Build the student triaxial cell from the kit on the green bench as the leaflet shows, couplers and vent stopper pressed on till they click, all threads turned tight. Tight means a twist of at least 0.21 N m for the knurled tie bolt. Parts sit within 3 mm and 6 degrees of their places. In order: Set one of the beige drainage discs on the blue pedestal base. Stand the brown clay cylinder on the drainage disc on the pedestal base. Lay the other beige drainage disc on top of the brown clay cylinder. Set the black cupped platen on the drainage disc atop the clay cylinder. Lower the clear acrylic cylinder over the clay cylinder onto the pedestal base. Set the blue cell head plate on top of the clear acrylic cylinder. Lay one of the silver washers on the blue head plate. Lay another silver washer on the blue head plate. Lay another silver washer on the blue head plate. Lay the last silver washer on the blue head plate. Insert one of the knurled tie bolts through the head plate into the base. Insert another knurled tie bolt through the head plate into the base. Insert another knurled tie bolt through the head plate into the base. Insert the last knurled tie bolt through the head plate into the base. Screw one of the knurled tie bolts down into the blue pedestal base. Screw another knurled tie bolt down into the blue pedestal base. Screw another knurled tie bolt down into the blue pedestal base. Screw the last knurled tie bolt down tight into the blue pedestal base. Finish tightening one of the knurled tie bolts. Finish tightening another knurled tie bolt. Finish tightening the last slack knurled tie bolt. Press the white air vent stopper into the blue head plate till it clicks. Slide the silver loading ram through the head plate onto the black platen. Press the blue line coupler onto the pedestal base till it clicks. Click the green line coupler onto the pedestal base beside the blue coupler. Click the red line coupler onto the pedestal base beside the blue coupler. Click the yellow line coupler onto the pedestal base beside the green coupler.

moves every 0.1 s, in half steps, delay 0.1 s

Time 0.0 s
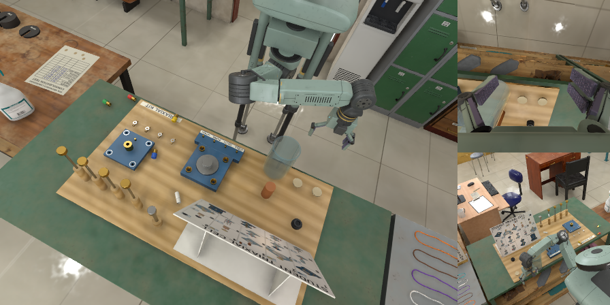C559 R614694383500600500594500467120e528654402

hold
R500494500
R500482500e500482500
R500466500e500466500
R500460500e500458500
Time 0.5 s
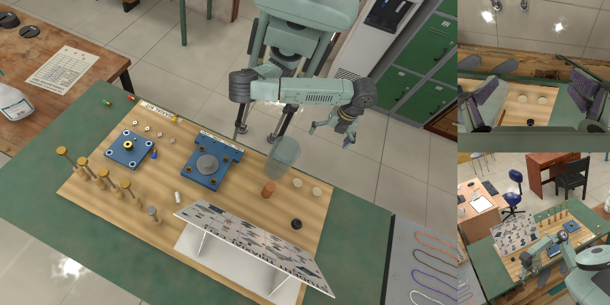C559 R614691383500600500594500467120e528653402

R500470500e498466499
R500484500
hold
hold
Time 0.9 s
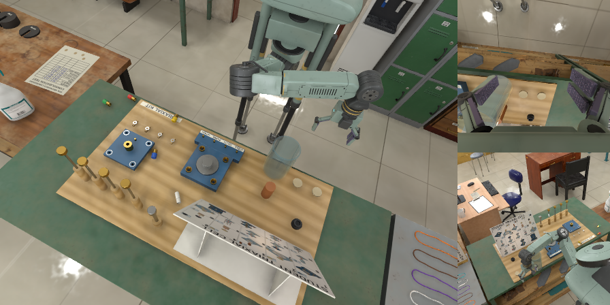C559 R614686383500600500594500467120e528646402

hold
hold
R499496490500504500460
R497496476500508500460
R493520450500518500460
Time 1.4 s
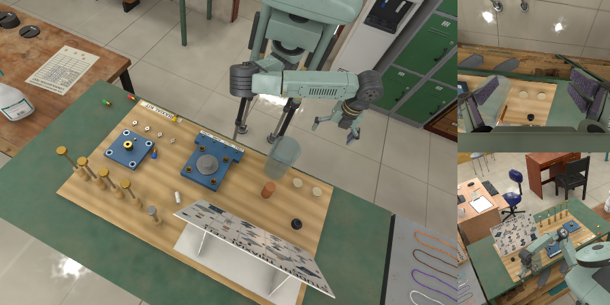C559 R613685382500600500594500466119e528646402

R490548426500526500460
R488564414500532500460
R489568409500534500460
R489566409498534499464
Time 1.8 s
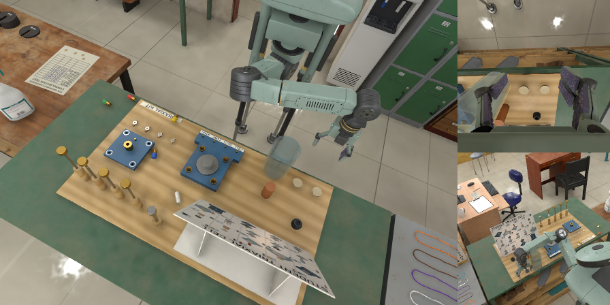C559 R612693368500600501587500451090e529649400

R489566407498532499500
R489566409497532501500
R489564416497530501500
R494552444497522501500
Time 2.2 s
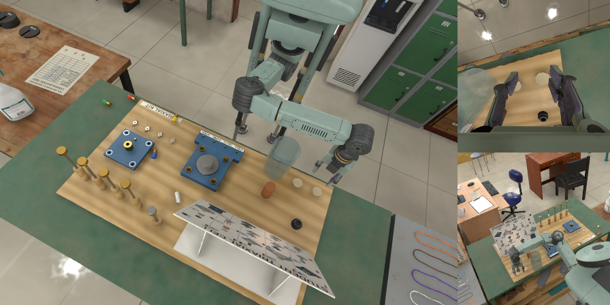C559 R609708349500600501573501431054e532656395

R497540473
R499522490498504499500
hold
R500500500498500499500
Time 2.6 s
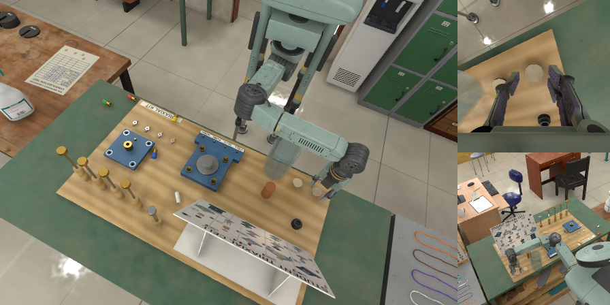C559 R608716341500600501565501424054e534660392

hold
hold
R502506501
R501512503
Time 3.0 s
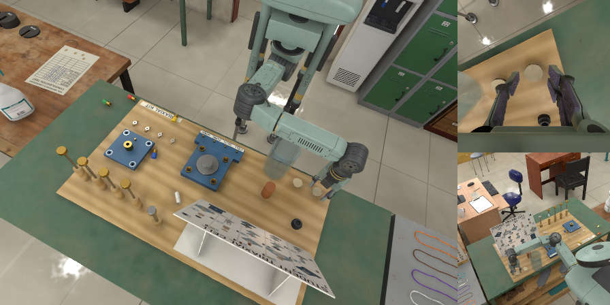C559 R608716341500600500565500424054e534660392

R501514503
R499512502
R500508500
hold
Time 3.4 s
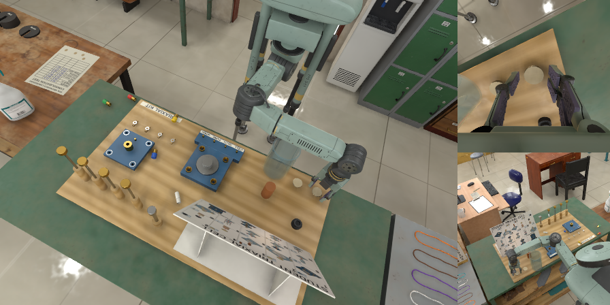C559 R608719342500600500565500424054e534661392

hold
R502500501500500500480
hold
R500500500
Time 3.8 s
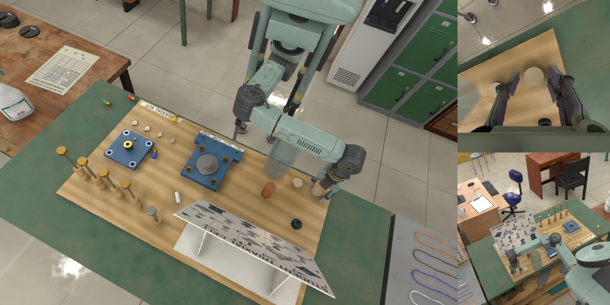C559 R609719342500600500565500424052e534661392

hold
hold
hold
hold
R500500500500500500497
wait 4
R500482500
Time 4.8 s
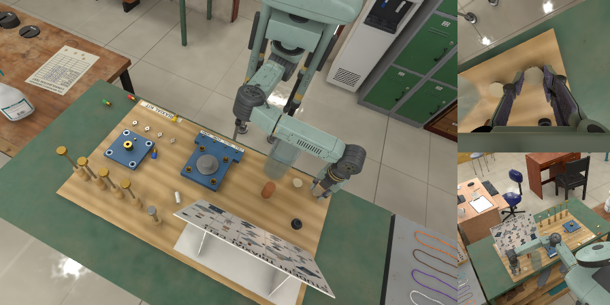C559 R609719342500600500565500424036e534661392

R500462500
R497432501
R488416498
R456426489
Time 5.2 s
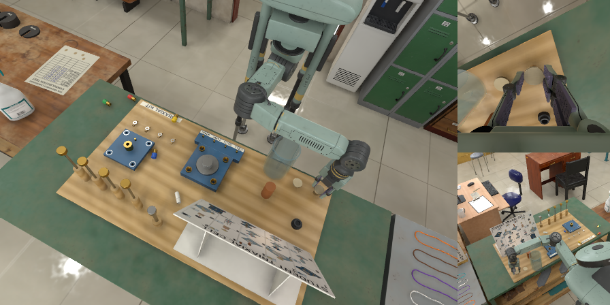C559 R608711342500600500565500424036e534658393

R422450480500502500500
R400478474500504500500
R394492473
R388498475500504500500
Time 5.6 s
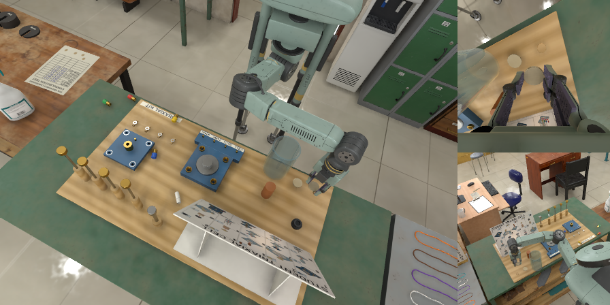C559 R595700338500600500564500423036e528653398

R387500481
R391500490
R391500499501504503500
R387498506
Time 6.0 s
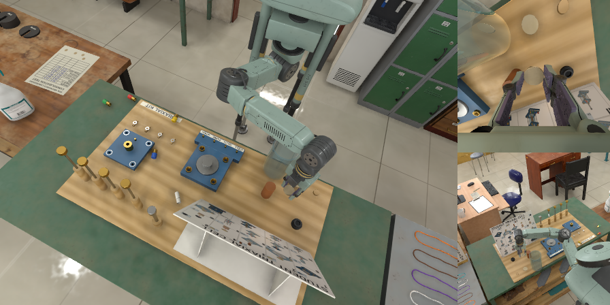C559 R571700334501600500563499422036e518655406

R390498513500504500500
R390498521
R394500531500502500500
R398500540499502502500
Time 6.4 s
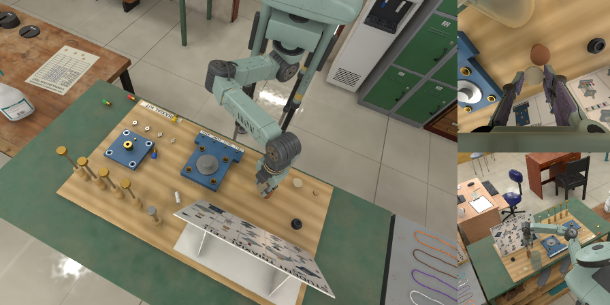C559 R547699336501600500561499421036e508657416

R399500547501504503500
R400498552502504501500
R406498558
R410498564500504500500
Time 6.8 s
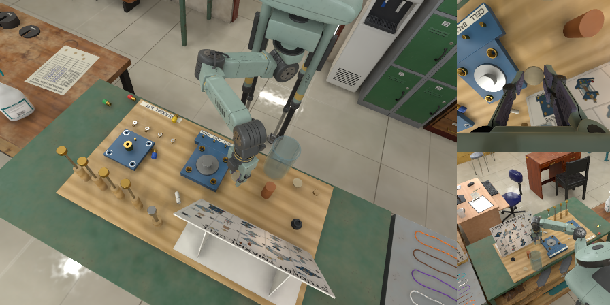C559 R526699346500600500559500419036e499658430

R413500566
R421512561
R430524553502502501500
R460532531
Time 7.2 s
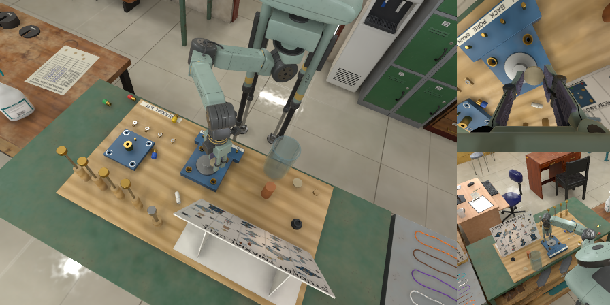C559 R507700359500600499557499418036e492660446

R488534509
R500524500
hold
hold
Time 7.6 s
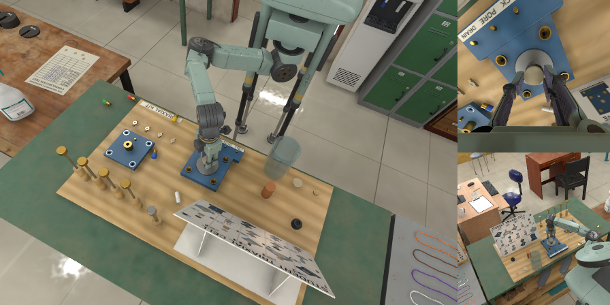C559 R502706363500600500557500418036e490663451

hold
R503504499
R503508499
R503510499
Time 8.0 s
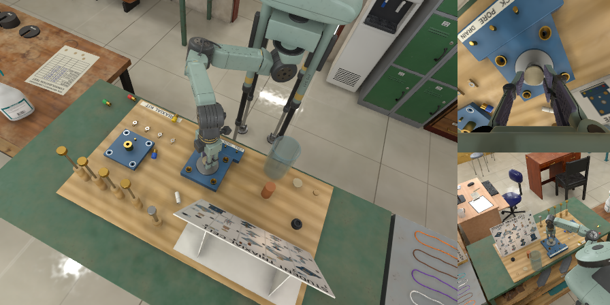C559 R502707363500600500557500418036e490663451

R503510499
hold
R500502500
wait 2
R500500500500500500513
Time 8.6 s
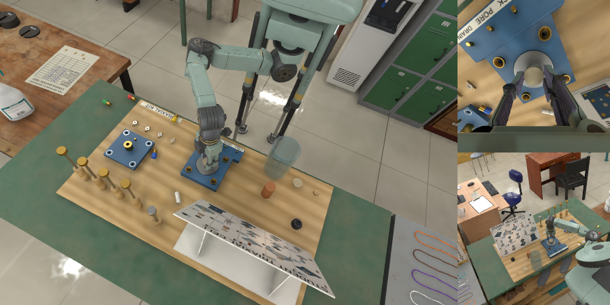C559 R503708363500600500557500418036e490664451

hold
hold
hold
hold
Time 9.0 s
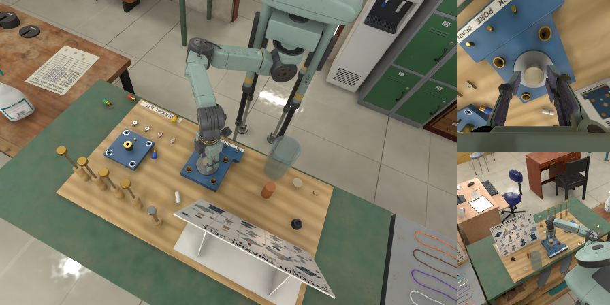C559 R503708363500600500557500418050e490664451

hold
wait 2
R500484500500500500507
R509470496
R543470480500504500500
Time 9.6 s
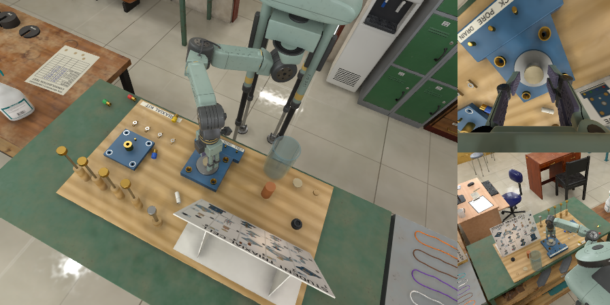C559 R503706363500600500557500418053e490664451

R577482465500508500500
R597488457500508500500
R602488456500508500500
R602488456500508500500
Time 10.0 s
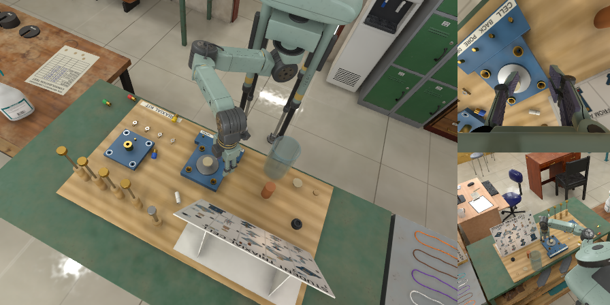C559 R519702356500600500553500415057e493660442

R603490454500508500500
R604490452500508500500
R604488452498508499500
R602488456498508499500
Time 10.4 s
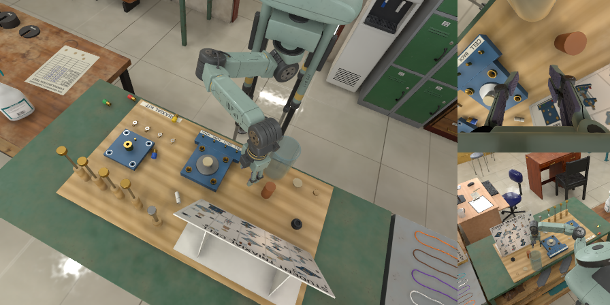C559 R541700346499600501547501412057e501656427

R593490460498506499500
R567504470498504499500
R536518484
R513516493501502498500
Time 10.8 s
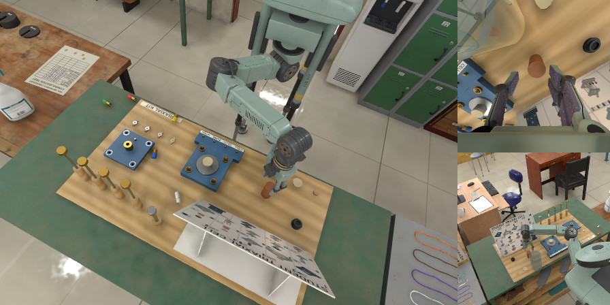C559 R558699339499600500544500410057e510654415

hold
hold
hold
R500510500e497498505
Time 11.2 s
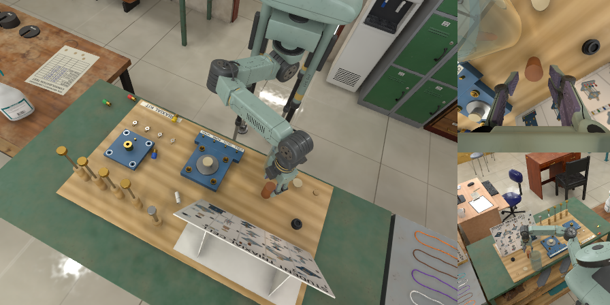C559 R559701338500600500543500410057e511655413

R500522500
R500530500
R500534500
R500528500
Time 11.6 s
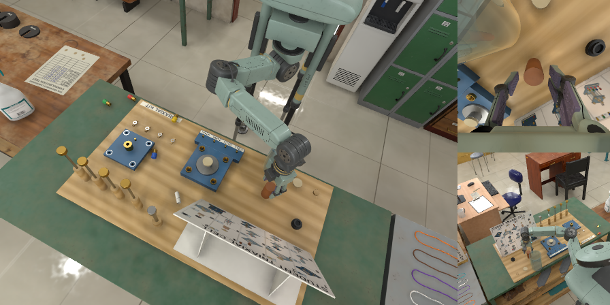C559 R559705338500600500543500410056e510656413

R498520499
R497510501
R499504502
hold
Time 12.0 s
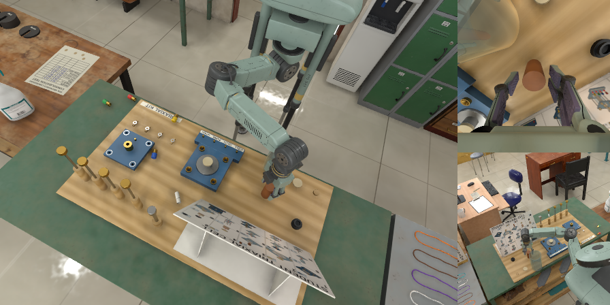C559 R559709338500600500543500410057e509658413

R500500500498500499478
hold
R500500500
hold
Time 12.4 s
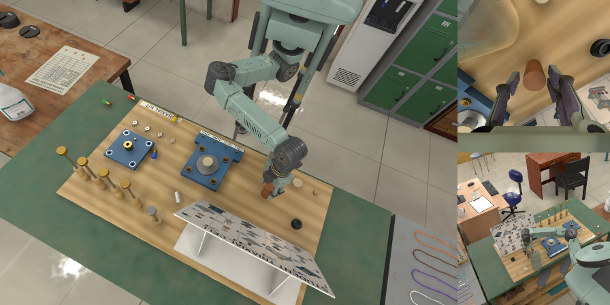C559 R558709339501600500543499410049e509658414

hold
hold
hold
R500500500500500500497
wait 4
R500486500
R495472502
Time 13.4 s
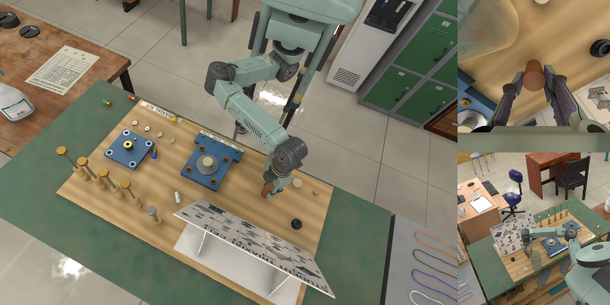C559 R559709338501600500543500410037e509658414

R467464514
R436466529500504500500
R415468538500506500500
R412472540500504500500
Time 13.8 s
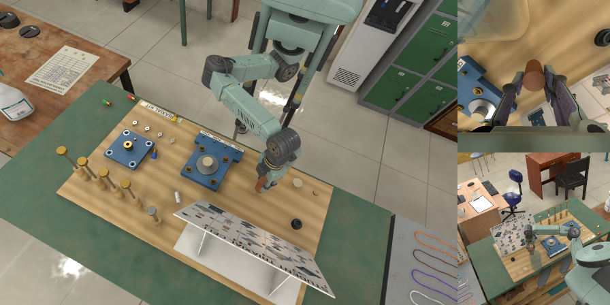C559 R550702342501600499542499409037e506656419

R409472541500504500500
R409474541500506500500
R407474540502506501500
R407474540502506501500
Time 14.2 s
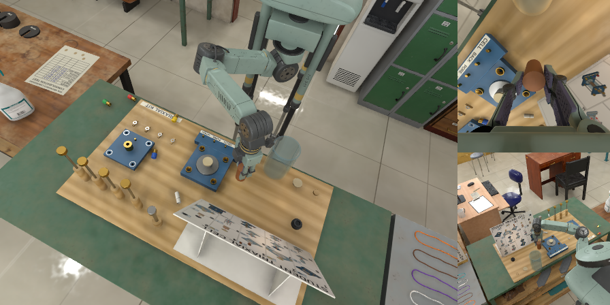C559 R530697351501600499538499408037e499654432

R410474539500504500500
R409474541500504500500
R412476540500506500500
R422482534
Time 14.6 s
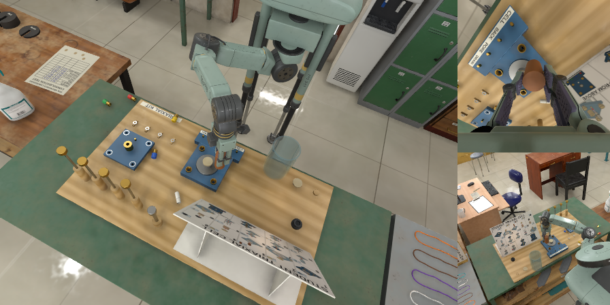C559 R511691360501600499535499406037e494654444

R453502520
R482520508502502501500
R497518501
hold
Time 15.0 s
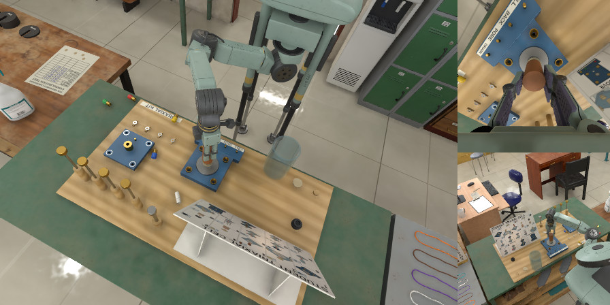C559 R502693363501600499533499406037e492655450

hold
R502502501
R503506499
R503510499
R502508501
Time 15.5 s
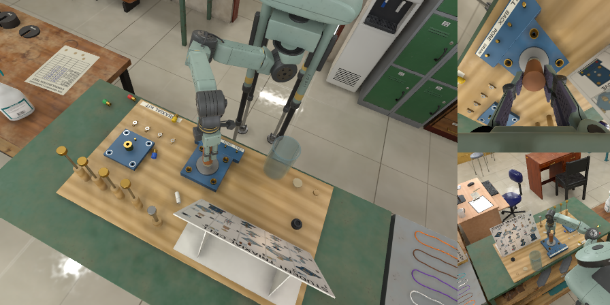C559 R502693363501600500533499406037e492656450

hold
hold
hold
R500500500500500500513
hold
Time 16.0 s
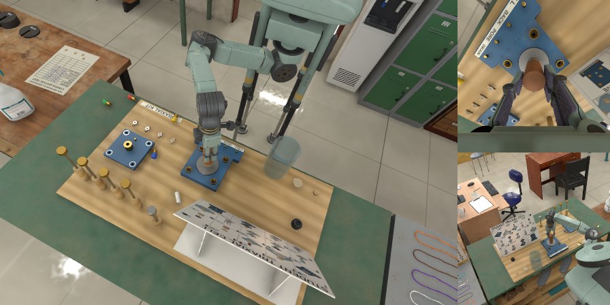C559 R502695363501600500533499406037e492656451

hold
hold
hold
hold
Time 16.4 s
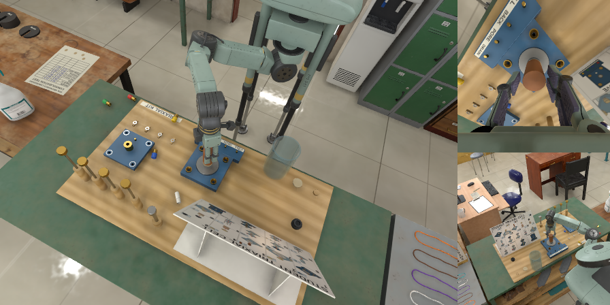C559 R502695363501600499533499406050e492656451

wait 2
R500486500
R501470498500500500504
R507456499
R520450497
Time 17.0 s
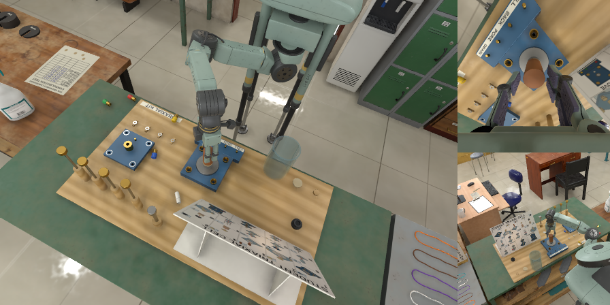C559 R502692363501600499533499406050e493655450

R552456492500502500500
R588470485500504500500
R607478484502506501500
R613480482500506500500
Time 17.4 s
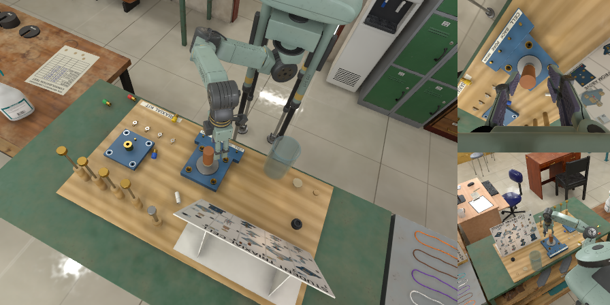C559 R513683362501600499532499405054e495650447

R612480484500506500500
R610480483500506500500e532466458
R608478482500504500500
R610478483500504500500
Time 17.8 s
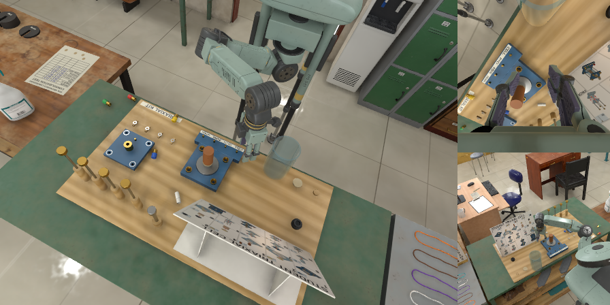C559 R536679358500600500527500404054e501643438

R610480483501506498500
R610480483501506498500e540498435
R610480483498506499500e544500433
R610482483498506499500
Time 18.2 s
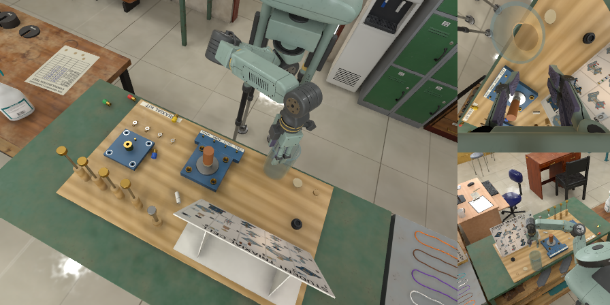C559 R559674355500600500524500403054e510638426

R609488485500506500500e555496437
R607504484e554514431
R583542486501504498500e533526448
R556578490
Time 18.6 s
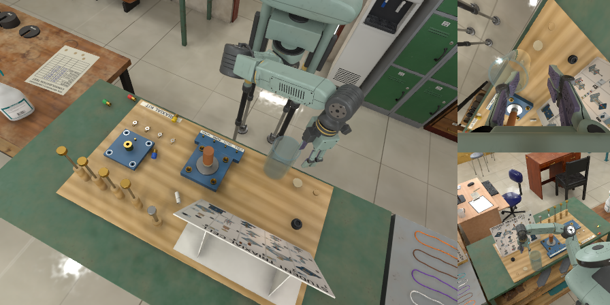C559 R583672351499600500520500402054e522639412

R527600497
R508612498498500499500
R500612500
R498602499
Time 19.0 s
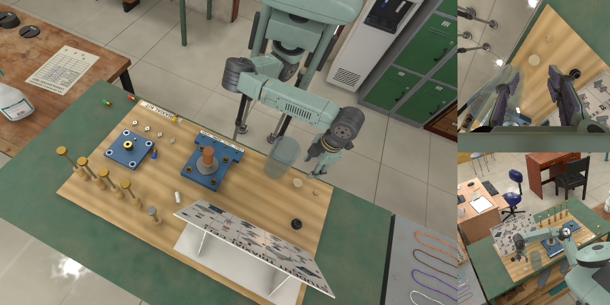C559 R591692350499600500518500402054e522647406

R500578500
R499552502
R499522502
hold
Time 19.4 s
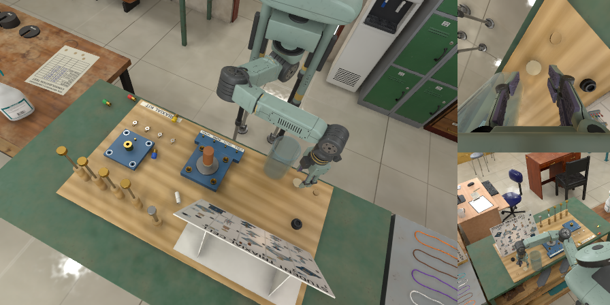C559 R591709350500600500519500402054e519654405

hold
R500510500
R500520500
R498526499
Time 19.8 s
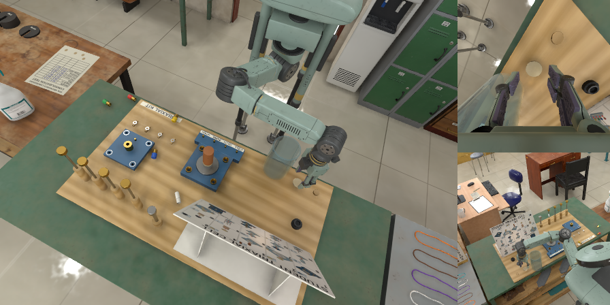C559 R590711350500600500519500402054e519655405

R500528500
R500528500
R500526500
R500522500
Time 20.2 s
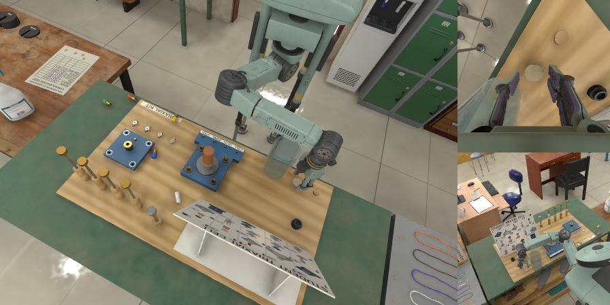C559 R590716350500600500519500402054e518658404

R500516500
R500508500
hold
hold
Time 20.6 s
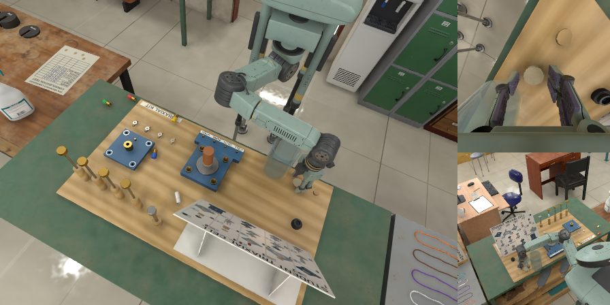C559 R590719350500600500519500402054e518659404

R500500500500500500480
hold
hold
hold
hold
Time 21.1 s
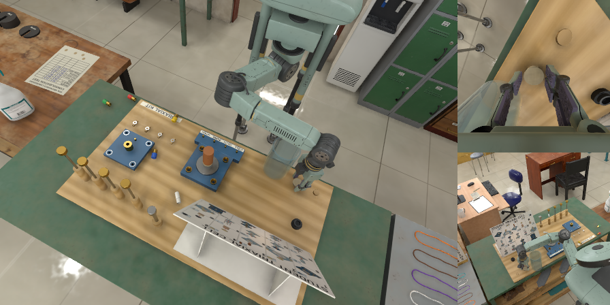C559 R590719350500600500519500402040e518659404

hold
hold
R500500500500500500497
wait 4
R500484500
R500462500
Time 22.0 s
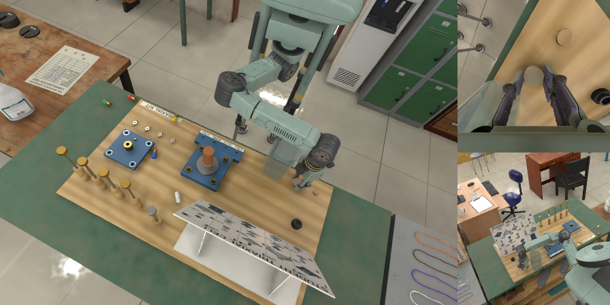C559 R590719350500600500519500402037e518659404

R500432500
R500408500
R500394500
R500388500
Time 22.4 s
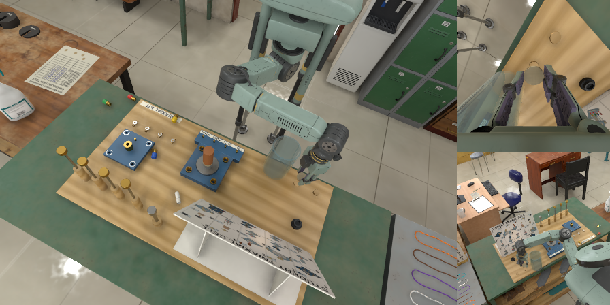C559 R590703350500600500519500402037e519653405

R500388500
R497388501
R477400505
R450412509500502500500
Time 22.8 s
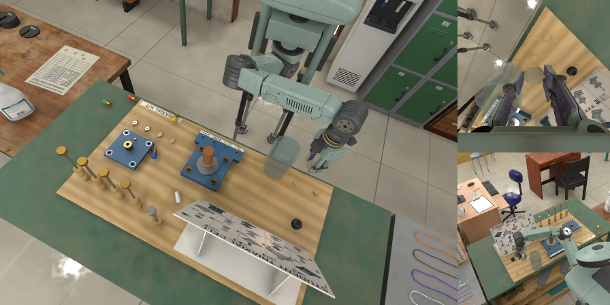C559 R590680350500600500519500402037e523643407

R419450510500504500500
R398484515
R388510516502504501500
R388516516502504501500
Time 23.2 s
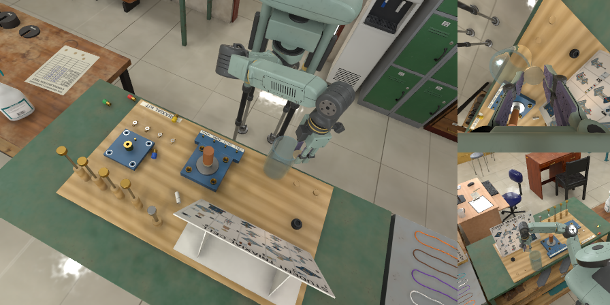C559 R572671353500600499517499401037e517640416

R390518517502504501500
R390518517499504502500
R390518517499504502500
R387518518500504500500
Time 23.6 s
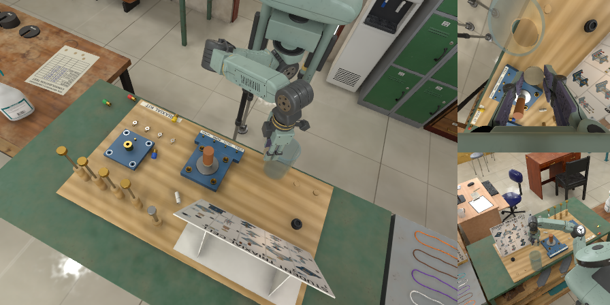C559 R548675356500600499514499401037e506645427

R390516517502504501500
R388518516502504501500e474510552
R391518515502504501500e482490557
R388516516499504502500e484492553
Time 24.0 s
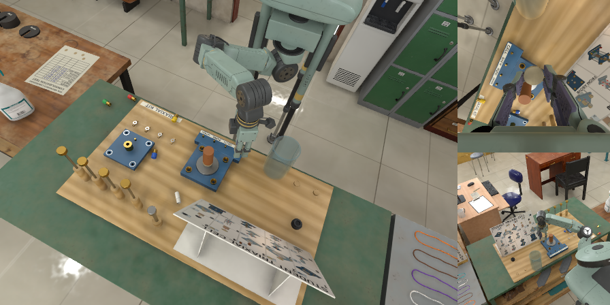C559 R525678360501600500511500401037e498650438

R395516517499504502500e485506544
R404520516
R438526509
R476530503499502502500
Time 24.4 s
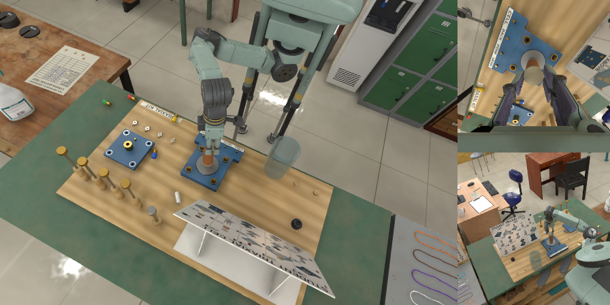C559 R503682363500600500509500400037e495651448

R496520500
hold
hold
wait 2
R503506499
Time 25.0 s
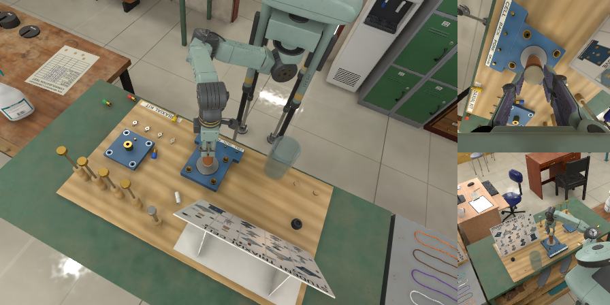C559 R502686363500600499508499400037e494653449

R503510499
R502512501
R500510500
hold
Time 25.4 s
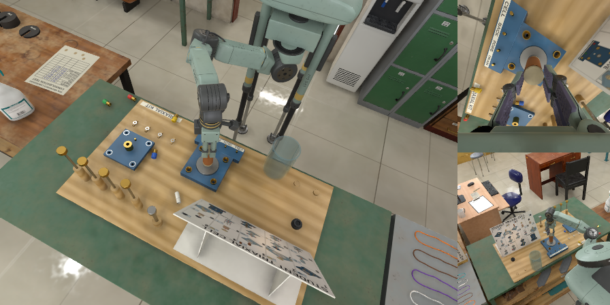C559 R502687363500600499508499400037e493654449

hold
R500502500500500500513
hold
hold
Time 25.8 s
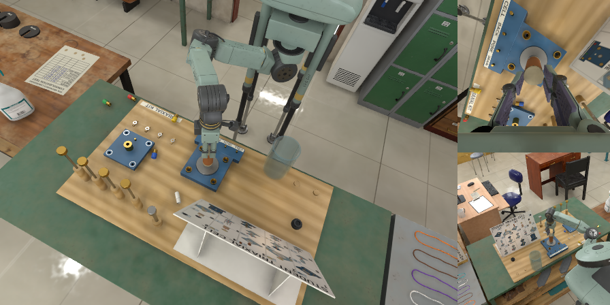C559 R502688363500600499508499400039e493654449

hold
hold
hold
R500484500
R504470497500502500504
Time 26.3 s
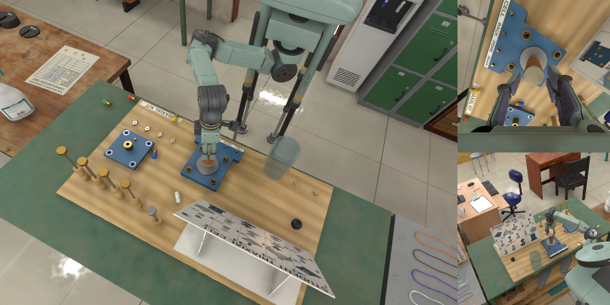C559 R502688363500600499508499400050e493654449

R528470483500508500500
R553486465500516500500
R572508453500524500500
R582524447500528500500
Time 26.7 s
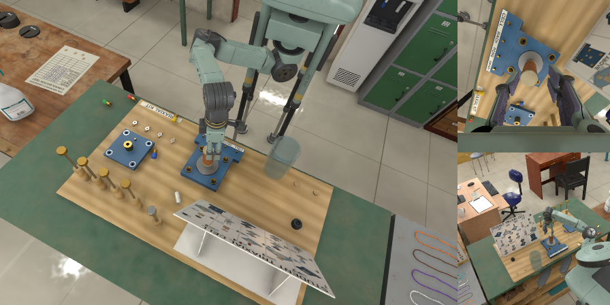C559 R508683360500600499502499400054e496650445

R588532444500528500500
R586534443500528500500
R588534444501528498500
R586534444498528499500
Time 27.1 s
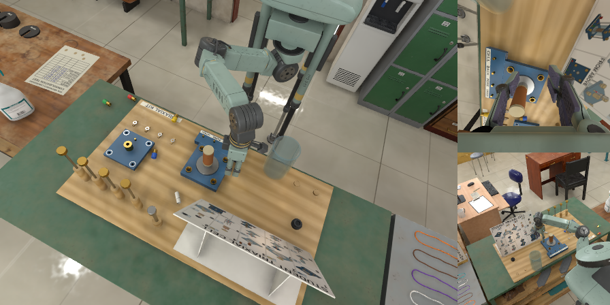C559 R526689348499600500481500402054e501650432

R589534442498530499500
R588534444498528499500
R588534444498528499500
R586534444500528500500
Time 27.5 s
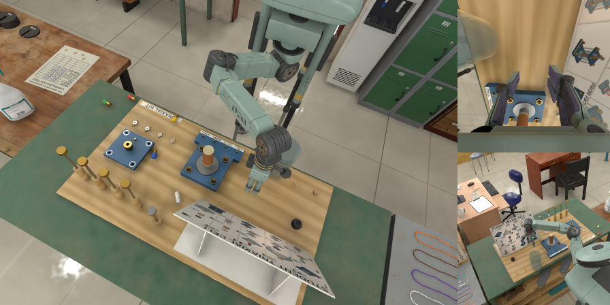C559 R545696336500600500461500408054e509651417

R589534442500530500500
R588534444498528499500
R588534444497528501500
R586534443497528501500
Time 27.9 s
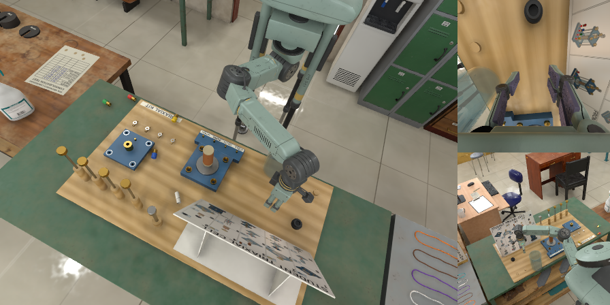C559 R564704324500600501442501418054e522653403

R586532444498528499500
R576532449498526499500
R552532465497518501500
R526530482497508501500
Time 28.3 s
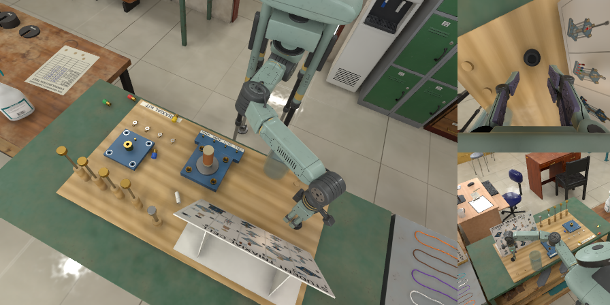C559 R581711313500600501427501432054e538657391

R506520494
hold
hold
hold
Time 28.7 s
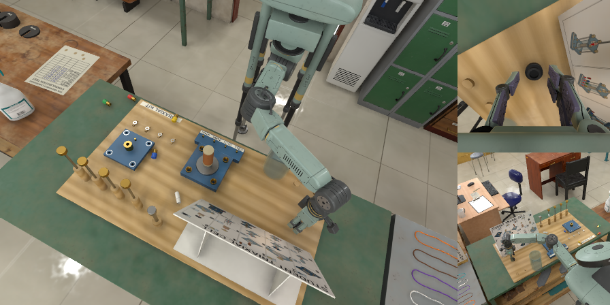C559 R585715310500600500424500435054e541660389

R499510502500500500500
R499524502502500501500
R499530502
R500528500
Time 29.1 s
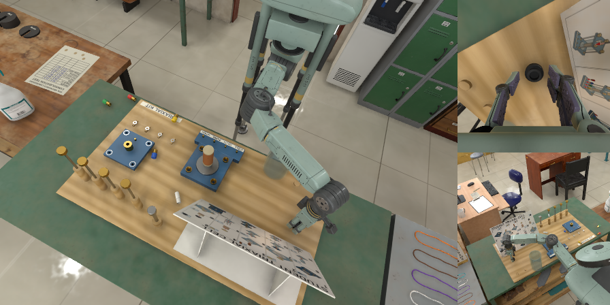C559 R585718311499600501424500434054e540661389

hold
R500508500
R500500500
R500500500500500500480
hold
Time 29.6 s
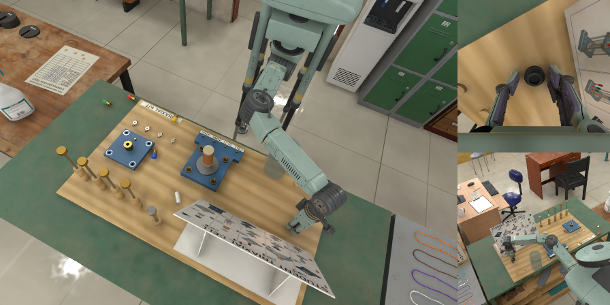C559 R585721311499600501424500434054e540662389

hold
hold
hold
hold
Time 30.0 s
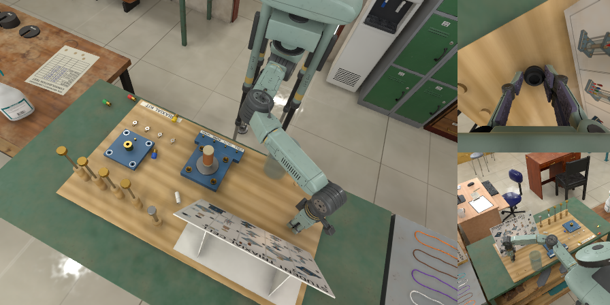C559 R585721311499600501424500434037e540662389

hold
hold
R500484500
R497462501
R486436508500502500500
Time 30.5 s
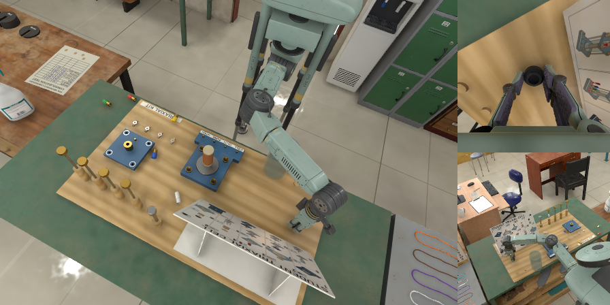C559 R585719311499600501424500434037e540662389

R471420519
R446432536500502500500
R419456551500502500500
R408468559500504500500
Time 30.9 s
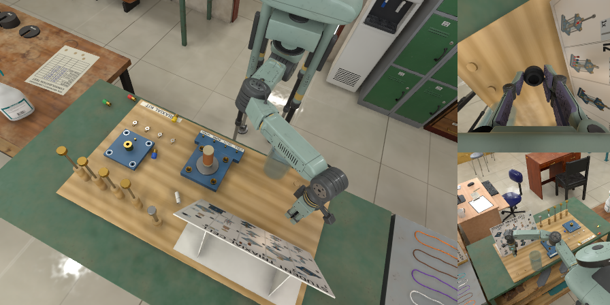C559 R576705316499600500424499436037e536654393

R407470561
R406468562503504499500
R404468561503504499500
R408470559
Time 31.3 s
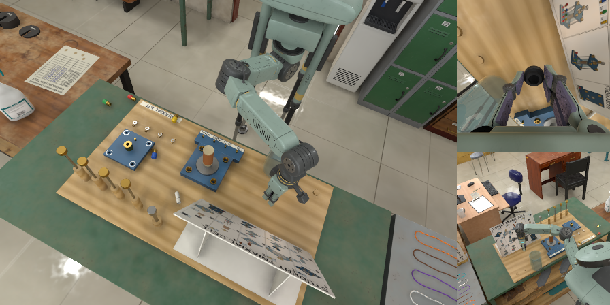C559 R557698329500600500422500438037e519649408

R407470561500504500500
R406468562501504498500
R407468561503504499500
R408470559
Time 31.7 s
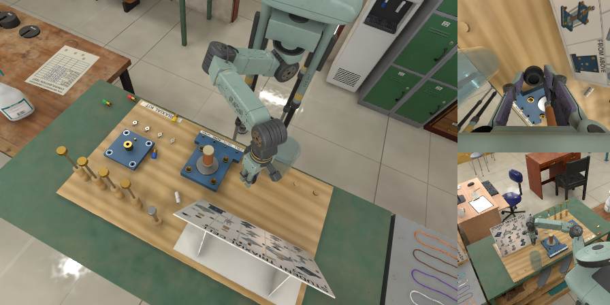C559 R537691342500600499420500440037e507646424

R408470559502504501500
R407470561
R407468561500504500500
R411470558
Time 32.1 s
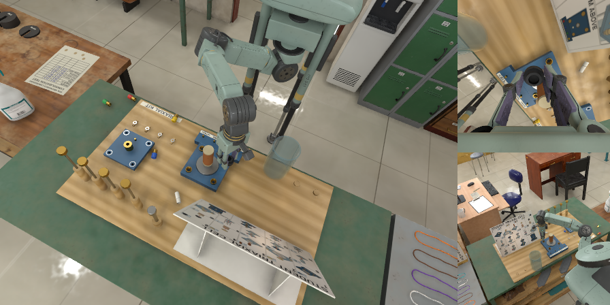C559 R517685354500600500419500442037e500645439

R418474553502504501500
R447498535
R476518514
R495520502
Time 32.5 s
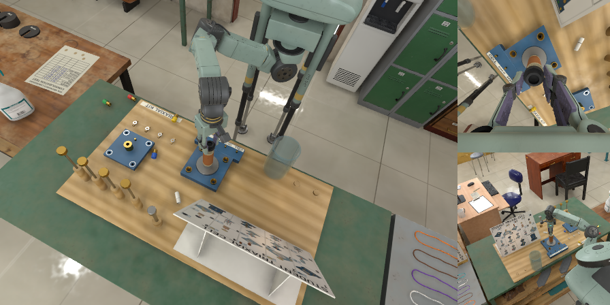C559 R503682364500600500418500443037e497644450

hold
R500502500
hold
hold
hold
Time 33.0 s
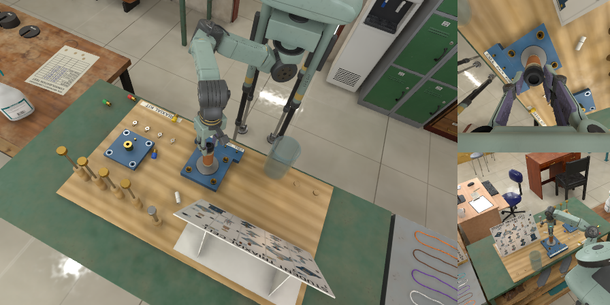C559 R502684363500600500418500443037e496645450

R500504500
R500508500
R500510500
R500510500
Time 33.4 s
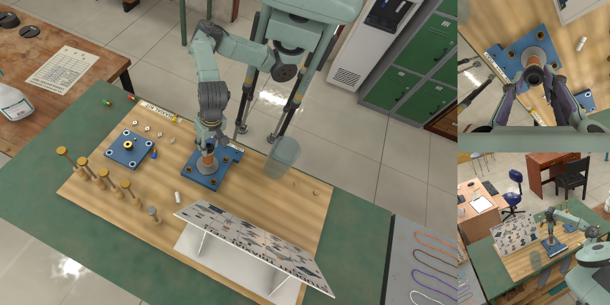C559 R502685363500600500418500443037e496646451

hold
hold
hold
R500500500500500500513
hold
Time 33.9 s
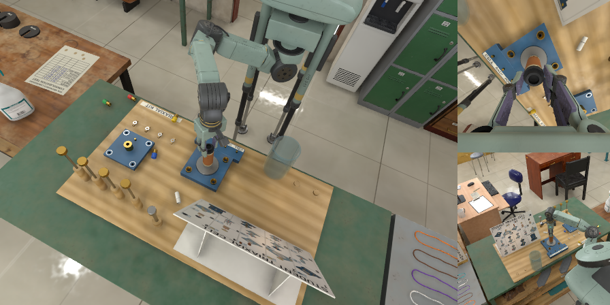C559 R502686363500600500418500443037e496646451

hold
hold
hold
hold
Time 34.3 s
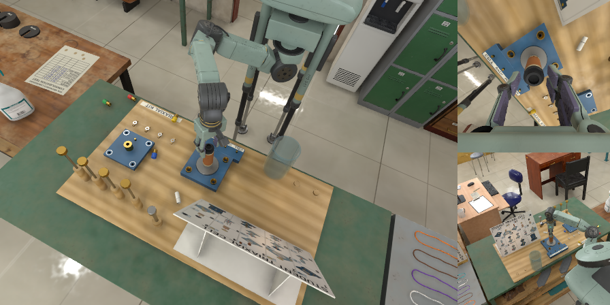C559 R502686363500600500418500443050e496646451

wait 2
R500488500
R504474500498500499540
R518464501496500495540
R537464500491498491540
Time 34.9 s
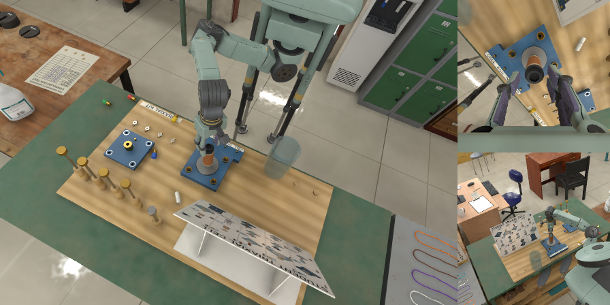C559 R503682363500600499418500443053e496645451

R566476500483496486540
R593488501477496480540
R604492502475496479540
R606492502473496478539
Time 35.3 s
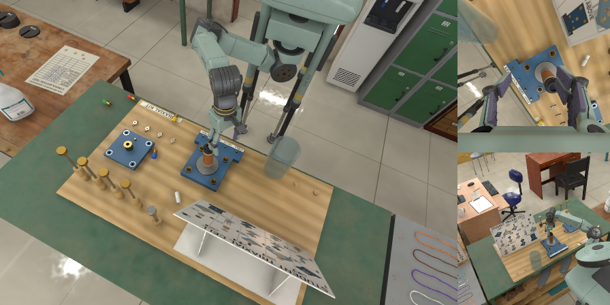C559 R519678364511598486419501441086e495646455

R605494501474496477500
R606494502472496476500
R608494503471494477500e487530523
R606492502471494477500
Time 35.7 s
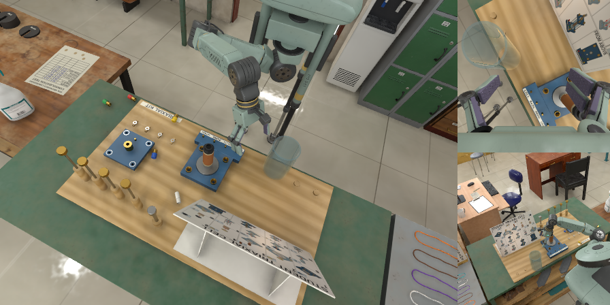C559 R541676364527591468421502439120e492652461

R605492501473496478500
R602494501473496478500
R599504502473496478500
R586514502477496480500
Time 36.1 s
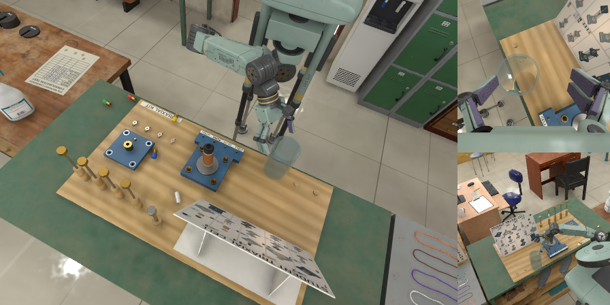C559 R563675365540578453423500436120e490657463

R554524502486498488500
R522528501494498494500
R504520500
hold
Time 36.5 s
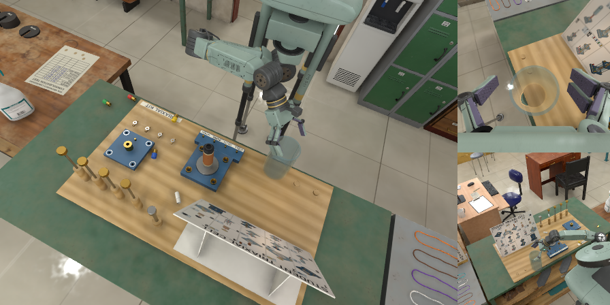C559 R572680365546571447424500435120e489663464

hold
hold
R500510500
R498522499
R498532499
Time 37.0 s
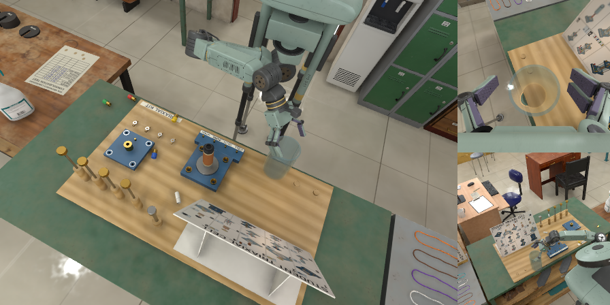C559 R572681365546571447424500435120e488664464

R500536500
R500538500
R500536500
R500532500
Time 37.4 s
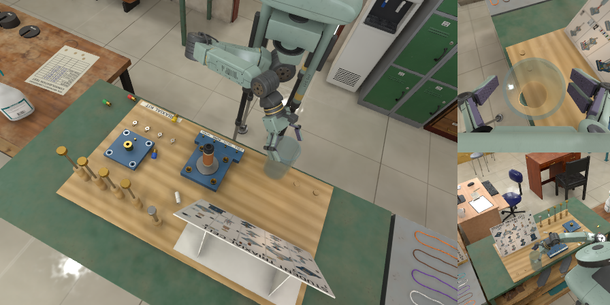C559 R572688365546571447424500435120e488667465

R500530500
R500526500
R500518500
R499510502
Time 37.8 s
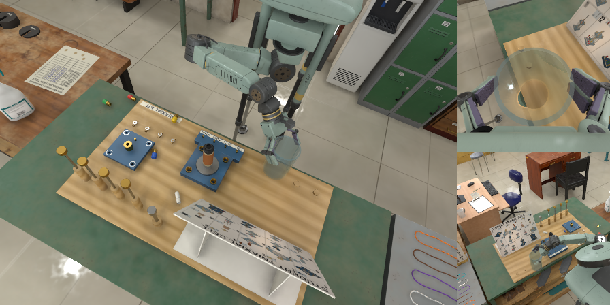C559 R572694365546571447424500435120e487670465

hold
hold
R500500500500500500474
hold
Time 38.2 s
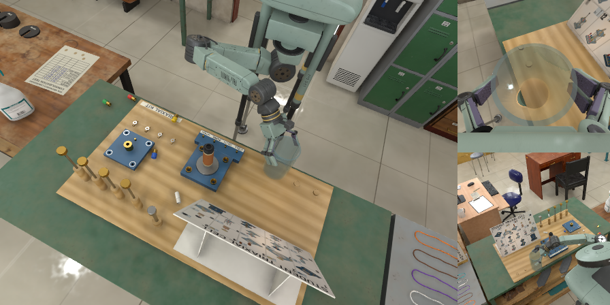C559 R572696365546571447424500435120e487671466

hold
hold
hold
hold
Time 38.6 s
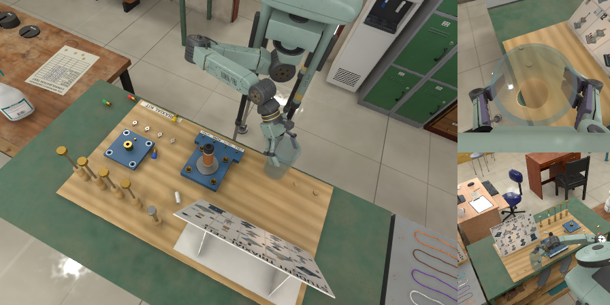C559 R572696365546571447424500435102e487671466

hold
hold
R501500498500500500492
hold
hold
R500500500
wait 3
R500486500
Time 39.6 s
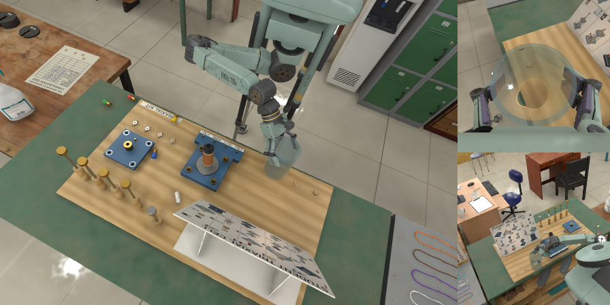C559 R572696365546571447424500435101e487671466

R496468500
R476444498500504500500
R453428499500508500500
R429426497500512500500
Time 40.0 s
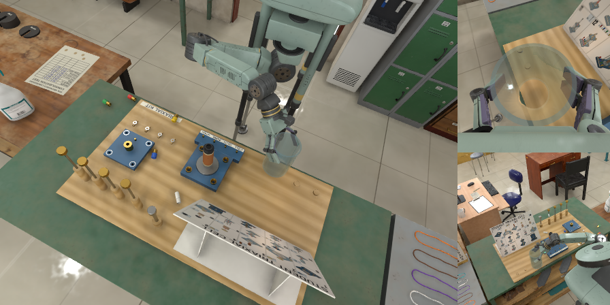C559 R569688365545571446423500436101e487668466

R415432497500512500500
R409436495500514500500
R409436495500514500500
R409436495500514500500
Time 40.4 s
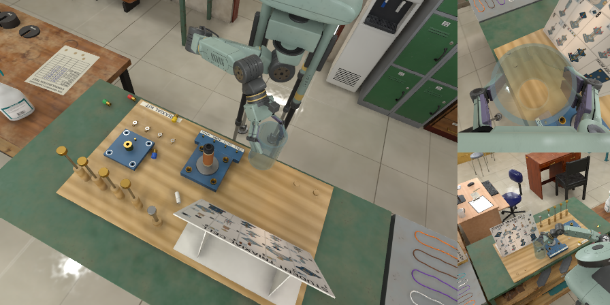C559 R551674364540571442417501444101e488666472

R406438496499514502500
R406436496499516502500
R411436496500516500500
R411436496498514499500
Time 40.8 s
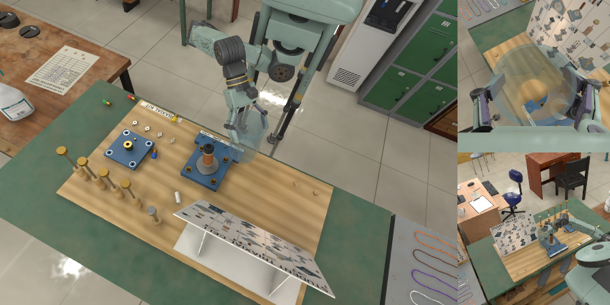C559 R532660363534571439412500452101e489662476

R407438494498514499500
R407438494499514502500
R413444496499514502500
R429480497497514501500
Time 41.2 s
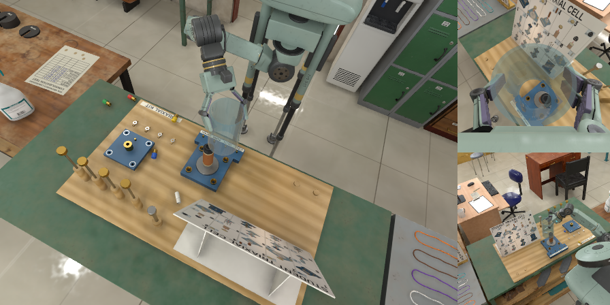C559 R512647362528571435408501461101e490657475

R446520498498510499500
R467540498500506500500
R489536499
R502522501
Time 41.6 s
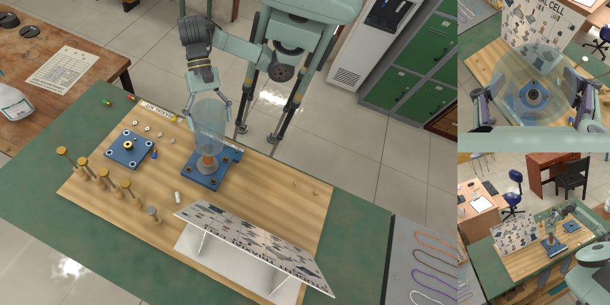C559 R503651361524571433406501467101e490658476

hold
hold
hold
R500510500
R500526500
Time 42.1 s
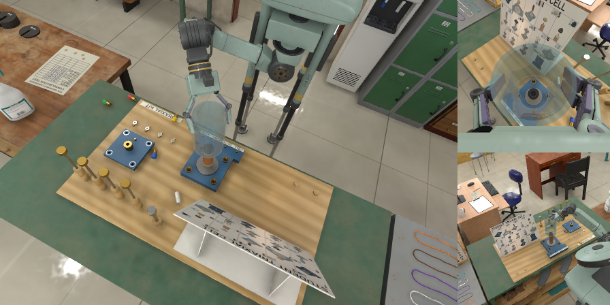C559 R503653361524571433406500467101e490660477

R502552501
R502568501
R500578500
R500578500
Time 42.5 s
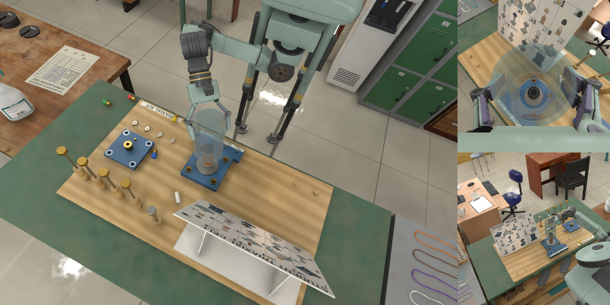C559 R503663361524571433406500467101e488666480

R502580501
R501576503
R501564503
R499546502
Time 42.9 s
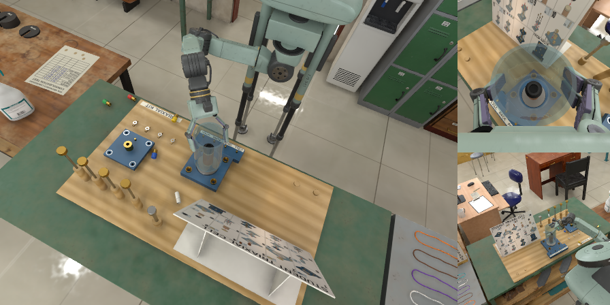C559 R503680361524571433406500467101e488676484

R499532502
R500520500
R500512500
R499508502
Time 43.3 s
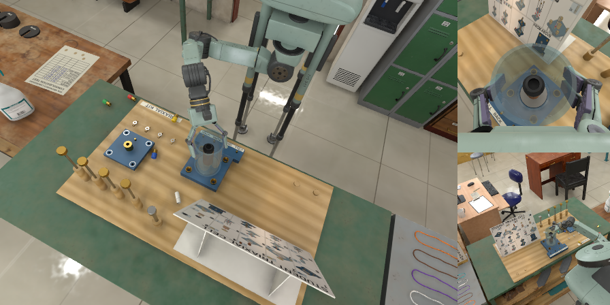C559 R503688361524571433406500467101e488680485

hold
hold
R502500501500500500513
hold
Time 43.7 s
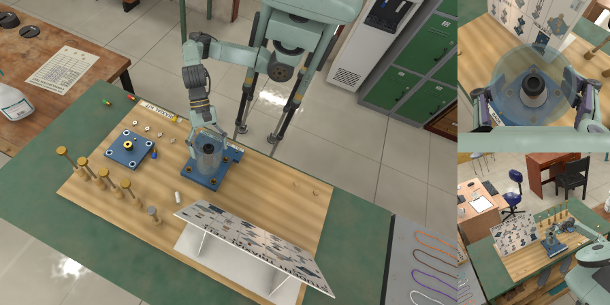C559 R503689361524571433406500467101e488681485

hold
R500500500
hold
hold
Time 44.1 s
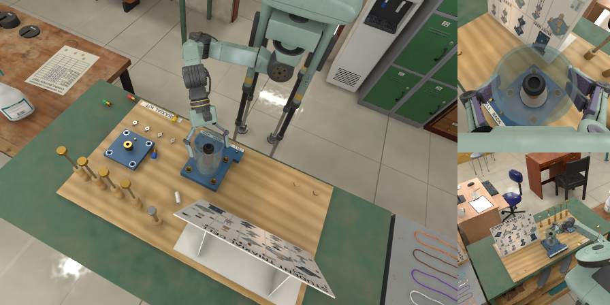C559 R503689361524571433406500467114e488681486

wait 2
R500490500
R500478500
R500466500
R500456500
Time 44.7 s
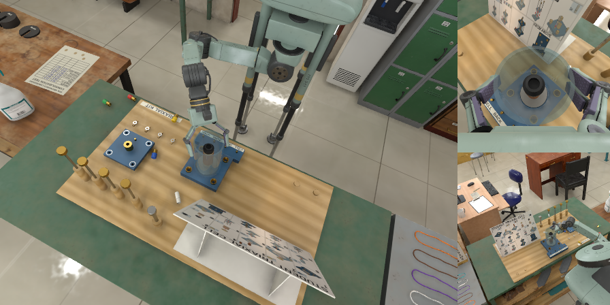C559 R503687361524571433406500467114e488680485

R500446500
R500444500
R498450499
R501462498
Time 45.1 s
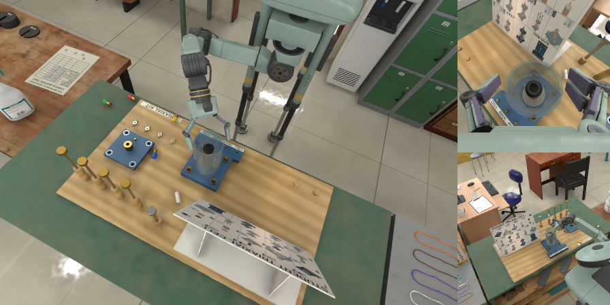C559 R503676361524571433406500467114e488674483

R501480498
hold
hold
hold
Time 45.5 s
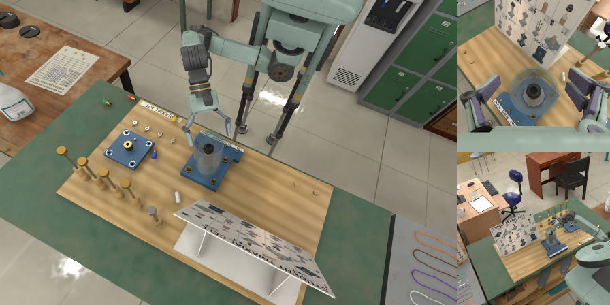C559 R503671361524571433406500467114e488671482

B500499499
B502495495
B504489488
B506482482
B508476476
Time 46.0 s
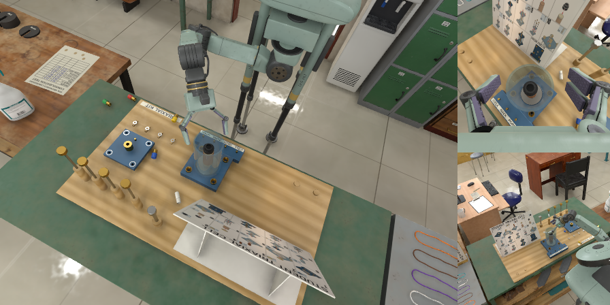C559 R499671363523571433405500468114e485671483

B510471471
B511467467
B512464463
R499500502 B512461460
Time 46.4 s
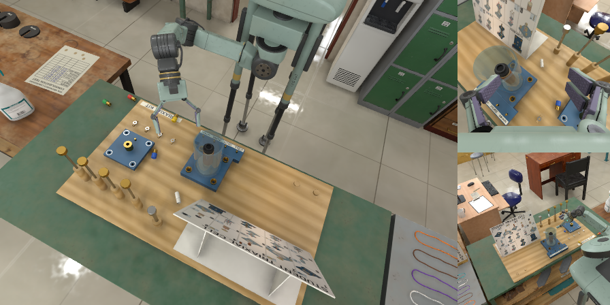C559 R474671371517571431403500476114e470671493

B513458457
B513456456
B514456456
B514457456
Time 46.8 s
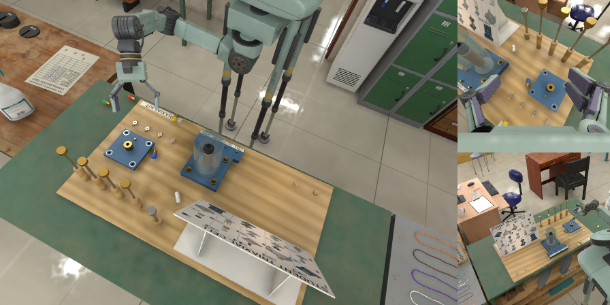C559 R438672388509571430401500488114e449671509

B513459458
B512460459
B511463463
B511467466
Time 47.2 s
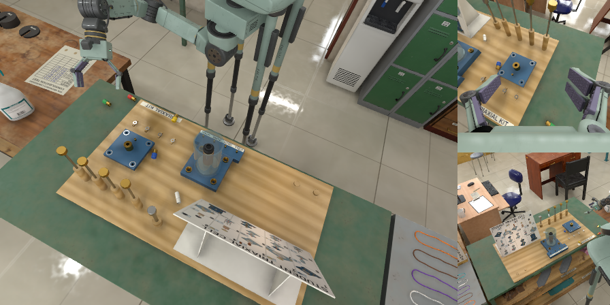C559 R403672411500571429400500501114e430671529

B510472471
B508477476
B506482482
B504487487
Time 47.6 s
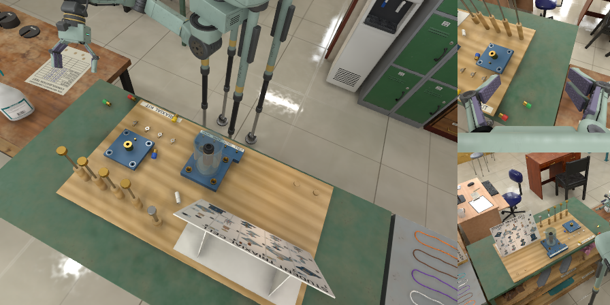C559 R381672428494571429400500509114e418671544

B502494494
hold
hold
hold
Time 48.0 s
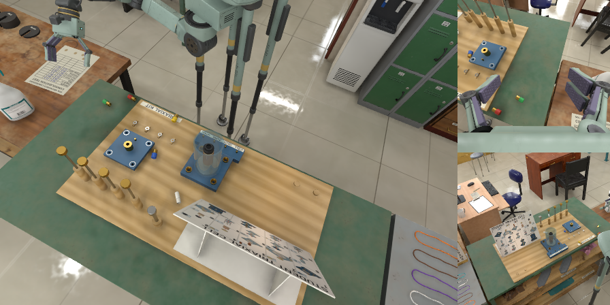C559 R376671434492571430401500512114e415671548

hold
hold
hold
R506492494503500499460
R516490484507500499460
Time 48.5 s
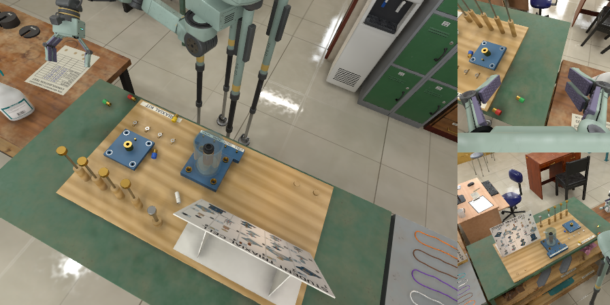C559 R376671433492571430401500512114e415671548

R535508462516498500460
R552532442523498499460
R563544432526498498460
R566548429529498498460
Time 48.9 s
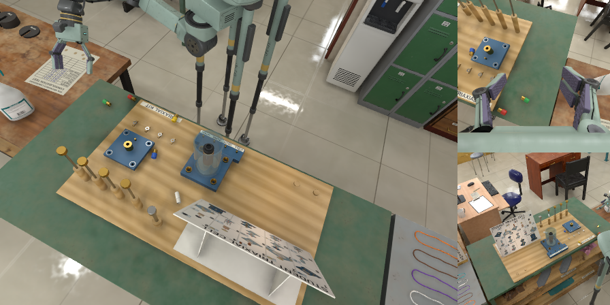C559 R382673426493578437401500511093e413663542

R566548429530498499460
R566546429529498498500
R565546431529498498500e476472398
R565546431529498498500e474490385
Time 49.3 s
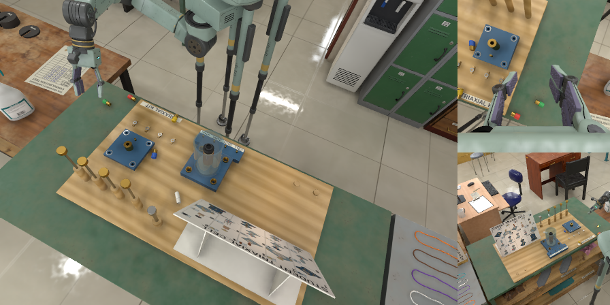C559 R397684411495589456400499509057e409652525

R565546428529498498500e481494377
R567546428529496498500e483510370
R567546428529496498500e494512366
R567548428529498498500e507504367
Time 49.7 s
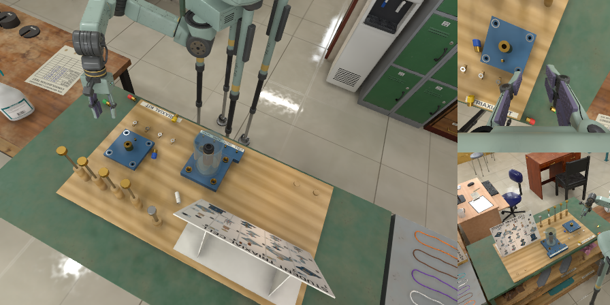C559 R411693396497597476400499507044e404651499

R565546433529498498500
R559542439524498497500
R540540456517498498500
R519534478
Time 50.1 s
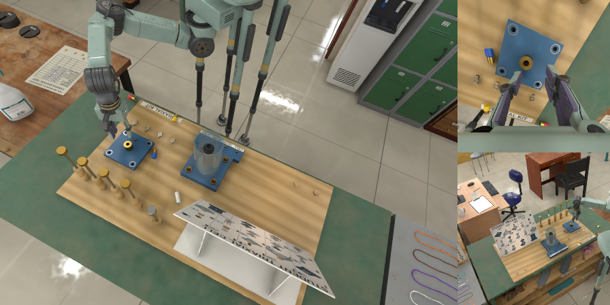C559 R424703382500600497400500505044e408652472

R505518496
R500504500500500500500
R500500500
hold
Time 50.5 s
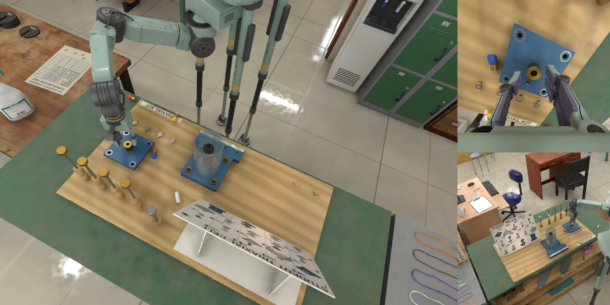C559 R427708379500600500400500505044e409654467

R500502500
R500508500
R498520499
R498528499
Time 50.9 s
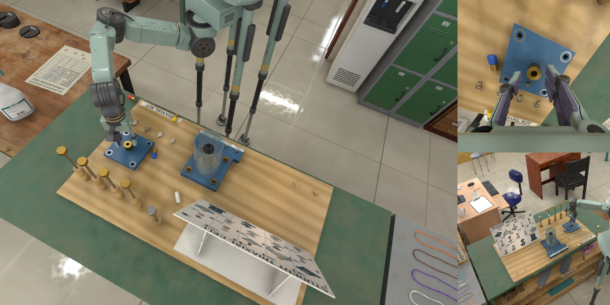C559 R427708379500600500400500505044e409654467

R500530500
R502526501
R500518500
R500510500
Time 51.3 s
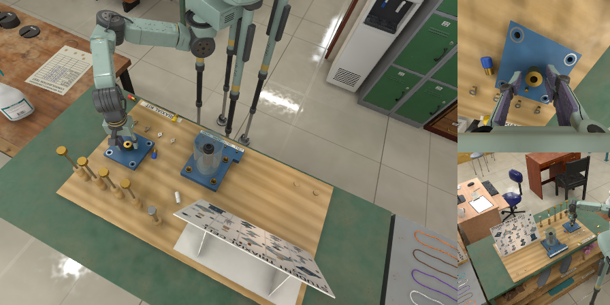C559 R427714379500600500400500505044e408657467

hold
hold
R500500500500500500472
hold
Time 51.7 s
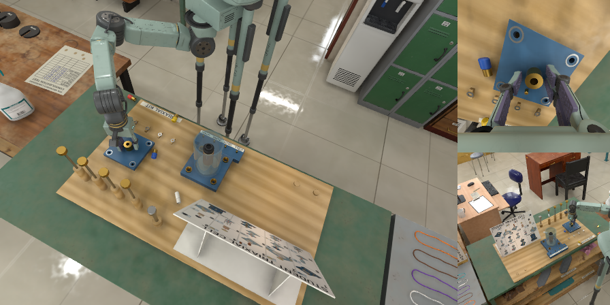C559 R427716379500600500400500505044e408657467

hold
hold
hold
hold
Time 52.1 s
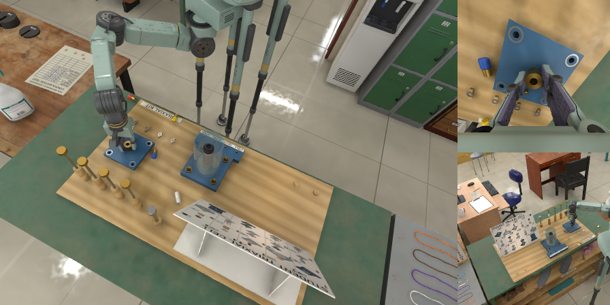C559 R427716379500600500400500505028e408657467

hold
hold
hold
hold
R500484500
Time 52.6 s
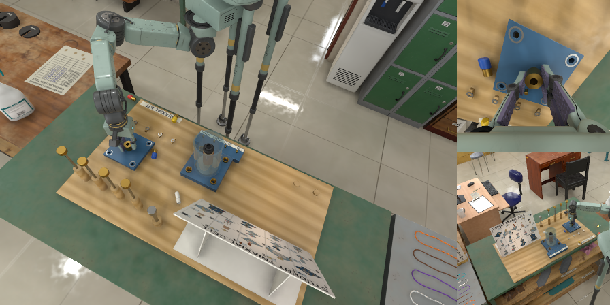C559 R427716379500600500400500505027e408657467

R500466500
R500432500
R500400500
R501386498
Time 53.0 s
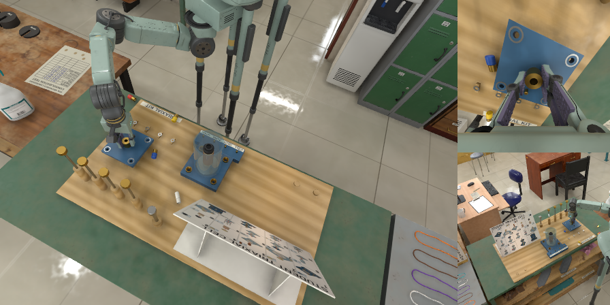C559 R427707379500600501400500505027e409655467

R503388499
R505390498
R514390499
R541404493
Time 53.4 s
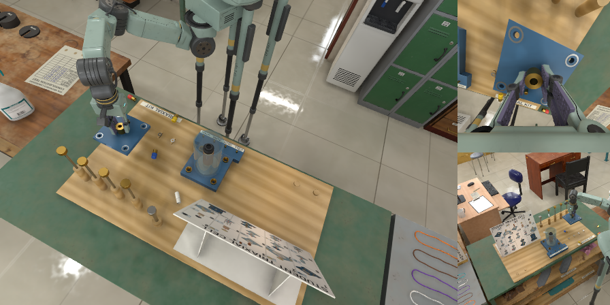C559 R427684379500600501400500505027e413645466

R569424488
R590450481
R601468478e529494456
R603478479e526508448
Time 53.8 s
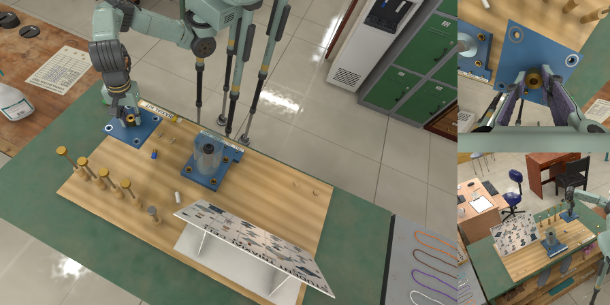C559 R442671376500600501400500505027e421637460

R606482478
R605482480
R607480479
R605478480
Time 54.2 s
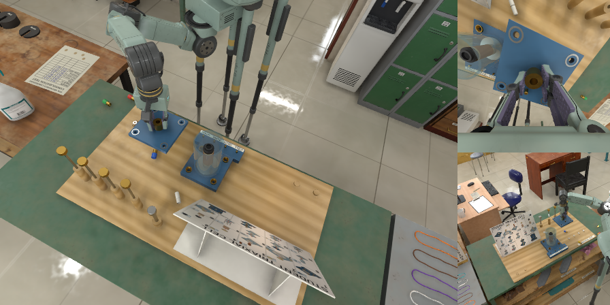C559 R465668371500600501400500505027e428636450

R605480480e551500448
R605480480e552512442
R604480477
R601482478
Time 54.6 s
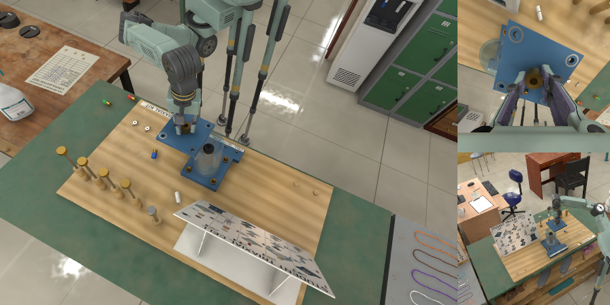C559 R487664367500600501400500505027e439636438

R594486483
R558502491
R523516496
R500514500
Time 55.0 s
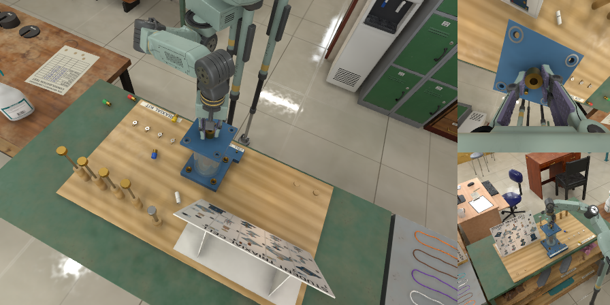C559 R503664364500600501400500505027e451635430

hold
R499494502
hold
R499496502
R499502502
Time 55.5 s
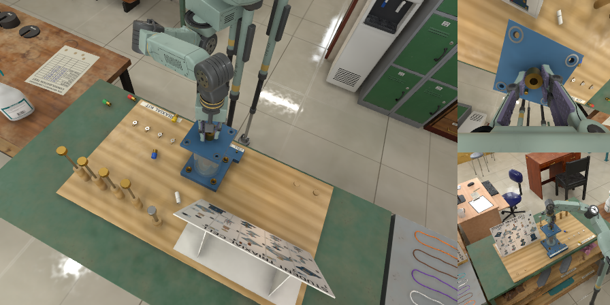C559 R503666364500600500400500505027e450636430

R500506500
R500508500
R499506502
R499502502
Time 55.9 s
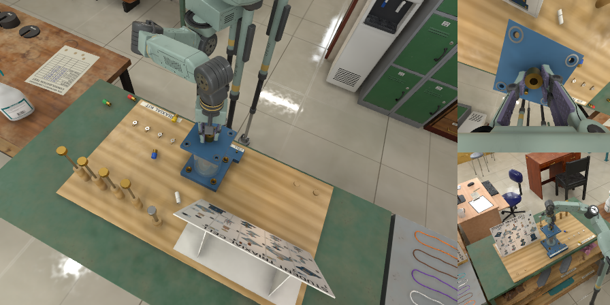C559 R503669363500600500400500505027e450637430

hold
hold
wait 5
R502494501497498501500
R502496501
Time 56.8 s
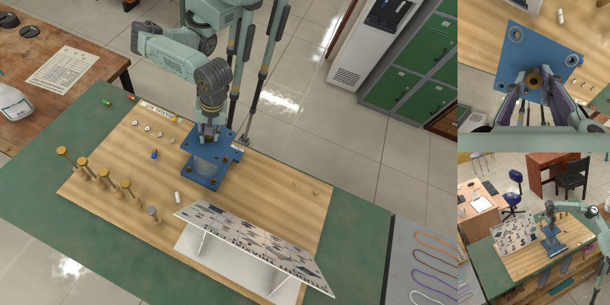C559 R502669364500600500400500505027e449637430

R501498503
R499500502
R500502500
R500504500
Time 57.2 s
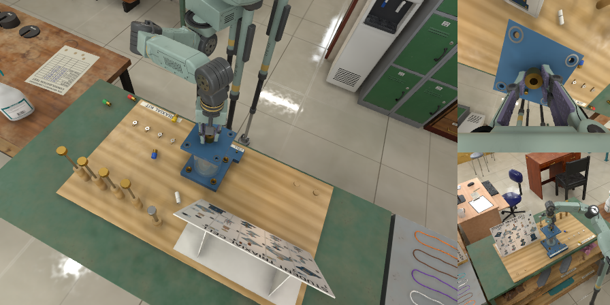C559 R503670364500600499400500504027e448638430

hold
hold
R499504502500500500512
hold
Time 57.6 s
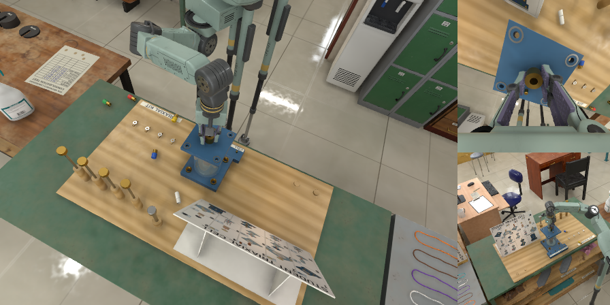C559 R503671364500600499400500504027e448638430

hold
hold
hold
hold
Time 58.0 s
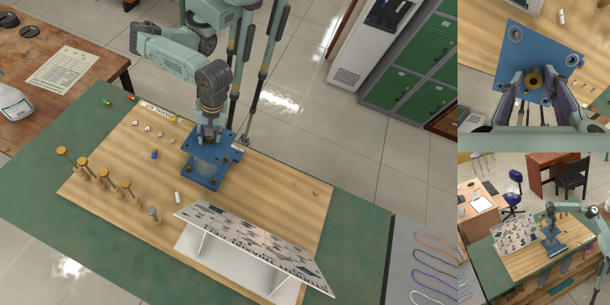C559 R503671364500600499400500504040e448638430

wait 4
R501500498
hold
hold
hold
R498486499
R498472499
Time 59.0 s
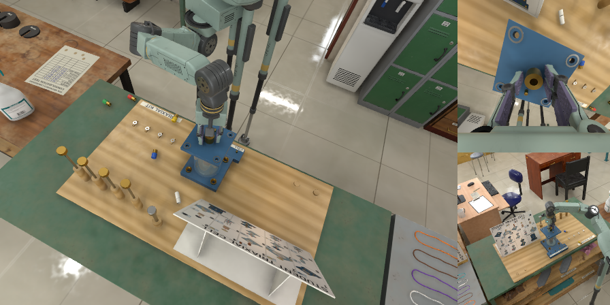C559 R503671364500600499400500504040e448638430

R500456500
R498446504500502500488
R484442516500506500500
R466456529500512500500
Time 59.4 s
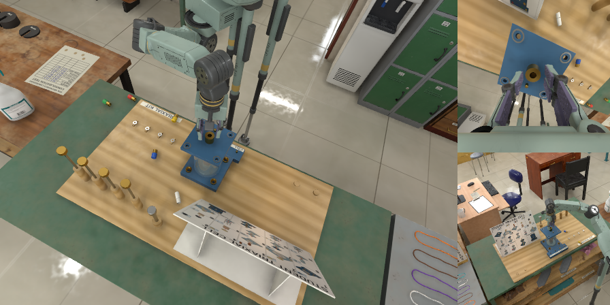C559 R502663364500600499400500505040e451635431

R442490543500518500500
R429528554500522500500
R422546558503524499500
R421548561503524499500
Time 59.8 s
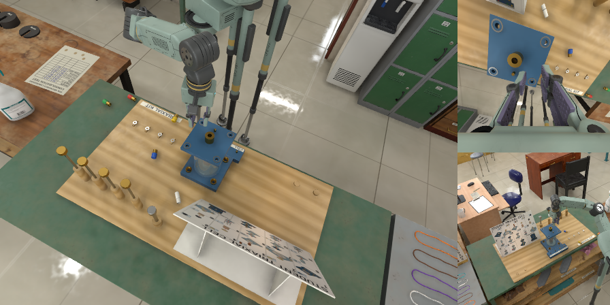C559 R492660372500600499401500516028e441632440

R423548560503524499500
R425550561501524498500
R431560555501524498500
R440570547502520501500e446536557
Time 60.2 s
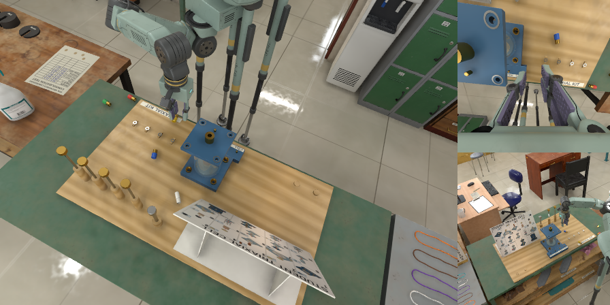C559 R475671385500600499406501534028e424636455

R464586528502512501500e459542532
R482602513
R496608503
R499610502
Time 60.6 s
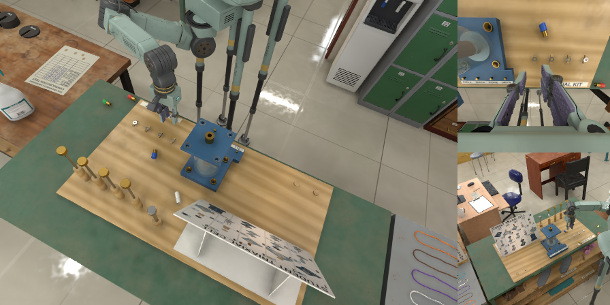C559 R467688391500600499410500543028e415644464

R500602500
R500596500
R500572500500500500500
R500548500
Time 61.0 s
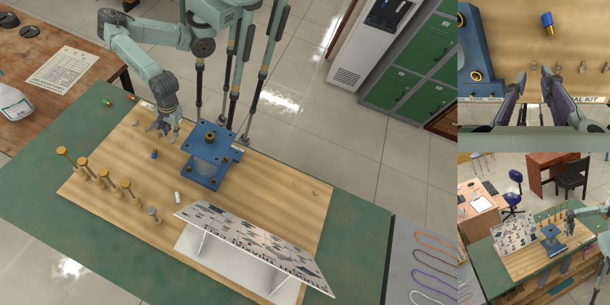C559 R466711392500600500410500543028e411653463

R500520500
R500506500
hold
hold
R502506501
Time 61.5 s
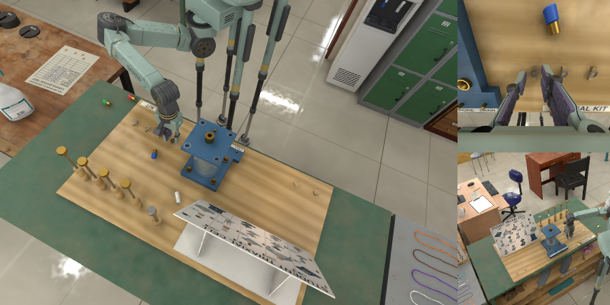C559 R466717392500600500410500543028e410655462

R502510501
R500514500
R500512500
R500508500
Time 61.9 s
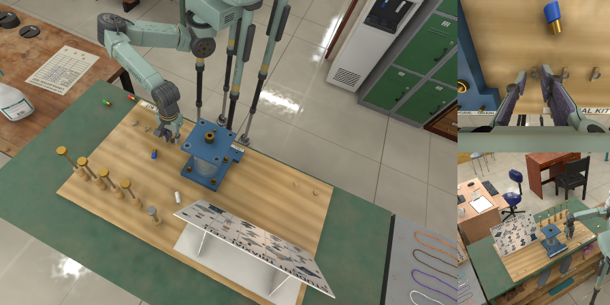C559 R467719392500600500410500543028e410656462

hold
hold
R500500500500500500484
hold
hold
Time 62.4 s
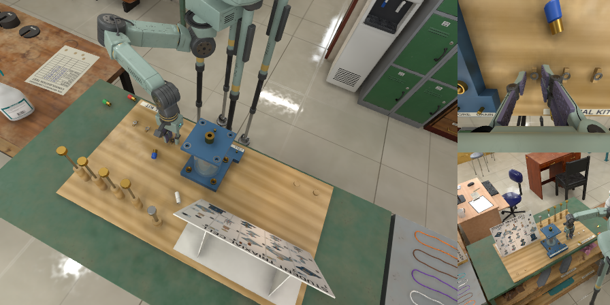C559 R467720392500600500410500543027e410656462

hold
hold
hold
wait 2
R500484500
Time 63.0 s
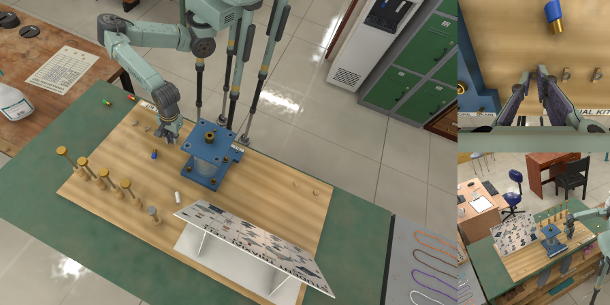C559 R467720392500600500410500543014e410656462

R500466500
R500438500
R500414500e509470505
R500396500
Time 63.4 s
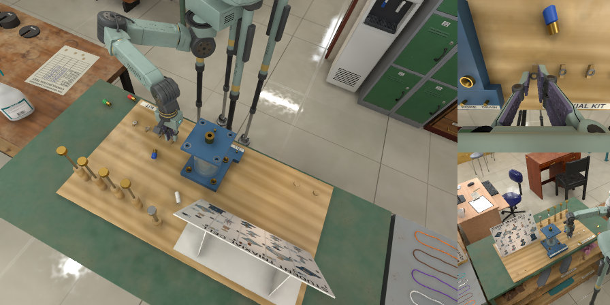C559 R467713392500600500410500543014e411653463

R500392500
R500392500
R503392499
R508392493
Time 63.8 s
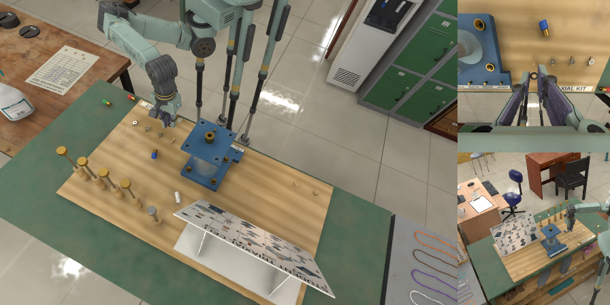C559 R466691392500600500410500543014e414644464

R516398484e534464475
R535418462e541488438
R553446440e553496417
R568468426
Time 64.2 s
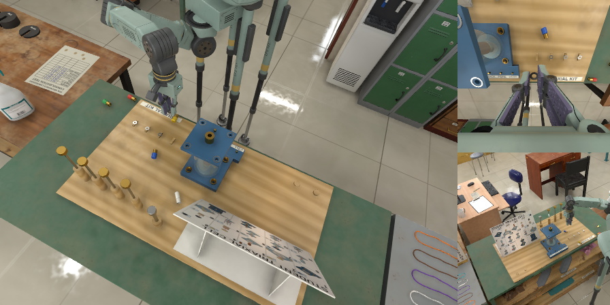C559 R470670388500600500410500543014e421638458

R573476422
R576480421
R577482419
R574484420
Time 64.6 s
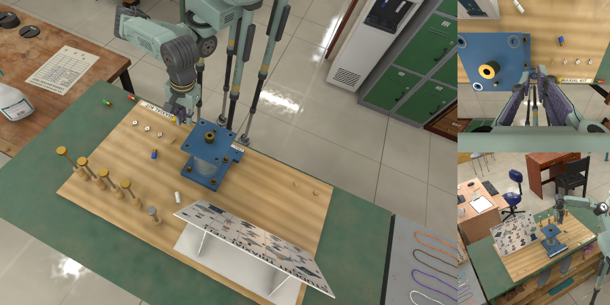C559 R485663372500600501410500543014e437635441

R574482420
R574482420
R573488422
R557520438
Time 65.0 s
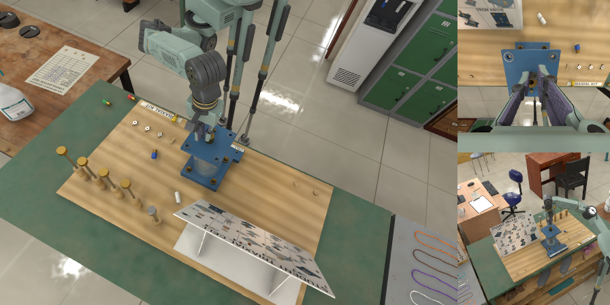C559 R500659356500600501410500543014e460635427

R537550459
R517556477
R508544490
R501524498
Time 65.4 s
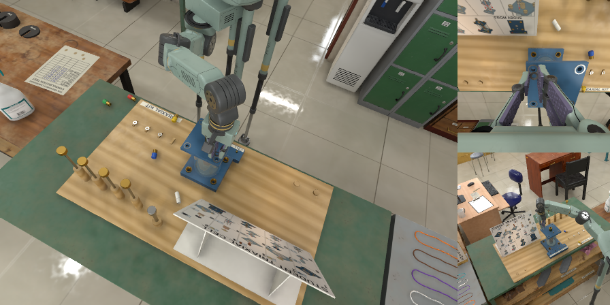C559 R509666346500600501410500543014e471639420

hold
hold
hold
R500504500
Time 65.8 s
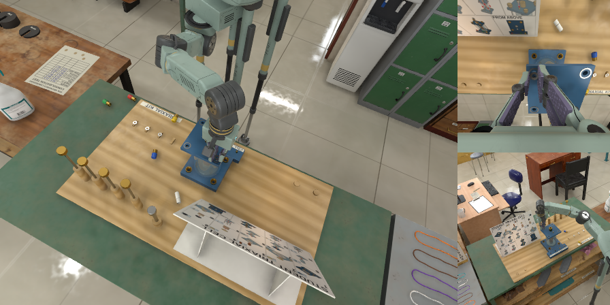C559 R509669346500600500410500543014e469640420

R500508500
R500512500
R500510500
hold
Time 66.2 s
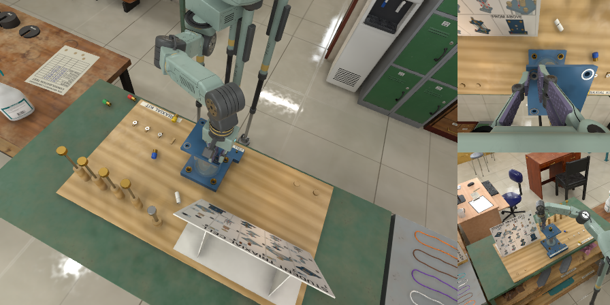C559 R509671346500600500410500543014e468641420

hold
hold
R500500500500500500508
hold
hold
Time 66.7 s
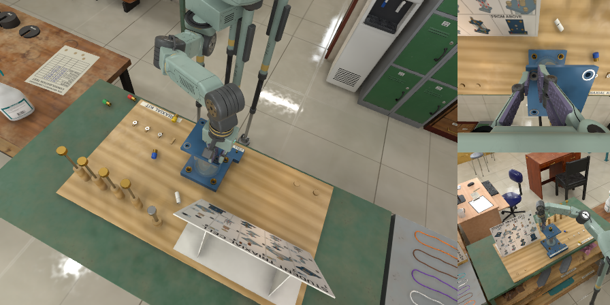C559 R509671346500600500410500543016e468641420

hold
hold
hold
R500486500
R497468501500500500506
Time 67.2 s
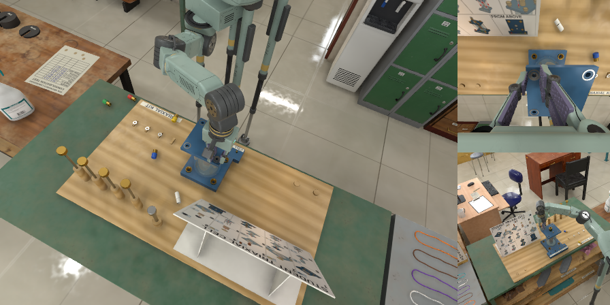C559 R509671346500600500410500543022e468641420

R487448511
R471440527
R448462549
R429494566
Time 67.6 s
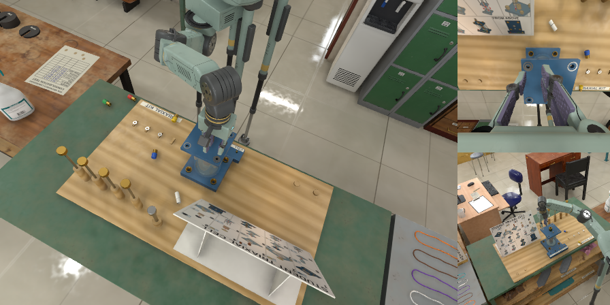C559 R505660350500600500410500543028e468637422

R419510572
R421512573
R422512576
R419512576e409508569
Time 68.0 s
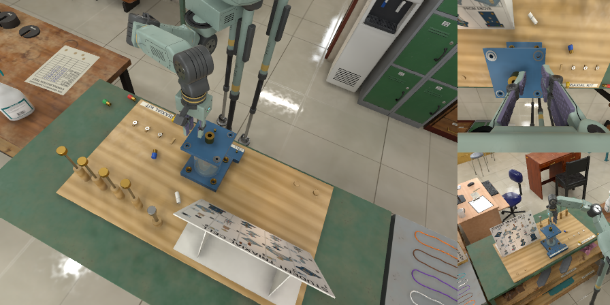C559 R489662365500600499410500543028e446634434

R421512573
R420512575
R420512575
R420514575
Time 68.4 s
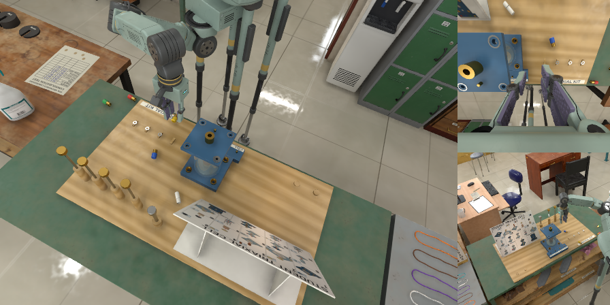C559 R472664380500600499410500543028e428636450

R421522573
R429534566
R444560551e449546559
R463586534
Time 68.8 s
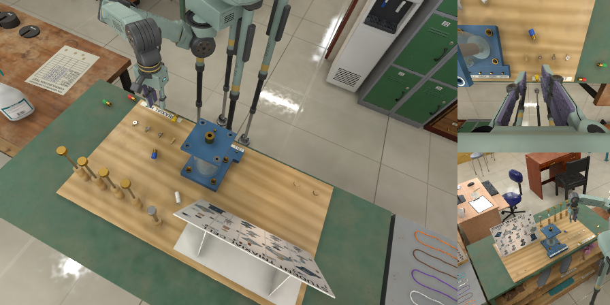C559 R457670395500600499410500543028e415640467

R482604515
R495606504
R500606500
R500606500
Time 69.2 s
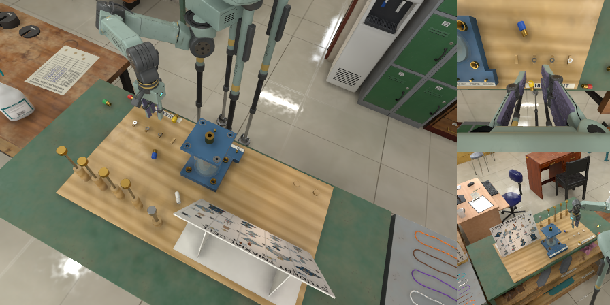C559 R453695398500600500410500543028e407653473

R500604500
R500596500
R500574500e488542500
R500546500
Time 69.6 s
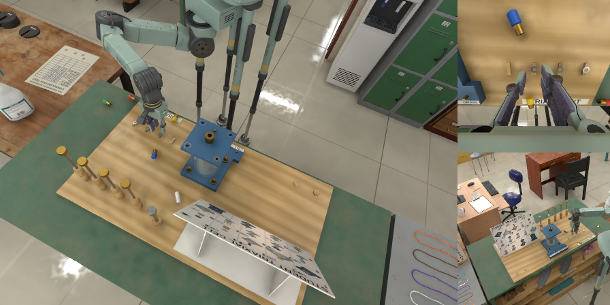C559 R453713398500600500410500543028e405660473

R502520501
hold
R500500500
hold
R500502500
R499506502
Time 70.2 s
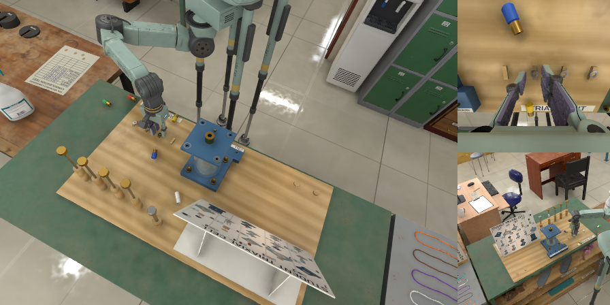C559 R453717398500600500410500543028e404664473

R499512502
R500514500
R500512500
R500508500
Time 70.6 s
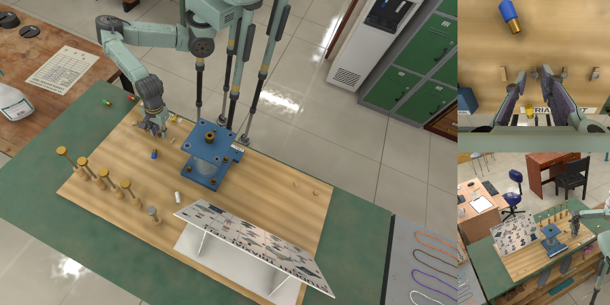C559 R453719398500600500410500543028e403665473

R500504500500502500500
R500500500
R500498500500500500483
hold
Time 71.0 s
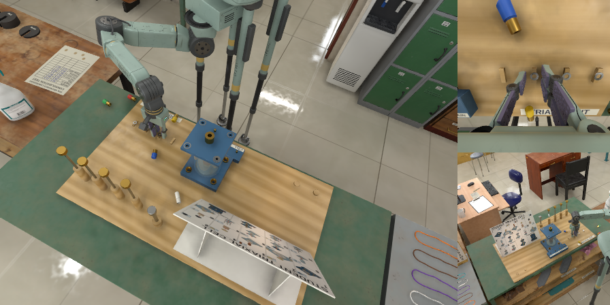C559 R453720398500600500410500544028e403666473

R500500500
hold
hold
hold
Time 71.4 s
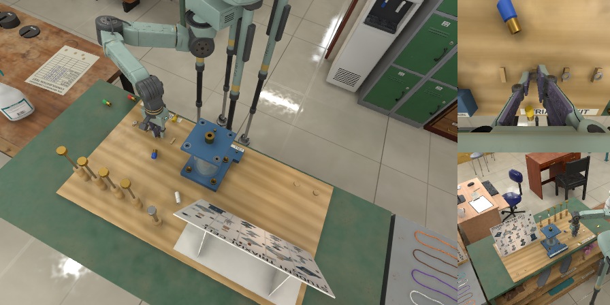C559 R453720398500600500410500543014e403666473

hold
hold
R500484500
R501462498
R507432492
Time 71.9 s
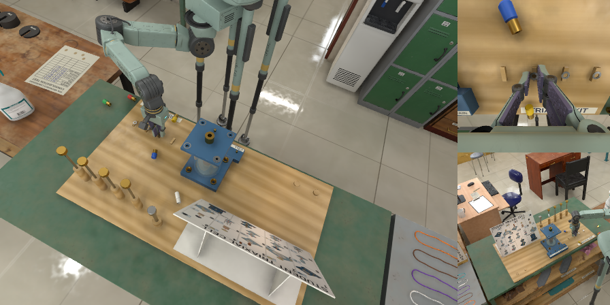C559 R453718398500600500410500543014e403665473

R516412479
R531410460
R544418445
R551422437
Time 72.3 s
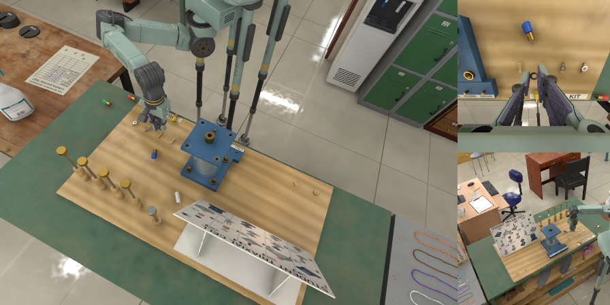C559 R458700392500600500410500543014e407656468

R552422435
R553418433
R549422436
R550422434
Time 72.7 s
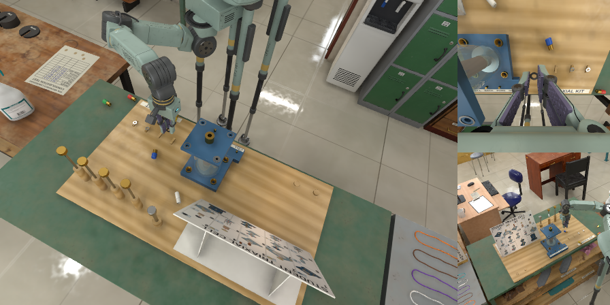C559 R469683378500600500410500543014e419647453

R552424435
R552422435
R549426436
R543462444
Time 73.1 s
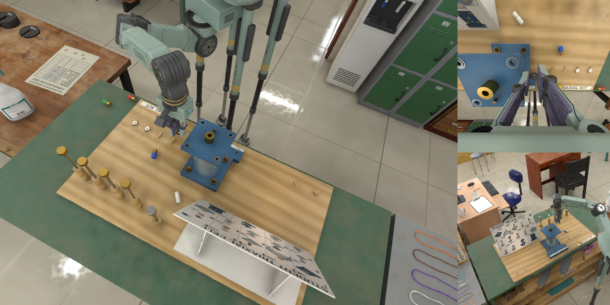C559 R480666365501600501410500543014e436639439

R534504455
R519532474
R505538491
R498526499
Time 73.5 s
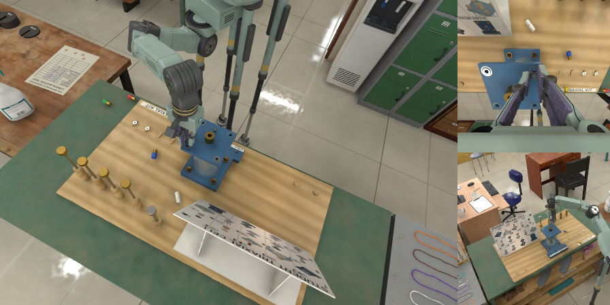C559 R486667357500600501410500543014e447638431

hold
hold
hold
R499504502
R499508502
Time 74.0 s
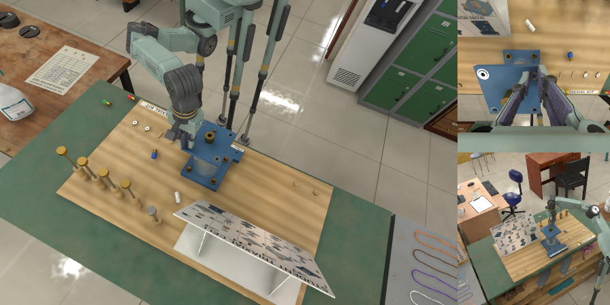C559 R486669357500600500410500543014e445639431

R500510500
R500508500
R500506500
hold
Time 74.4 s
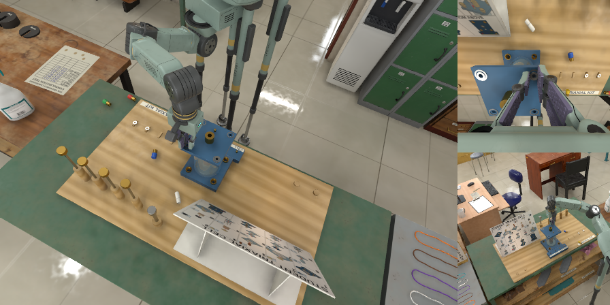C559 R486671357500600500410500543014e444640431

hold
hold
R500500500500500500508
hold
hold
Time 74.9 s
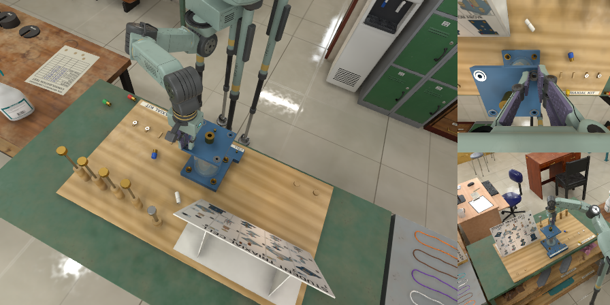C559 R486671357500600500410500543014e444640431

hold
hold
hold
R500484500
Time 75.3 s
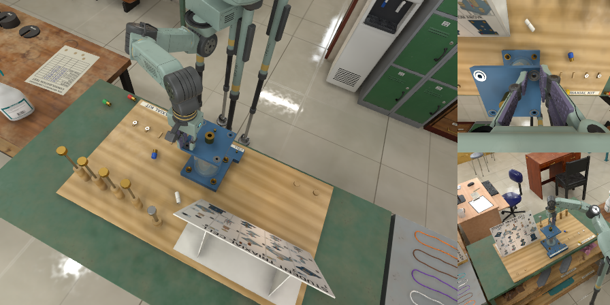C559 R486671357500600500410500543022e444640431

R498466504500500500506
R486458517
R469464531e478490524
R450500550
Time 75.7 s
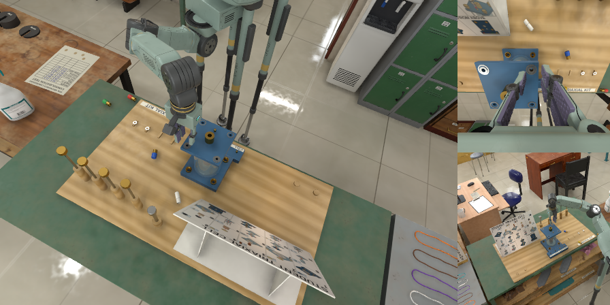C559 R484665359500600500410500543028e445638433

R438538562
R433558568
R435558569
R435560569
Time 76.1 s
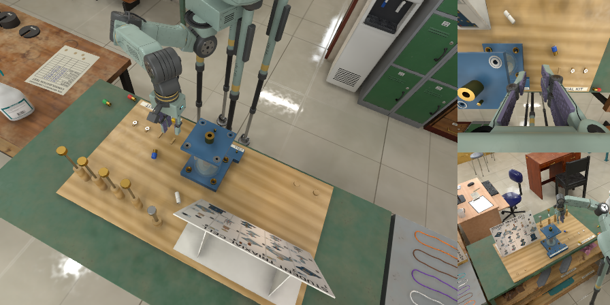C559 R471672372500600499410500543028e430640444

R435560569
R435558569
R434560571e441544577
R435558567
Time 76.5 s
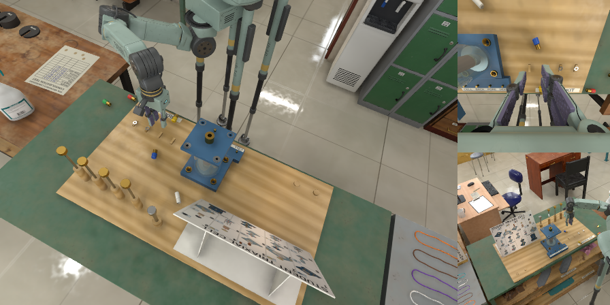C559 R457685387500600499410500543028e415647461

R434560566
R440568563
R449578554
R464590537
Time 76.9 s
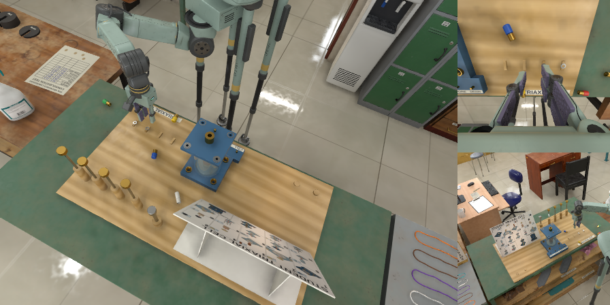C559 R444699401500600499410500543028e405656478

R479592521
R492576510
R498550504
R499522502
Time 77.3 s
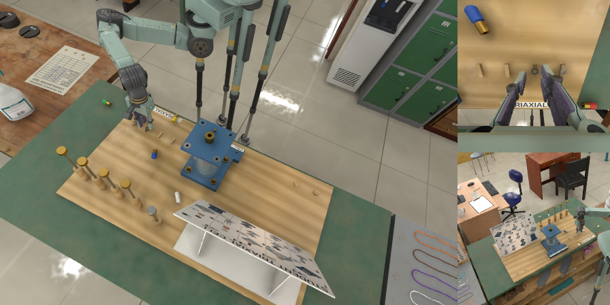C559 R440716404500600500410500543028e401666485

R500508500
hold
hold
R500504500
R500510500
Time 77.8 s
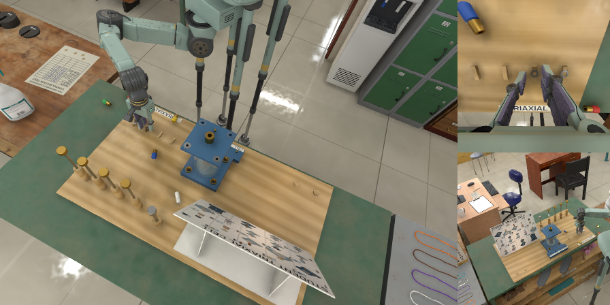C559 R440718405500600500410500543028e401667485

R500514500
R499512502
R499508502
hold
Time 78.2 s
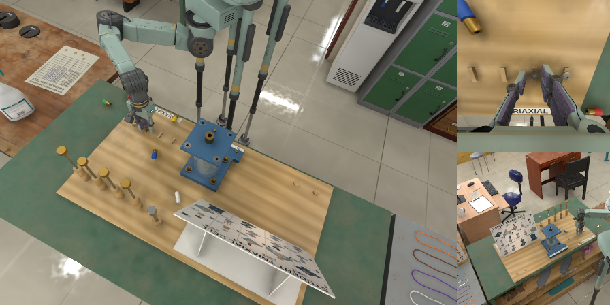C559 R440720405500600500410500543028e400668486

hold
R500500500500500500484
hold
hold
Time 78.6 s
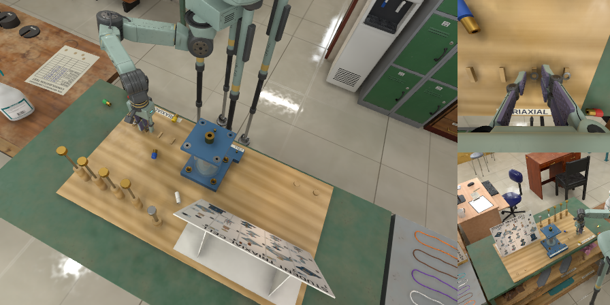C559 R440720405500600500410500543026e400668486

hold
hold
hold
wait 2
R500482500
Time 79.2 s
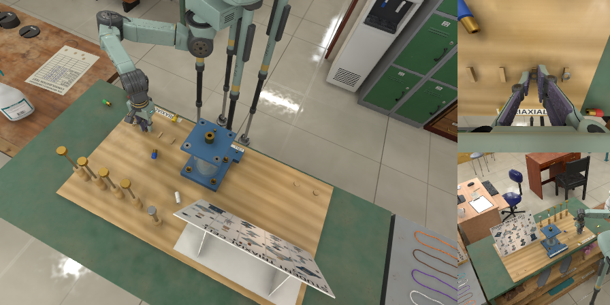C559 R440720405500600500410500543014e400668486

R503462499e502490496
R515434502
R535420503
R564424508
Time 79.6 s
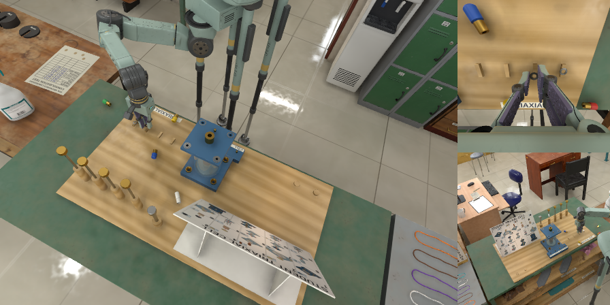C559 R442710405500600500410500543014e402663484

R590438511
R602446510
R604448507501500498500
R605446501
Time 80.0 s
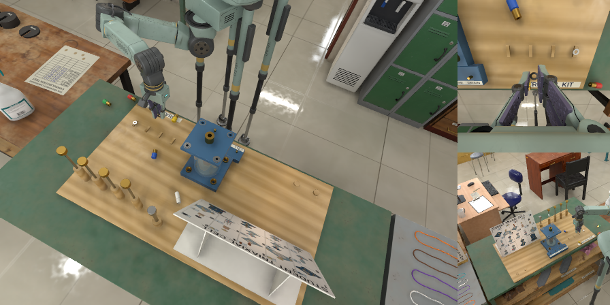C559 R457699407500600500410500543014e405655479

R601446494
R598444483
R595446473e552460426
R594444463e556484407
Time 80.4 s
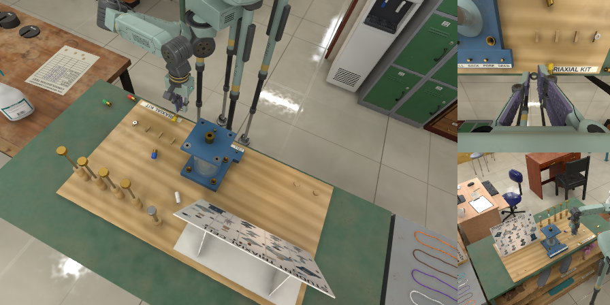C559 R478687406500600500410500543014e414644466

R589444455e562488409
R583444445
R577446440e579470432
R573448430e580494421
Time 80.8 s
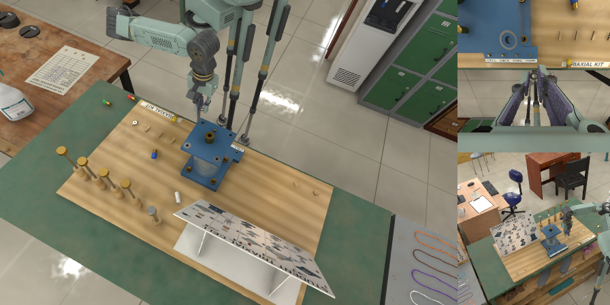C559 R497675396500600501410500543014e428639448

R568448423e586500422
R562450417
R559456418
R547490432
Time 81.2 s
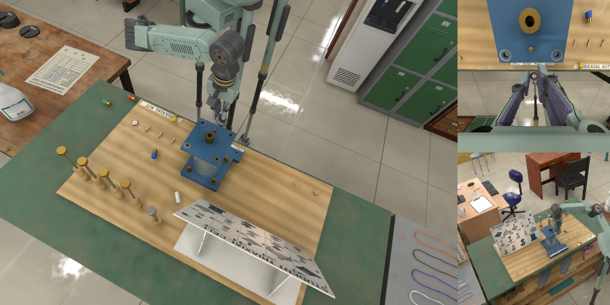C559 R512663381501600501410500543014e447636433

R534526446
R517544468
R507542488
R498526499
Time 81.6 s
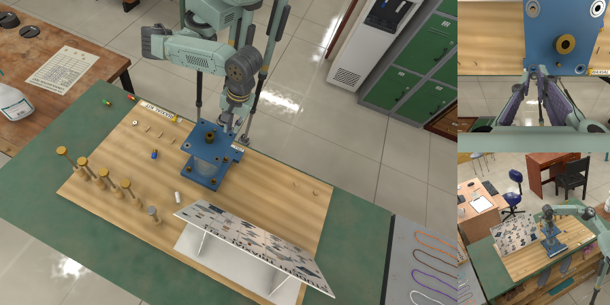C559 R520666370500600501410500543014e458637426

R497510501
hold
hold
R500506500
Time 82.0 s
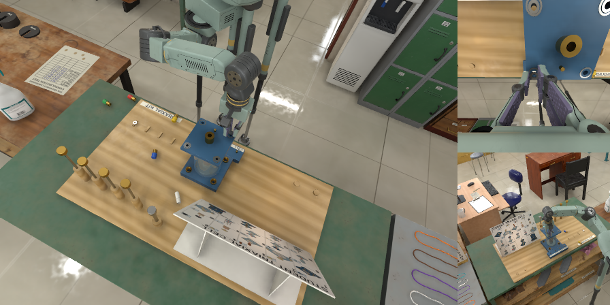C559 R520669370501600500410500543014e456639426

R498510499
R498512499
R500510500
hold
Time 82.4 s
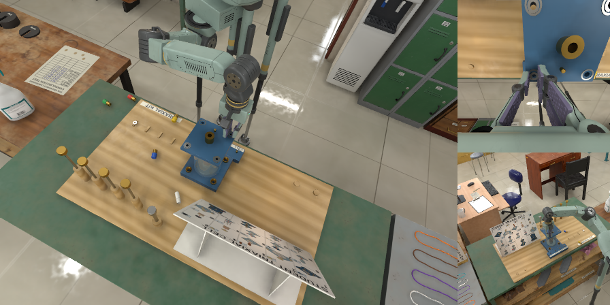C559 R520671370501600500410500543014e455639426

hold
hold
R501500498500500500508
hold
hold
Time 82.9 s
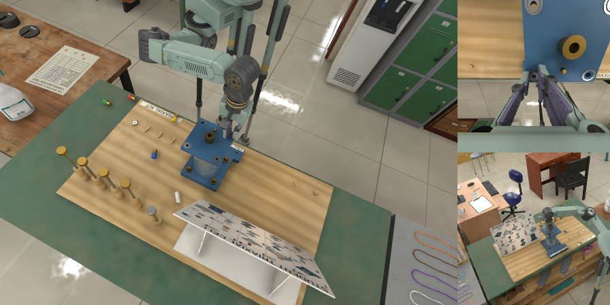C559 R520671370501600500410500543017e455640425

hold
hold
hold
R500484500
R498466504500500500506
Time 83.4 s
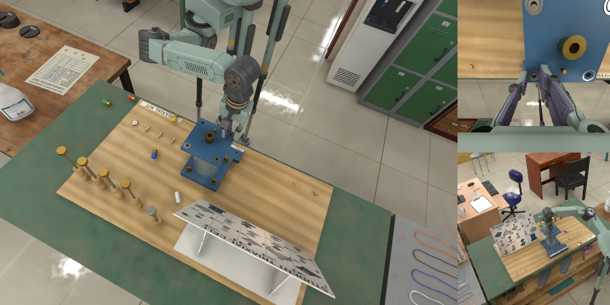C559 R520671369500600500410500543022e455640425

R485452519
R470454538
R451484560
R438518575e412510547
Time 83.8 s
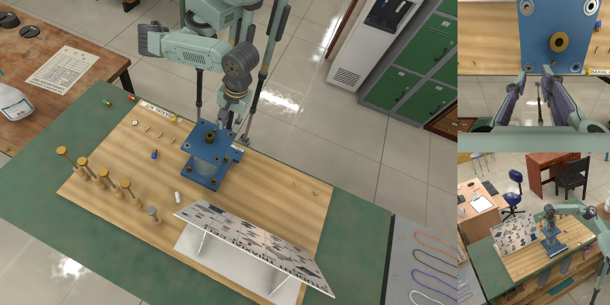C559 R517663373501600500410501543028e454636429

R429538582e402524553
R428540581e405526560
R426540576e413528562
R419540572e415536567
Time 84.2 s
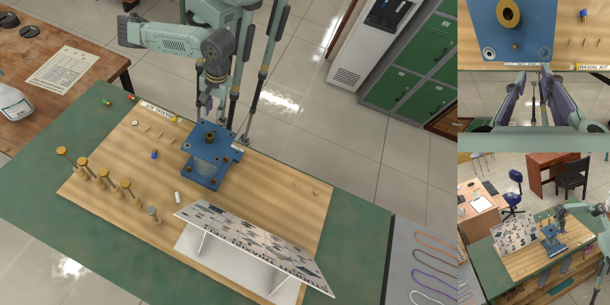C559 R503668390501600499410501543028e435639440

R413542566
R411542558
R407542549
R403542543e444526593
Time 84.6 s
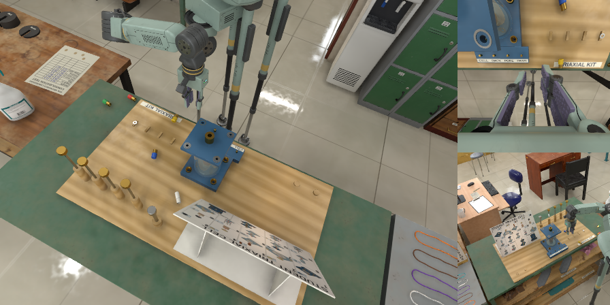C559 R485677404501600499410501543028e417647456

R399544533e452520599
R398542528e465508601
R396542518e471518589
R394540510e482512579
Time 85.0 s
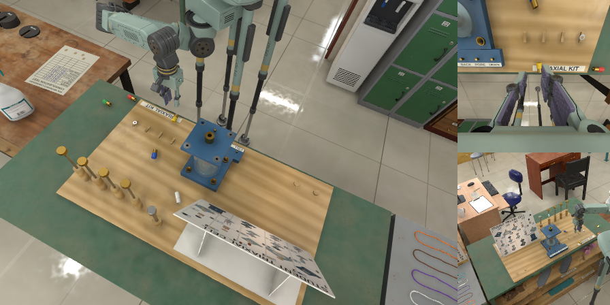C559 R464686411501600500410501543028e407652476

R393540503e487508568
R394540498e488518555
R400550495e491518545
R408564493e496510541
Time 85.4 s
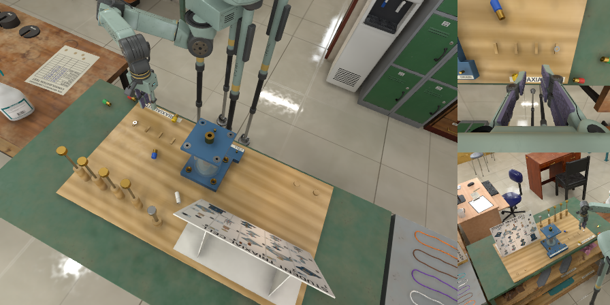C559 R442695412501600500410501543028e403655491

R434578496
R455588498
R480574498
R494550499
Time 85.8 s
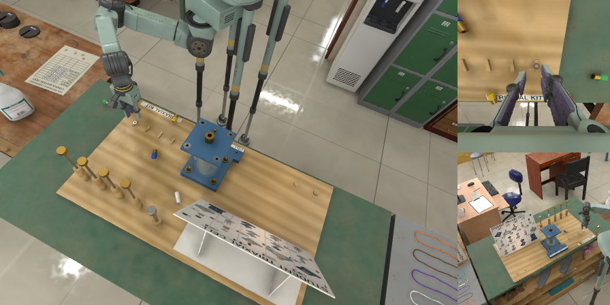C559 R427711411501600501410501543028e401661497

R501524498
hold
hold
hold
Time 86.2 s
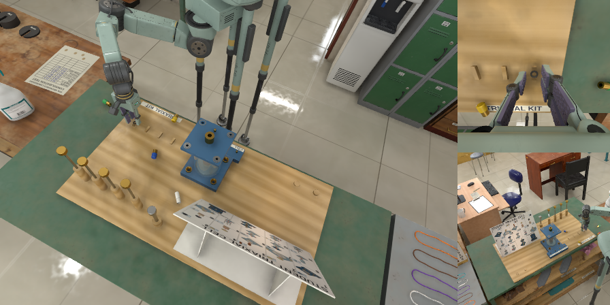C559 R426718411501600500410500543028e400664497

R502504501
R501510503
R499514502
R500512500
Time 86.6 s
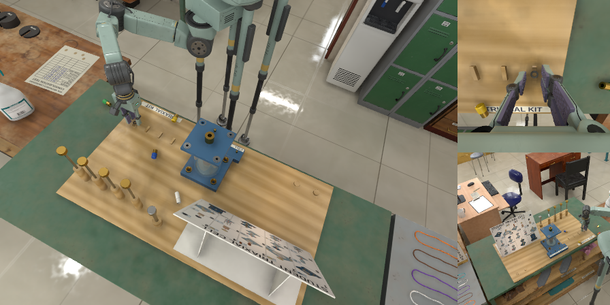C559 R426719411500600500410500543028e400664498

R500508500
hold
hold
R500500500500500500483
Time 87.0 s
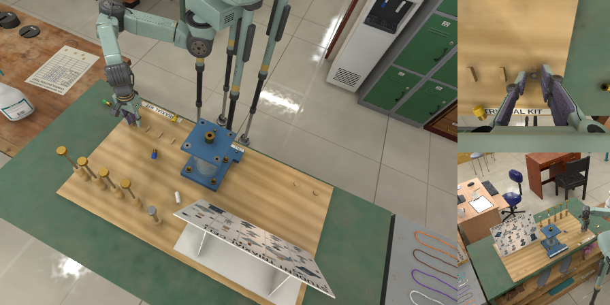C559 R426720411500600500410500543028e400665498

hold
hold
hold
hold
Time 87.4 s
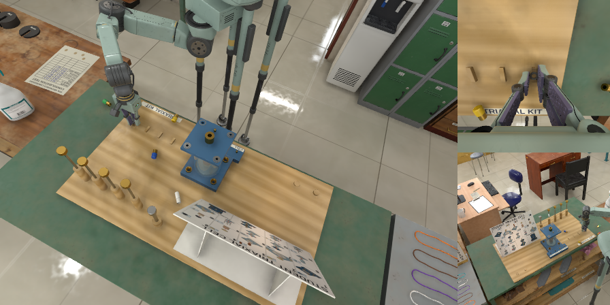C559 R426720411500600500410500543014e400665498

hold
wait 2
R500482500
R503462499
R515434494500496500500
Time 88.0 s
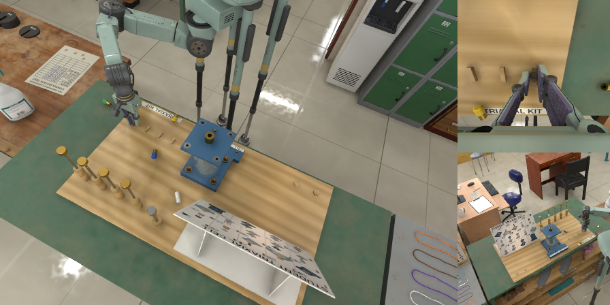C559 R426719411500600500410500543014e400665498

R531416485500492500500
R557420475500488500500
R578434466500484500500
R593440460500480500500
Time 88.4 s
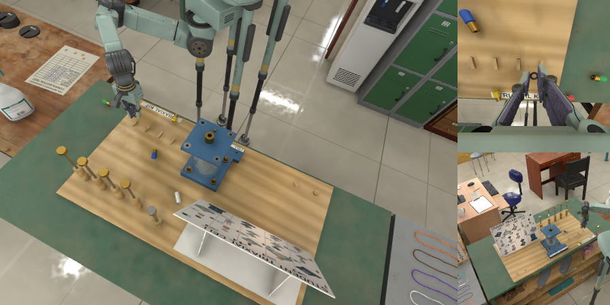C559 R433704408500600500408501539014e403657493

R591442459500480500500
R593440460500480500500
R593440460501480498500
R593442460501480498500e539470421
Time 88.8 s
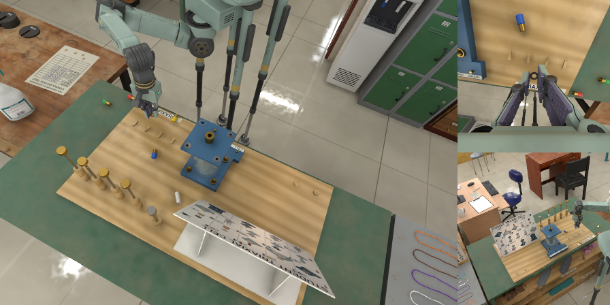C559 R452691400500600500403500525014e408648477

R591442459500480500500e545470422
R590442461498482499500e550468427
R590440461498482499500
R593440460500480500500
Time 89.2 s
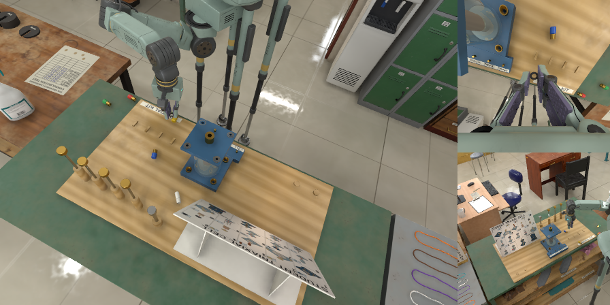C559 R471678392500600500401500511014e418641461

R593444460500480500500e569476429
R589456462498482499500e564502421
R576472466498484499500e554512431
R548502479498490499500
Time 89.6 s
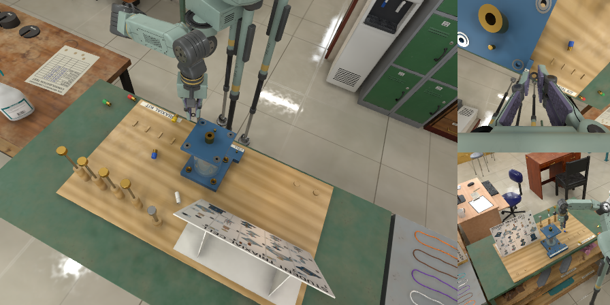C559 R491667384500600500400500497014e432636445

R516528493500496500500
R500526500
hold
hold
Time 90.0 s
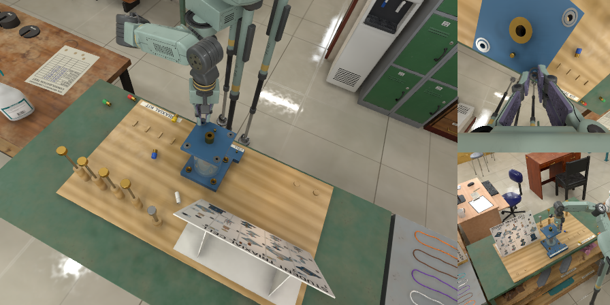C559 R497669381500600501400500492014e435639440

hold
R498504499
R498510499
R498512499
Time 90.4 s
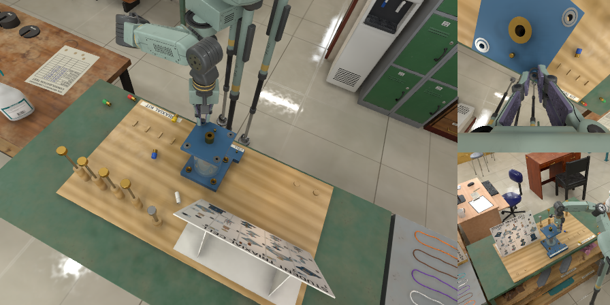C559 R497669381500600500400500492014e435639440

R498508499
R500504500
hold
hold
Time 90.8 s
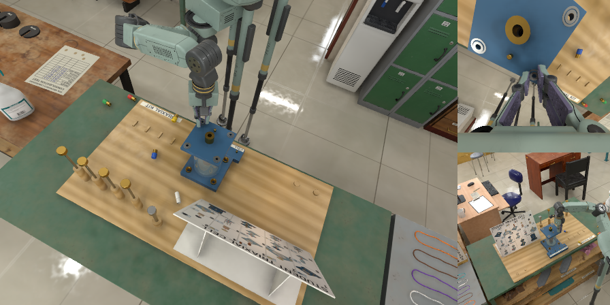C559 R497671381500600500400500492014e435640440

hold
R500502500500500500508
hold
R500500500
hold
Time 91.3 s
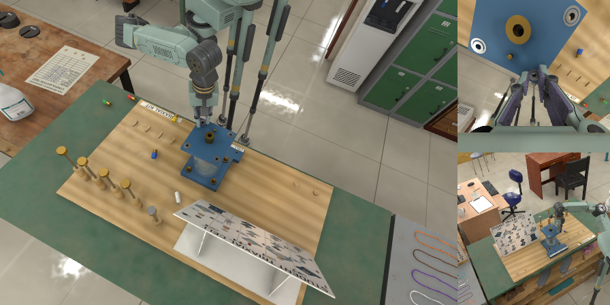C559 R497671381500600500400500492020e434640440

hold
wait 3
R496484498498500499522
R490472490496500500500
R466474463486504501500
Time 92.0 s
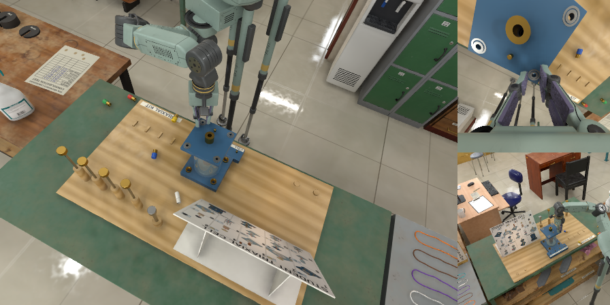C559 R496670381501600500400501492023e435639440

R440486435476506503500
R422494418470506501500
R421496415468506500500
R419496414467508502500
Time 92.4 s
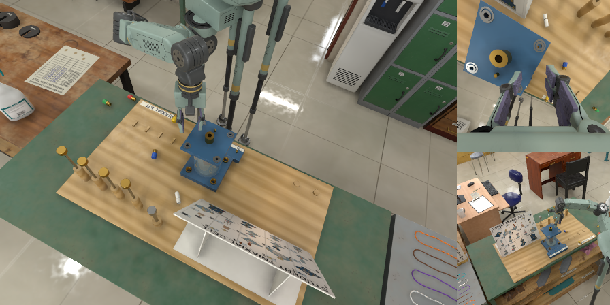C559 R486667369500599485400499495044e432639443

R418496413465508501500e470536504
R416496412465508501500e470550497
R419496414466506500500e473546499
R419494414466506500500
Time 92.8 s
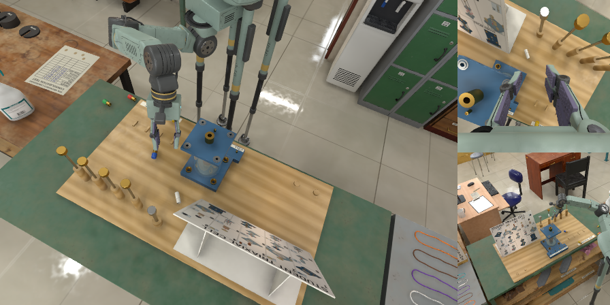C559 R469665351498593463400498501044e426646444

R421494415466506500500
R419494414465506501500
R427498421468506500500
R447508443475504500500
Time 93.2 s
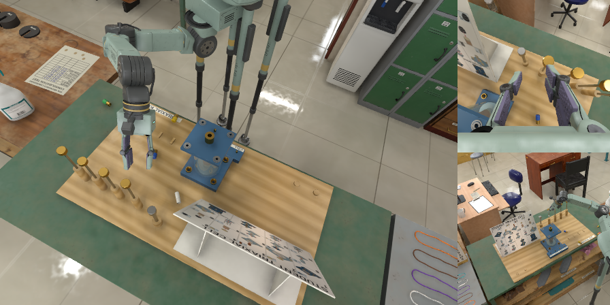C559 R452664333496582443400499505044e423652444

R473518471487502499500
R491514488493502501500
hold
hold
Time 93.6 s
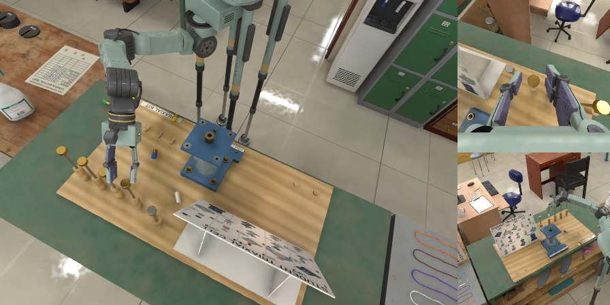C559 R445667325495575434400500507044e421656444

hold
R500510500
R500522500
R500530500
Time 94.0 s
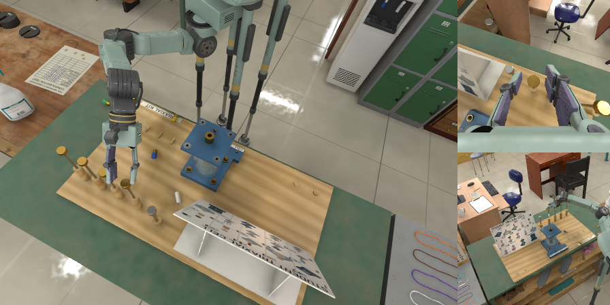C559 R445667325495574433400500508044e420657444

R500532500
R500528500
R500522500
hold
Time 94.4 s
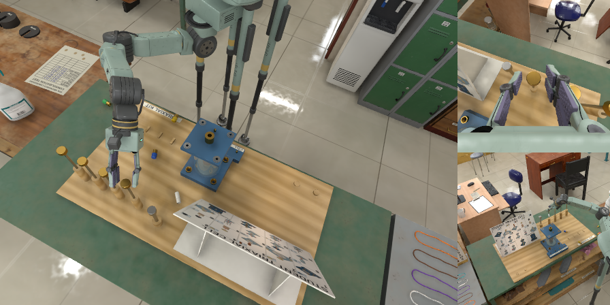C559 R445674325495574433400500508044e419660445

R500504500
hold
R500500500500500500474
hold
hold
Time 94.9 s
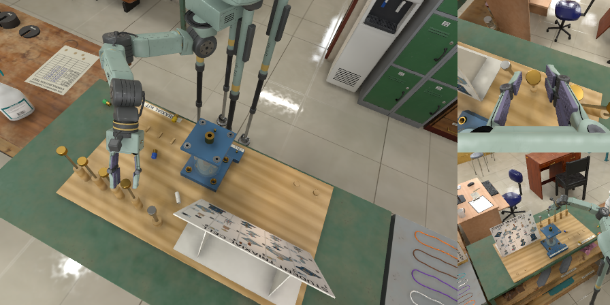C559 R445675325495574433400500508044e418660445

hold
hold
hold
hold
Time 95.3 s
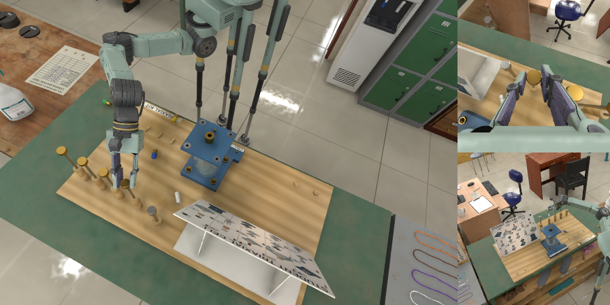C559 R445675325495574433400500508027e418660445

hold
hold
hold
R500486500
R500470500
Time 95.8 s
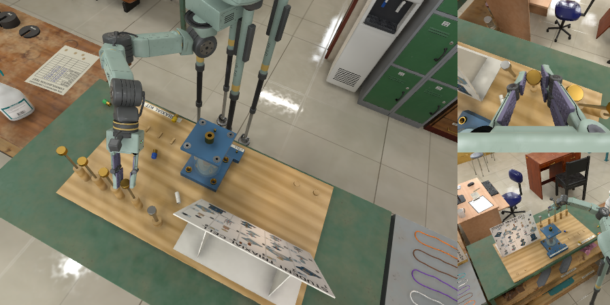C559 R445675325495574433400500508027e418660445

R500454500
R501446503
R502442501
R500440500
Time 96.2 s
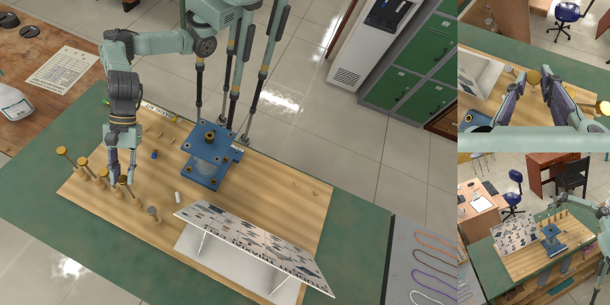C559 R445667325495574433400500508027e420656445

R500442500
R500442500
R500442500
R505442503500498500500
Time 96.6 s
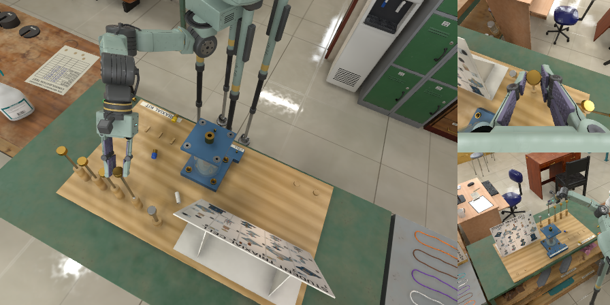C559 R445654325495574433400500508027e425650443

R536444513500492500500
R571448525500488500500e516488491
R594452533500484500500e516500484
R600456535500482500500e518494485
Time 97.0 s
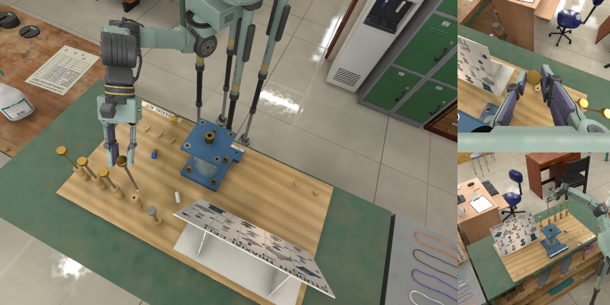C559 R452643328498575433400500503027e429645441

R603456536500480500500e522494480
R601456535500480500500e530494475
R603456536500480500500e532488479
R603456536500480500500
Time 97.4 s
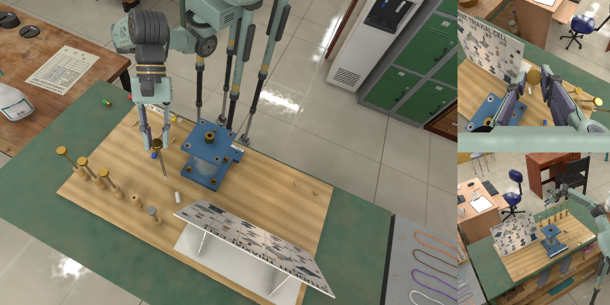C559 R473633335507574434401500489027e434644437

R603456536500480500500
R600458535500482500500
R600456535498482499500e544478483
R592460532498482499500e545494472
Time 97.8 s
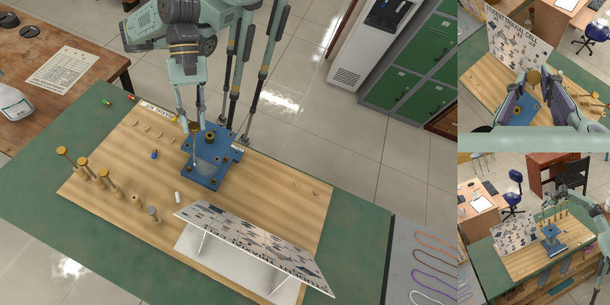C559 R495624343516575435403500475027e441638435

R559490521498488499500e522512476
R529516509e502520485
R506520501e490516497
hold
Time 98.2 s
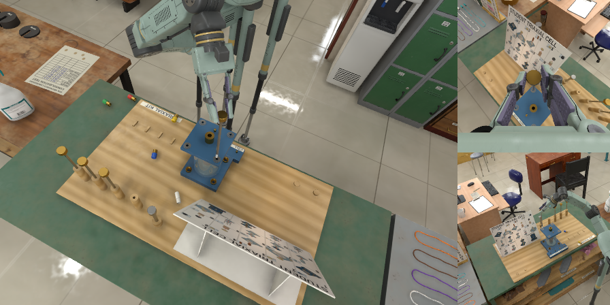C559 R508621348522574436406500467027e447639430

hold
hold
R499504502
R498508504
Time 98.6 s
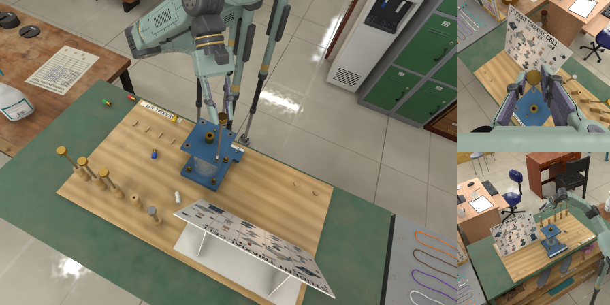C559 R509622348522574436406500467027e446640430

R496506503
hold
R500500500503498499500
hold
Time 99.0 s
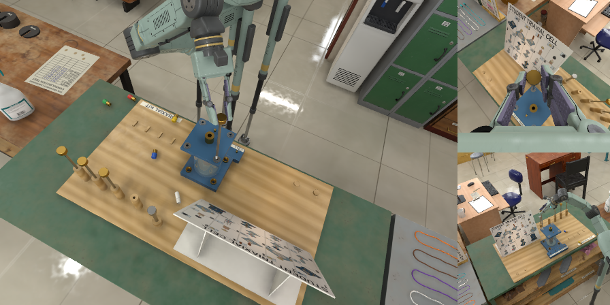C559 R508624348522574436406500467027e445641430

R500498500500500500500
R499498502
R499502502
R500504500
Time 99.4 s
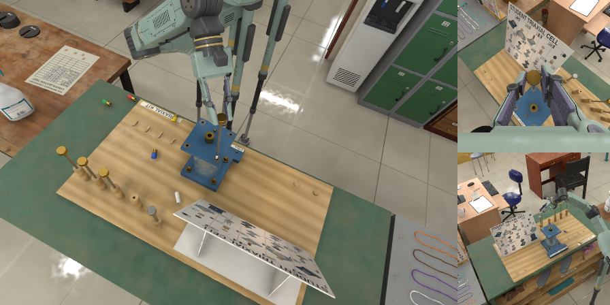C559 R508624348523574437406500467027e445641430

R501506498
R500506500
R500506500
R500504500
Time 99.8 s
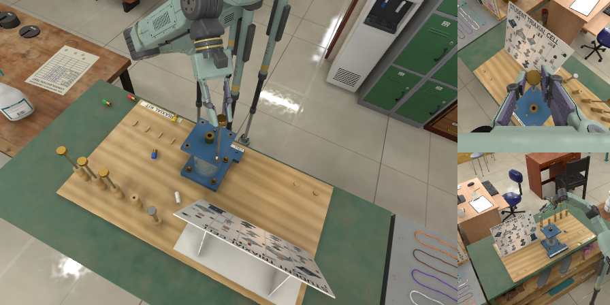C559 R508625348523574437406500467027e445641430

R500502500
hold
hold
R500514500
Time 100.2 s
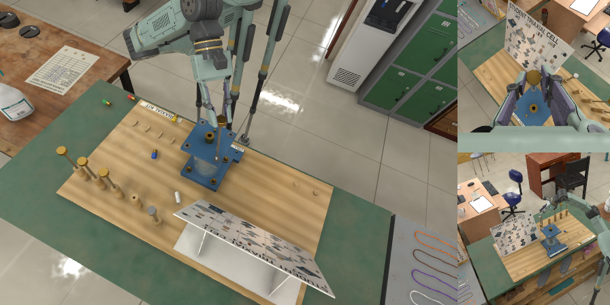C559 R508625348523574437406500467027e444642430

R500530500
R500552500
R500570500
R500582500e468554496
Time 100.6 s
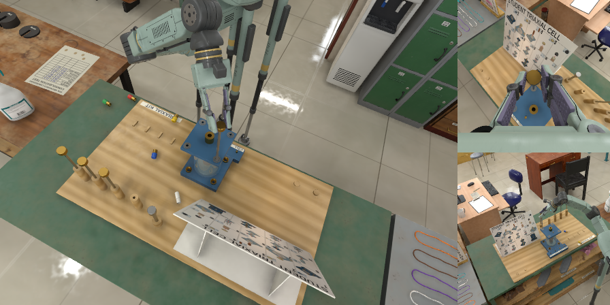C559 R508633348523574436406500467027e441645430

R500582500e470556497
R499582502e473552499
R501580503
R500580500
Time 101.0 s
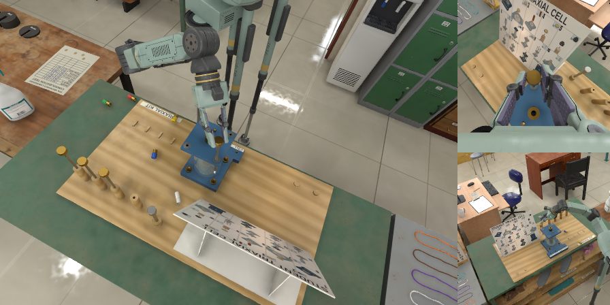C559 R508651348523574436406500467027e435657430

R500574500
R499556502
R499536502
R500522500
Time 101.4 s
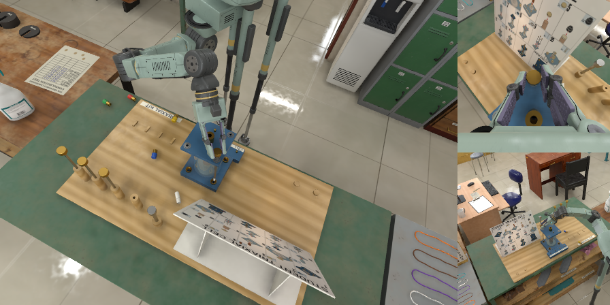C559 R508665348523574436406501466027e430666431

R500518500
R499514502
R499508502
hold
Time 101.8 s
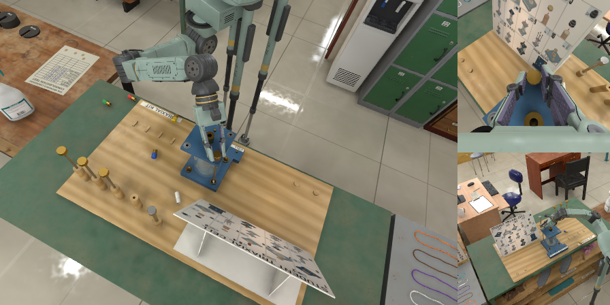C559 R508669348523574436406500467027e429668431

hold
hold
hold
R500500504501500498512
hold
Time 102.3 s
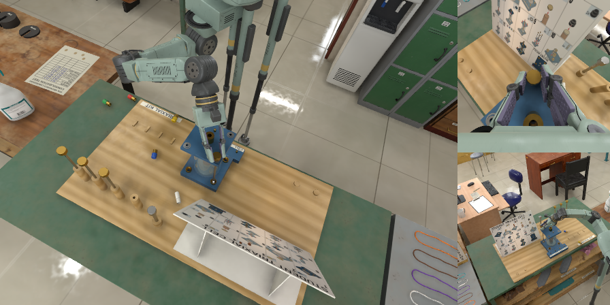C559 R508669348522574436406500467027e429668431

hold
R500500500
R501500498500500500500
hold
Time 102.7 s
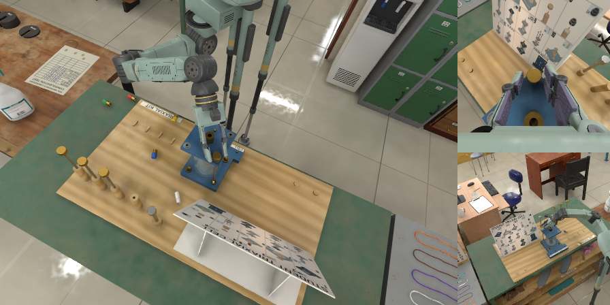C559 R508669348523574437406501467039e429668431

R500500500
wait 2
R500486500
R500472500500500500505
R496458500
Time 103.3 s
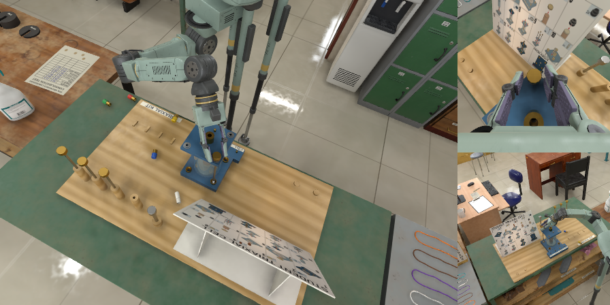C559 R508668348523574437406501467039e429668431

R485456498500502500500e507478499
R450472491502508501500e492492510
R416492483502512501500
R394504480500516500500
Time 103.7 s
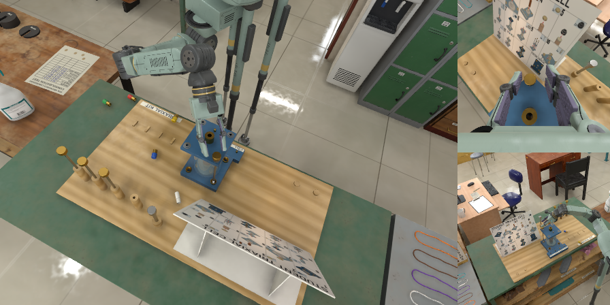C559 R504660347521574436405500469044e430664432

R393506479500516500500
R393506479502516501500
R394506480502516501500
R392506481500516500500e475514525
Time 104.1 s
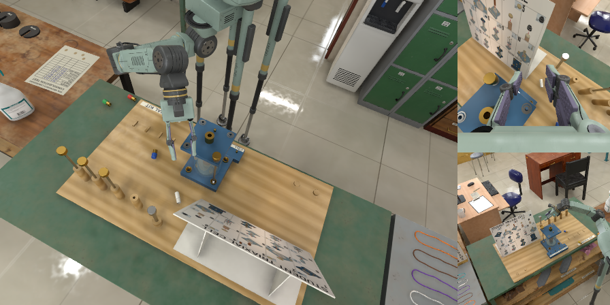C559 R482661343514575435402501479044e423666438

R392506481500516500500
R396506481500516500500
R397504480499516502500
R394504480499516502500
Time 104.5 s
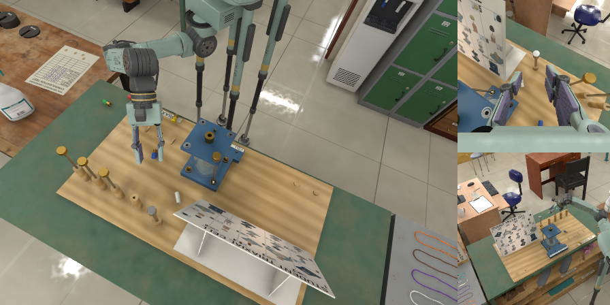C559 R459662339507575434400501491044e418668444

R396506481500516500500
R398506482500516500500
R405508482497516501500
R438514489497510501500
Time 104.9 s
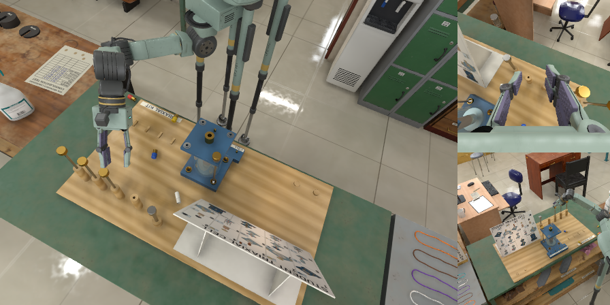C559 R436664335499575434400501502044e415668447

R466522495499506502500e495518502
R489516499
R498506499
hold
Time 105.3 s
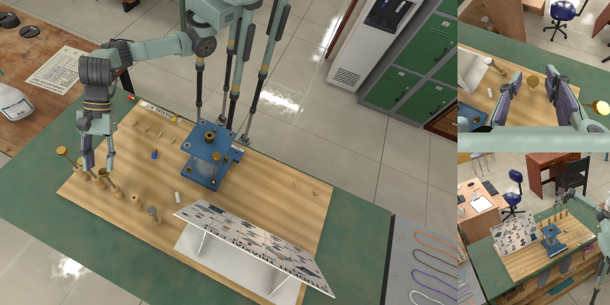C559 R427667333495575434400500507044e414670448

hold
R503510499
R503520499
R503528499
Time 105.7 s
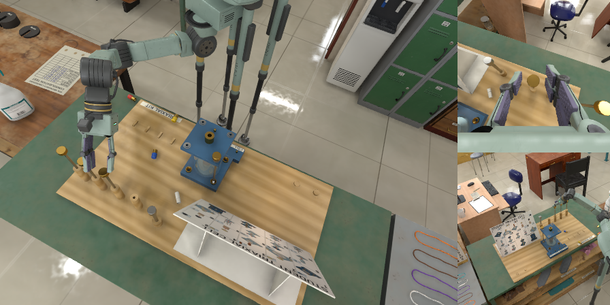C559 R428668333495575434400500507044e414671448

R500530500
R500528500
R500522500
hold
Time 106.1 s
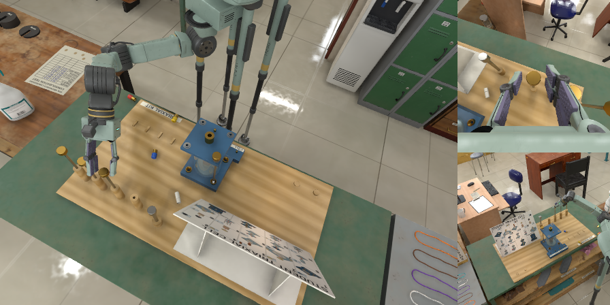C559 R428674333495574433400500507044e413674449

R500504500
hold
R500500500500500500474
hold
hold
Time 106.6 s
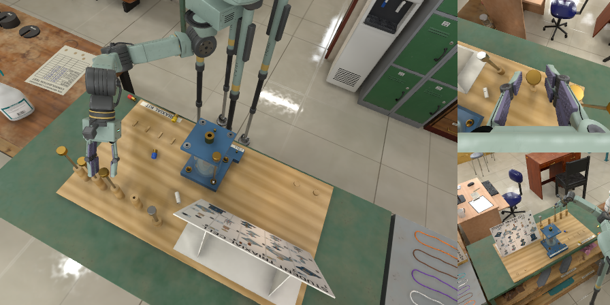C559 R428675333495574433400500507042e413675449

hold
hold
hold
hold
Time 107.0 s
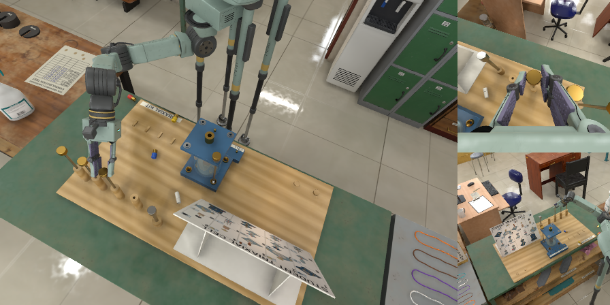C559 R428675333495574433400500507027e413675449

hold
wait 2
R500486500
R500472500
R502454501
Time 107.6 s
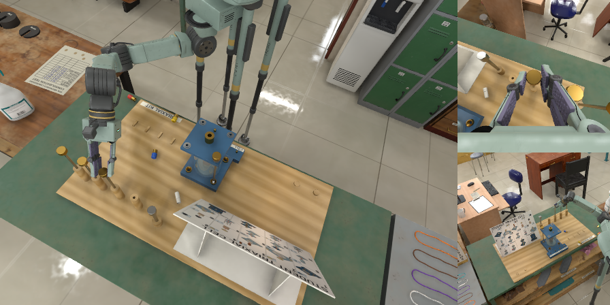C559 R428674333495575434400500508027e413675449

R502446501
R500444500
R500444500
R500444500
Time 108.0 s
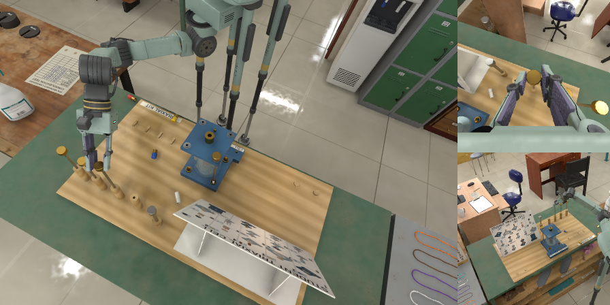C559 R428664333495575434400500507027e415668447

R500444500
R500444500
R504444502
R527444513498498499500
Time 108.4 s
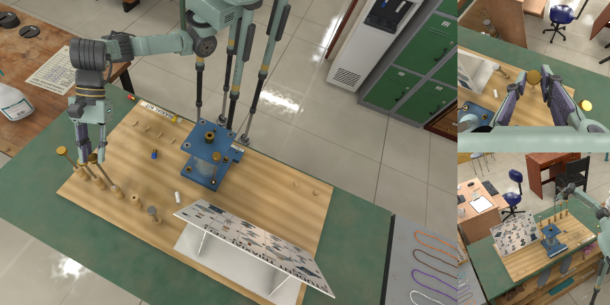C559 R428652333495575434400500507027e418660445

R557444525498496499500e514474496
R578448536499494502500e512474500
R591452539500494500500e513474498
R596454542500492500500e513474498
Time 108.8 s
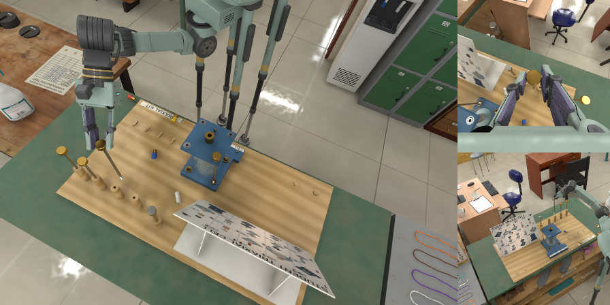C559 R438641337497574433400500505027e421654445

R595456543500492500500
R593456542502492501500
R596454542501492498500
R596452542501492498500
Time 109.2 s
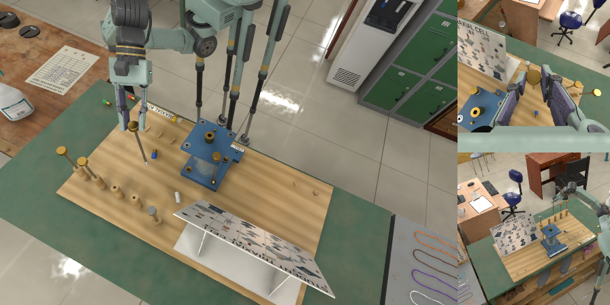C559 R458632346500574433400500500027e424648445

R594454541500492500500
R593456542500492500500e536464488
R584462537500494500500e535472487
R554490523500496500500
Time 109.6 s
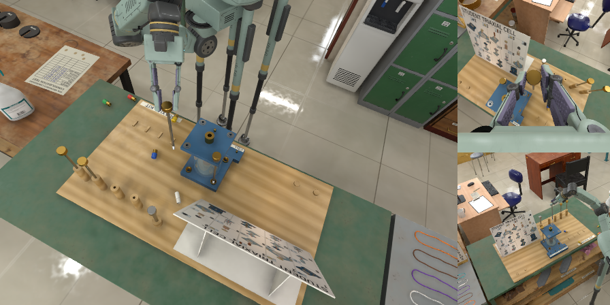C559 R478622355504574433400500494027e431640443

R525514512
R504520502
hold
hold
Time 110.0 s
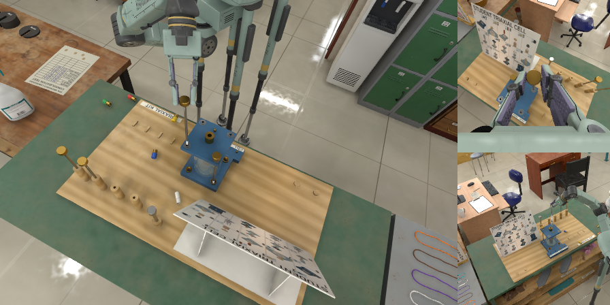C559 R485622359505574433400500492027e432639442

hold
R499504502
R498508504
R498506504
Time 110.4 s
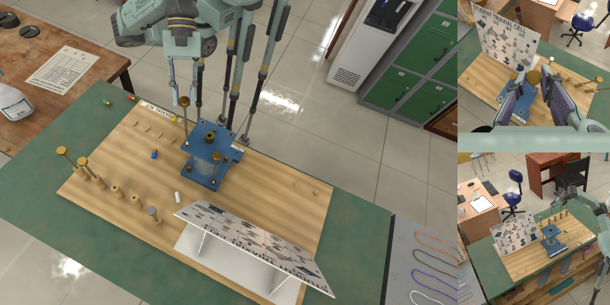C559 R485623359505574433400500492027e432639442

hold
R500500500
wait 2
R500502500
R500504500
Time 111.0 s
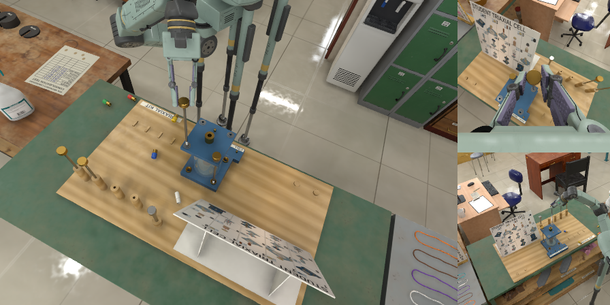C559 R485624359505574433400500492027e431640442

R500506500
R500506500
R500506500
R500504500
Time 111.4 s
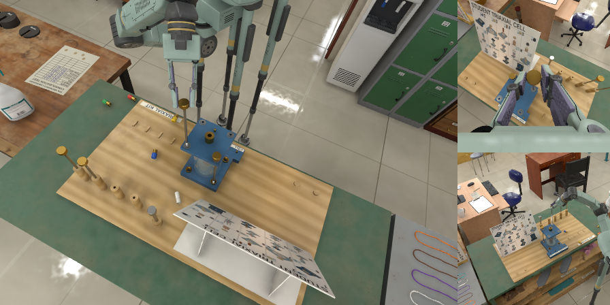C559 R485625359505574433400500492027e431641442

R500502500
hold
hold
R500514500
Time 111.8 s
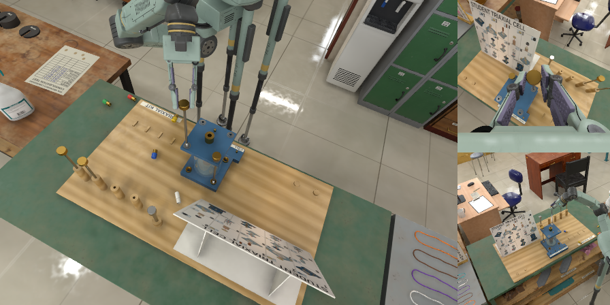C559 R485626359505574433400500492027e431641442

R500530500
R500552500
R499568502
R499580502e470554500
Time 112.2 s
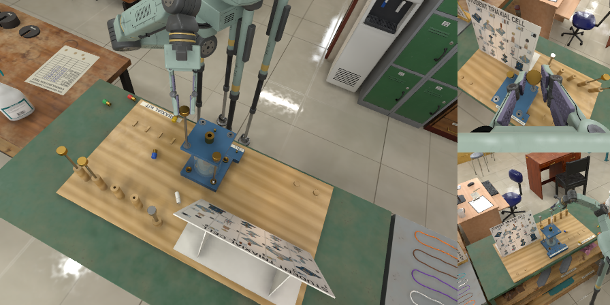C559 R485634359505574433400500493027e428645443

R499582502
R500584500
R502580501
R502578501
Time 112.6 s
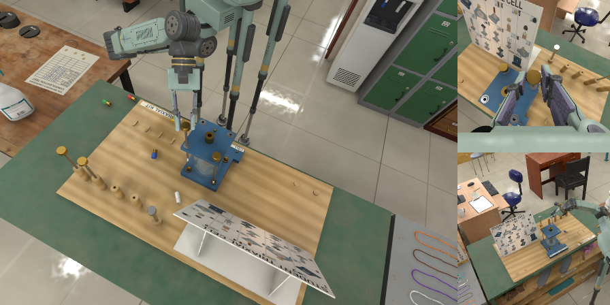C559 R485651359505574433400500492027e422656443

R500572500
R499556502
R499536502e494526499
R502522501
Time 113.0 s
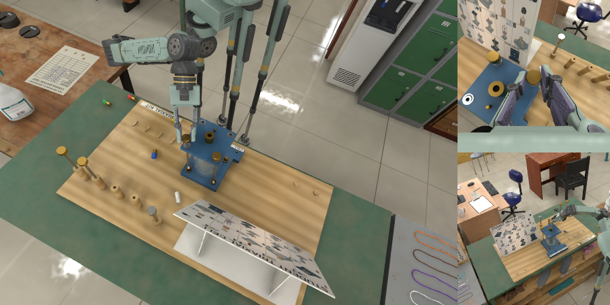C559 R485665359505574433400500492027e418664445

R500518500
R500514500
R499510502
hold
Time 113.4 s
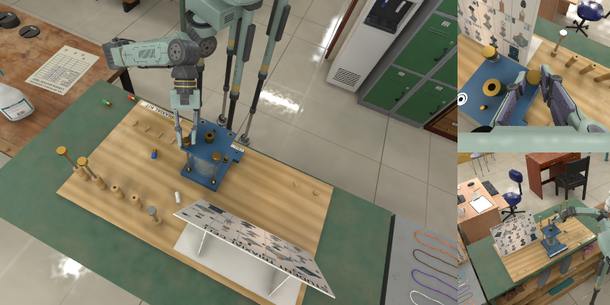C559 R485669359505574433400500492027e417667445

hold
hold
R501498503500500500513
hold
hold
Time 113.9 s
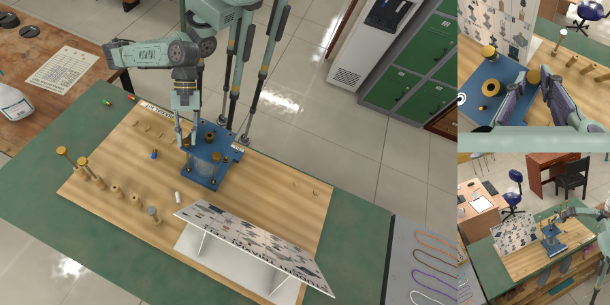C559 R485669359505574433400500492027e417668445

hold
hold
hold
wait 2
R500486500
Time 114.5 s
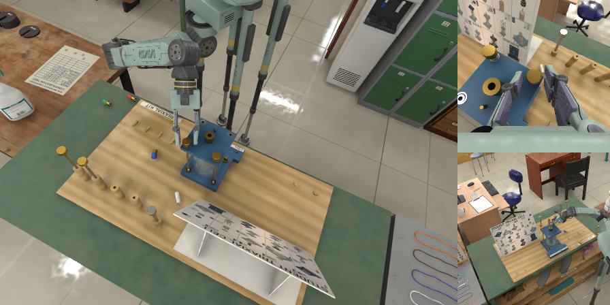C559 R485669359505574433400500492040e417668445

R498470499500500500504
R489458496
R473458494
R439476487500504500500
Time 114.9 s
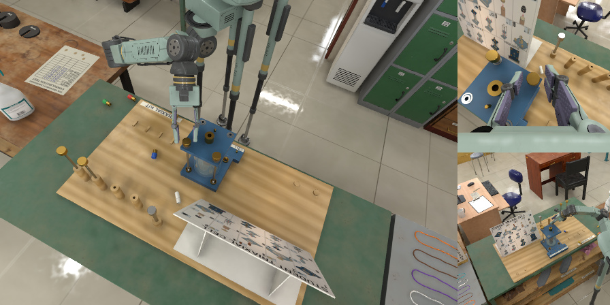C559 R484664359505574433400500492044e418664445

R408496477500506500500
R389504473500506500500
R388506475500506500500e478524527
R391506474500508500500e480526523
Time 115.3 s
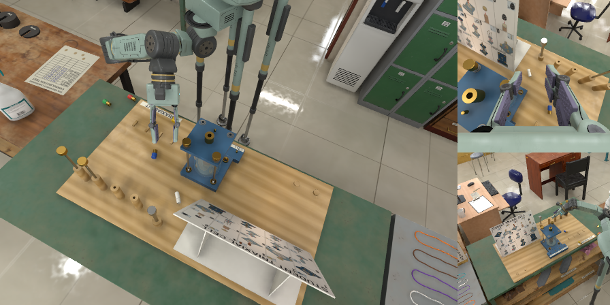C559 R467661355503575433400500495044e414666450

R389506473500508500500
R387506472500508500500
R388506475500506500500
R391506474499506502500
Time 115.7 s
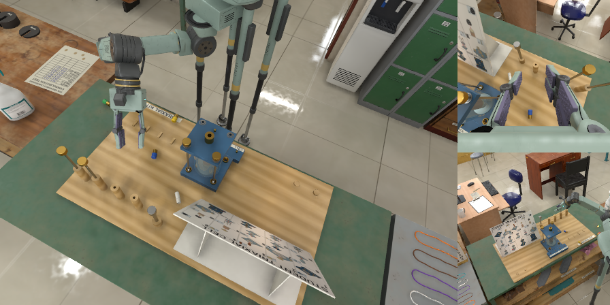C559 R444662349500575434400501501044e410670455

R393506475499508502500
R393506475499508502500
R401506477499506502500
R431514485499506502500e501510494
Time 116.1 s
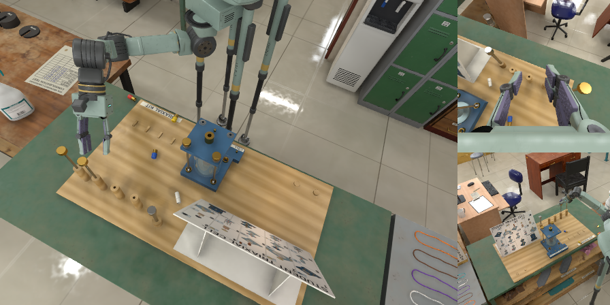C559 R421663343497575434400501505044e409670456

R465520490e499516497
R489516494
hold
hold
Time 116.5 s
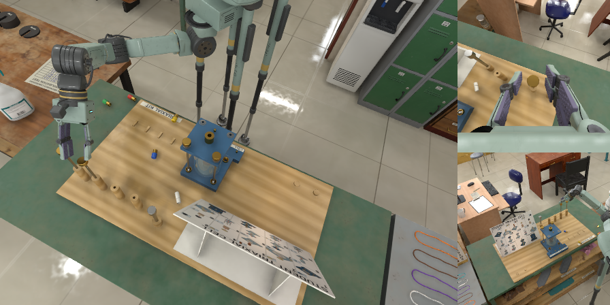C559 R410667341495575434400500507044e409672456

hold
R503512499
R503522499
R501530498
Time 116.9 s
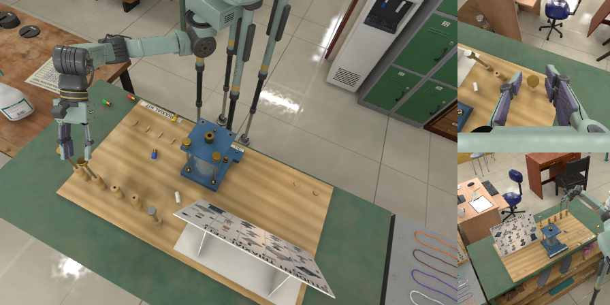C559 R411667341495575434400500508044e409673456

R501530498
R500528500
R500522500
hold
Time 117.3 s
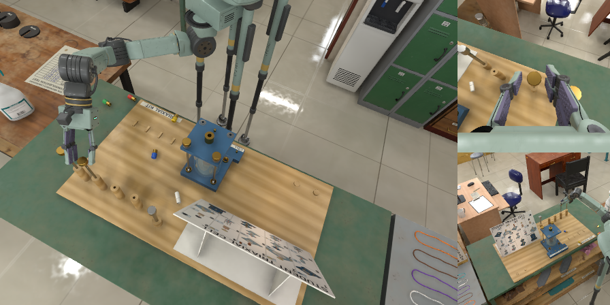C559 R411674341495575434400500508044e408677457

R502502501
R500500500498500499475
hold
hold
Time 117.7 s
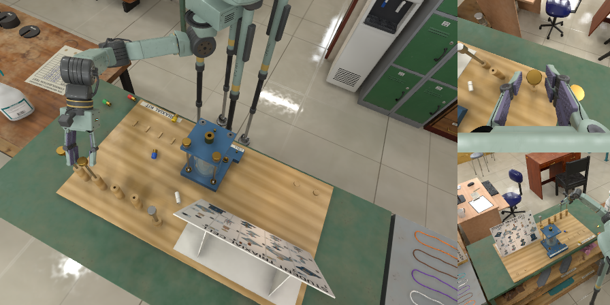C559 R411675341495574433400500508044e408678458

hold
hold
hold
hold
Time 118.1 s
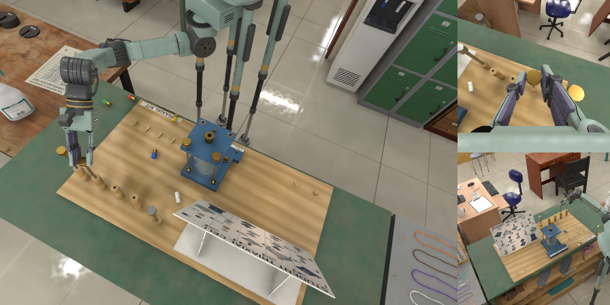C559 R411675341495574433400500508027e408678458

hold
R502500501501500498490
hold
R500500500
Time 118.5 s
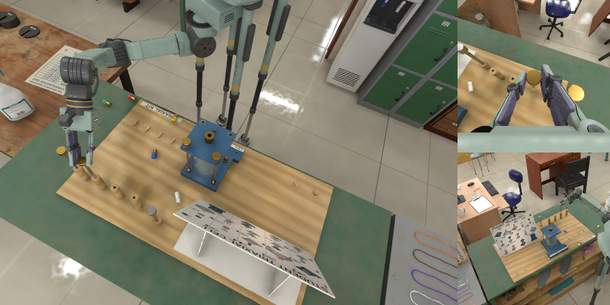C559 R411675341495574433400500508027e408678458

hold
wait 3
R500486500
R500470500
R502454501
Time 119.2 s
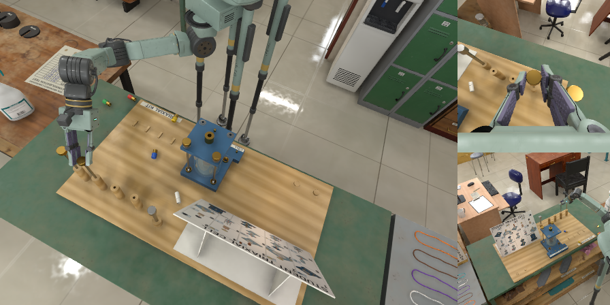C559 R411674341495574433400501508027e408677458

R502446501
R500444500
R500444500500500500500
R502444501
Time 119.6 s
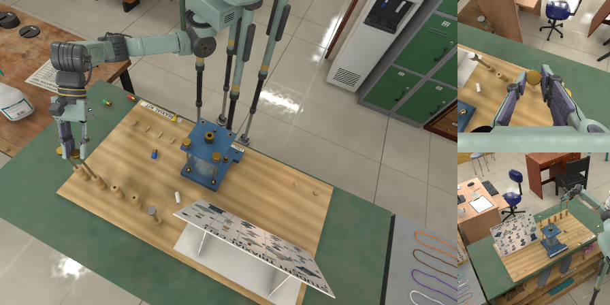C559 R411663341496575434400501508027e410670456

R500444500
R500446500
R503446504
R515442515499498502500e513470493
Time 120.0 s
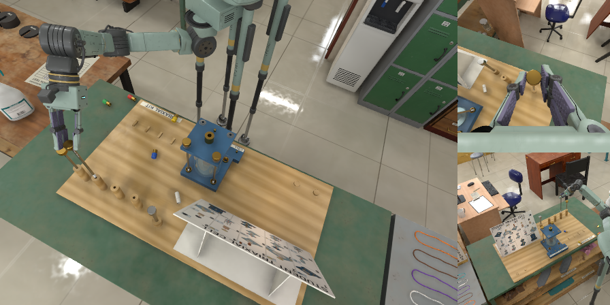C559 R411651341496575434400501507027e413662453

R532438529499496502500
R556452547500492500500
R574468561500490500500
R583474569500490500500
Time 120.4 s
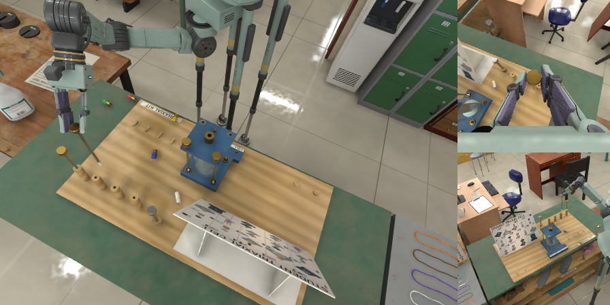C559 R420640348498574433400500503027e414656454

R585476570501488498500
R589476567503488499500e495496513
R591474562503488499500e502490505
R595474552503488499500
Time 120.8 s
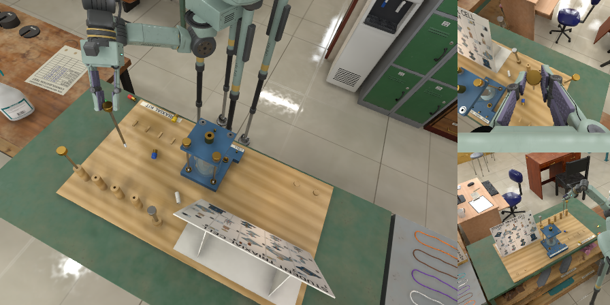C559 R438635363503574433400500496027e411655460

R599474548501488498500
R605474542501488498500
R607474534501488498500
R609472526501488498500e530468471
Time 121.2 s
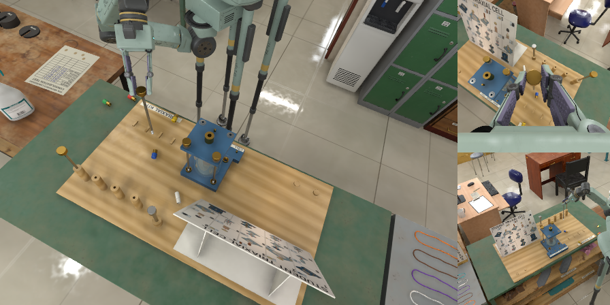C559 R459629373508575434401500488027e413651460

R607472518500488500500e535468465
R611472511500488500500
R608474503498488499500
R609474496498488499500
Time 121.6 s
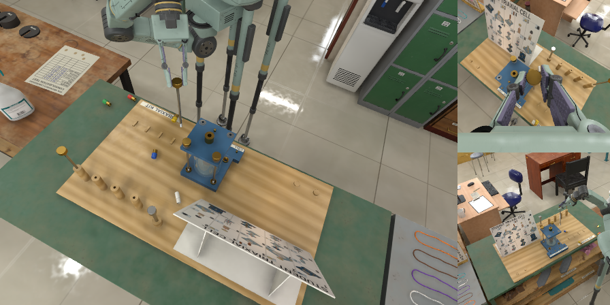C559 R482623376514575435402500479027e421643454

R608476491498488499500
R609474485498488499500e563464457
R605476483498490499500e565470456
R597488485498490499500e561484456
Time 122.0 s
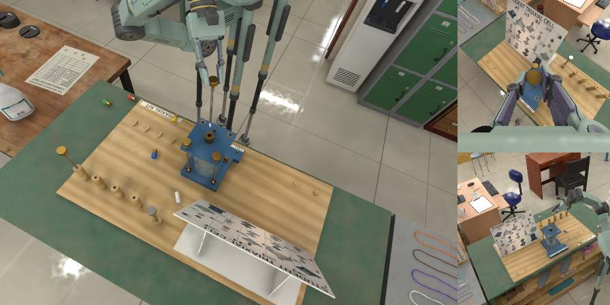C559 R505618374520575436404500471027e433635445

R583504486498492499500e552506451
R550522491e526520462
R518532496
R499522502
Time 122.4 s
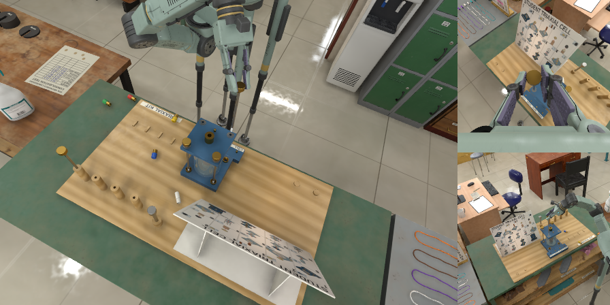C559 R520620371522574437406500467026e444634436

hold
hold
hold
R498506499
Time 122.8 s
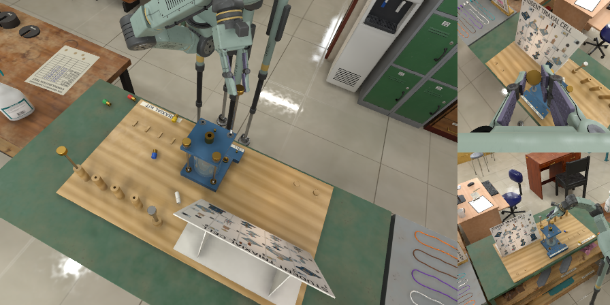C559 R520622372523574437406501467026e442636436

R498512499500498500500
R498514499
R500512500
R500508500
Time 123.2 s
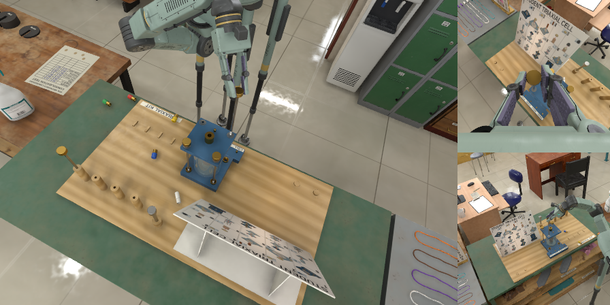C559 R519625371523574437406501466027e441637436

R500504500
R500502500
hold
hold
hold
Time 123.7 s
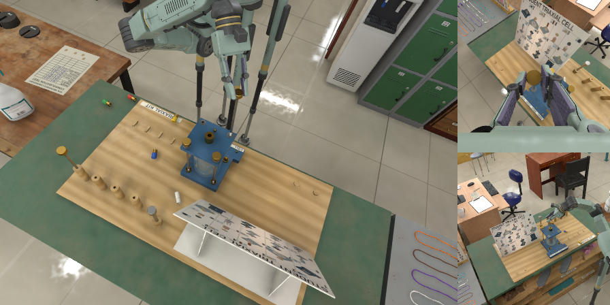C559 R519626371523574437406501466027e440638435

R499514502
R499530502
R500552500
R500568500e476542494
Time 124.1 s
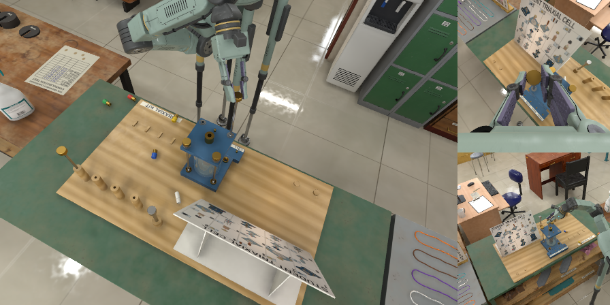C559 R519630371523574437406500466027e439640435

R500580500e474548493
R500580500e475546495
R500580500e476544498
R499584502e476546498
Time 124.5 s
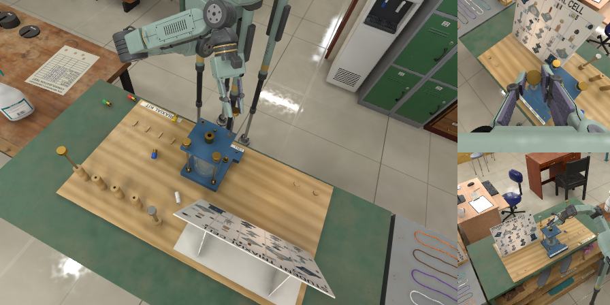C559 R519647371523574437406501466027e434649434

R499580502
R502572501
R502554501
R501536503
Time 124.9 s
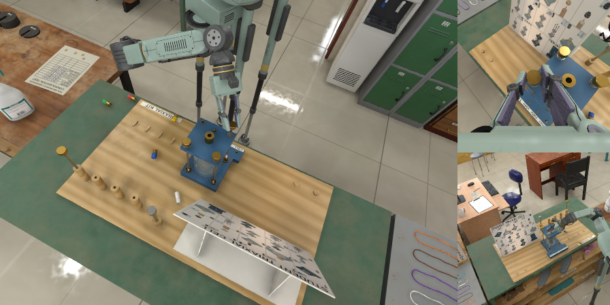C559 R519663371523574436406500466027e429658434

R499522502
R499518502
R500514500
R502510501
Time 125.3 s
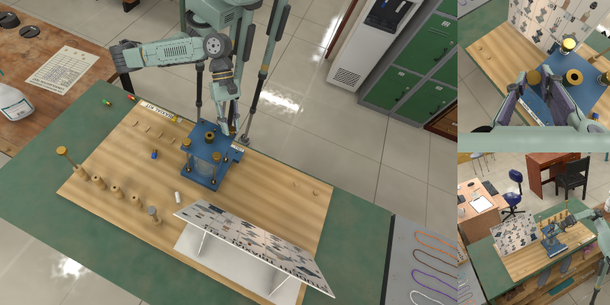C559 R519668371523574437406500466027e427661435

hold
hold
R500500500501500498513
hold
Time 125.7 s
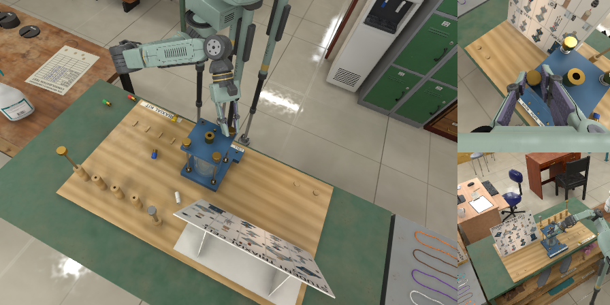C559 R519669371523574437406500466027e427662435

hold
hold
hold
hold
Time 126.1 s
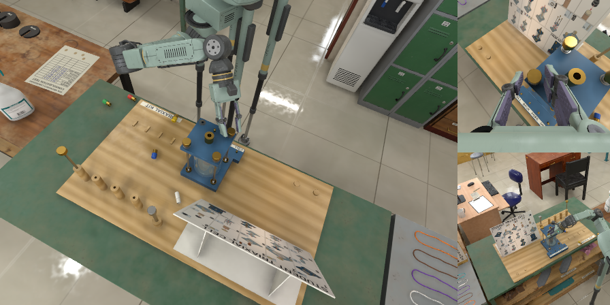C559 R519669371523574437406501466040e427662435

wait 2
R500488500
R500472500
R500454500
R494444499499500502504e512474500
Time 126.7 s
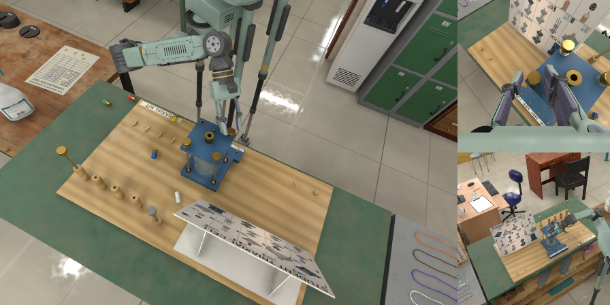C559 R519665371524574437406501466040e428660435

R460456494500502500500e493490512
R423474487500504500500e468512528
R398492482500504500500
R393502479
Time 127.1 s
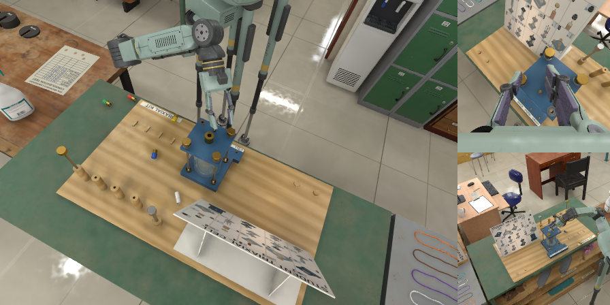C559 R509657370522574437405501468044e426658437

R393508479500504500500
R394508480
R392506481500504500500e464536540
R393506482500506500500e472532535
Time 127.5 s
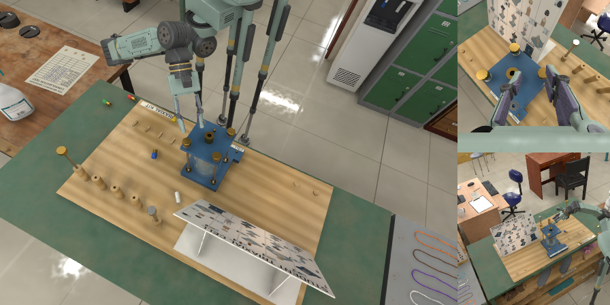C559 R486658365521574436405501470044e416666447

R394508480e476524535
R394506480501504503500e478524531
R392506481499504502500
R394506480500504500500
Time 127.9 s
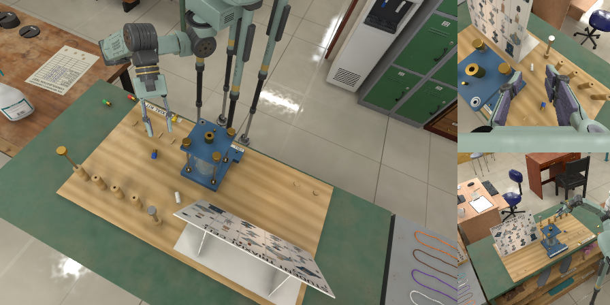C559 R460660361519574436404501473044e409673456

R390508480500506500500
R392506481
R392506481499504502500
R392506481499506502500
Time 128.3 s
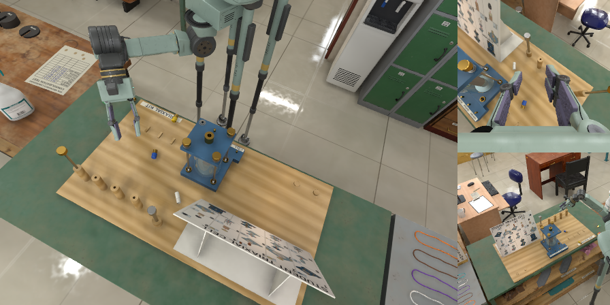C559 R440661357518574436403501475044e407676460

R394506480
R394506480500504500500e501500498
R392506481500506500500e503498495
R394506480
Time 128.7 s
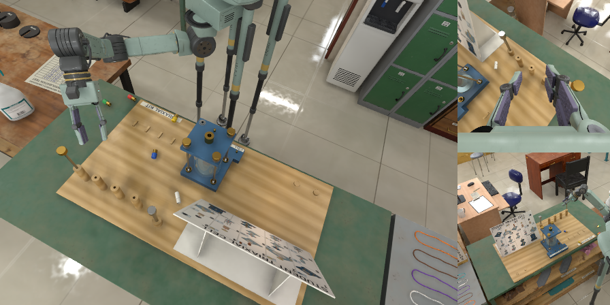C559 R417663353516574435403501478044e406676461

R396504481499504502500
R407508483499504502500
R433516488499504502500
R467520493
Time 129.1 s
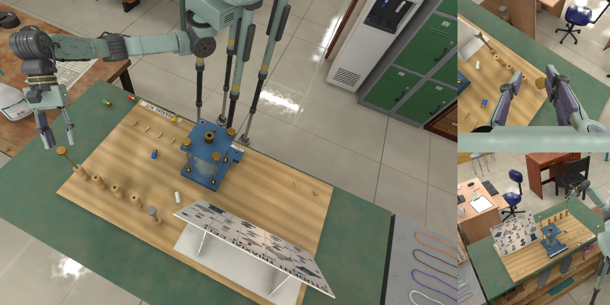C559 R396664349514575435402501480044e407673459

R490516497
R498506499
hold
hold
R502510501500502500500
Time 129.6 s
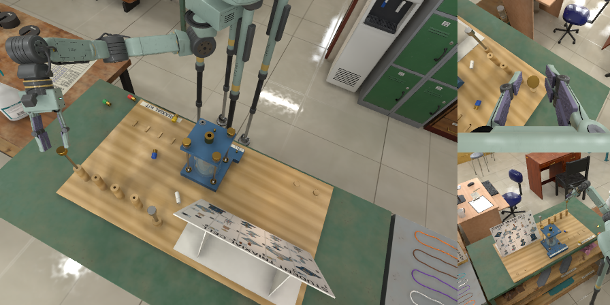C559 R393667349513574434402501481044e407674459

R504520502
R502528501
R500532500
R500528500
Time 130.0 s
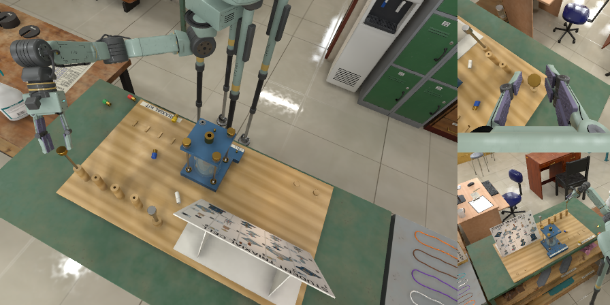C559 R394671349513574434402501482044e406677460

R500520500
R500508500
hold
R500500500500500500475
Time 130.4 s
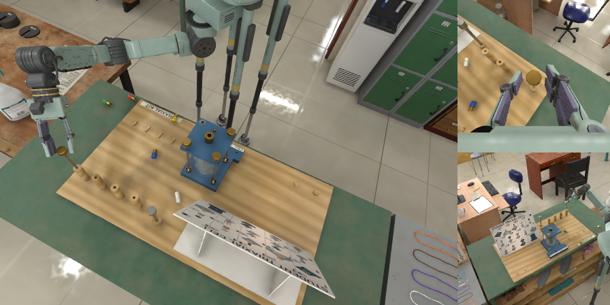C559 R394675349513574434402501482044e406680462

hold
hold
hold
hold
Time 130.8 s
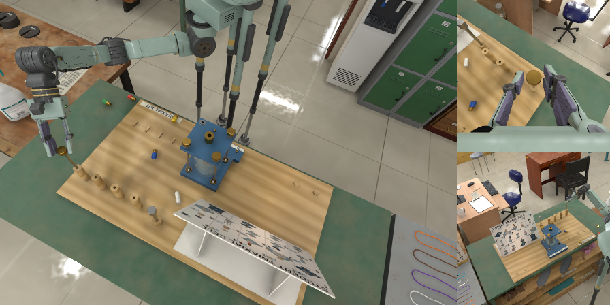C559 R394675349513574434402501482033e406680462

hold
hold
hold
hold
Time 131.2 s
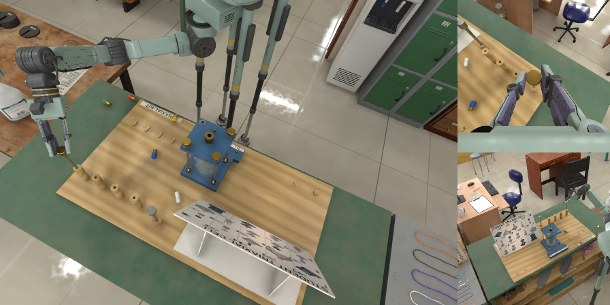C559 R394675349513574434402501482027e406680462

hold
R500486500
R500470500
R502454501
R502446501
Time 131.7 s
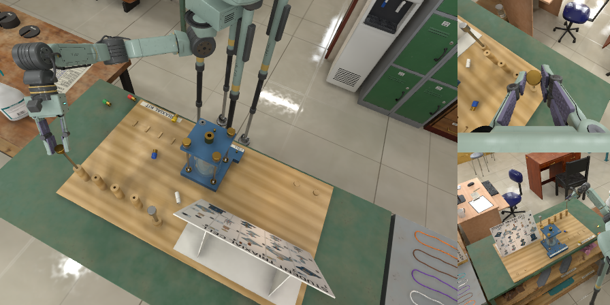C559 R394671349513574434402501481027e406677461

R500442500
R500442500
R500442500
R500444500
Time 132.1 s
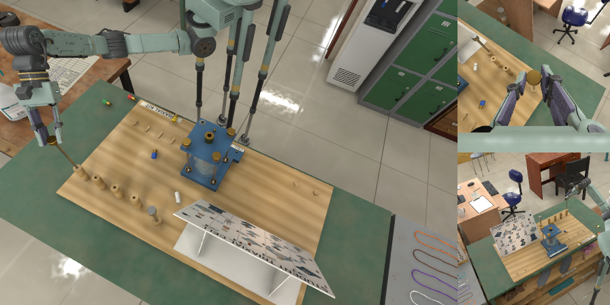C559 R394659349513574435402501481027e409669458

R500442500e521460479
R508444502499498502500
R537450511503488504500
R570458523505476503500
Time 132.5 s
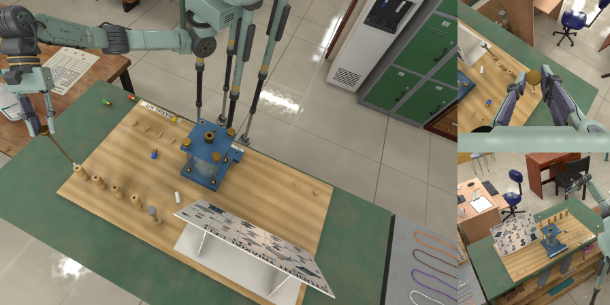C559 R395648349514575435402500480027e413660454

R594464529507470504500
R603472532507466504500
R610472533508462502500
R609470535506462501500
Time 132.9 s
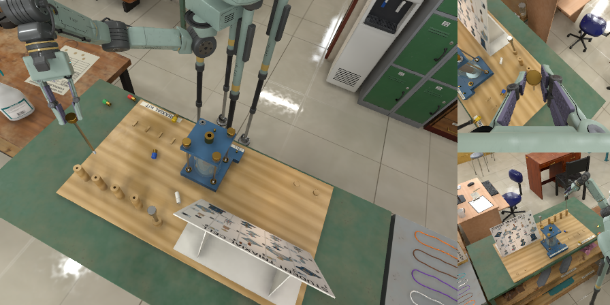C559 R415640355525578443409498459027e414656454

R610470533504462500500e513478493
R611472534504460500500e514478492
R610470536504460500500
R609470535503462499500e517480489
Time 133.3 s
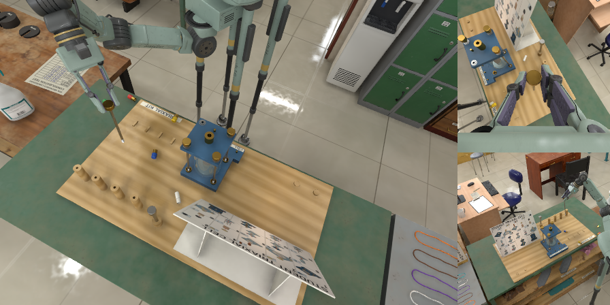C559 R438634363538580454424499435027e417652452

R607472534502462496500e519478490
R608470532500462496500
R608470532498462495500
R610470533498462495500
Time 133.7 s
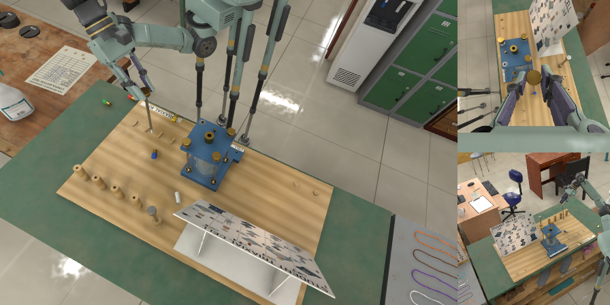C559 R461628370550580467444501417027e421648449

R610470536499462493500
R609470535498462492500
R605470533496464491500
R600476530496468491500
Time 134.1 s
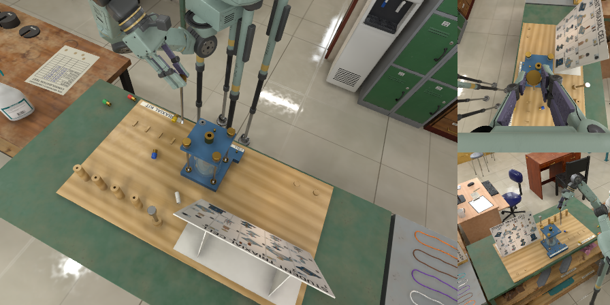C559 R484622377561577481469501405027e427646443

R565498520498478495500
R529518509499490497500
R504518502
R497508501
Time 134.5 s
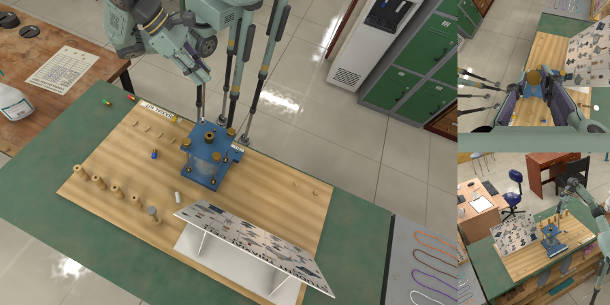C559 R495622381566574488481500402027e431647438

R500500500
hold
hold
hold
R497504501
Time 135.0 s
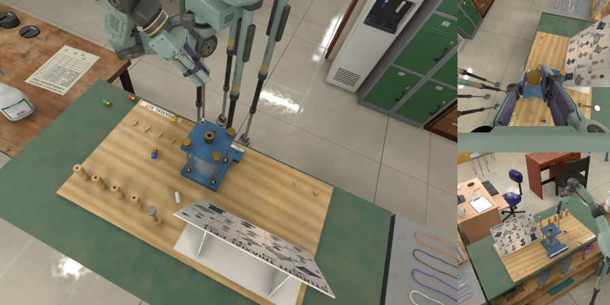C559 R495623381566574488481501402027e430648438

R496508500
R496506500
R497502501500498500500
hold
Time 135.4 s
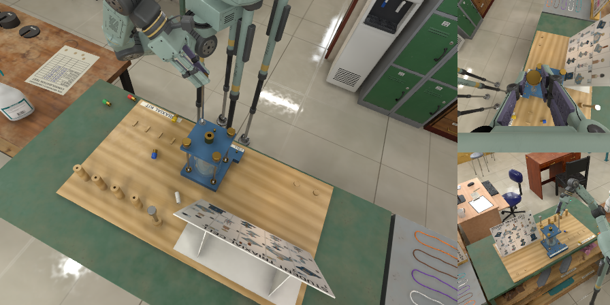C559 R494624381566574488481501402027e429649438

hold
R500500500
R502504501
R502506501
R500506500
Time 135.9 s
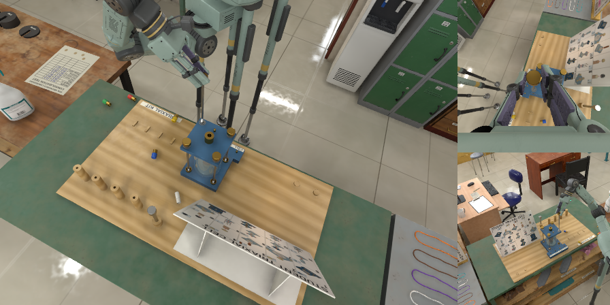C559 R495624381566574488482500402027e429650438

R500506500
R500506500
hold
hold
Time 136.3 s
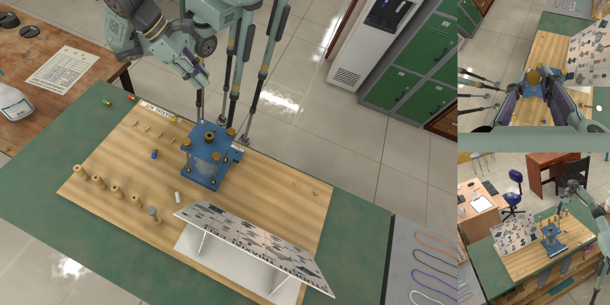C559 R495626381566574488482500402027e429651438

hold
R500512500
R500530500e481518510
R500552500e469526519
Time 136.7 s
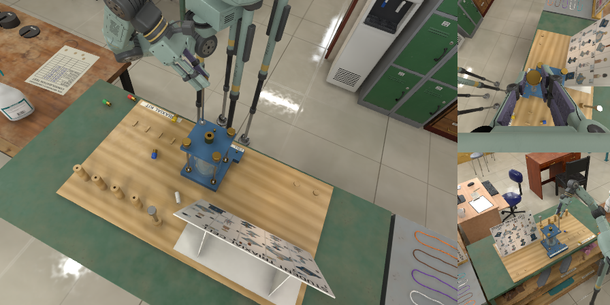C559 R495627381566574488482500402027e428652438

R500568500e466540520
R498578499
R498582499
R499580502
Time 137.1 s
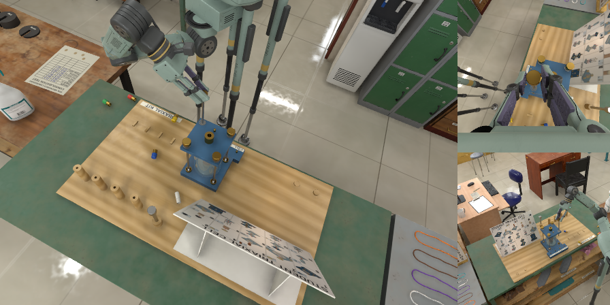C559 R495642381566574488482500402027e422660442

R499582502
R498576499
R500574500
R500554500
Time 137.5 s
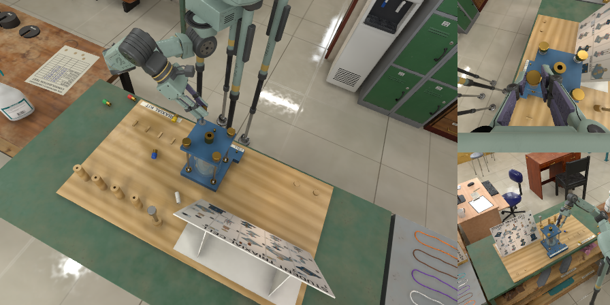C559 R495659381566574488482500402027e417672444

R501538503
R499522502
R498518499
R498512499
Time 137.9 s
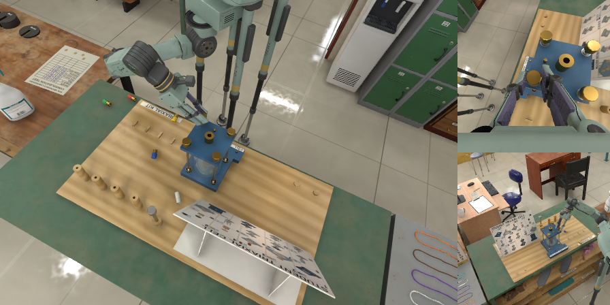C559 R495667381566574488482500402027e415679446

R500508500
hold
R500502500
hold
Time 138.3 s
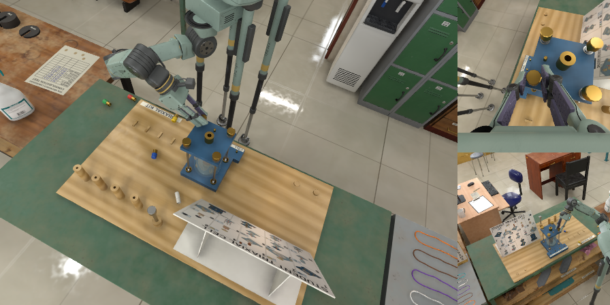C559 R495669381566574488482500402027e414680446

hold
R500500500500500500513
hold
hold
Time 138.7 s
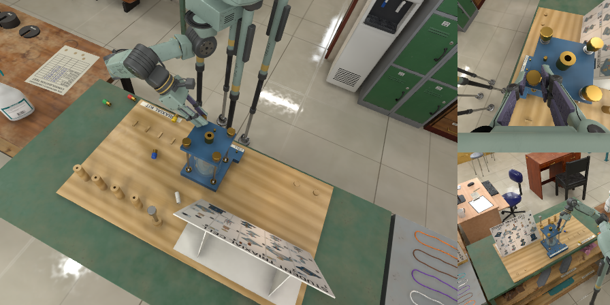C559 R495669381566574488482500402029e414680446

hold
hold
hold
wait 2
R500486500
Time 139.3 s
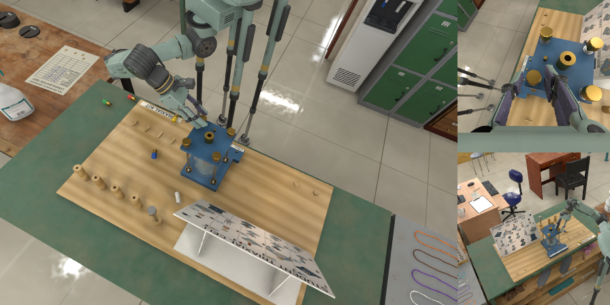C559 R495669381566574488482500402040e414680446

R500472500
R499466502495492504500
R499468502489482508500
R500470500482470513500
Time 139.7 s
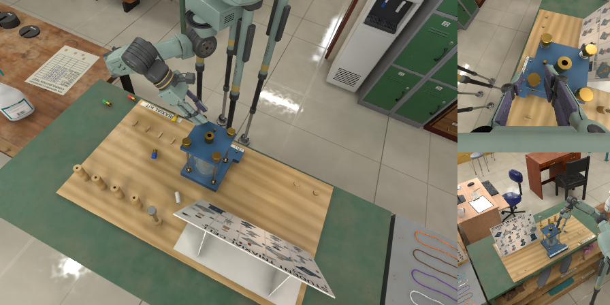C559 R495664381565575489486498401040e415677445

R500476500476458519500
R500480500475454520500e519452486
R500482500473454519500e511440501
R499480502472454521500e508426514
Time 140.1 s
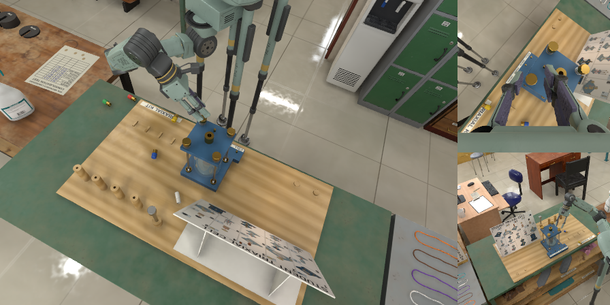C559 R495658381558581494517481403040e420669441

R497480501472452521500e514428512
R500480500472452521500
R498482499473454519500
R501484498473454519500e519458499
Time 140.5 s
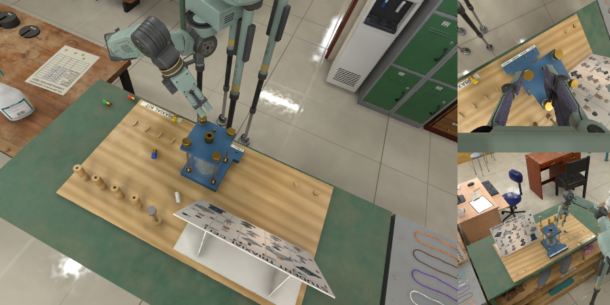C559 R494654381546588495552468421040e423656442

R504488497475452520500e517458502
R510492499478450520500
R514502496482448520500
R509512496488448518500
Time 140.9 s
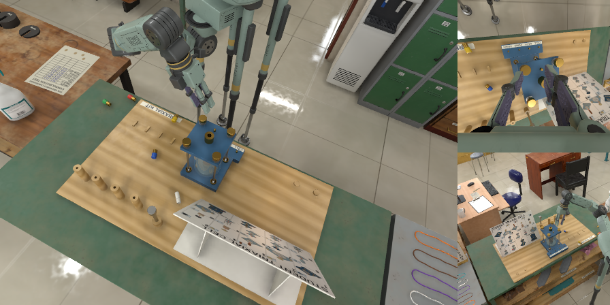C559 R496652381535593494580466451040e427649441

R505516498490446518500e521482491
R502520501492446518500e515482497
R499520502493446517500e516490491
R500520500495444518500e516484495
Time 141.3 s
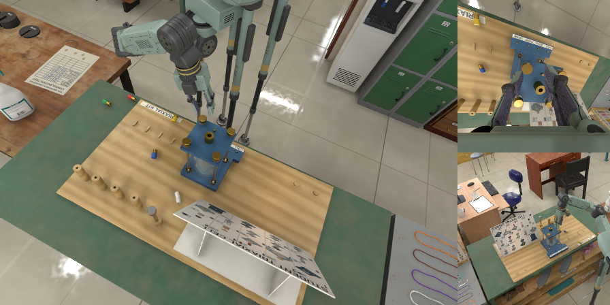C559 R497656381524597499596476489040e432647437

R497522501495444518500e514484496
R499520502493446517500e512496491
R498520499493446517500e512504486
R498520499494446515500e512498491
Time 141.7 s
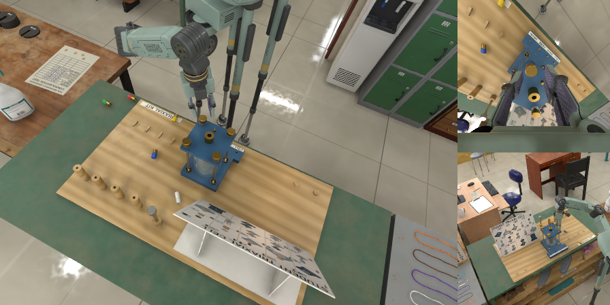C559 R496660381511599502595489529040e435645436

R498518499494450515500e508494498
R499514502496462511500e504494500
R500508500498476508500e503496499
R500504500498488504500
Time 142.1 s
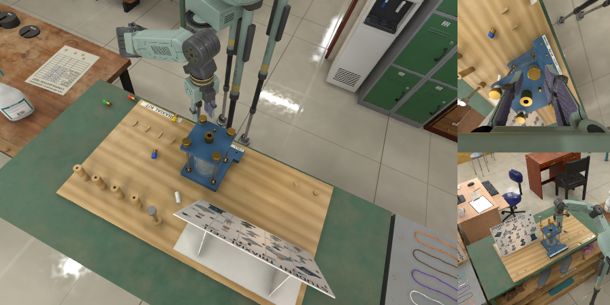C559 R496664381501600501581498558040e436644435

hold
hold
R503510499500498500500
R503522499500496500500
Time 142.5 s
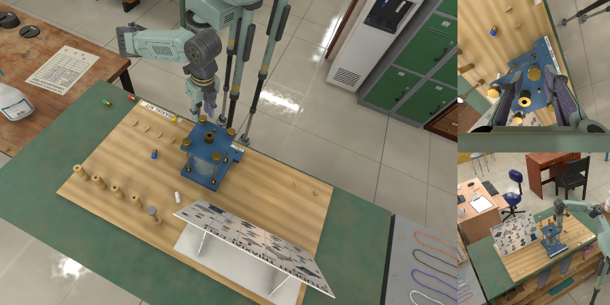C559 R496664381500600500579500561040e436644435

R503526499500492500500
R501520498500488500500
R500516500500490500500
R502512501500492500500
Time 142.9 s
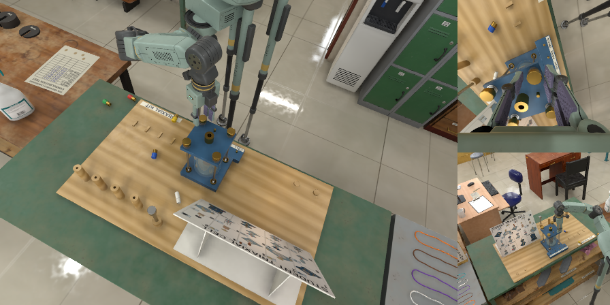C559 R496669380500600500575500566040e435647434

hold
hold
R500500500
R500500500500500500478
hold
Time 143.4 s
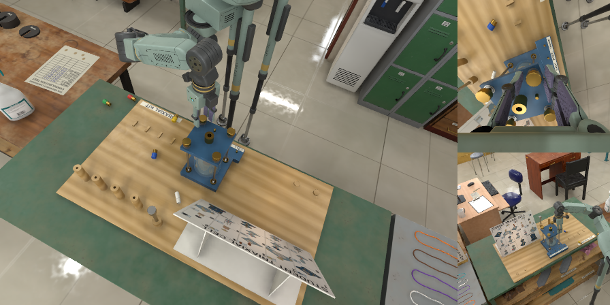C559 R497670380500600500573500568040e435648434

hold
hold
R500500500
hold
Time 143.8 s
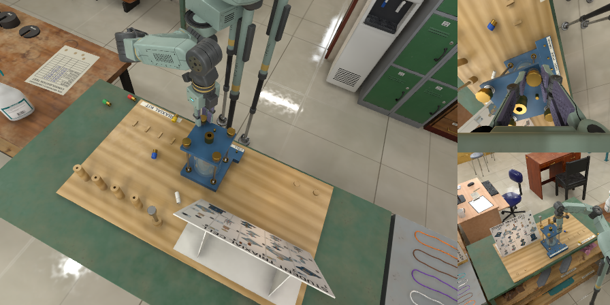C559 R496670380500600500573500568026e435648434

hold
hold
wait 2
R500500500500544500500
R500500500500588500500
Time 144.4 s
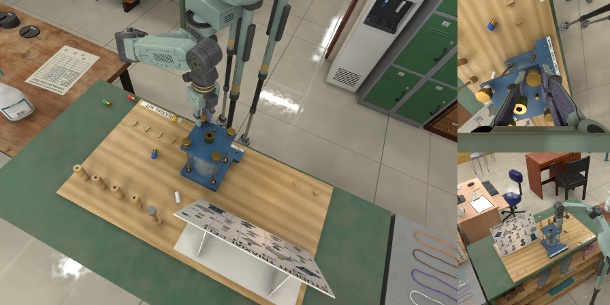C559 R497670380500600500573500568026e435648434

R500500500500606500500
R500500500500610500500
R500500500500610500500e503458527
R500500500500610500500
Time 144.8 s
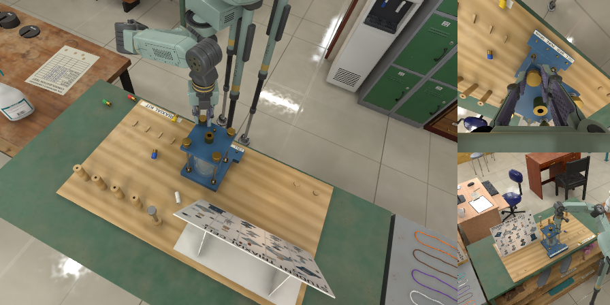C559 R496670380500600500600500504026e435642437

R500500500500610500500e503484511
R500500500500610500500e502496501
R501500498500610500500e501500498
R501500498500610500500e500504496
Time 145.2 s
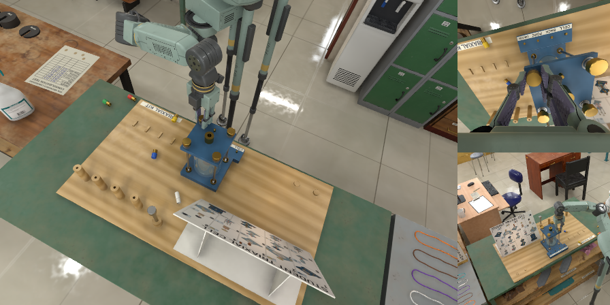C559 R496670381500600500572500431026e435637441

R501500498500608500500e501502498
R501500498500610500500e502504496
R501500498500612500500e504496502
R501498498500612500500e501500498
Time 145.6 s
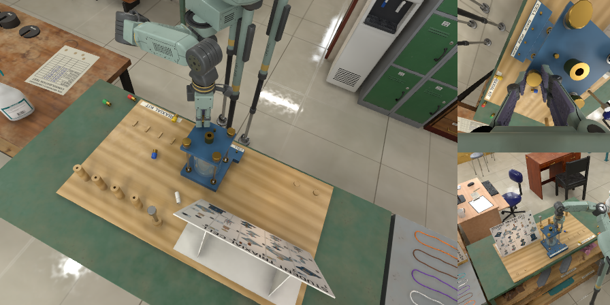C559 R496670381500600500501500400026e435638441

R501498498501608498500e501498498
R501498498500608500500e501502498
R501498498500608500500e500506496
R501498498500612500500e501500498
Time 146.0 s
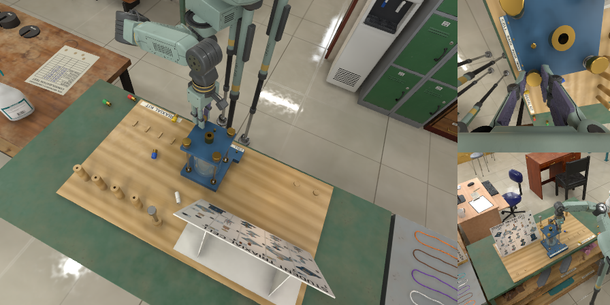C559 R496670381500600500429500430026e435637441

R499498497500610500500e502496501
R499498497500610500500e501496503
R499498497500610500500e502502496
R499498497500612500500e501500498
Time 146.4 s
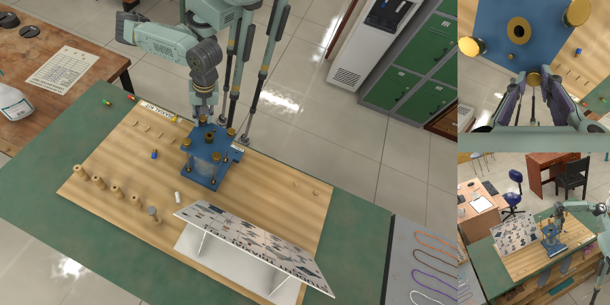C559 R497670381500600500400500502026e435637441

R499498497500608500500e501502498
R499498497500608500500e501496503
R499498497500610500500e502498501
R499498497500610500500e499502497
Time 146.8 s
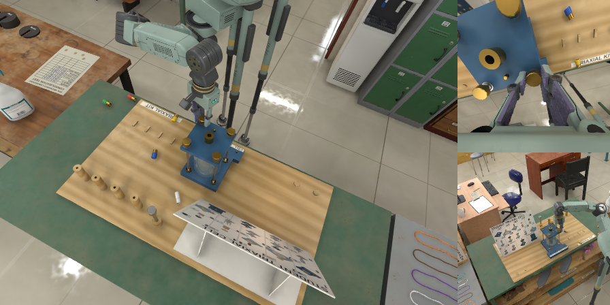C559 R497670381500600500433500574026e435637441

R498498499500608500500e500500500
R498498499500608500500
R498498499500612500500e509466521
R498498499502604501510e505484507
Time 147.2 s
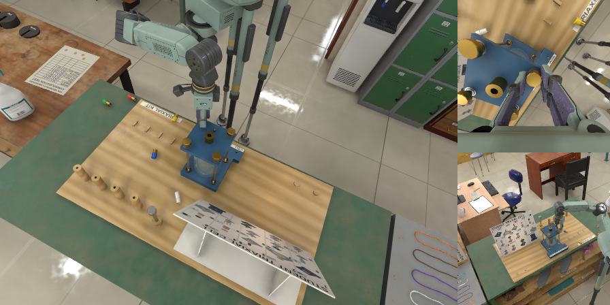C559 R497670381501600500506500600026e435636442

R498498499502566501509e502502496
R500498500500524500500
R500500500
hold
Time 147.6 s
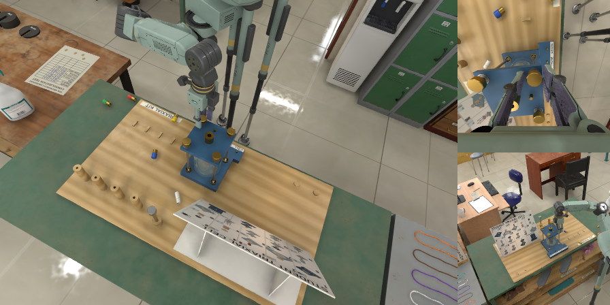C559 R496670380501600500554500584035e436634443

hold
R500500500500454500500
R500500500500410500500
R500500500500390500500e493542471
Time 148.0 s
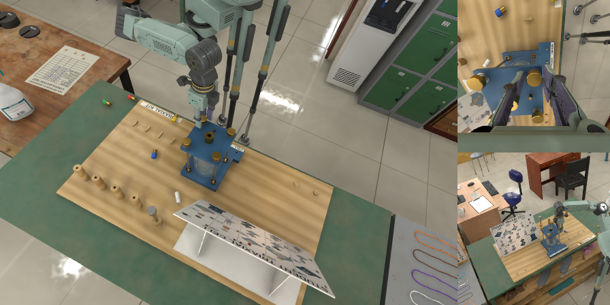C559 R496670380500600500543500590035e436635442

R500500500500388500500
R502502501500390500500
R500502500499392502500
R500500500500392500500e501516489
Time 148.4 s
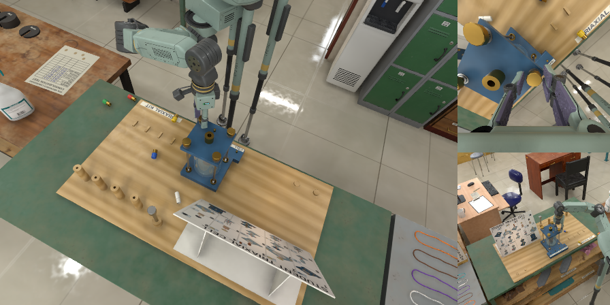C559 R496670380501600500464500593035e435643437

R500500500500390500500
R500498500500390500500e502498501
R500500500500388500500
R500500500500390500500e500494504
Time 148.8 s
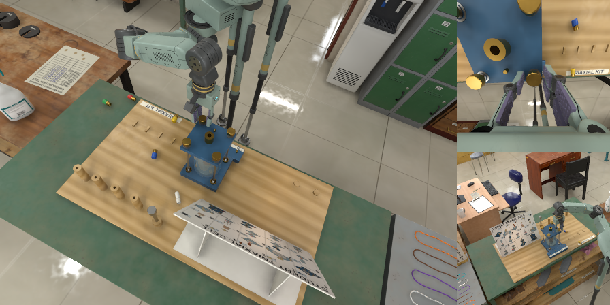C559 R496670380500600500408500539035e435646435

R500500500498388499500
R500500500498392499500e498494504
R500500500500392500500
R500500500500388500500e501494503
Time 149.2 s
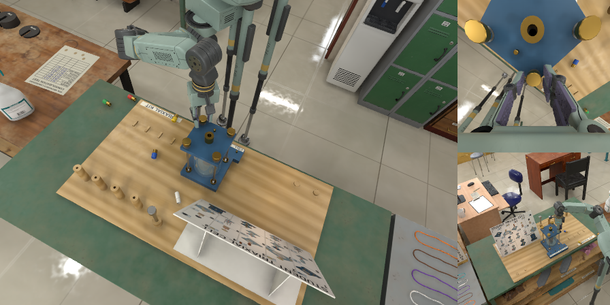C559 R496670380500600500408500461035e435646435

R501502498500390500500e500502500
R498500499500392500500e500494504
R500500500500388500500e501502498
R500500500500390500500e498498504
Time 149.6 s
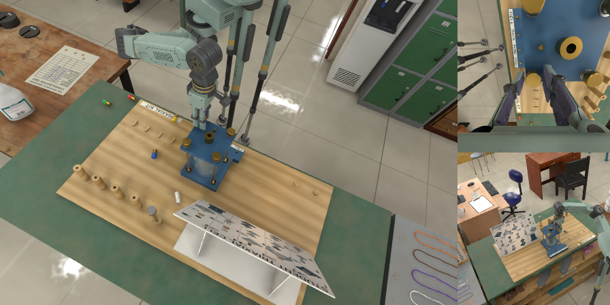C559 R496670380500600500465500406035e435646435

R502500501500390500500e501502498
R500498500500392500500e498498504
R500500500500388500500e499506497
R500500500500390500500e498496504
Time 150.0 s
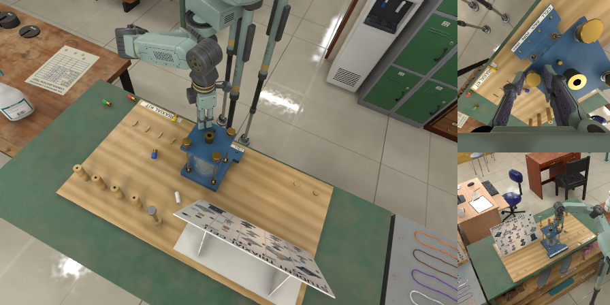C559 R497670380500600500544500410035e435646435

R500500500500388500500e500502500
R500500500500388500500e500496504
R500500500500390500500e501502498
R500500500500390500500e499496502
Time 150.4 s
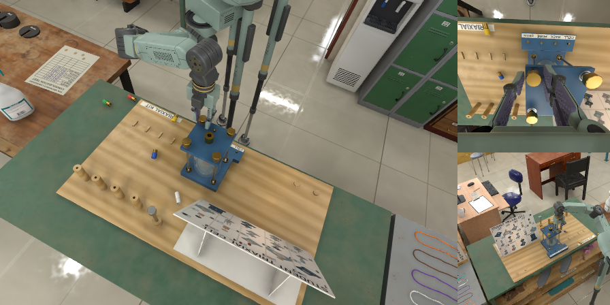C559 R497670381500600500595500469035e435646435

R500500500500390500500e499504497
R500500500500388500500
R500500500500398500500
R500502500500436500500
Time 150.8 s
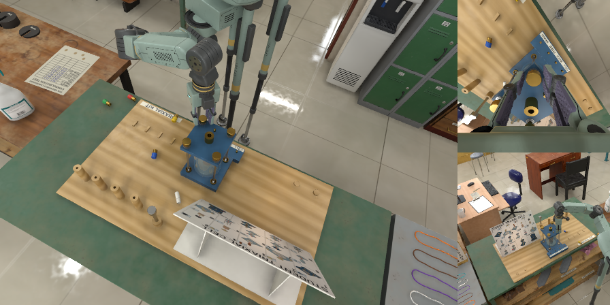C559 R496670381500600500587500549035e435647434

R500500500500476500500
hold
R500500500500500500483
hold
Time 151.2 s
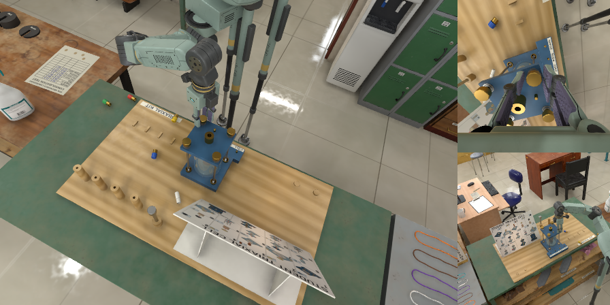C559 R496670380500600500570500572035e435650432

hold
hold
hold
hold
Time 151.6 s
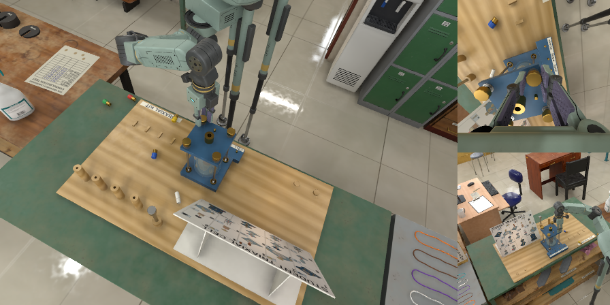C559 R496670380500600500570500572026e435650432

hold
hold
R500500500500546500500
R500500500500590500500
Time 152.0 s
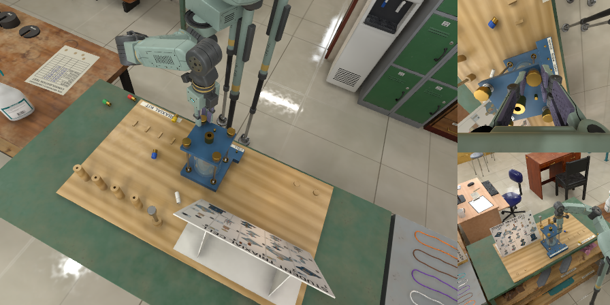C559 R496670380500600500570500572026e435650432

R500500500500610500500
R500498500500612500500
R500498500500610500500e502458526
R500498500500612500500
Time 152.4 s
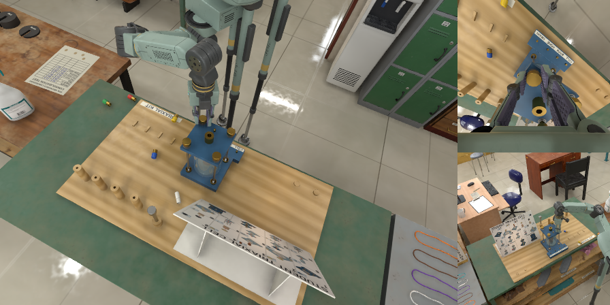C559 R496670381500600500600500508026e435644436

R501498498500610500500
R501498498500610500500e504486509
R501498498500608500500e504494502
R501498498500608500500e503498499
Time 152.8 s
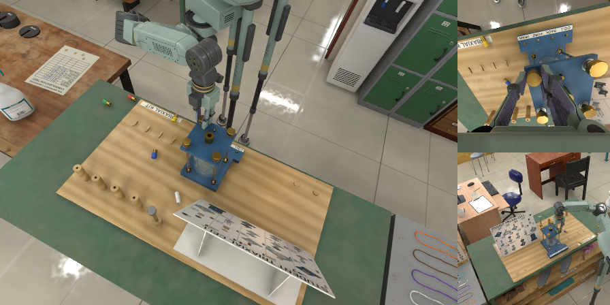C559 R496670381500600500574500432026e435637441

R501498498500612500500e502502496
R501498498500612500500e501500498
R501498498500610500500e500504496
R501498498500610500500
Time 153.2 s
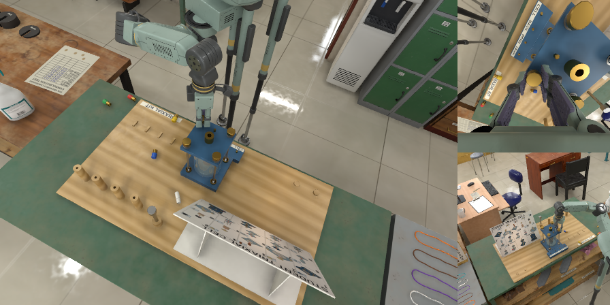C559 R496670381500600500502500400026e435637441

R501498498500612500500e503498499
R501498498500610500500e502502496
R501498498500612500500e500504496
R501498498500608500500e500504496
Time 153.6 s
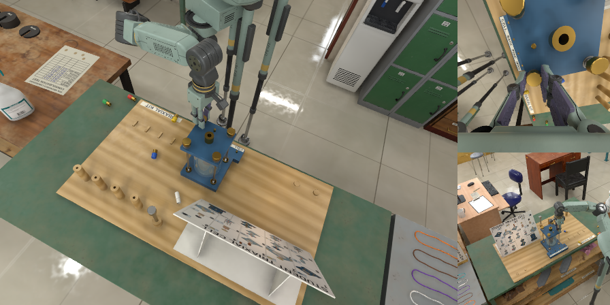C559 R496670381500600500429500430026e435637441

R499498497500610500500e501500498
R499498497500610500500e502504496
R499498497500610500500e501496503
R499498497500612500500e500500500
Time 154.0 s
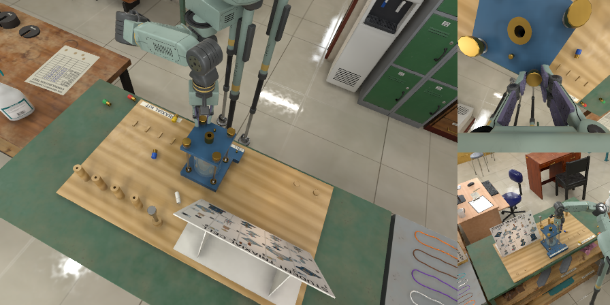C559 R497670381500600500400500502026e435638441

R499498497500610500500e502498501
R499498497500612500500e501502498
R499498497500610500500e499504497
R498498499500610500500e500498500
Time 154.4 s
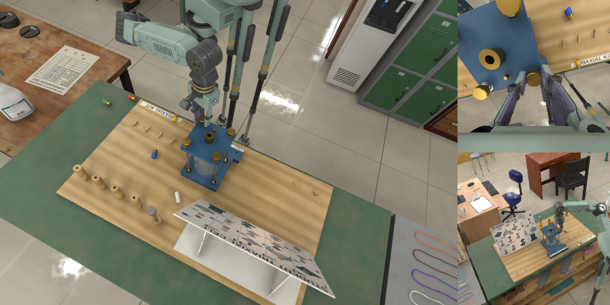C559 R497670381500600500433500574026e435637441

R498498499500610500500e502498501
R498496499500610500500e503494504
R500496500500612500500
R500496500500604500510
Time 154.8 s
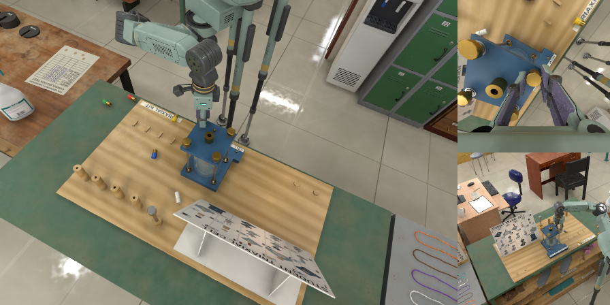C559 R497670381500600500507500600026e435637441

R500496500500566500509
hold
hold
hold
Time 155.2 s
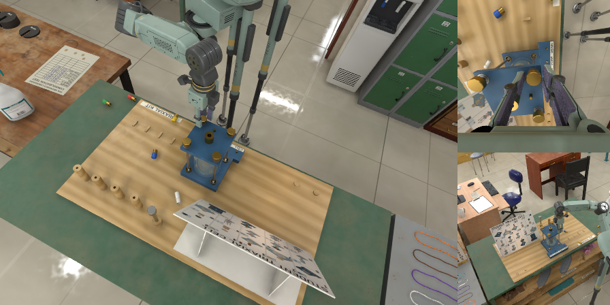C559 R497670381500600500554500584035e437631445

hold
R500500500500456500500e494524483
R500500500500410500500
R500502500500390500500
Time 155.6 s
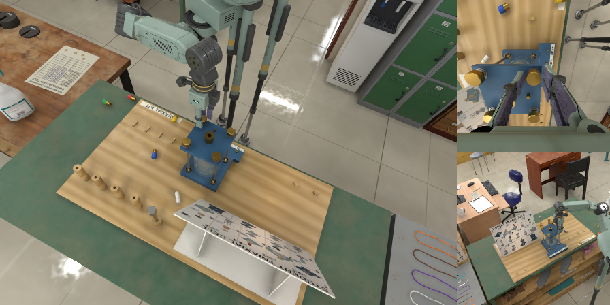C559 R497670381501600500535500594035e436633443

R500502500500388500500
R500500500500388500500
R500500500499390502500e499540472
R500500500499390502500
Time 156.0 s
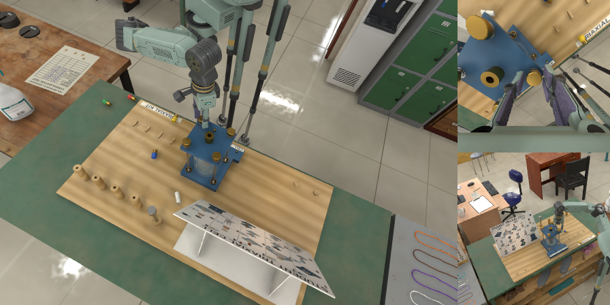C559 R496670380501600500456500590035e435641438

R500502500500390500500e502510492
R500500500500388500500e500500500
R500500500500392500500e501496503
R500500500500388500500e501502498
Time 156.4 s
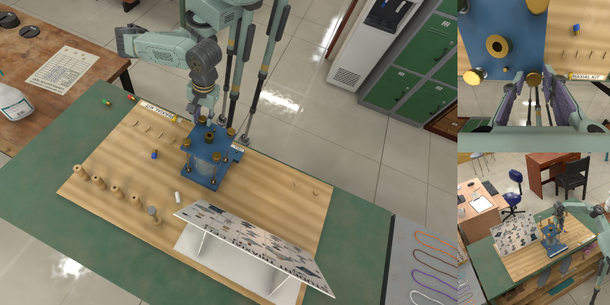C559 R496670381500600500405500530035e435646435

R498500499500390500500e499498502
R500498500500388500500e500500500
R500500500500390500500e499498502
R502500501500392500500e500502500
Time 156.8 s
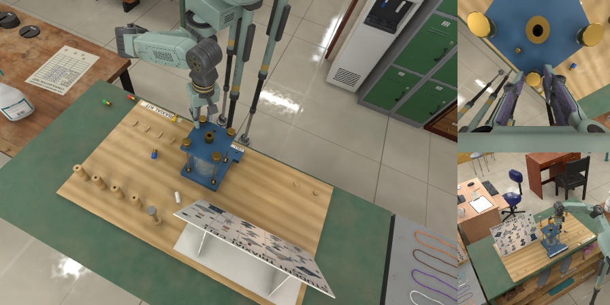C559 R496670380500600500413500451035e435645435

R500500500500390500500e499498502
R500500500500390500500e497504501
R500500500500392500500e499498502
R500500500501388498500e500502500
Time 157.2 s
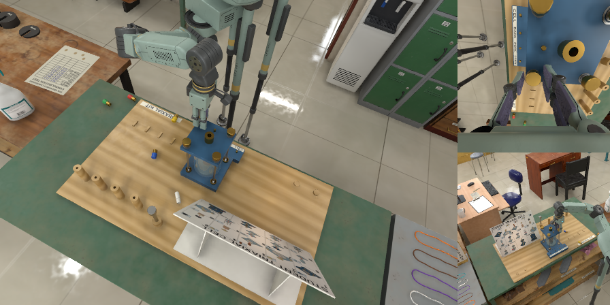C559 R496670381500600500474500403035e435645435

R500500500501390498500e499498502
R500500500500392500500e500502500
R500500500498388499500e499498502
R500500500500390500500e500502500
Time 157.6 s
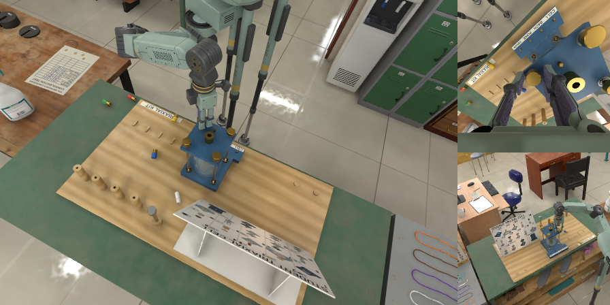C559 R496670380500600500552500415035e435645435

R500500500500390500500e500498500
R500500500500390500500e501502498
R500500500500390500500e499498502
R500500500500390500500
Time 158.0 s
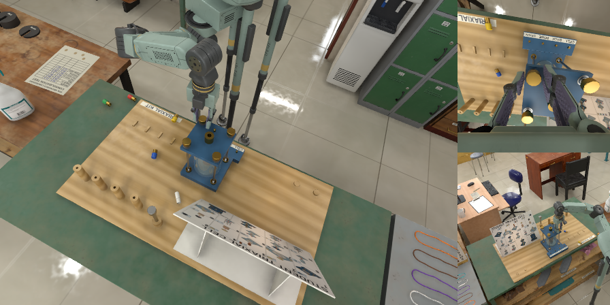C559 R496670381500600500598500478035e435646435

R500500500500388500500e500516491
R501502498500388500500e499506497
R500500500500398500500
R500498500500436500500
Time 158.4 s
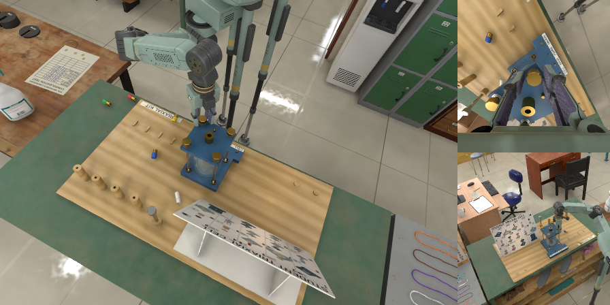C559 R496670380500600500583500556035e435647434

R500500500500476500500
hold
R500500500500500500483
hold
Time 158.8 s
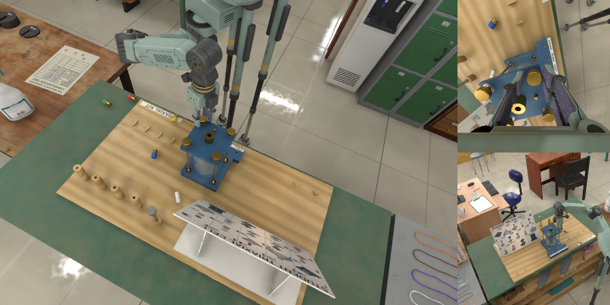C559 R496670380500600500570500571035e435649433

hold
hold
hold
hold
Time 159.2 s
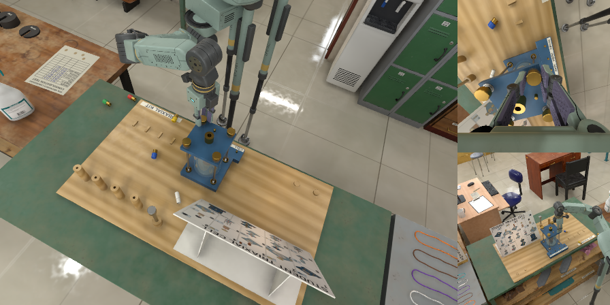C559 R497670380500600500570500571026e435649433

hold
hold
R500500500500546500500
R500500500500590500500
R500500500500606500500e497464526
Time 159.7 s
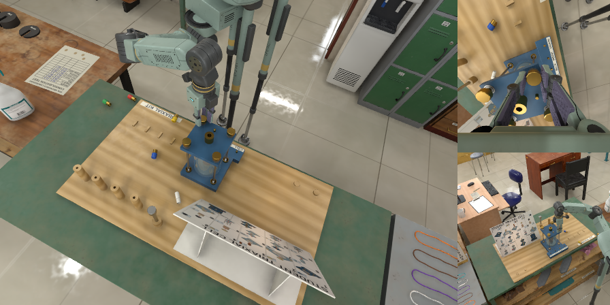C559 R496670380500600500579500561026e435648434

R500500500500608500500
R500500500500610500500
R500500500500612500500
R500500500500612500500e504478514
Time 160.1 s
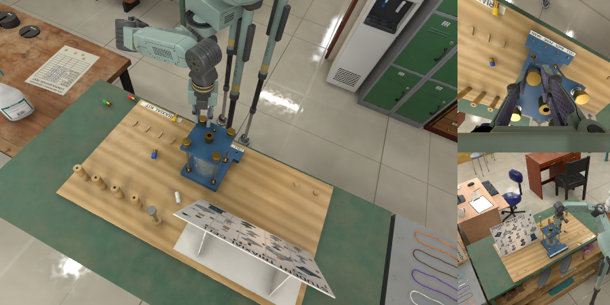C559 R496670380500600500599500487026e435640439

R500500500502608501500e503492504
R501500498502610501500e501500498
R501500498502612501500e504494502
R501500498500612500500e502498501
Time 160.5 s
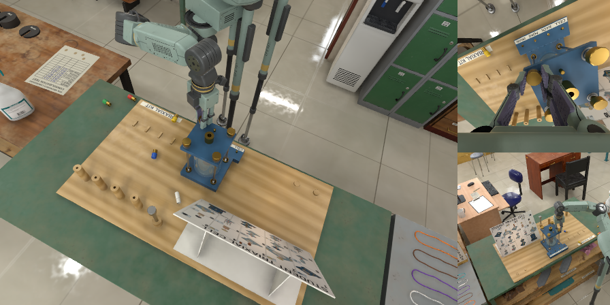C559 R496670381501600500559500420026e435637441

R501500498500608500500e502502496
R501500498502610501500e502500496
R501500498502610501500e503504495
R501500498502612501500e502502496
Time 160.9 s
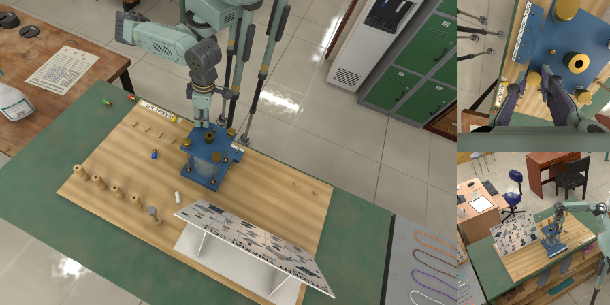C559 R496670381501600500483500401026e435637441

R501500498500612500500e502502496
R501500498500612500500e502496501
R501500498500610500500e502498501
R499500497500610500500e502502496
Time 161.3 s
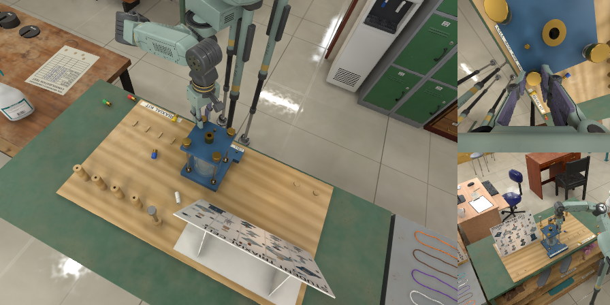C559 R496670381500600500417500445026e435637441

R499498497500610500500e501500498
R499498497500610500500e500504496
R499498497500612500500e502494501
R499498497500612500500e503498499
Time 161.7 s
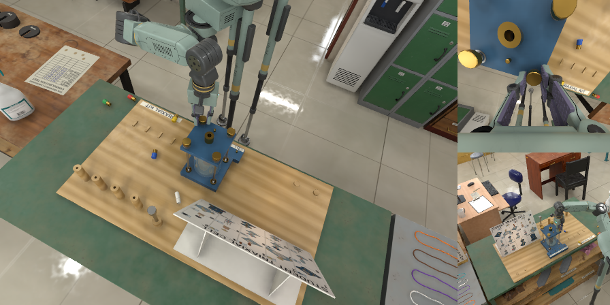C559 R497670381500600500402500521026e435637441

R499498497500612500500e502498501
R499498497500610500500e501502498
R499498497500610500500e500502496
R498498499502612501500e501498498
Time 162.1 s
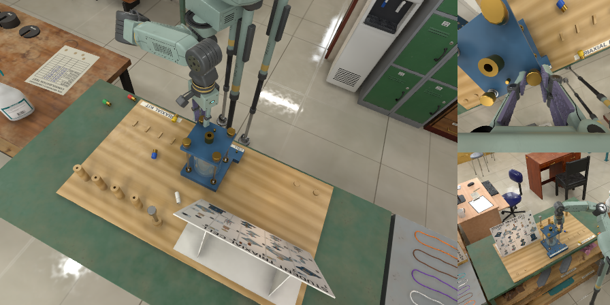C559 R497670381501600500448500585026e435637441

R498498499502612501500
R498498499502612501500e509472516
R498498499502604501510e506490506
R498498499502566501509
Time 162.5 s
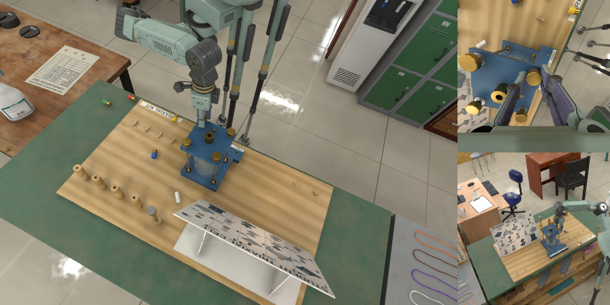C559 R497670380501600500527500596026e436634443

hold
hold
hold
R500500500500500500500
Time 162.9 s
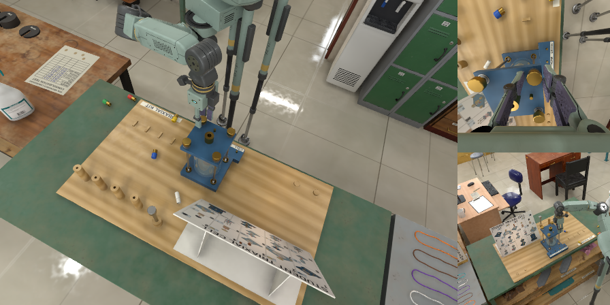C559 R496670380500600501553499585035e436634443

hold
hold
R500498500500484500504
R500494500500462500500
R500488500500432500500e497524480
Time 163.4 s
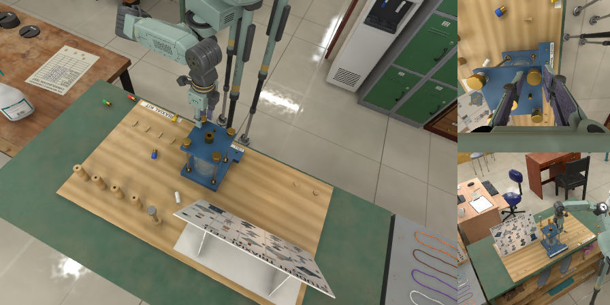C559 R496670380500600501546499589037e436634443

R500482500500406500500e497530476
R500480500498390499500e501532473
R501480498500386500500e506532473
R503484495499388502500
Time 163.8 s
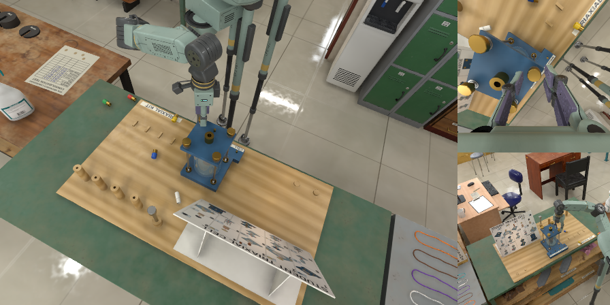C559 R496666380501600500479500598039e436640438

R505486487499386502500
R510492474500386500500e524506477
R515498460500386500500e532496479
R516500454500386500500e536496476
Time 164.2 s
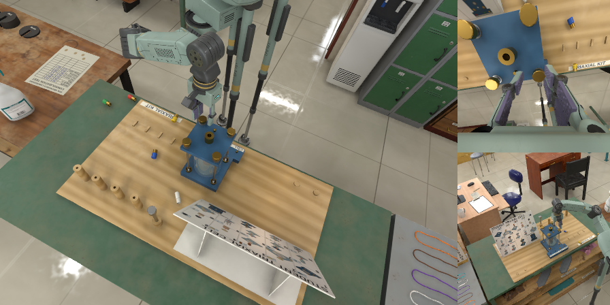C559 R498663376500600500414500551039e439644433

R517500452498384499500e536498476
R516500454498384499500e538496477
R516500454498384499500e539496478
R517500452497384501500e544496479
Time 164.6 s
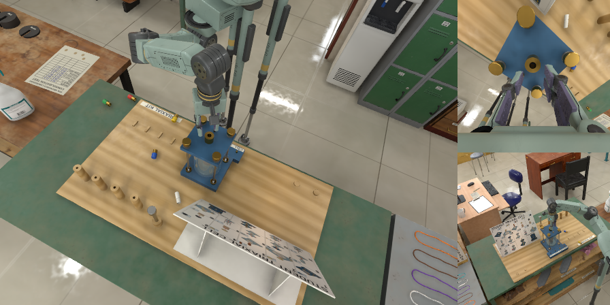C559 R501663366500600501405501468039e447643428

R516500454497388501500e543496480
R516500454498386499500e546498479
R516500454498386499500e547496480
R517500452498384499500e554496482
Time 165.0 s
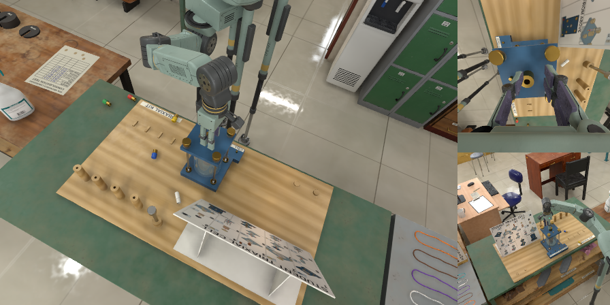C559 R505663357500600501459501409039e457642423

R517500452498384499500e557496484
R516502459497384501500e552500485
R512504466497386501500e543502487
R507510479498384499500e523506492
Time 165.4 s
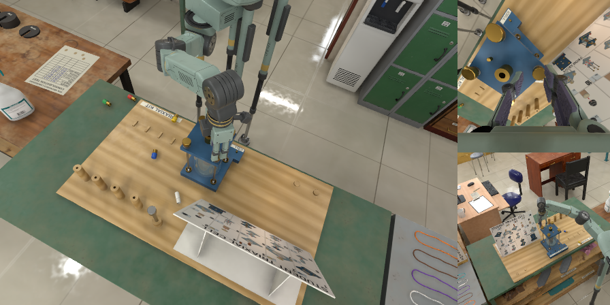C559 R508664348500600501541501409039e469642419

R503514490498382499500
R499518497498382499500
R500516500498386499500
R500516500498390499500
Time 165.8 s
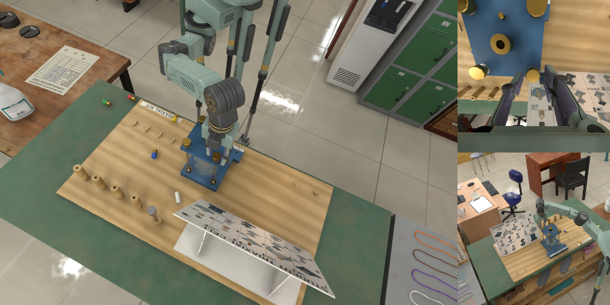C559 R509667346501600501596500471039e471644418

R500516500500396500500
R500514500500418500500
R500508500500446500479
R500502500500474500500
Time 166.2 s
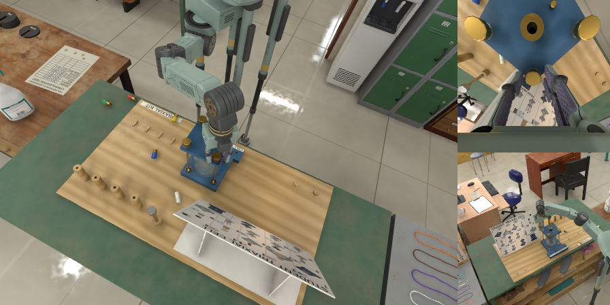C559 R509670346500600500593499536039e469647417

hold
hold
hold
hold
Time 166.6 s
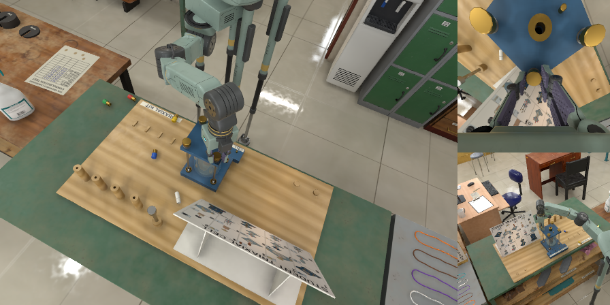C559 R509670345500600500590500543027e469647417

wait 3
R502500501
hold
hold
R502500501500544500500
R502500501500588500500
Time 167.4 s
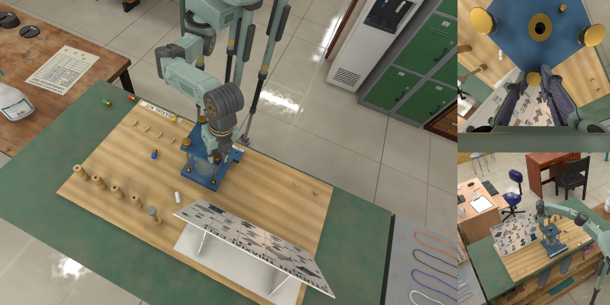C559 R509670345500600500590500543026e469647417

R502500501500608500500
R502500501500612500500
R504500502500612500500
R504500500500612500500
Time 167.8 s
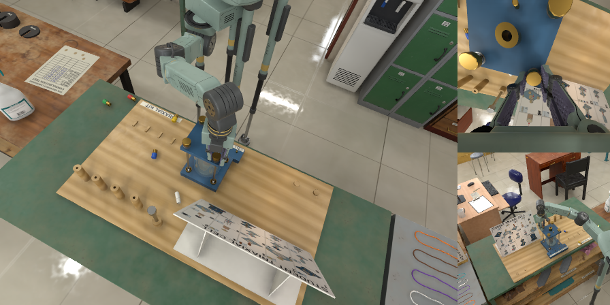C559 R508670345500600500597500475026e468646417

R504500500500610500500
R504500500502608501500
R504500500502612501500
R505500498500610500500
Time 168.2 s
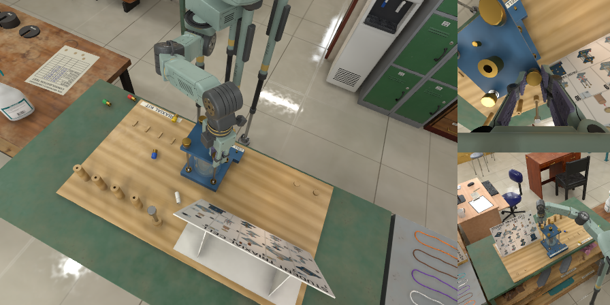C559 R508670346500600500549500413026e468645418

R505500498500610500500
R505500498500614500500
R505500498500612500500
R506500497500610500500
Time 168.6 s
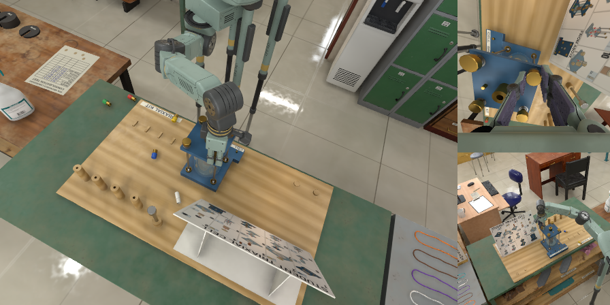C559 R508670346500600500471500404026e468643419

R505500496500612500500
R505500496498610499500
R505500496498610499500
R505500496498610499500
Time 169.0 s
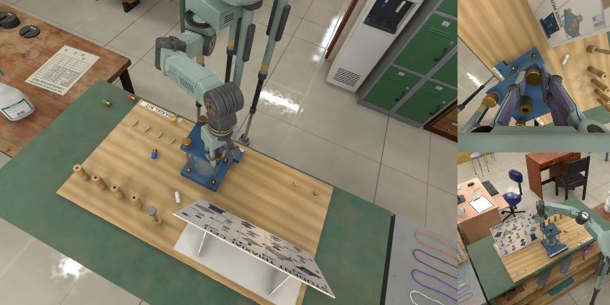C559 R508670346500600501411500454026e468642420

R503500495498610499500
R503498495500612500500
R503498495499614502500
R503498495497612501500
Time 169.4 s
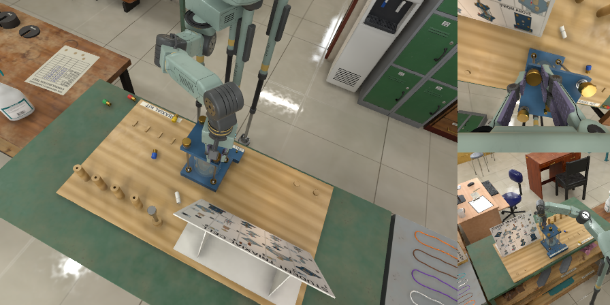C559 R509670346500600501405500531026e469640420

R500498496497610501500
R500498496499610502500
R500498496500612500500
R500498496500612500500
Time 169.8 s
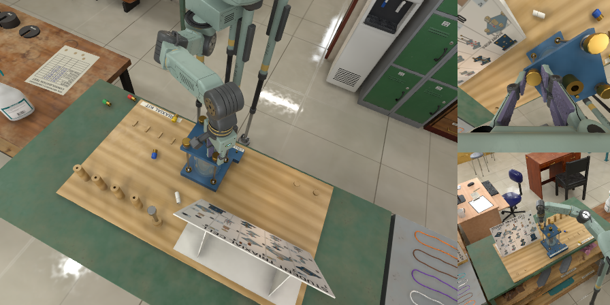C559 R509670346500600500456500590026e469638422

R499498497500610500500
R499498497499614502500
R501498498502612501500
R501498498500606500510
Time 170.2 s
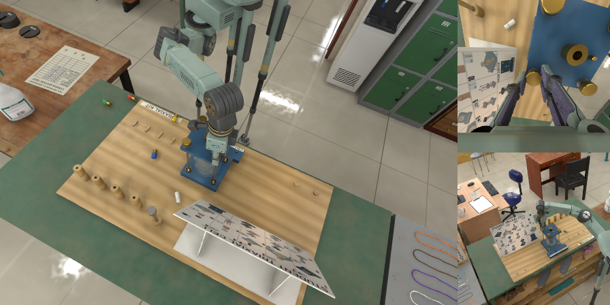C559 R509670346500600500533500594026e470636423

R500498500500564500509
R500498500500524500500
hold
hold
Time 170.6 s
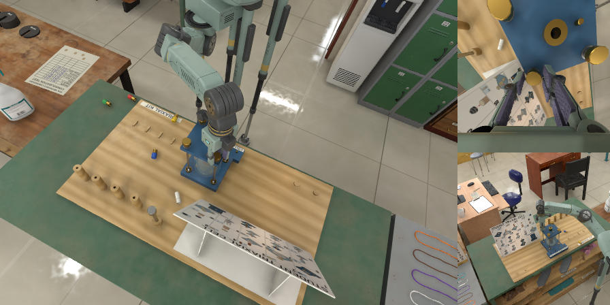C559 R509670346500600500575500566035e470634423

hold
R500500500500456500500
R500500500500412500500
R500500500500394500500
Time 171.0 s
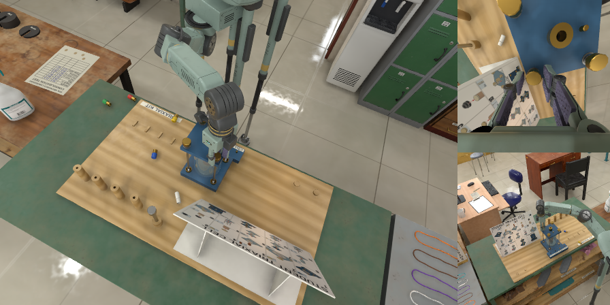C559 R509670346500600500559500580035e470634423

R500500500500390500500
R500500500500390500500
R500502500500390500500
R500500500500390500500
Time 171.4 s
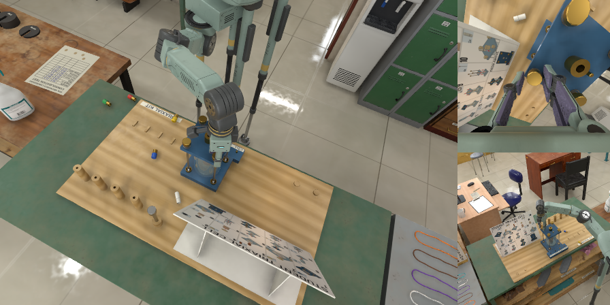C559 R509670346500600500483500599035e470637422

R500500500500392500500
R500500500498392499500
R500500500500392500500
R500500500500390500500
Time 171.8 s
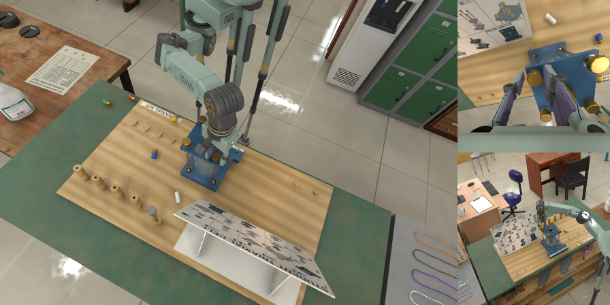C559 R509670346500600500418500557035e469639421

R502500501500392500500
R500500500498390499500
R500500500500392500500
R500500500500392500500
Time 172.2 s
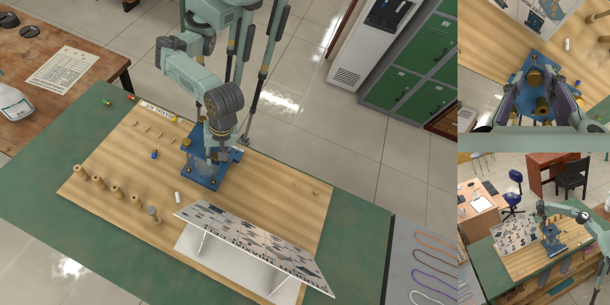C559 R509670346500600500402500481035e469641420

R500500500500390500500
R500500500500390500500
R500502500500392500500
R500500500500390500500
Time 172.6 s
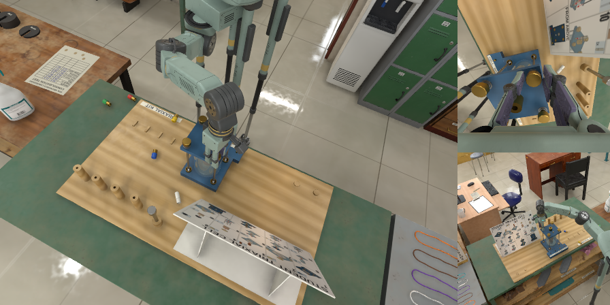C559 R509670346500600500445500416035e469643419

R500500500500390500500
R502500501500390500500
R500502500500394500500
R500500500500390500500
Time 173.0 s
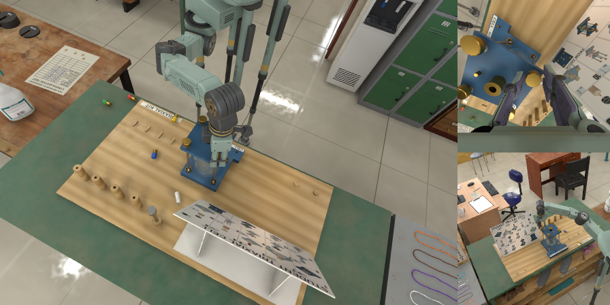C559 R509670346500600500522500402035e469644418

R500500500500390500500
R500500500500392500500
R500500500500392500500
R500500500500392500500
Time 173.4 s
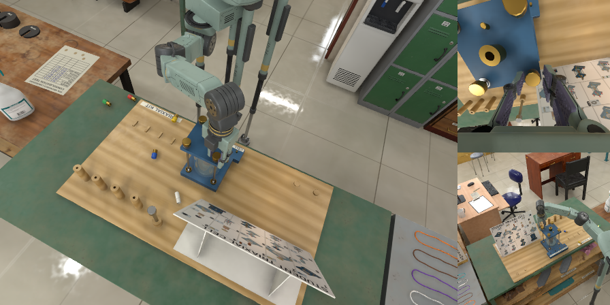C559 R509670346500600500585500447035e469646417

R500500500500390500500
R500500500500392500500
R500500500500396500500
R500500500500434500500
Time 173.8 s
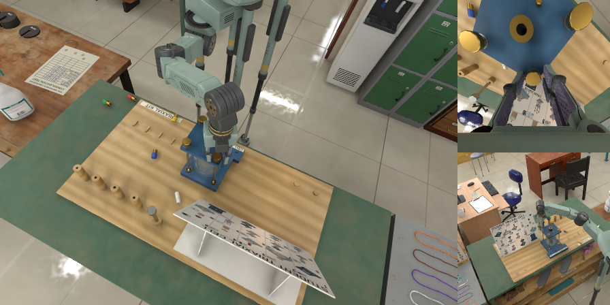C559 R509670346500600500597500525035e469647417

hold
hold
R500500500500500500483
hold
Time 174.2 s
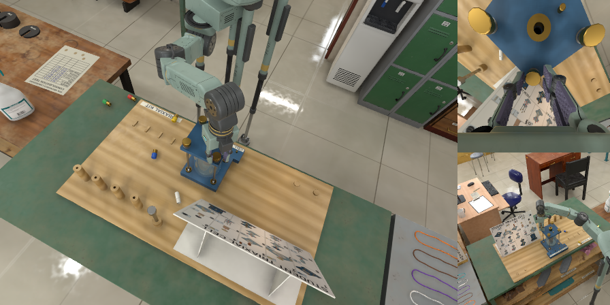C559 R509670346500600500591500543035e469647417

hold
hold
hold
hold
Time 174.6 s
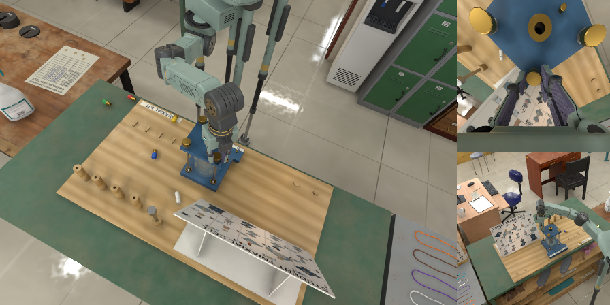C559 R509670346500600500590500543026e469647417

hold
R502500501500500500490
hold
hold
hold
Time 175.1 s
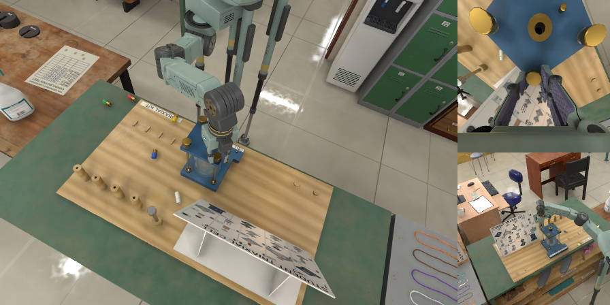C559 R509670346500600500590500543026e469647417

hold
R502500501500544500500
R502500501500590500500
R502500501500610500500
R502500501500612500500
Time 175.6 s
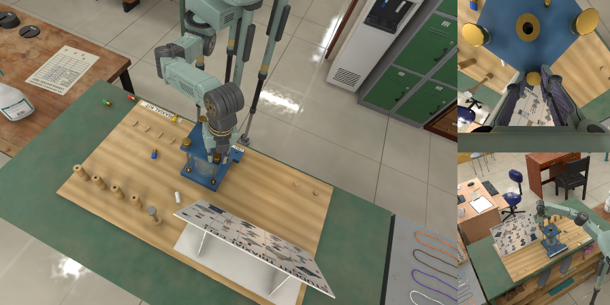C559 R509670346500600500599500514026e469646417

R504500502500612500500
R504500500500610500500
R504500500500610500500
R504500500500610500500
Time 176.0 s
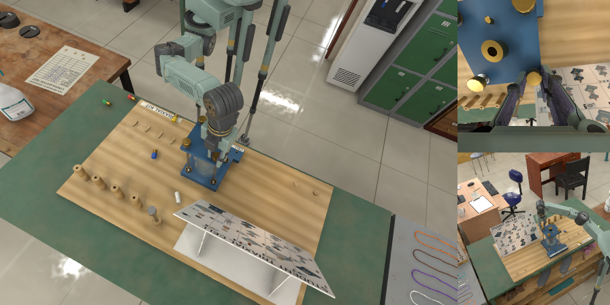C559 R508670346500600500579500438026e468645418

R504498500500610500500
R505498498500612500500
R505498498500610500500
R505498498500612500500
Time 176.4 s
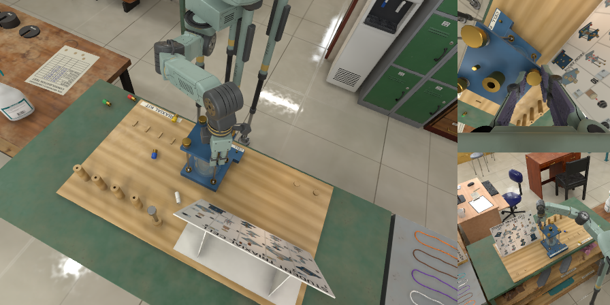C559 R508670346500600500511500401026e468644418

R505498498500610500500
R505498496499610497500
R505498496498610499500
R505498496498610499500
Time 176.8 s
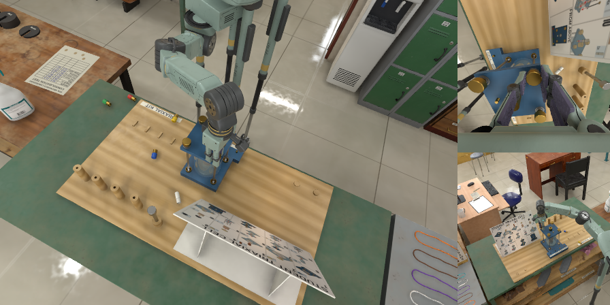C559 R508670346500600501436500423026e468642419

R505498496498612499500
R505498496498610499500
R503498495498612499500
R503498495498610499500
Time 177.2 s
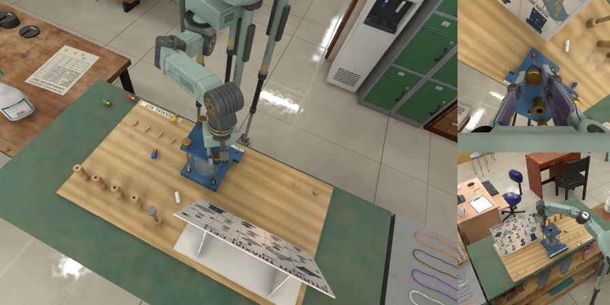C559 R509670346500600501400500493026e468641420

R503498495500612500500
R503498495499612502500
R502498496499612502500
R500498496499612502500
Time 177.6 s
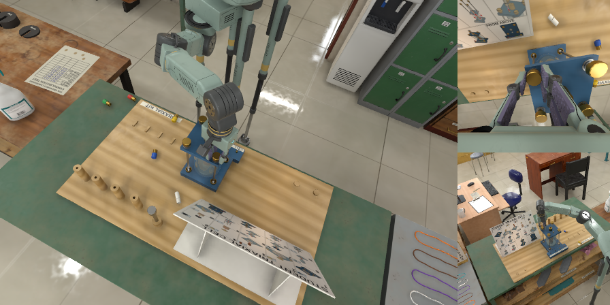C559 R509670346500600501424500566026e469639421

R500498496500610500500
R499498497500610500500
R501498498499612502500
R501498498499610502500
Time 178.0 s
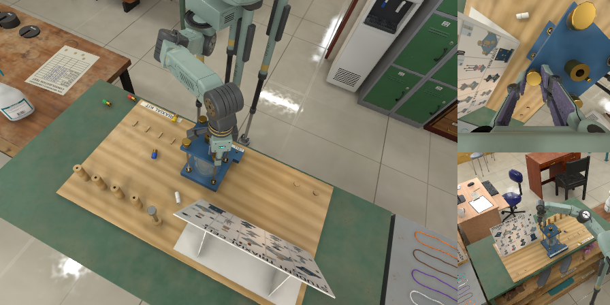C559 R509670346501600500495500600026e469637422

R501498498500610500500
R501496498500600500510
R500496500500564500509
R500496500500524500500
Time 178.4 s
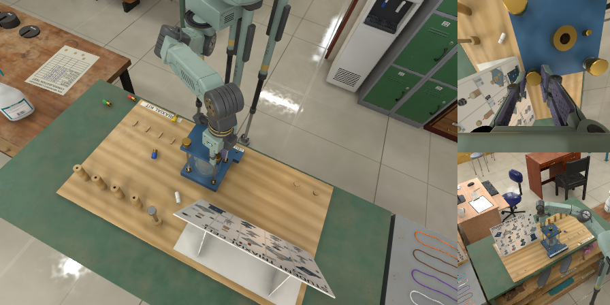C559 R509670346500600500567500574026e470635423

R500500500
hold
hold
hold
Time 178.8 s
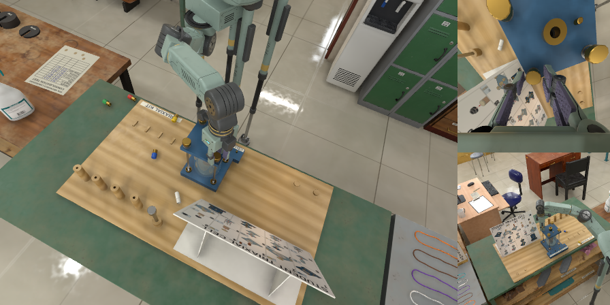C559 R509670346500600500575500566035e471634423

R500500500500454500500
R500500500500410500500
R500500500500394500500
R500500500500392500500
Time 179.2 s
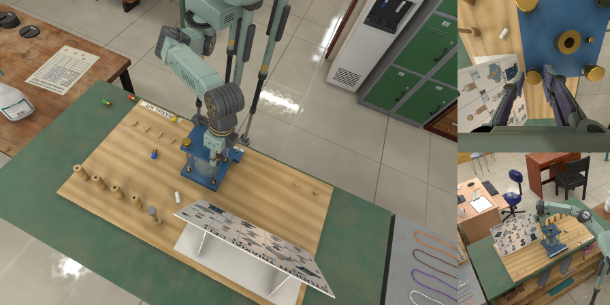C559 R509670346500600500542500591035e471635423

R500502500500392500500
R500500500500392500500
R500500500500392500500
R500500500500390500500
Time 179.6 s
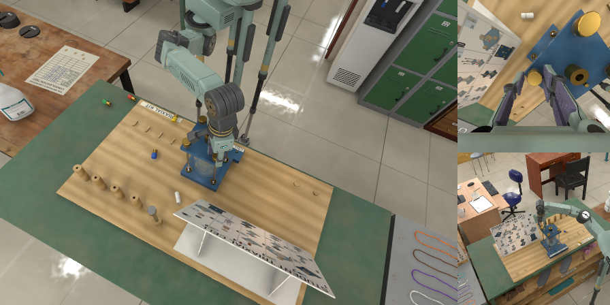C559 R509670346500600500465500594035e470638421

R500500500500390500500
R500500500500390500500
R500500500500392500500
R500502500500392500500
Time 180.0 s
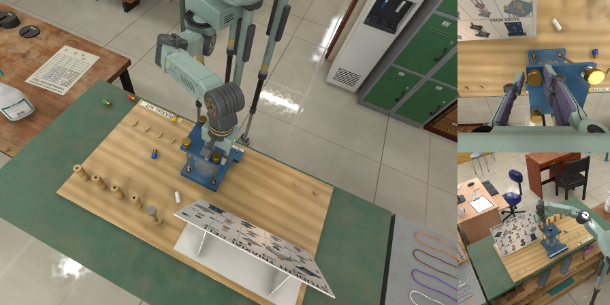C559 R509670346500600500408500539035e469640420

R500500500501392498500
R500500500501392498500
R500500500500390500500
R500500500498390499500
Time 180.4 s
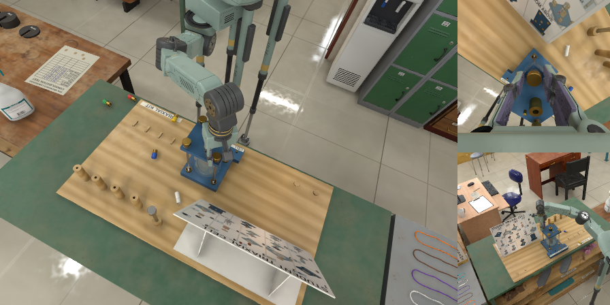C559 R509670346500600501408500461035e469642419

R500500500498392499500
R500500500500392500500
R500500500500390500500
R502500501500390500500
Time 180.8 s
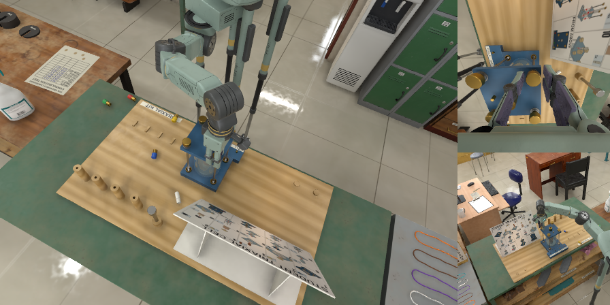C559 R509670346500600500462500407035e468643419

R500500500500388500500
R500500500500390500500
R500500500500392500500
R500500500500392500500
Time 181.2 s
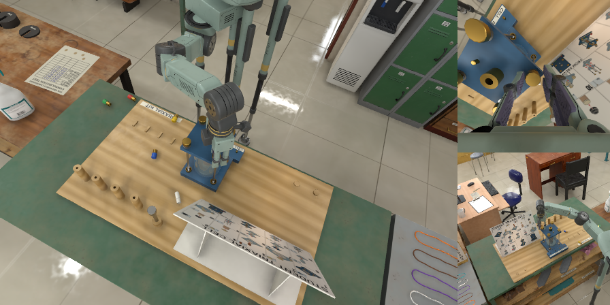C559 R509670346500600500541500409035e469645418

R500500500500390500500
R500500500500392500500
R500500500498390499500
R500502500498390499500
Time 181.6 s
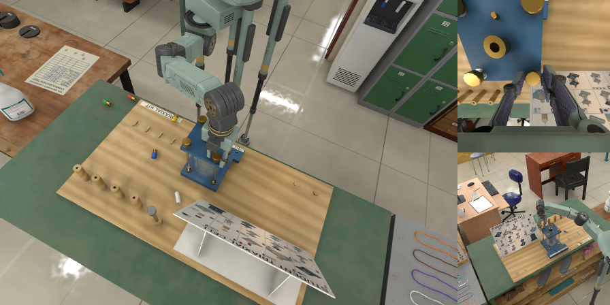C559 R509670346500600500594500465035e469646417

R500502500500390500500
R500500500500398500500
R500498500500436500500
hold
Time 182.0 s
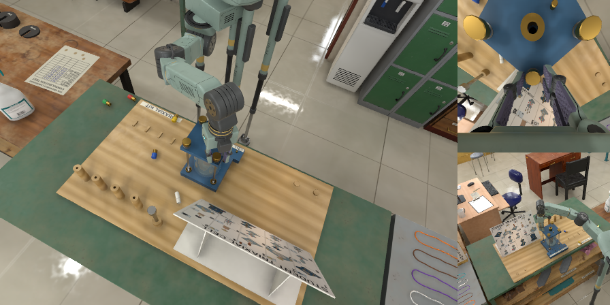C559 R509670346501600500592499539035e469647417

R500500500
R500500500500500500483
hold
R500500500
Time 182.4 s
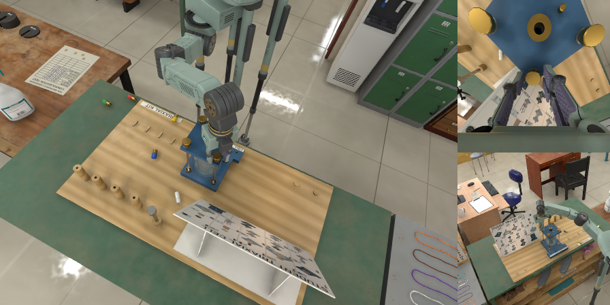C559 R509670346500600500590499543033e469647417

hold
hold
hold
hold
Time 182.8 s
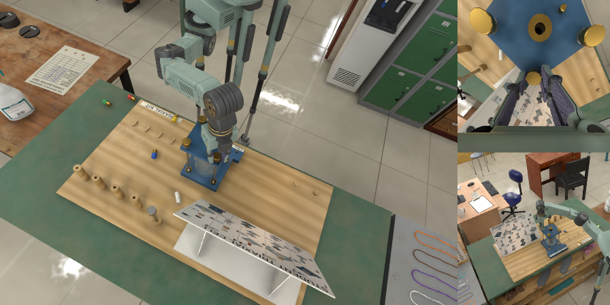C559 R509670346500600500590499543026e469647417

hold
R502500501500544500500
R502500501500588500500
R502500501500608500500
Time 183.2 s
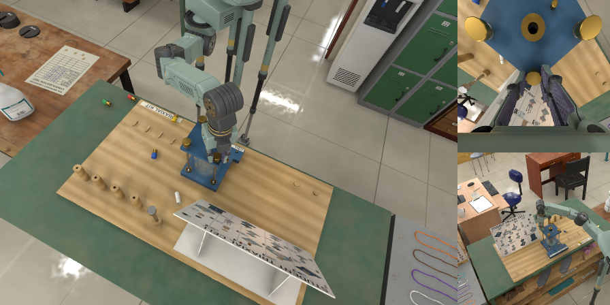C559 R509670346501600500597499523026e469647417

R503500499500610500500
R503500499502610501500
R504500500502610501500
R504500500500610500500
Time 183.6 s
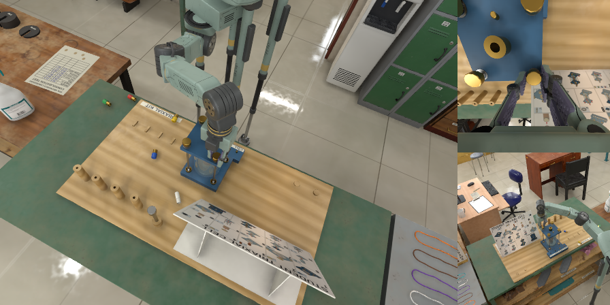C559 R508670346500600500584500446026e468646418

R504500500500608500500
R504500500500610500500
R505500498500612500500
R505500498500608500500
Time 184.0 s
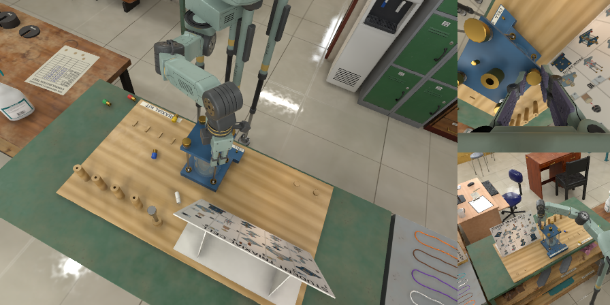C559 R508670346500600500520500402026e468644418

R505500498500610500500
R504500497500612500500
R504500497500610500500
R505500496500610500500
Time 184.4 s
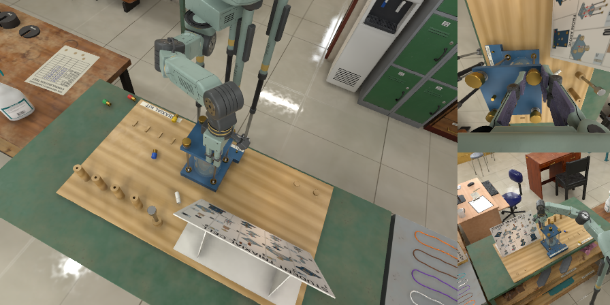C559 R508670346500600500444500417026e468643419

R505500496500612500500
R505500496498610499500
R505498496498612499500
R503498495498610499500
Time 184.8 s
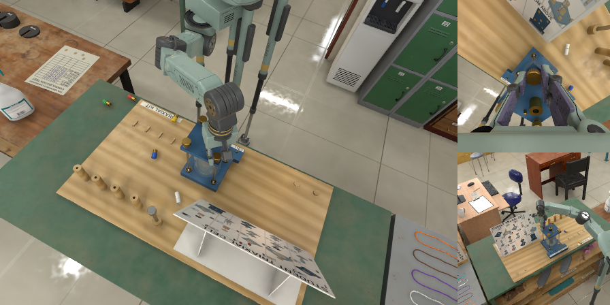C559 R509670346500600501401500483026e469641420

R503498495498608499500
R502498496498610499500
R502498496499610502500
R502498496499610502500
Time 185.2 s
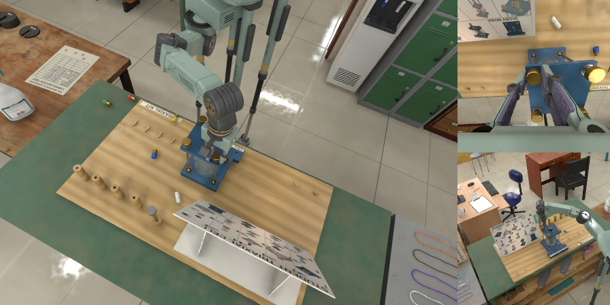C559 R509670346500600501419500558026e469640421

R502498496499608502500
R502498496500610500500
R501498498500610500500
R501498498500612500500
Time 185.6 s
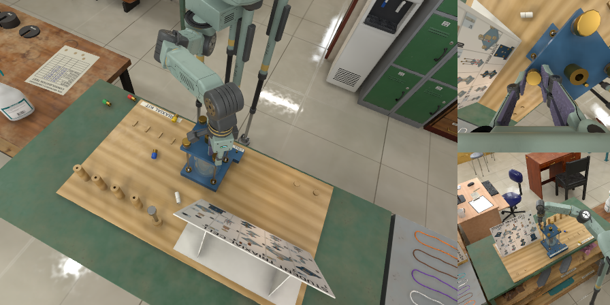C559 R509670346500600500485500599026e469637422

R501498498500608500500
R501498498500610500500
R501498498500602500510
R501498498500566500509
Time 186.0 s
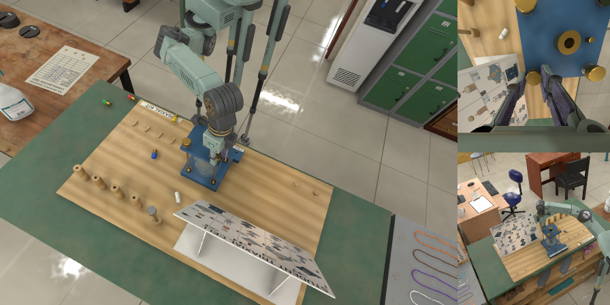C559 R509670346501600500560500580027e470635423

R500498500502526501500
hold
hold
hold
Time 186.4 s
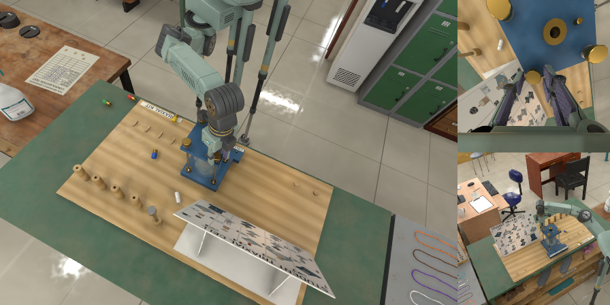C559 R509670346500600500575499566035e471634423

R500498500500484500504
R500494500500462500500
R500488500500434500500
R500484500498410499500
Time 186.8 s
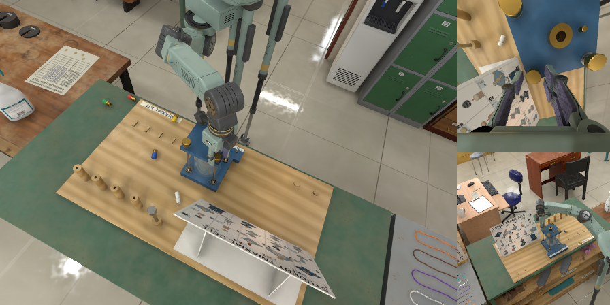C559 R509669346500600501561499579039e471635423

R500482500498396499500
R500480500500388500500
R497482501500388500500
R495486502500386500500
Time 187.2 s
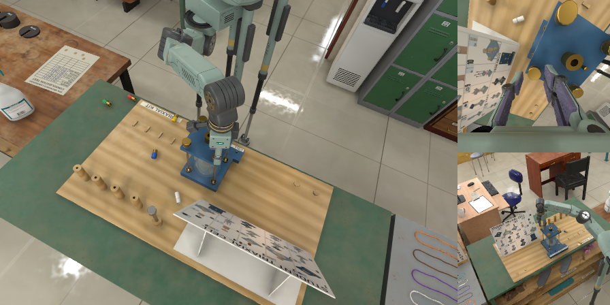C559 R509665346500600500489500599039e472636422

R485490506500386500500
R478496511499388502500
R474498513498388499500
R472500514498388499500
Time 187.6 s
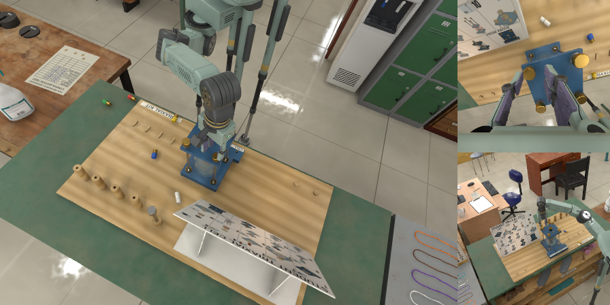C559 R506663347500600500420500560039e470636422

R470500513500386500500
R472500514500390500500
R470500513500388500500
R470500513500388500500
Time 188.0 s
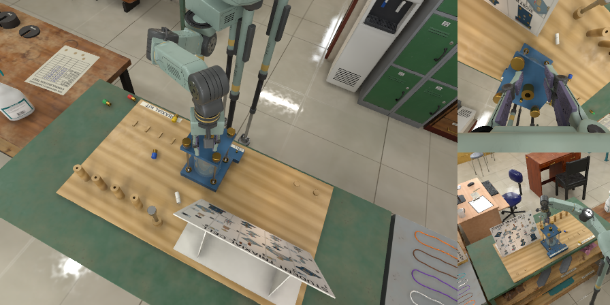C559 R499663350500600500402500481039e462638424

R472500514502388501500
R472500514502388501500
R472500514500388500500
R469500515500386500500
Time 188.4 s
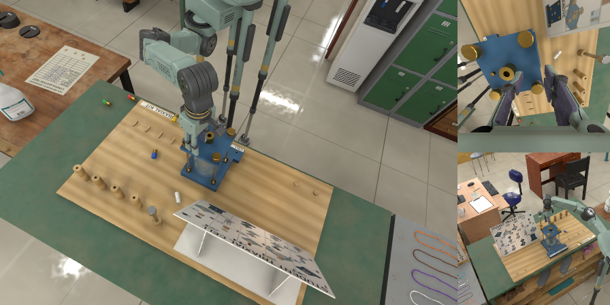C559 R493663353500600500447500415039e456640425

R470500513500388500500
R473502512500388500500
R475504512500386500500
R484508509500388500500e482508504
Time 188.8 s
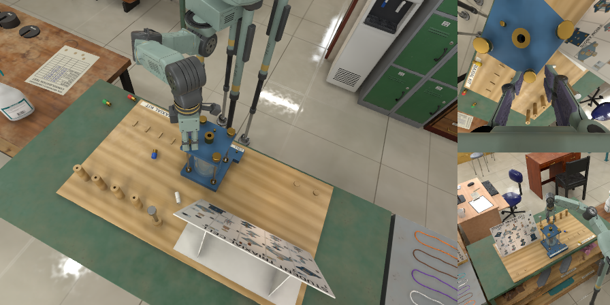C559 R487663356500600500527499404039e449642427

R493512505502390501500e489506503
R499516502500388500500e492510498
R500516500500386500500e493514496
R498518499500386500500e494516494
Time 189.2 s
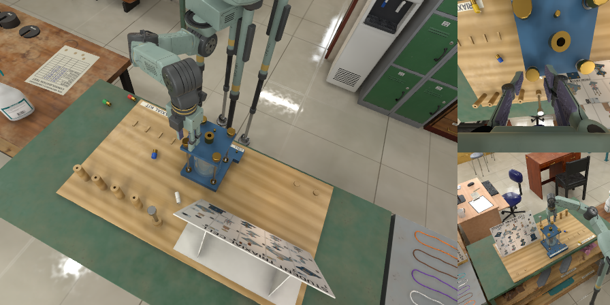C559 R486666357501600500589499455039e446644427

R500516500500392500500e496514495
R500516500500398500500
R500510500500422500500
R500508500500448500479
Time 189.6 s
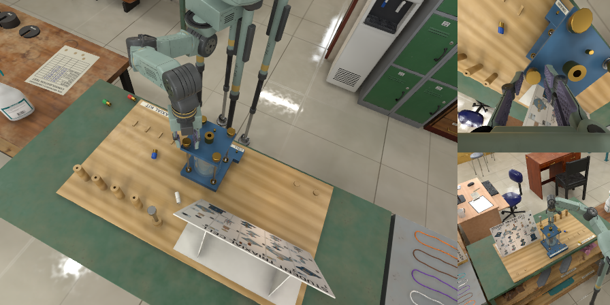C559 R485669357500600500596500528039e445648427

R500504500500474500500
hold
hold
hold
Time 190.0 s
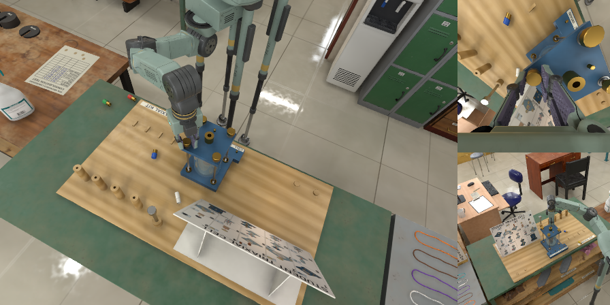C559 R485670357500600500590500544027e444649426

hold
hold
R500498500500500500490
hold
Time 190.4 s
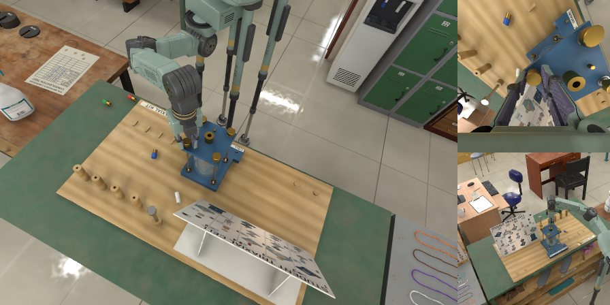C559 R485670357500600500590500544026e444649426

hold
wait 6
R500498500500544500500
R500498500500590500500
R500498500500608500500
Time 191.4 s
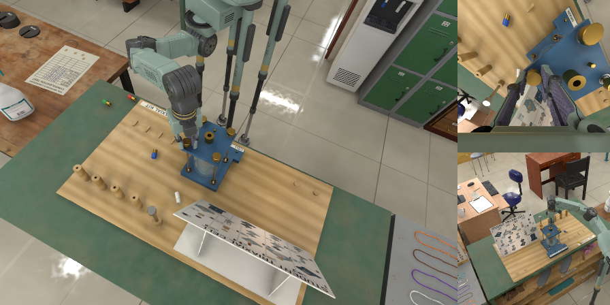C559 R485670357500600500594500534026e444649427

R503496499500608500500
R503496499500610500500
R503496499500610500500
R503496499500610500500
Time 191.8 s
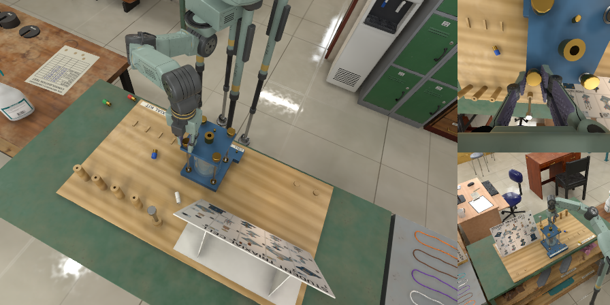C559 R485670357500600500590500456026e444646428

R504496500500608500500
R505496498502610501500
R505496498502608501500
R506496497500610500500
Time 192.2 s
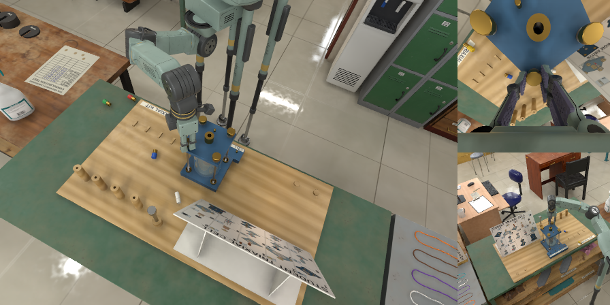C559 R485670357500600500531500405026e444643430

R505496496500610500500
R505496496500610500500
R506496494498608499500
R506496494498608499500
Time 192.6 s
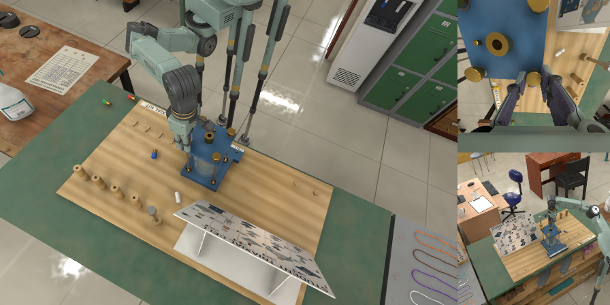C559 R485670357500600501452501412026e445639432

R504496493498610499500e506492501
R504496493498608499500e504494500
R504496493497608501500e504498497
R504496493497608501500e502500496
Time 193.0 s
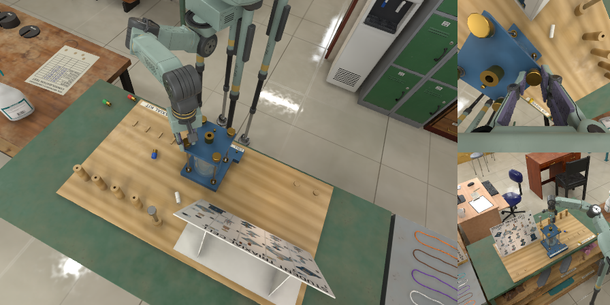C559 R485670358500600501404501473026e445637433

R502496492497608501500
R502496492497608501500e503500499
R501496494497608501500e504500497
R501496494499610502500e504502497
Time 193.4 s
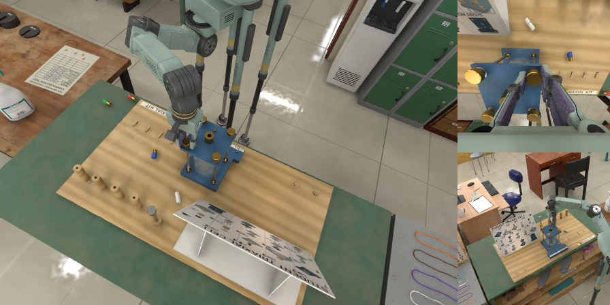C559 R485670357500600501414500550026e445637433

R499496493499612502500e502502496
R498496495499610502500
R498496495499610502500e503500499
R500496496499610502500
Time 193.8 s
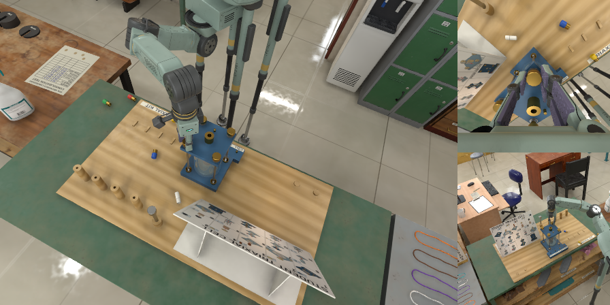C559 R486670357500600501476499597026e445637433

R500496496500612500500
R499496497500612500500e508484507
R499496497500602500510
R499494497500566500509
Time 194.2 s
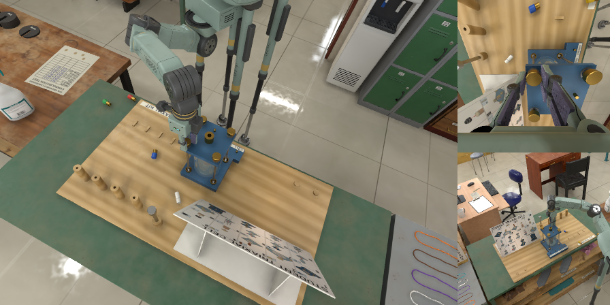C559 R486670357500600500553500585026e446635434

hold
R500500500500504500500
hold
hold
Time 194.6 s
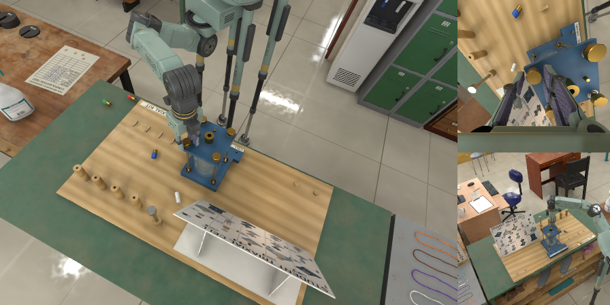C559 R485670357501600500575500566035e447634434

hold
hold
hold
R500502500
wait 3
R500500500500456500500
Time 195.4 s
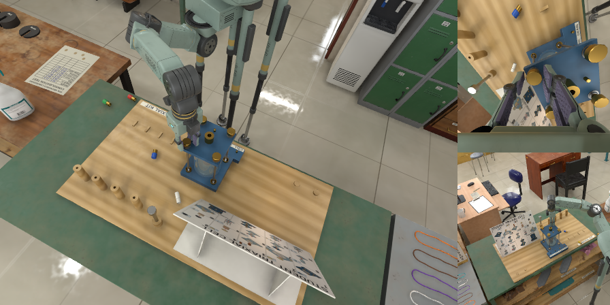C559 R485670357500600500575500566035e447634434

R500500500500410500500
R502500501500392500500
R500500500500392500500
R500500500500390500500
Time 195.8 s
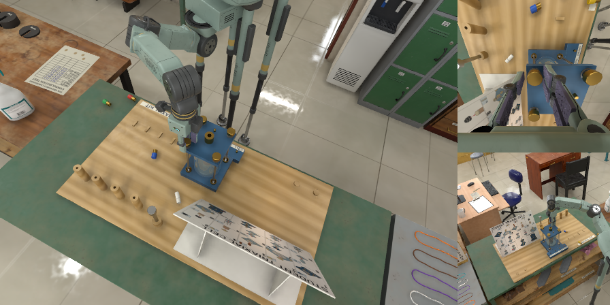C559 R485670357501600500533500594035e446636433

R500502500500388500500
R500502500500388500500
R500500500500390500500
R500498500498390499500
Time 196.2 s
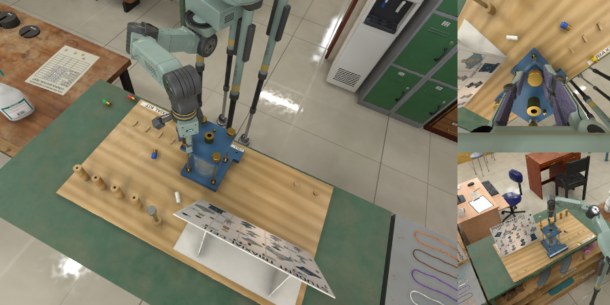C559 R485670357500600501455500590035e445640431

R500500500498392499500
R500500500500390500500
R500500500500392500500
R500500500500390500500
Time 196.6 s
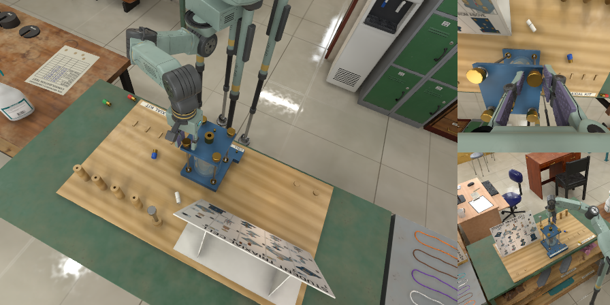C559 R485670357500600500405500530035e444643429

R500500500500388500500
R502500501500390500500
R500502500500392500500
R500500500498388499500e497502501
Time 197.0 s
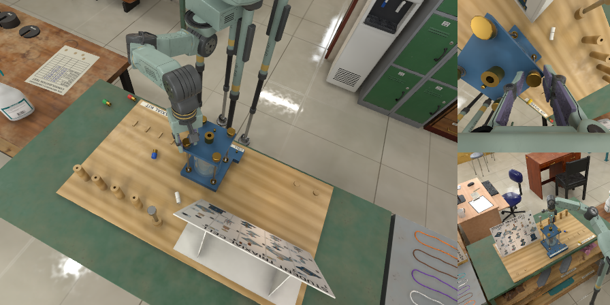C559 R485670357500600500412500453035e444646428

R500500500498390499500
R500500500500392500500
R500500500500390500500
R501500498500392500500e500494504
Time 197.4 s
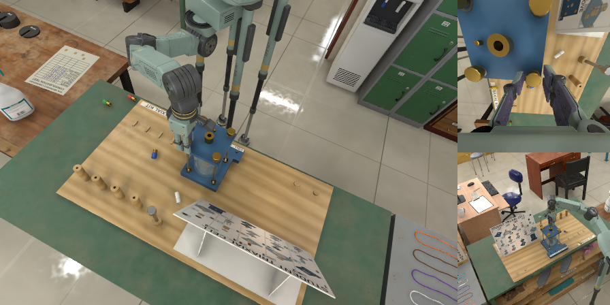C559 R485670357500600500474500404035e444647427

R500500500500390500500
R500500500500390500500
R500502500500392500500
R500500500500392500500e501488507
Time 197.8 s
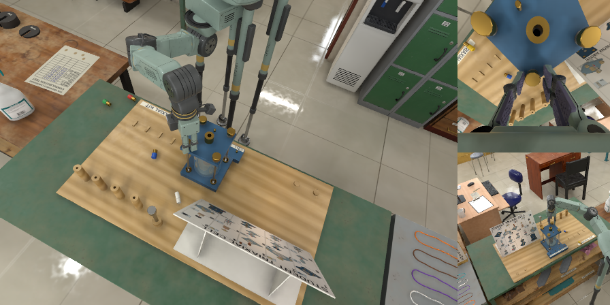C559 R485670357500600500551500414035e444648427

R500498500500392500500
R500498500498392499500
R500502500498390499500
R498502499500390500500
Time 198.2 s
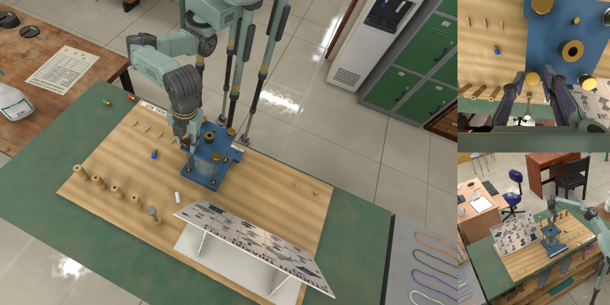C559 R486670357500600500597500477035e444647427

R500500500500398500500
R500500500500436500500
R500500500500474500500
hold
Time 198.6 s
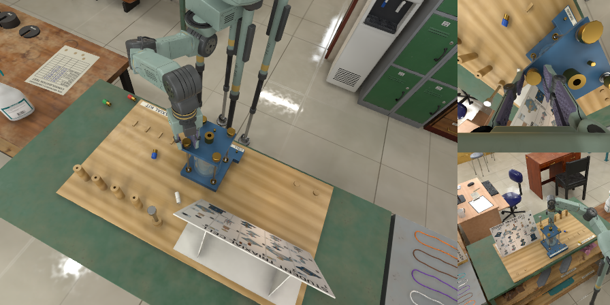C559 R485670357500600500591500542035e444649426

R500500500500500500483
R500500500
hold
hold
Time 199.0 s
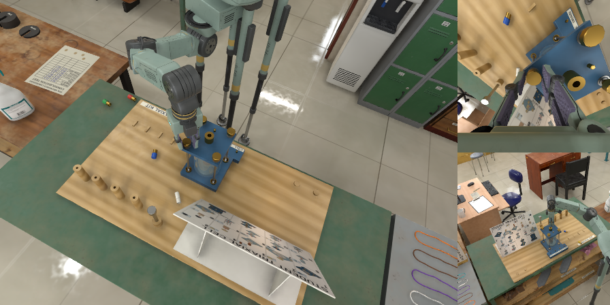C559 R485670357500600500590499544028e444649426

hold
hold
hold
hold
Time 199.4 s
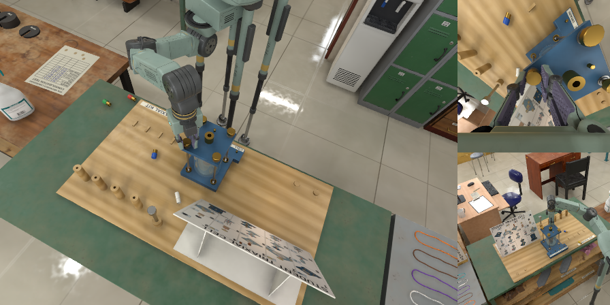C559 R485670357500600500590499544026e444649426

R500500500500544500500
R500500500500588500500
R500500500500608500500
R502500501500608500500
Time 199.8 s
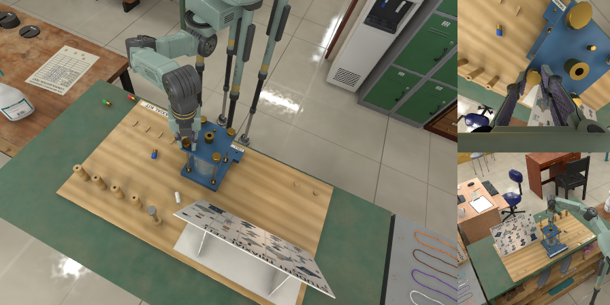C559 R485670357500600500600500504026e444648427

R502500501502608501500
R503500499502610501500
R504498500500610500500
R504498500500610500500
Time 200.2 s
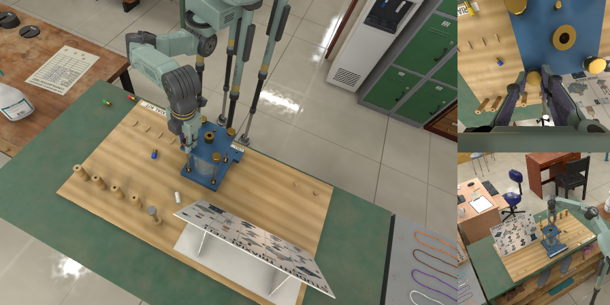C559 R485670357500600500572500431026e444646428

R505498498500608500500e506476510
R505498498500610500500
R506498497500610500500
R506498497500610500500
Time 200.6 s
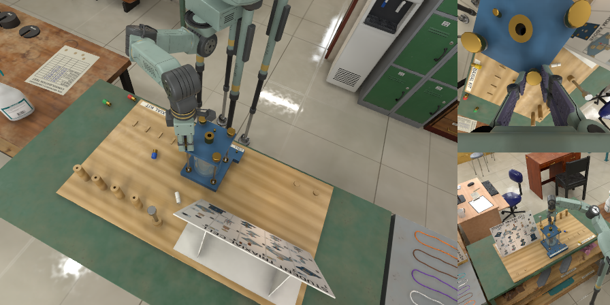C559 R485670357500600500502500400026e444642431

R506498497500612500500
R506498494500610500500
R506498494498608499500
R506498494498608499500e503498499
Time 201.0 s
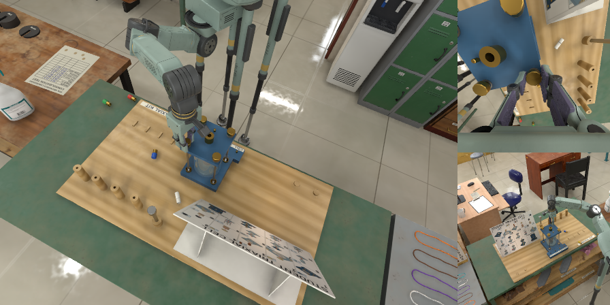C559 R485670358500600501429501430026e445638432

R504498493498610499500e501500498
R504498493498610499500e502502496
R504498493497610501500e501502498
R502498492497610501500e504494502
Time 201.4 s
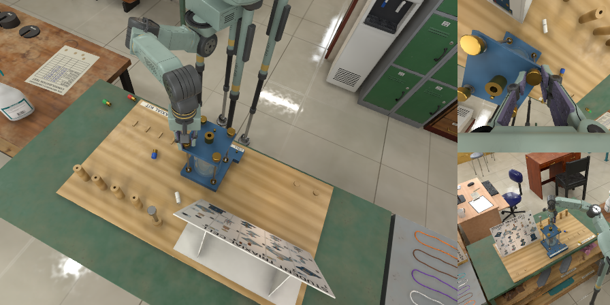C559 R485670358500600501400500502026e445637433

R502498492497612501500e501500498
R501498494497612501500e501500498
R501498494499608502500
R500498496499610502490e503500499
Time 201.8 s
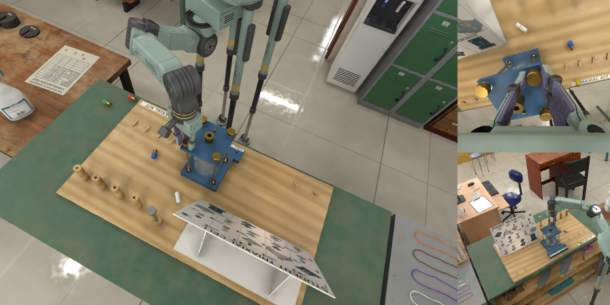C559 R485670357500600501432500574026e445637433

R500498496499610502500
R500498496500608500500e501502498
R500496496500612500500e502504496
R500496496500608500500
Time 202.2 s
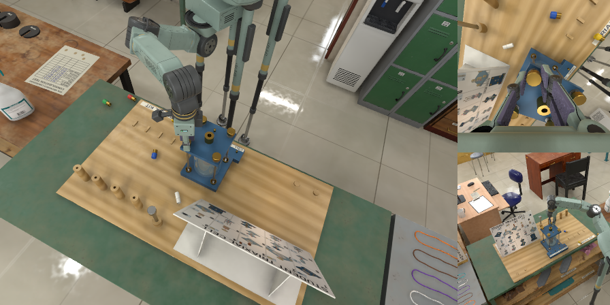C559 R485670357500600501506499600026e445637433

R502496496500608500500
R502496496500602500510
R502496496500566500509
R501496498500524500500
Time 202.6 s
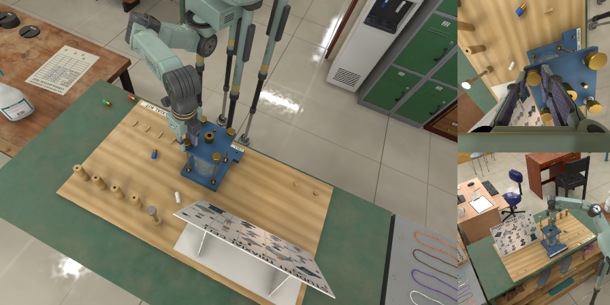C559 R485670357501600500572500569028e446634434

hold
hold
hold
hold
R500500500500456500500
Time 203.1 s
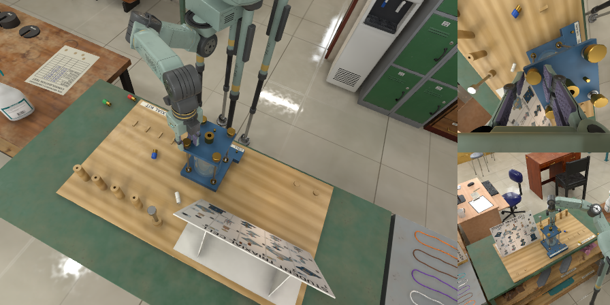C559 R486670357501600500575499566035e447634435

R500500500500410500500
R501502498500392500500
R500502500499390502500
R500500500499392502500
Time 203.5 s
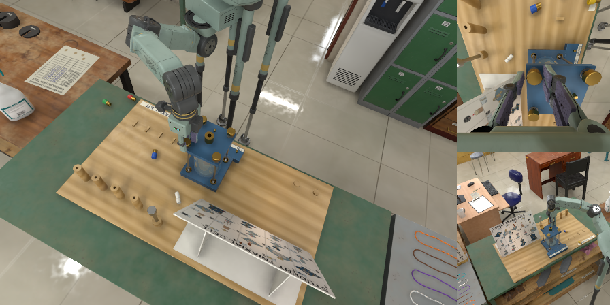C559 R485670357501600500533499594035e446636433

R500500500500390500500
R500500500500390500500
R500500500500388500500
R500500500500392500500
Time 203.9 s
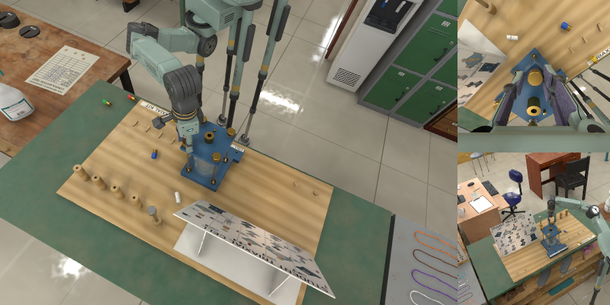C559 R485670357500600500454500589035e445640431

R500500500500390500500
R500500500500392500500e497522489
R500500500500392500500
R500502500500392500500
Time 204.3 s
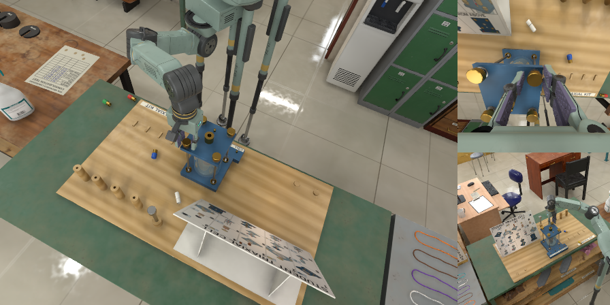C559 R486670357500600500404500529035e444644429

R500500500500392500500
R500500500500390500500
R500500500500390500500
R500500500500390500500e501496503
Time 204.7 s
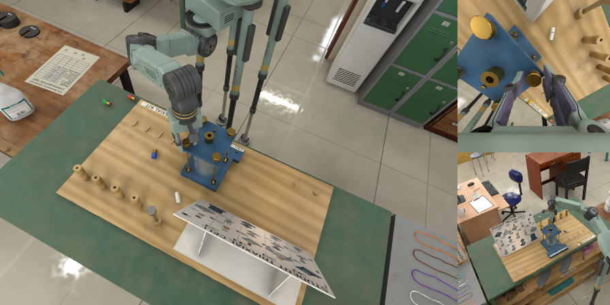C559 R485670357500600500412500453035e444647427

R500500500500392500500
R500500500500390500500
R500500500500388500500
R500500500500390500500e500490504
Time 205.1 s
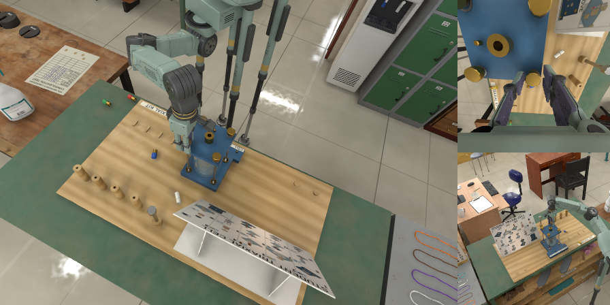C559 R485670357500600500474500404035e444647427

R500500500500390500500
R500500500500392500500
R500502500500390500500
R500500500500392500500e500492504
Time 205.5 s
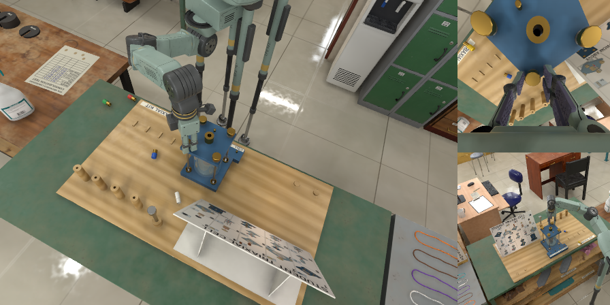C559 R485670357500600500551500414035e444647427

R500498500500390500500
R500498500500390500500
R501502498500388500500
R500502500500390500500
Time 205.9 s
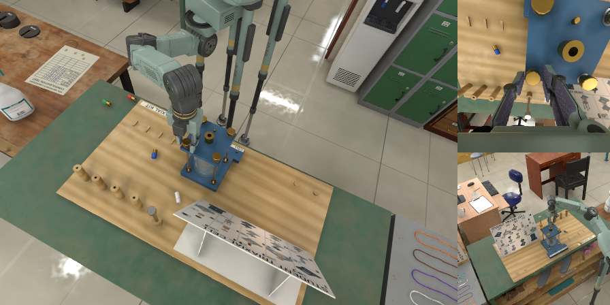C559 R485670357500600500597500477035e444647427

R500500500500398500500
R500500500500436500500
R500500500e499496502
hold
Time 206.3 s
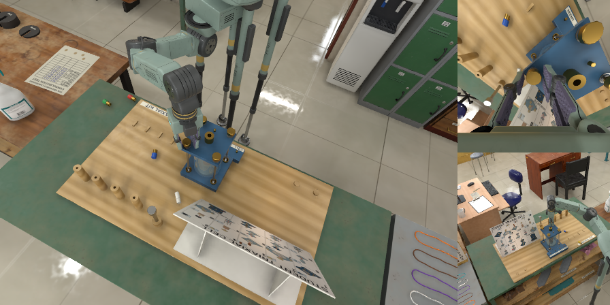C559 R485670357500600500590500543035e444649426

R500498500500500500483
R500500500
hold
hold
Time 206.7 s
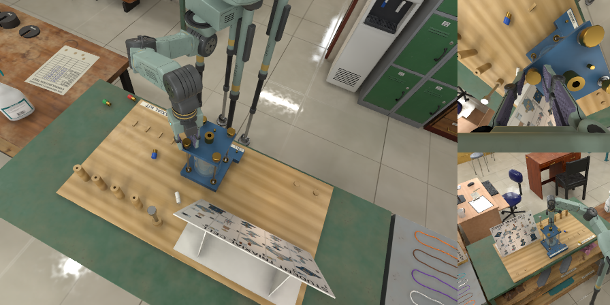C559 R486670357500600500589500545030e444649426

hold
hold
hold
hold
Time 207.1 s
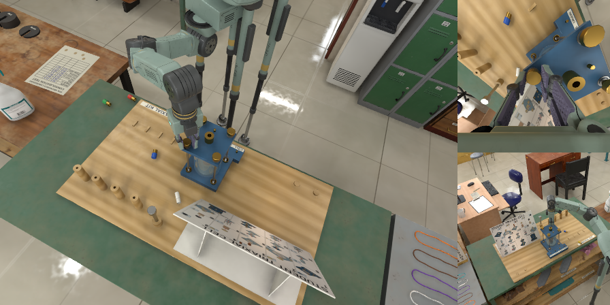C559 R485670357500600500589500545027e444649426

R500500500500546500500
R500500500500590500500
R500500500500610500500
R502500501500610500500
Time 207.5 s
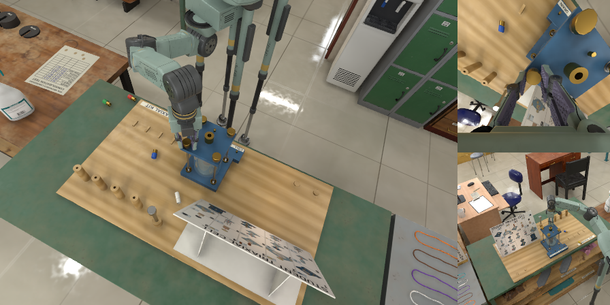C559 R485670357500600500599500514027e444648427

R502500501500610500500
R502500501500608500500
R504500500500608500500
R504500500500610500500
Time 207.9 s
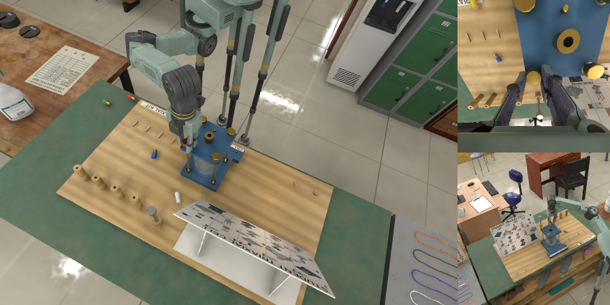C559 R485670357500600500579500439027e444645429

R505498498500608500500
R505498498500610500500
R505498498500610500500
R506498497500610500500
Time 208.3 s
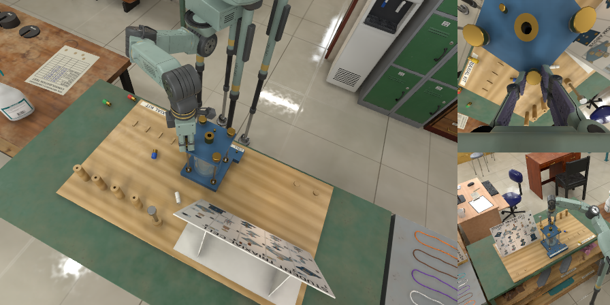C559 R485670357500600500511500401027e444642431

R506498497500608500500
R507498495498610499500
R506498494498610499500
R506498494498608499500e504496500
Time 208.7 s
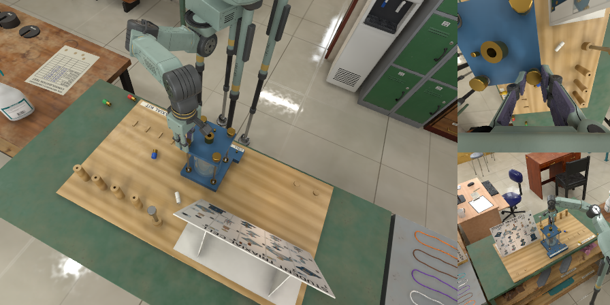C559 R485670357499600501436500423027e445638432

R504498493498610499500e503498499
R504498493497610501500e501502498
R504498493497608501500e501502498
R502498492497610501500e504494502
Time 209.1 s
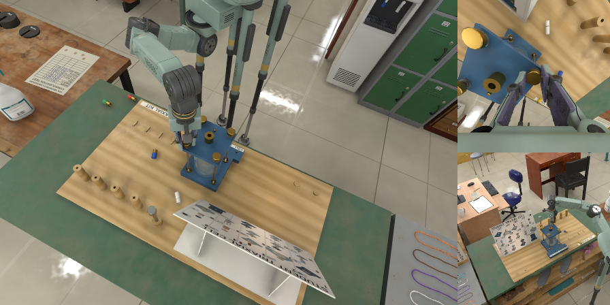C559 R485670358500600501400500492027e445637433

R502498492497608501500e501500498
R501498494497610501500e501500498
R501498494497612501500
R501498494499610502500e503500499
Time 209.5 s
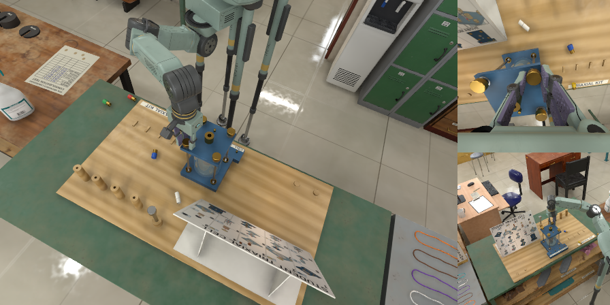C559 R485670357500600501425500566026e445637433

R501498494499608502500
R500498496499610502500e502502496
R500498496499610502500e502504496
R500498496500610500500
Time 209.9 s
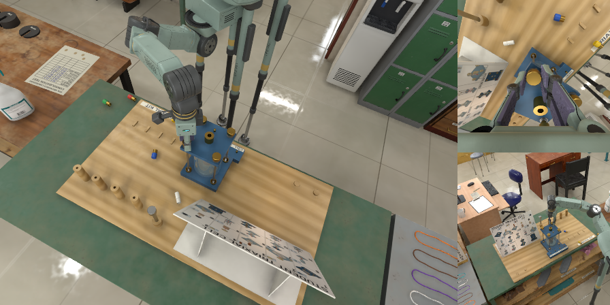C559 R486670357500600500496500600026e445637433

R499498497500608500500
R499498497500602500510
R499498497500566500508
R499498497500526500500
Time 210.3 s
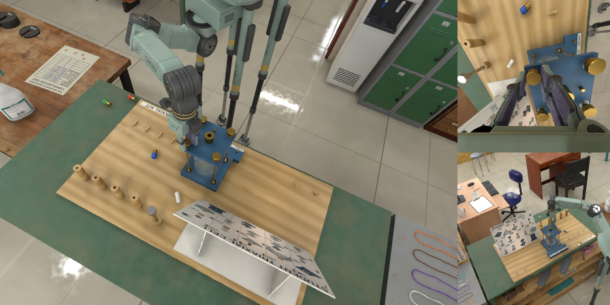C559 R486670357500600500567500574028e446634434

R500498500500504500500
hold
hold
hold
R500498500500484500504
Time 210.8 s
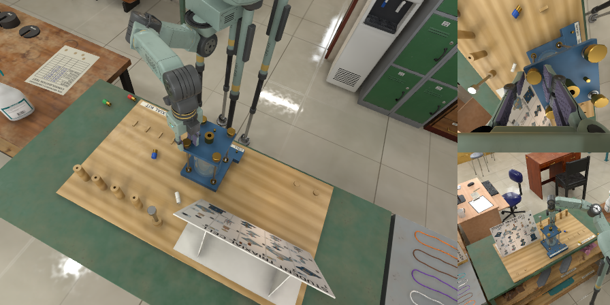C559 R485670357500600500575500566035e447634434

R500494500500464500500
R500490500500436500500
R500486500500410500500
R501484498500396500500
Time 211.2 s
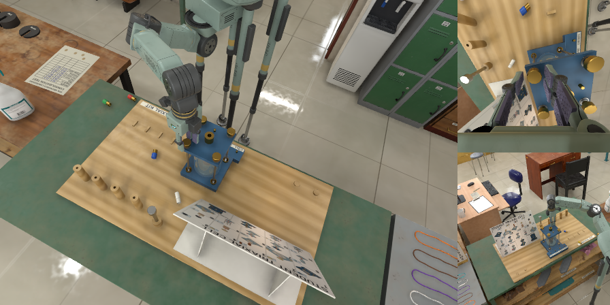C559 R485668357500600500556500583039e447635434

R502482501500390500500
R502482501500390500500
R504484502500388500500
R516490504500388500500
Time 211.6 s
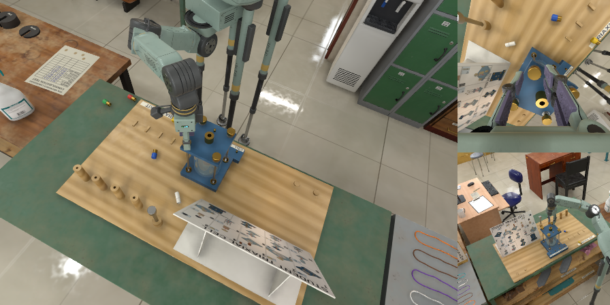C559 R486665357500600500481500598039e447637431

R527494508498390499500
R534498512498388499500
R536500513500390500500
R542500514500386500500
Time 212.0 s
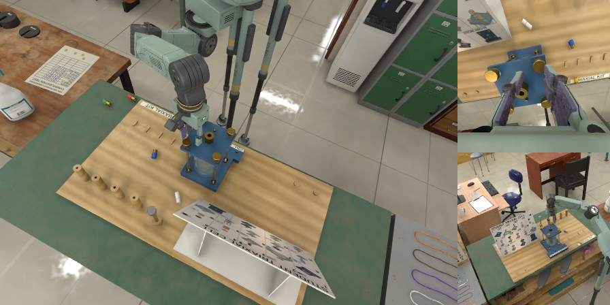C559 R490663358501600500415500553039e448639429

R542500514500388500500e510520482
R540500515500388500500e510516485
R540500515500388500500e512508491
R540500515500388500500e513502493
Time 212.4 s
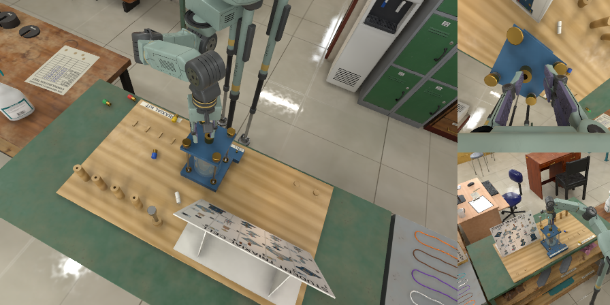C559 R499663361500600500404500474039e451642426

R541500513500388500500e516498493
R541500513500390500500e516500491
R540500515501390498500e514502492
R540500515501388498500e516502493
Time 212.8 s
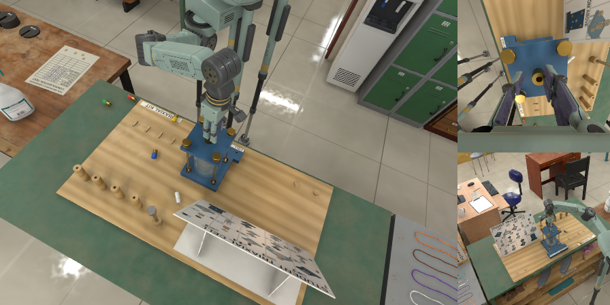C559 R508663364500600500453500412039e454642425

R541500513500388500500e518500492
R541500513500388500500e518500492
R538500514500388500500e516502493
R526506510500390500500e510506494
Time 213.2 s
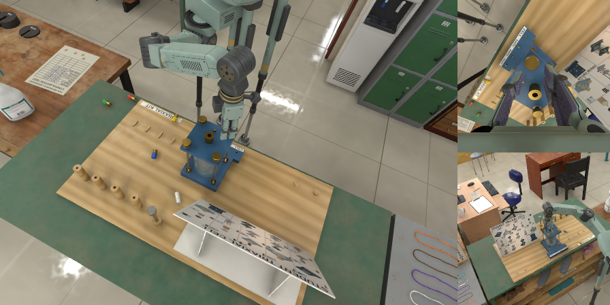C559 R516663368500600500534500406039e457643423

R515510506501390498500e504510493
R506512501501388498500e498512495
R502514501500388500500e496514495
R500516500500386500500e497516494
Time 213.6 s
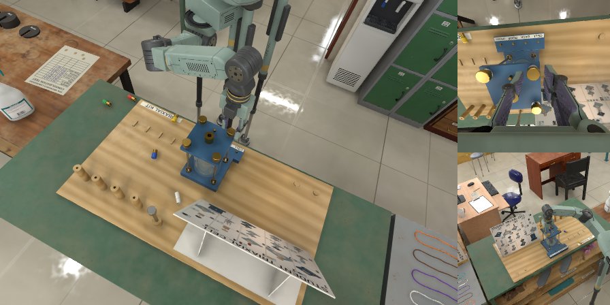C559 R520665369500600500591500459039e459644421

R500516500500388500500e494516494
R500516500500392500500e493514496
R500514500500398500500e495514497
R500510500500424500500e496510498
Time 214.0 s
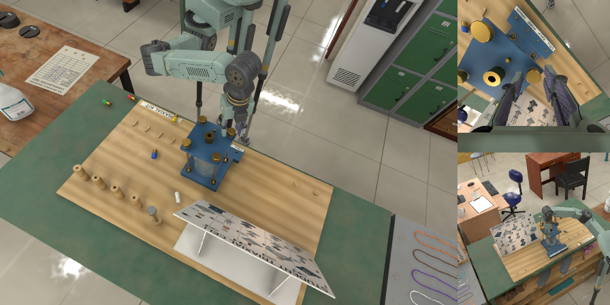C559 R520668369500600500592500539039e458647420

R500506500500450500479e498506499
R500502500500474500500
hold
hold
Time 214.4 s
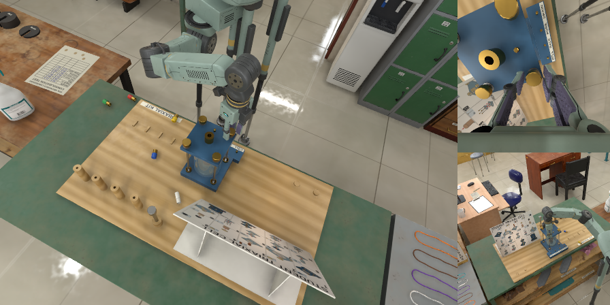C559 R520670369500600500569500573032e457649420

hold
hold
hold
hold
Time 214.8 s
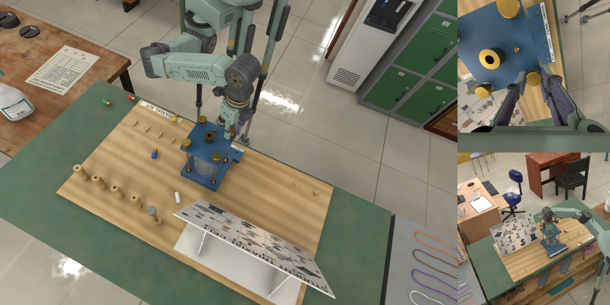C559 R520670369500600500568500573026e457649420

R500500500500544500500
R500500500500590500500
R500500500500610500500
R500500500500608500500
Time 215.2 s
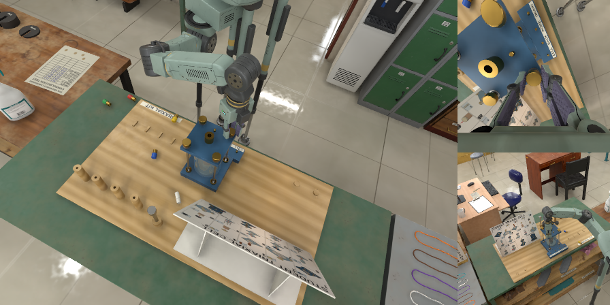C559 R520670369500600500588500548026e457647421

R500500500500610500500
R502500501500608500500
R503500499500610500500
R503500499500610500500
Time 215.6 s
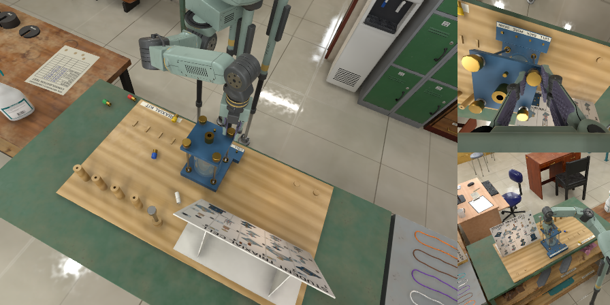C559 R520670369500600500596500471026e456643423

R503500499500610500500
R503500499500610500500
R503500499500612500500e502484508
R503500499500608500500e504494502
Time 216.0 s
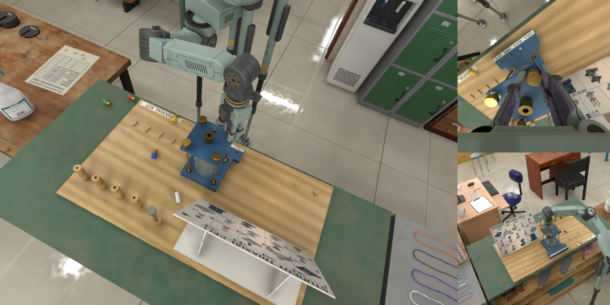C559 R520670369500600500545500410026e456638426

R503500499500610500500
R504500497500610500500e504500497
R504500497500610500500
R504500497500610500500e503506495
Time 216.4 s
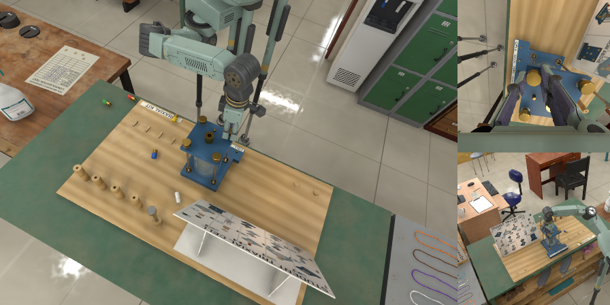C559 R520670369500600500467500406026e456637427

R502500496500608500500
R502500496500610500500e501508494
R502500496500610500500
R502500496500608500500e501502498
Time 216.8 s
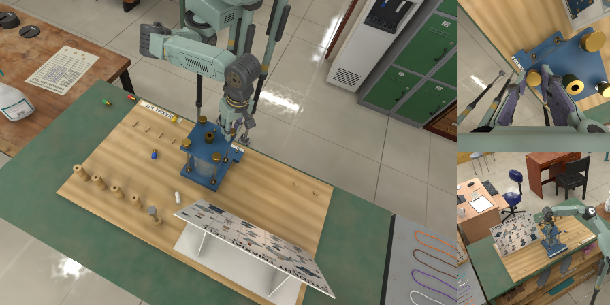C559 R520670369500600500409500459026e456637427

R502500496498608499500e499504497
R502500496498612499500e500500500
R502500496500610500500e500502500
R502498496500610500500e500500500
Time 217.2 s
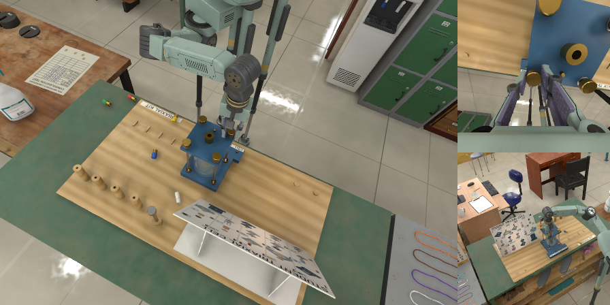C559 R520670369500600501407500537026e456637427

R499498497500608500500e499504497
R499498497499610502500
R499498497499608502500e501504498
R501498498500610500500
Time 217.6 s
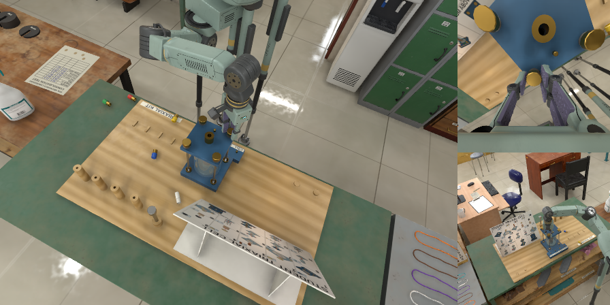C559 R520670369500600500461500592026e456637427

R501498498500610500500e503488506
R501498498500604500510
R501498498500564500509
hold
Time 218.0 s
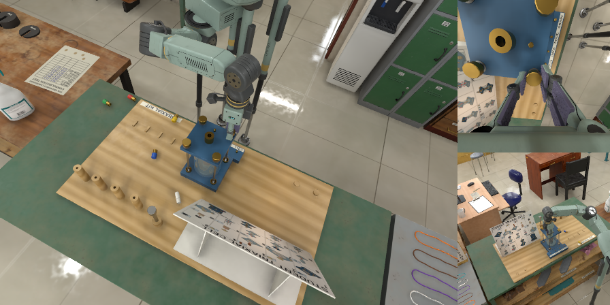C559 R520670369501600500538500592027e456635428

hold
R500500500500500500500
hold
hold
R500500500500456500500
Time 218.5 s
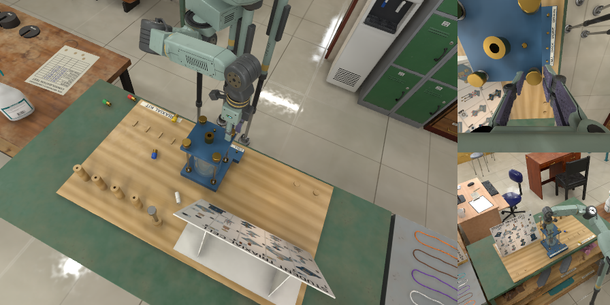C559 R520670369500600500548500588035e457634428

R500500500500410500500
R498502499500392500500
R500502500500392500500
R500500500500390500500
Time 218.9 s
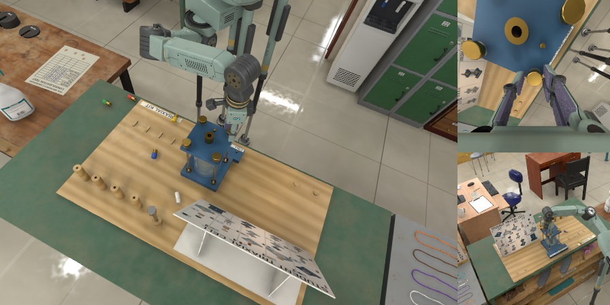C559 R520670369500600500488500599035e456637426

R500500500500392500500e500528484
R500500500500390500500
R500500500500390500500
R500500500498390499500
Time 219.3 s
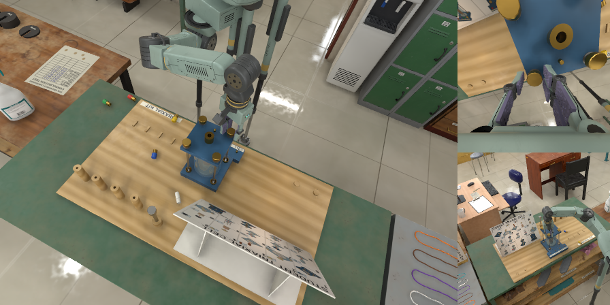C559 R520670369500600501420500561035e456643423

R500500500498392499500
R500500500500392500500e501504498
R500500500499388502500
R500500500499390502500
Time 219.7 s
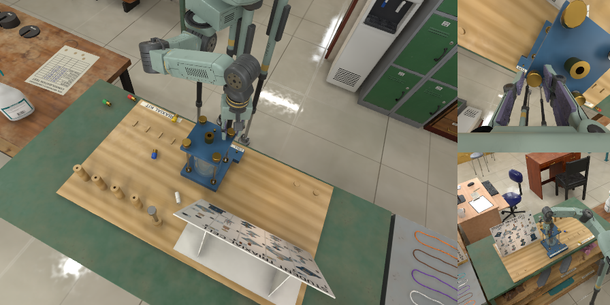C559 R520670369500600500401500485035e456646421

R500502500500390500500e499498502
R500500500500392500500
R499498502500392500500
R500500500500388500500e499498502
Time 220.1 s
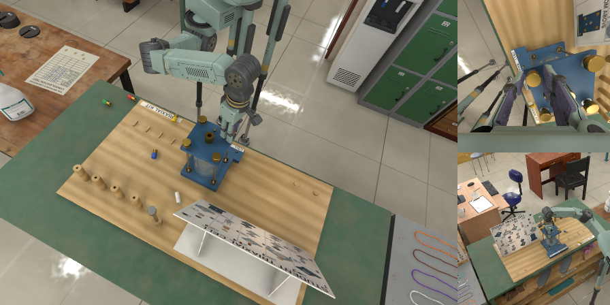C559 R520670369500600500443500418035e457646421

R500502500500392500500
R500500500500390500500
R500500500500390500500e499496502
R500500500500390500500
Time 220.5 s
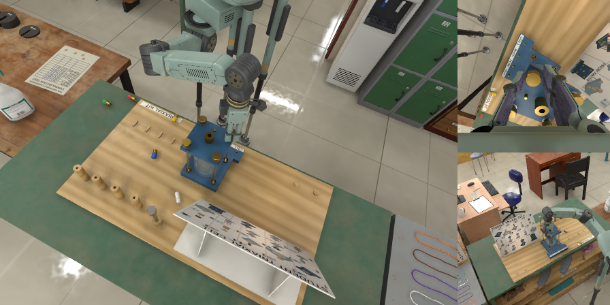C559 R520670369500600500519500402035e457647421

R499498502500390500500
R500500500500390500500e501496503
R501502498500388500500
R500500500500390500500e499498502
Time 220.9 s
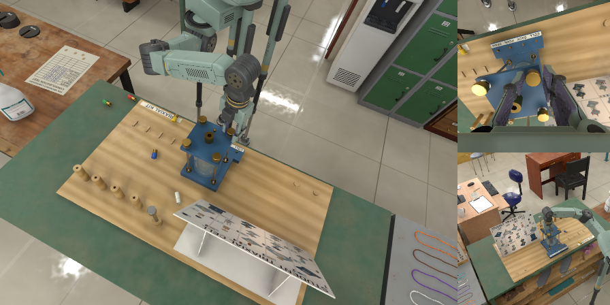C559 R520670369500600500584500446035e457647421

R500500500500392500500e498492504
R500500500500390500500
R500500500500390500500
R500500500500390500500
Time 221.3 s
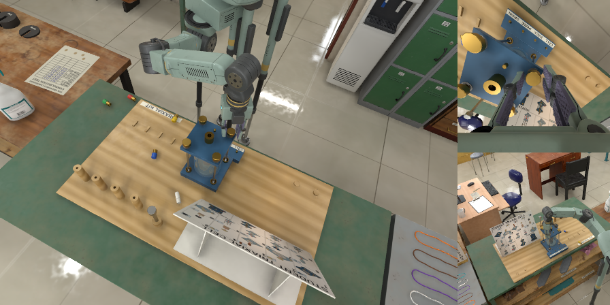C559 R520670369500600500597500523035e456646421

R500500500500398500500
R500500500500436500500
R500500500500476500500e499500502
hold
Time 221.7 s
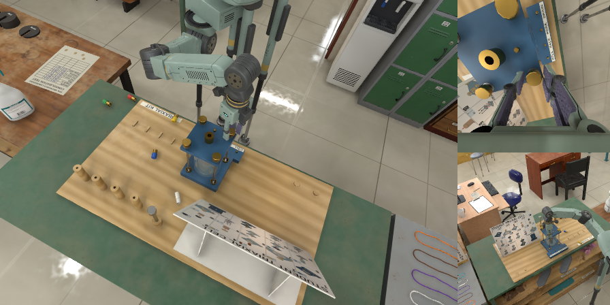C559 R520670369500600500569500573035e457650419

R500500500500500500483
hold
hold
hold
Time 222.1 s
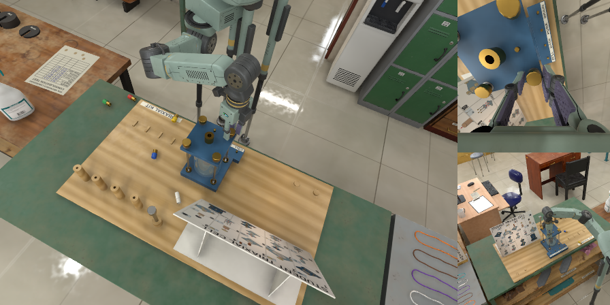C559 R520670369500600500568500573029e457649420

hold
hold
hold
hold
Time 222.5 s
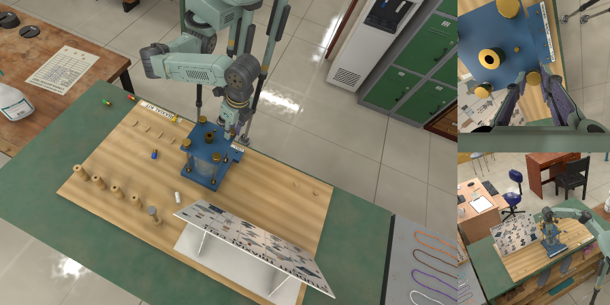C559 R520670369500600500568500573026e457649420

R500500500500544500500
R500500500500590500500
R500500500500610500500
R500500500500608500500
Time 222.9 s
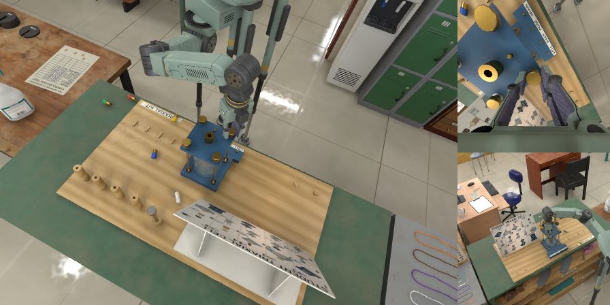C559 R520670369500600500592500539026e457648420

R500500500500610500500
R502500501500612500500
R502500501502612501500
R502500501502610501500
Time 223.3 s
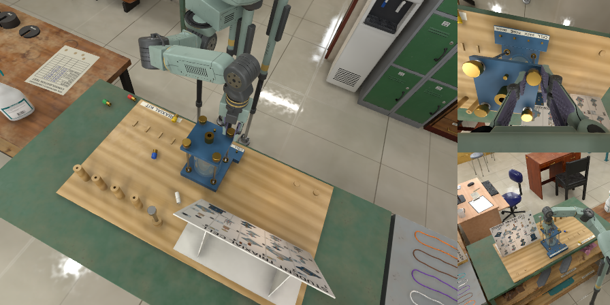C559 R520670369500600500592500461026e456643423

R503500499500608500500
R503498499500610500500
R503498499500608500500e504482509
R503498499500610500500e504490505
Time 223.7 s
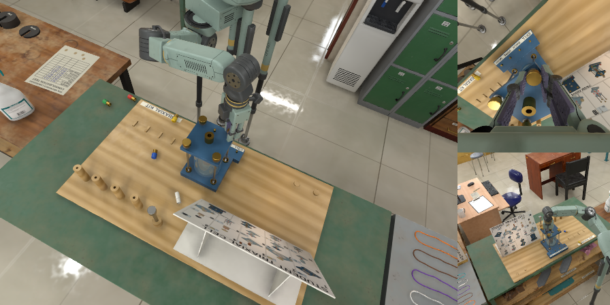C559 R520670369500600500536500407026e456639426

R504498497500610500500e505492503
R504498497500612500500e504500497
R504498497500612500500
R504498497500610500500e502502496
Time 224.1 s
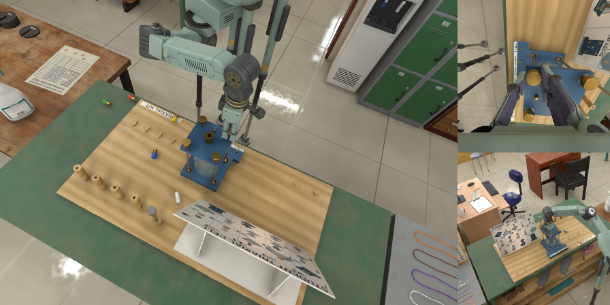C559 R520670369500600500457500410026e456637427

R504498497500608500500
R502498496500610500500e503508495
R502498496498610499500
R502498496498608499500e501502498
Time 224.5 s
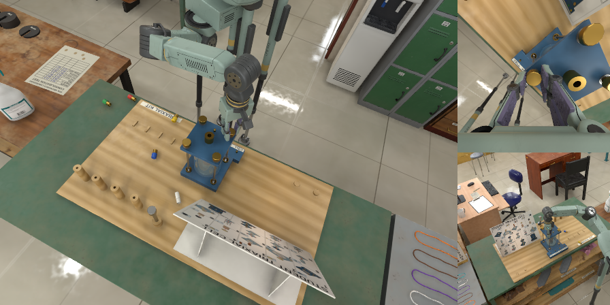C559 R520670370500600501405500468026e456637427

R502498496498610499500e499502497
R502498496500610500500e503498499
R502498496500610500500e503500499
R500498496500612500500e501500498
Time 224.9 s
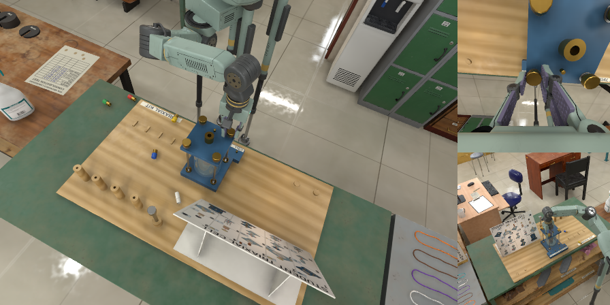C559 R520670370500600501411500545026e456637427

R500498496499610502500e502504496
R499498497499608502500
R499498497499610502500e503502499
R499498497500612500500
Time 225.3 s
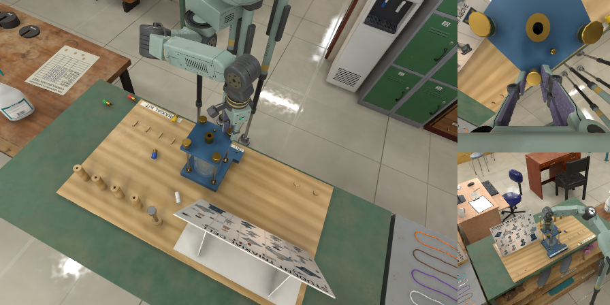C559 R520670369500600500471500596026e456637427

R499498497500610500500e503488506
R499498497500604500510
R499498497500566500509
hold
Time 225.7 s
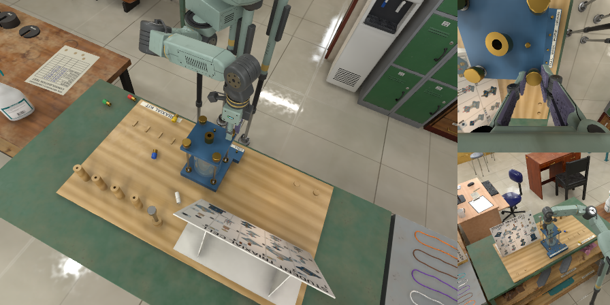C559 R520670369500600500544500590028e456635428

R500500500
R500500500500500500500
hold
hold
R500500500500454500500
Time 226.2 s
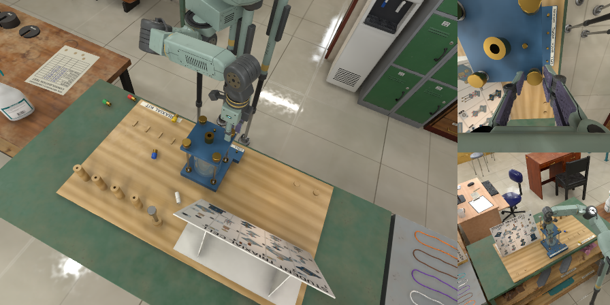C559 R520670369500600500549500587035e457634429

R502498501500410500500
R500500500500392500500
R500500500500390500500
R499500502500390500500e499530481
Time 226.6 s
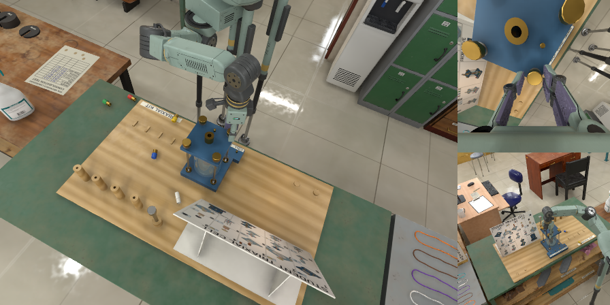C559 R520670369501600500490500599035e456637427

R500500500500388500500
R500502500499392502500
R500500500499390502500
R500500500500392500500
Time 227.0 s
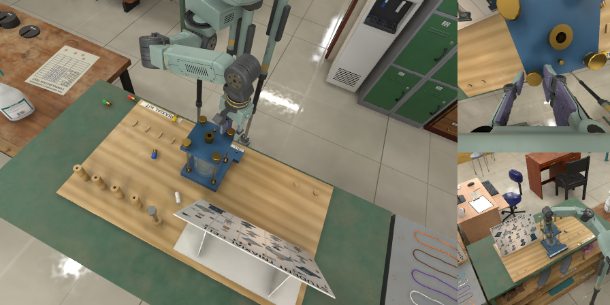C559 R520670369500600500421500561035e456643423

R500500500500392500500
R500500500500390500500e499506497
R500500500500390500500
R500500500500392500500
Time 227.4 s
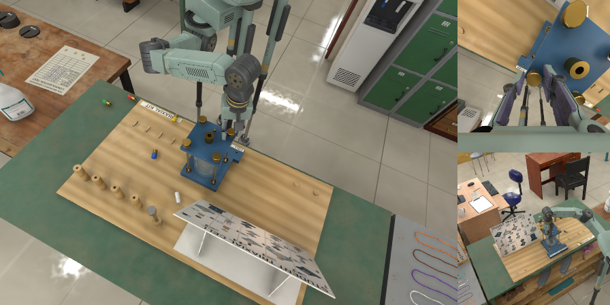C559 R520670369500600500401500484035e457646421

R500502500500392500500e498496504
R500500500500392500500
R499498502500392500500
R500500500501390498500e499498502
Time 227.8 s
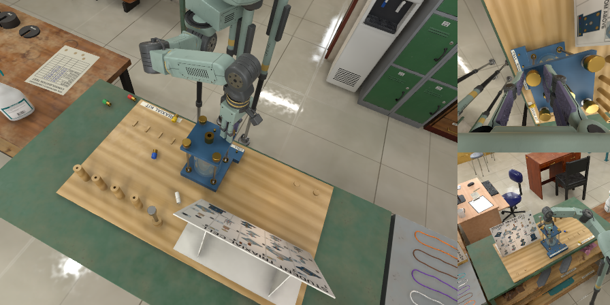C559 R520670369500600500442500418035e457646421

R501502498501392498500
R500500500500390500500
R500500500500388500500e502496501
R500500500498392499500
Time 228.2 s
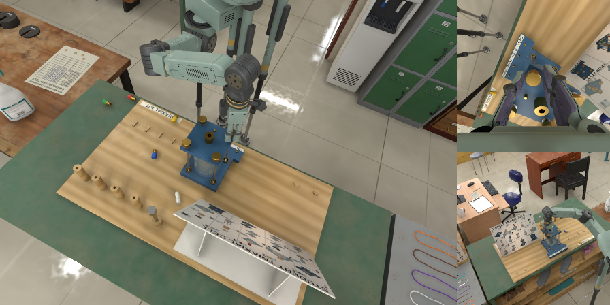C559 R520670369500600501519500402035e457647421

R500498500498392499500
R500500500500392500500e498496504
R500502500500388500500
R500500500500390500500e498496504
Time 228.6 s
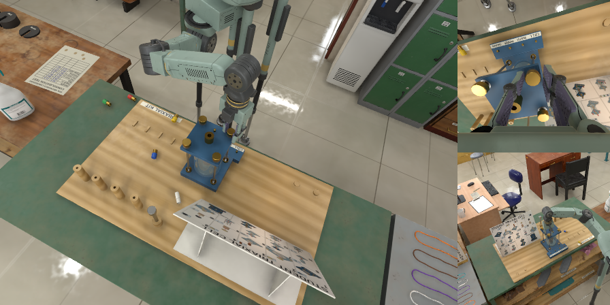C559 R520670369500600500584500445035e457647421

R500500500500392500500e500492504
R500500500500390500500
R500500500500388500500
R500500500500390500500
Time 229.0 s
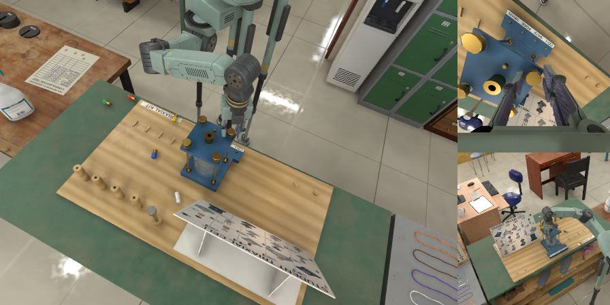C559 R520670369500600500598500522035e457646421

R500500500498398499500
R500500500498434499500
R500500500500474500500
hold
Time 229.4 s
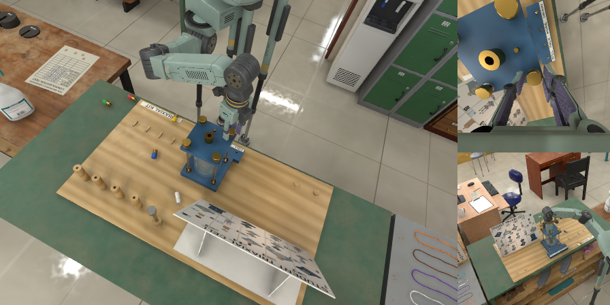C559 R520670369501600500569500573035e457650419

R500500500500500500483
R500500500
hold
hold
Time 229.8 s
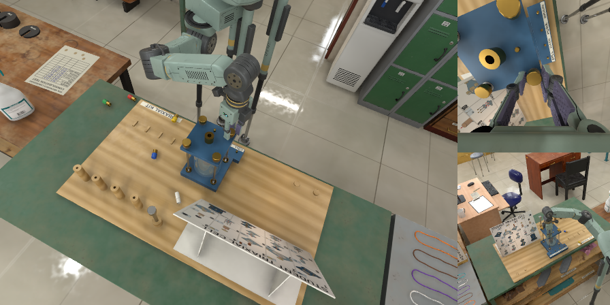C559 R520670369501600500568499573027e457650419

hold
hold
hold
hold
R500500500500546500500
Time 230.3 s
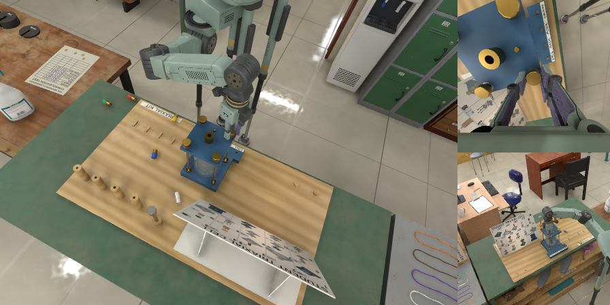C559 R520670369501600500568499573026e457650419

R500500500500590500500
R500500500502606501500e498474512
R500500500502608501500
R500500500500610500500
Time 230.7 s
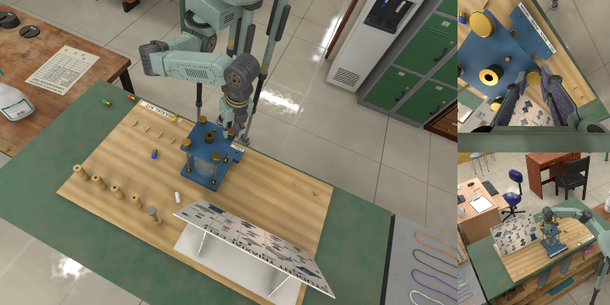C559 R520670369501600500595499530026e456647421

R502500501500608500500
R502500501500610500500
R503500499502608501500
R503500499502608501500
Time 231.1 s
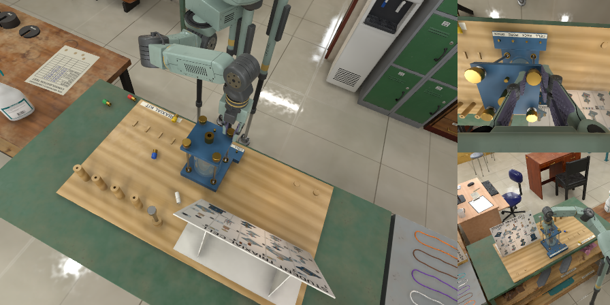C559 R520670369501600500587499451026e456642424

R503500499500610500500
R503500499499612502500e504484509
R503500499500610500500e503492504
R503498499500610500500e504494502
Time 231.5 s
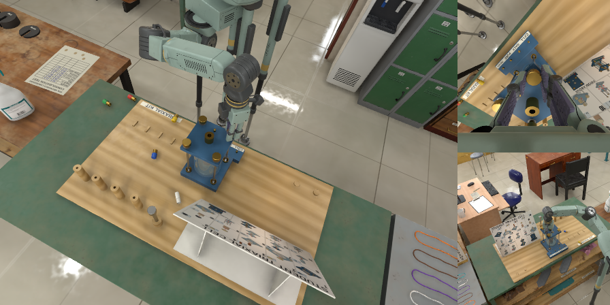C559 R520670369500600500526500404026e456638426

R504498497500608500500e504500497
R504498497500610500500
R504498497500608500500e502502496
R504498497500612500500
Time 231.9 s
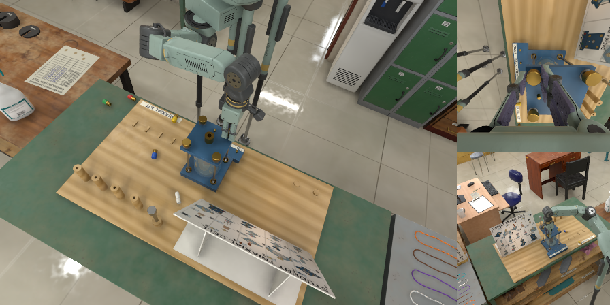C559 R520670369500600500449500414026e456637427

R502498496500612500500e500508496
R502498496498610499500
R502498496498610499500e501504498
R502498496500608500500e501504498
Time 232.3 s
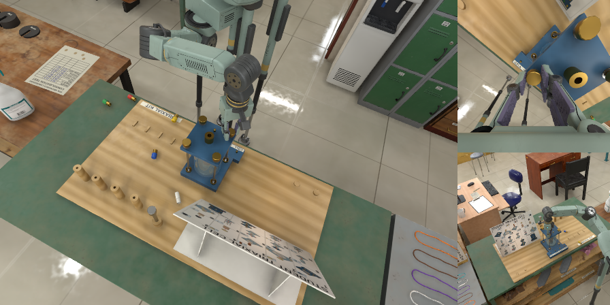C559 R520670369500600501402500478026e456637427

R502498496500610500500e502498501
R502498496499610502500e504500497
R502498496499612502500e503500499
R500498496499612502500e502504496
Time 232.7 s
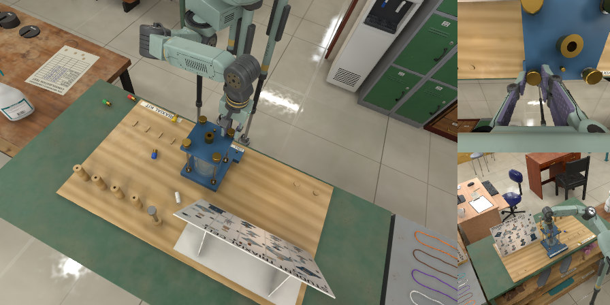C559 R520670369500600501416500554026e456637427

R499498497499612502500
R499498497499608502500e501502498
R501498498500608500500
R501498498500610500500e503488506
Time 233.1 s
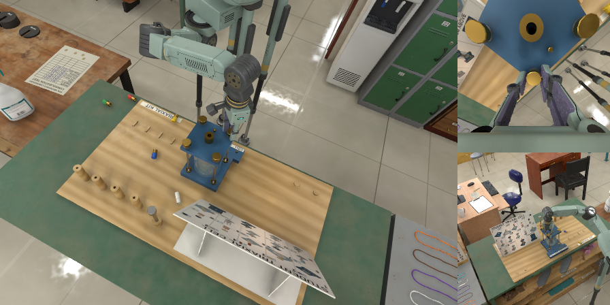C559 R520670369500600500481500598026e456637427

R501498498500602500510
R501498498500566500509
R498498499500526500500
hold
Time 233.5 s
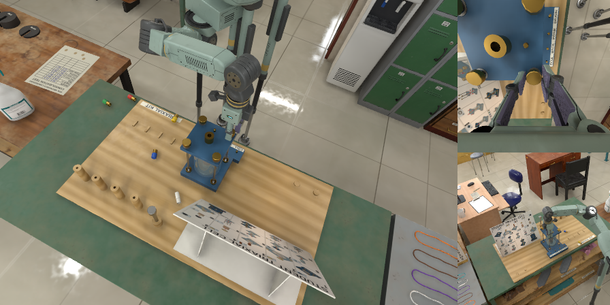C559 R520670369500600500547500588033e457634429

hold
hold
R500500500500456500500
R500500500500410500500
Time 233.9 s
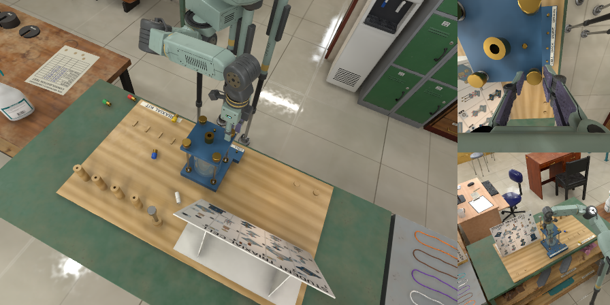C559 R520670369501600500548500588035e456634429

R500500500500392500500
R500500500499390502500
R500500500499392502500
R502502501500390500500e501530482
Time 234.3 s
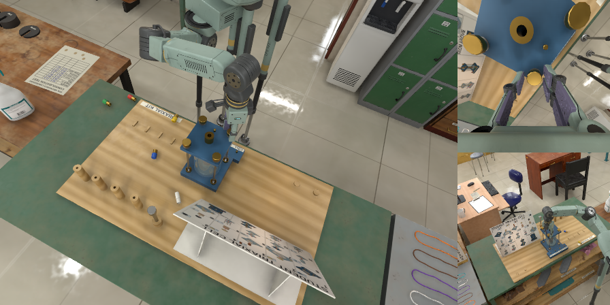C559 R520670369500600500479500598035e456638426

R500500500500392500500
R500500500500388500500
R500500500500390500500
R500500500500390500500
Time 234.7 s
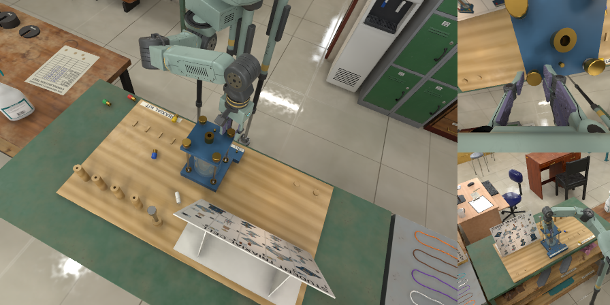C559 R520670369500600500415500553035e456644423

R500500500500390500500e498506499
R500500500500392500500
R500500500500392500500
R500502500500390500500e499496502
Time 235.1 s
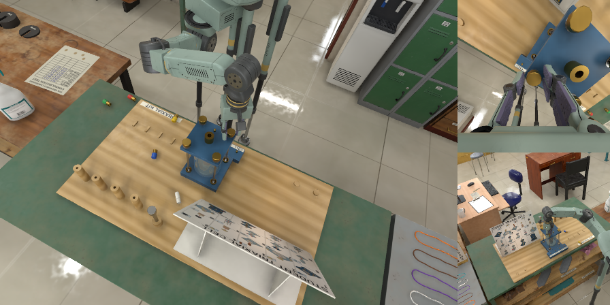C559 R520670369500600500403500475035e457646421

R500500500498390499500
R500498500498390499500
R500500500500390500500e501498503
R500502500500390500500
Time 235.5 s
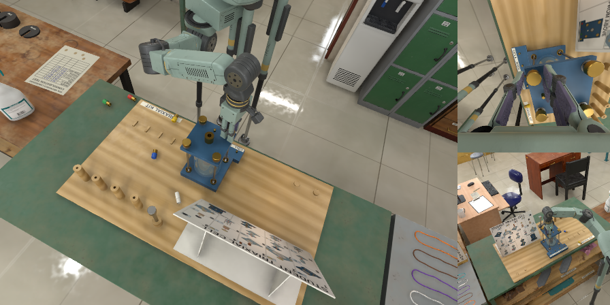C559 R520670369500600500450500413035e456647421

R500500500500390500500
R500500500500388500500e499494502
R501500498500390500500
R500498500500388500500
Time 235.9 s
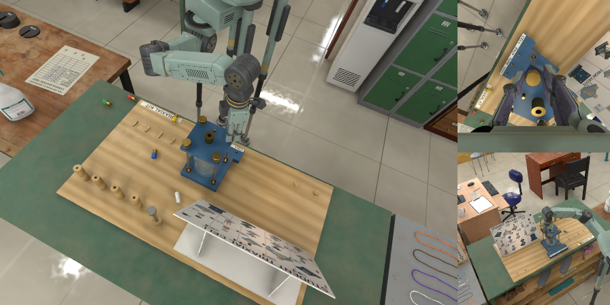C559 R520670369500600500528500404035e457647421

R500500500500388500500e498498504
R500502500500392500500
R499500502500390500500e499498502
R500500500500392500500e500492504
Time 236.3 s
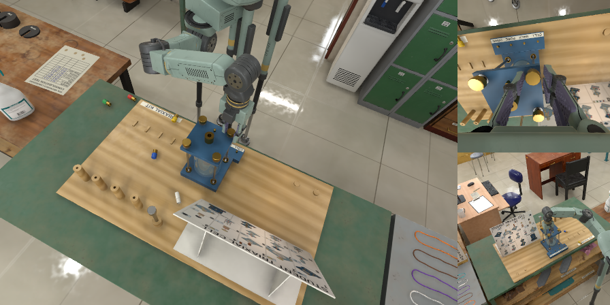C559 R520670369500600500589500455035e457647421

R498500499498392499500
R500498500500388500500
R500500500500388500500
R501502498500396500500
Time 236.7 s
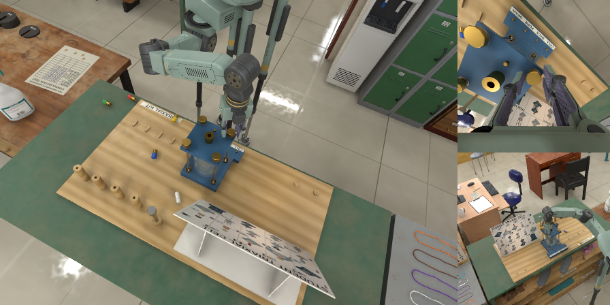C559 R520670369500600500595500532035e457647421

R500500500500436500500
R502500501500476500500
hold
R500500500500500500483
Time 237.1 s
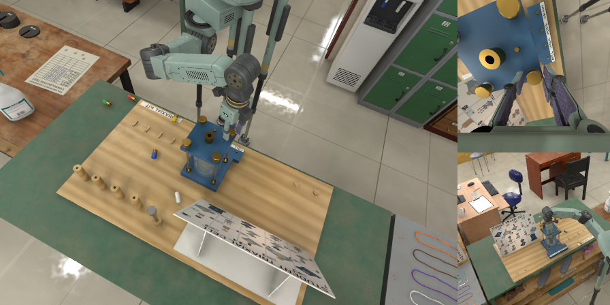C559 R520670369500600500568500573035e457650419

hold
R500500500
hold
hold
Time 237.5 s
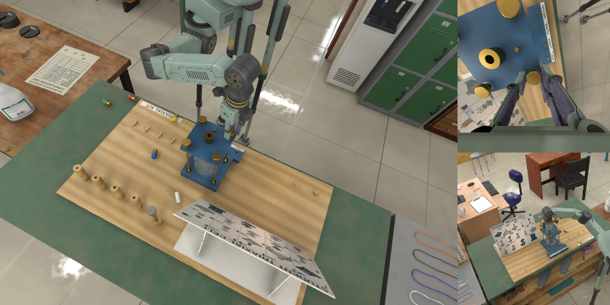C559 R520670369500600500568500573027e457650419

hold
hold
hold
R500500500500544500500
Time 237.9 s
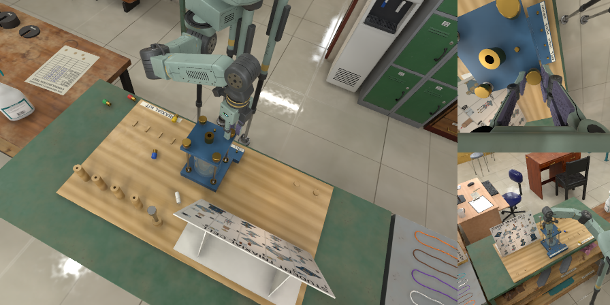C559 R520670369500600500568500573026e457650419

R500500500500586500500
R500500500500606500500
R500500500500606500500e497472514
R500500500500606500500
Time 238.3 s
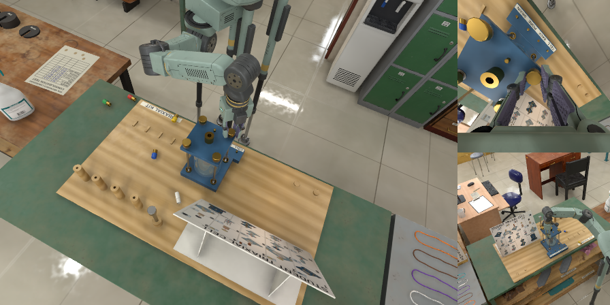C559 R520670369500600500597500523026e457647421

R502500501500606500490
R502500501500606500500
R503500499502606501500
R503500499502606501500
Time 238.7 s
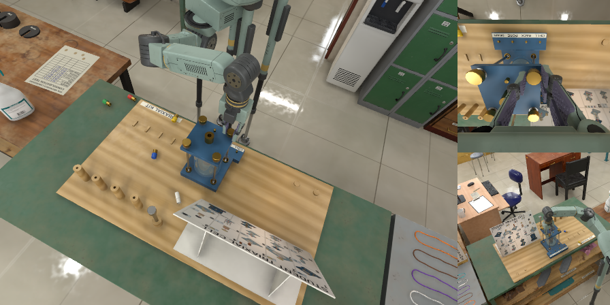C559 R520670369500600500585500448026e456642424

R503500499500604500500
R503500499500608500500
R503500499500608500500e501494503
R503500499500608500500
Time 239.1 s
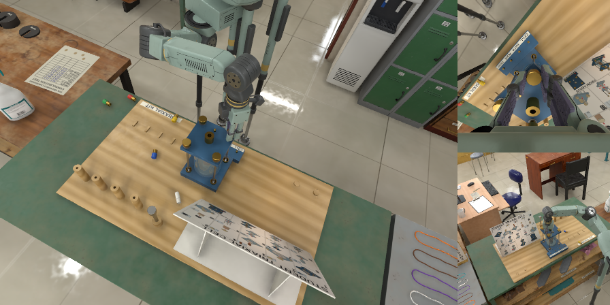C559 R520670369500600500526500403027e456637427

R501500498500610500500e502504496
R501500498500608500500
R502500496500604500500e501502498
R501500498499584502500e501508494
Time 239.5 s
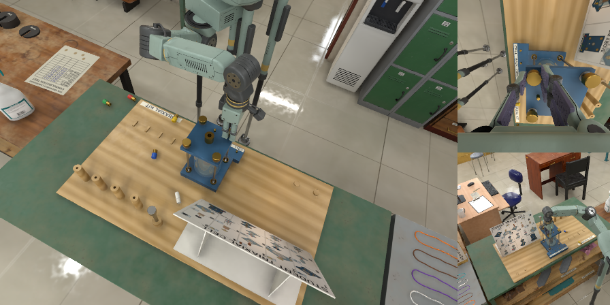C559 R520670369500600501451501413027e456637427

R501498498500558500500
R501500498498546499500
R501500498500542500500
R501500498500542500500
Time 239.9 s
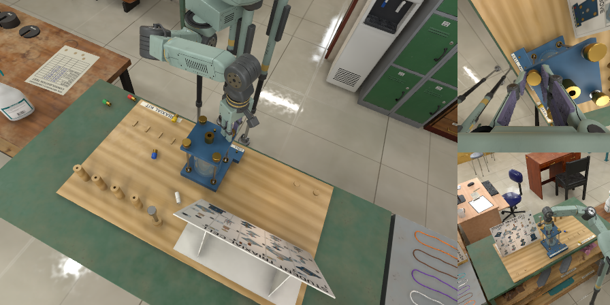C559 R520670369500600500420500440026e456637426

R501500498500542500500e499504497
R500500500500542500500e496516491
R501500498500540500500
R501500498501526498500
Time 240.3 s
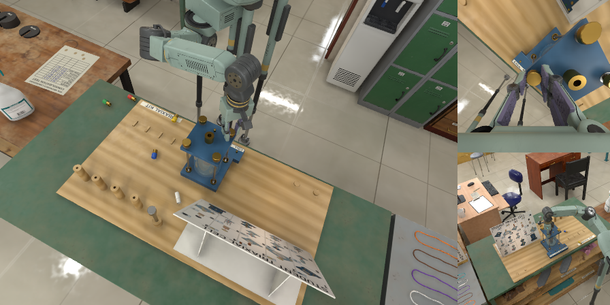C559 R520670369500600500406500466027e456638426

hold
hold
R501500498500502500513
hold
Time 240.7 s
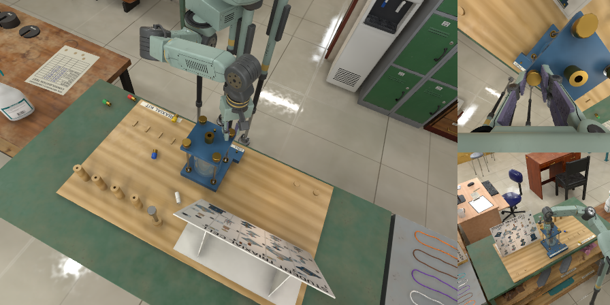C559 R520670369500600500404500474026e456638426

hold
hold
hold
hold
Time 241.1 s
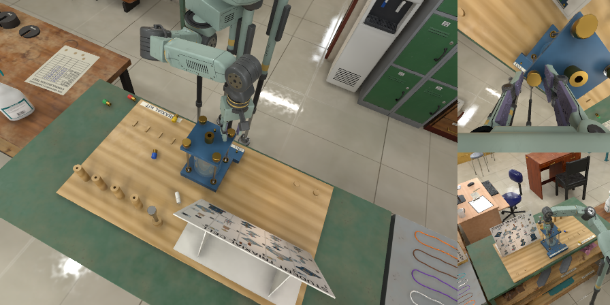C559 R520670369500600500403500474039e457638426

R499494502500484500500
R499488502500466500500
R500480500500440500500
R498476499500416500500
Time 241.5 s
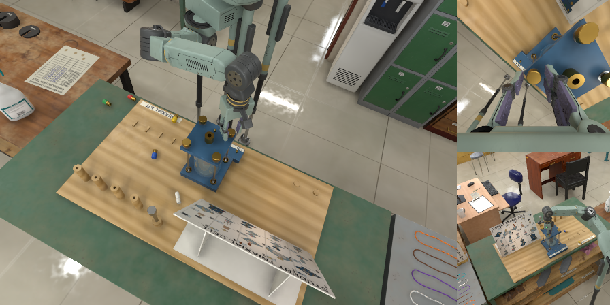C559 R520668369500600500409500458039e457638426

R489476496500402500500
R475478491500394500500
R452488483500392500500
R436496476500392500500
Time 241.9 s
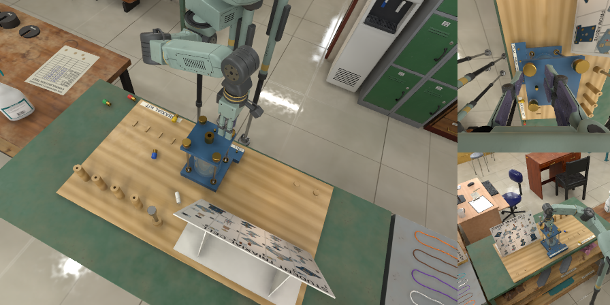C559 R517663368500600500459500409039e457640424

R428500474500392500500e473510508
R427500476500394500500e472500514
R425500475500392500500e473498515
R426502473500392500500e479500513
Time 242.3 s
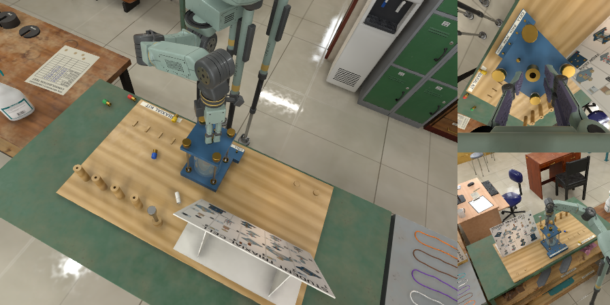C559 R501663362501600500536500407039e452643425

R429502475500392500500e483500511
R437504477497392501500e484502509
R458512486497392501500e485510503
R477522492499392502500e488518498
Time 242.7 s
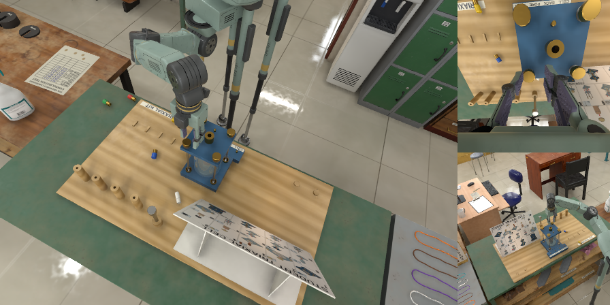C559 R487664357501600500591499460039e448643427

R493524496499398502500
R498524499500402500500
R500518500500428500500
R500512500500454500479
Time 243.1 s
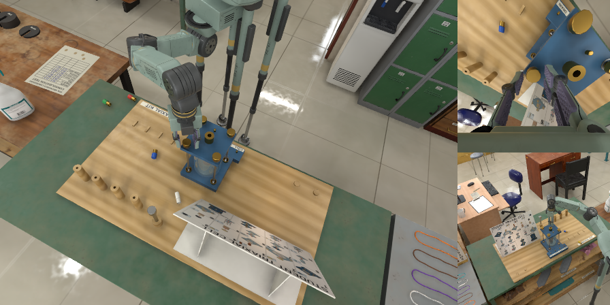C559 R485669356500600500595499530039e445647427

R500506500500476500500
R500502500500492500500
hold
hold
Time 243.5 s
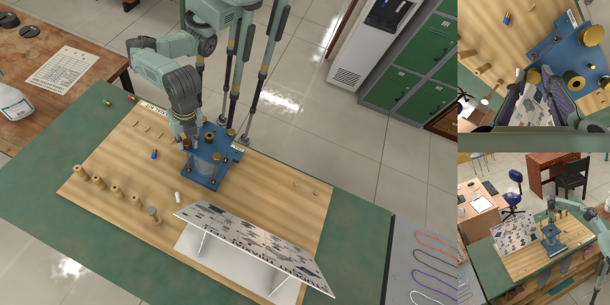C559 R485670357500600500590499544027e445649426

hold
hold
hold
R500500500500544500500
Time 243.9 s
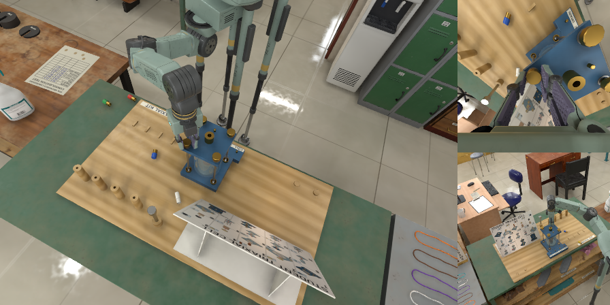C559 R485670357500600500590499544026e444649426

R500500500500588500500
R500500500500608500500
R502500501500606500500
R502500501502606501500
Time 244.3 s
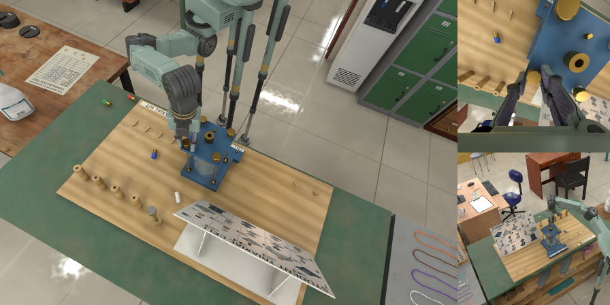C559 R485670356501600500599499486026e444647427

R504500500502608501500
R504500500500608500500
R504500500500608500500
R505500498500608500500
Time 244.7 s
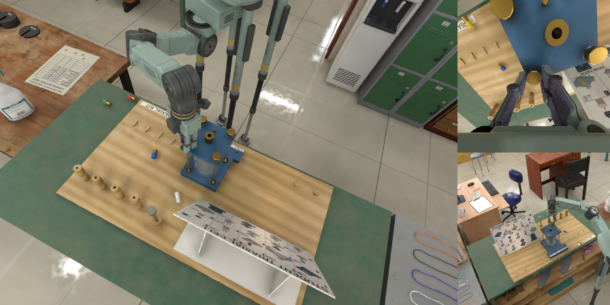C559 R485670357500600500561500421027e444644429

R505500496500610500500
R503500495498610499500
R502500496498610499500
R503500495500608500500
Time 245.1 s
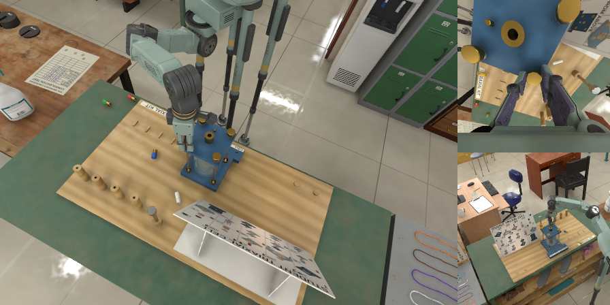C559 R485670357500600501487500401027e445641431

R503500495500610500500
R503500495500610500500
R502500496498604499500e501488507
R502500496497582501500e498502499
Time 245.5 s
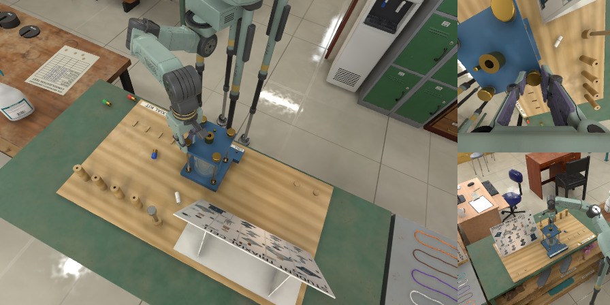C559 R485670357500600501421501439027e446637432

R501500498500556500500
R501500498500546500500
R500500500500544500500
R501500498500542500500
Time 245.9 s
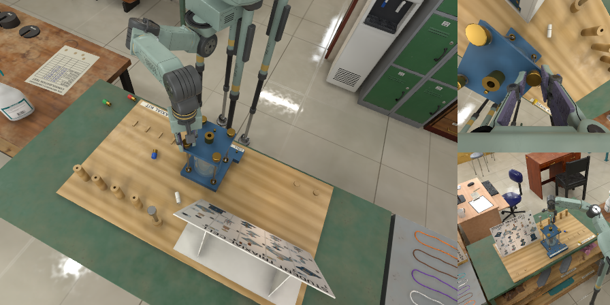C559 R485670357500600500403500477027e446637432

R501500498500542500500
R503500499500542500500e497508496
R503500499498540499500
R501500498498526499500e496508495
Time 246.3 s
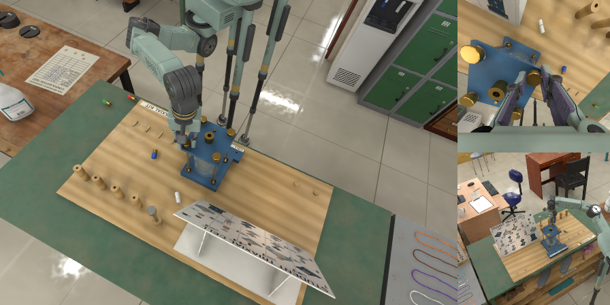C559 R485670357500600501400500506026e446637433

hold
hold
hold
R502500496500500500513
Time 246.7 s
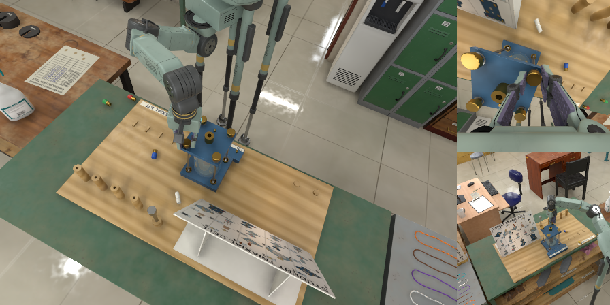C559 R485670357500600500401500514026e445638432

hold
hold
hold
hold
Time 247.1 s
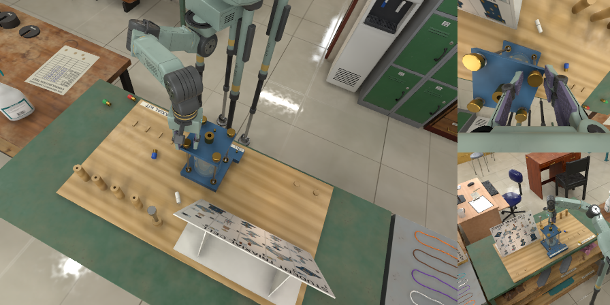C559 R486670356500600500401500514039e446638432

hold
hold
R500494500500486500500
R500490500500466500500
R500482500498440499500
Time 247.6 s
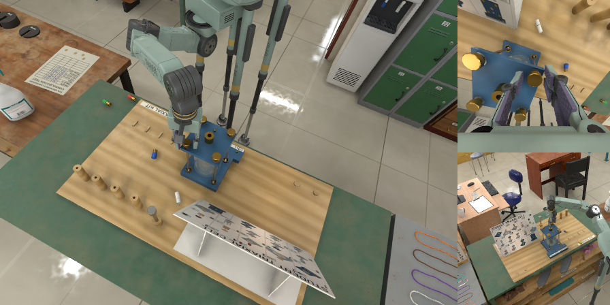C559 R485670356500600500401500510039e446638432

R502476501500416500500
R504474500500402500500
R510478494500394500500
R523488488500394500500
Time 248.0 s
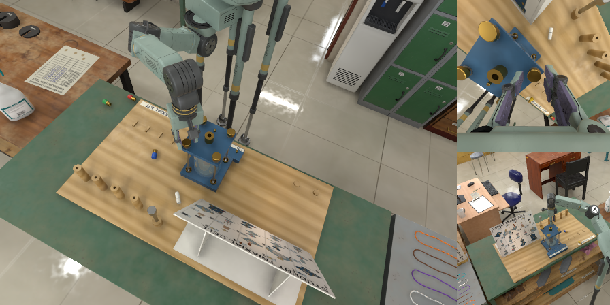C559 R486665357500600500410500456039e447639430

R535494483500394500500
R543498480500394500500
R546500479500392500500
R546502479500392500500
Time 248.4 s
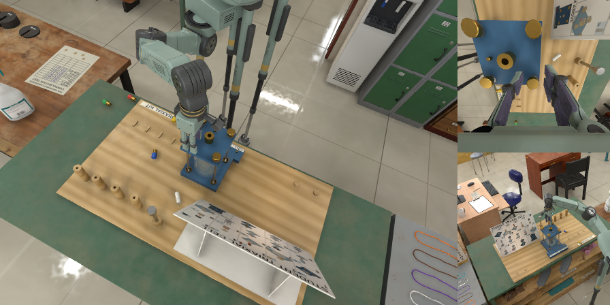C559 R492663353500600500467500406039e454641425

R546500479500392500500
R546500479498392499500
R544500479497394501500
R541504479497392501500e546498487
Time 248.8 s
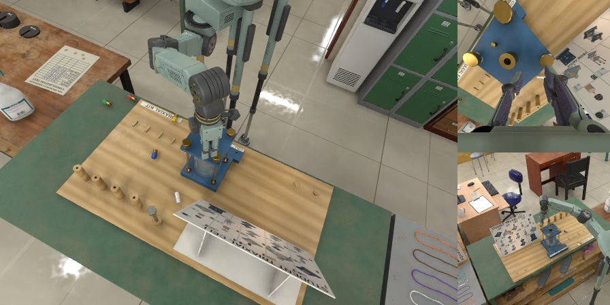C559 R502663349501600501543500410039e464642420

R534508484500392500500e537498491
R519514490500394500500e517506494
R507520495498392499500
R501524498498396499500
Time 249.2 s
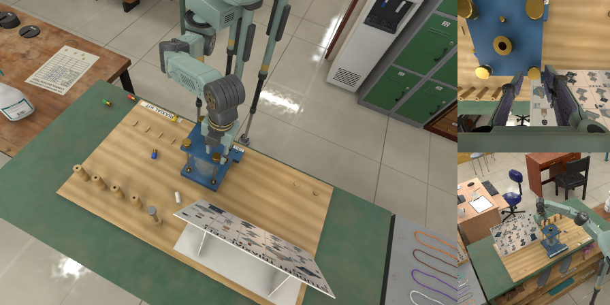C559 R509665346500600501594500467039e472643418

R500522500500404500500
R500516500500428500500
R500512500500452500479
R500506500500476500500
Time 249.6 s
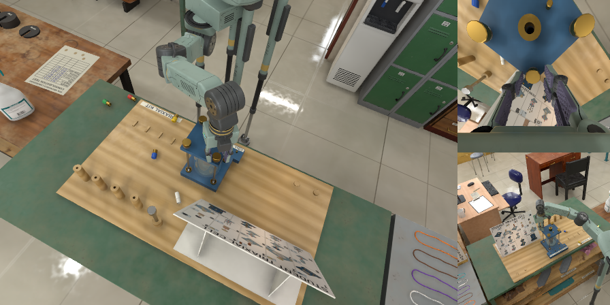C559 R509669345500600500594500533039e469646417

hold
hold
hold
hold
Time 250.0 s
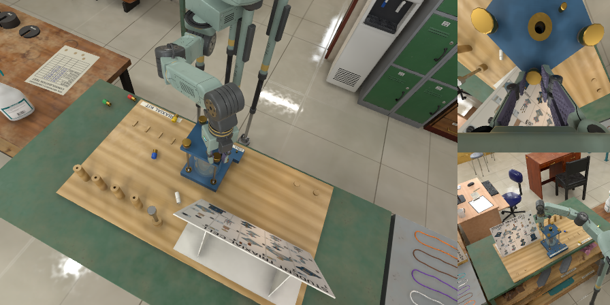C559 R509670345500600500590500543027e469646417

hold
hold
hold
hold
R502500501500544500500
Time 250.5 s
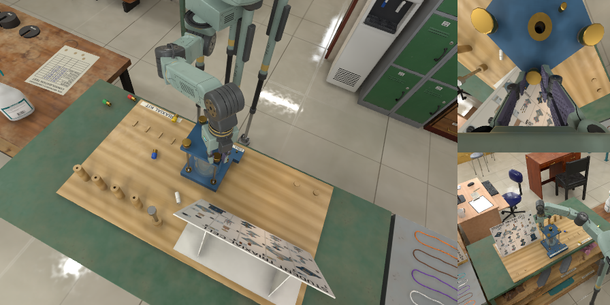C559 R509670345500600500591500542026e469646417

R502500501500590500500
R502500501500610500500
R504500502500610500500
R504498502500610500500
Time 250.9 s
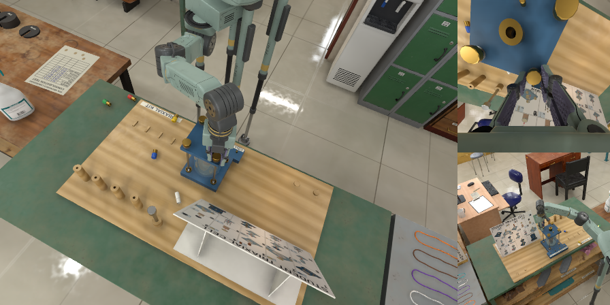C559 R509670345500600500599500483026e469646417

R504498502500612500500
R504498500500614500500
R506498501500610500500
R507498499500610500500
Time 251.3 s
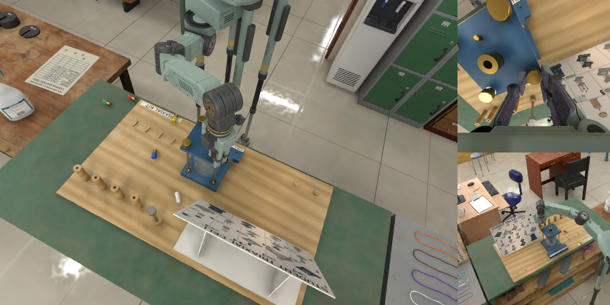C559 R508670346500600500557500418026e468645418

R507498499500612500500
R504498497500614500500
R504498497500614500500
R502500496498616499500
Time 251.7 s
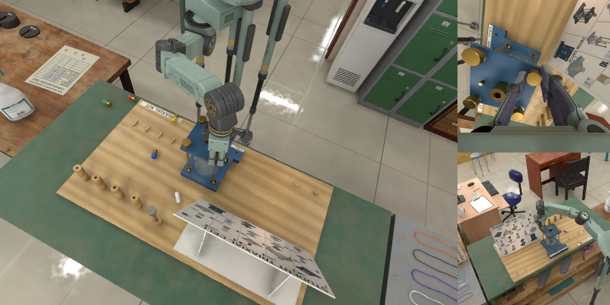C559 R509670346500600501481501402027e469643419

R504500497498614499500
R502500496500614500500
R504500497500608500500
R501498498499586502500
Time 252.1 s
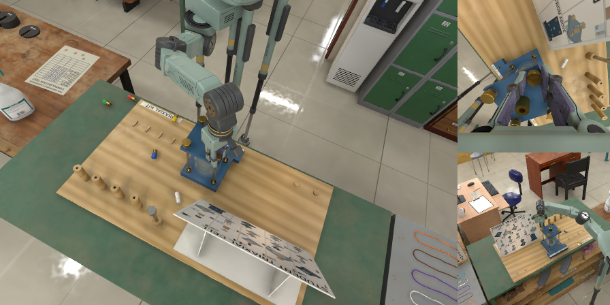C559 R509670346500600501416501445027e469642419

R503498499500560500500
R503498499498546499500
R503498499498544499500
R504500497498544499500
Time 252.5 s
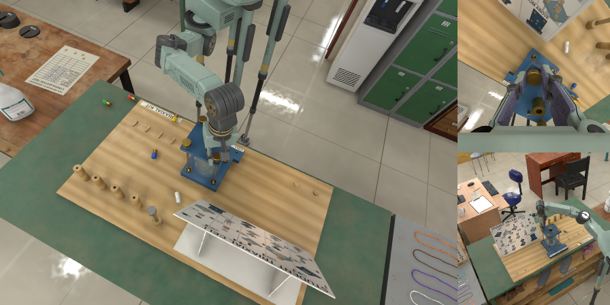C559 R509670346500600500401500485027e469640420

R504500497501544498500
R502500496501544498500
R503500499500542500500
R503500499498528499500
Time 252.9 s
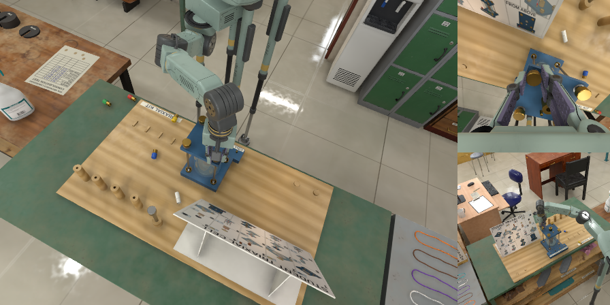C559 R509670346500600501401500515027e469640420

hold
hold
R504500497500518500500
R504500497500534500490
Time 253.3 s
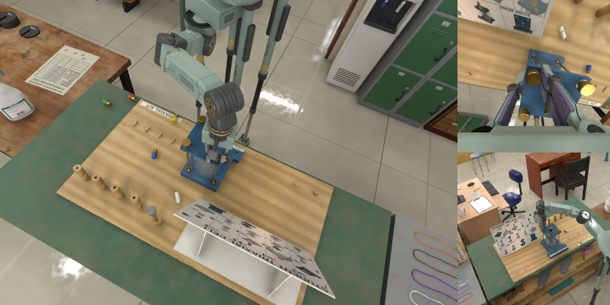C559 R509670346500600500403500524026e469639421

R503500499500542500500
R503500499500544500500
R504500497498544499500
R503500499499544497500
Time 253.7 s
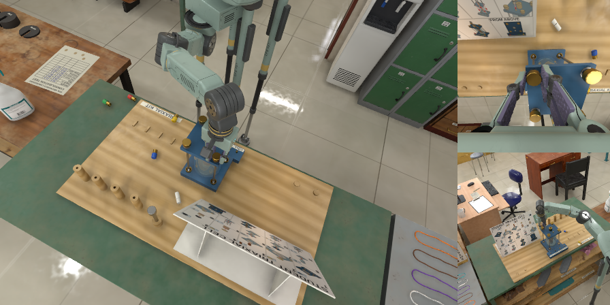C559 R509670346499600501413499550027e469639421

R503498499498544499500
R502498496500542500500
R504498497500528500500
hold
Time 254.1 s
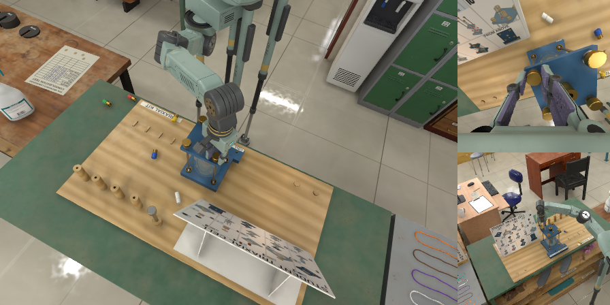C559 R509670346500600501431499572026e469638421

hold
R503500499498502499513
hold
hold
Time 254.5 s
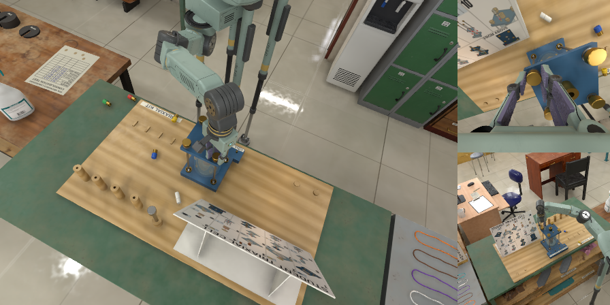C559 R509670346500600500432500573027e469638421

hold
hold
hold
hold
hold
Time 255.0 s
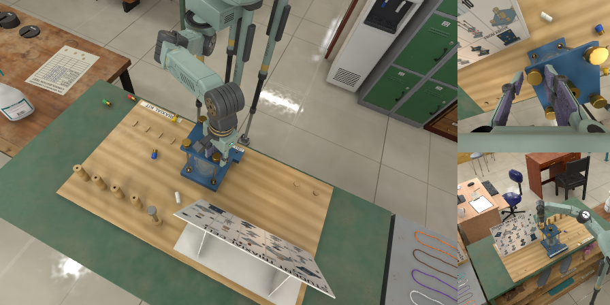C559 R509670346500600500433500574039e469638421

R500496500500484500500
R500490500500464500500
R501484498500434500500
R500480500500410500500
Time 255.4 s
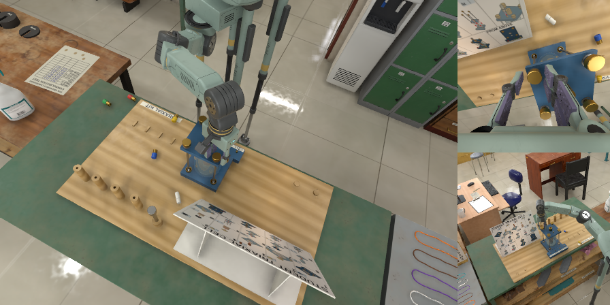C559 R509669346500600500420500561039e470638421

R499478502500396500500
R498478504500388500500
R494484515500388500500
R490490531500386500500
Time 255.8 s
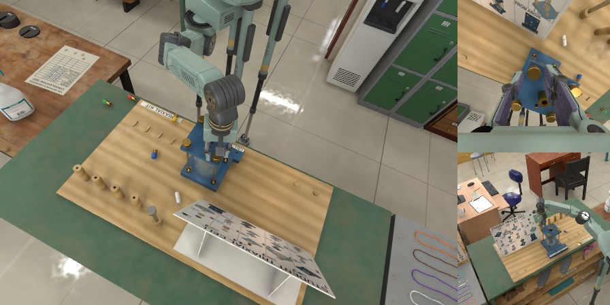C559 R509664346500600500401500488039e472638421

R484494546500388500500
R482498554500386500500
R482500554500390500500
R480500553500388500500
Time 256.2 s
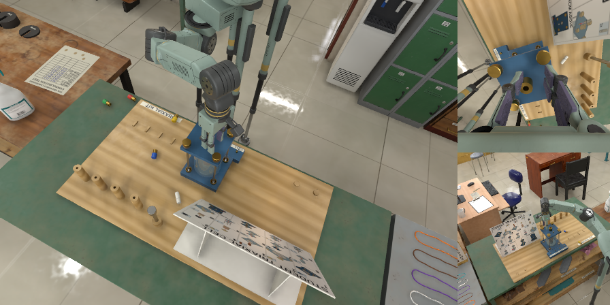C559 R506663356500600499441500419039e461638424

R480500553503388499500
R482500554503390499500
R481500556502388501500
R481500556502388501500
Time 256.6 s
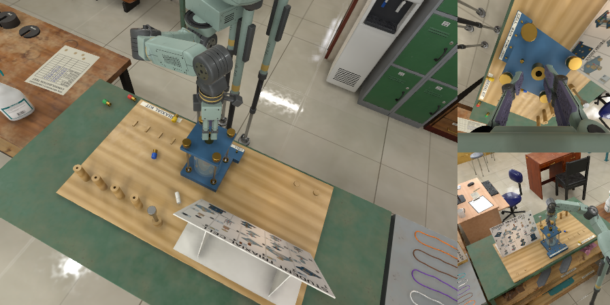C559 R502663367500600499519499402039e449640428

R482502554503386499500e459514521
R482504549503388499500e461506524
R486506538502386501500e472506517
R494512524502388501500e482510508
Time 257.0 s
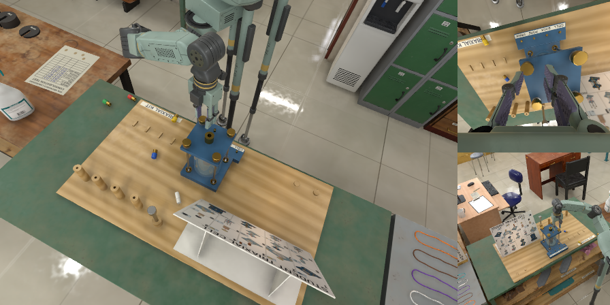C559 R497663378500600499585500448039e440643433

R497518510503390499500e488516500
R498520504501390498500e491520495
R500520500500392500500e495520493
R500520500500398500500e497516494
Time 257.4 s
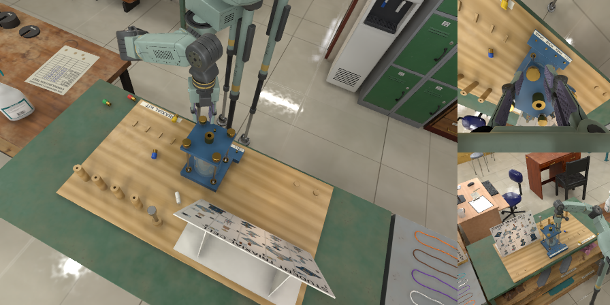C559 R497667380501600500597499525039e436647433

R500516500500420500500e495514497
R500510500500448500479e497510496
R500504500500474500500e499504497
hold
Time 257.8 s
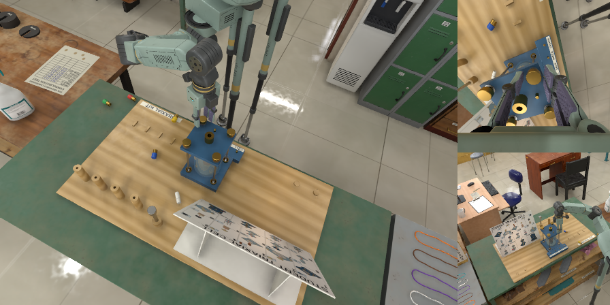C559 R497670380500600500572500570036e435650432

hold
hold
hold
hold
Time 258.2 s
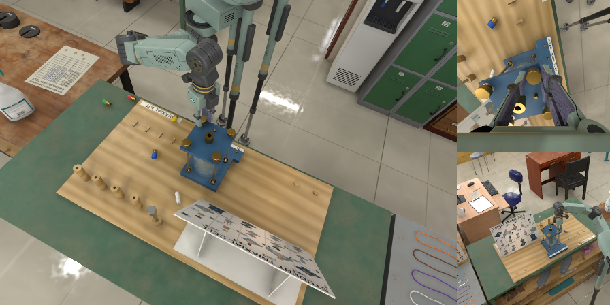C559 R497670380500600500571500571026e435650432

hold
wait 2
R500500500500542500500
R500500500500584500500
R500500500500604500500
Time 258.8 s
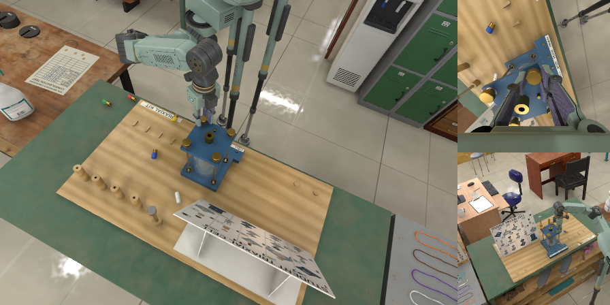C559 R497670380500600500584500555026e435649433

R502500501500604500500
R502500501500606500500
R502500501502604501500
R504500502502604501500
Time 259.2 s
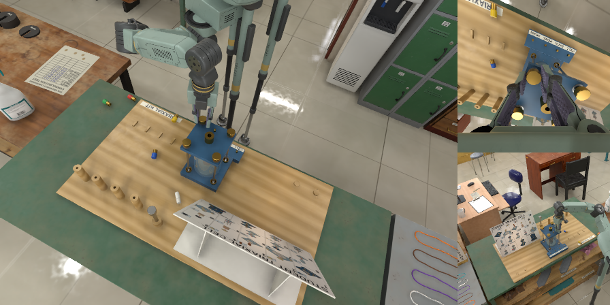C559 R496670380500600500598500483026e435642437

R504498500500606500500e506474515
R504498500500604500500e504484509
R505498498500602500500e504494502
R504500497500606500500e502496501
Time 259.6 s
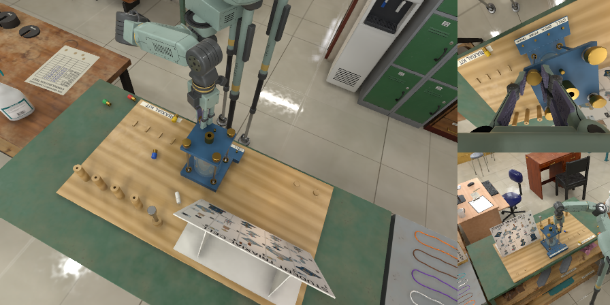C559 R496670381500600501560501420026e435637440

R504500497498606499500e500506496
R502500496498608499500
R504500497498606499500e498504499
R502500496500608500500e499504497
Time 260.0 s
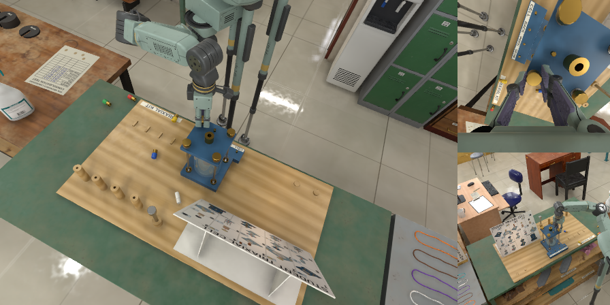C559 R496670381500600501489501401027e436637441

R504500497498604499500e499508493
R502500496498582499500
R502500496498556499500
R501500498500544500500e501496503
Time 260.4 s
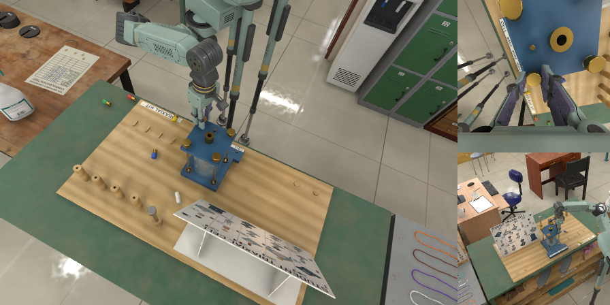C559 R497670380500600500431500427027e436637440

R501500498500544500500e499512493
R502500496500542500500
R502500496500542500500
R501500498498542499500e500492504
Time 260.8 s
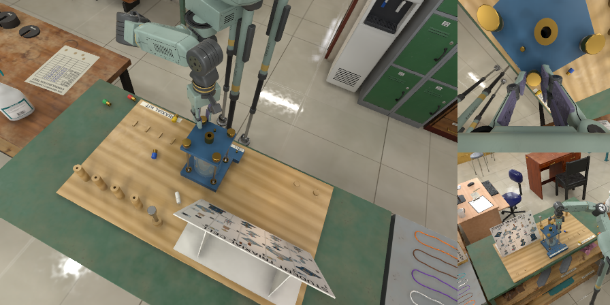C559 R497670380500600501413500451027e436637440

R500500500498540499500e498502499
R502500501500526500500
hold
hold
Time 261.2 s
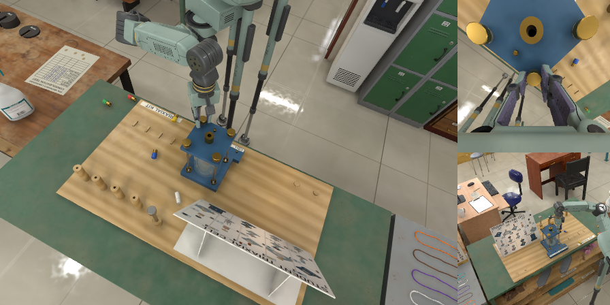C559 R497670380500600500404500472026e436637441

R501500498500502500513
hold
hold
hold
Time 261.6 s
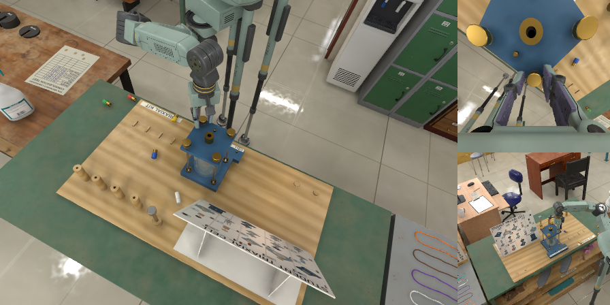C559 R497670380500600500404500473038e436637440

hold
hold
R500486500
R500470500500498500487
R498452492498498499500
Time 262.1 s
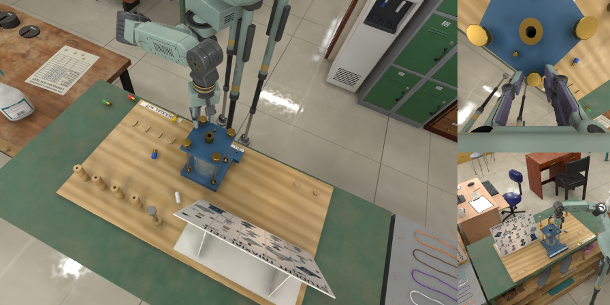C559 R497669380500600500404500473039e436636441

R490446476
R475468445498500499500
R463500418496500500500
R455516400494500499500
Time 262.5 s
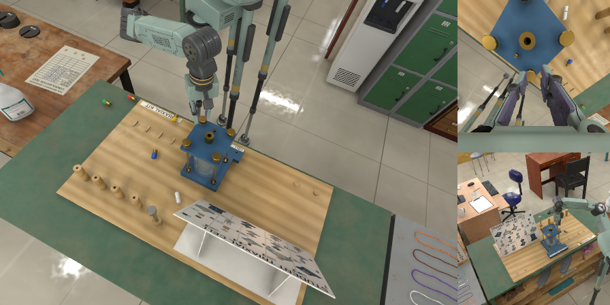C559 R495660375501600499404500472026e441634439

R455516400494500499500
R455514400494498499500
R457516401493498501500
R457522401493500501500
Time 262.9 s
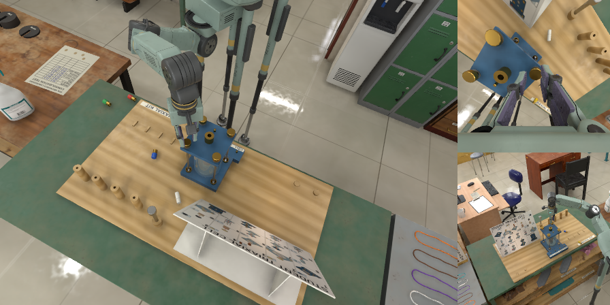C559 R485662354502600497404501471026e448638430

R460534407493500501500
R471562432493500501500
R484590459
R491604484
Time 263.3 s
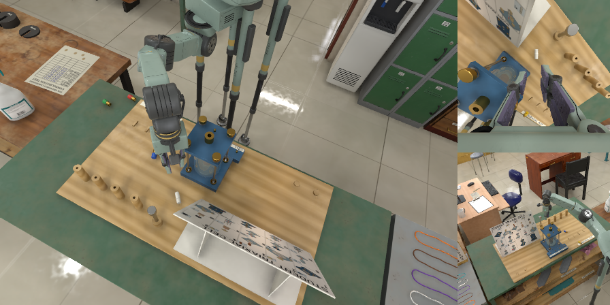C559 R478670336503600493404501471026e459644422

R496610495
R498608499
R500608500
R500606500
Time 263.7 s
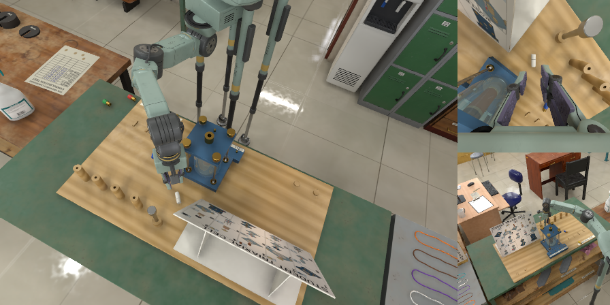C559 R477693334502600492404500471026e448654422

R500598500
R500574500
R500546500
R500522500
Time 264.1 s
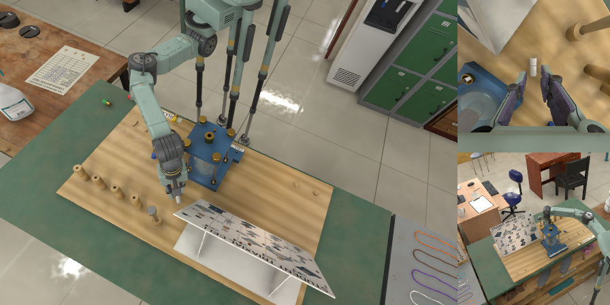C559 R477713333502600492404500471026e443663422

hold
hold
hold
R501510503
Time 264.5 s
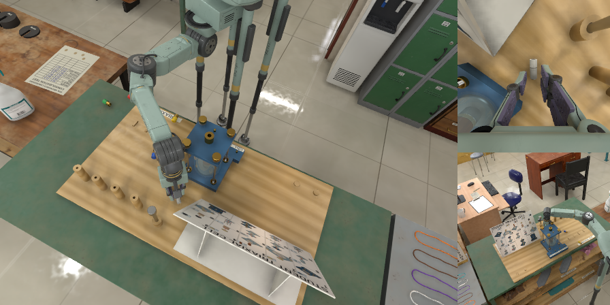C559 R477716334502600492404500471026e442664422

R501520503
R499526502
R500524500
R502516501
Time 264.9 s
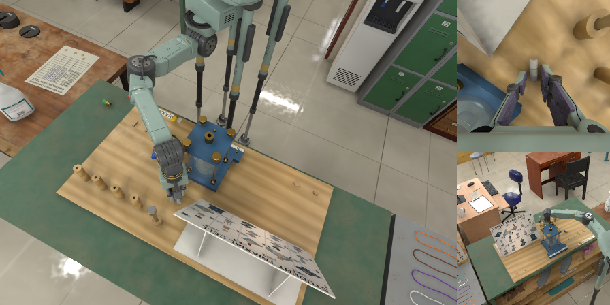C559 R477720334502600492404500471026e441666422

hold
hold
R500498500500498500481
hold
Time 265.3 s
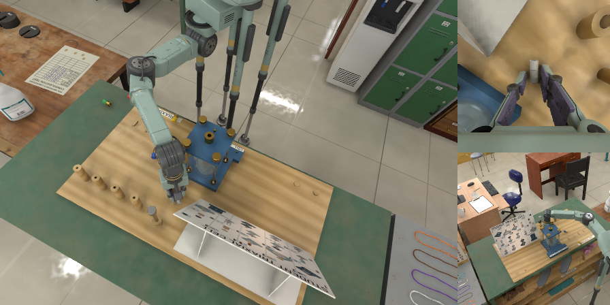C559 R477721334502600492404500471026e441667422

R500500500
hold
hold
hold
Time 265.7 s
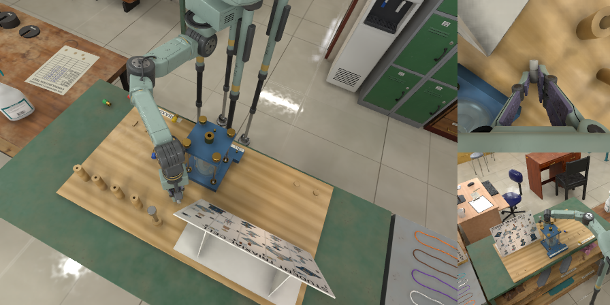C559 R477721334502600492404500470014e441667422

hold
hold
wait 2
R500484500501496503500
R500466500501490507500
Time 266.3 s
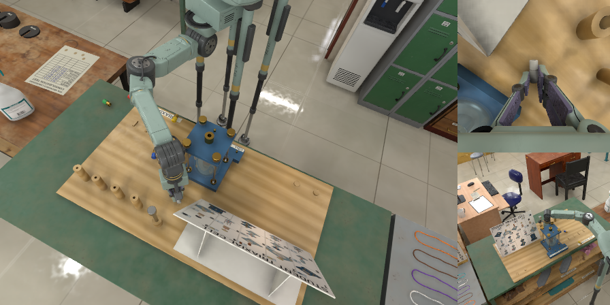C559 R477721334502600492404500470014e441667422

R498440499497476519500
R497422501495464529500
R497410501497456535500
R498408499498452537500
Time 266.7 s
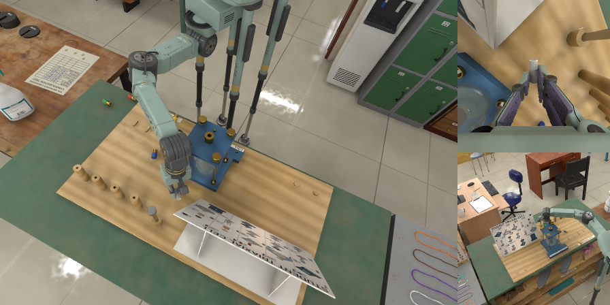C559 R476710334492599489411488455014e444659422

R496408498498452537500
R498406499498452537500
R496406498498454537500
R496408498497452539500e511462513
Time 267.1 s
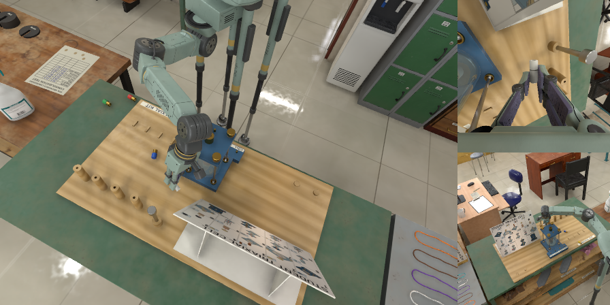C559 R476690334471594480439466429014e451647424

R499408497495452538500e503474511
R499408497496452537500e496484511
R501410503498452537500e491488513
R505420507497454539500e484486516
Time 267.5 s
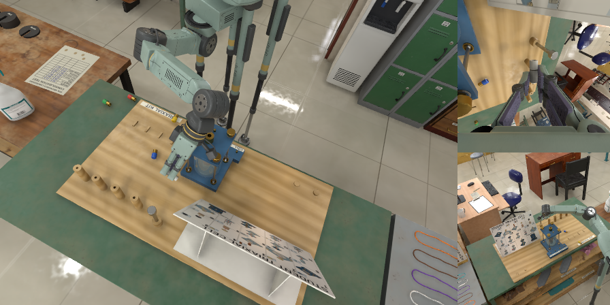C559 R476670333456582464478452415014e452640427

R517448523496460537500e479488518
R531476540498468533500e475500516
R536494547499472531500e478500515
R536498547499476531500e486488517
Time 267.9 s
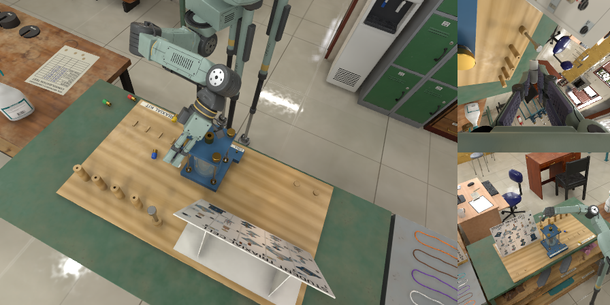C559 R479658338449568448518449416014e447639430

R539500549497476530500e489488517
R539500549497476530500e488504505
R537498548500478530500e493500505
R537498545500478530500e499486511
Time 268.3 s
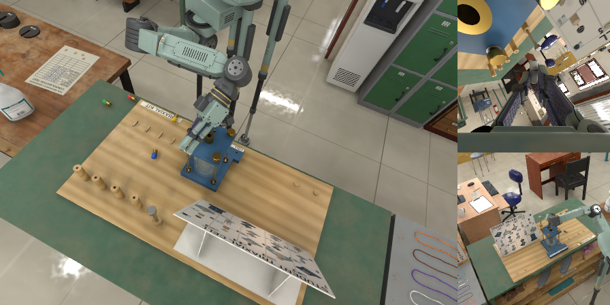C559 R487657349445554436544454423014e444638433

R541498550498478533500e501486510
R542498553495478534500e501500498
R542498553495478534500e504496500
R543498554496478537500e512480507
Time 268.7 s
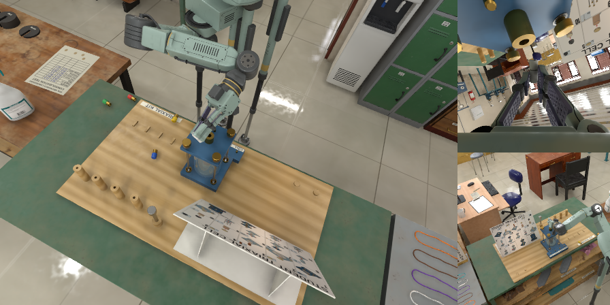C559 R496657359446540426566466433014e444636435

R542496553497480535500e518472510
R541498550495480534500e518478505
R536506543496482532500e514492496
R531516535496482532500e511500492
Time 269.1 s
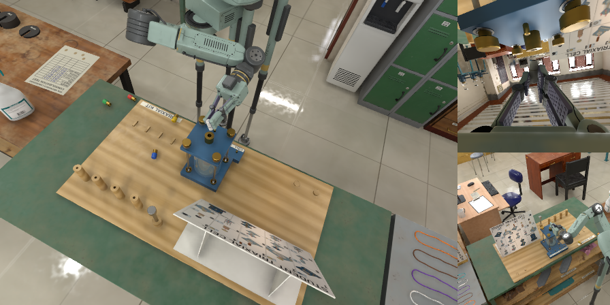C559 R504656371450523416582482446014e446632436

R518526521496486528500e507504492
R507534508495488522500e504506493
R500526500498494512500
R500516500
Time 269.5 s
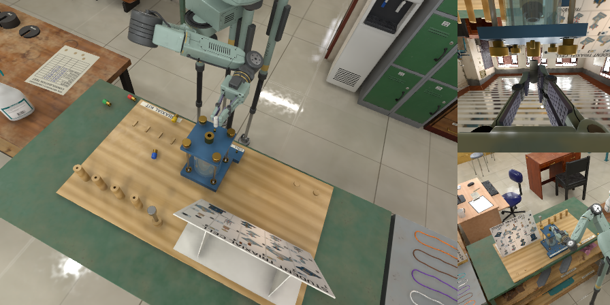C559 R509661376456510411590498456014e448632435

hold
R500502500500500500500
hold
hold
R500506500
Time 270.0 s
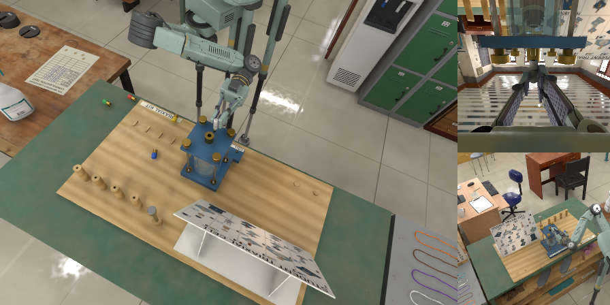C559 R509663376457509410590500457014e448632434

R500512500
R500518500
R500518500
R500514500
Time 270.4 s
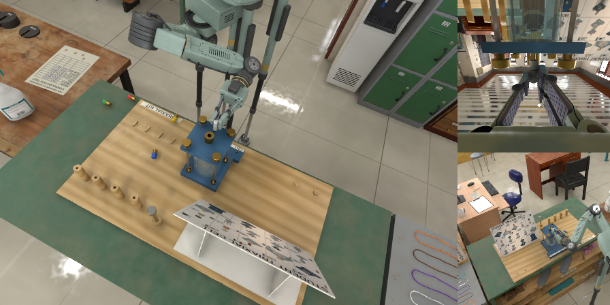C559 R509665376457508410590500457014e449633433

hold
hold
hold
hold
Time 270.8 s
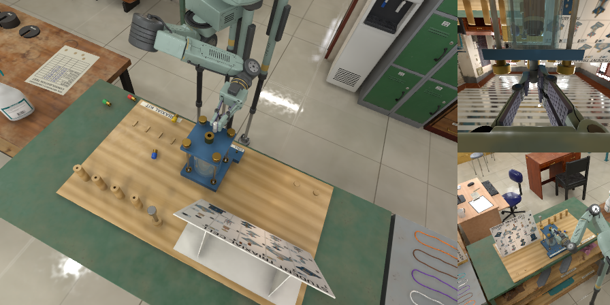C559 R508667375457509410590500457014e449633433

hold
R500504500
R500508500
R500512500
R502512501
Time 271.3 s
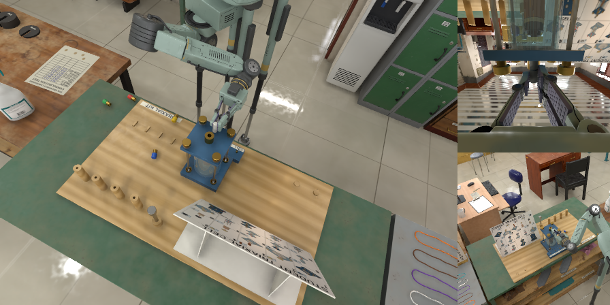C559 R508668375457509410590500457014e449634433

R500516500
R500520500e503500499
R500524500e503500499
R500526500
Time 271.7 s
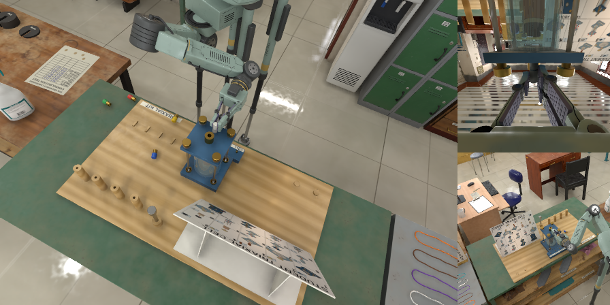C559 R508668376457506410590499457014e450633432

R500526500
hold
hold
hold
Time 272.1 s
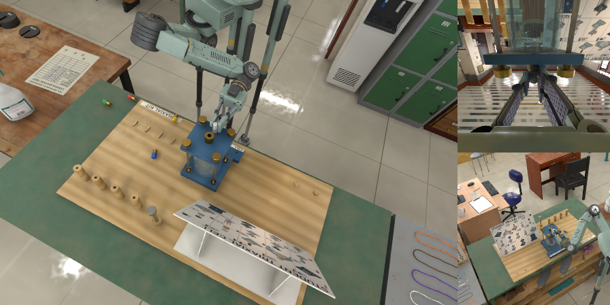C559 R508669376457505410590499456014e451633432

R500518500
R500514500
R500508500
R502502501
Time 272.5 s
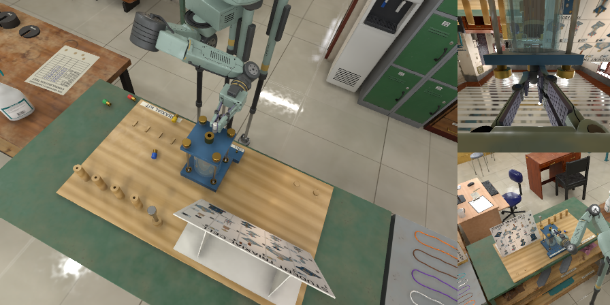C559 R508669376457507410590500457014e450633433

R502498501
R502496501
R502494501
hold
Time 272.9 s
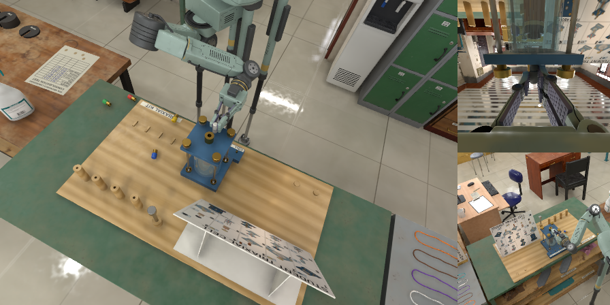C559 R508669375457509410590500457014e450633433

hold
R502494501500500500511
hold
hold
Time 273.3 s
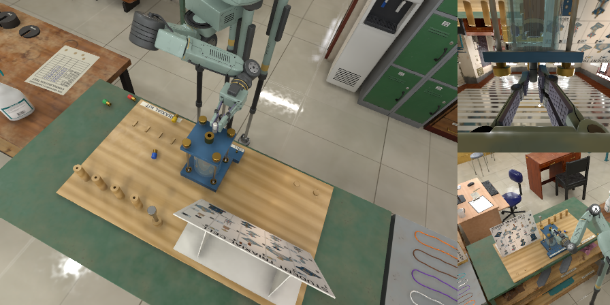C559 R509668376457509410590500457019e450632433

hold
hold
hold
R499488502e495502502
R500472500e490500506
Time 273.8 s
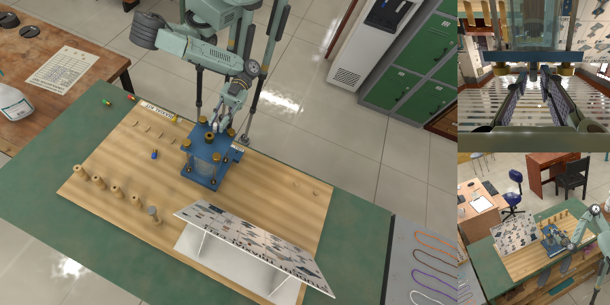C559 R509668376457509410590500457025e450632433

R500458500e488498509
R500450500e487496511
R500446500e487496511
R500446500e489494512
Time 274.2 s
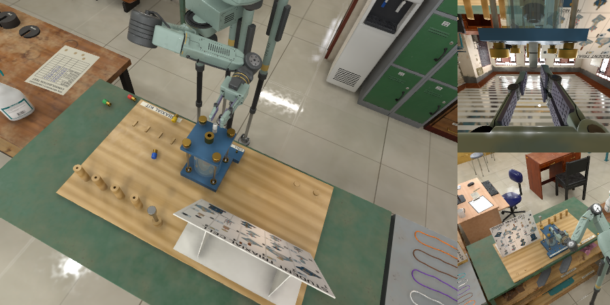C559 R509660376457510410590500457025e447632435

R500444500e491494511
R500444500498500499500e492496510
R500440500501502487500e494500503
R496438498502506471517e494506499
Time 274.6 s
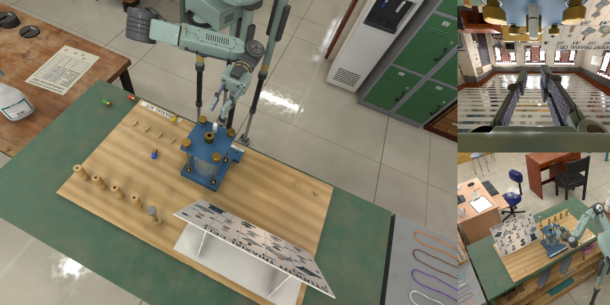C559 R509648376457510410590500457025e445631437

R489446487502508455500e492520489
R480468471503510445500
R463500447504512438500
R451530432505514437500e466574474
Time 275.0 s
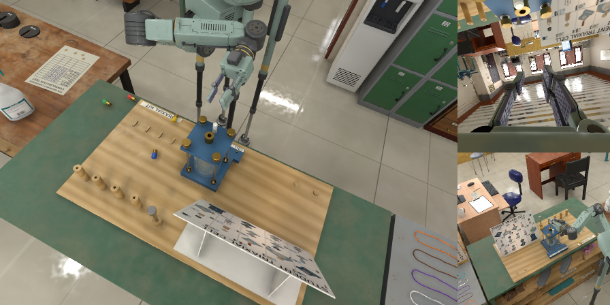C559 R506637373457525413584474452038e443635435

R443544425506516435500e462568486
R443544425508516436500e464552499
R447540427508516436500e469552499
R448540428508518436500e471544502
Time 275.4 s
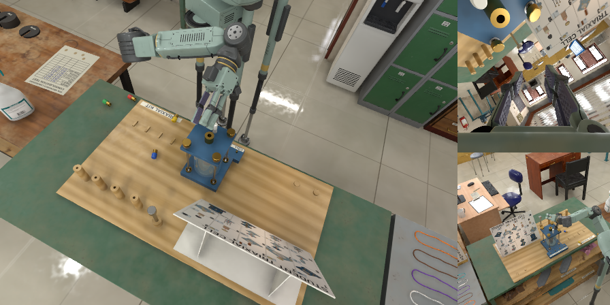C559 R495645357466549420557443441042e436648432

R447542427511520435500e478544499
R447538430510520437500
R450540429510520437500
R448540428511520438500
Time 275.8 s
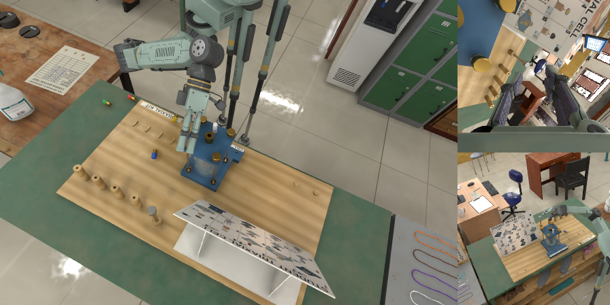C559 R484653342483568428517431430042e432658431

R450538429513522439500
R452536430515524440500
R452536430515524440500e523536474
R451536432516526442500
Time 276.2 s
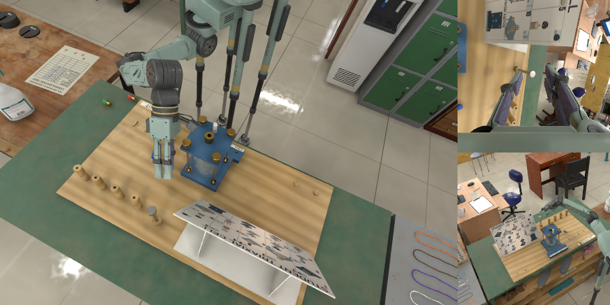C559 R474661327505578438474441424042e434668427

R453540435519528442500
R458540440519528442500
R473552458518528446500
R486560476517526452500
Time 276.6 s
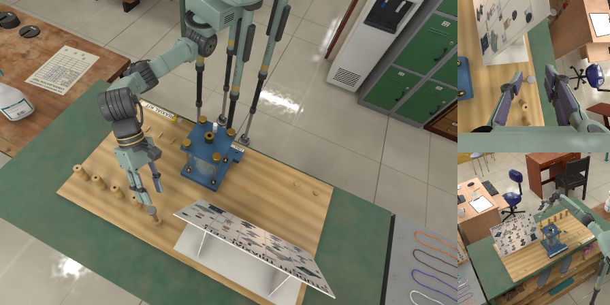C559 R464670313529579446439472426042e441671421

R494552490513520464500
R497536496509514475500
R502516501504506489500
R502506501
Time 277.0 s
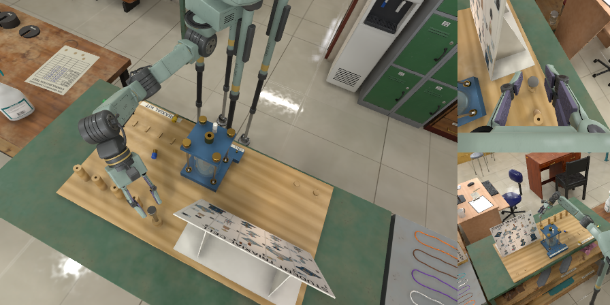C559 R462681310543575449425499434042e441678420

R500500500500500500500
hold
R500500500
R500512500
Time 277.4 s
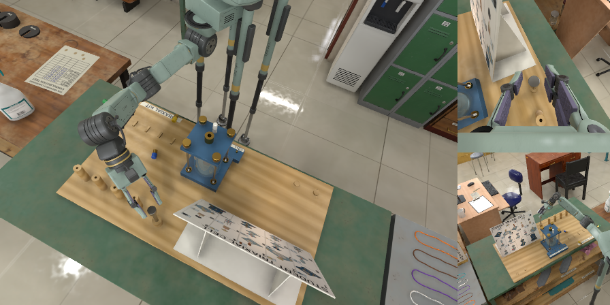C559 R462682310544574449424500435042e441678421

R498526499
R499536497
R501538498
R500532500
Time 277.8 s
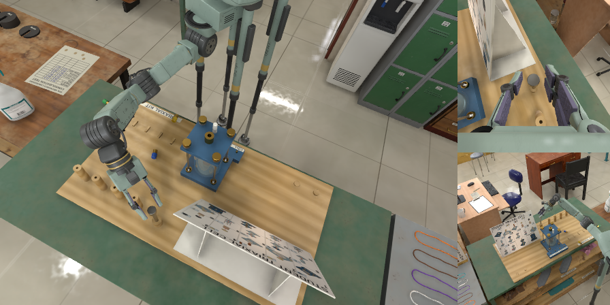C559 R462686310544574449424500435042e440682421

R499524502
hold
R500504500
hold
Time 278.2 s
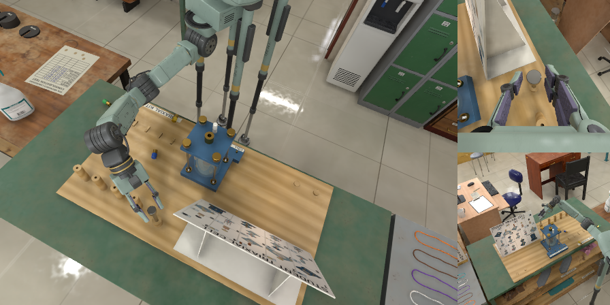C559 R462691310544574449424500435042e439686422

R500500500500500500475
R500500500
hold
hold
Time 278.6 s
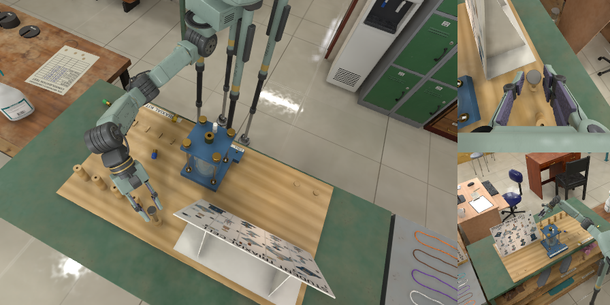C559 R462691310544574449424500435032e439686422

hold
hold
hold
hold
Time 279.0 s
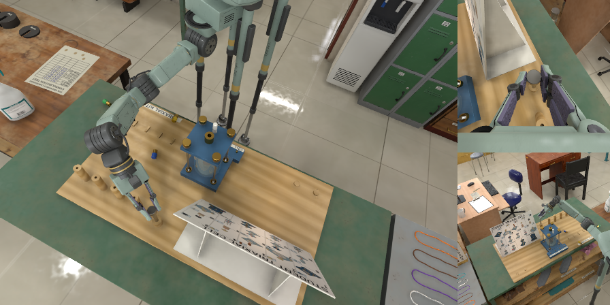C559 R462691310544574449424500435025e439686422

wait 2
R500490500
R500478500
R500460500
R502450501
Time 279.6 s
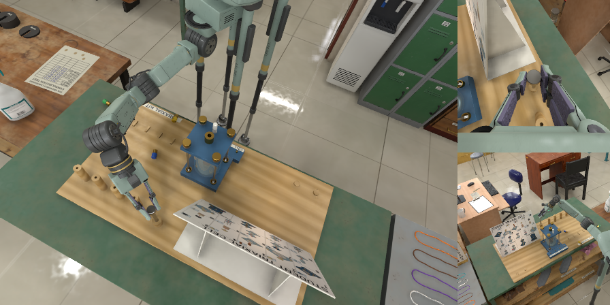C559 R462689310544575450424500435025e439684422

R502446501
R503446504e516466491
R513442518500502500500
R527438538
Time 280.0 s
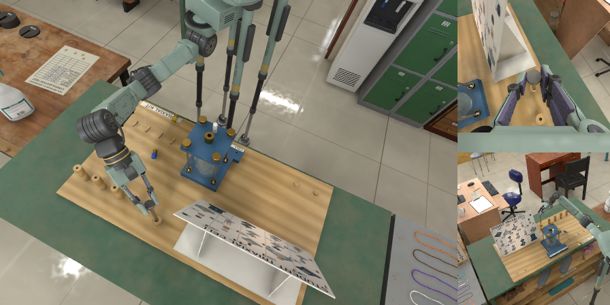C559 R462677310544575450424500435025e442676420

R539434554500504500500
R547434565
R553434570500502500500
R551436569500502500500
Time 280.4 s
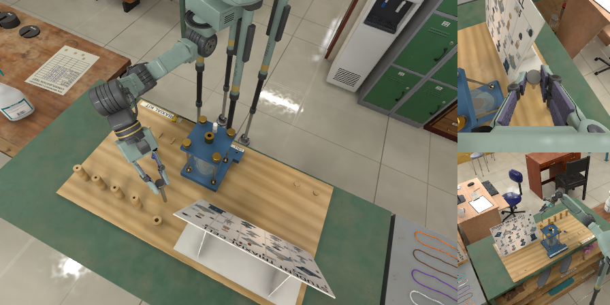C559 R471664322542574448422500437025e438675423

R551436569501504498500
R551434569e498482504
R553434570500502500500
R554434568500502500500
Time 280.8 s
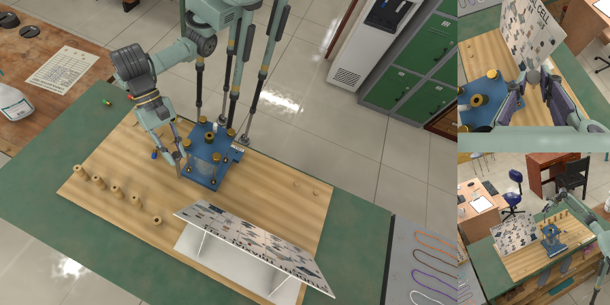C559 R481650337541574447421500439025e435673426

R552436567500504500500e489450519
R551436569501504498500e490440522
R550436571e492430527
R550438567501502498500e498438524
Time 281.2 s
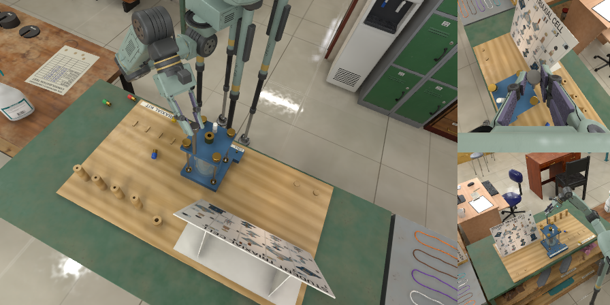C559 R492637352539574446419500442025e433663429

R546454562500504500500
R541474554
R524502531
R508522511
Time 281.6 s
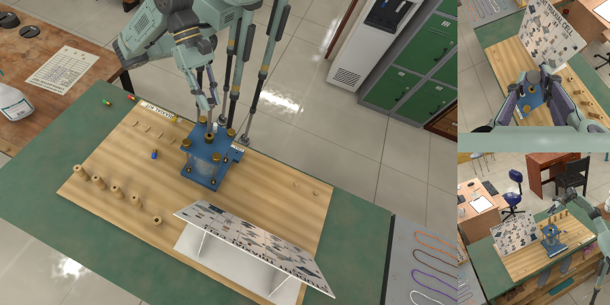C559 R502629364538574445417499443025e433653432

R500522500
hold
R500498500
hold
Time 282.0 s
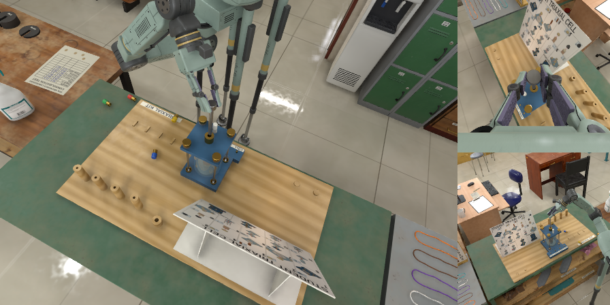C559 R502632365538574445418500443025e432656433

hold
R498506499
R498510499
R498514499
R500512500
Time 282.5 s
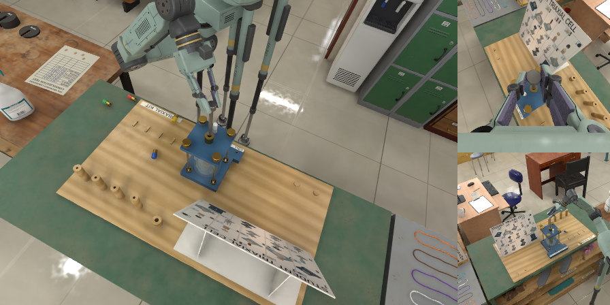C559 R502633364538574445418500443025e431656433

R500508500
R500504500
R499502502
hold
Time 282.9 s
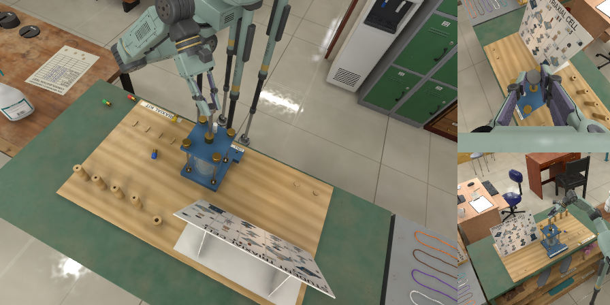C559 R502635364538574445418500443025e431658433

hold
hold
R500514500
R500530500e492528498
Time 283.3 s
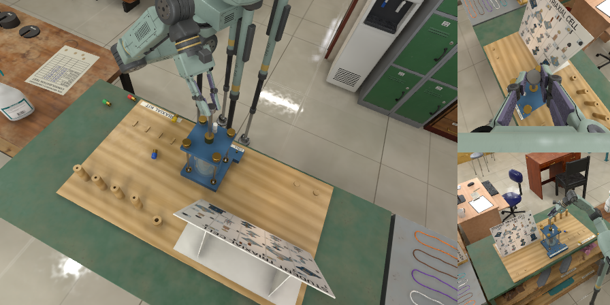C559 R502635364538574445418500443025e430658433

R500552500e484544500
R500562500e484548500
R500556500
R500540500
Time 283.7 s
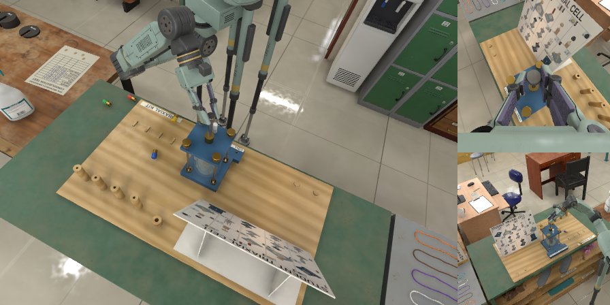C559 R502647364538574445418500443025e428666433

R500524500
R499518502
R499512502
R500508500
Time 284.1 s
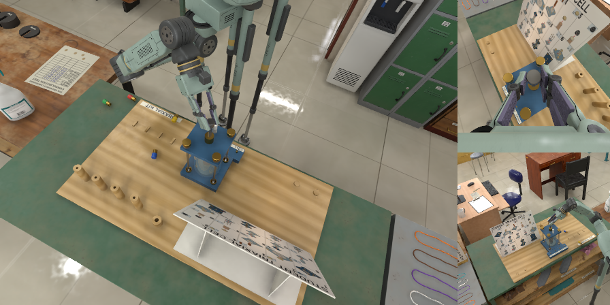C559 R502652364538574445418500443025e426671434

R500504500
hold
hold
R500500500500500500513
hold
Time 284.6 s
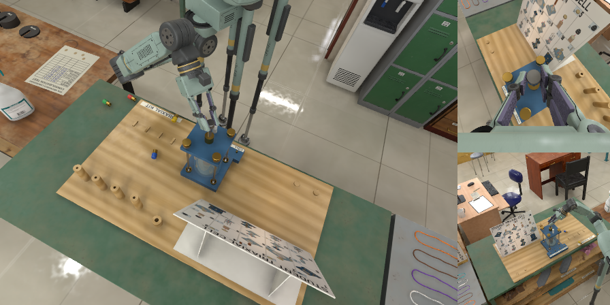C559 R502653364538574445418500443025e426672434

hold
hold
hold
hold
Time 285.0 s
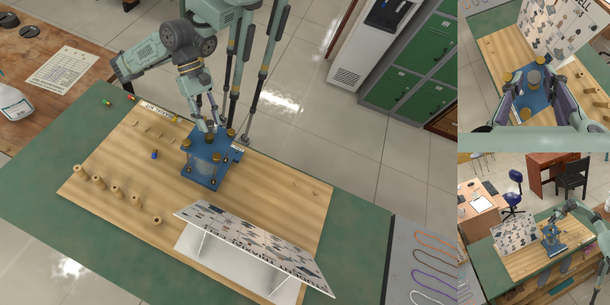C559 R502653364538574445418500443038e426672434

hold
hold
hold
R500486500
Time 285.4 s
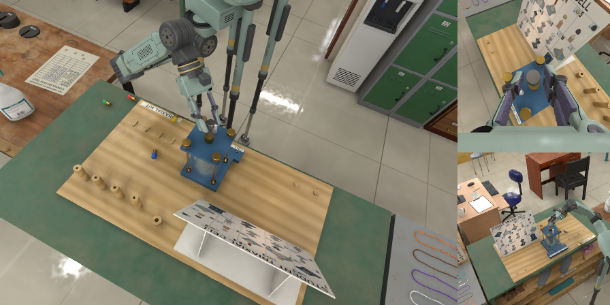C559 R502653364538574445418500443038e426672434

R500470500
R499454502504502500500
R496454507509504500494
R478490531518508501500e489458524
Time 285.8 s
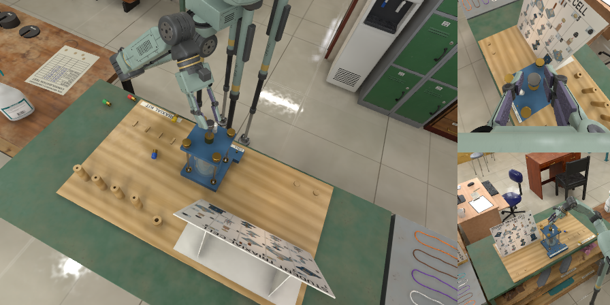C559 R502648364538575446417501444038e427667433

R458534555527512501500e458472555
R443560569533514502500e445482570
R440570572535514503500e446482577
R436574563536516506500e452478579
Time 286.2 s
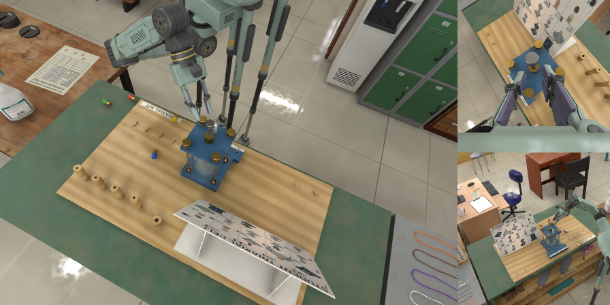C559 R494651374533584457413509451032e421660442

R430578548536516506500e462484568
R424582531536516506500e472498551
R421582516535516508500e481492542
R421580498534518509500e492490523
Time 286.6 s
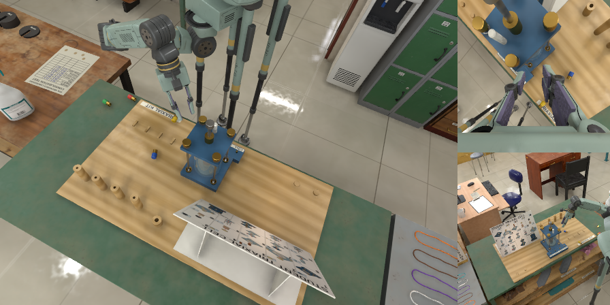C559 R479668385525594475408516465032e412658457

R421576482533518511500
R425572463530518512500
R427572450531518515500e526480466
R431574448531518515500e533480452
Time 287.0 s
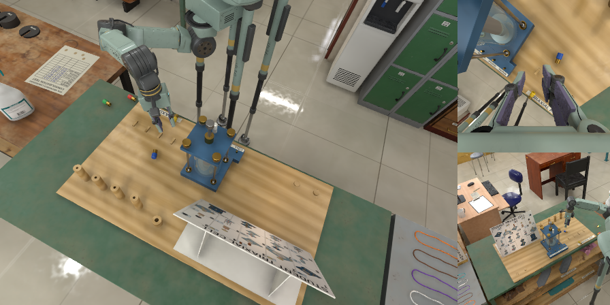C559 R463684381517598496403516481032e412658457

R441576454528518515500
R464588471527518517500
R484596487524518518500e527512455
R496578498519512515500e523498471
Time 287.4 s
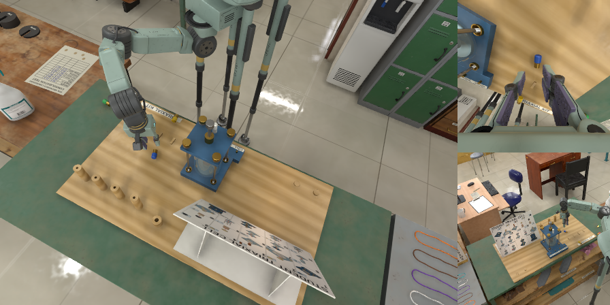C559 R451701372508598516400508497032e418657447

R500550500512508511500e517496482
R500522500
hold
R500500500
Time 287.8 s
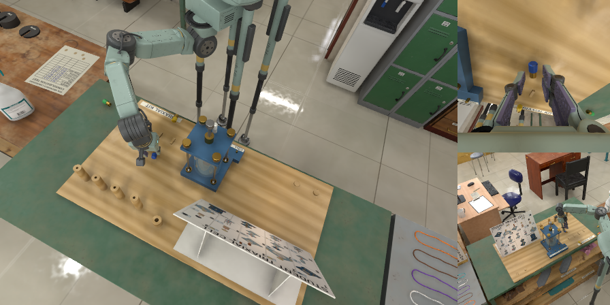C559 R450713372501596526400500504032e422658442

hold
R501502498
R503508499
R505516498500502500500
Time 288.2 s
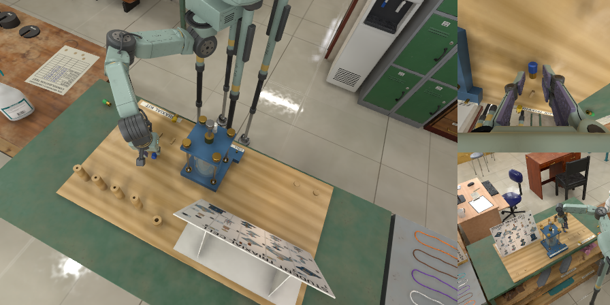C559 R450713372501597526400500504032e422658442

R503522499
R501526498
R500524500
R500518500
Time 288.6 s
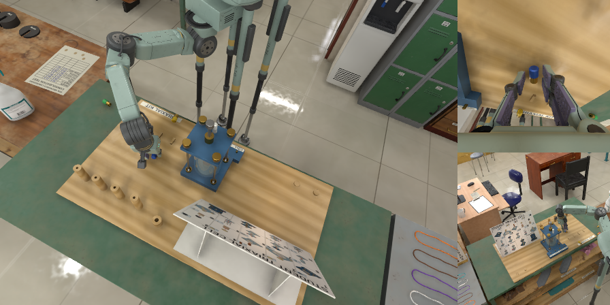C559 R451718372501597526400500505032e421660442

R500508500
hold
hold
R500500500500500500478
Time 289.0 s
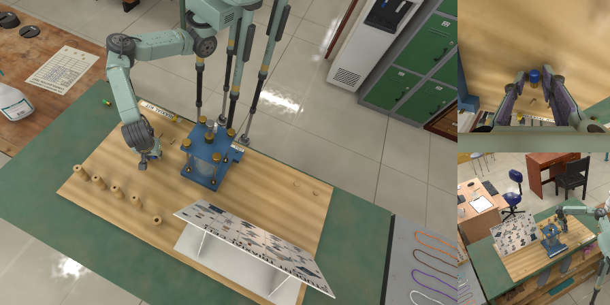C559 R451720372501597526400500505032e421661442

hold
hold
hold
hold
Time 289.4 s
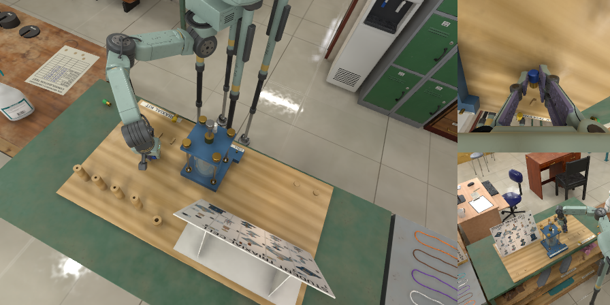C559 R451720372502597526400500505019e421661442

hold
hold
hold
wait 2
R500490500
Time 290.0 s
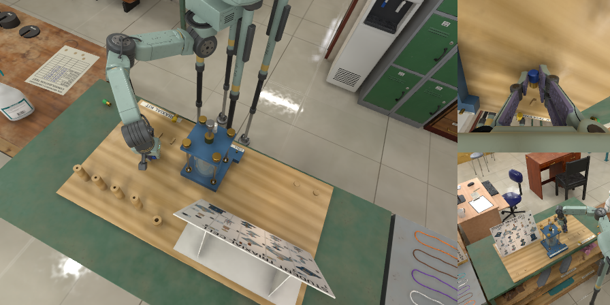C559 R451720372502597526400500505018e421661442

R500478500
R500470500
R500472500
R500482500
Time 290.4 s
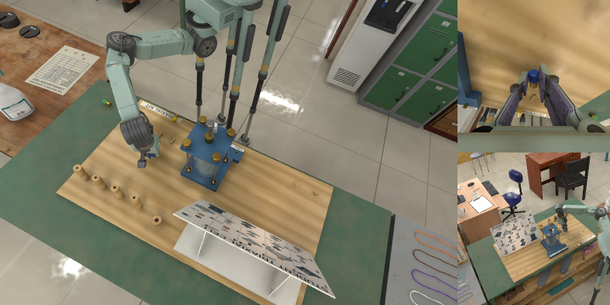C559 R451715372501597526400500505018e422659442

hold
hold
hold
B498498500
B492491500
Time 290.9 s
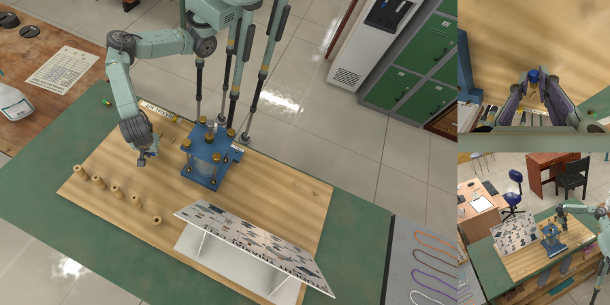C559 R451714372501597526400500505018e422658442

B484481500
B476473499
B471467499
B471466499
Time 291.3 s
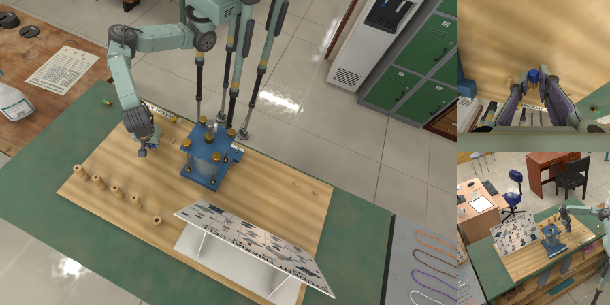C559 R450714383502597526400500505018e421658451

B473468499
B479475499
B487485500
B495494500
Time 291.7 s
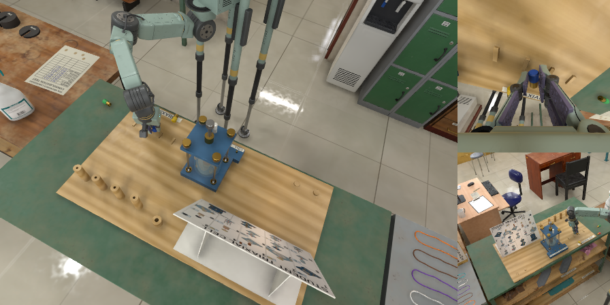C559 R448714400502597525400500506018e420658469

hold
hold
hold
hold
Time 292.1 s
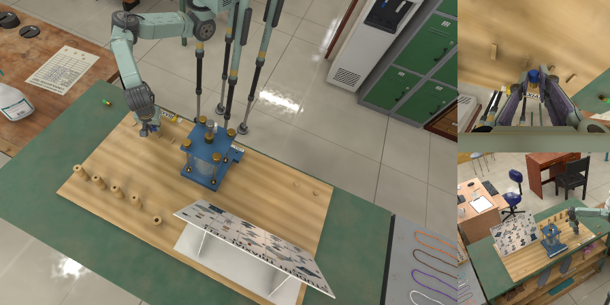C559 R448714400502597526400500506018e420658471

hold
R500498500
R505488503494502503500
R515480506484504509500
R544480520468508517500
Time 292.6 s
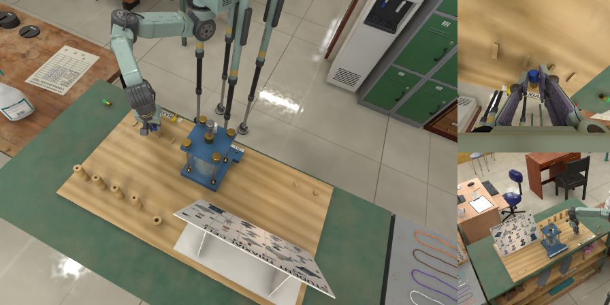C559 R449713401500597523400499507018e419657471

R574486536457510520500e474468556
R594490545452510521500e474488547
R599492543448512519500e485504524
R606492531446512518500e500512491
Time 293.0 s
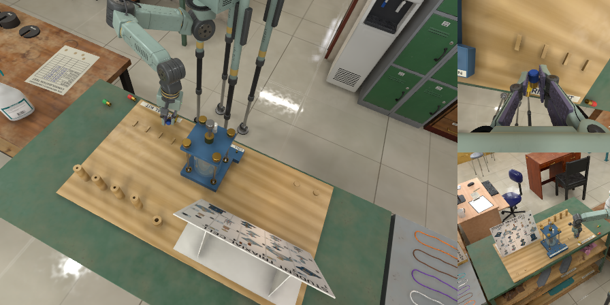C559 R465710408486599491402487516018e415651481

R606490515447510517500e525504459
R611488497446510516500e553482438
R607488484446510516500e575482418
R607488468444510515500e591496402
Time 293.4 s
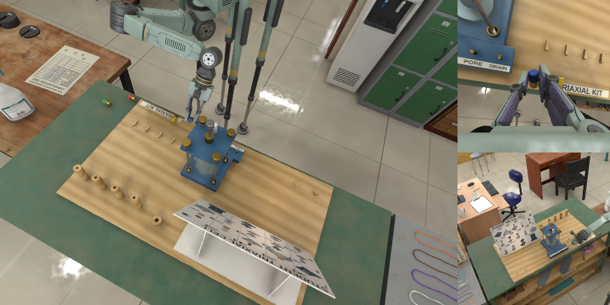C559 R488707410471585455406484530018e420650475

R600488452443508512500e604494407
R593490439444506510500e613490419
R586488427442504509500
R581488424442504509500
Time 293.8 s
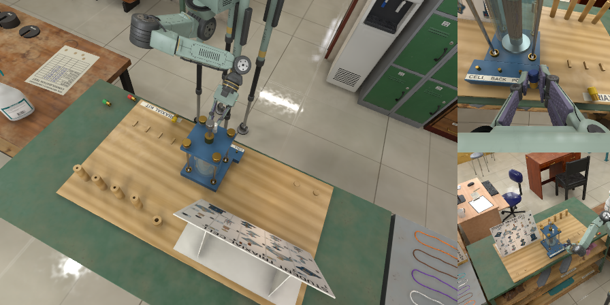C559 R509705400462557427409490540018e441649456

R570492431447502509500
R546508454459500507500e582508468
R518522480476500503500e545506484
R498518495490500501500
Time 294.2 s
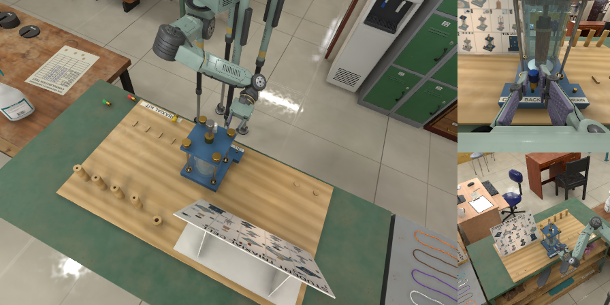C559 R521705388459528413410500543018e464650445

R496510498497500501500
hold
hold
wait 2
R498500499
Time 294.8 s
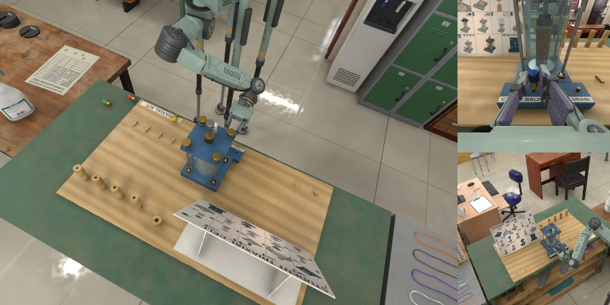C559 R521707388459526413410501543018e466651444

hold
R498500499
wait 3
R500504500
R503508499
R503510499
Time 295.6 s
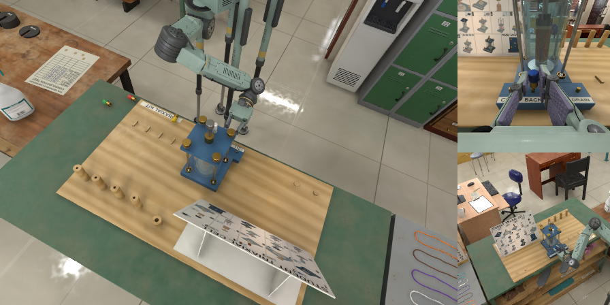C559 R521707388459526413410501543018e465651444

R500512500
R498514499
R500514500
hold
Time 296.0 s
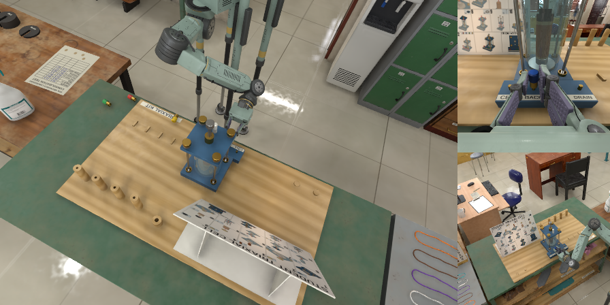C559 R521709388459525413410501543018e466653443

hold
R500500500
hold
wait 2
R500504500
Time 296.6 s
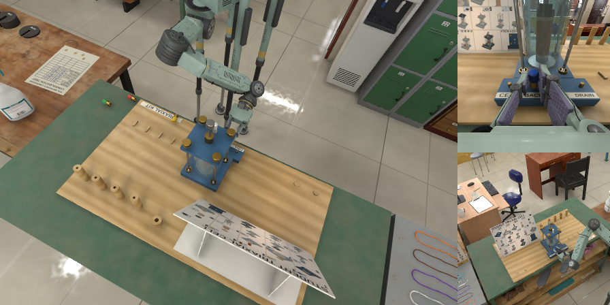C559 R521711387459526413410501543018e466653443

R500508500
R500510500
R500512500
R498516499
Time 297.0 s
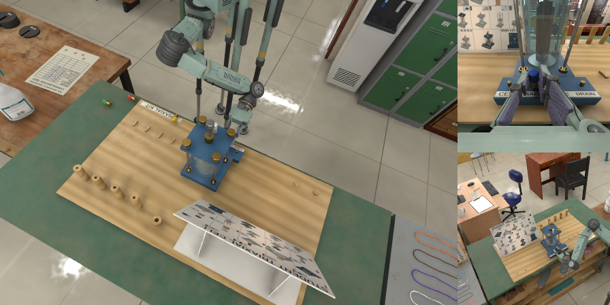C559 R521712388458525413410501543018e467654443

R498520499
R498524499
R499526497
hold
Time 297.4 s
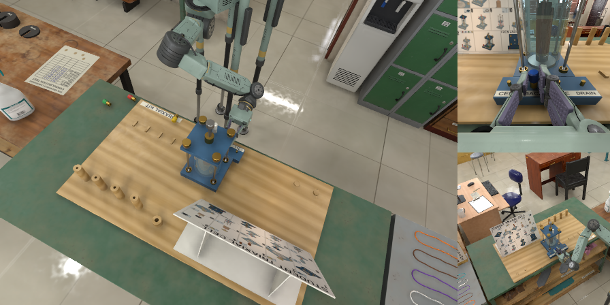C559 R521712388458523412410501543019e467655442

hold
hold
R498520499
R498516499
R498510499
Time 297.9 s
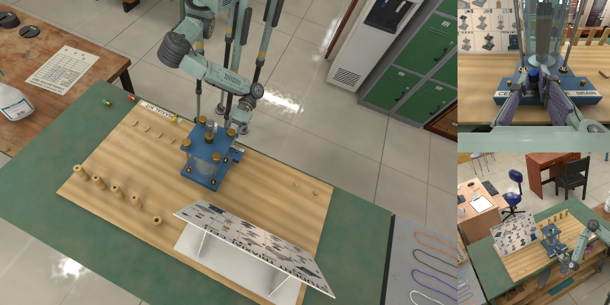C559 R521712388458523412410501543019e468655442

R498504499
R498498499
R498496499
R498494499
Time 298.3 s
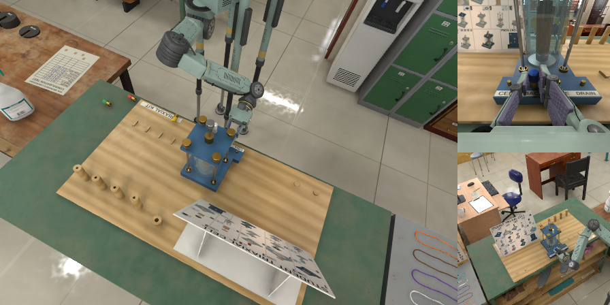C559 R521712388459525413410501543019e467655442

hold
hold
R498494499500500500511
hold
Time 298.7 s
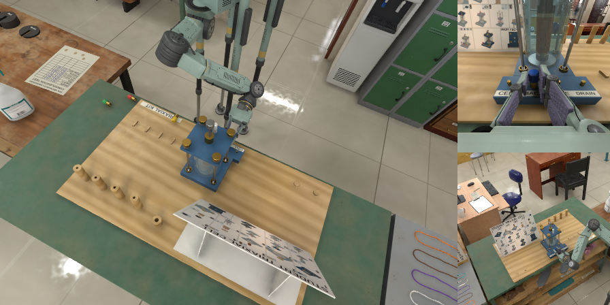C559 R521712388459526413410501543018e466654443

hold
hold
hold
hold
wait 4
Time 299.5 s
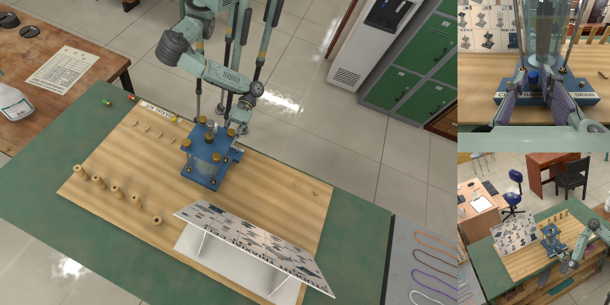C559 R521711387459526413410501543030e466654443

R502502501
hold
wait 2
R500484500
R500468500
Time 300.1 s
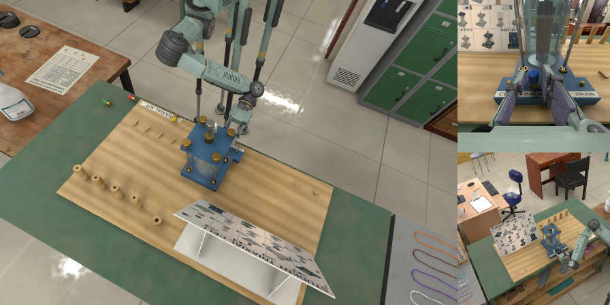C559 R521712388459526413410501543030e466654443

R499454502500502496500
R491452504500502488503e476470519
R460470514503504474500
R423492528506506460500
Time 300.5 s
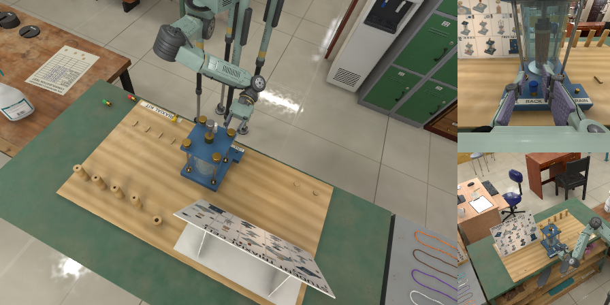C559 R521703388459528413410504544031e463649445

R402508537507508454500
R396510539508510452500
R394512540508512452500e361528595
R396512539509514455500
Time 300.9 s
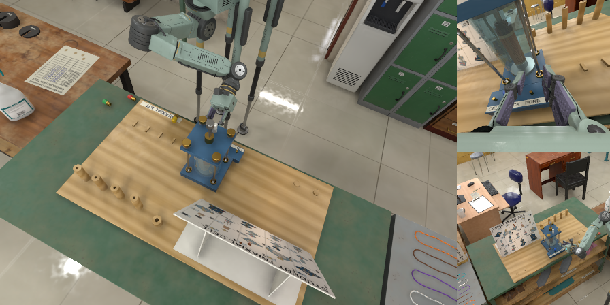C559 R502703395466544417418529549033e437651458

R394512540510516453500
R396510539512518454500
R396510539513518457500
R395512540514520458500e427556636
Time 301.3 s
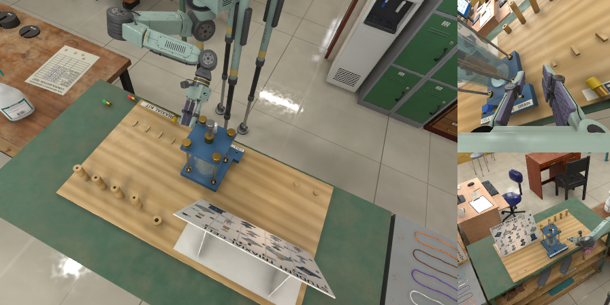C559 R480705403475561424438550560033e411661482

R395512540514522458500
R395510540516524459500
R398510540518524460500
R395510540519526462500
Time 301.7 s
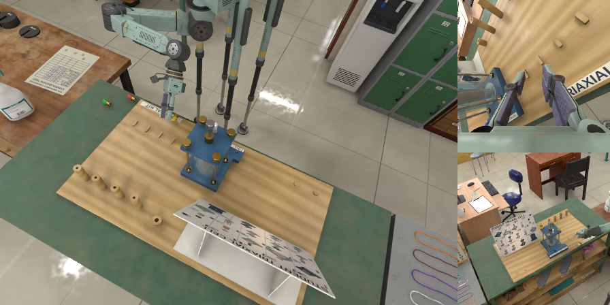C559 R458708412485574435466558574033e398673510

R398510540520526463500
R398510540521528466500
R397512541523530467500
R398510540522530469500
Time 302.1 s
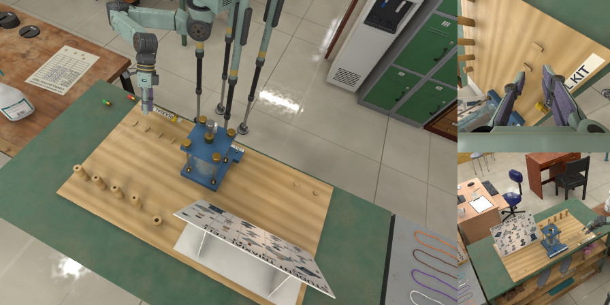C559 R436710420497586448497552586033e396682529

R395510540525530468500
R395510540525530471500
R394510542529532473500
R397508541530534475500
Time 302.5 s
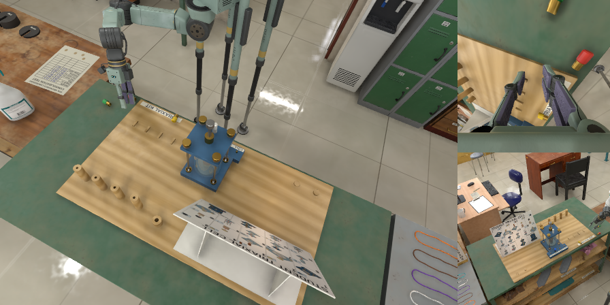C559 R414712429508593463526534590033e397684536

R403508540528532479500
R406510537527530481500
R436518524522524485500
R469524510516516491500
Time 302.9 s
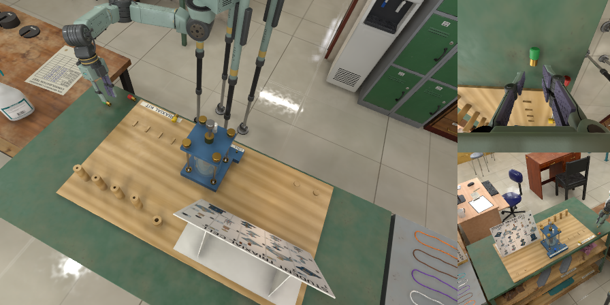C559 R393714437519596479551508586033e397680535

R491518504509508496500
R497506501
hold
hold
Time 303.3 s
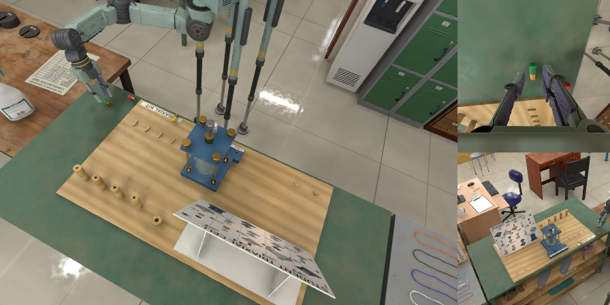C559 R389717439522596485557499582033e397680533

R501508498
R503516499498500499500e500520504
R503524499
R501526498
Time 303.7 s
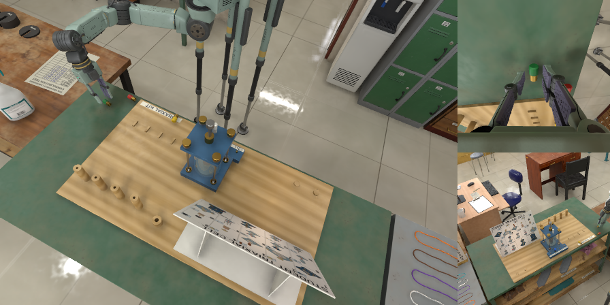C559 R389719439522596484557500582033e397682533

R500522500
R500518500
R500510500
hold
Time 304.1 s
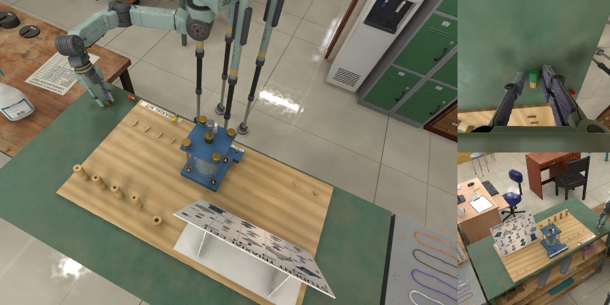C559 R389723439522596484557500582033e397685534

R500504500500502500477
hold
hold
hold
hold
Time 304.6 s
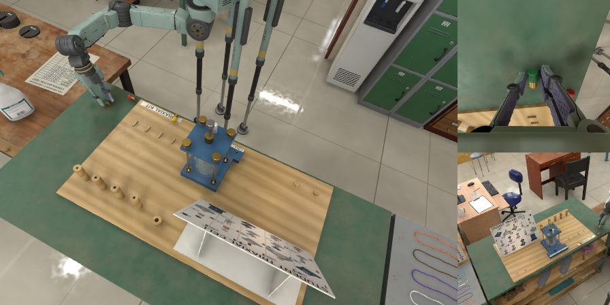C559 R389723439522596485558500581023e397685534

hold
hold
hold
hold
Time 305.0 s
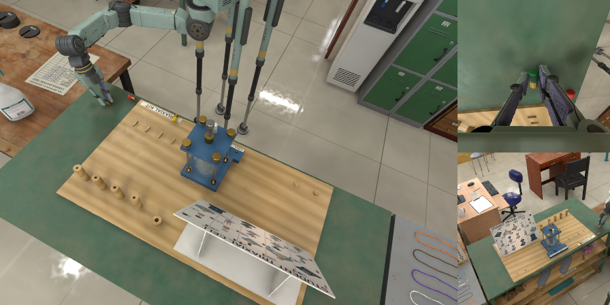C559 R389723439522596485558499581019e397685534

hold
R499486497
R505472496496496503500
R538468485485484510500
R575476471476472519500
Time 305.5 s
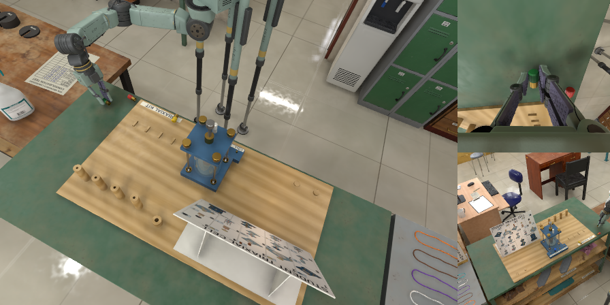C559 R389721438522596484557501582019e397683534

R598484463470466525500
R604488461467464527500
R605488460467464530500e501524507
R603486459469464531500
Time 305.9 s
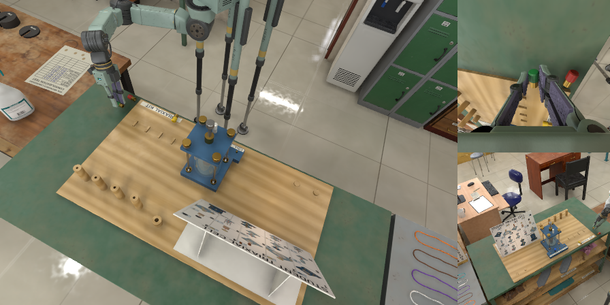C559 R408717431511594468535527590019e397685537

R606488458472464535500
R606486458473464537500
R604488461474466538500
R605488460476468539500
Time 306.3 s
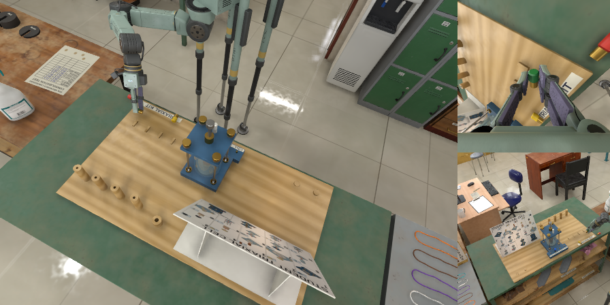C559 R430714423498587450502550587019e397686533

R605488460477470542500
R606486458479470546500
R605486460480472548500
R602488460483474548500
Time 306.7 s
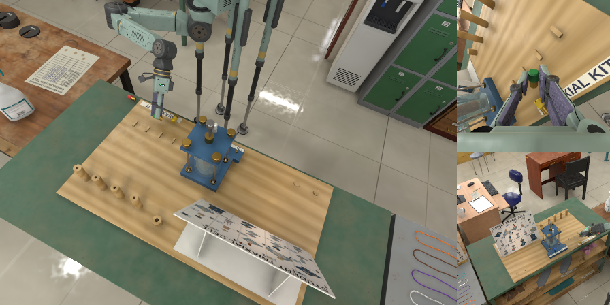C559 R452711414485574435465558574019e397678517

R604488461485476549500
R604488461486480550500
R604486461487482552500
R606484460486482554500
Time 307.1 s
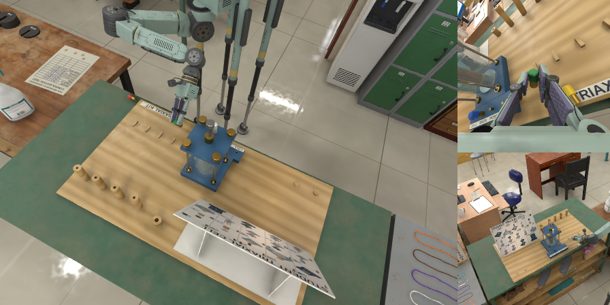C559 R474709406474559423435548559019e407665488

R604486461489486553500
R604486461491488554500
R604486461492490555500
R594490467494492549500
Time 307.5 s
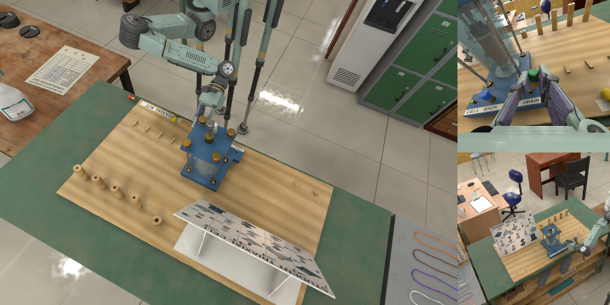C559 R496706398463538415414521547019e434654459

R564506478496494532500e594492449
R527524492499498513500
R505522498
R498510499500500500500
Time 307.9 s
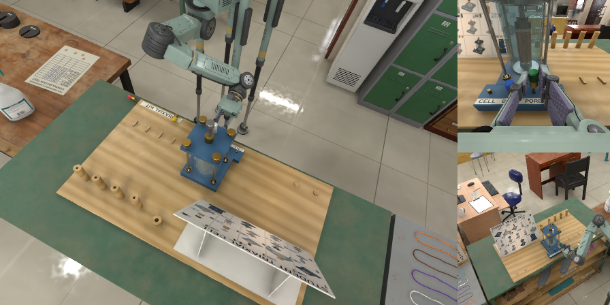C559 R510707393458525413410501544019e454652447

hold
R499500502
hold
R500504500
R500510500
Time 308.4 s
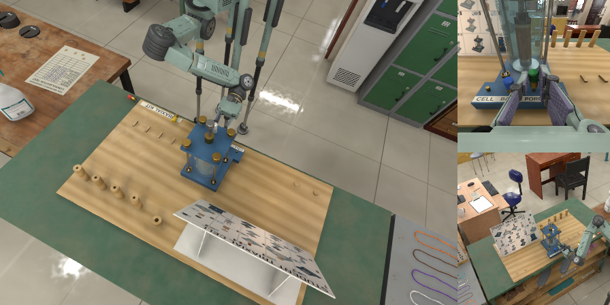C559 R510708393458525413410501543019e454653447

R502516501
R502518501
R500512500
hold
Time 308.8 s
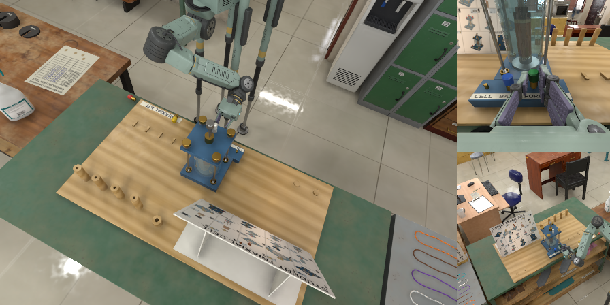C559 R510711393458525413410500544019e455655446

hold
hold
R500504500
R500508500
R500510500
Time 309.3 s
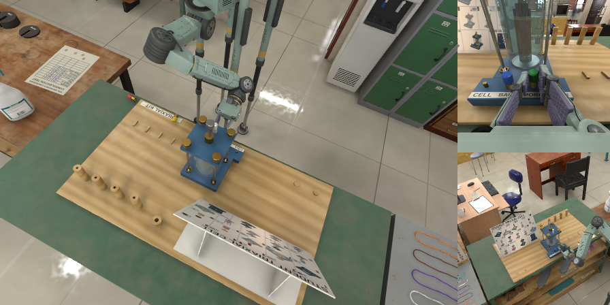C559 R510711393458525413410501543019e455655446

R500512500
R502514501
R500518500
R500522500e505498498
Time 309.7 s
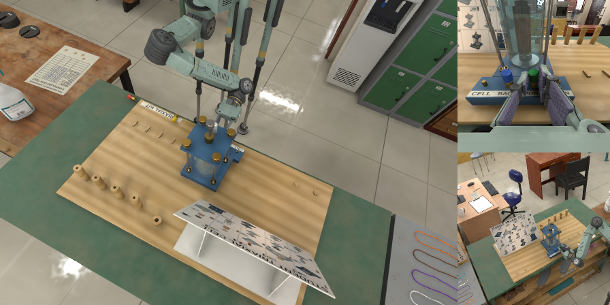C559 R510713393458524413410501544019e456656445

R502522501e507490499
Re504494500
hold
hold
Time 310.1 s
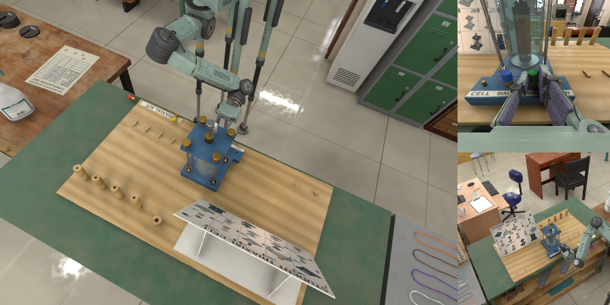C559 R510713393457522412410501544019e458654445

R500522500
hold
R500518500
R502514501
R502508501
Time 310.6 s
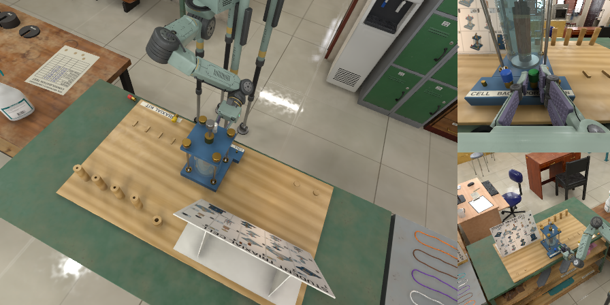C559 R510713393457523412410501544019e458654445

R502502501505498498500
R501498503
R501494503
hold
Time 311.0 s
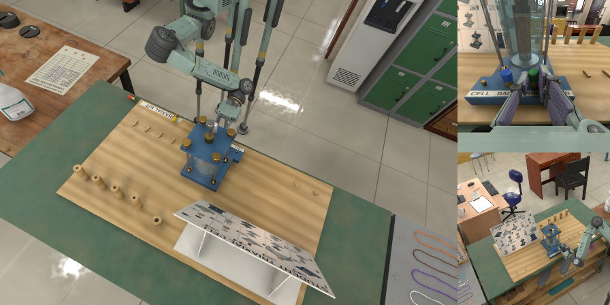C559 R510713393458525413410501544019e457654446

hold
R502494501500500500511
hold
hold
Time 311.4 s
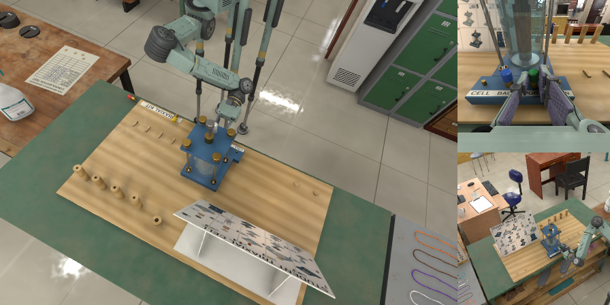C559 R510713393458526413410500543019e456653446

hold
hold
hold
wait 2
R500486500
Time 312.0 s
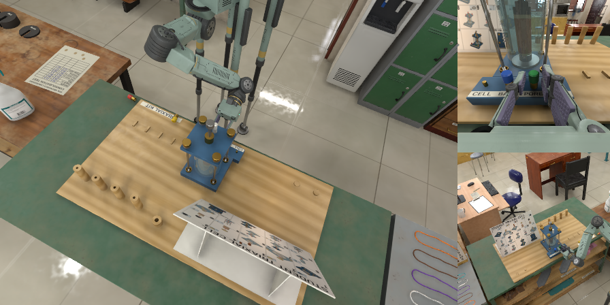C559 R510712393458526413410500543030e456653446

R500470500
R499456502500500496500
R493452505501500487503
R464470519505504471500
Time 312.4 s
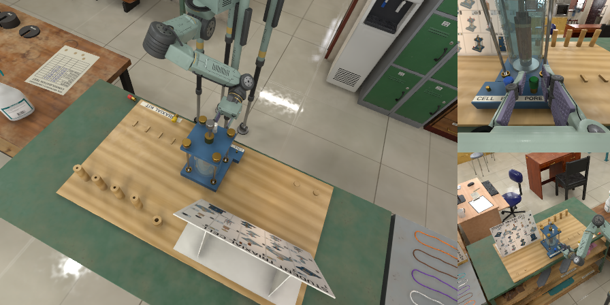C559 R510706393459526413410501543030e454650448

R432492536507508454500e391504561
R412506547509510446500
R404508554510512444500
R405510552512516445500
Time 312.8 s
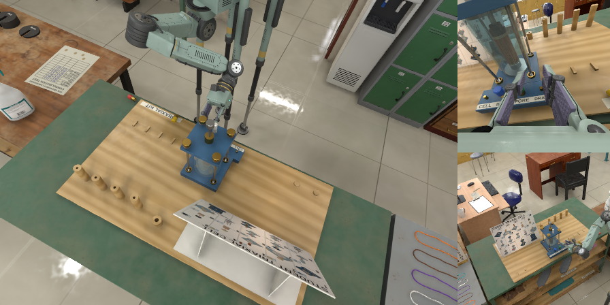C559 R498703400465542416416525548033e434650460

R405510552514518446500
R404510554514520446500e394568642
R405510552516522447500e413570649
R405510552517526448500
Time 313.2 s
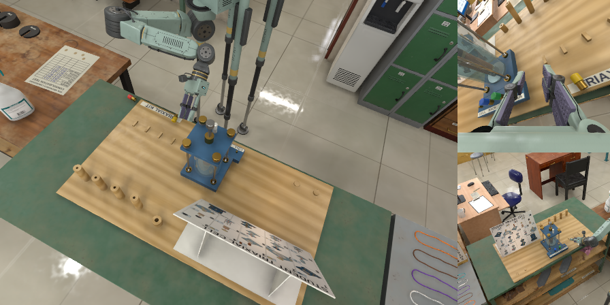C559 R478705411476562425438550561033e408663487

R405510552520528452500
R404510554522528453500
R407510553522530455500
R407510553526532457500
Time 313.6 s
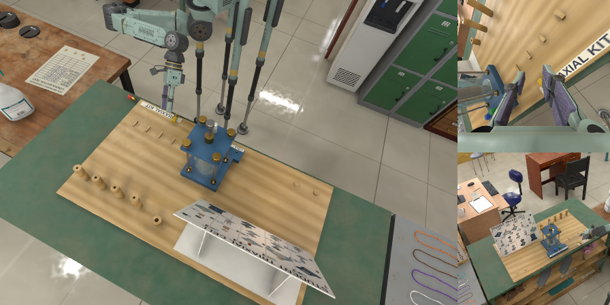C559 R458707422489578438472557577033e397678517

R407508553527532460500
R404508554528534461500
R406510555532536463500
R407510553533538466500
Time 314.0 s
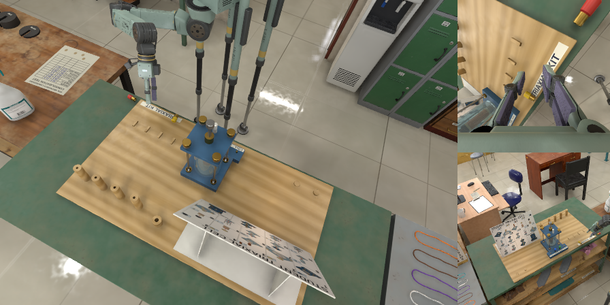C559 R438708434502589455508544589033e397687536

R407510553534538468500
R419518547533536473500e503492515
R430526539534534475500e500498500
R460534523528526483500e498502495
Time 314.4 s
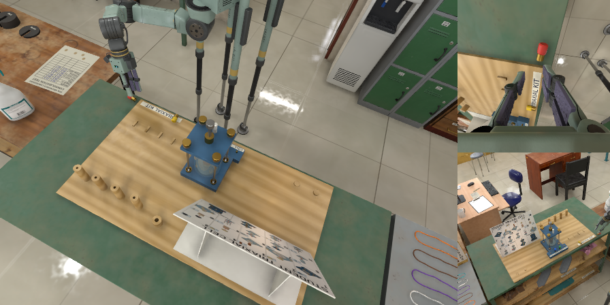C559 R419711445516595475540517590033e398687543

R483532511519518490500
R496520503511508497500
hold
hold
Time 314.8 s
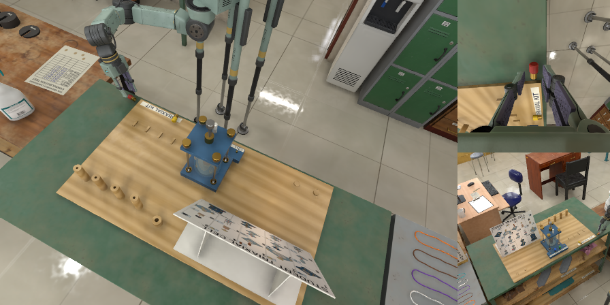C559 R413716448522596486553500585033e398687542

hold
R503508499
R504516497
R501524498500502500500
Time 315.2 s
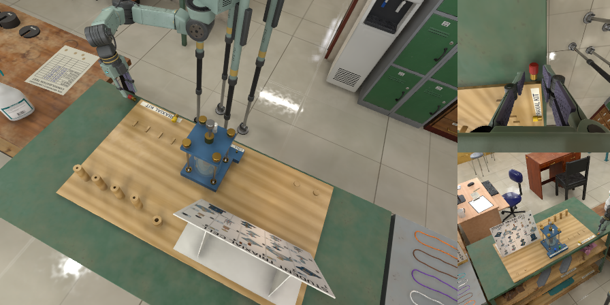C559 R413717448522597487553500585033e398687542

R500526500
R500524500
R500518500
R500510500
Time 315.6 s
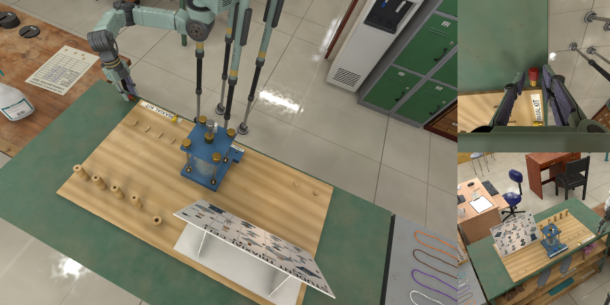C559 R414722448522597486554500584033e398690542

hold
R500502500500500500477
hold
hold
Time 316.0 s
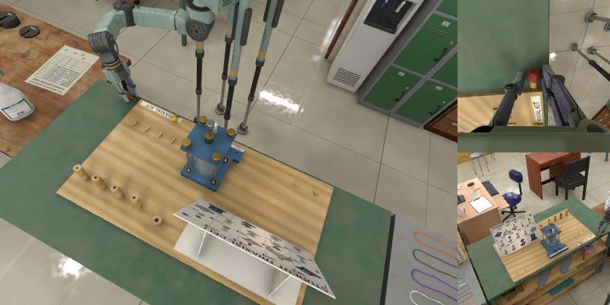C559 R414723448522597487554500584031e398690543

hold
R500502500
hold
hold
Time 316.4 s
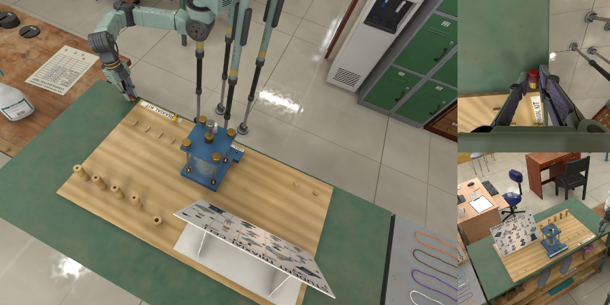C559 R414723448522597486554500584019e398690543

hold
hold
hold
R500484500
R505468496499498502500
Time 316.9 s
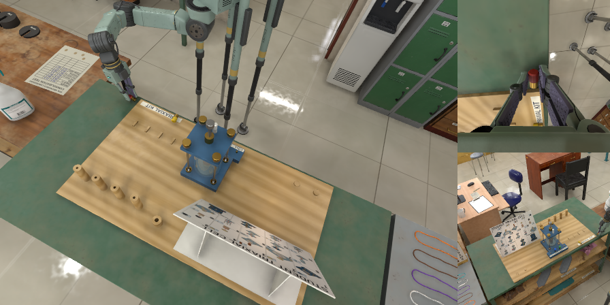C559 R414723448522597486554500584019e398690543

R530456482491490509500
R560456467482480513500
R582464454474472518500e496492470
R593478448472470521500e494502465
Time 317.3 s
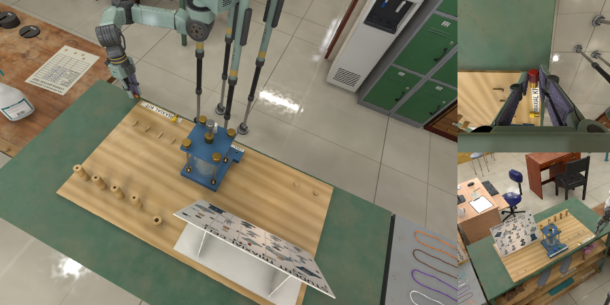C559 R422714443517597480545511589019e398686540

R601484441470466525500
R600486443471466527500
R600484443473468528500
R603484442472468530500
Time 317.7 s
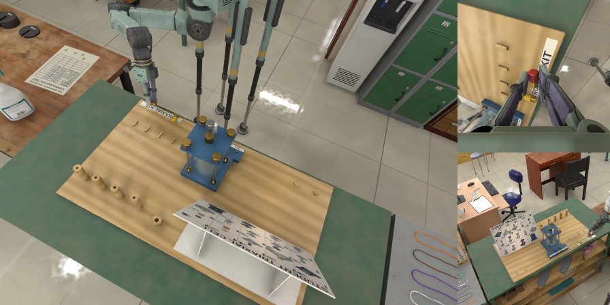C559 R443711431505593463518536592019e397684530

R602484444474468531500
R599484445475470532500e514460400
R600482443478472536500
R600482443479474539500
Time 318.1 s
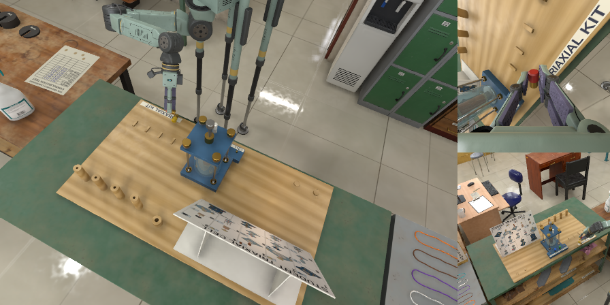C559 R464707420494584447488553584019e398676511

R600482443479474539500
R602482444480474539500
R599484445482476540500
R600482443483478543500
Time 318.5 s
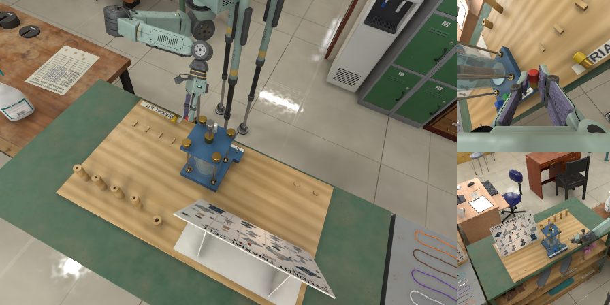C559 R486704408483572433457556571019e409661484

R597482444485480544500e607474385
R597482444487480545500e614484396
R600484443487482545500
R602480444487484548500
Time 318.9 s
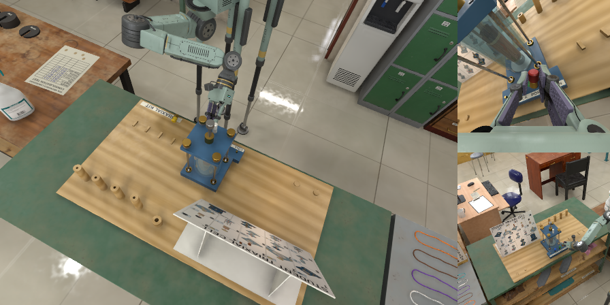C559 R507700396473557423431544557019e432653461

R601480446489486549500
R596488446490488552500
R574516456491490550500
R553544470491492550500
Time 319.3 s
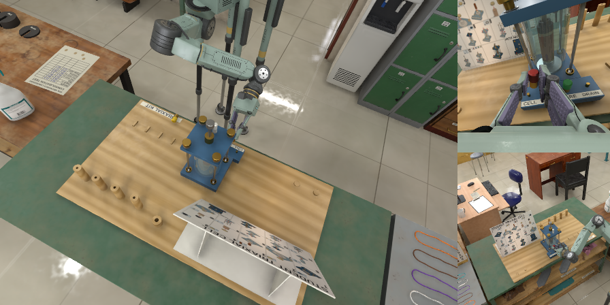C559 R528697385463539416414520547019e461647447

R525554484493494537500
R506544494496496523500
R496526498
R497512501
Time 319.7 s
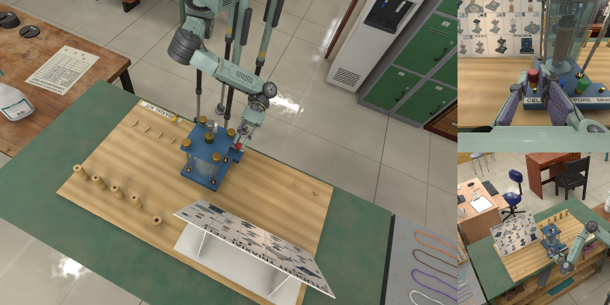C559 R533707382459526413410501543019e477651442

hold
hold
R498502499
R498504499499500502500
R498508499
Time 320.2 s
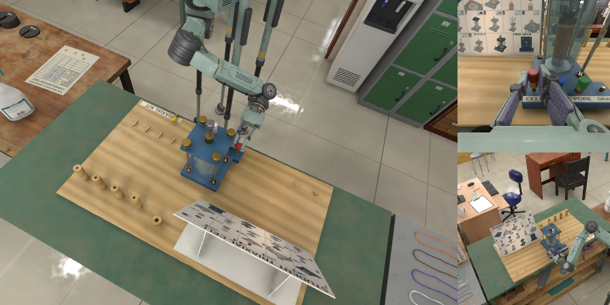C559 R533708382459526413410500543019e477651442

R500512500497500501500
R500514500
R500514500
hold
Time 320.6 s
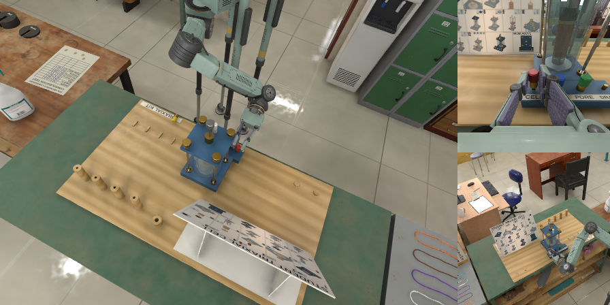C559 R532710382458524412410500543019e478653441

hold
R499500502
hold
R500502500
R500504500
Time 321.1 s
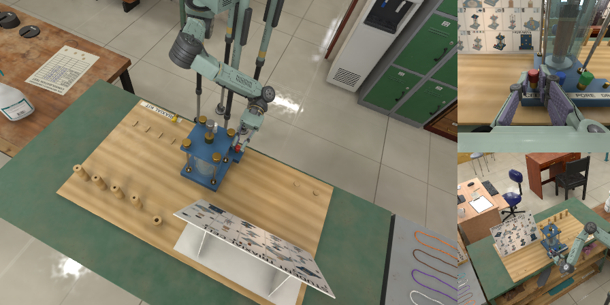C559 R532711382459524412410500543019e478654441

R500508500
R500510500
R500512500
R500514500
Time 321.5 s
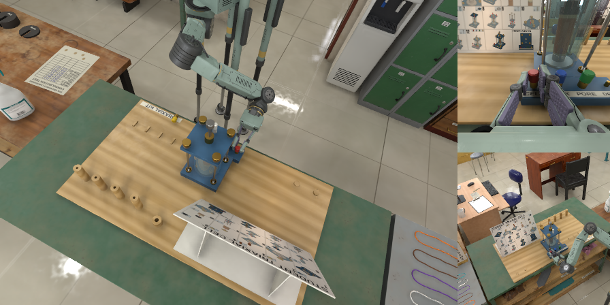C559 R532712382458524412410500543019e478655440

R500518500
R500522500
R500524500
hold
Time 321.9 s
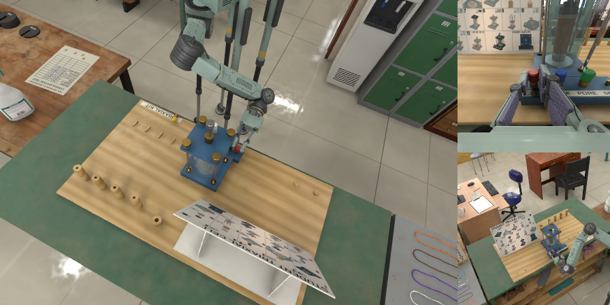C559 R532713382458522412410501543019e479656440

hold
R500520500
R500516500
R500510500e501492503
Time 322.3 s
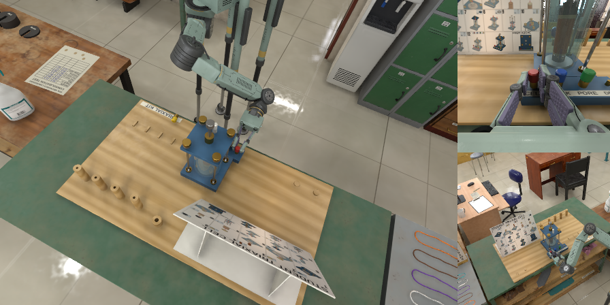C559 R532713382458521412410501543019e479656440

R499504502e498490504
R501498503
R501496503
R501494503
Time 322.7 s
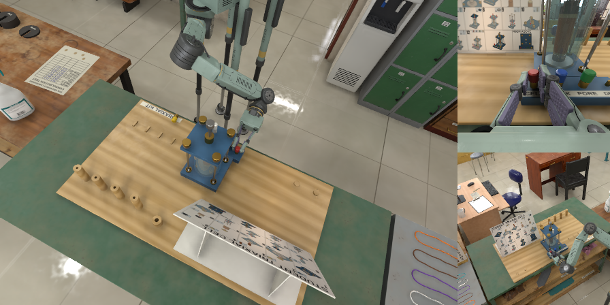C559 R532713382458523412410501543019e479654440

hold
hold
R501496503500500500511
hold
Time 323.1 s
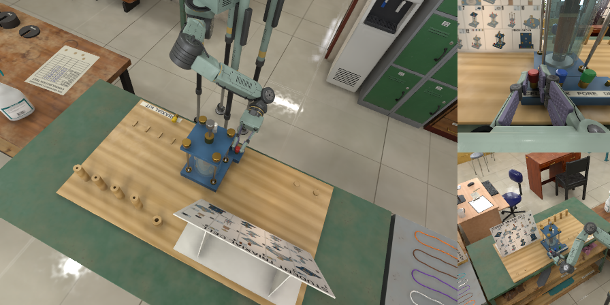C559 R532713382459524412410501543019e479654441

hold
hold
hold
hold
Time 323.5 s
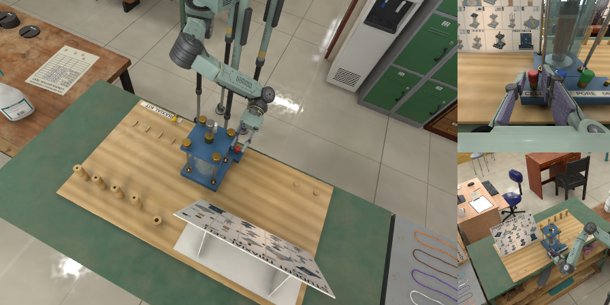C559 R532712382459524412410501543030e479654441

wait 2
R500486500
R500468500
R500454500504500500500
R495450502511500497503
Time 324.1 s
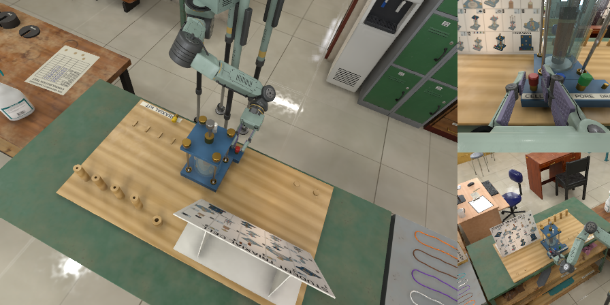C559 R532709382459524412410501543030e478652441

R475456512528500490500
R450470525543500485500e401490526
R424492538552500481500e375510532
R407508545555500480500
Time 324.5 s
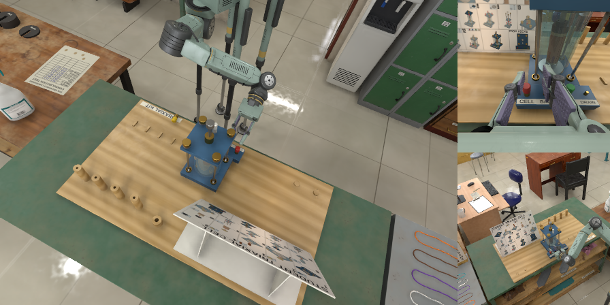C559 R527700385461543419410498543033e466646446

R398514549556498478500
R399516551556498478500
R398516553556498478500
R400516552556498478500
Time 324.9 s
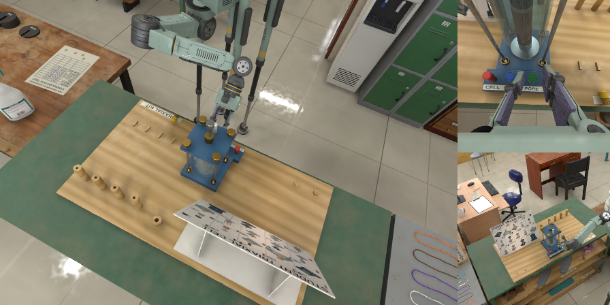C559 R507702395470576442409495540033e439650457

R401514551554498477500e419530565
R400514552556496478500
R399514554556496476500
R402516553555496475500
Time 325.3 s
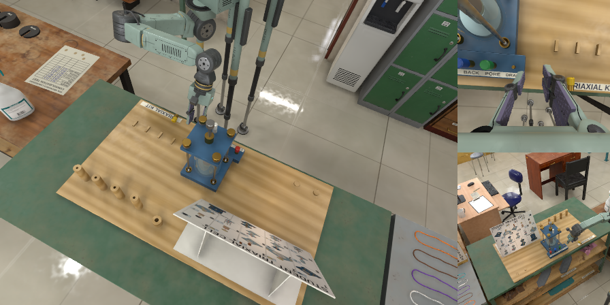C559 R486705406485596475407495536033e420656471

R412522547552496476500e467520539
R425530541551496478500e483500527
R454534525539498483500e496500507
R481534510526500489500e504502493
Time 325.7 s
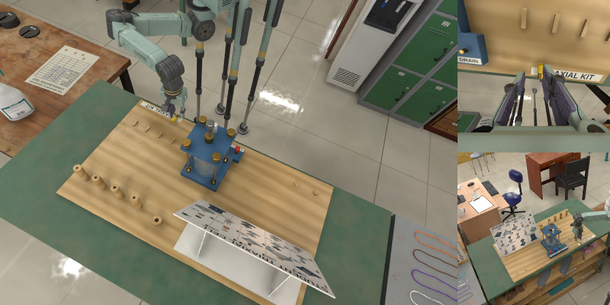C559 R468709416503599513405499531033e412661480

R496522503514500496500e506500489
Re503498495
R500502500500500500500
hold
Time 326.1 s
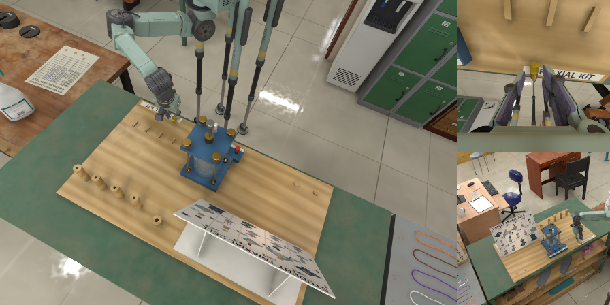C559 R465714417508597525405500531033e413661478

hold
hold
R499506502
R499514502503500499500
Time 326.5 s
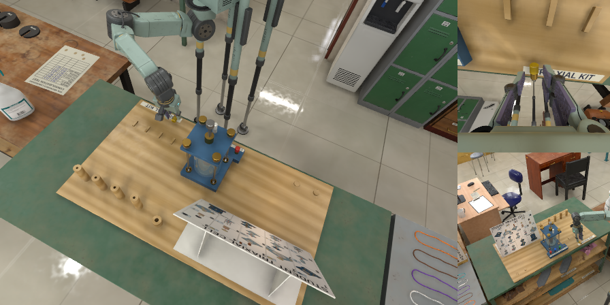C559 R465714417508597525405500531033e413661478

R499524502
R500528500
R500524500
R500516500
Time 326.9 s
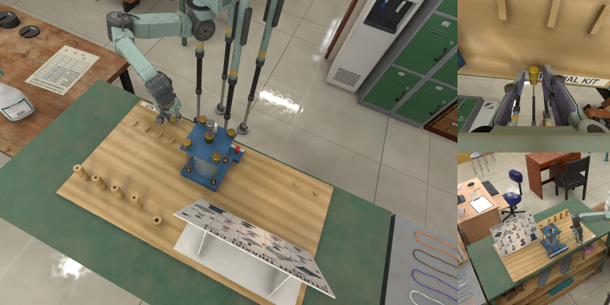C559 R465719417508596526405500531033e412664478

R500508500
hold
R500502500500500500477
hold
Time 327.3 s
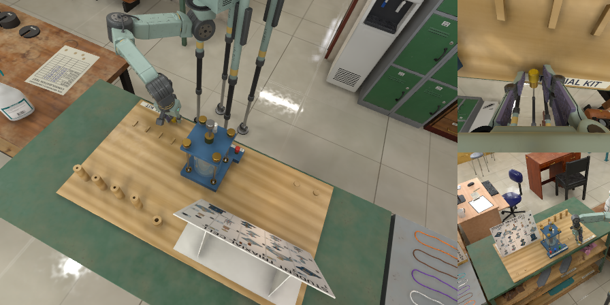C559 R465720417508596526405500531033e412665478

hold
hold
hold
hold
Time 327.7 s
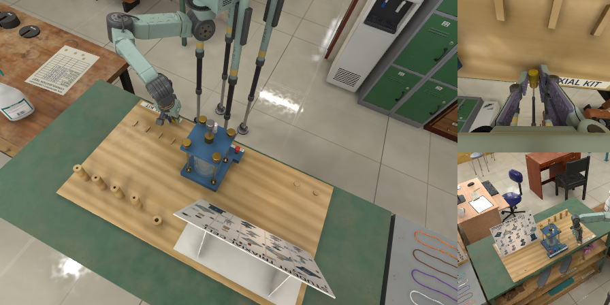C559 R465720417508596526405500531019e412665478

hold
hold
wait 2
R500486500495500502500
R500470500488502505500
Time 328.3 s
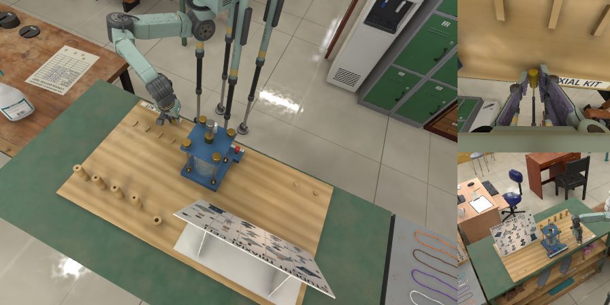C559 R465720417508596526405500531019e412665478

R499448497474502513500
R503436495459502521500
R521444487451504523500
R543460476449504522500e509468509
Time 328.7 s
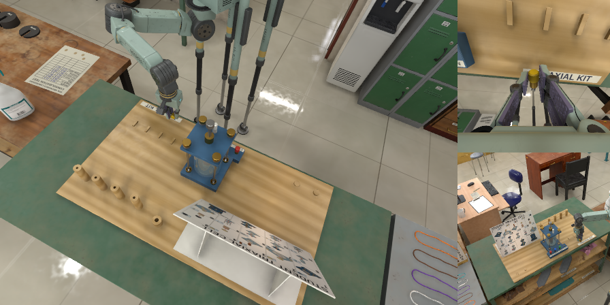C559 R465711416499600507405497532019e411656484

R560470467448504524500e516486484
R566476463446504523500e522498464
R569478463444504524500e531496453
R569478463444502522500e542486448
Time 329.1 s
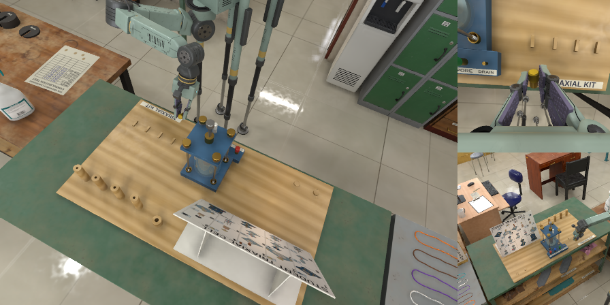C559 R476704410482594470407494537019e415651482

R568478464446502523500e549496436
R568476464444502522500e561492431
R565484465444502522500e571480434
R558492470444502522500
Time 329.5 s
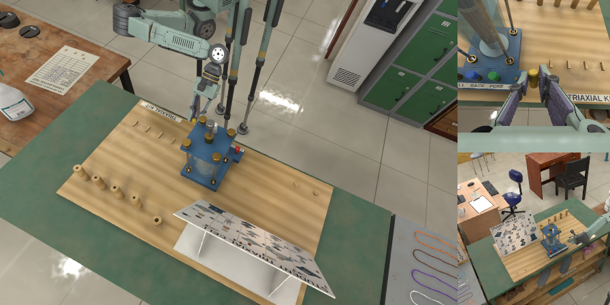C559 R491699403468571437409495541019e425650469

R535522483445502520500
R514548492449500518500
R501550498464498512500
R499536502480500507500e534506475
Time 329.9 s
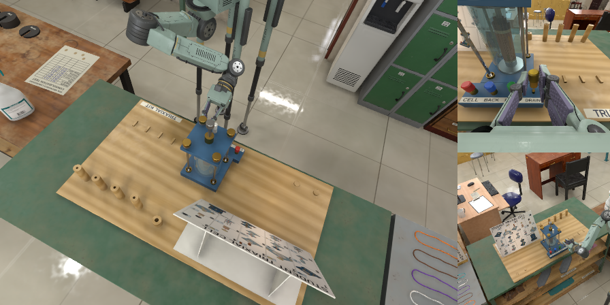C559 R499703398459536416410499543019e440648457

R499518502491500504500e525496488
hold
R498500499
hold
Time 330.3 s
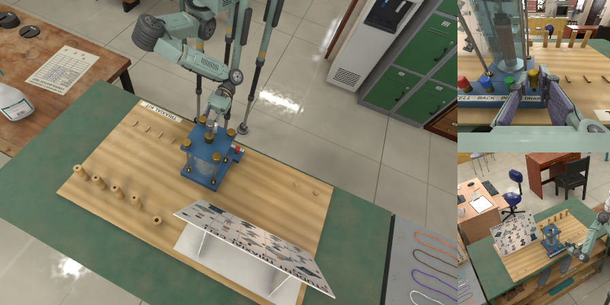C559 R499707399459525412410500543019e445649454

hold
hold
R498504499
R496508498
R499510497
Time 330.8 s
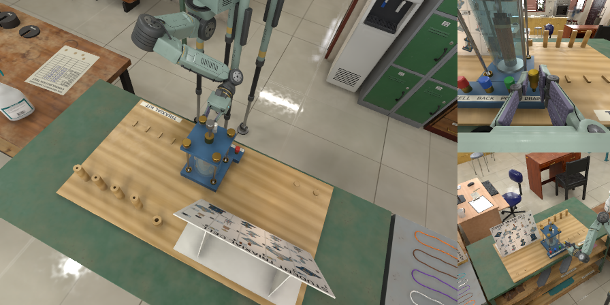C559 R499708398459526413410500543019e445649454

R500512500
R500512500
R500514500
hold
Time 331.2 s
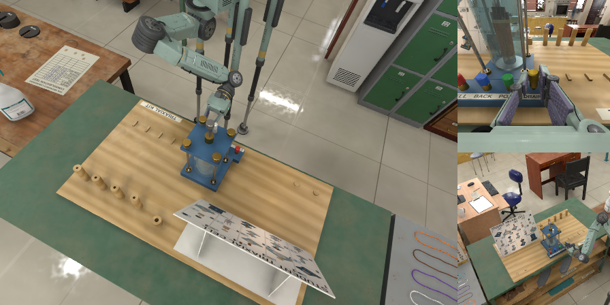C559 R499710398459526413410500543019e445650453

hold
hold
R500504500
R500508500
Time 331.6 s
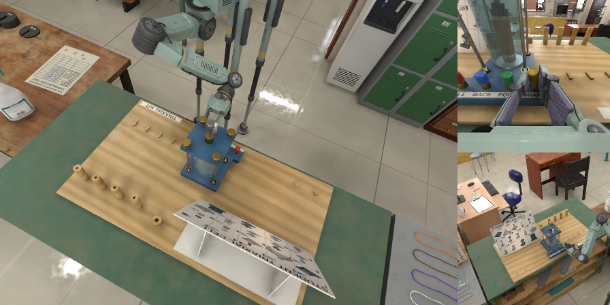C559 R499711398459526413410500543019e445651452

R500510500
R500512500
R500514500
R500520500
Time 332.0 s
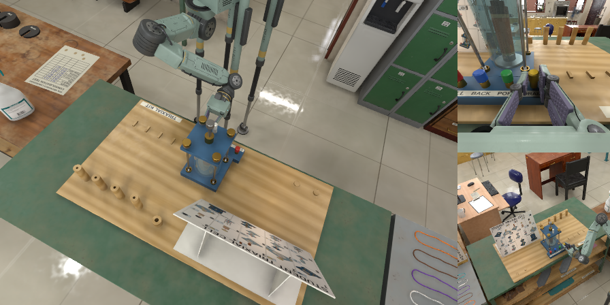C559 R499712398459524412410500543019e446652451

R500522500
R500524500505500498500
hold
R500524500
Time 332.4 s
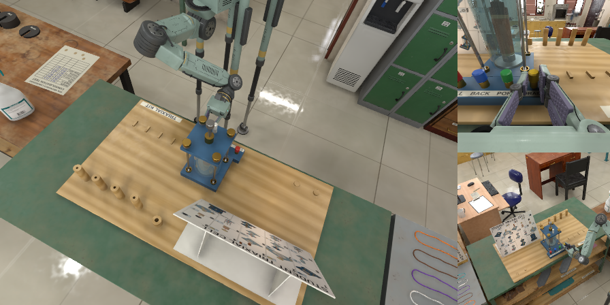C559 R499713398458522412410501543019e446653451

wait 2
R500520500
R500516500
R500510500
R502502501
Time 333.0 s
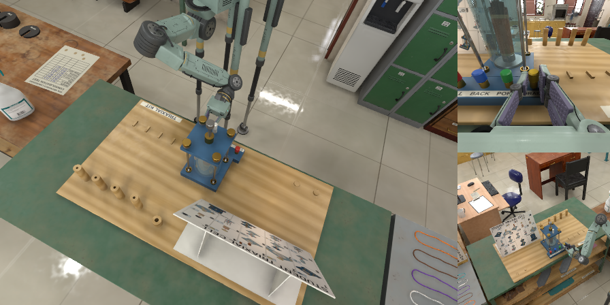C559 R499713398458523412410501543019e446653451

R502498501
R502496501
R502494501
hold
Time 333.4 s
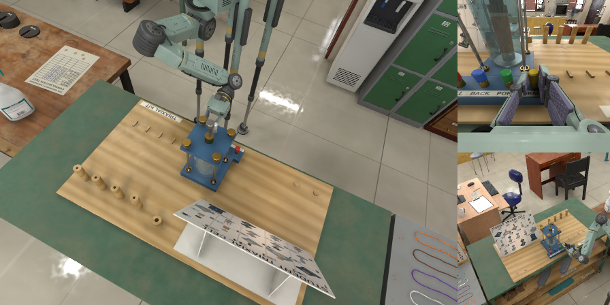C559 R499713398458526413410500543019e445653452

hold
R502494501500500500511
hold
hold
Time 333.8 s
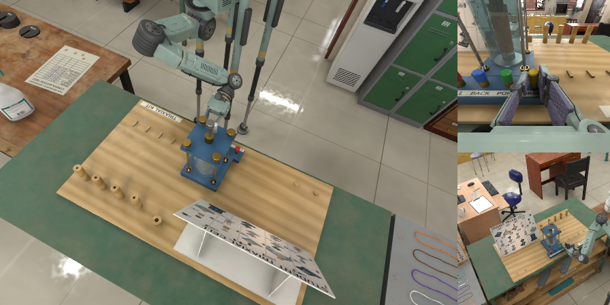C559 R499713398458527413410500543019e445652452

hold
hold
hold
hold
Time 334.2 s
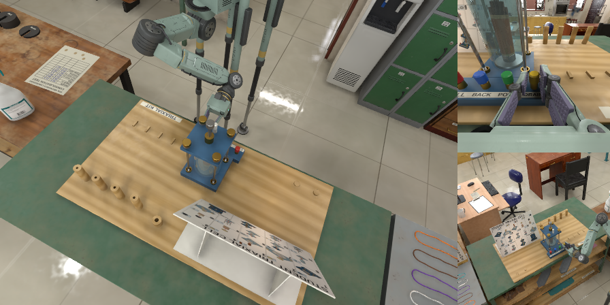C559 R499711398458526413410500543025e445652452

hold
hold
hold
R500490500e502486505
R497474501
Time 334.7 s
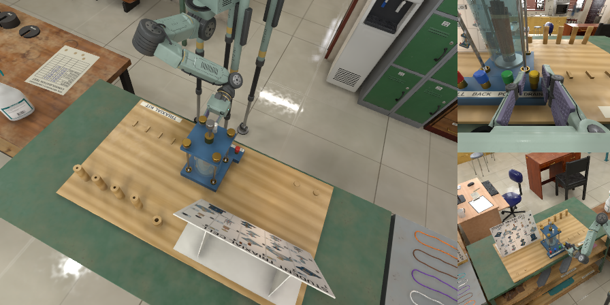C559 R499712398458526413410500543030e445652452

R497456501
R490448501500500500540
R468444500500500500540
R444446501500500500540e438476559
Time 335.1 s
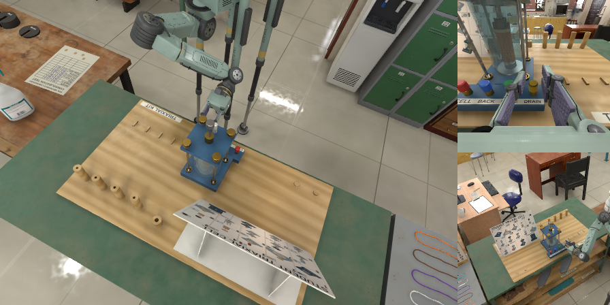C559 R498704398458526413410500543032e443646456

R427448503500500500540e415498572
R420450504500500500540e405522578
R420450504499500502540e415516583
R423452503497500501540e428516581
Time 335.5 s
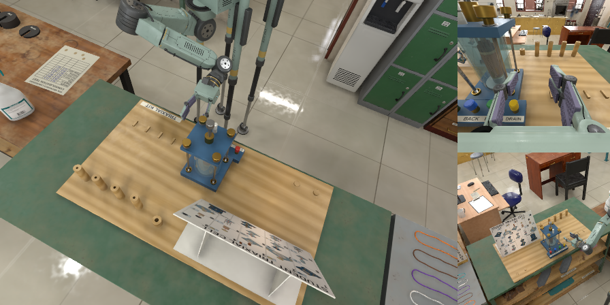C559 R484693399459527413410500543064e427645470

R443466503497500501540e445526559
R465480501500500500539e466522536
R484490500500500500500
hold
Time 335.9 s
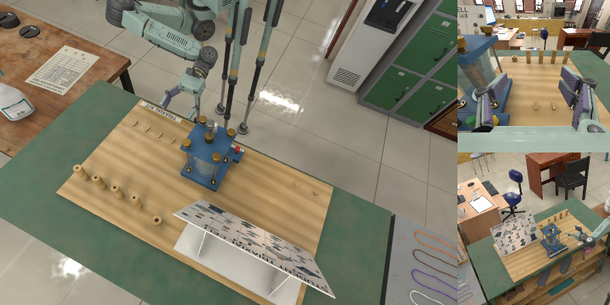C559 R472685399459526413410500543099e414649484

R500500500
hold
hold
hold
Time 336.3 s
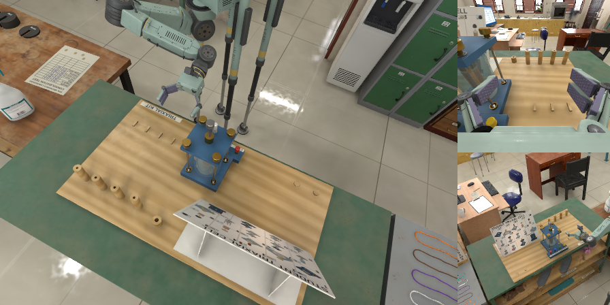C559 R471684399459526413410500543120e414649484

R486496504
R469492510
R443484521
R423478528
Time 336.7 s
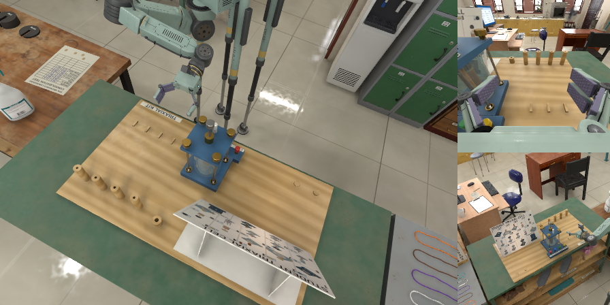C559 R467683401459526413410500543120e412649488

R412474531e459508624
R415476531e469508622
R432480524
R457488515
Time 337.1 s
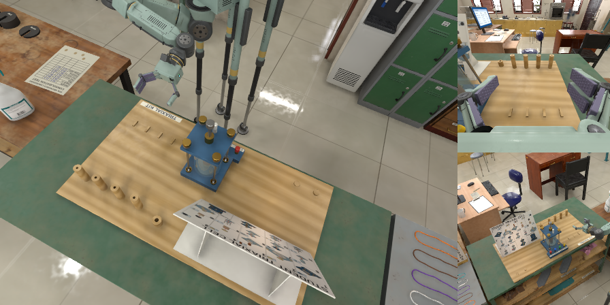C559 R449678407458526413410500543120e404651512

R480494507
hold
hold
hold
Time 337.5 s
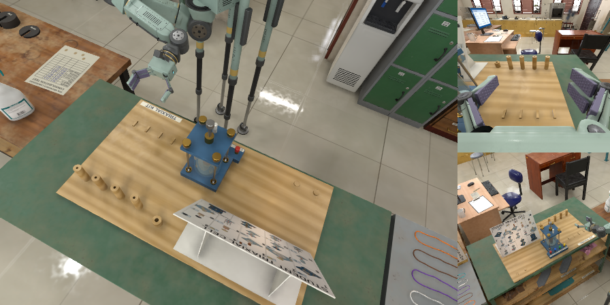C559 R445677408459526413410500543120e402652520

hold
hold
hold
hold
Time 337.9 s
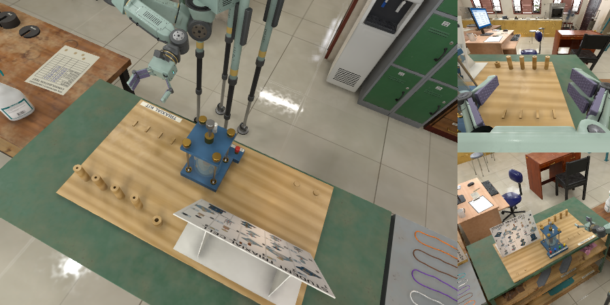C559 R445677408459526413410500543120e402652520

hold
hold
hold
hold
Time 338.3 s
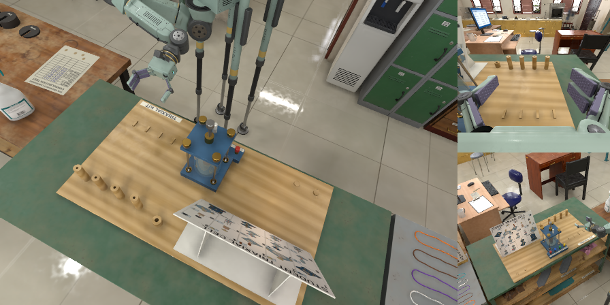C559 R445677408459526413410500543120e402652520

done
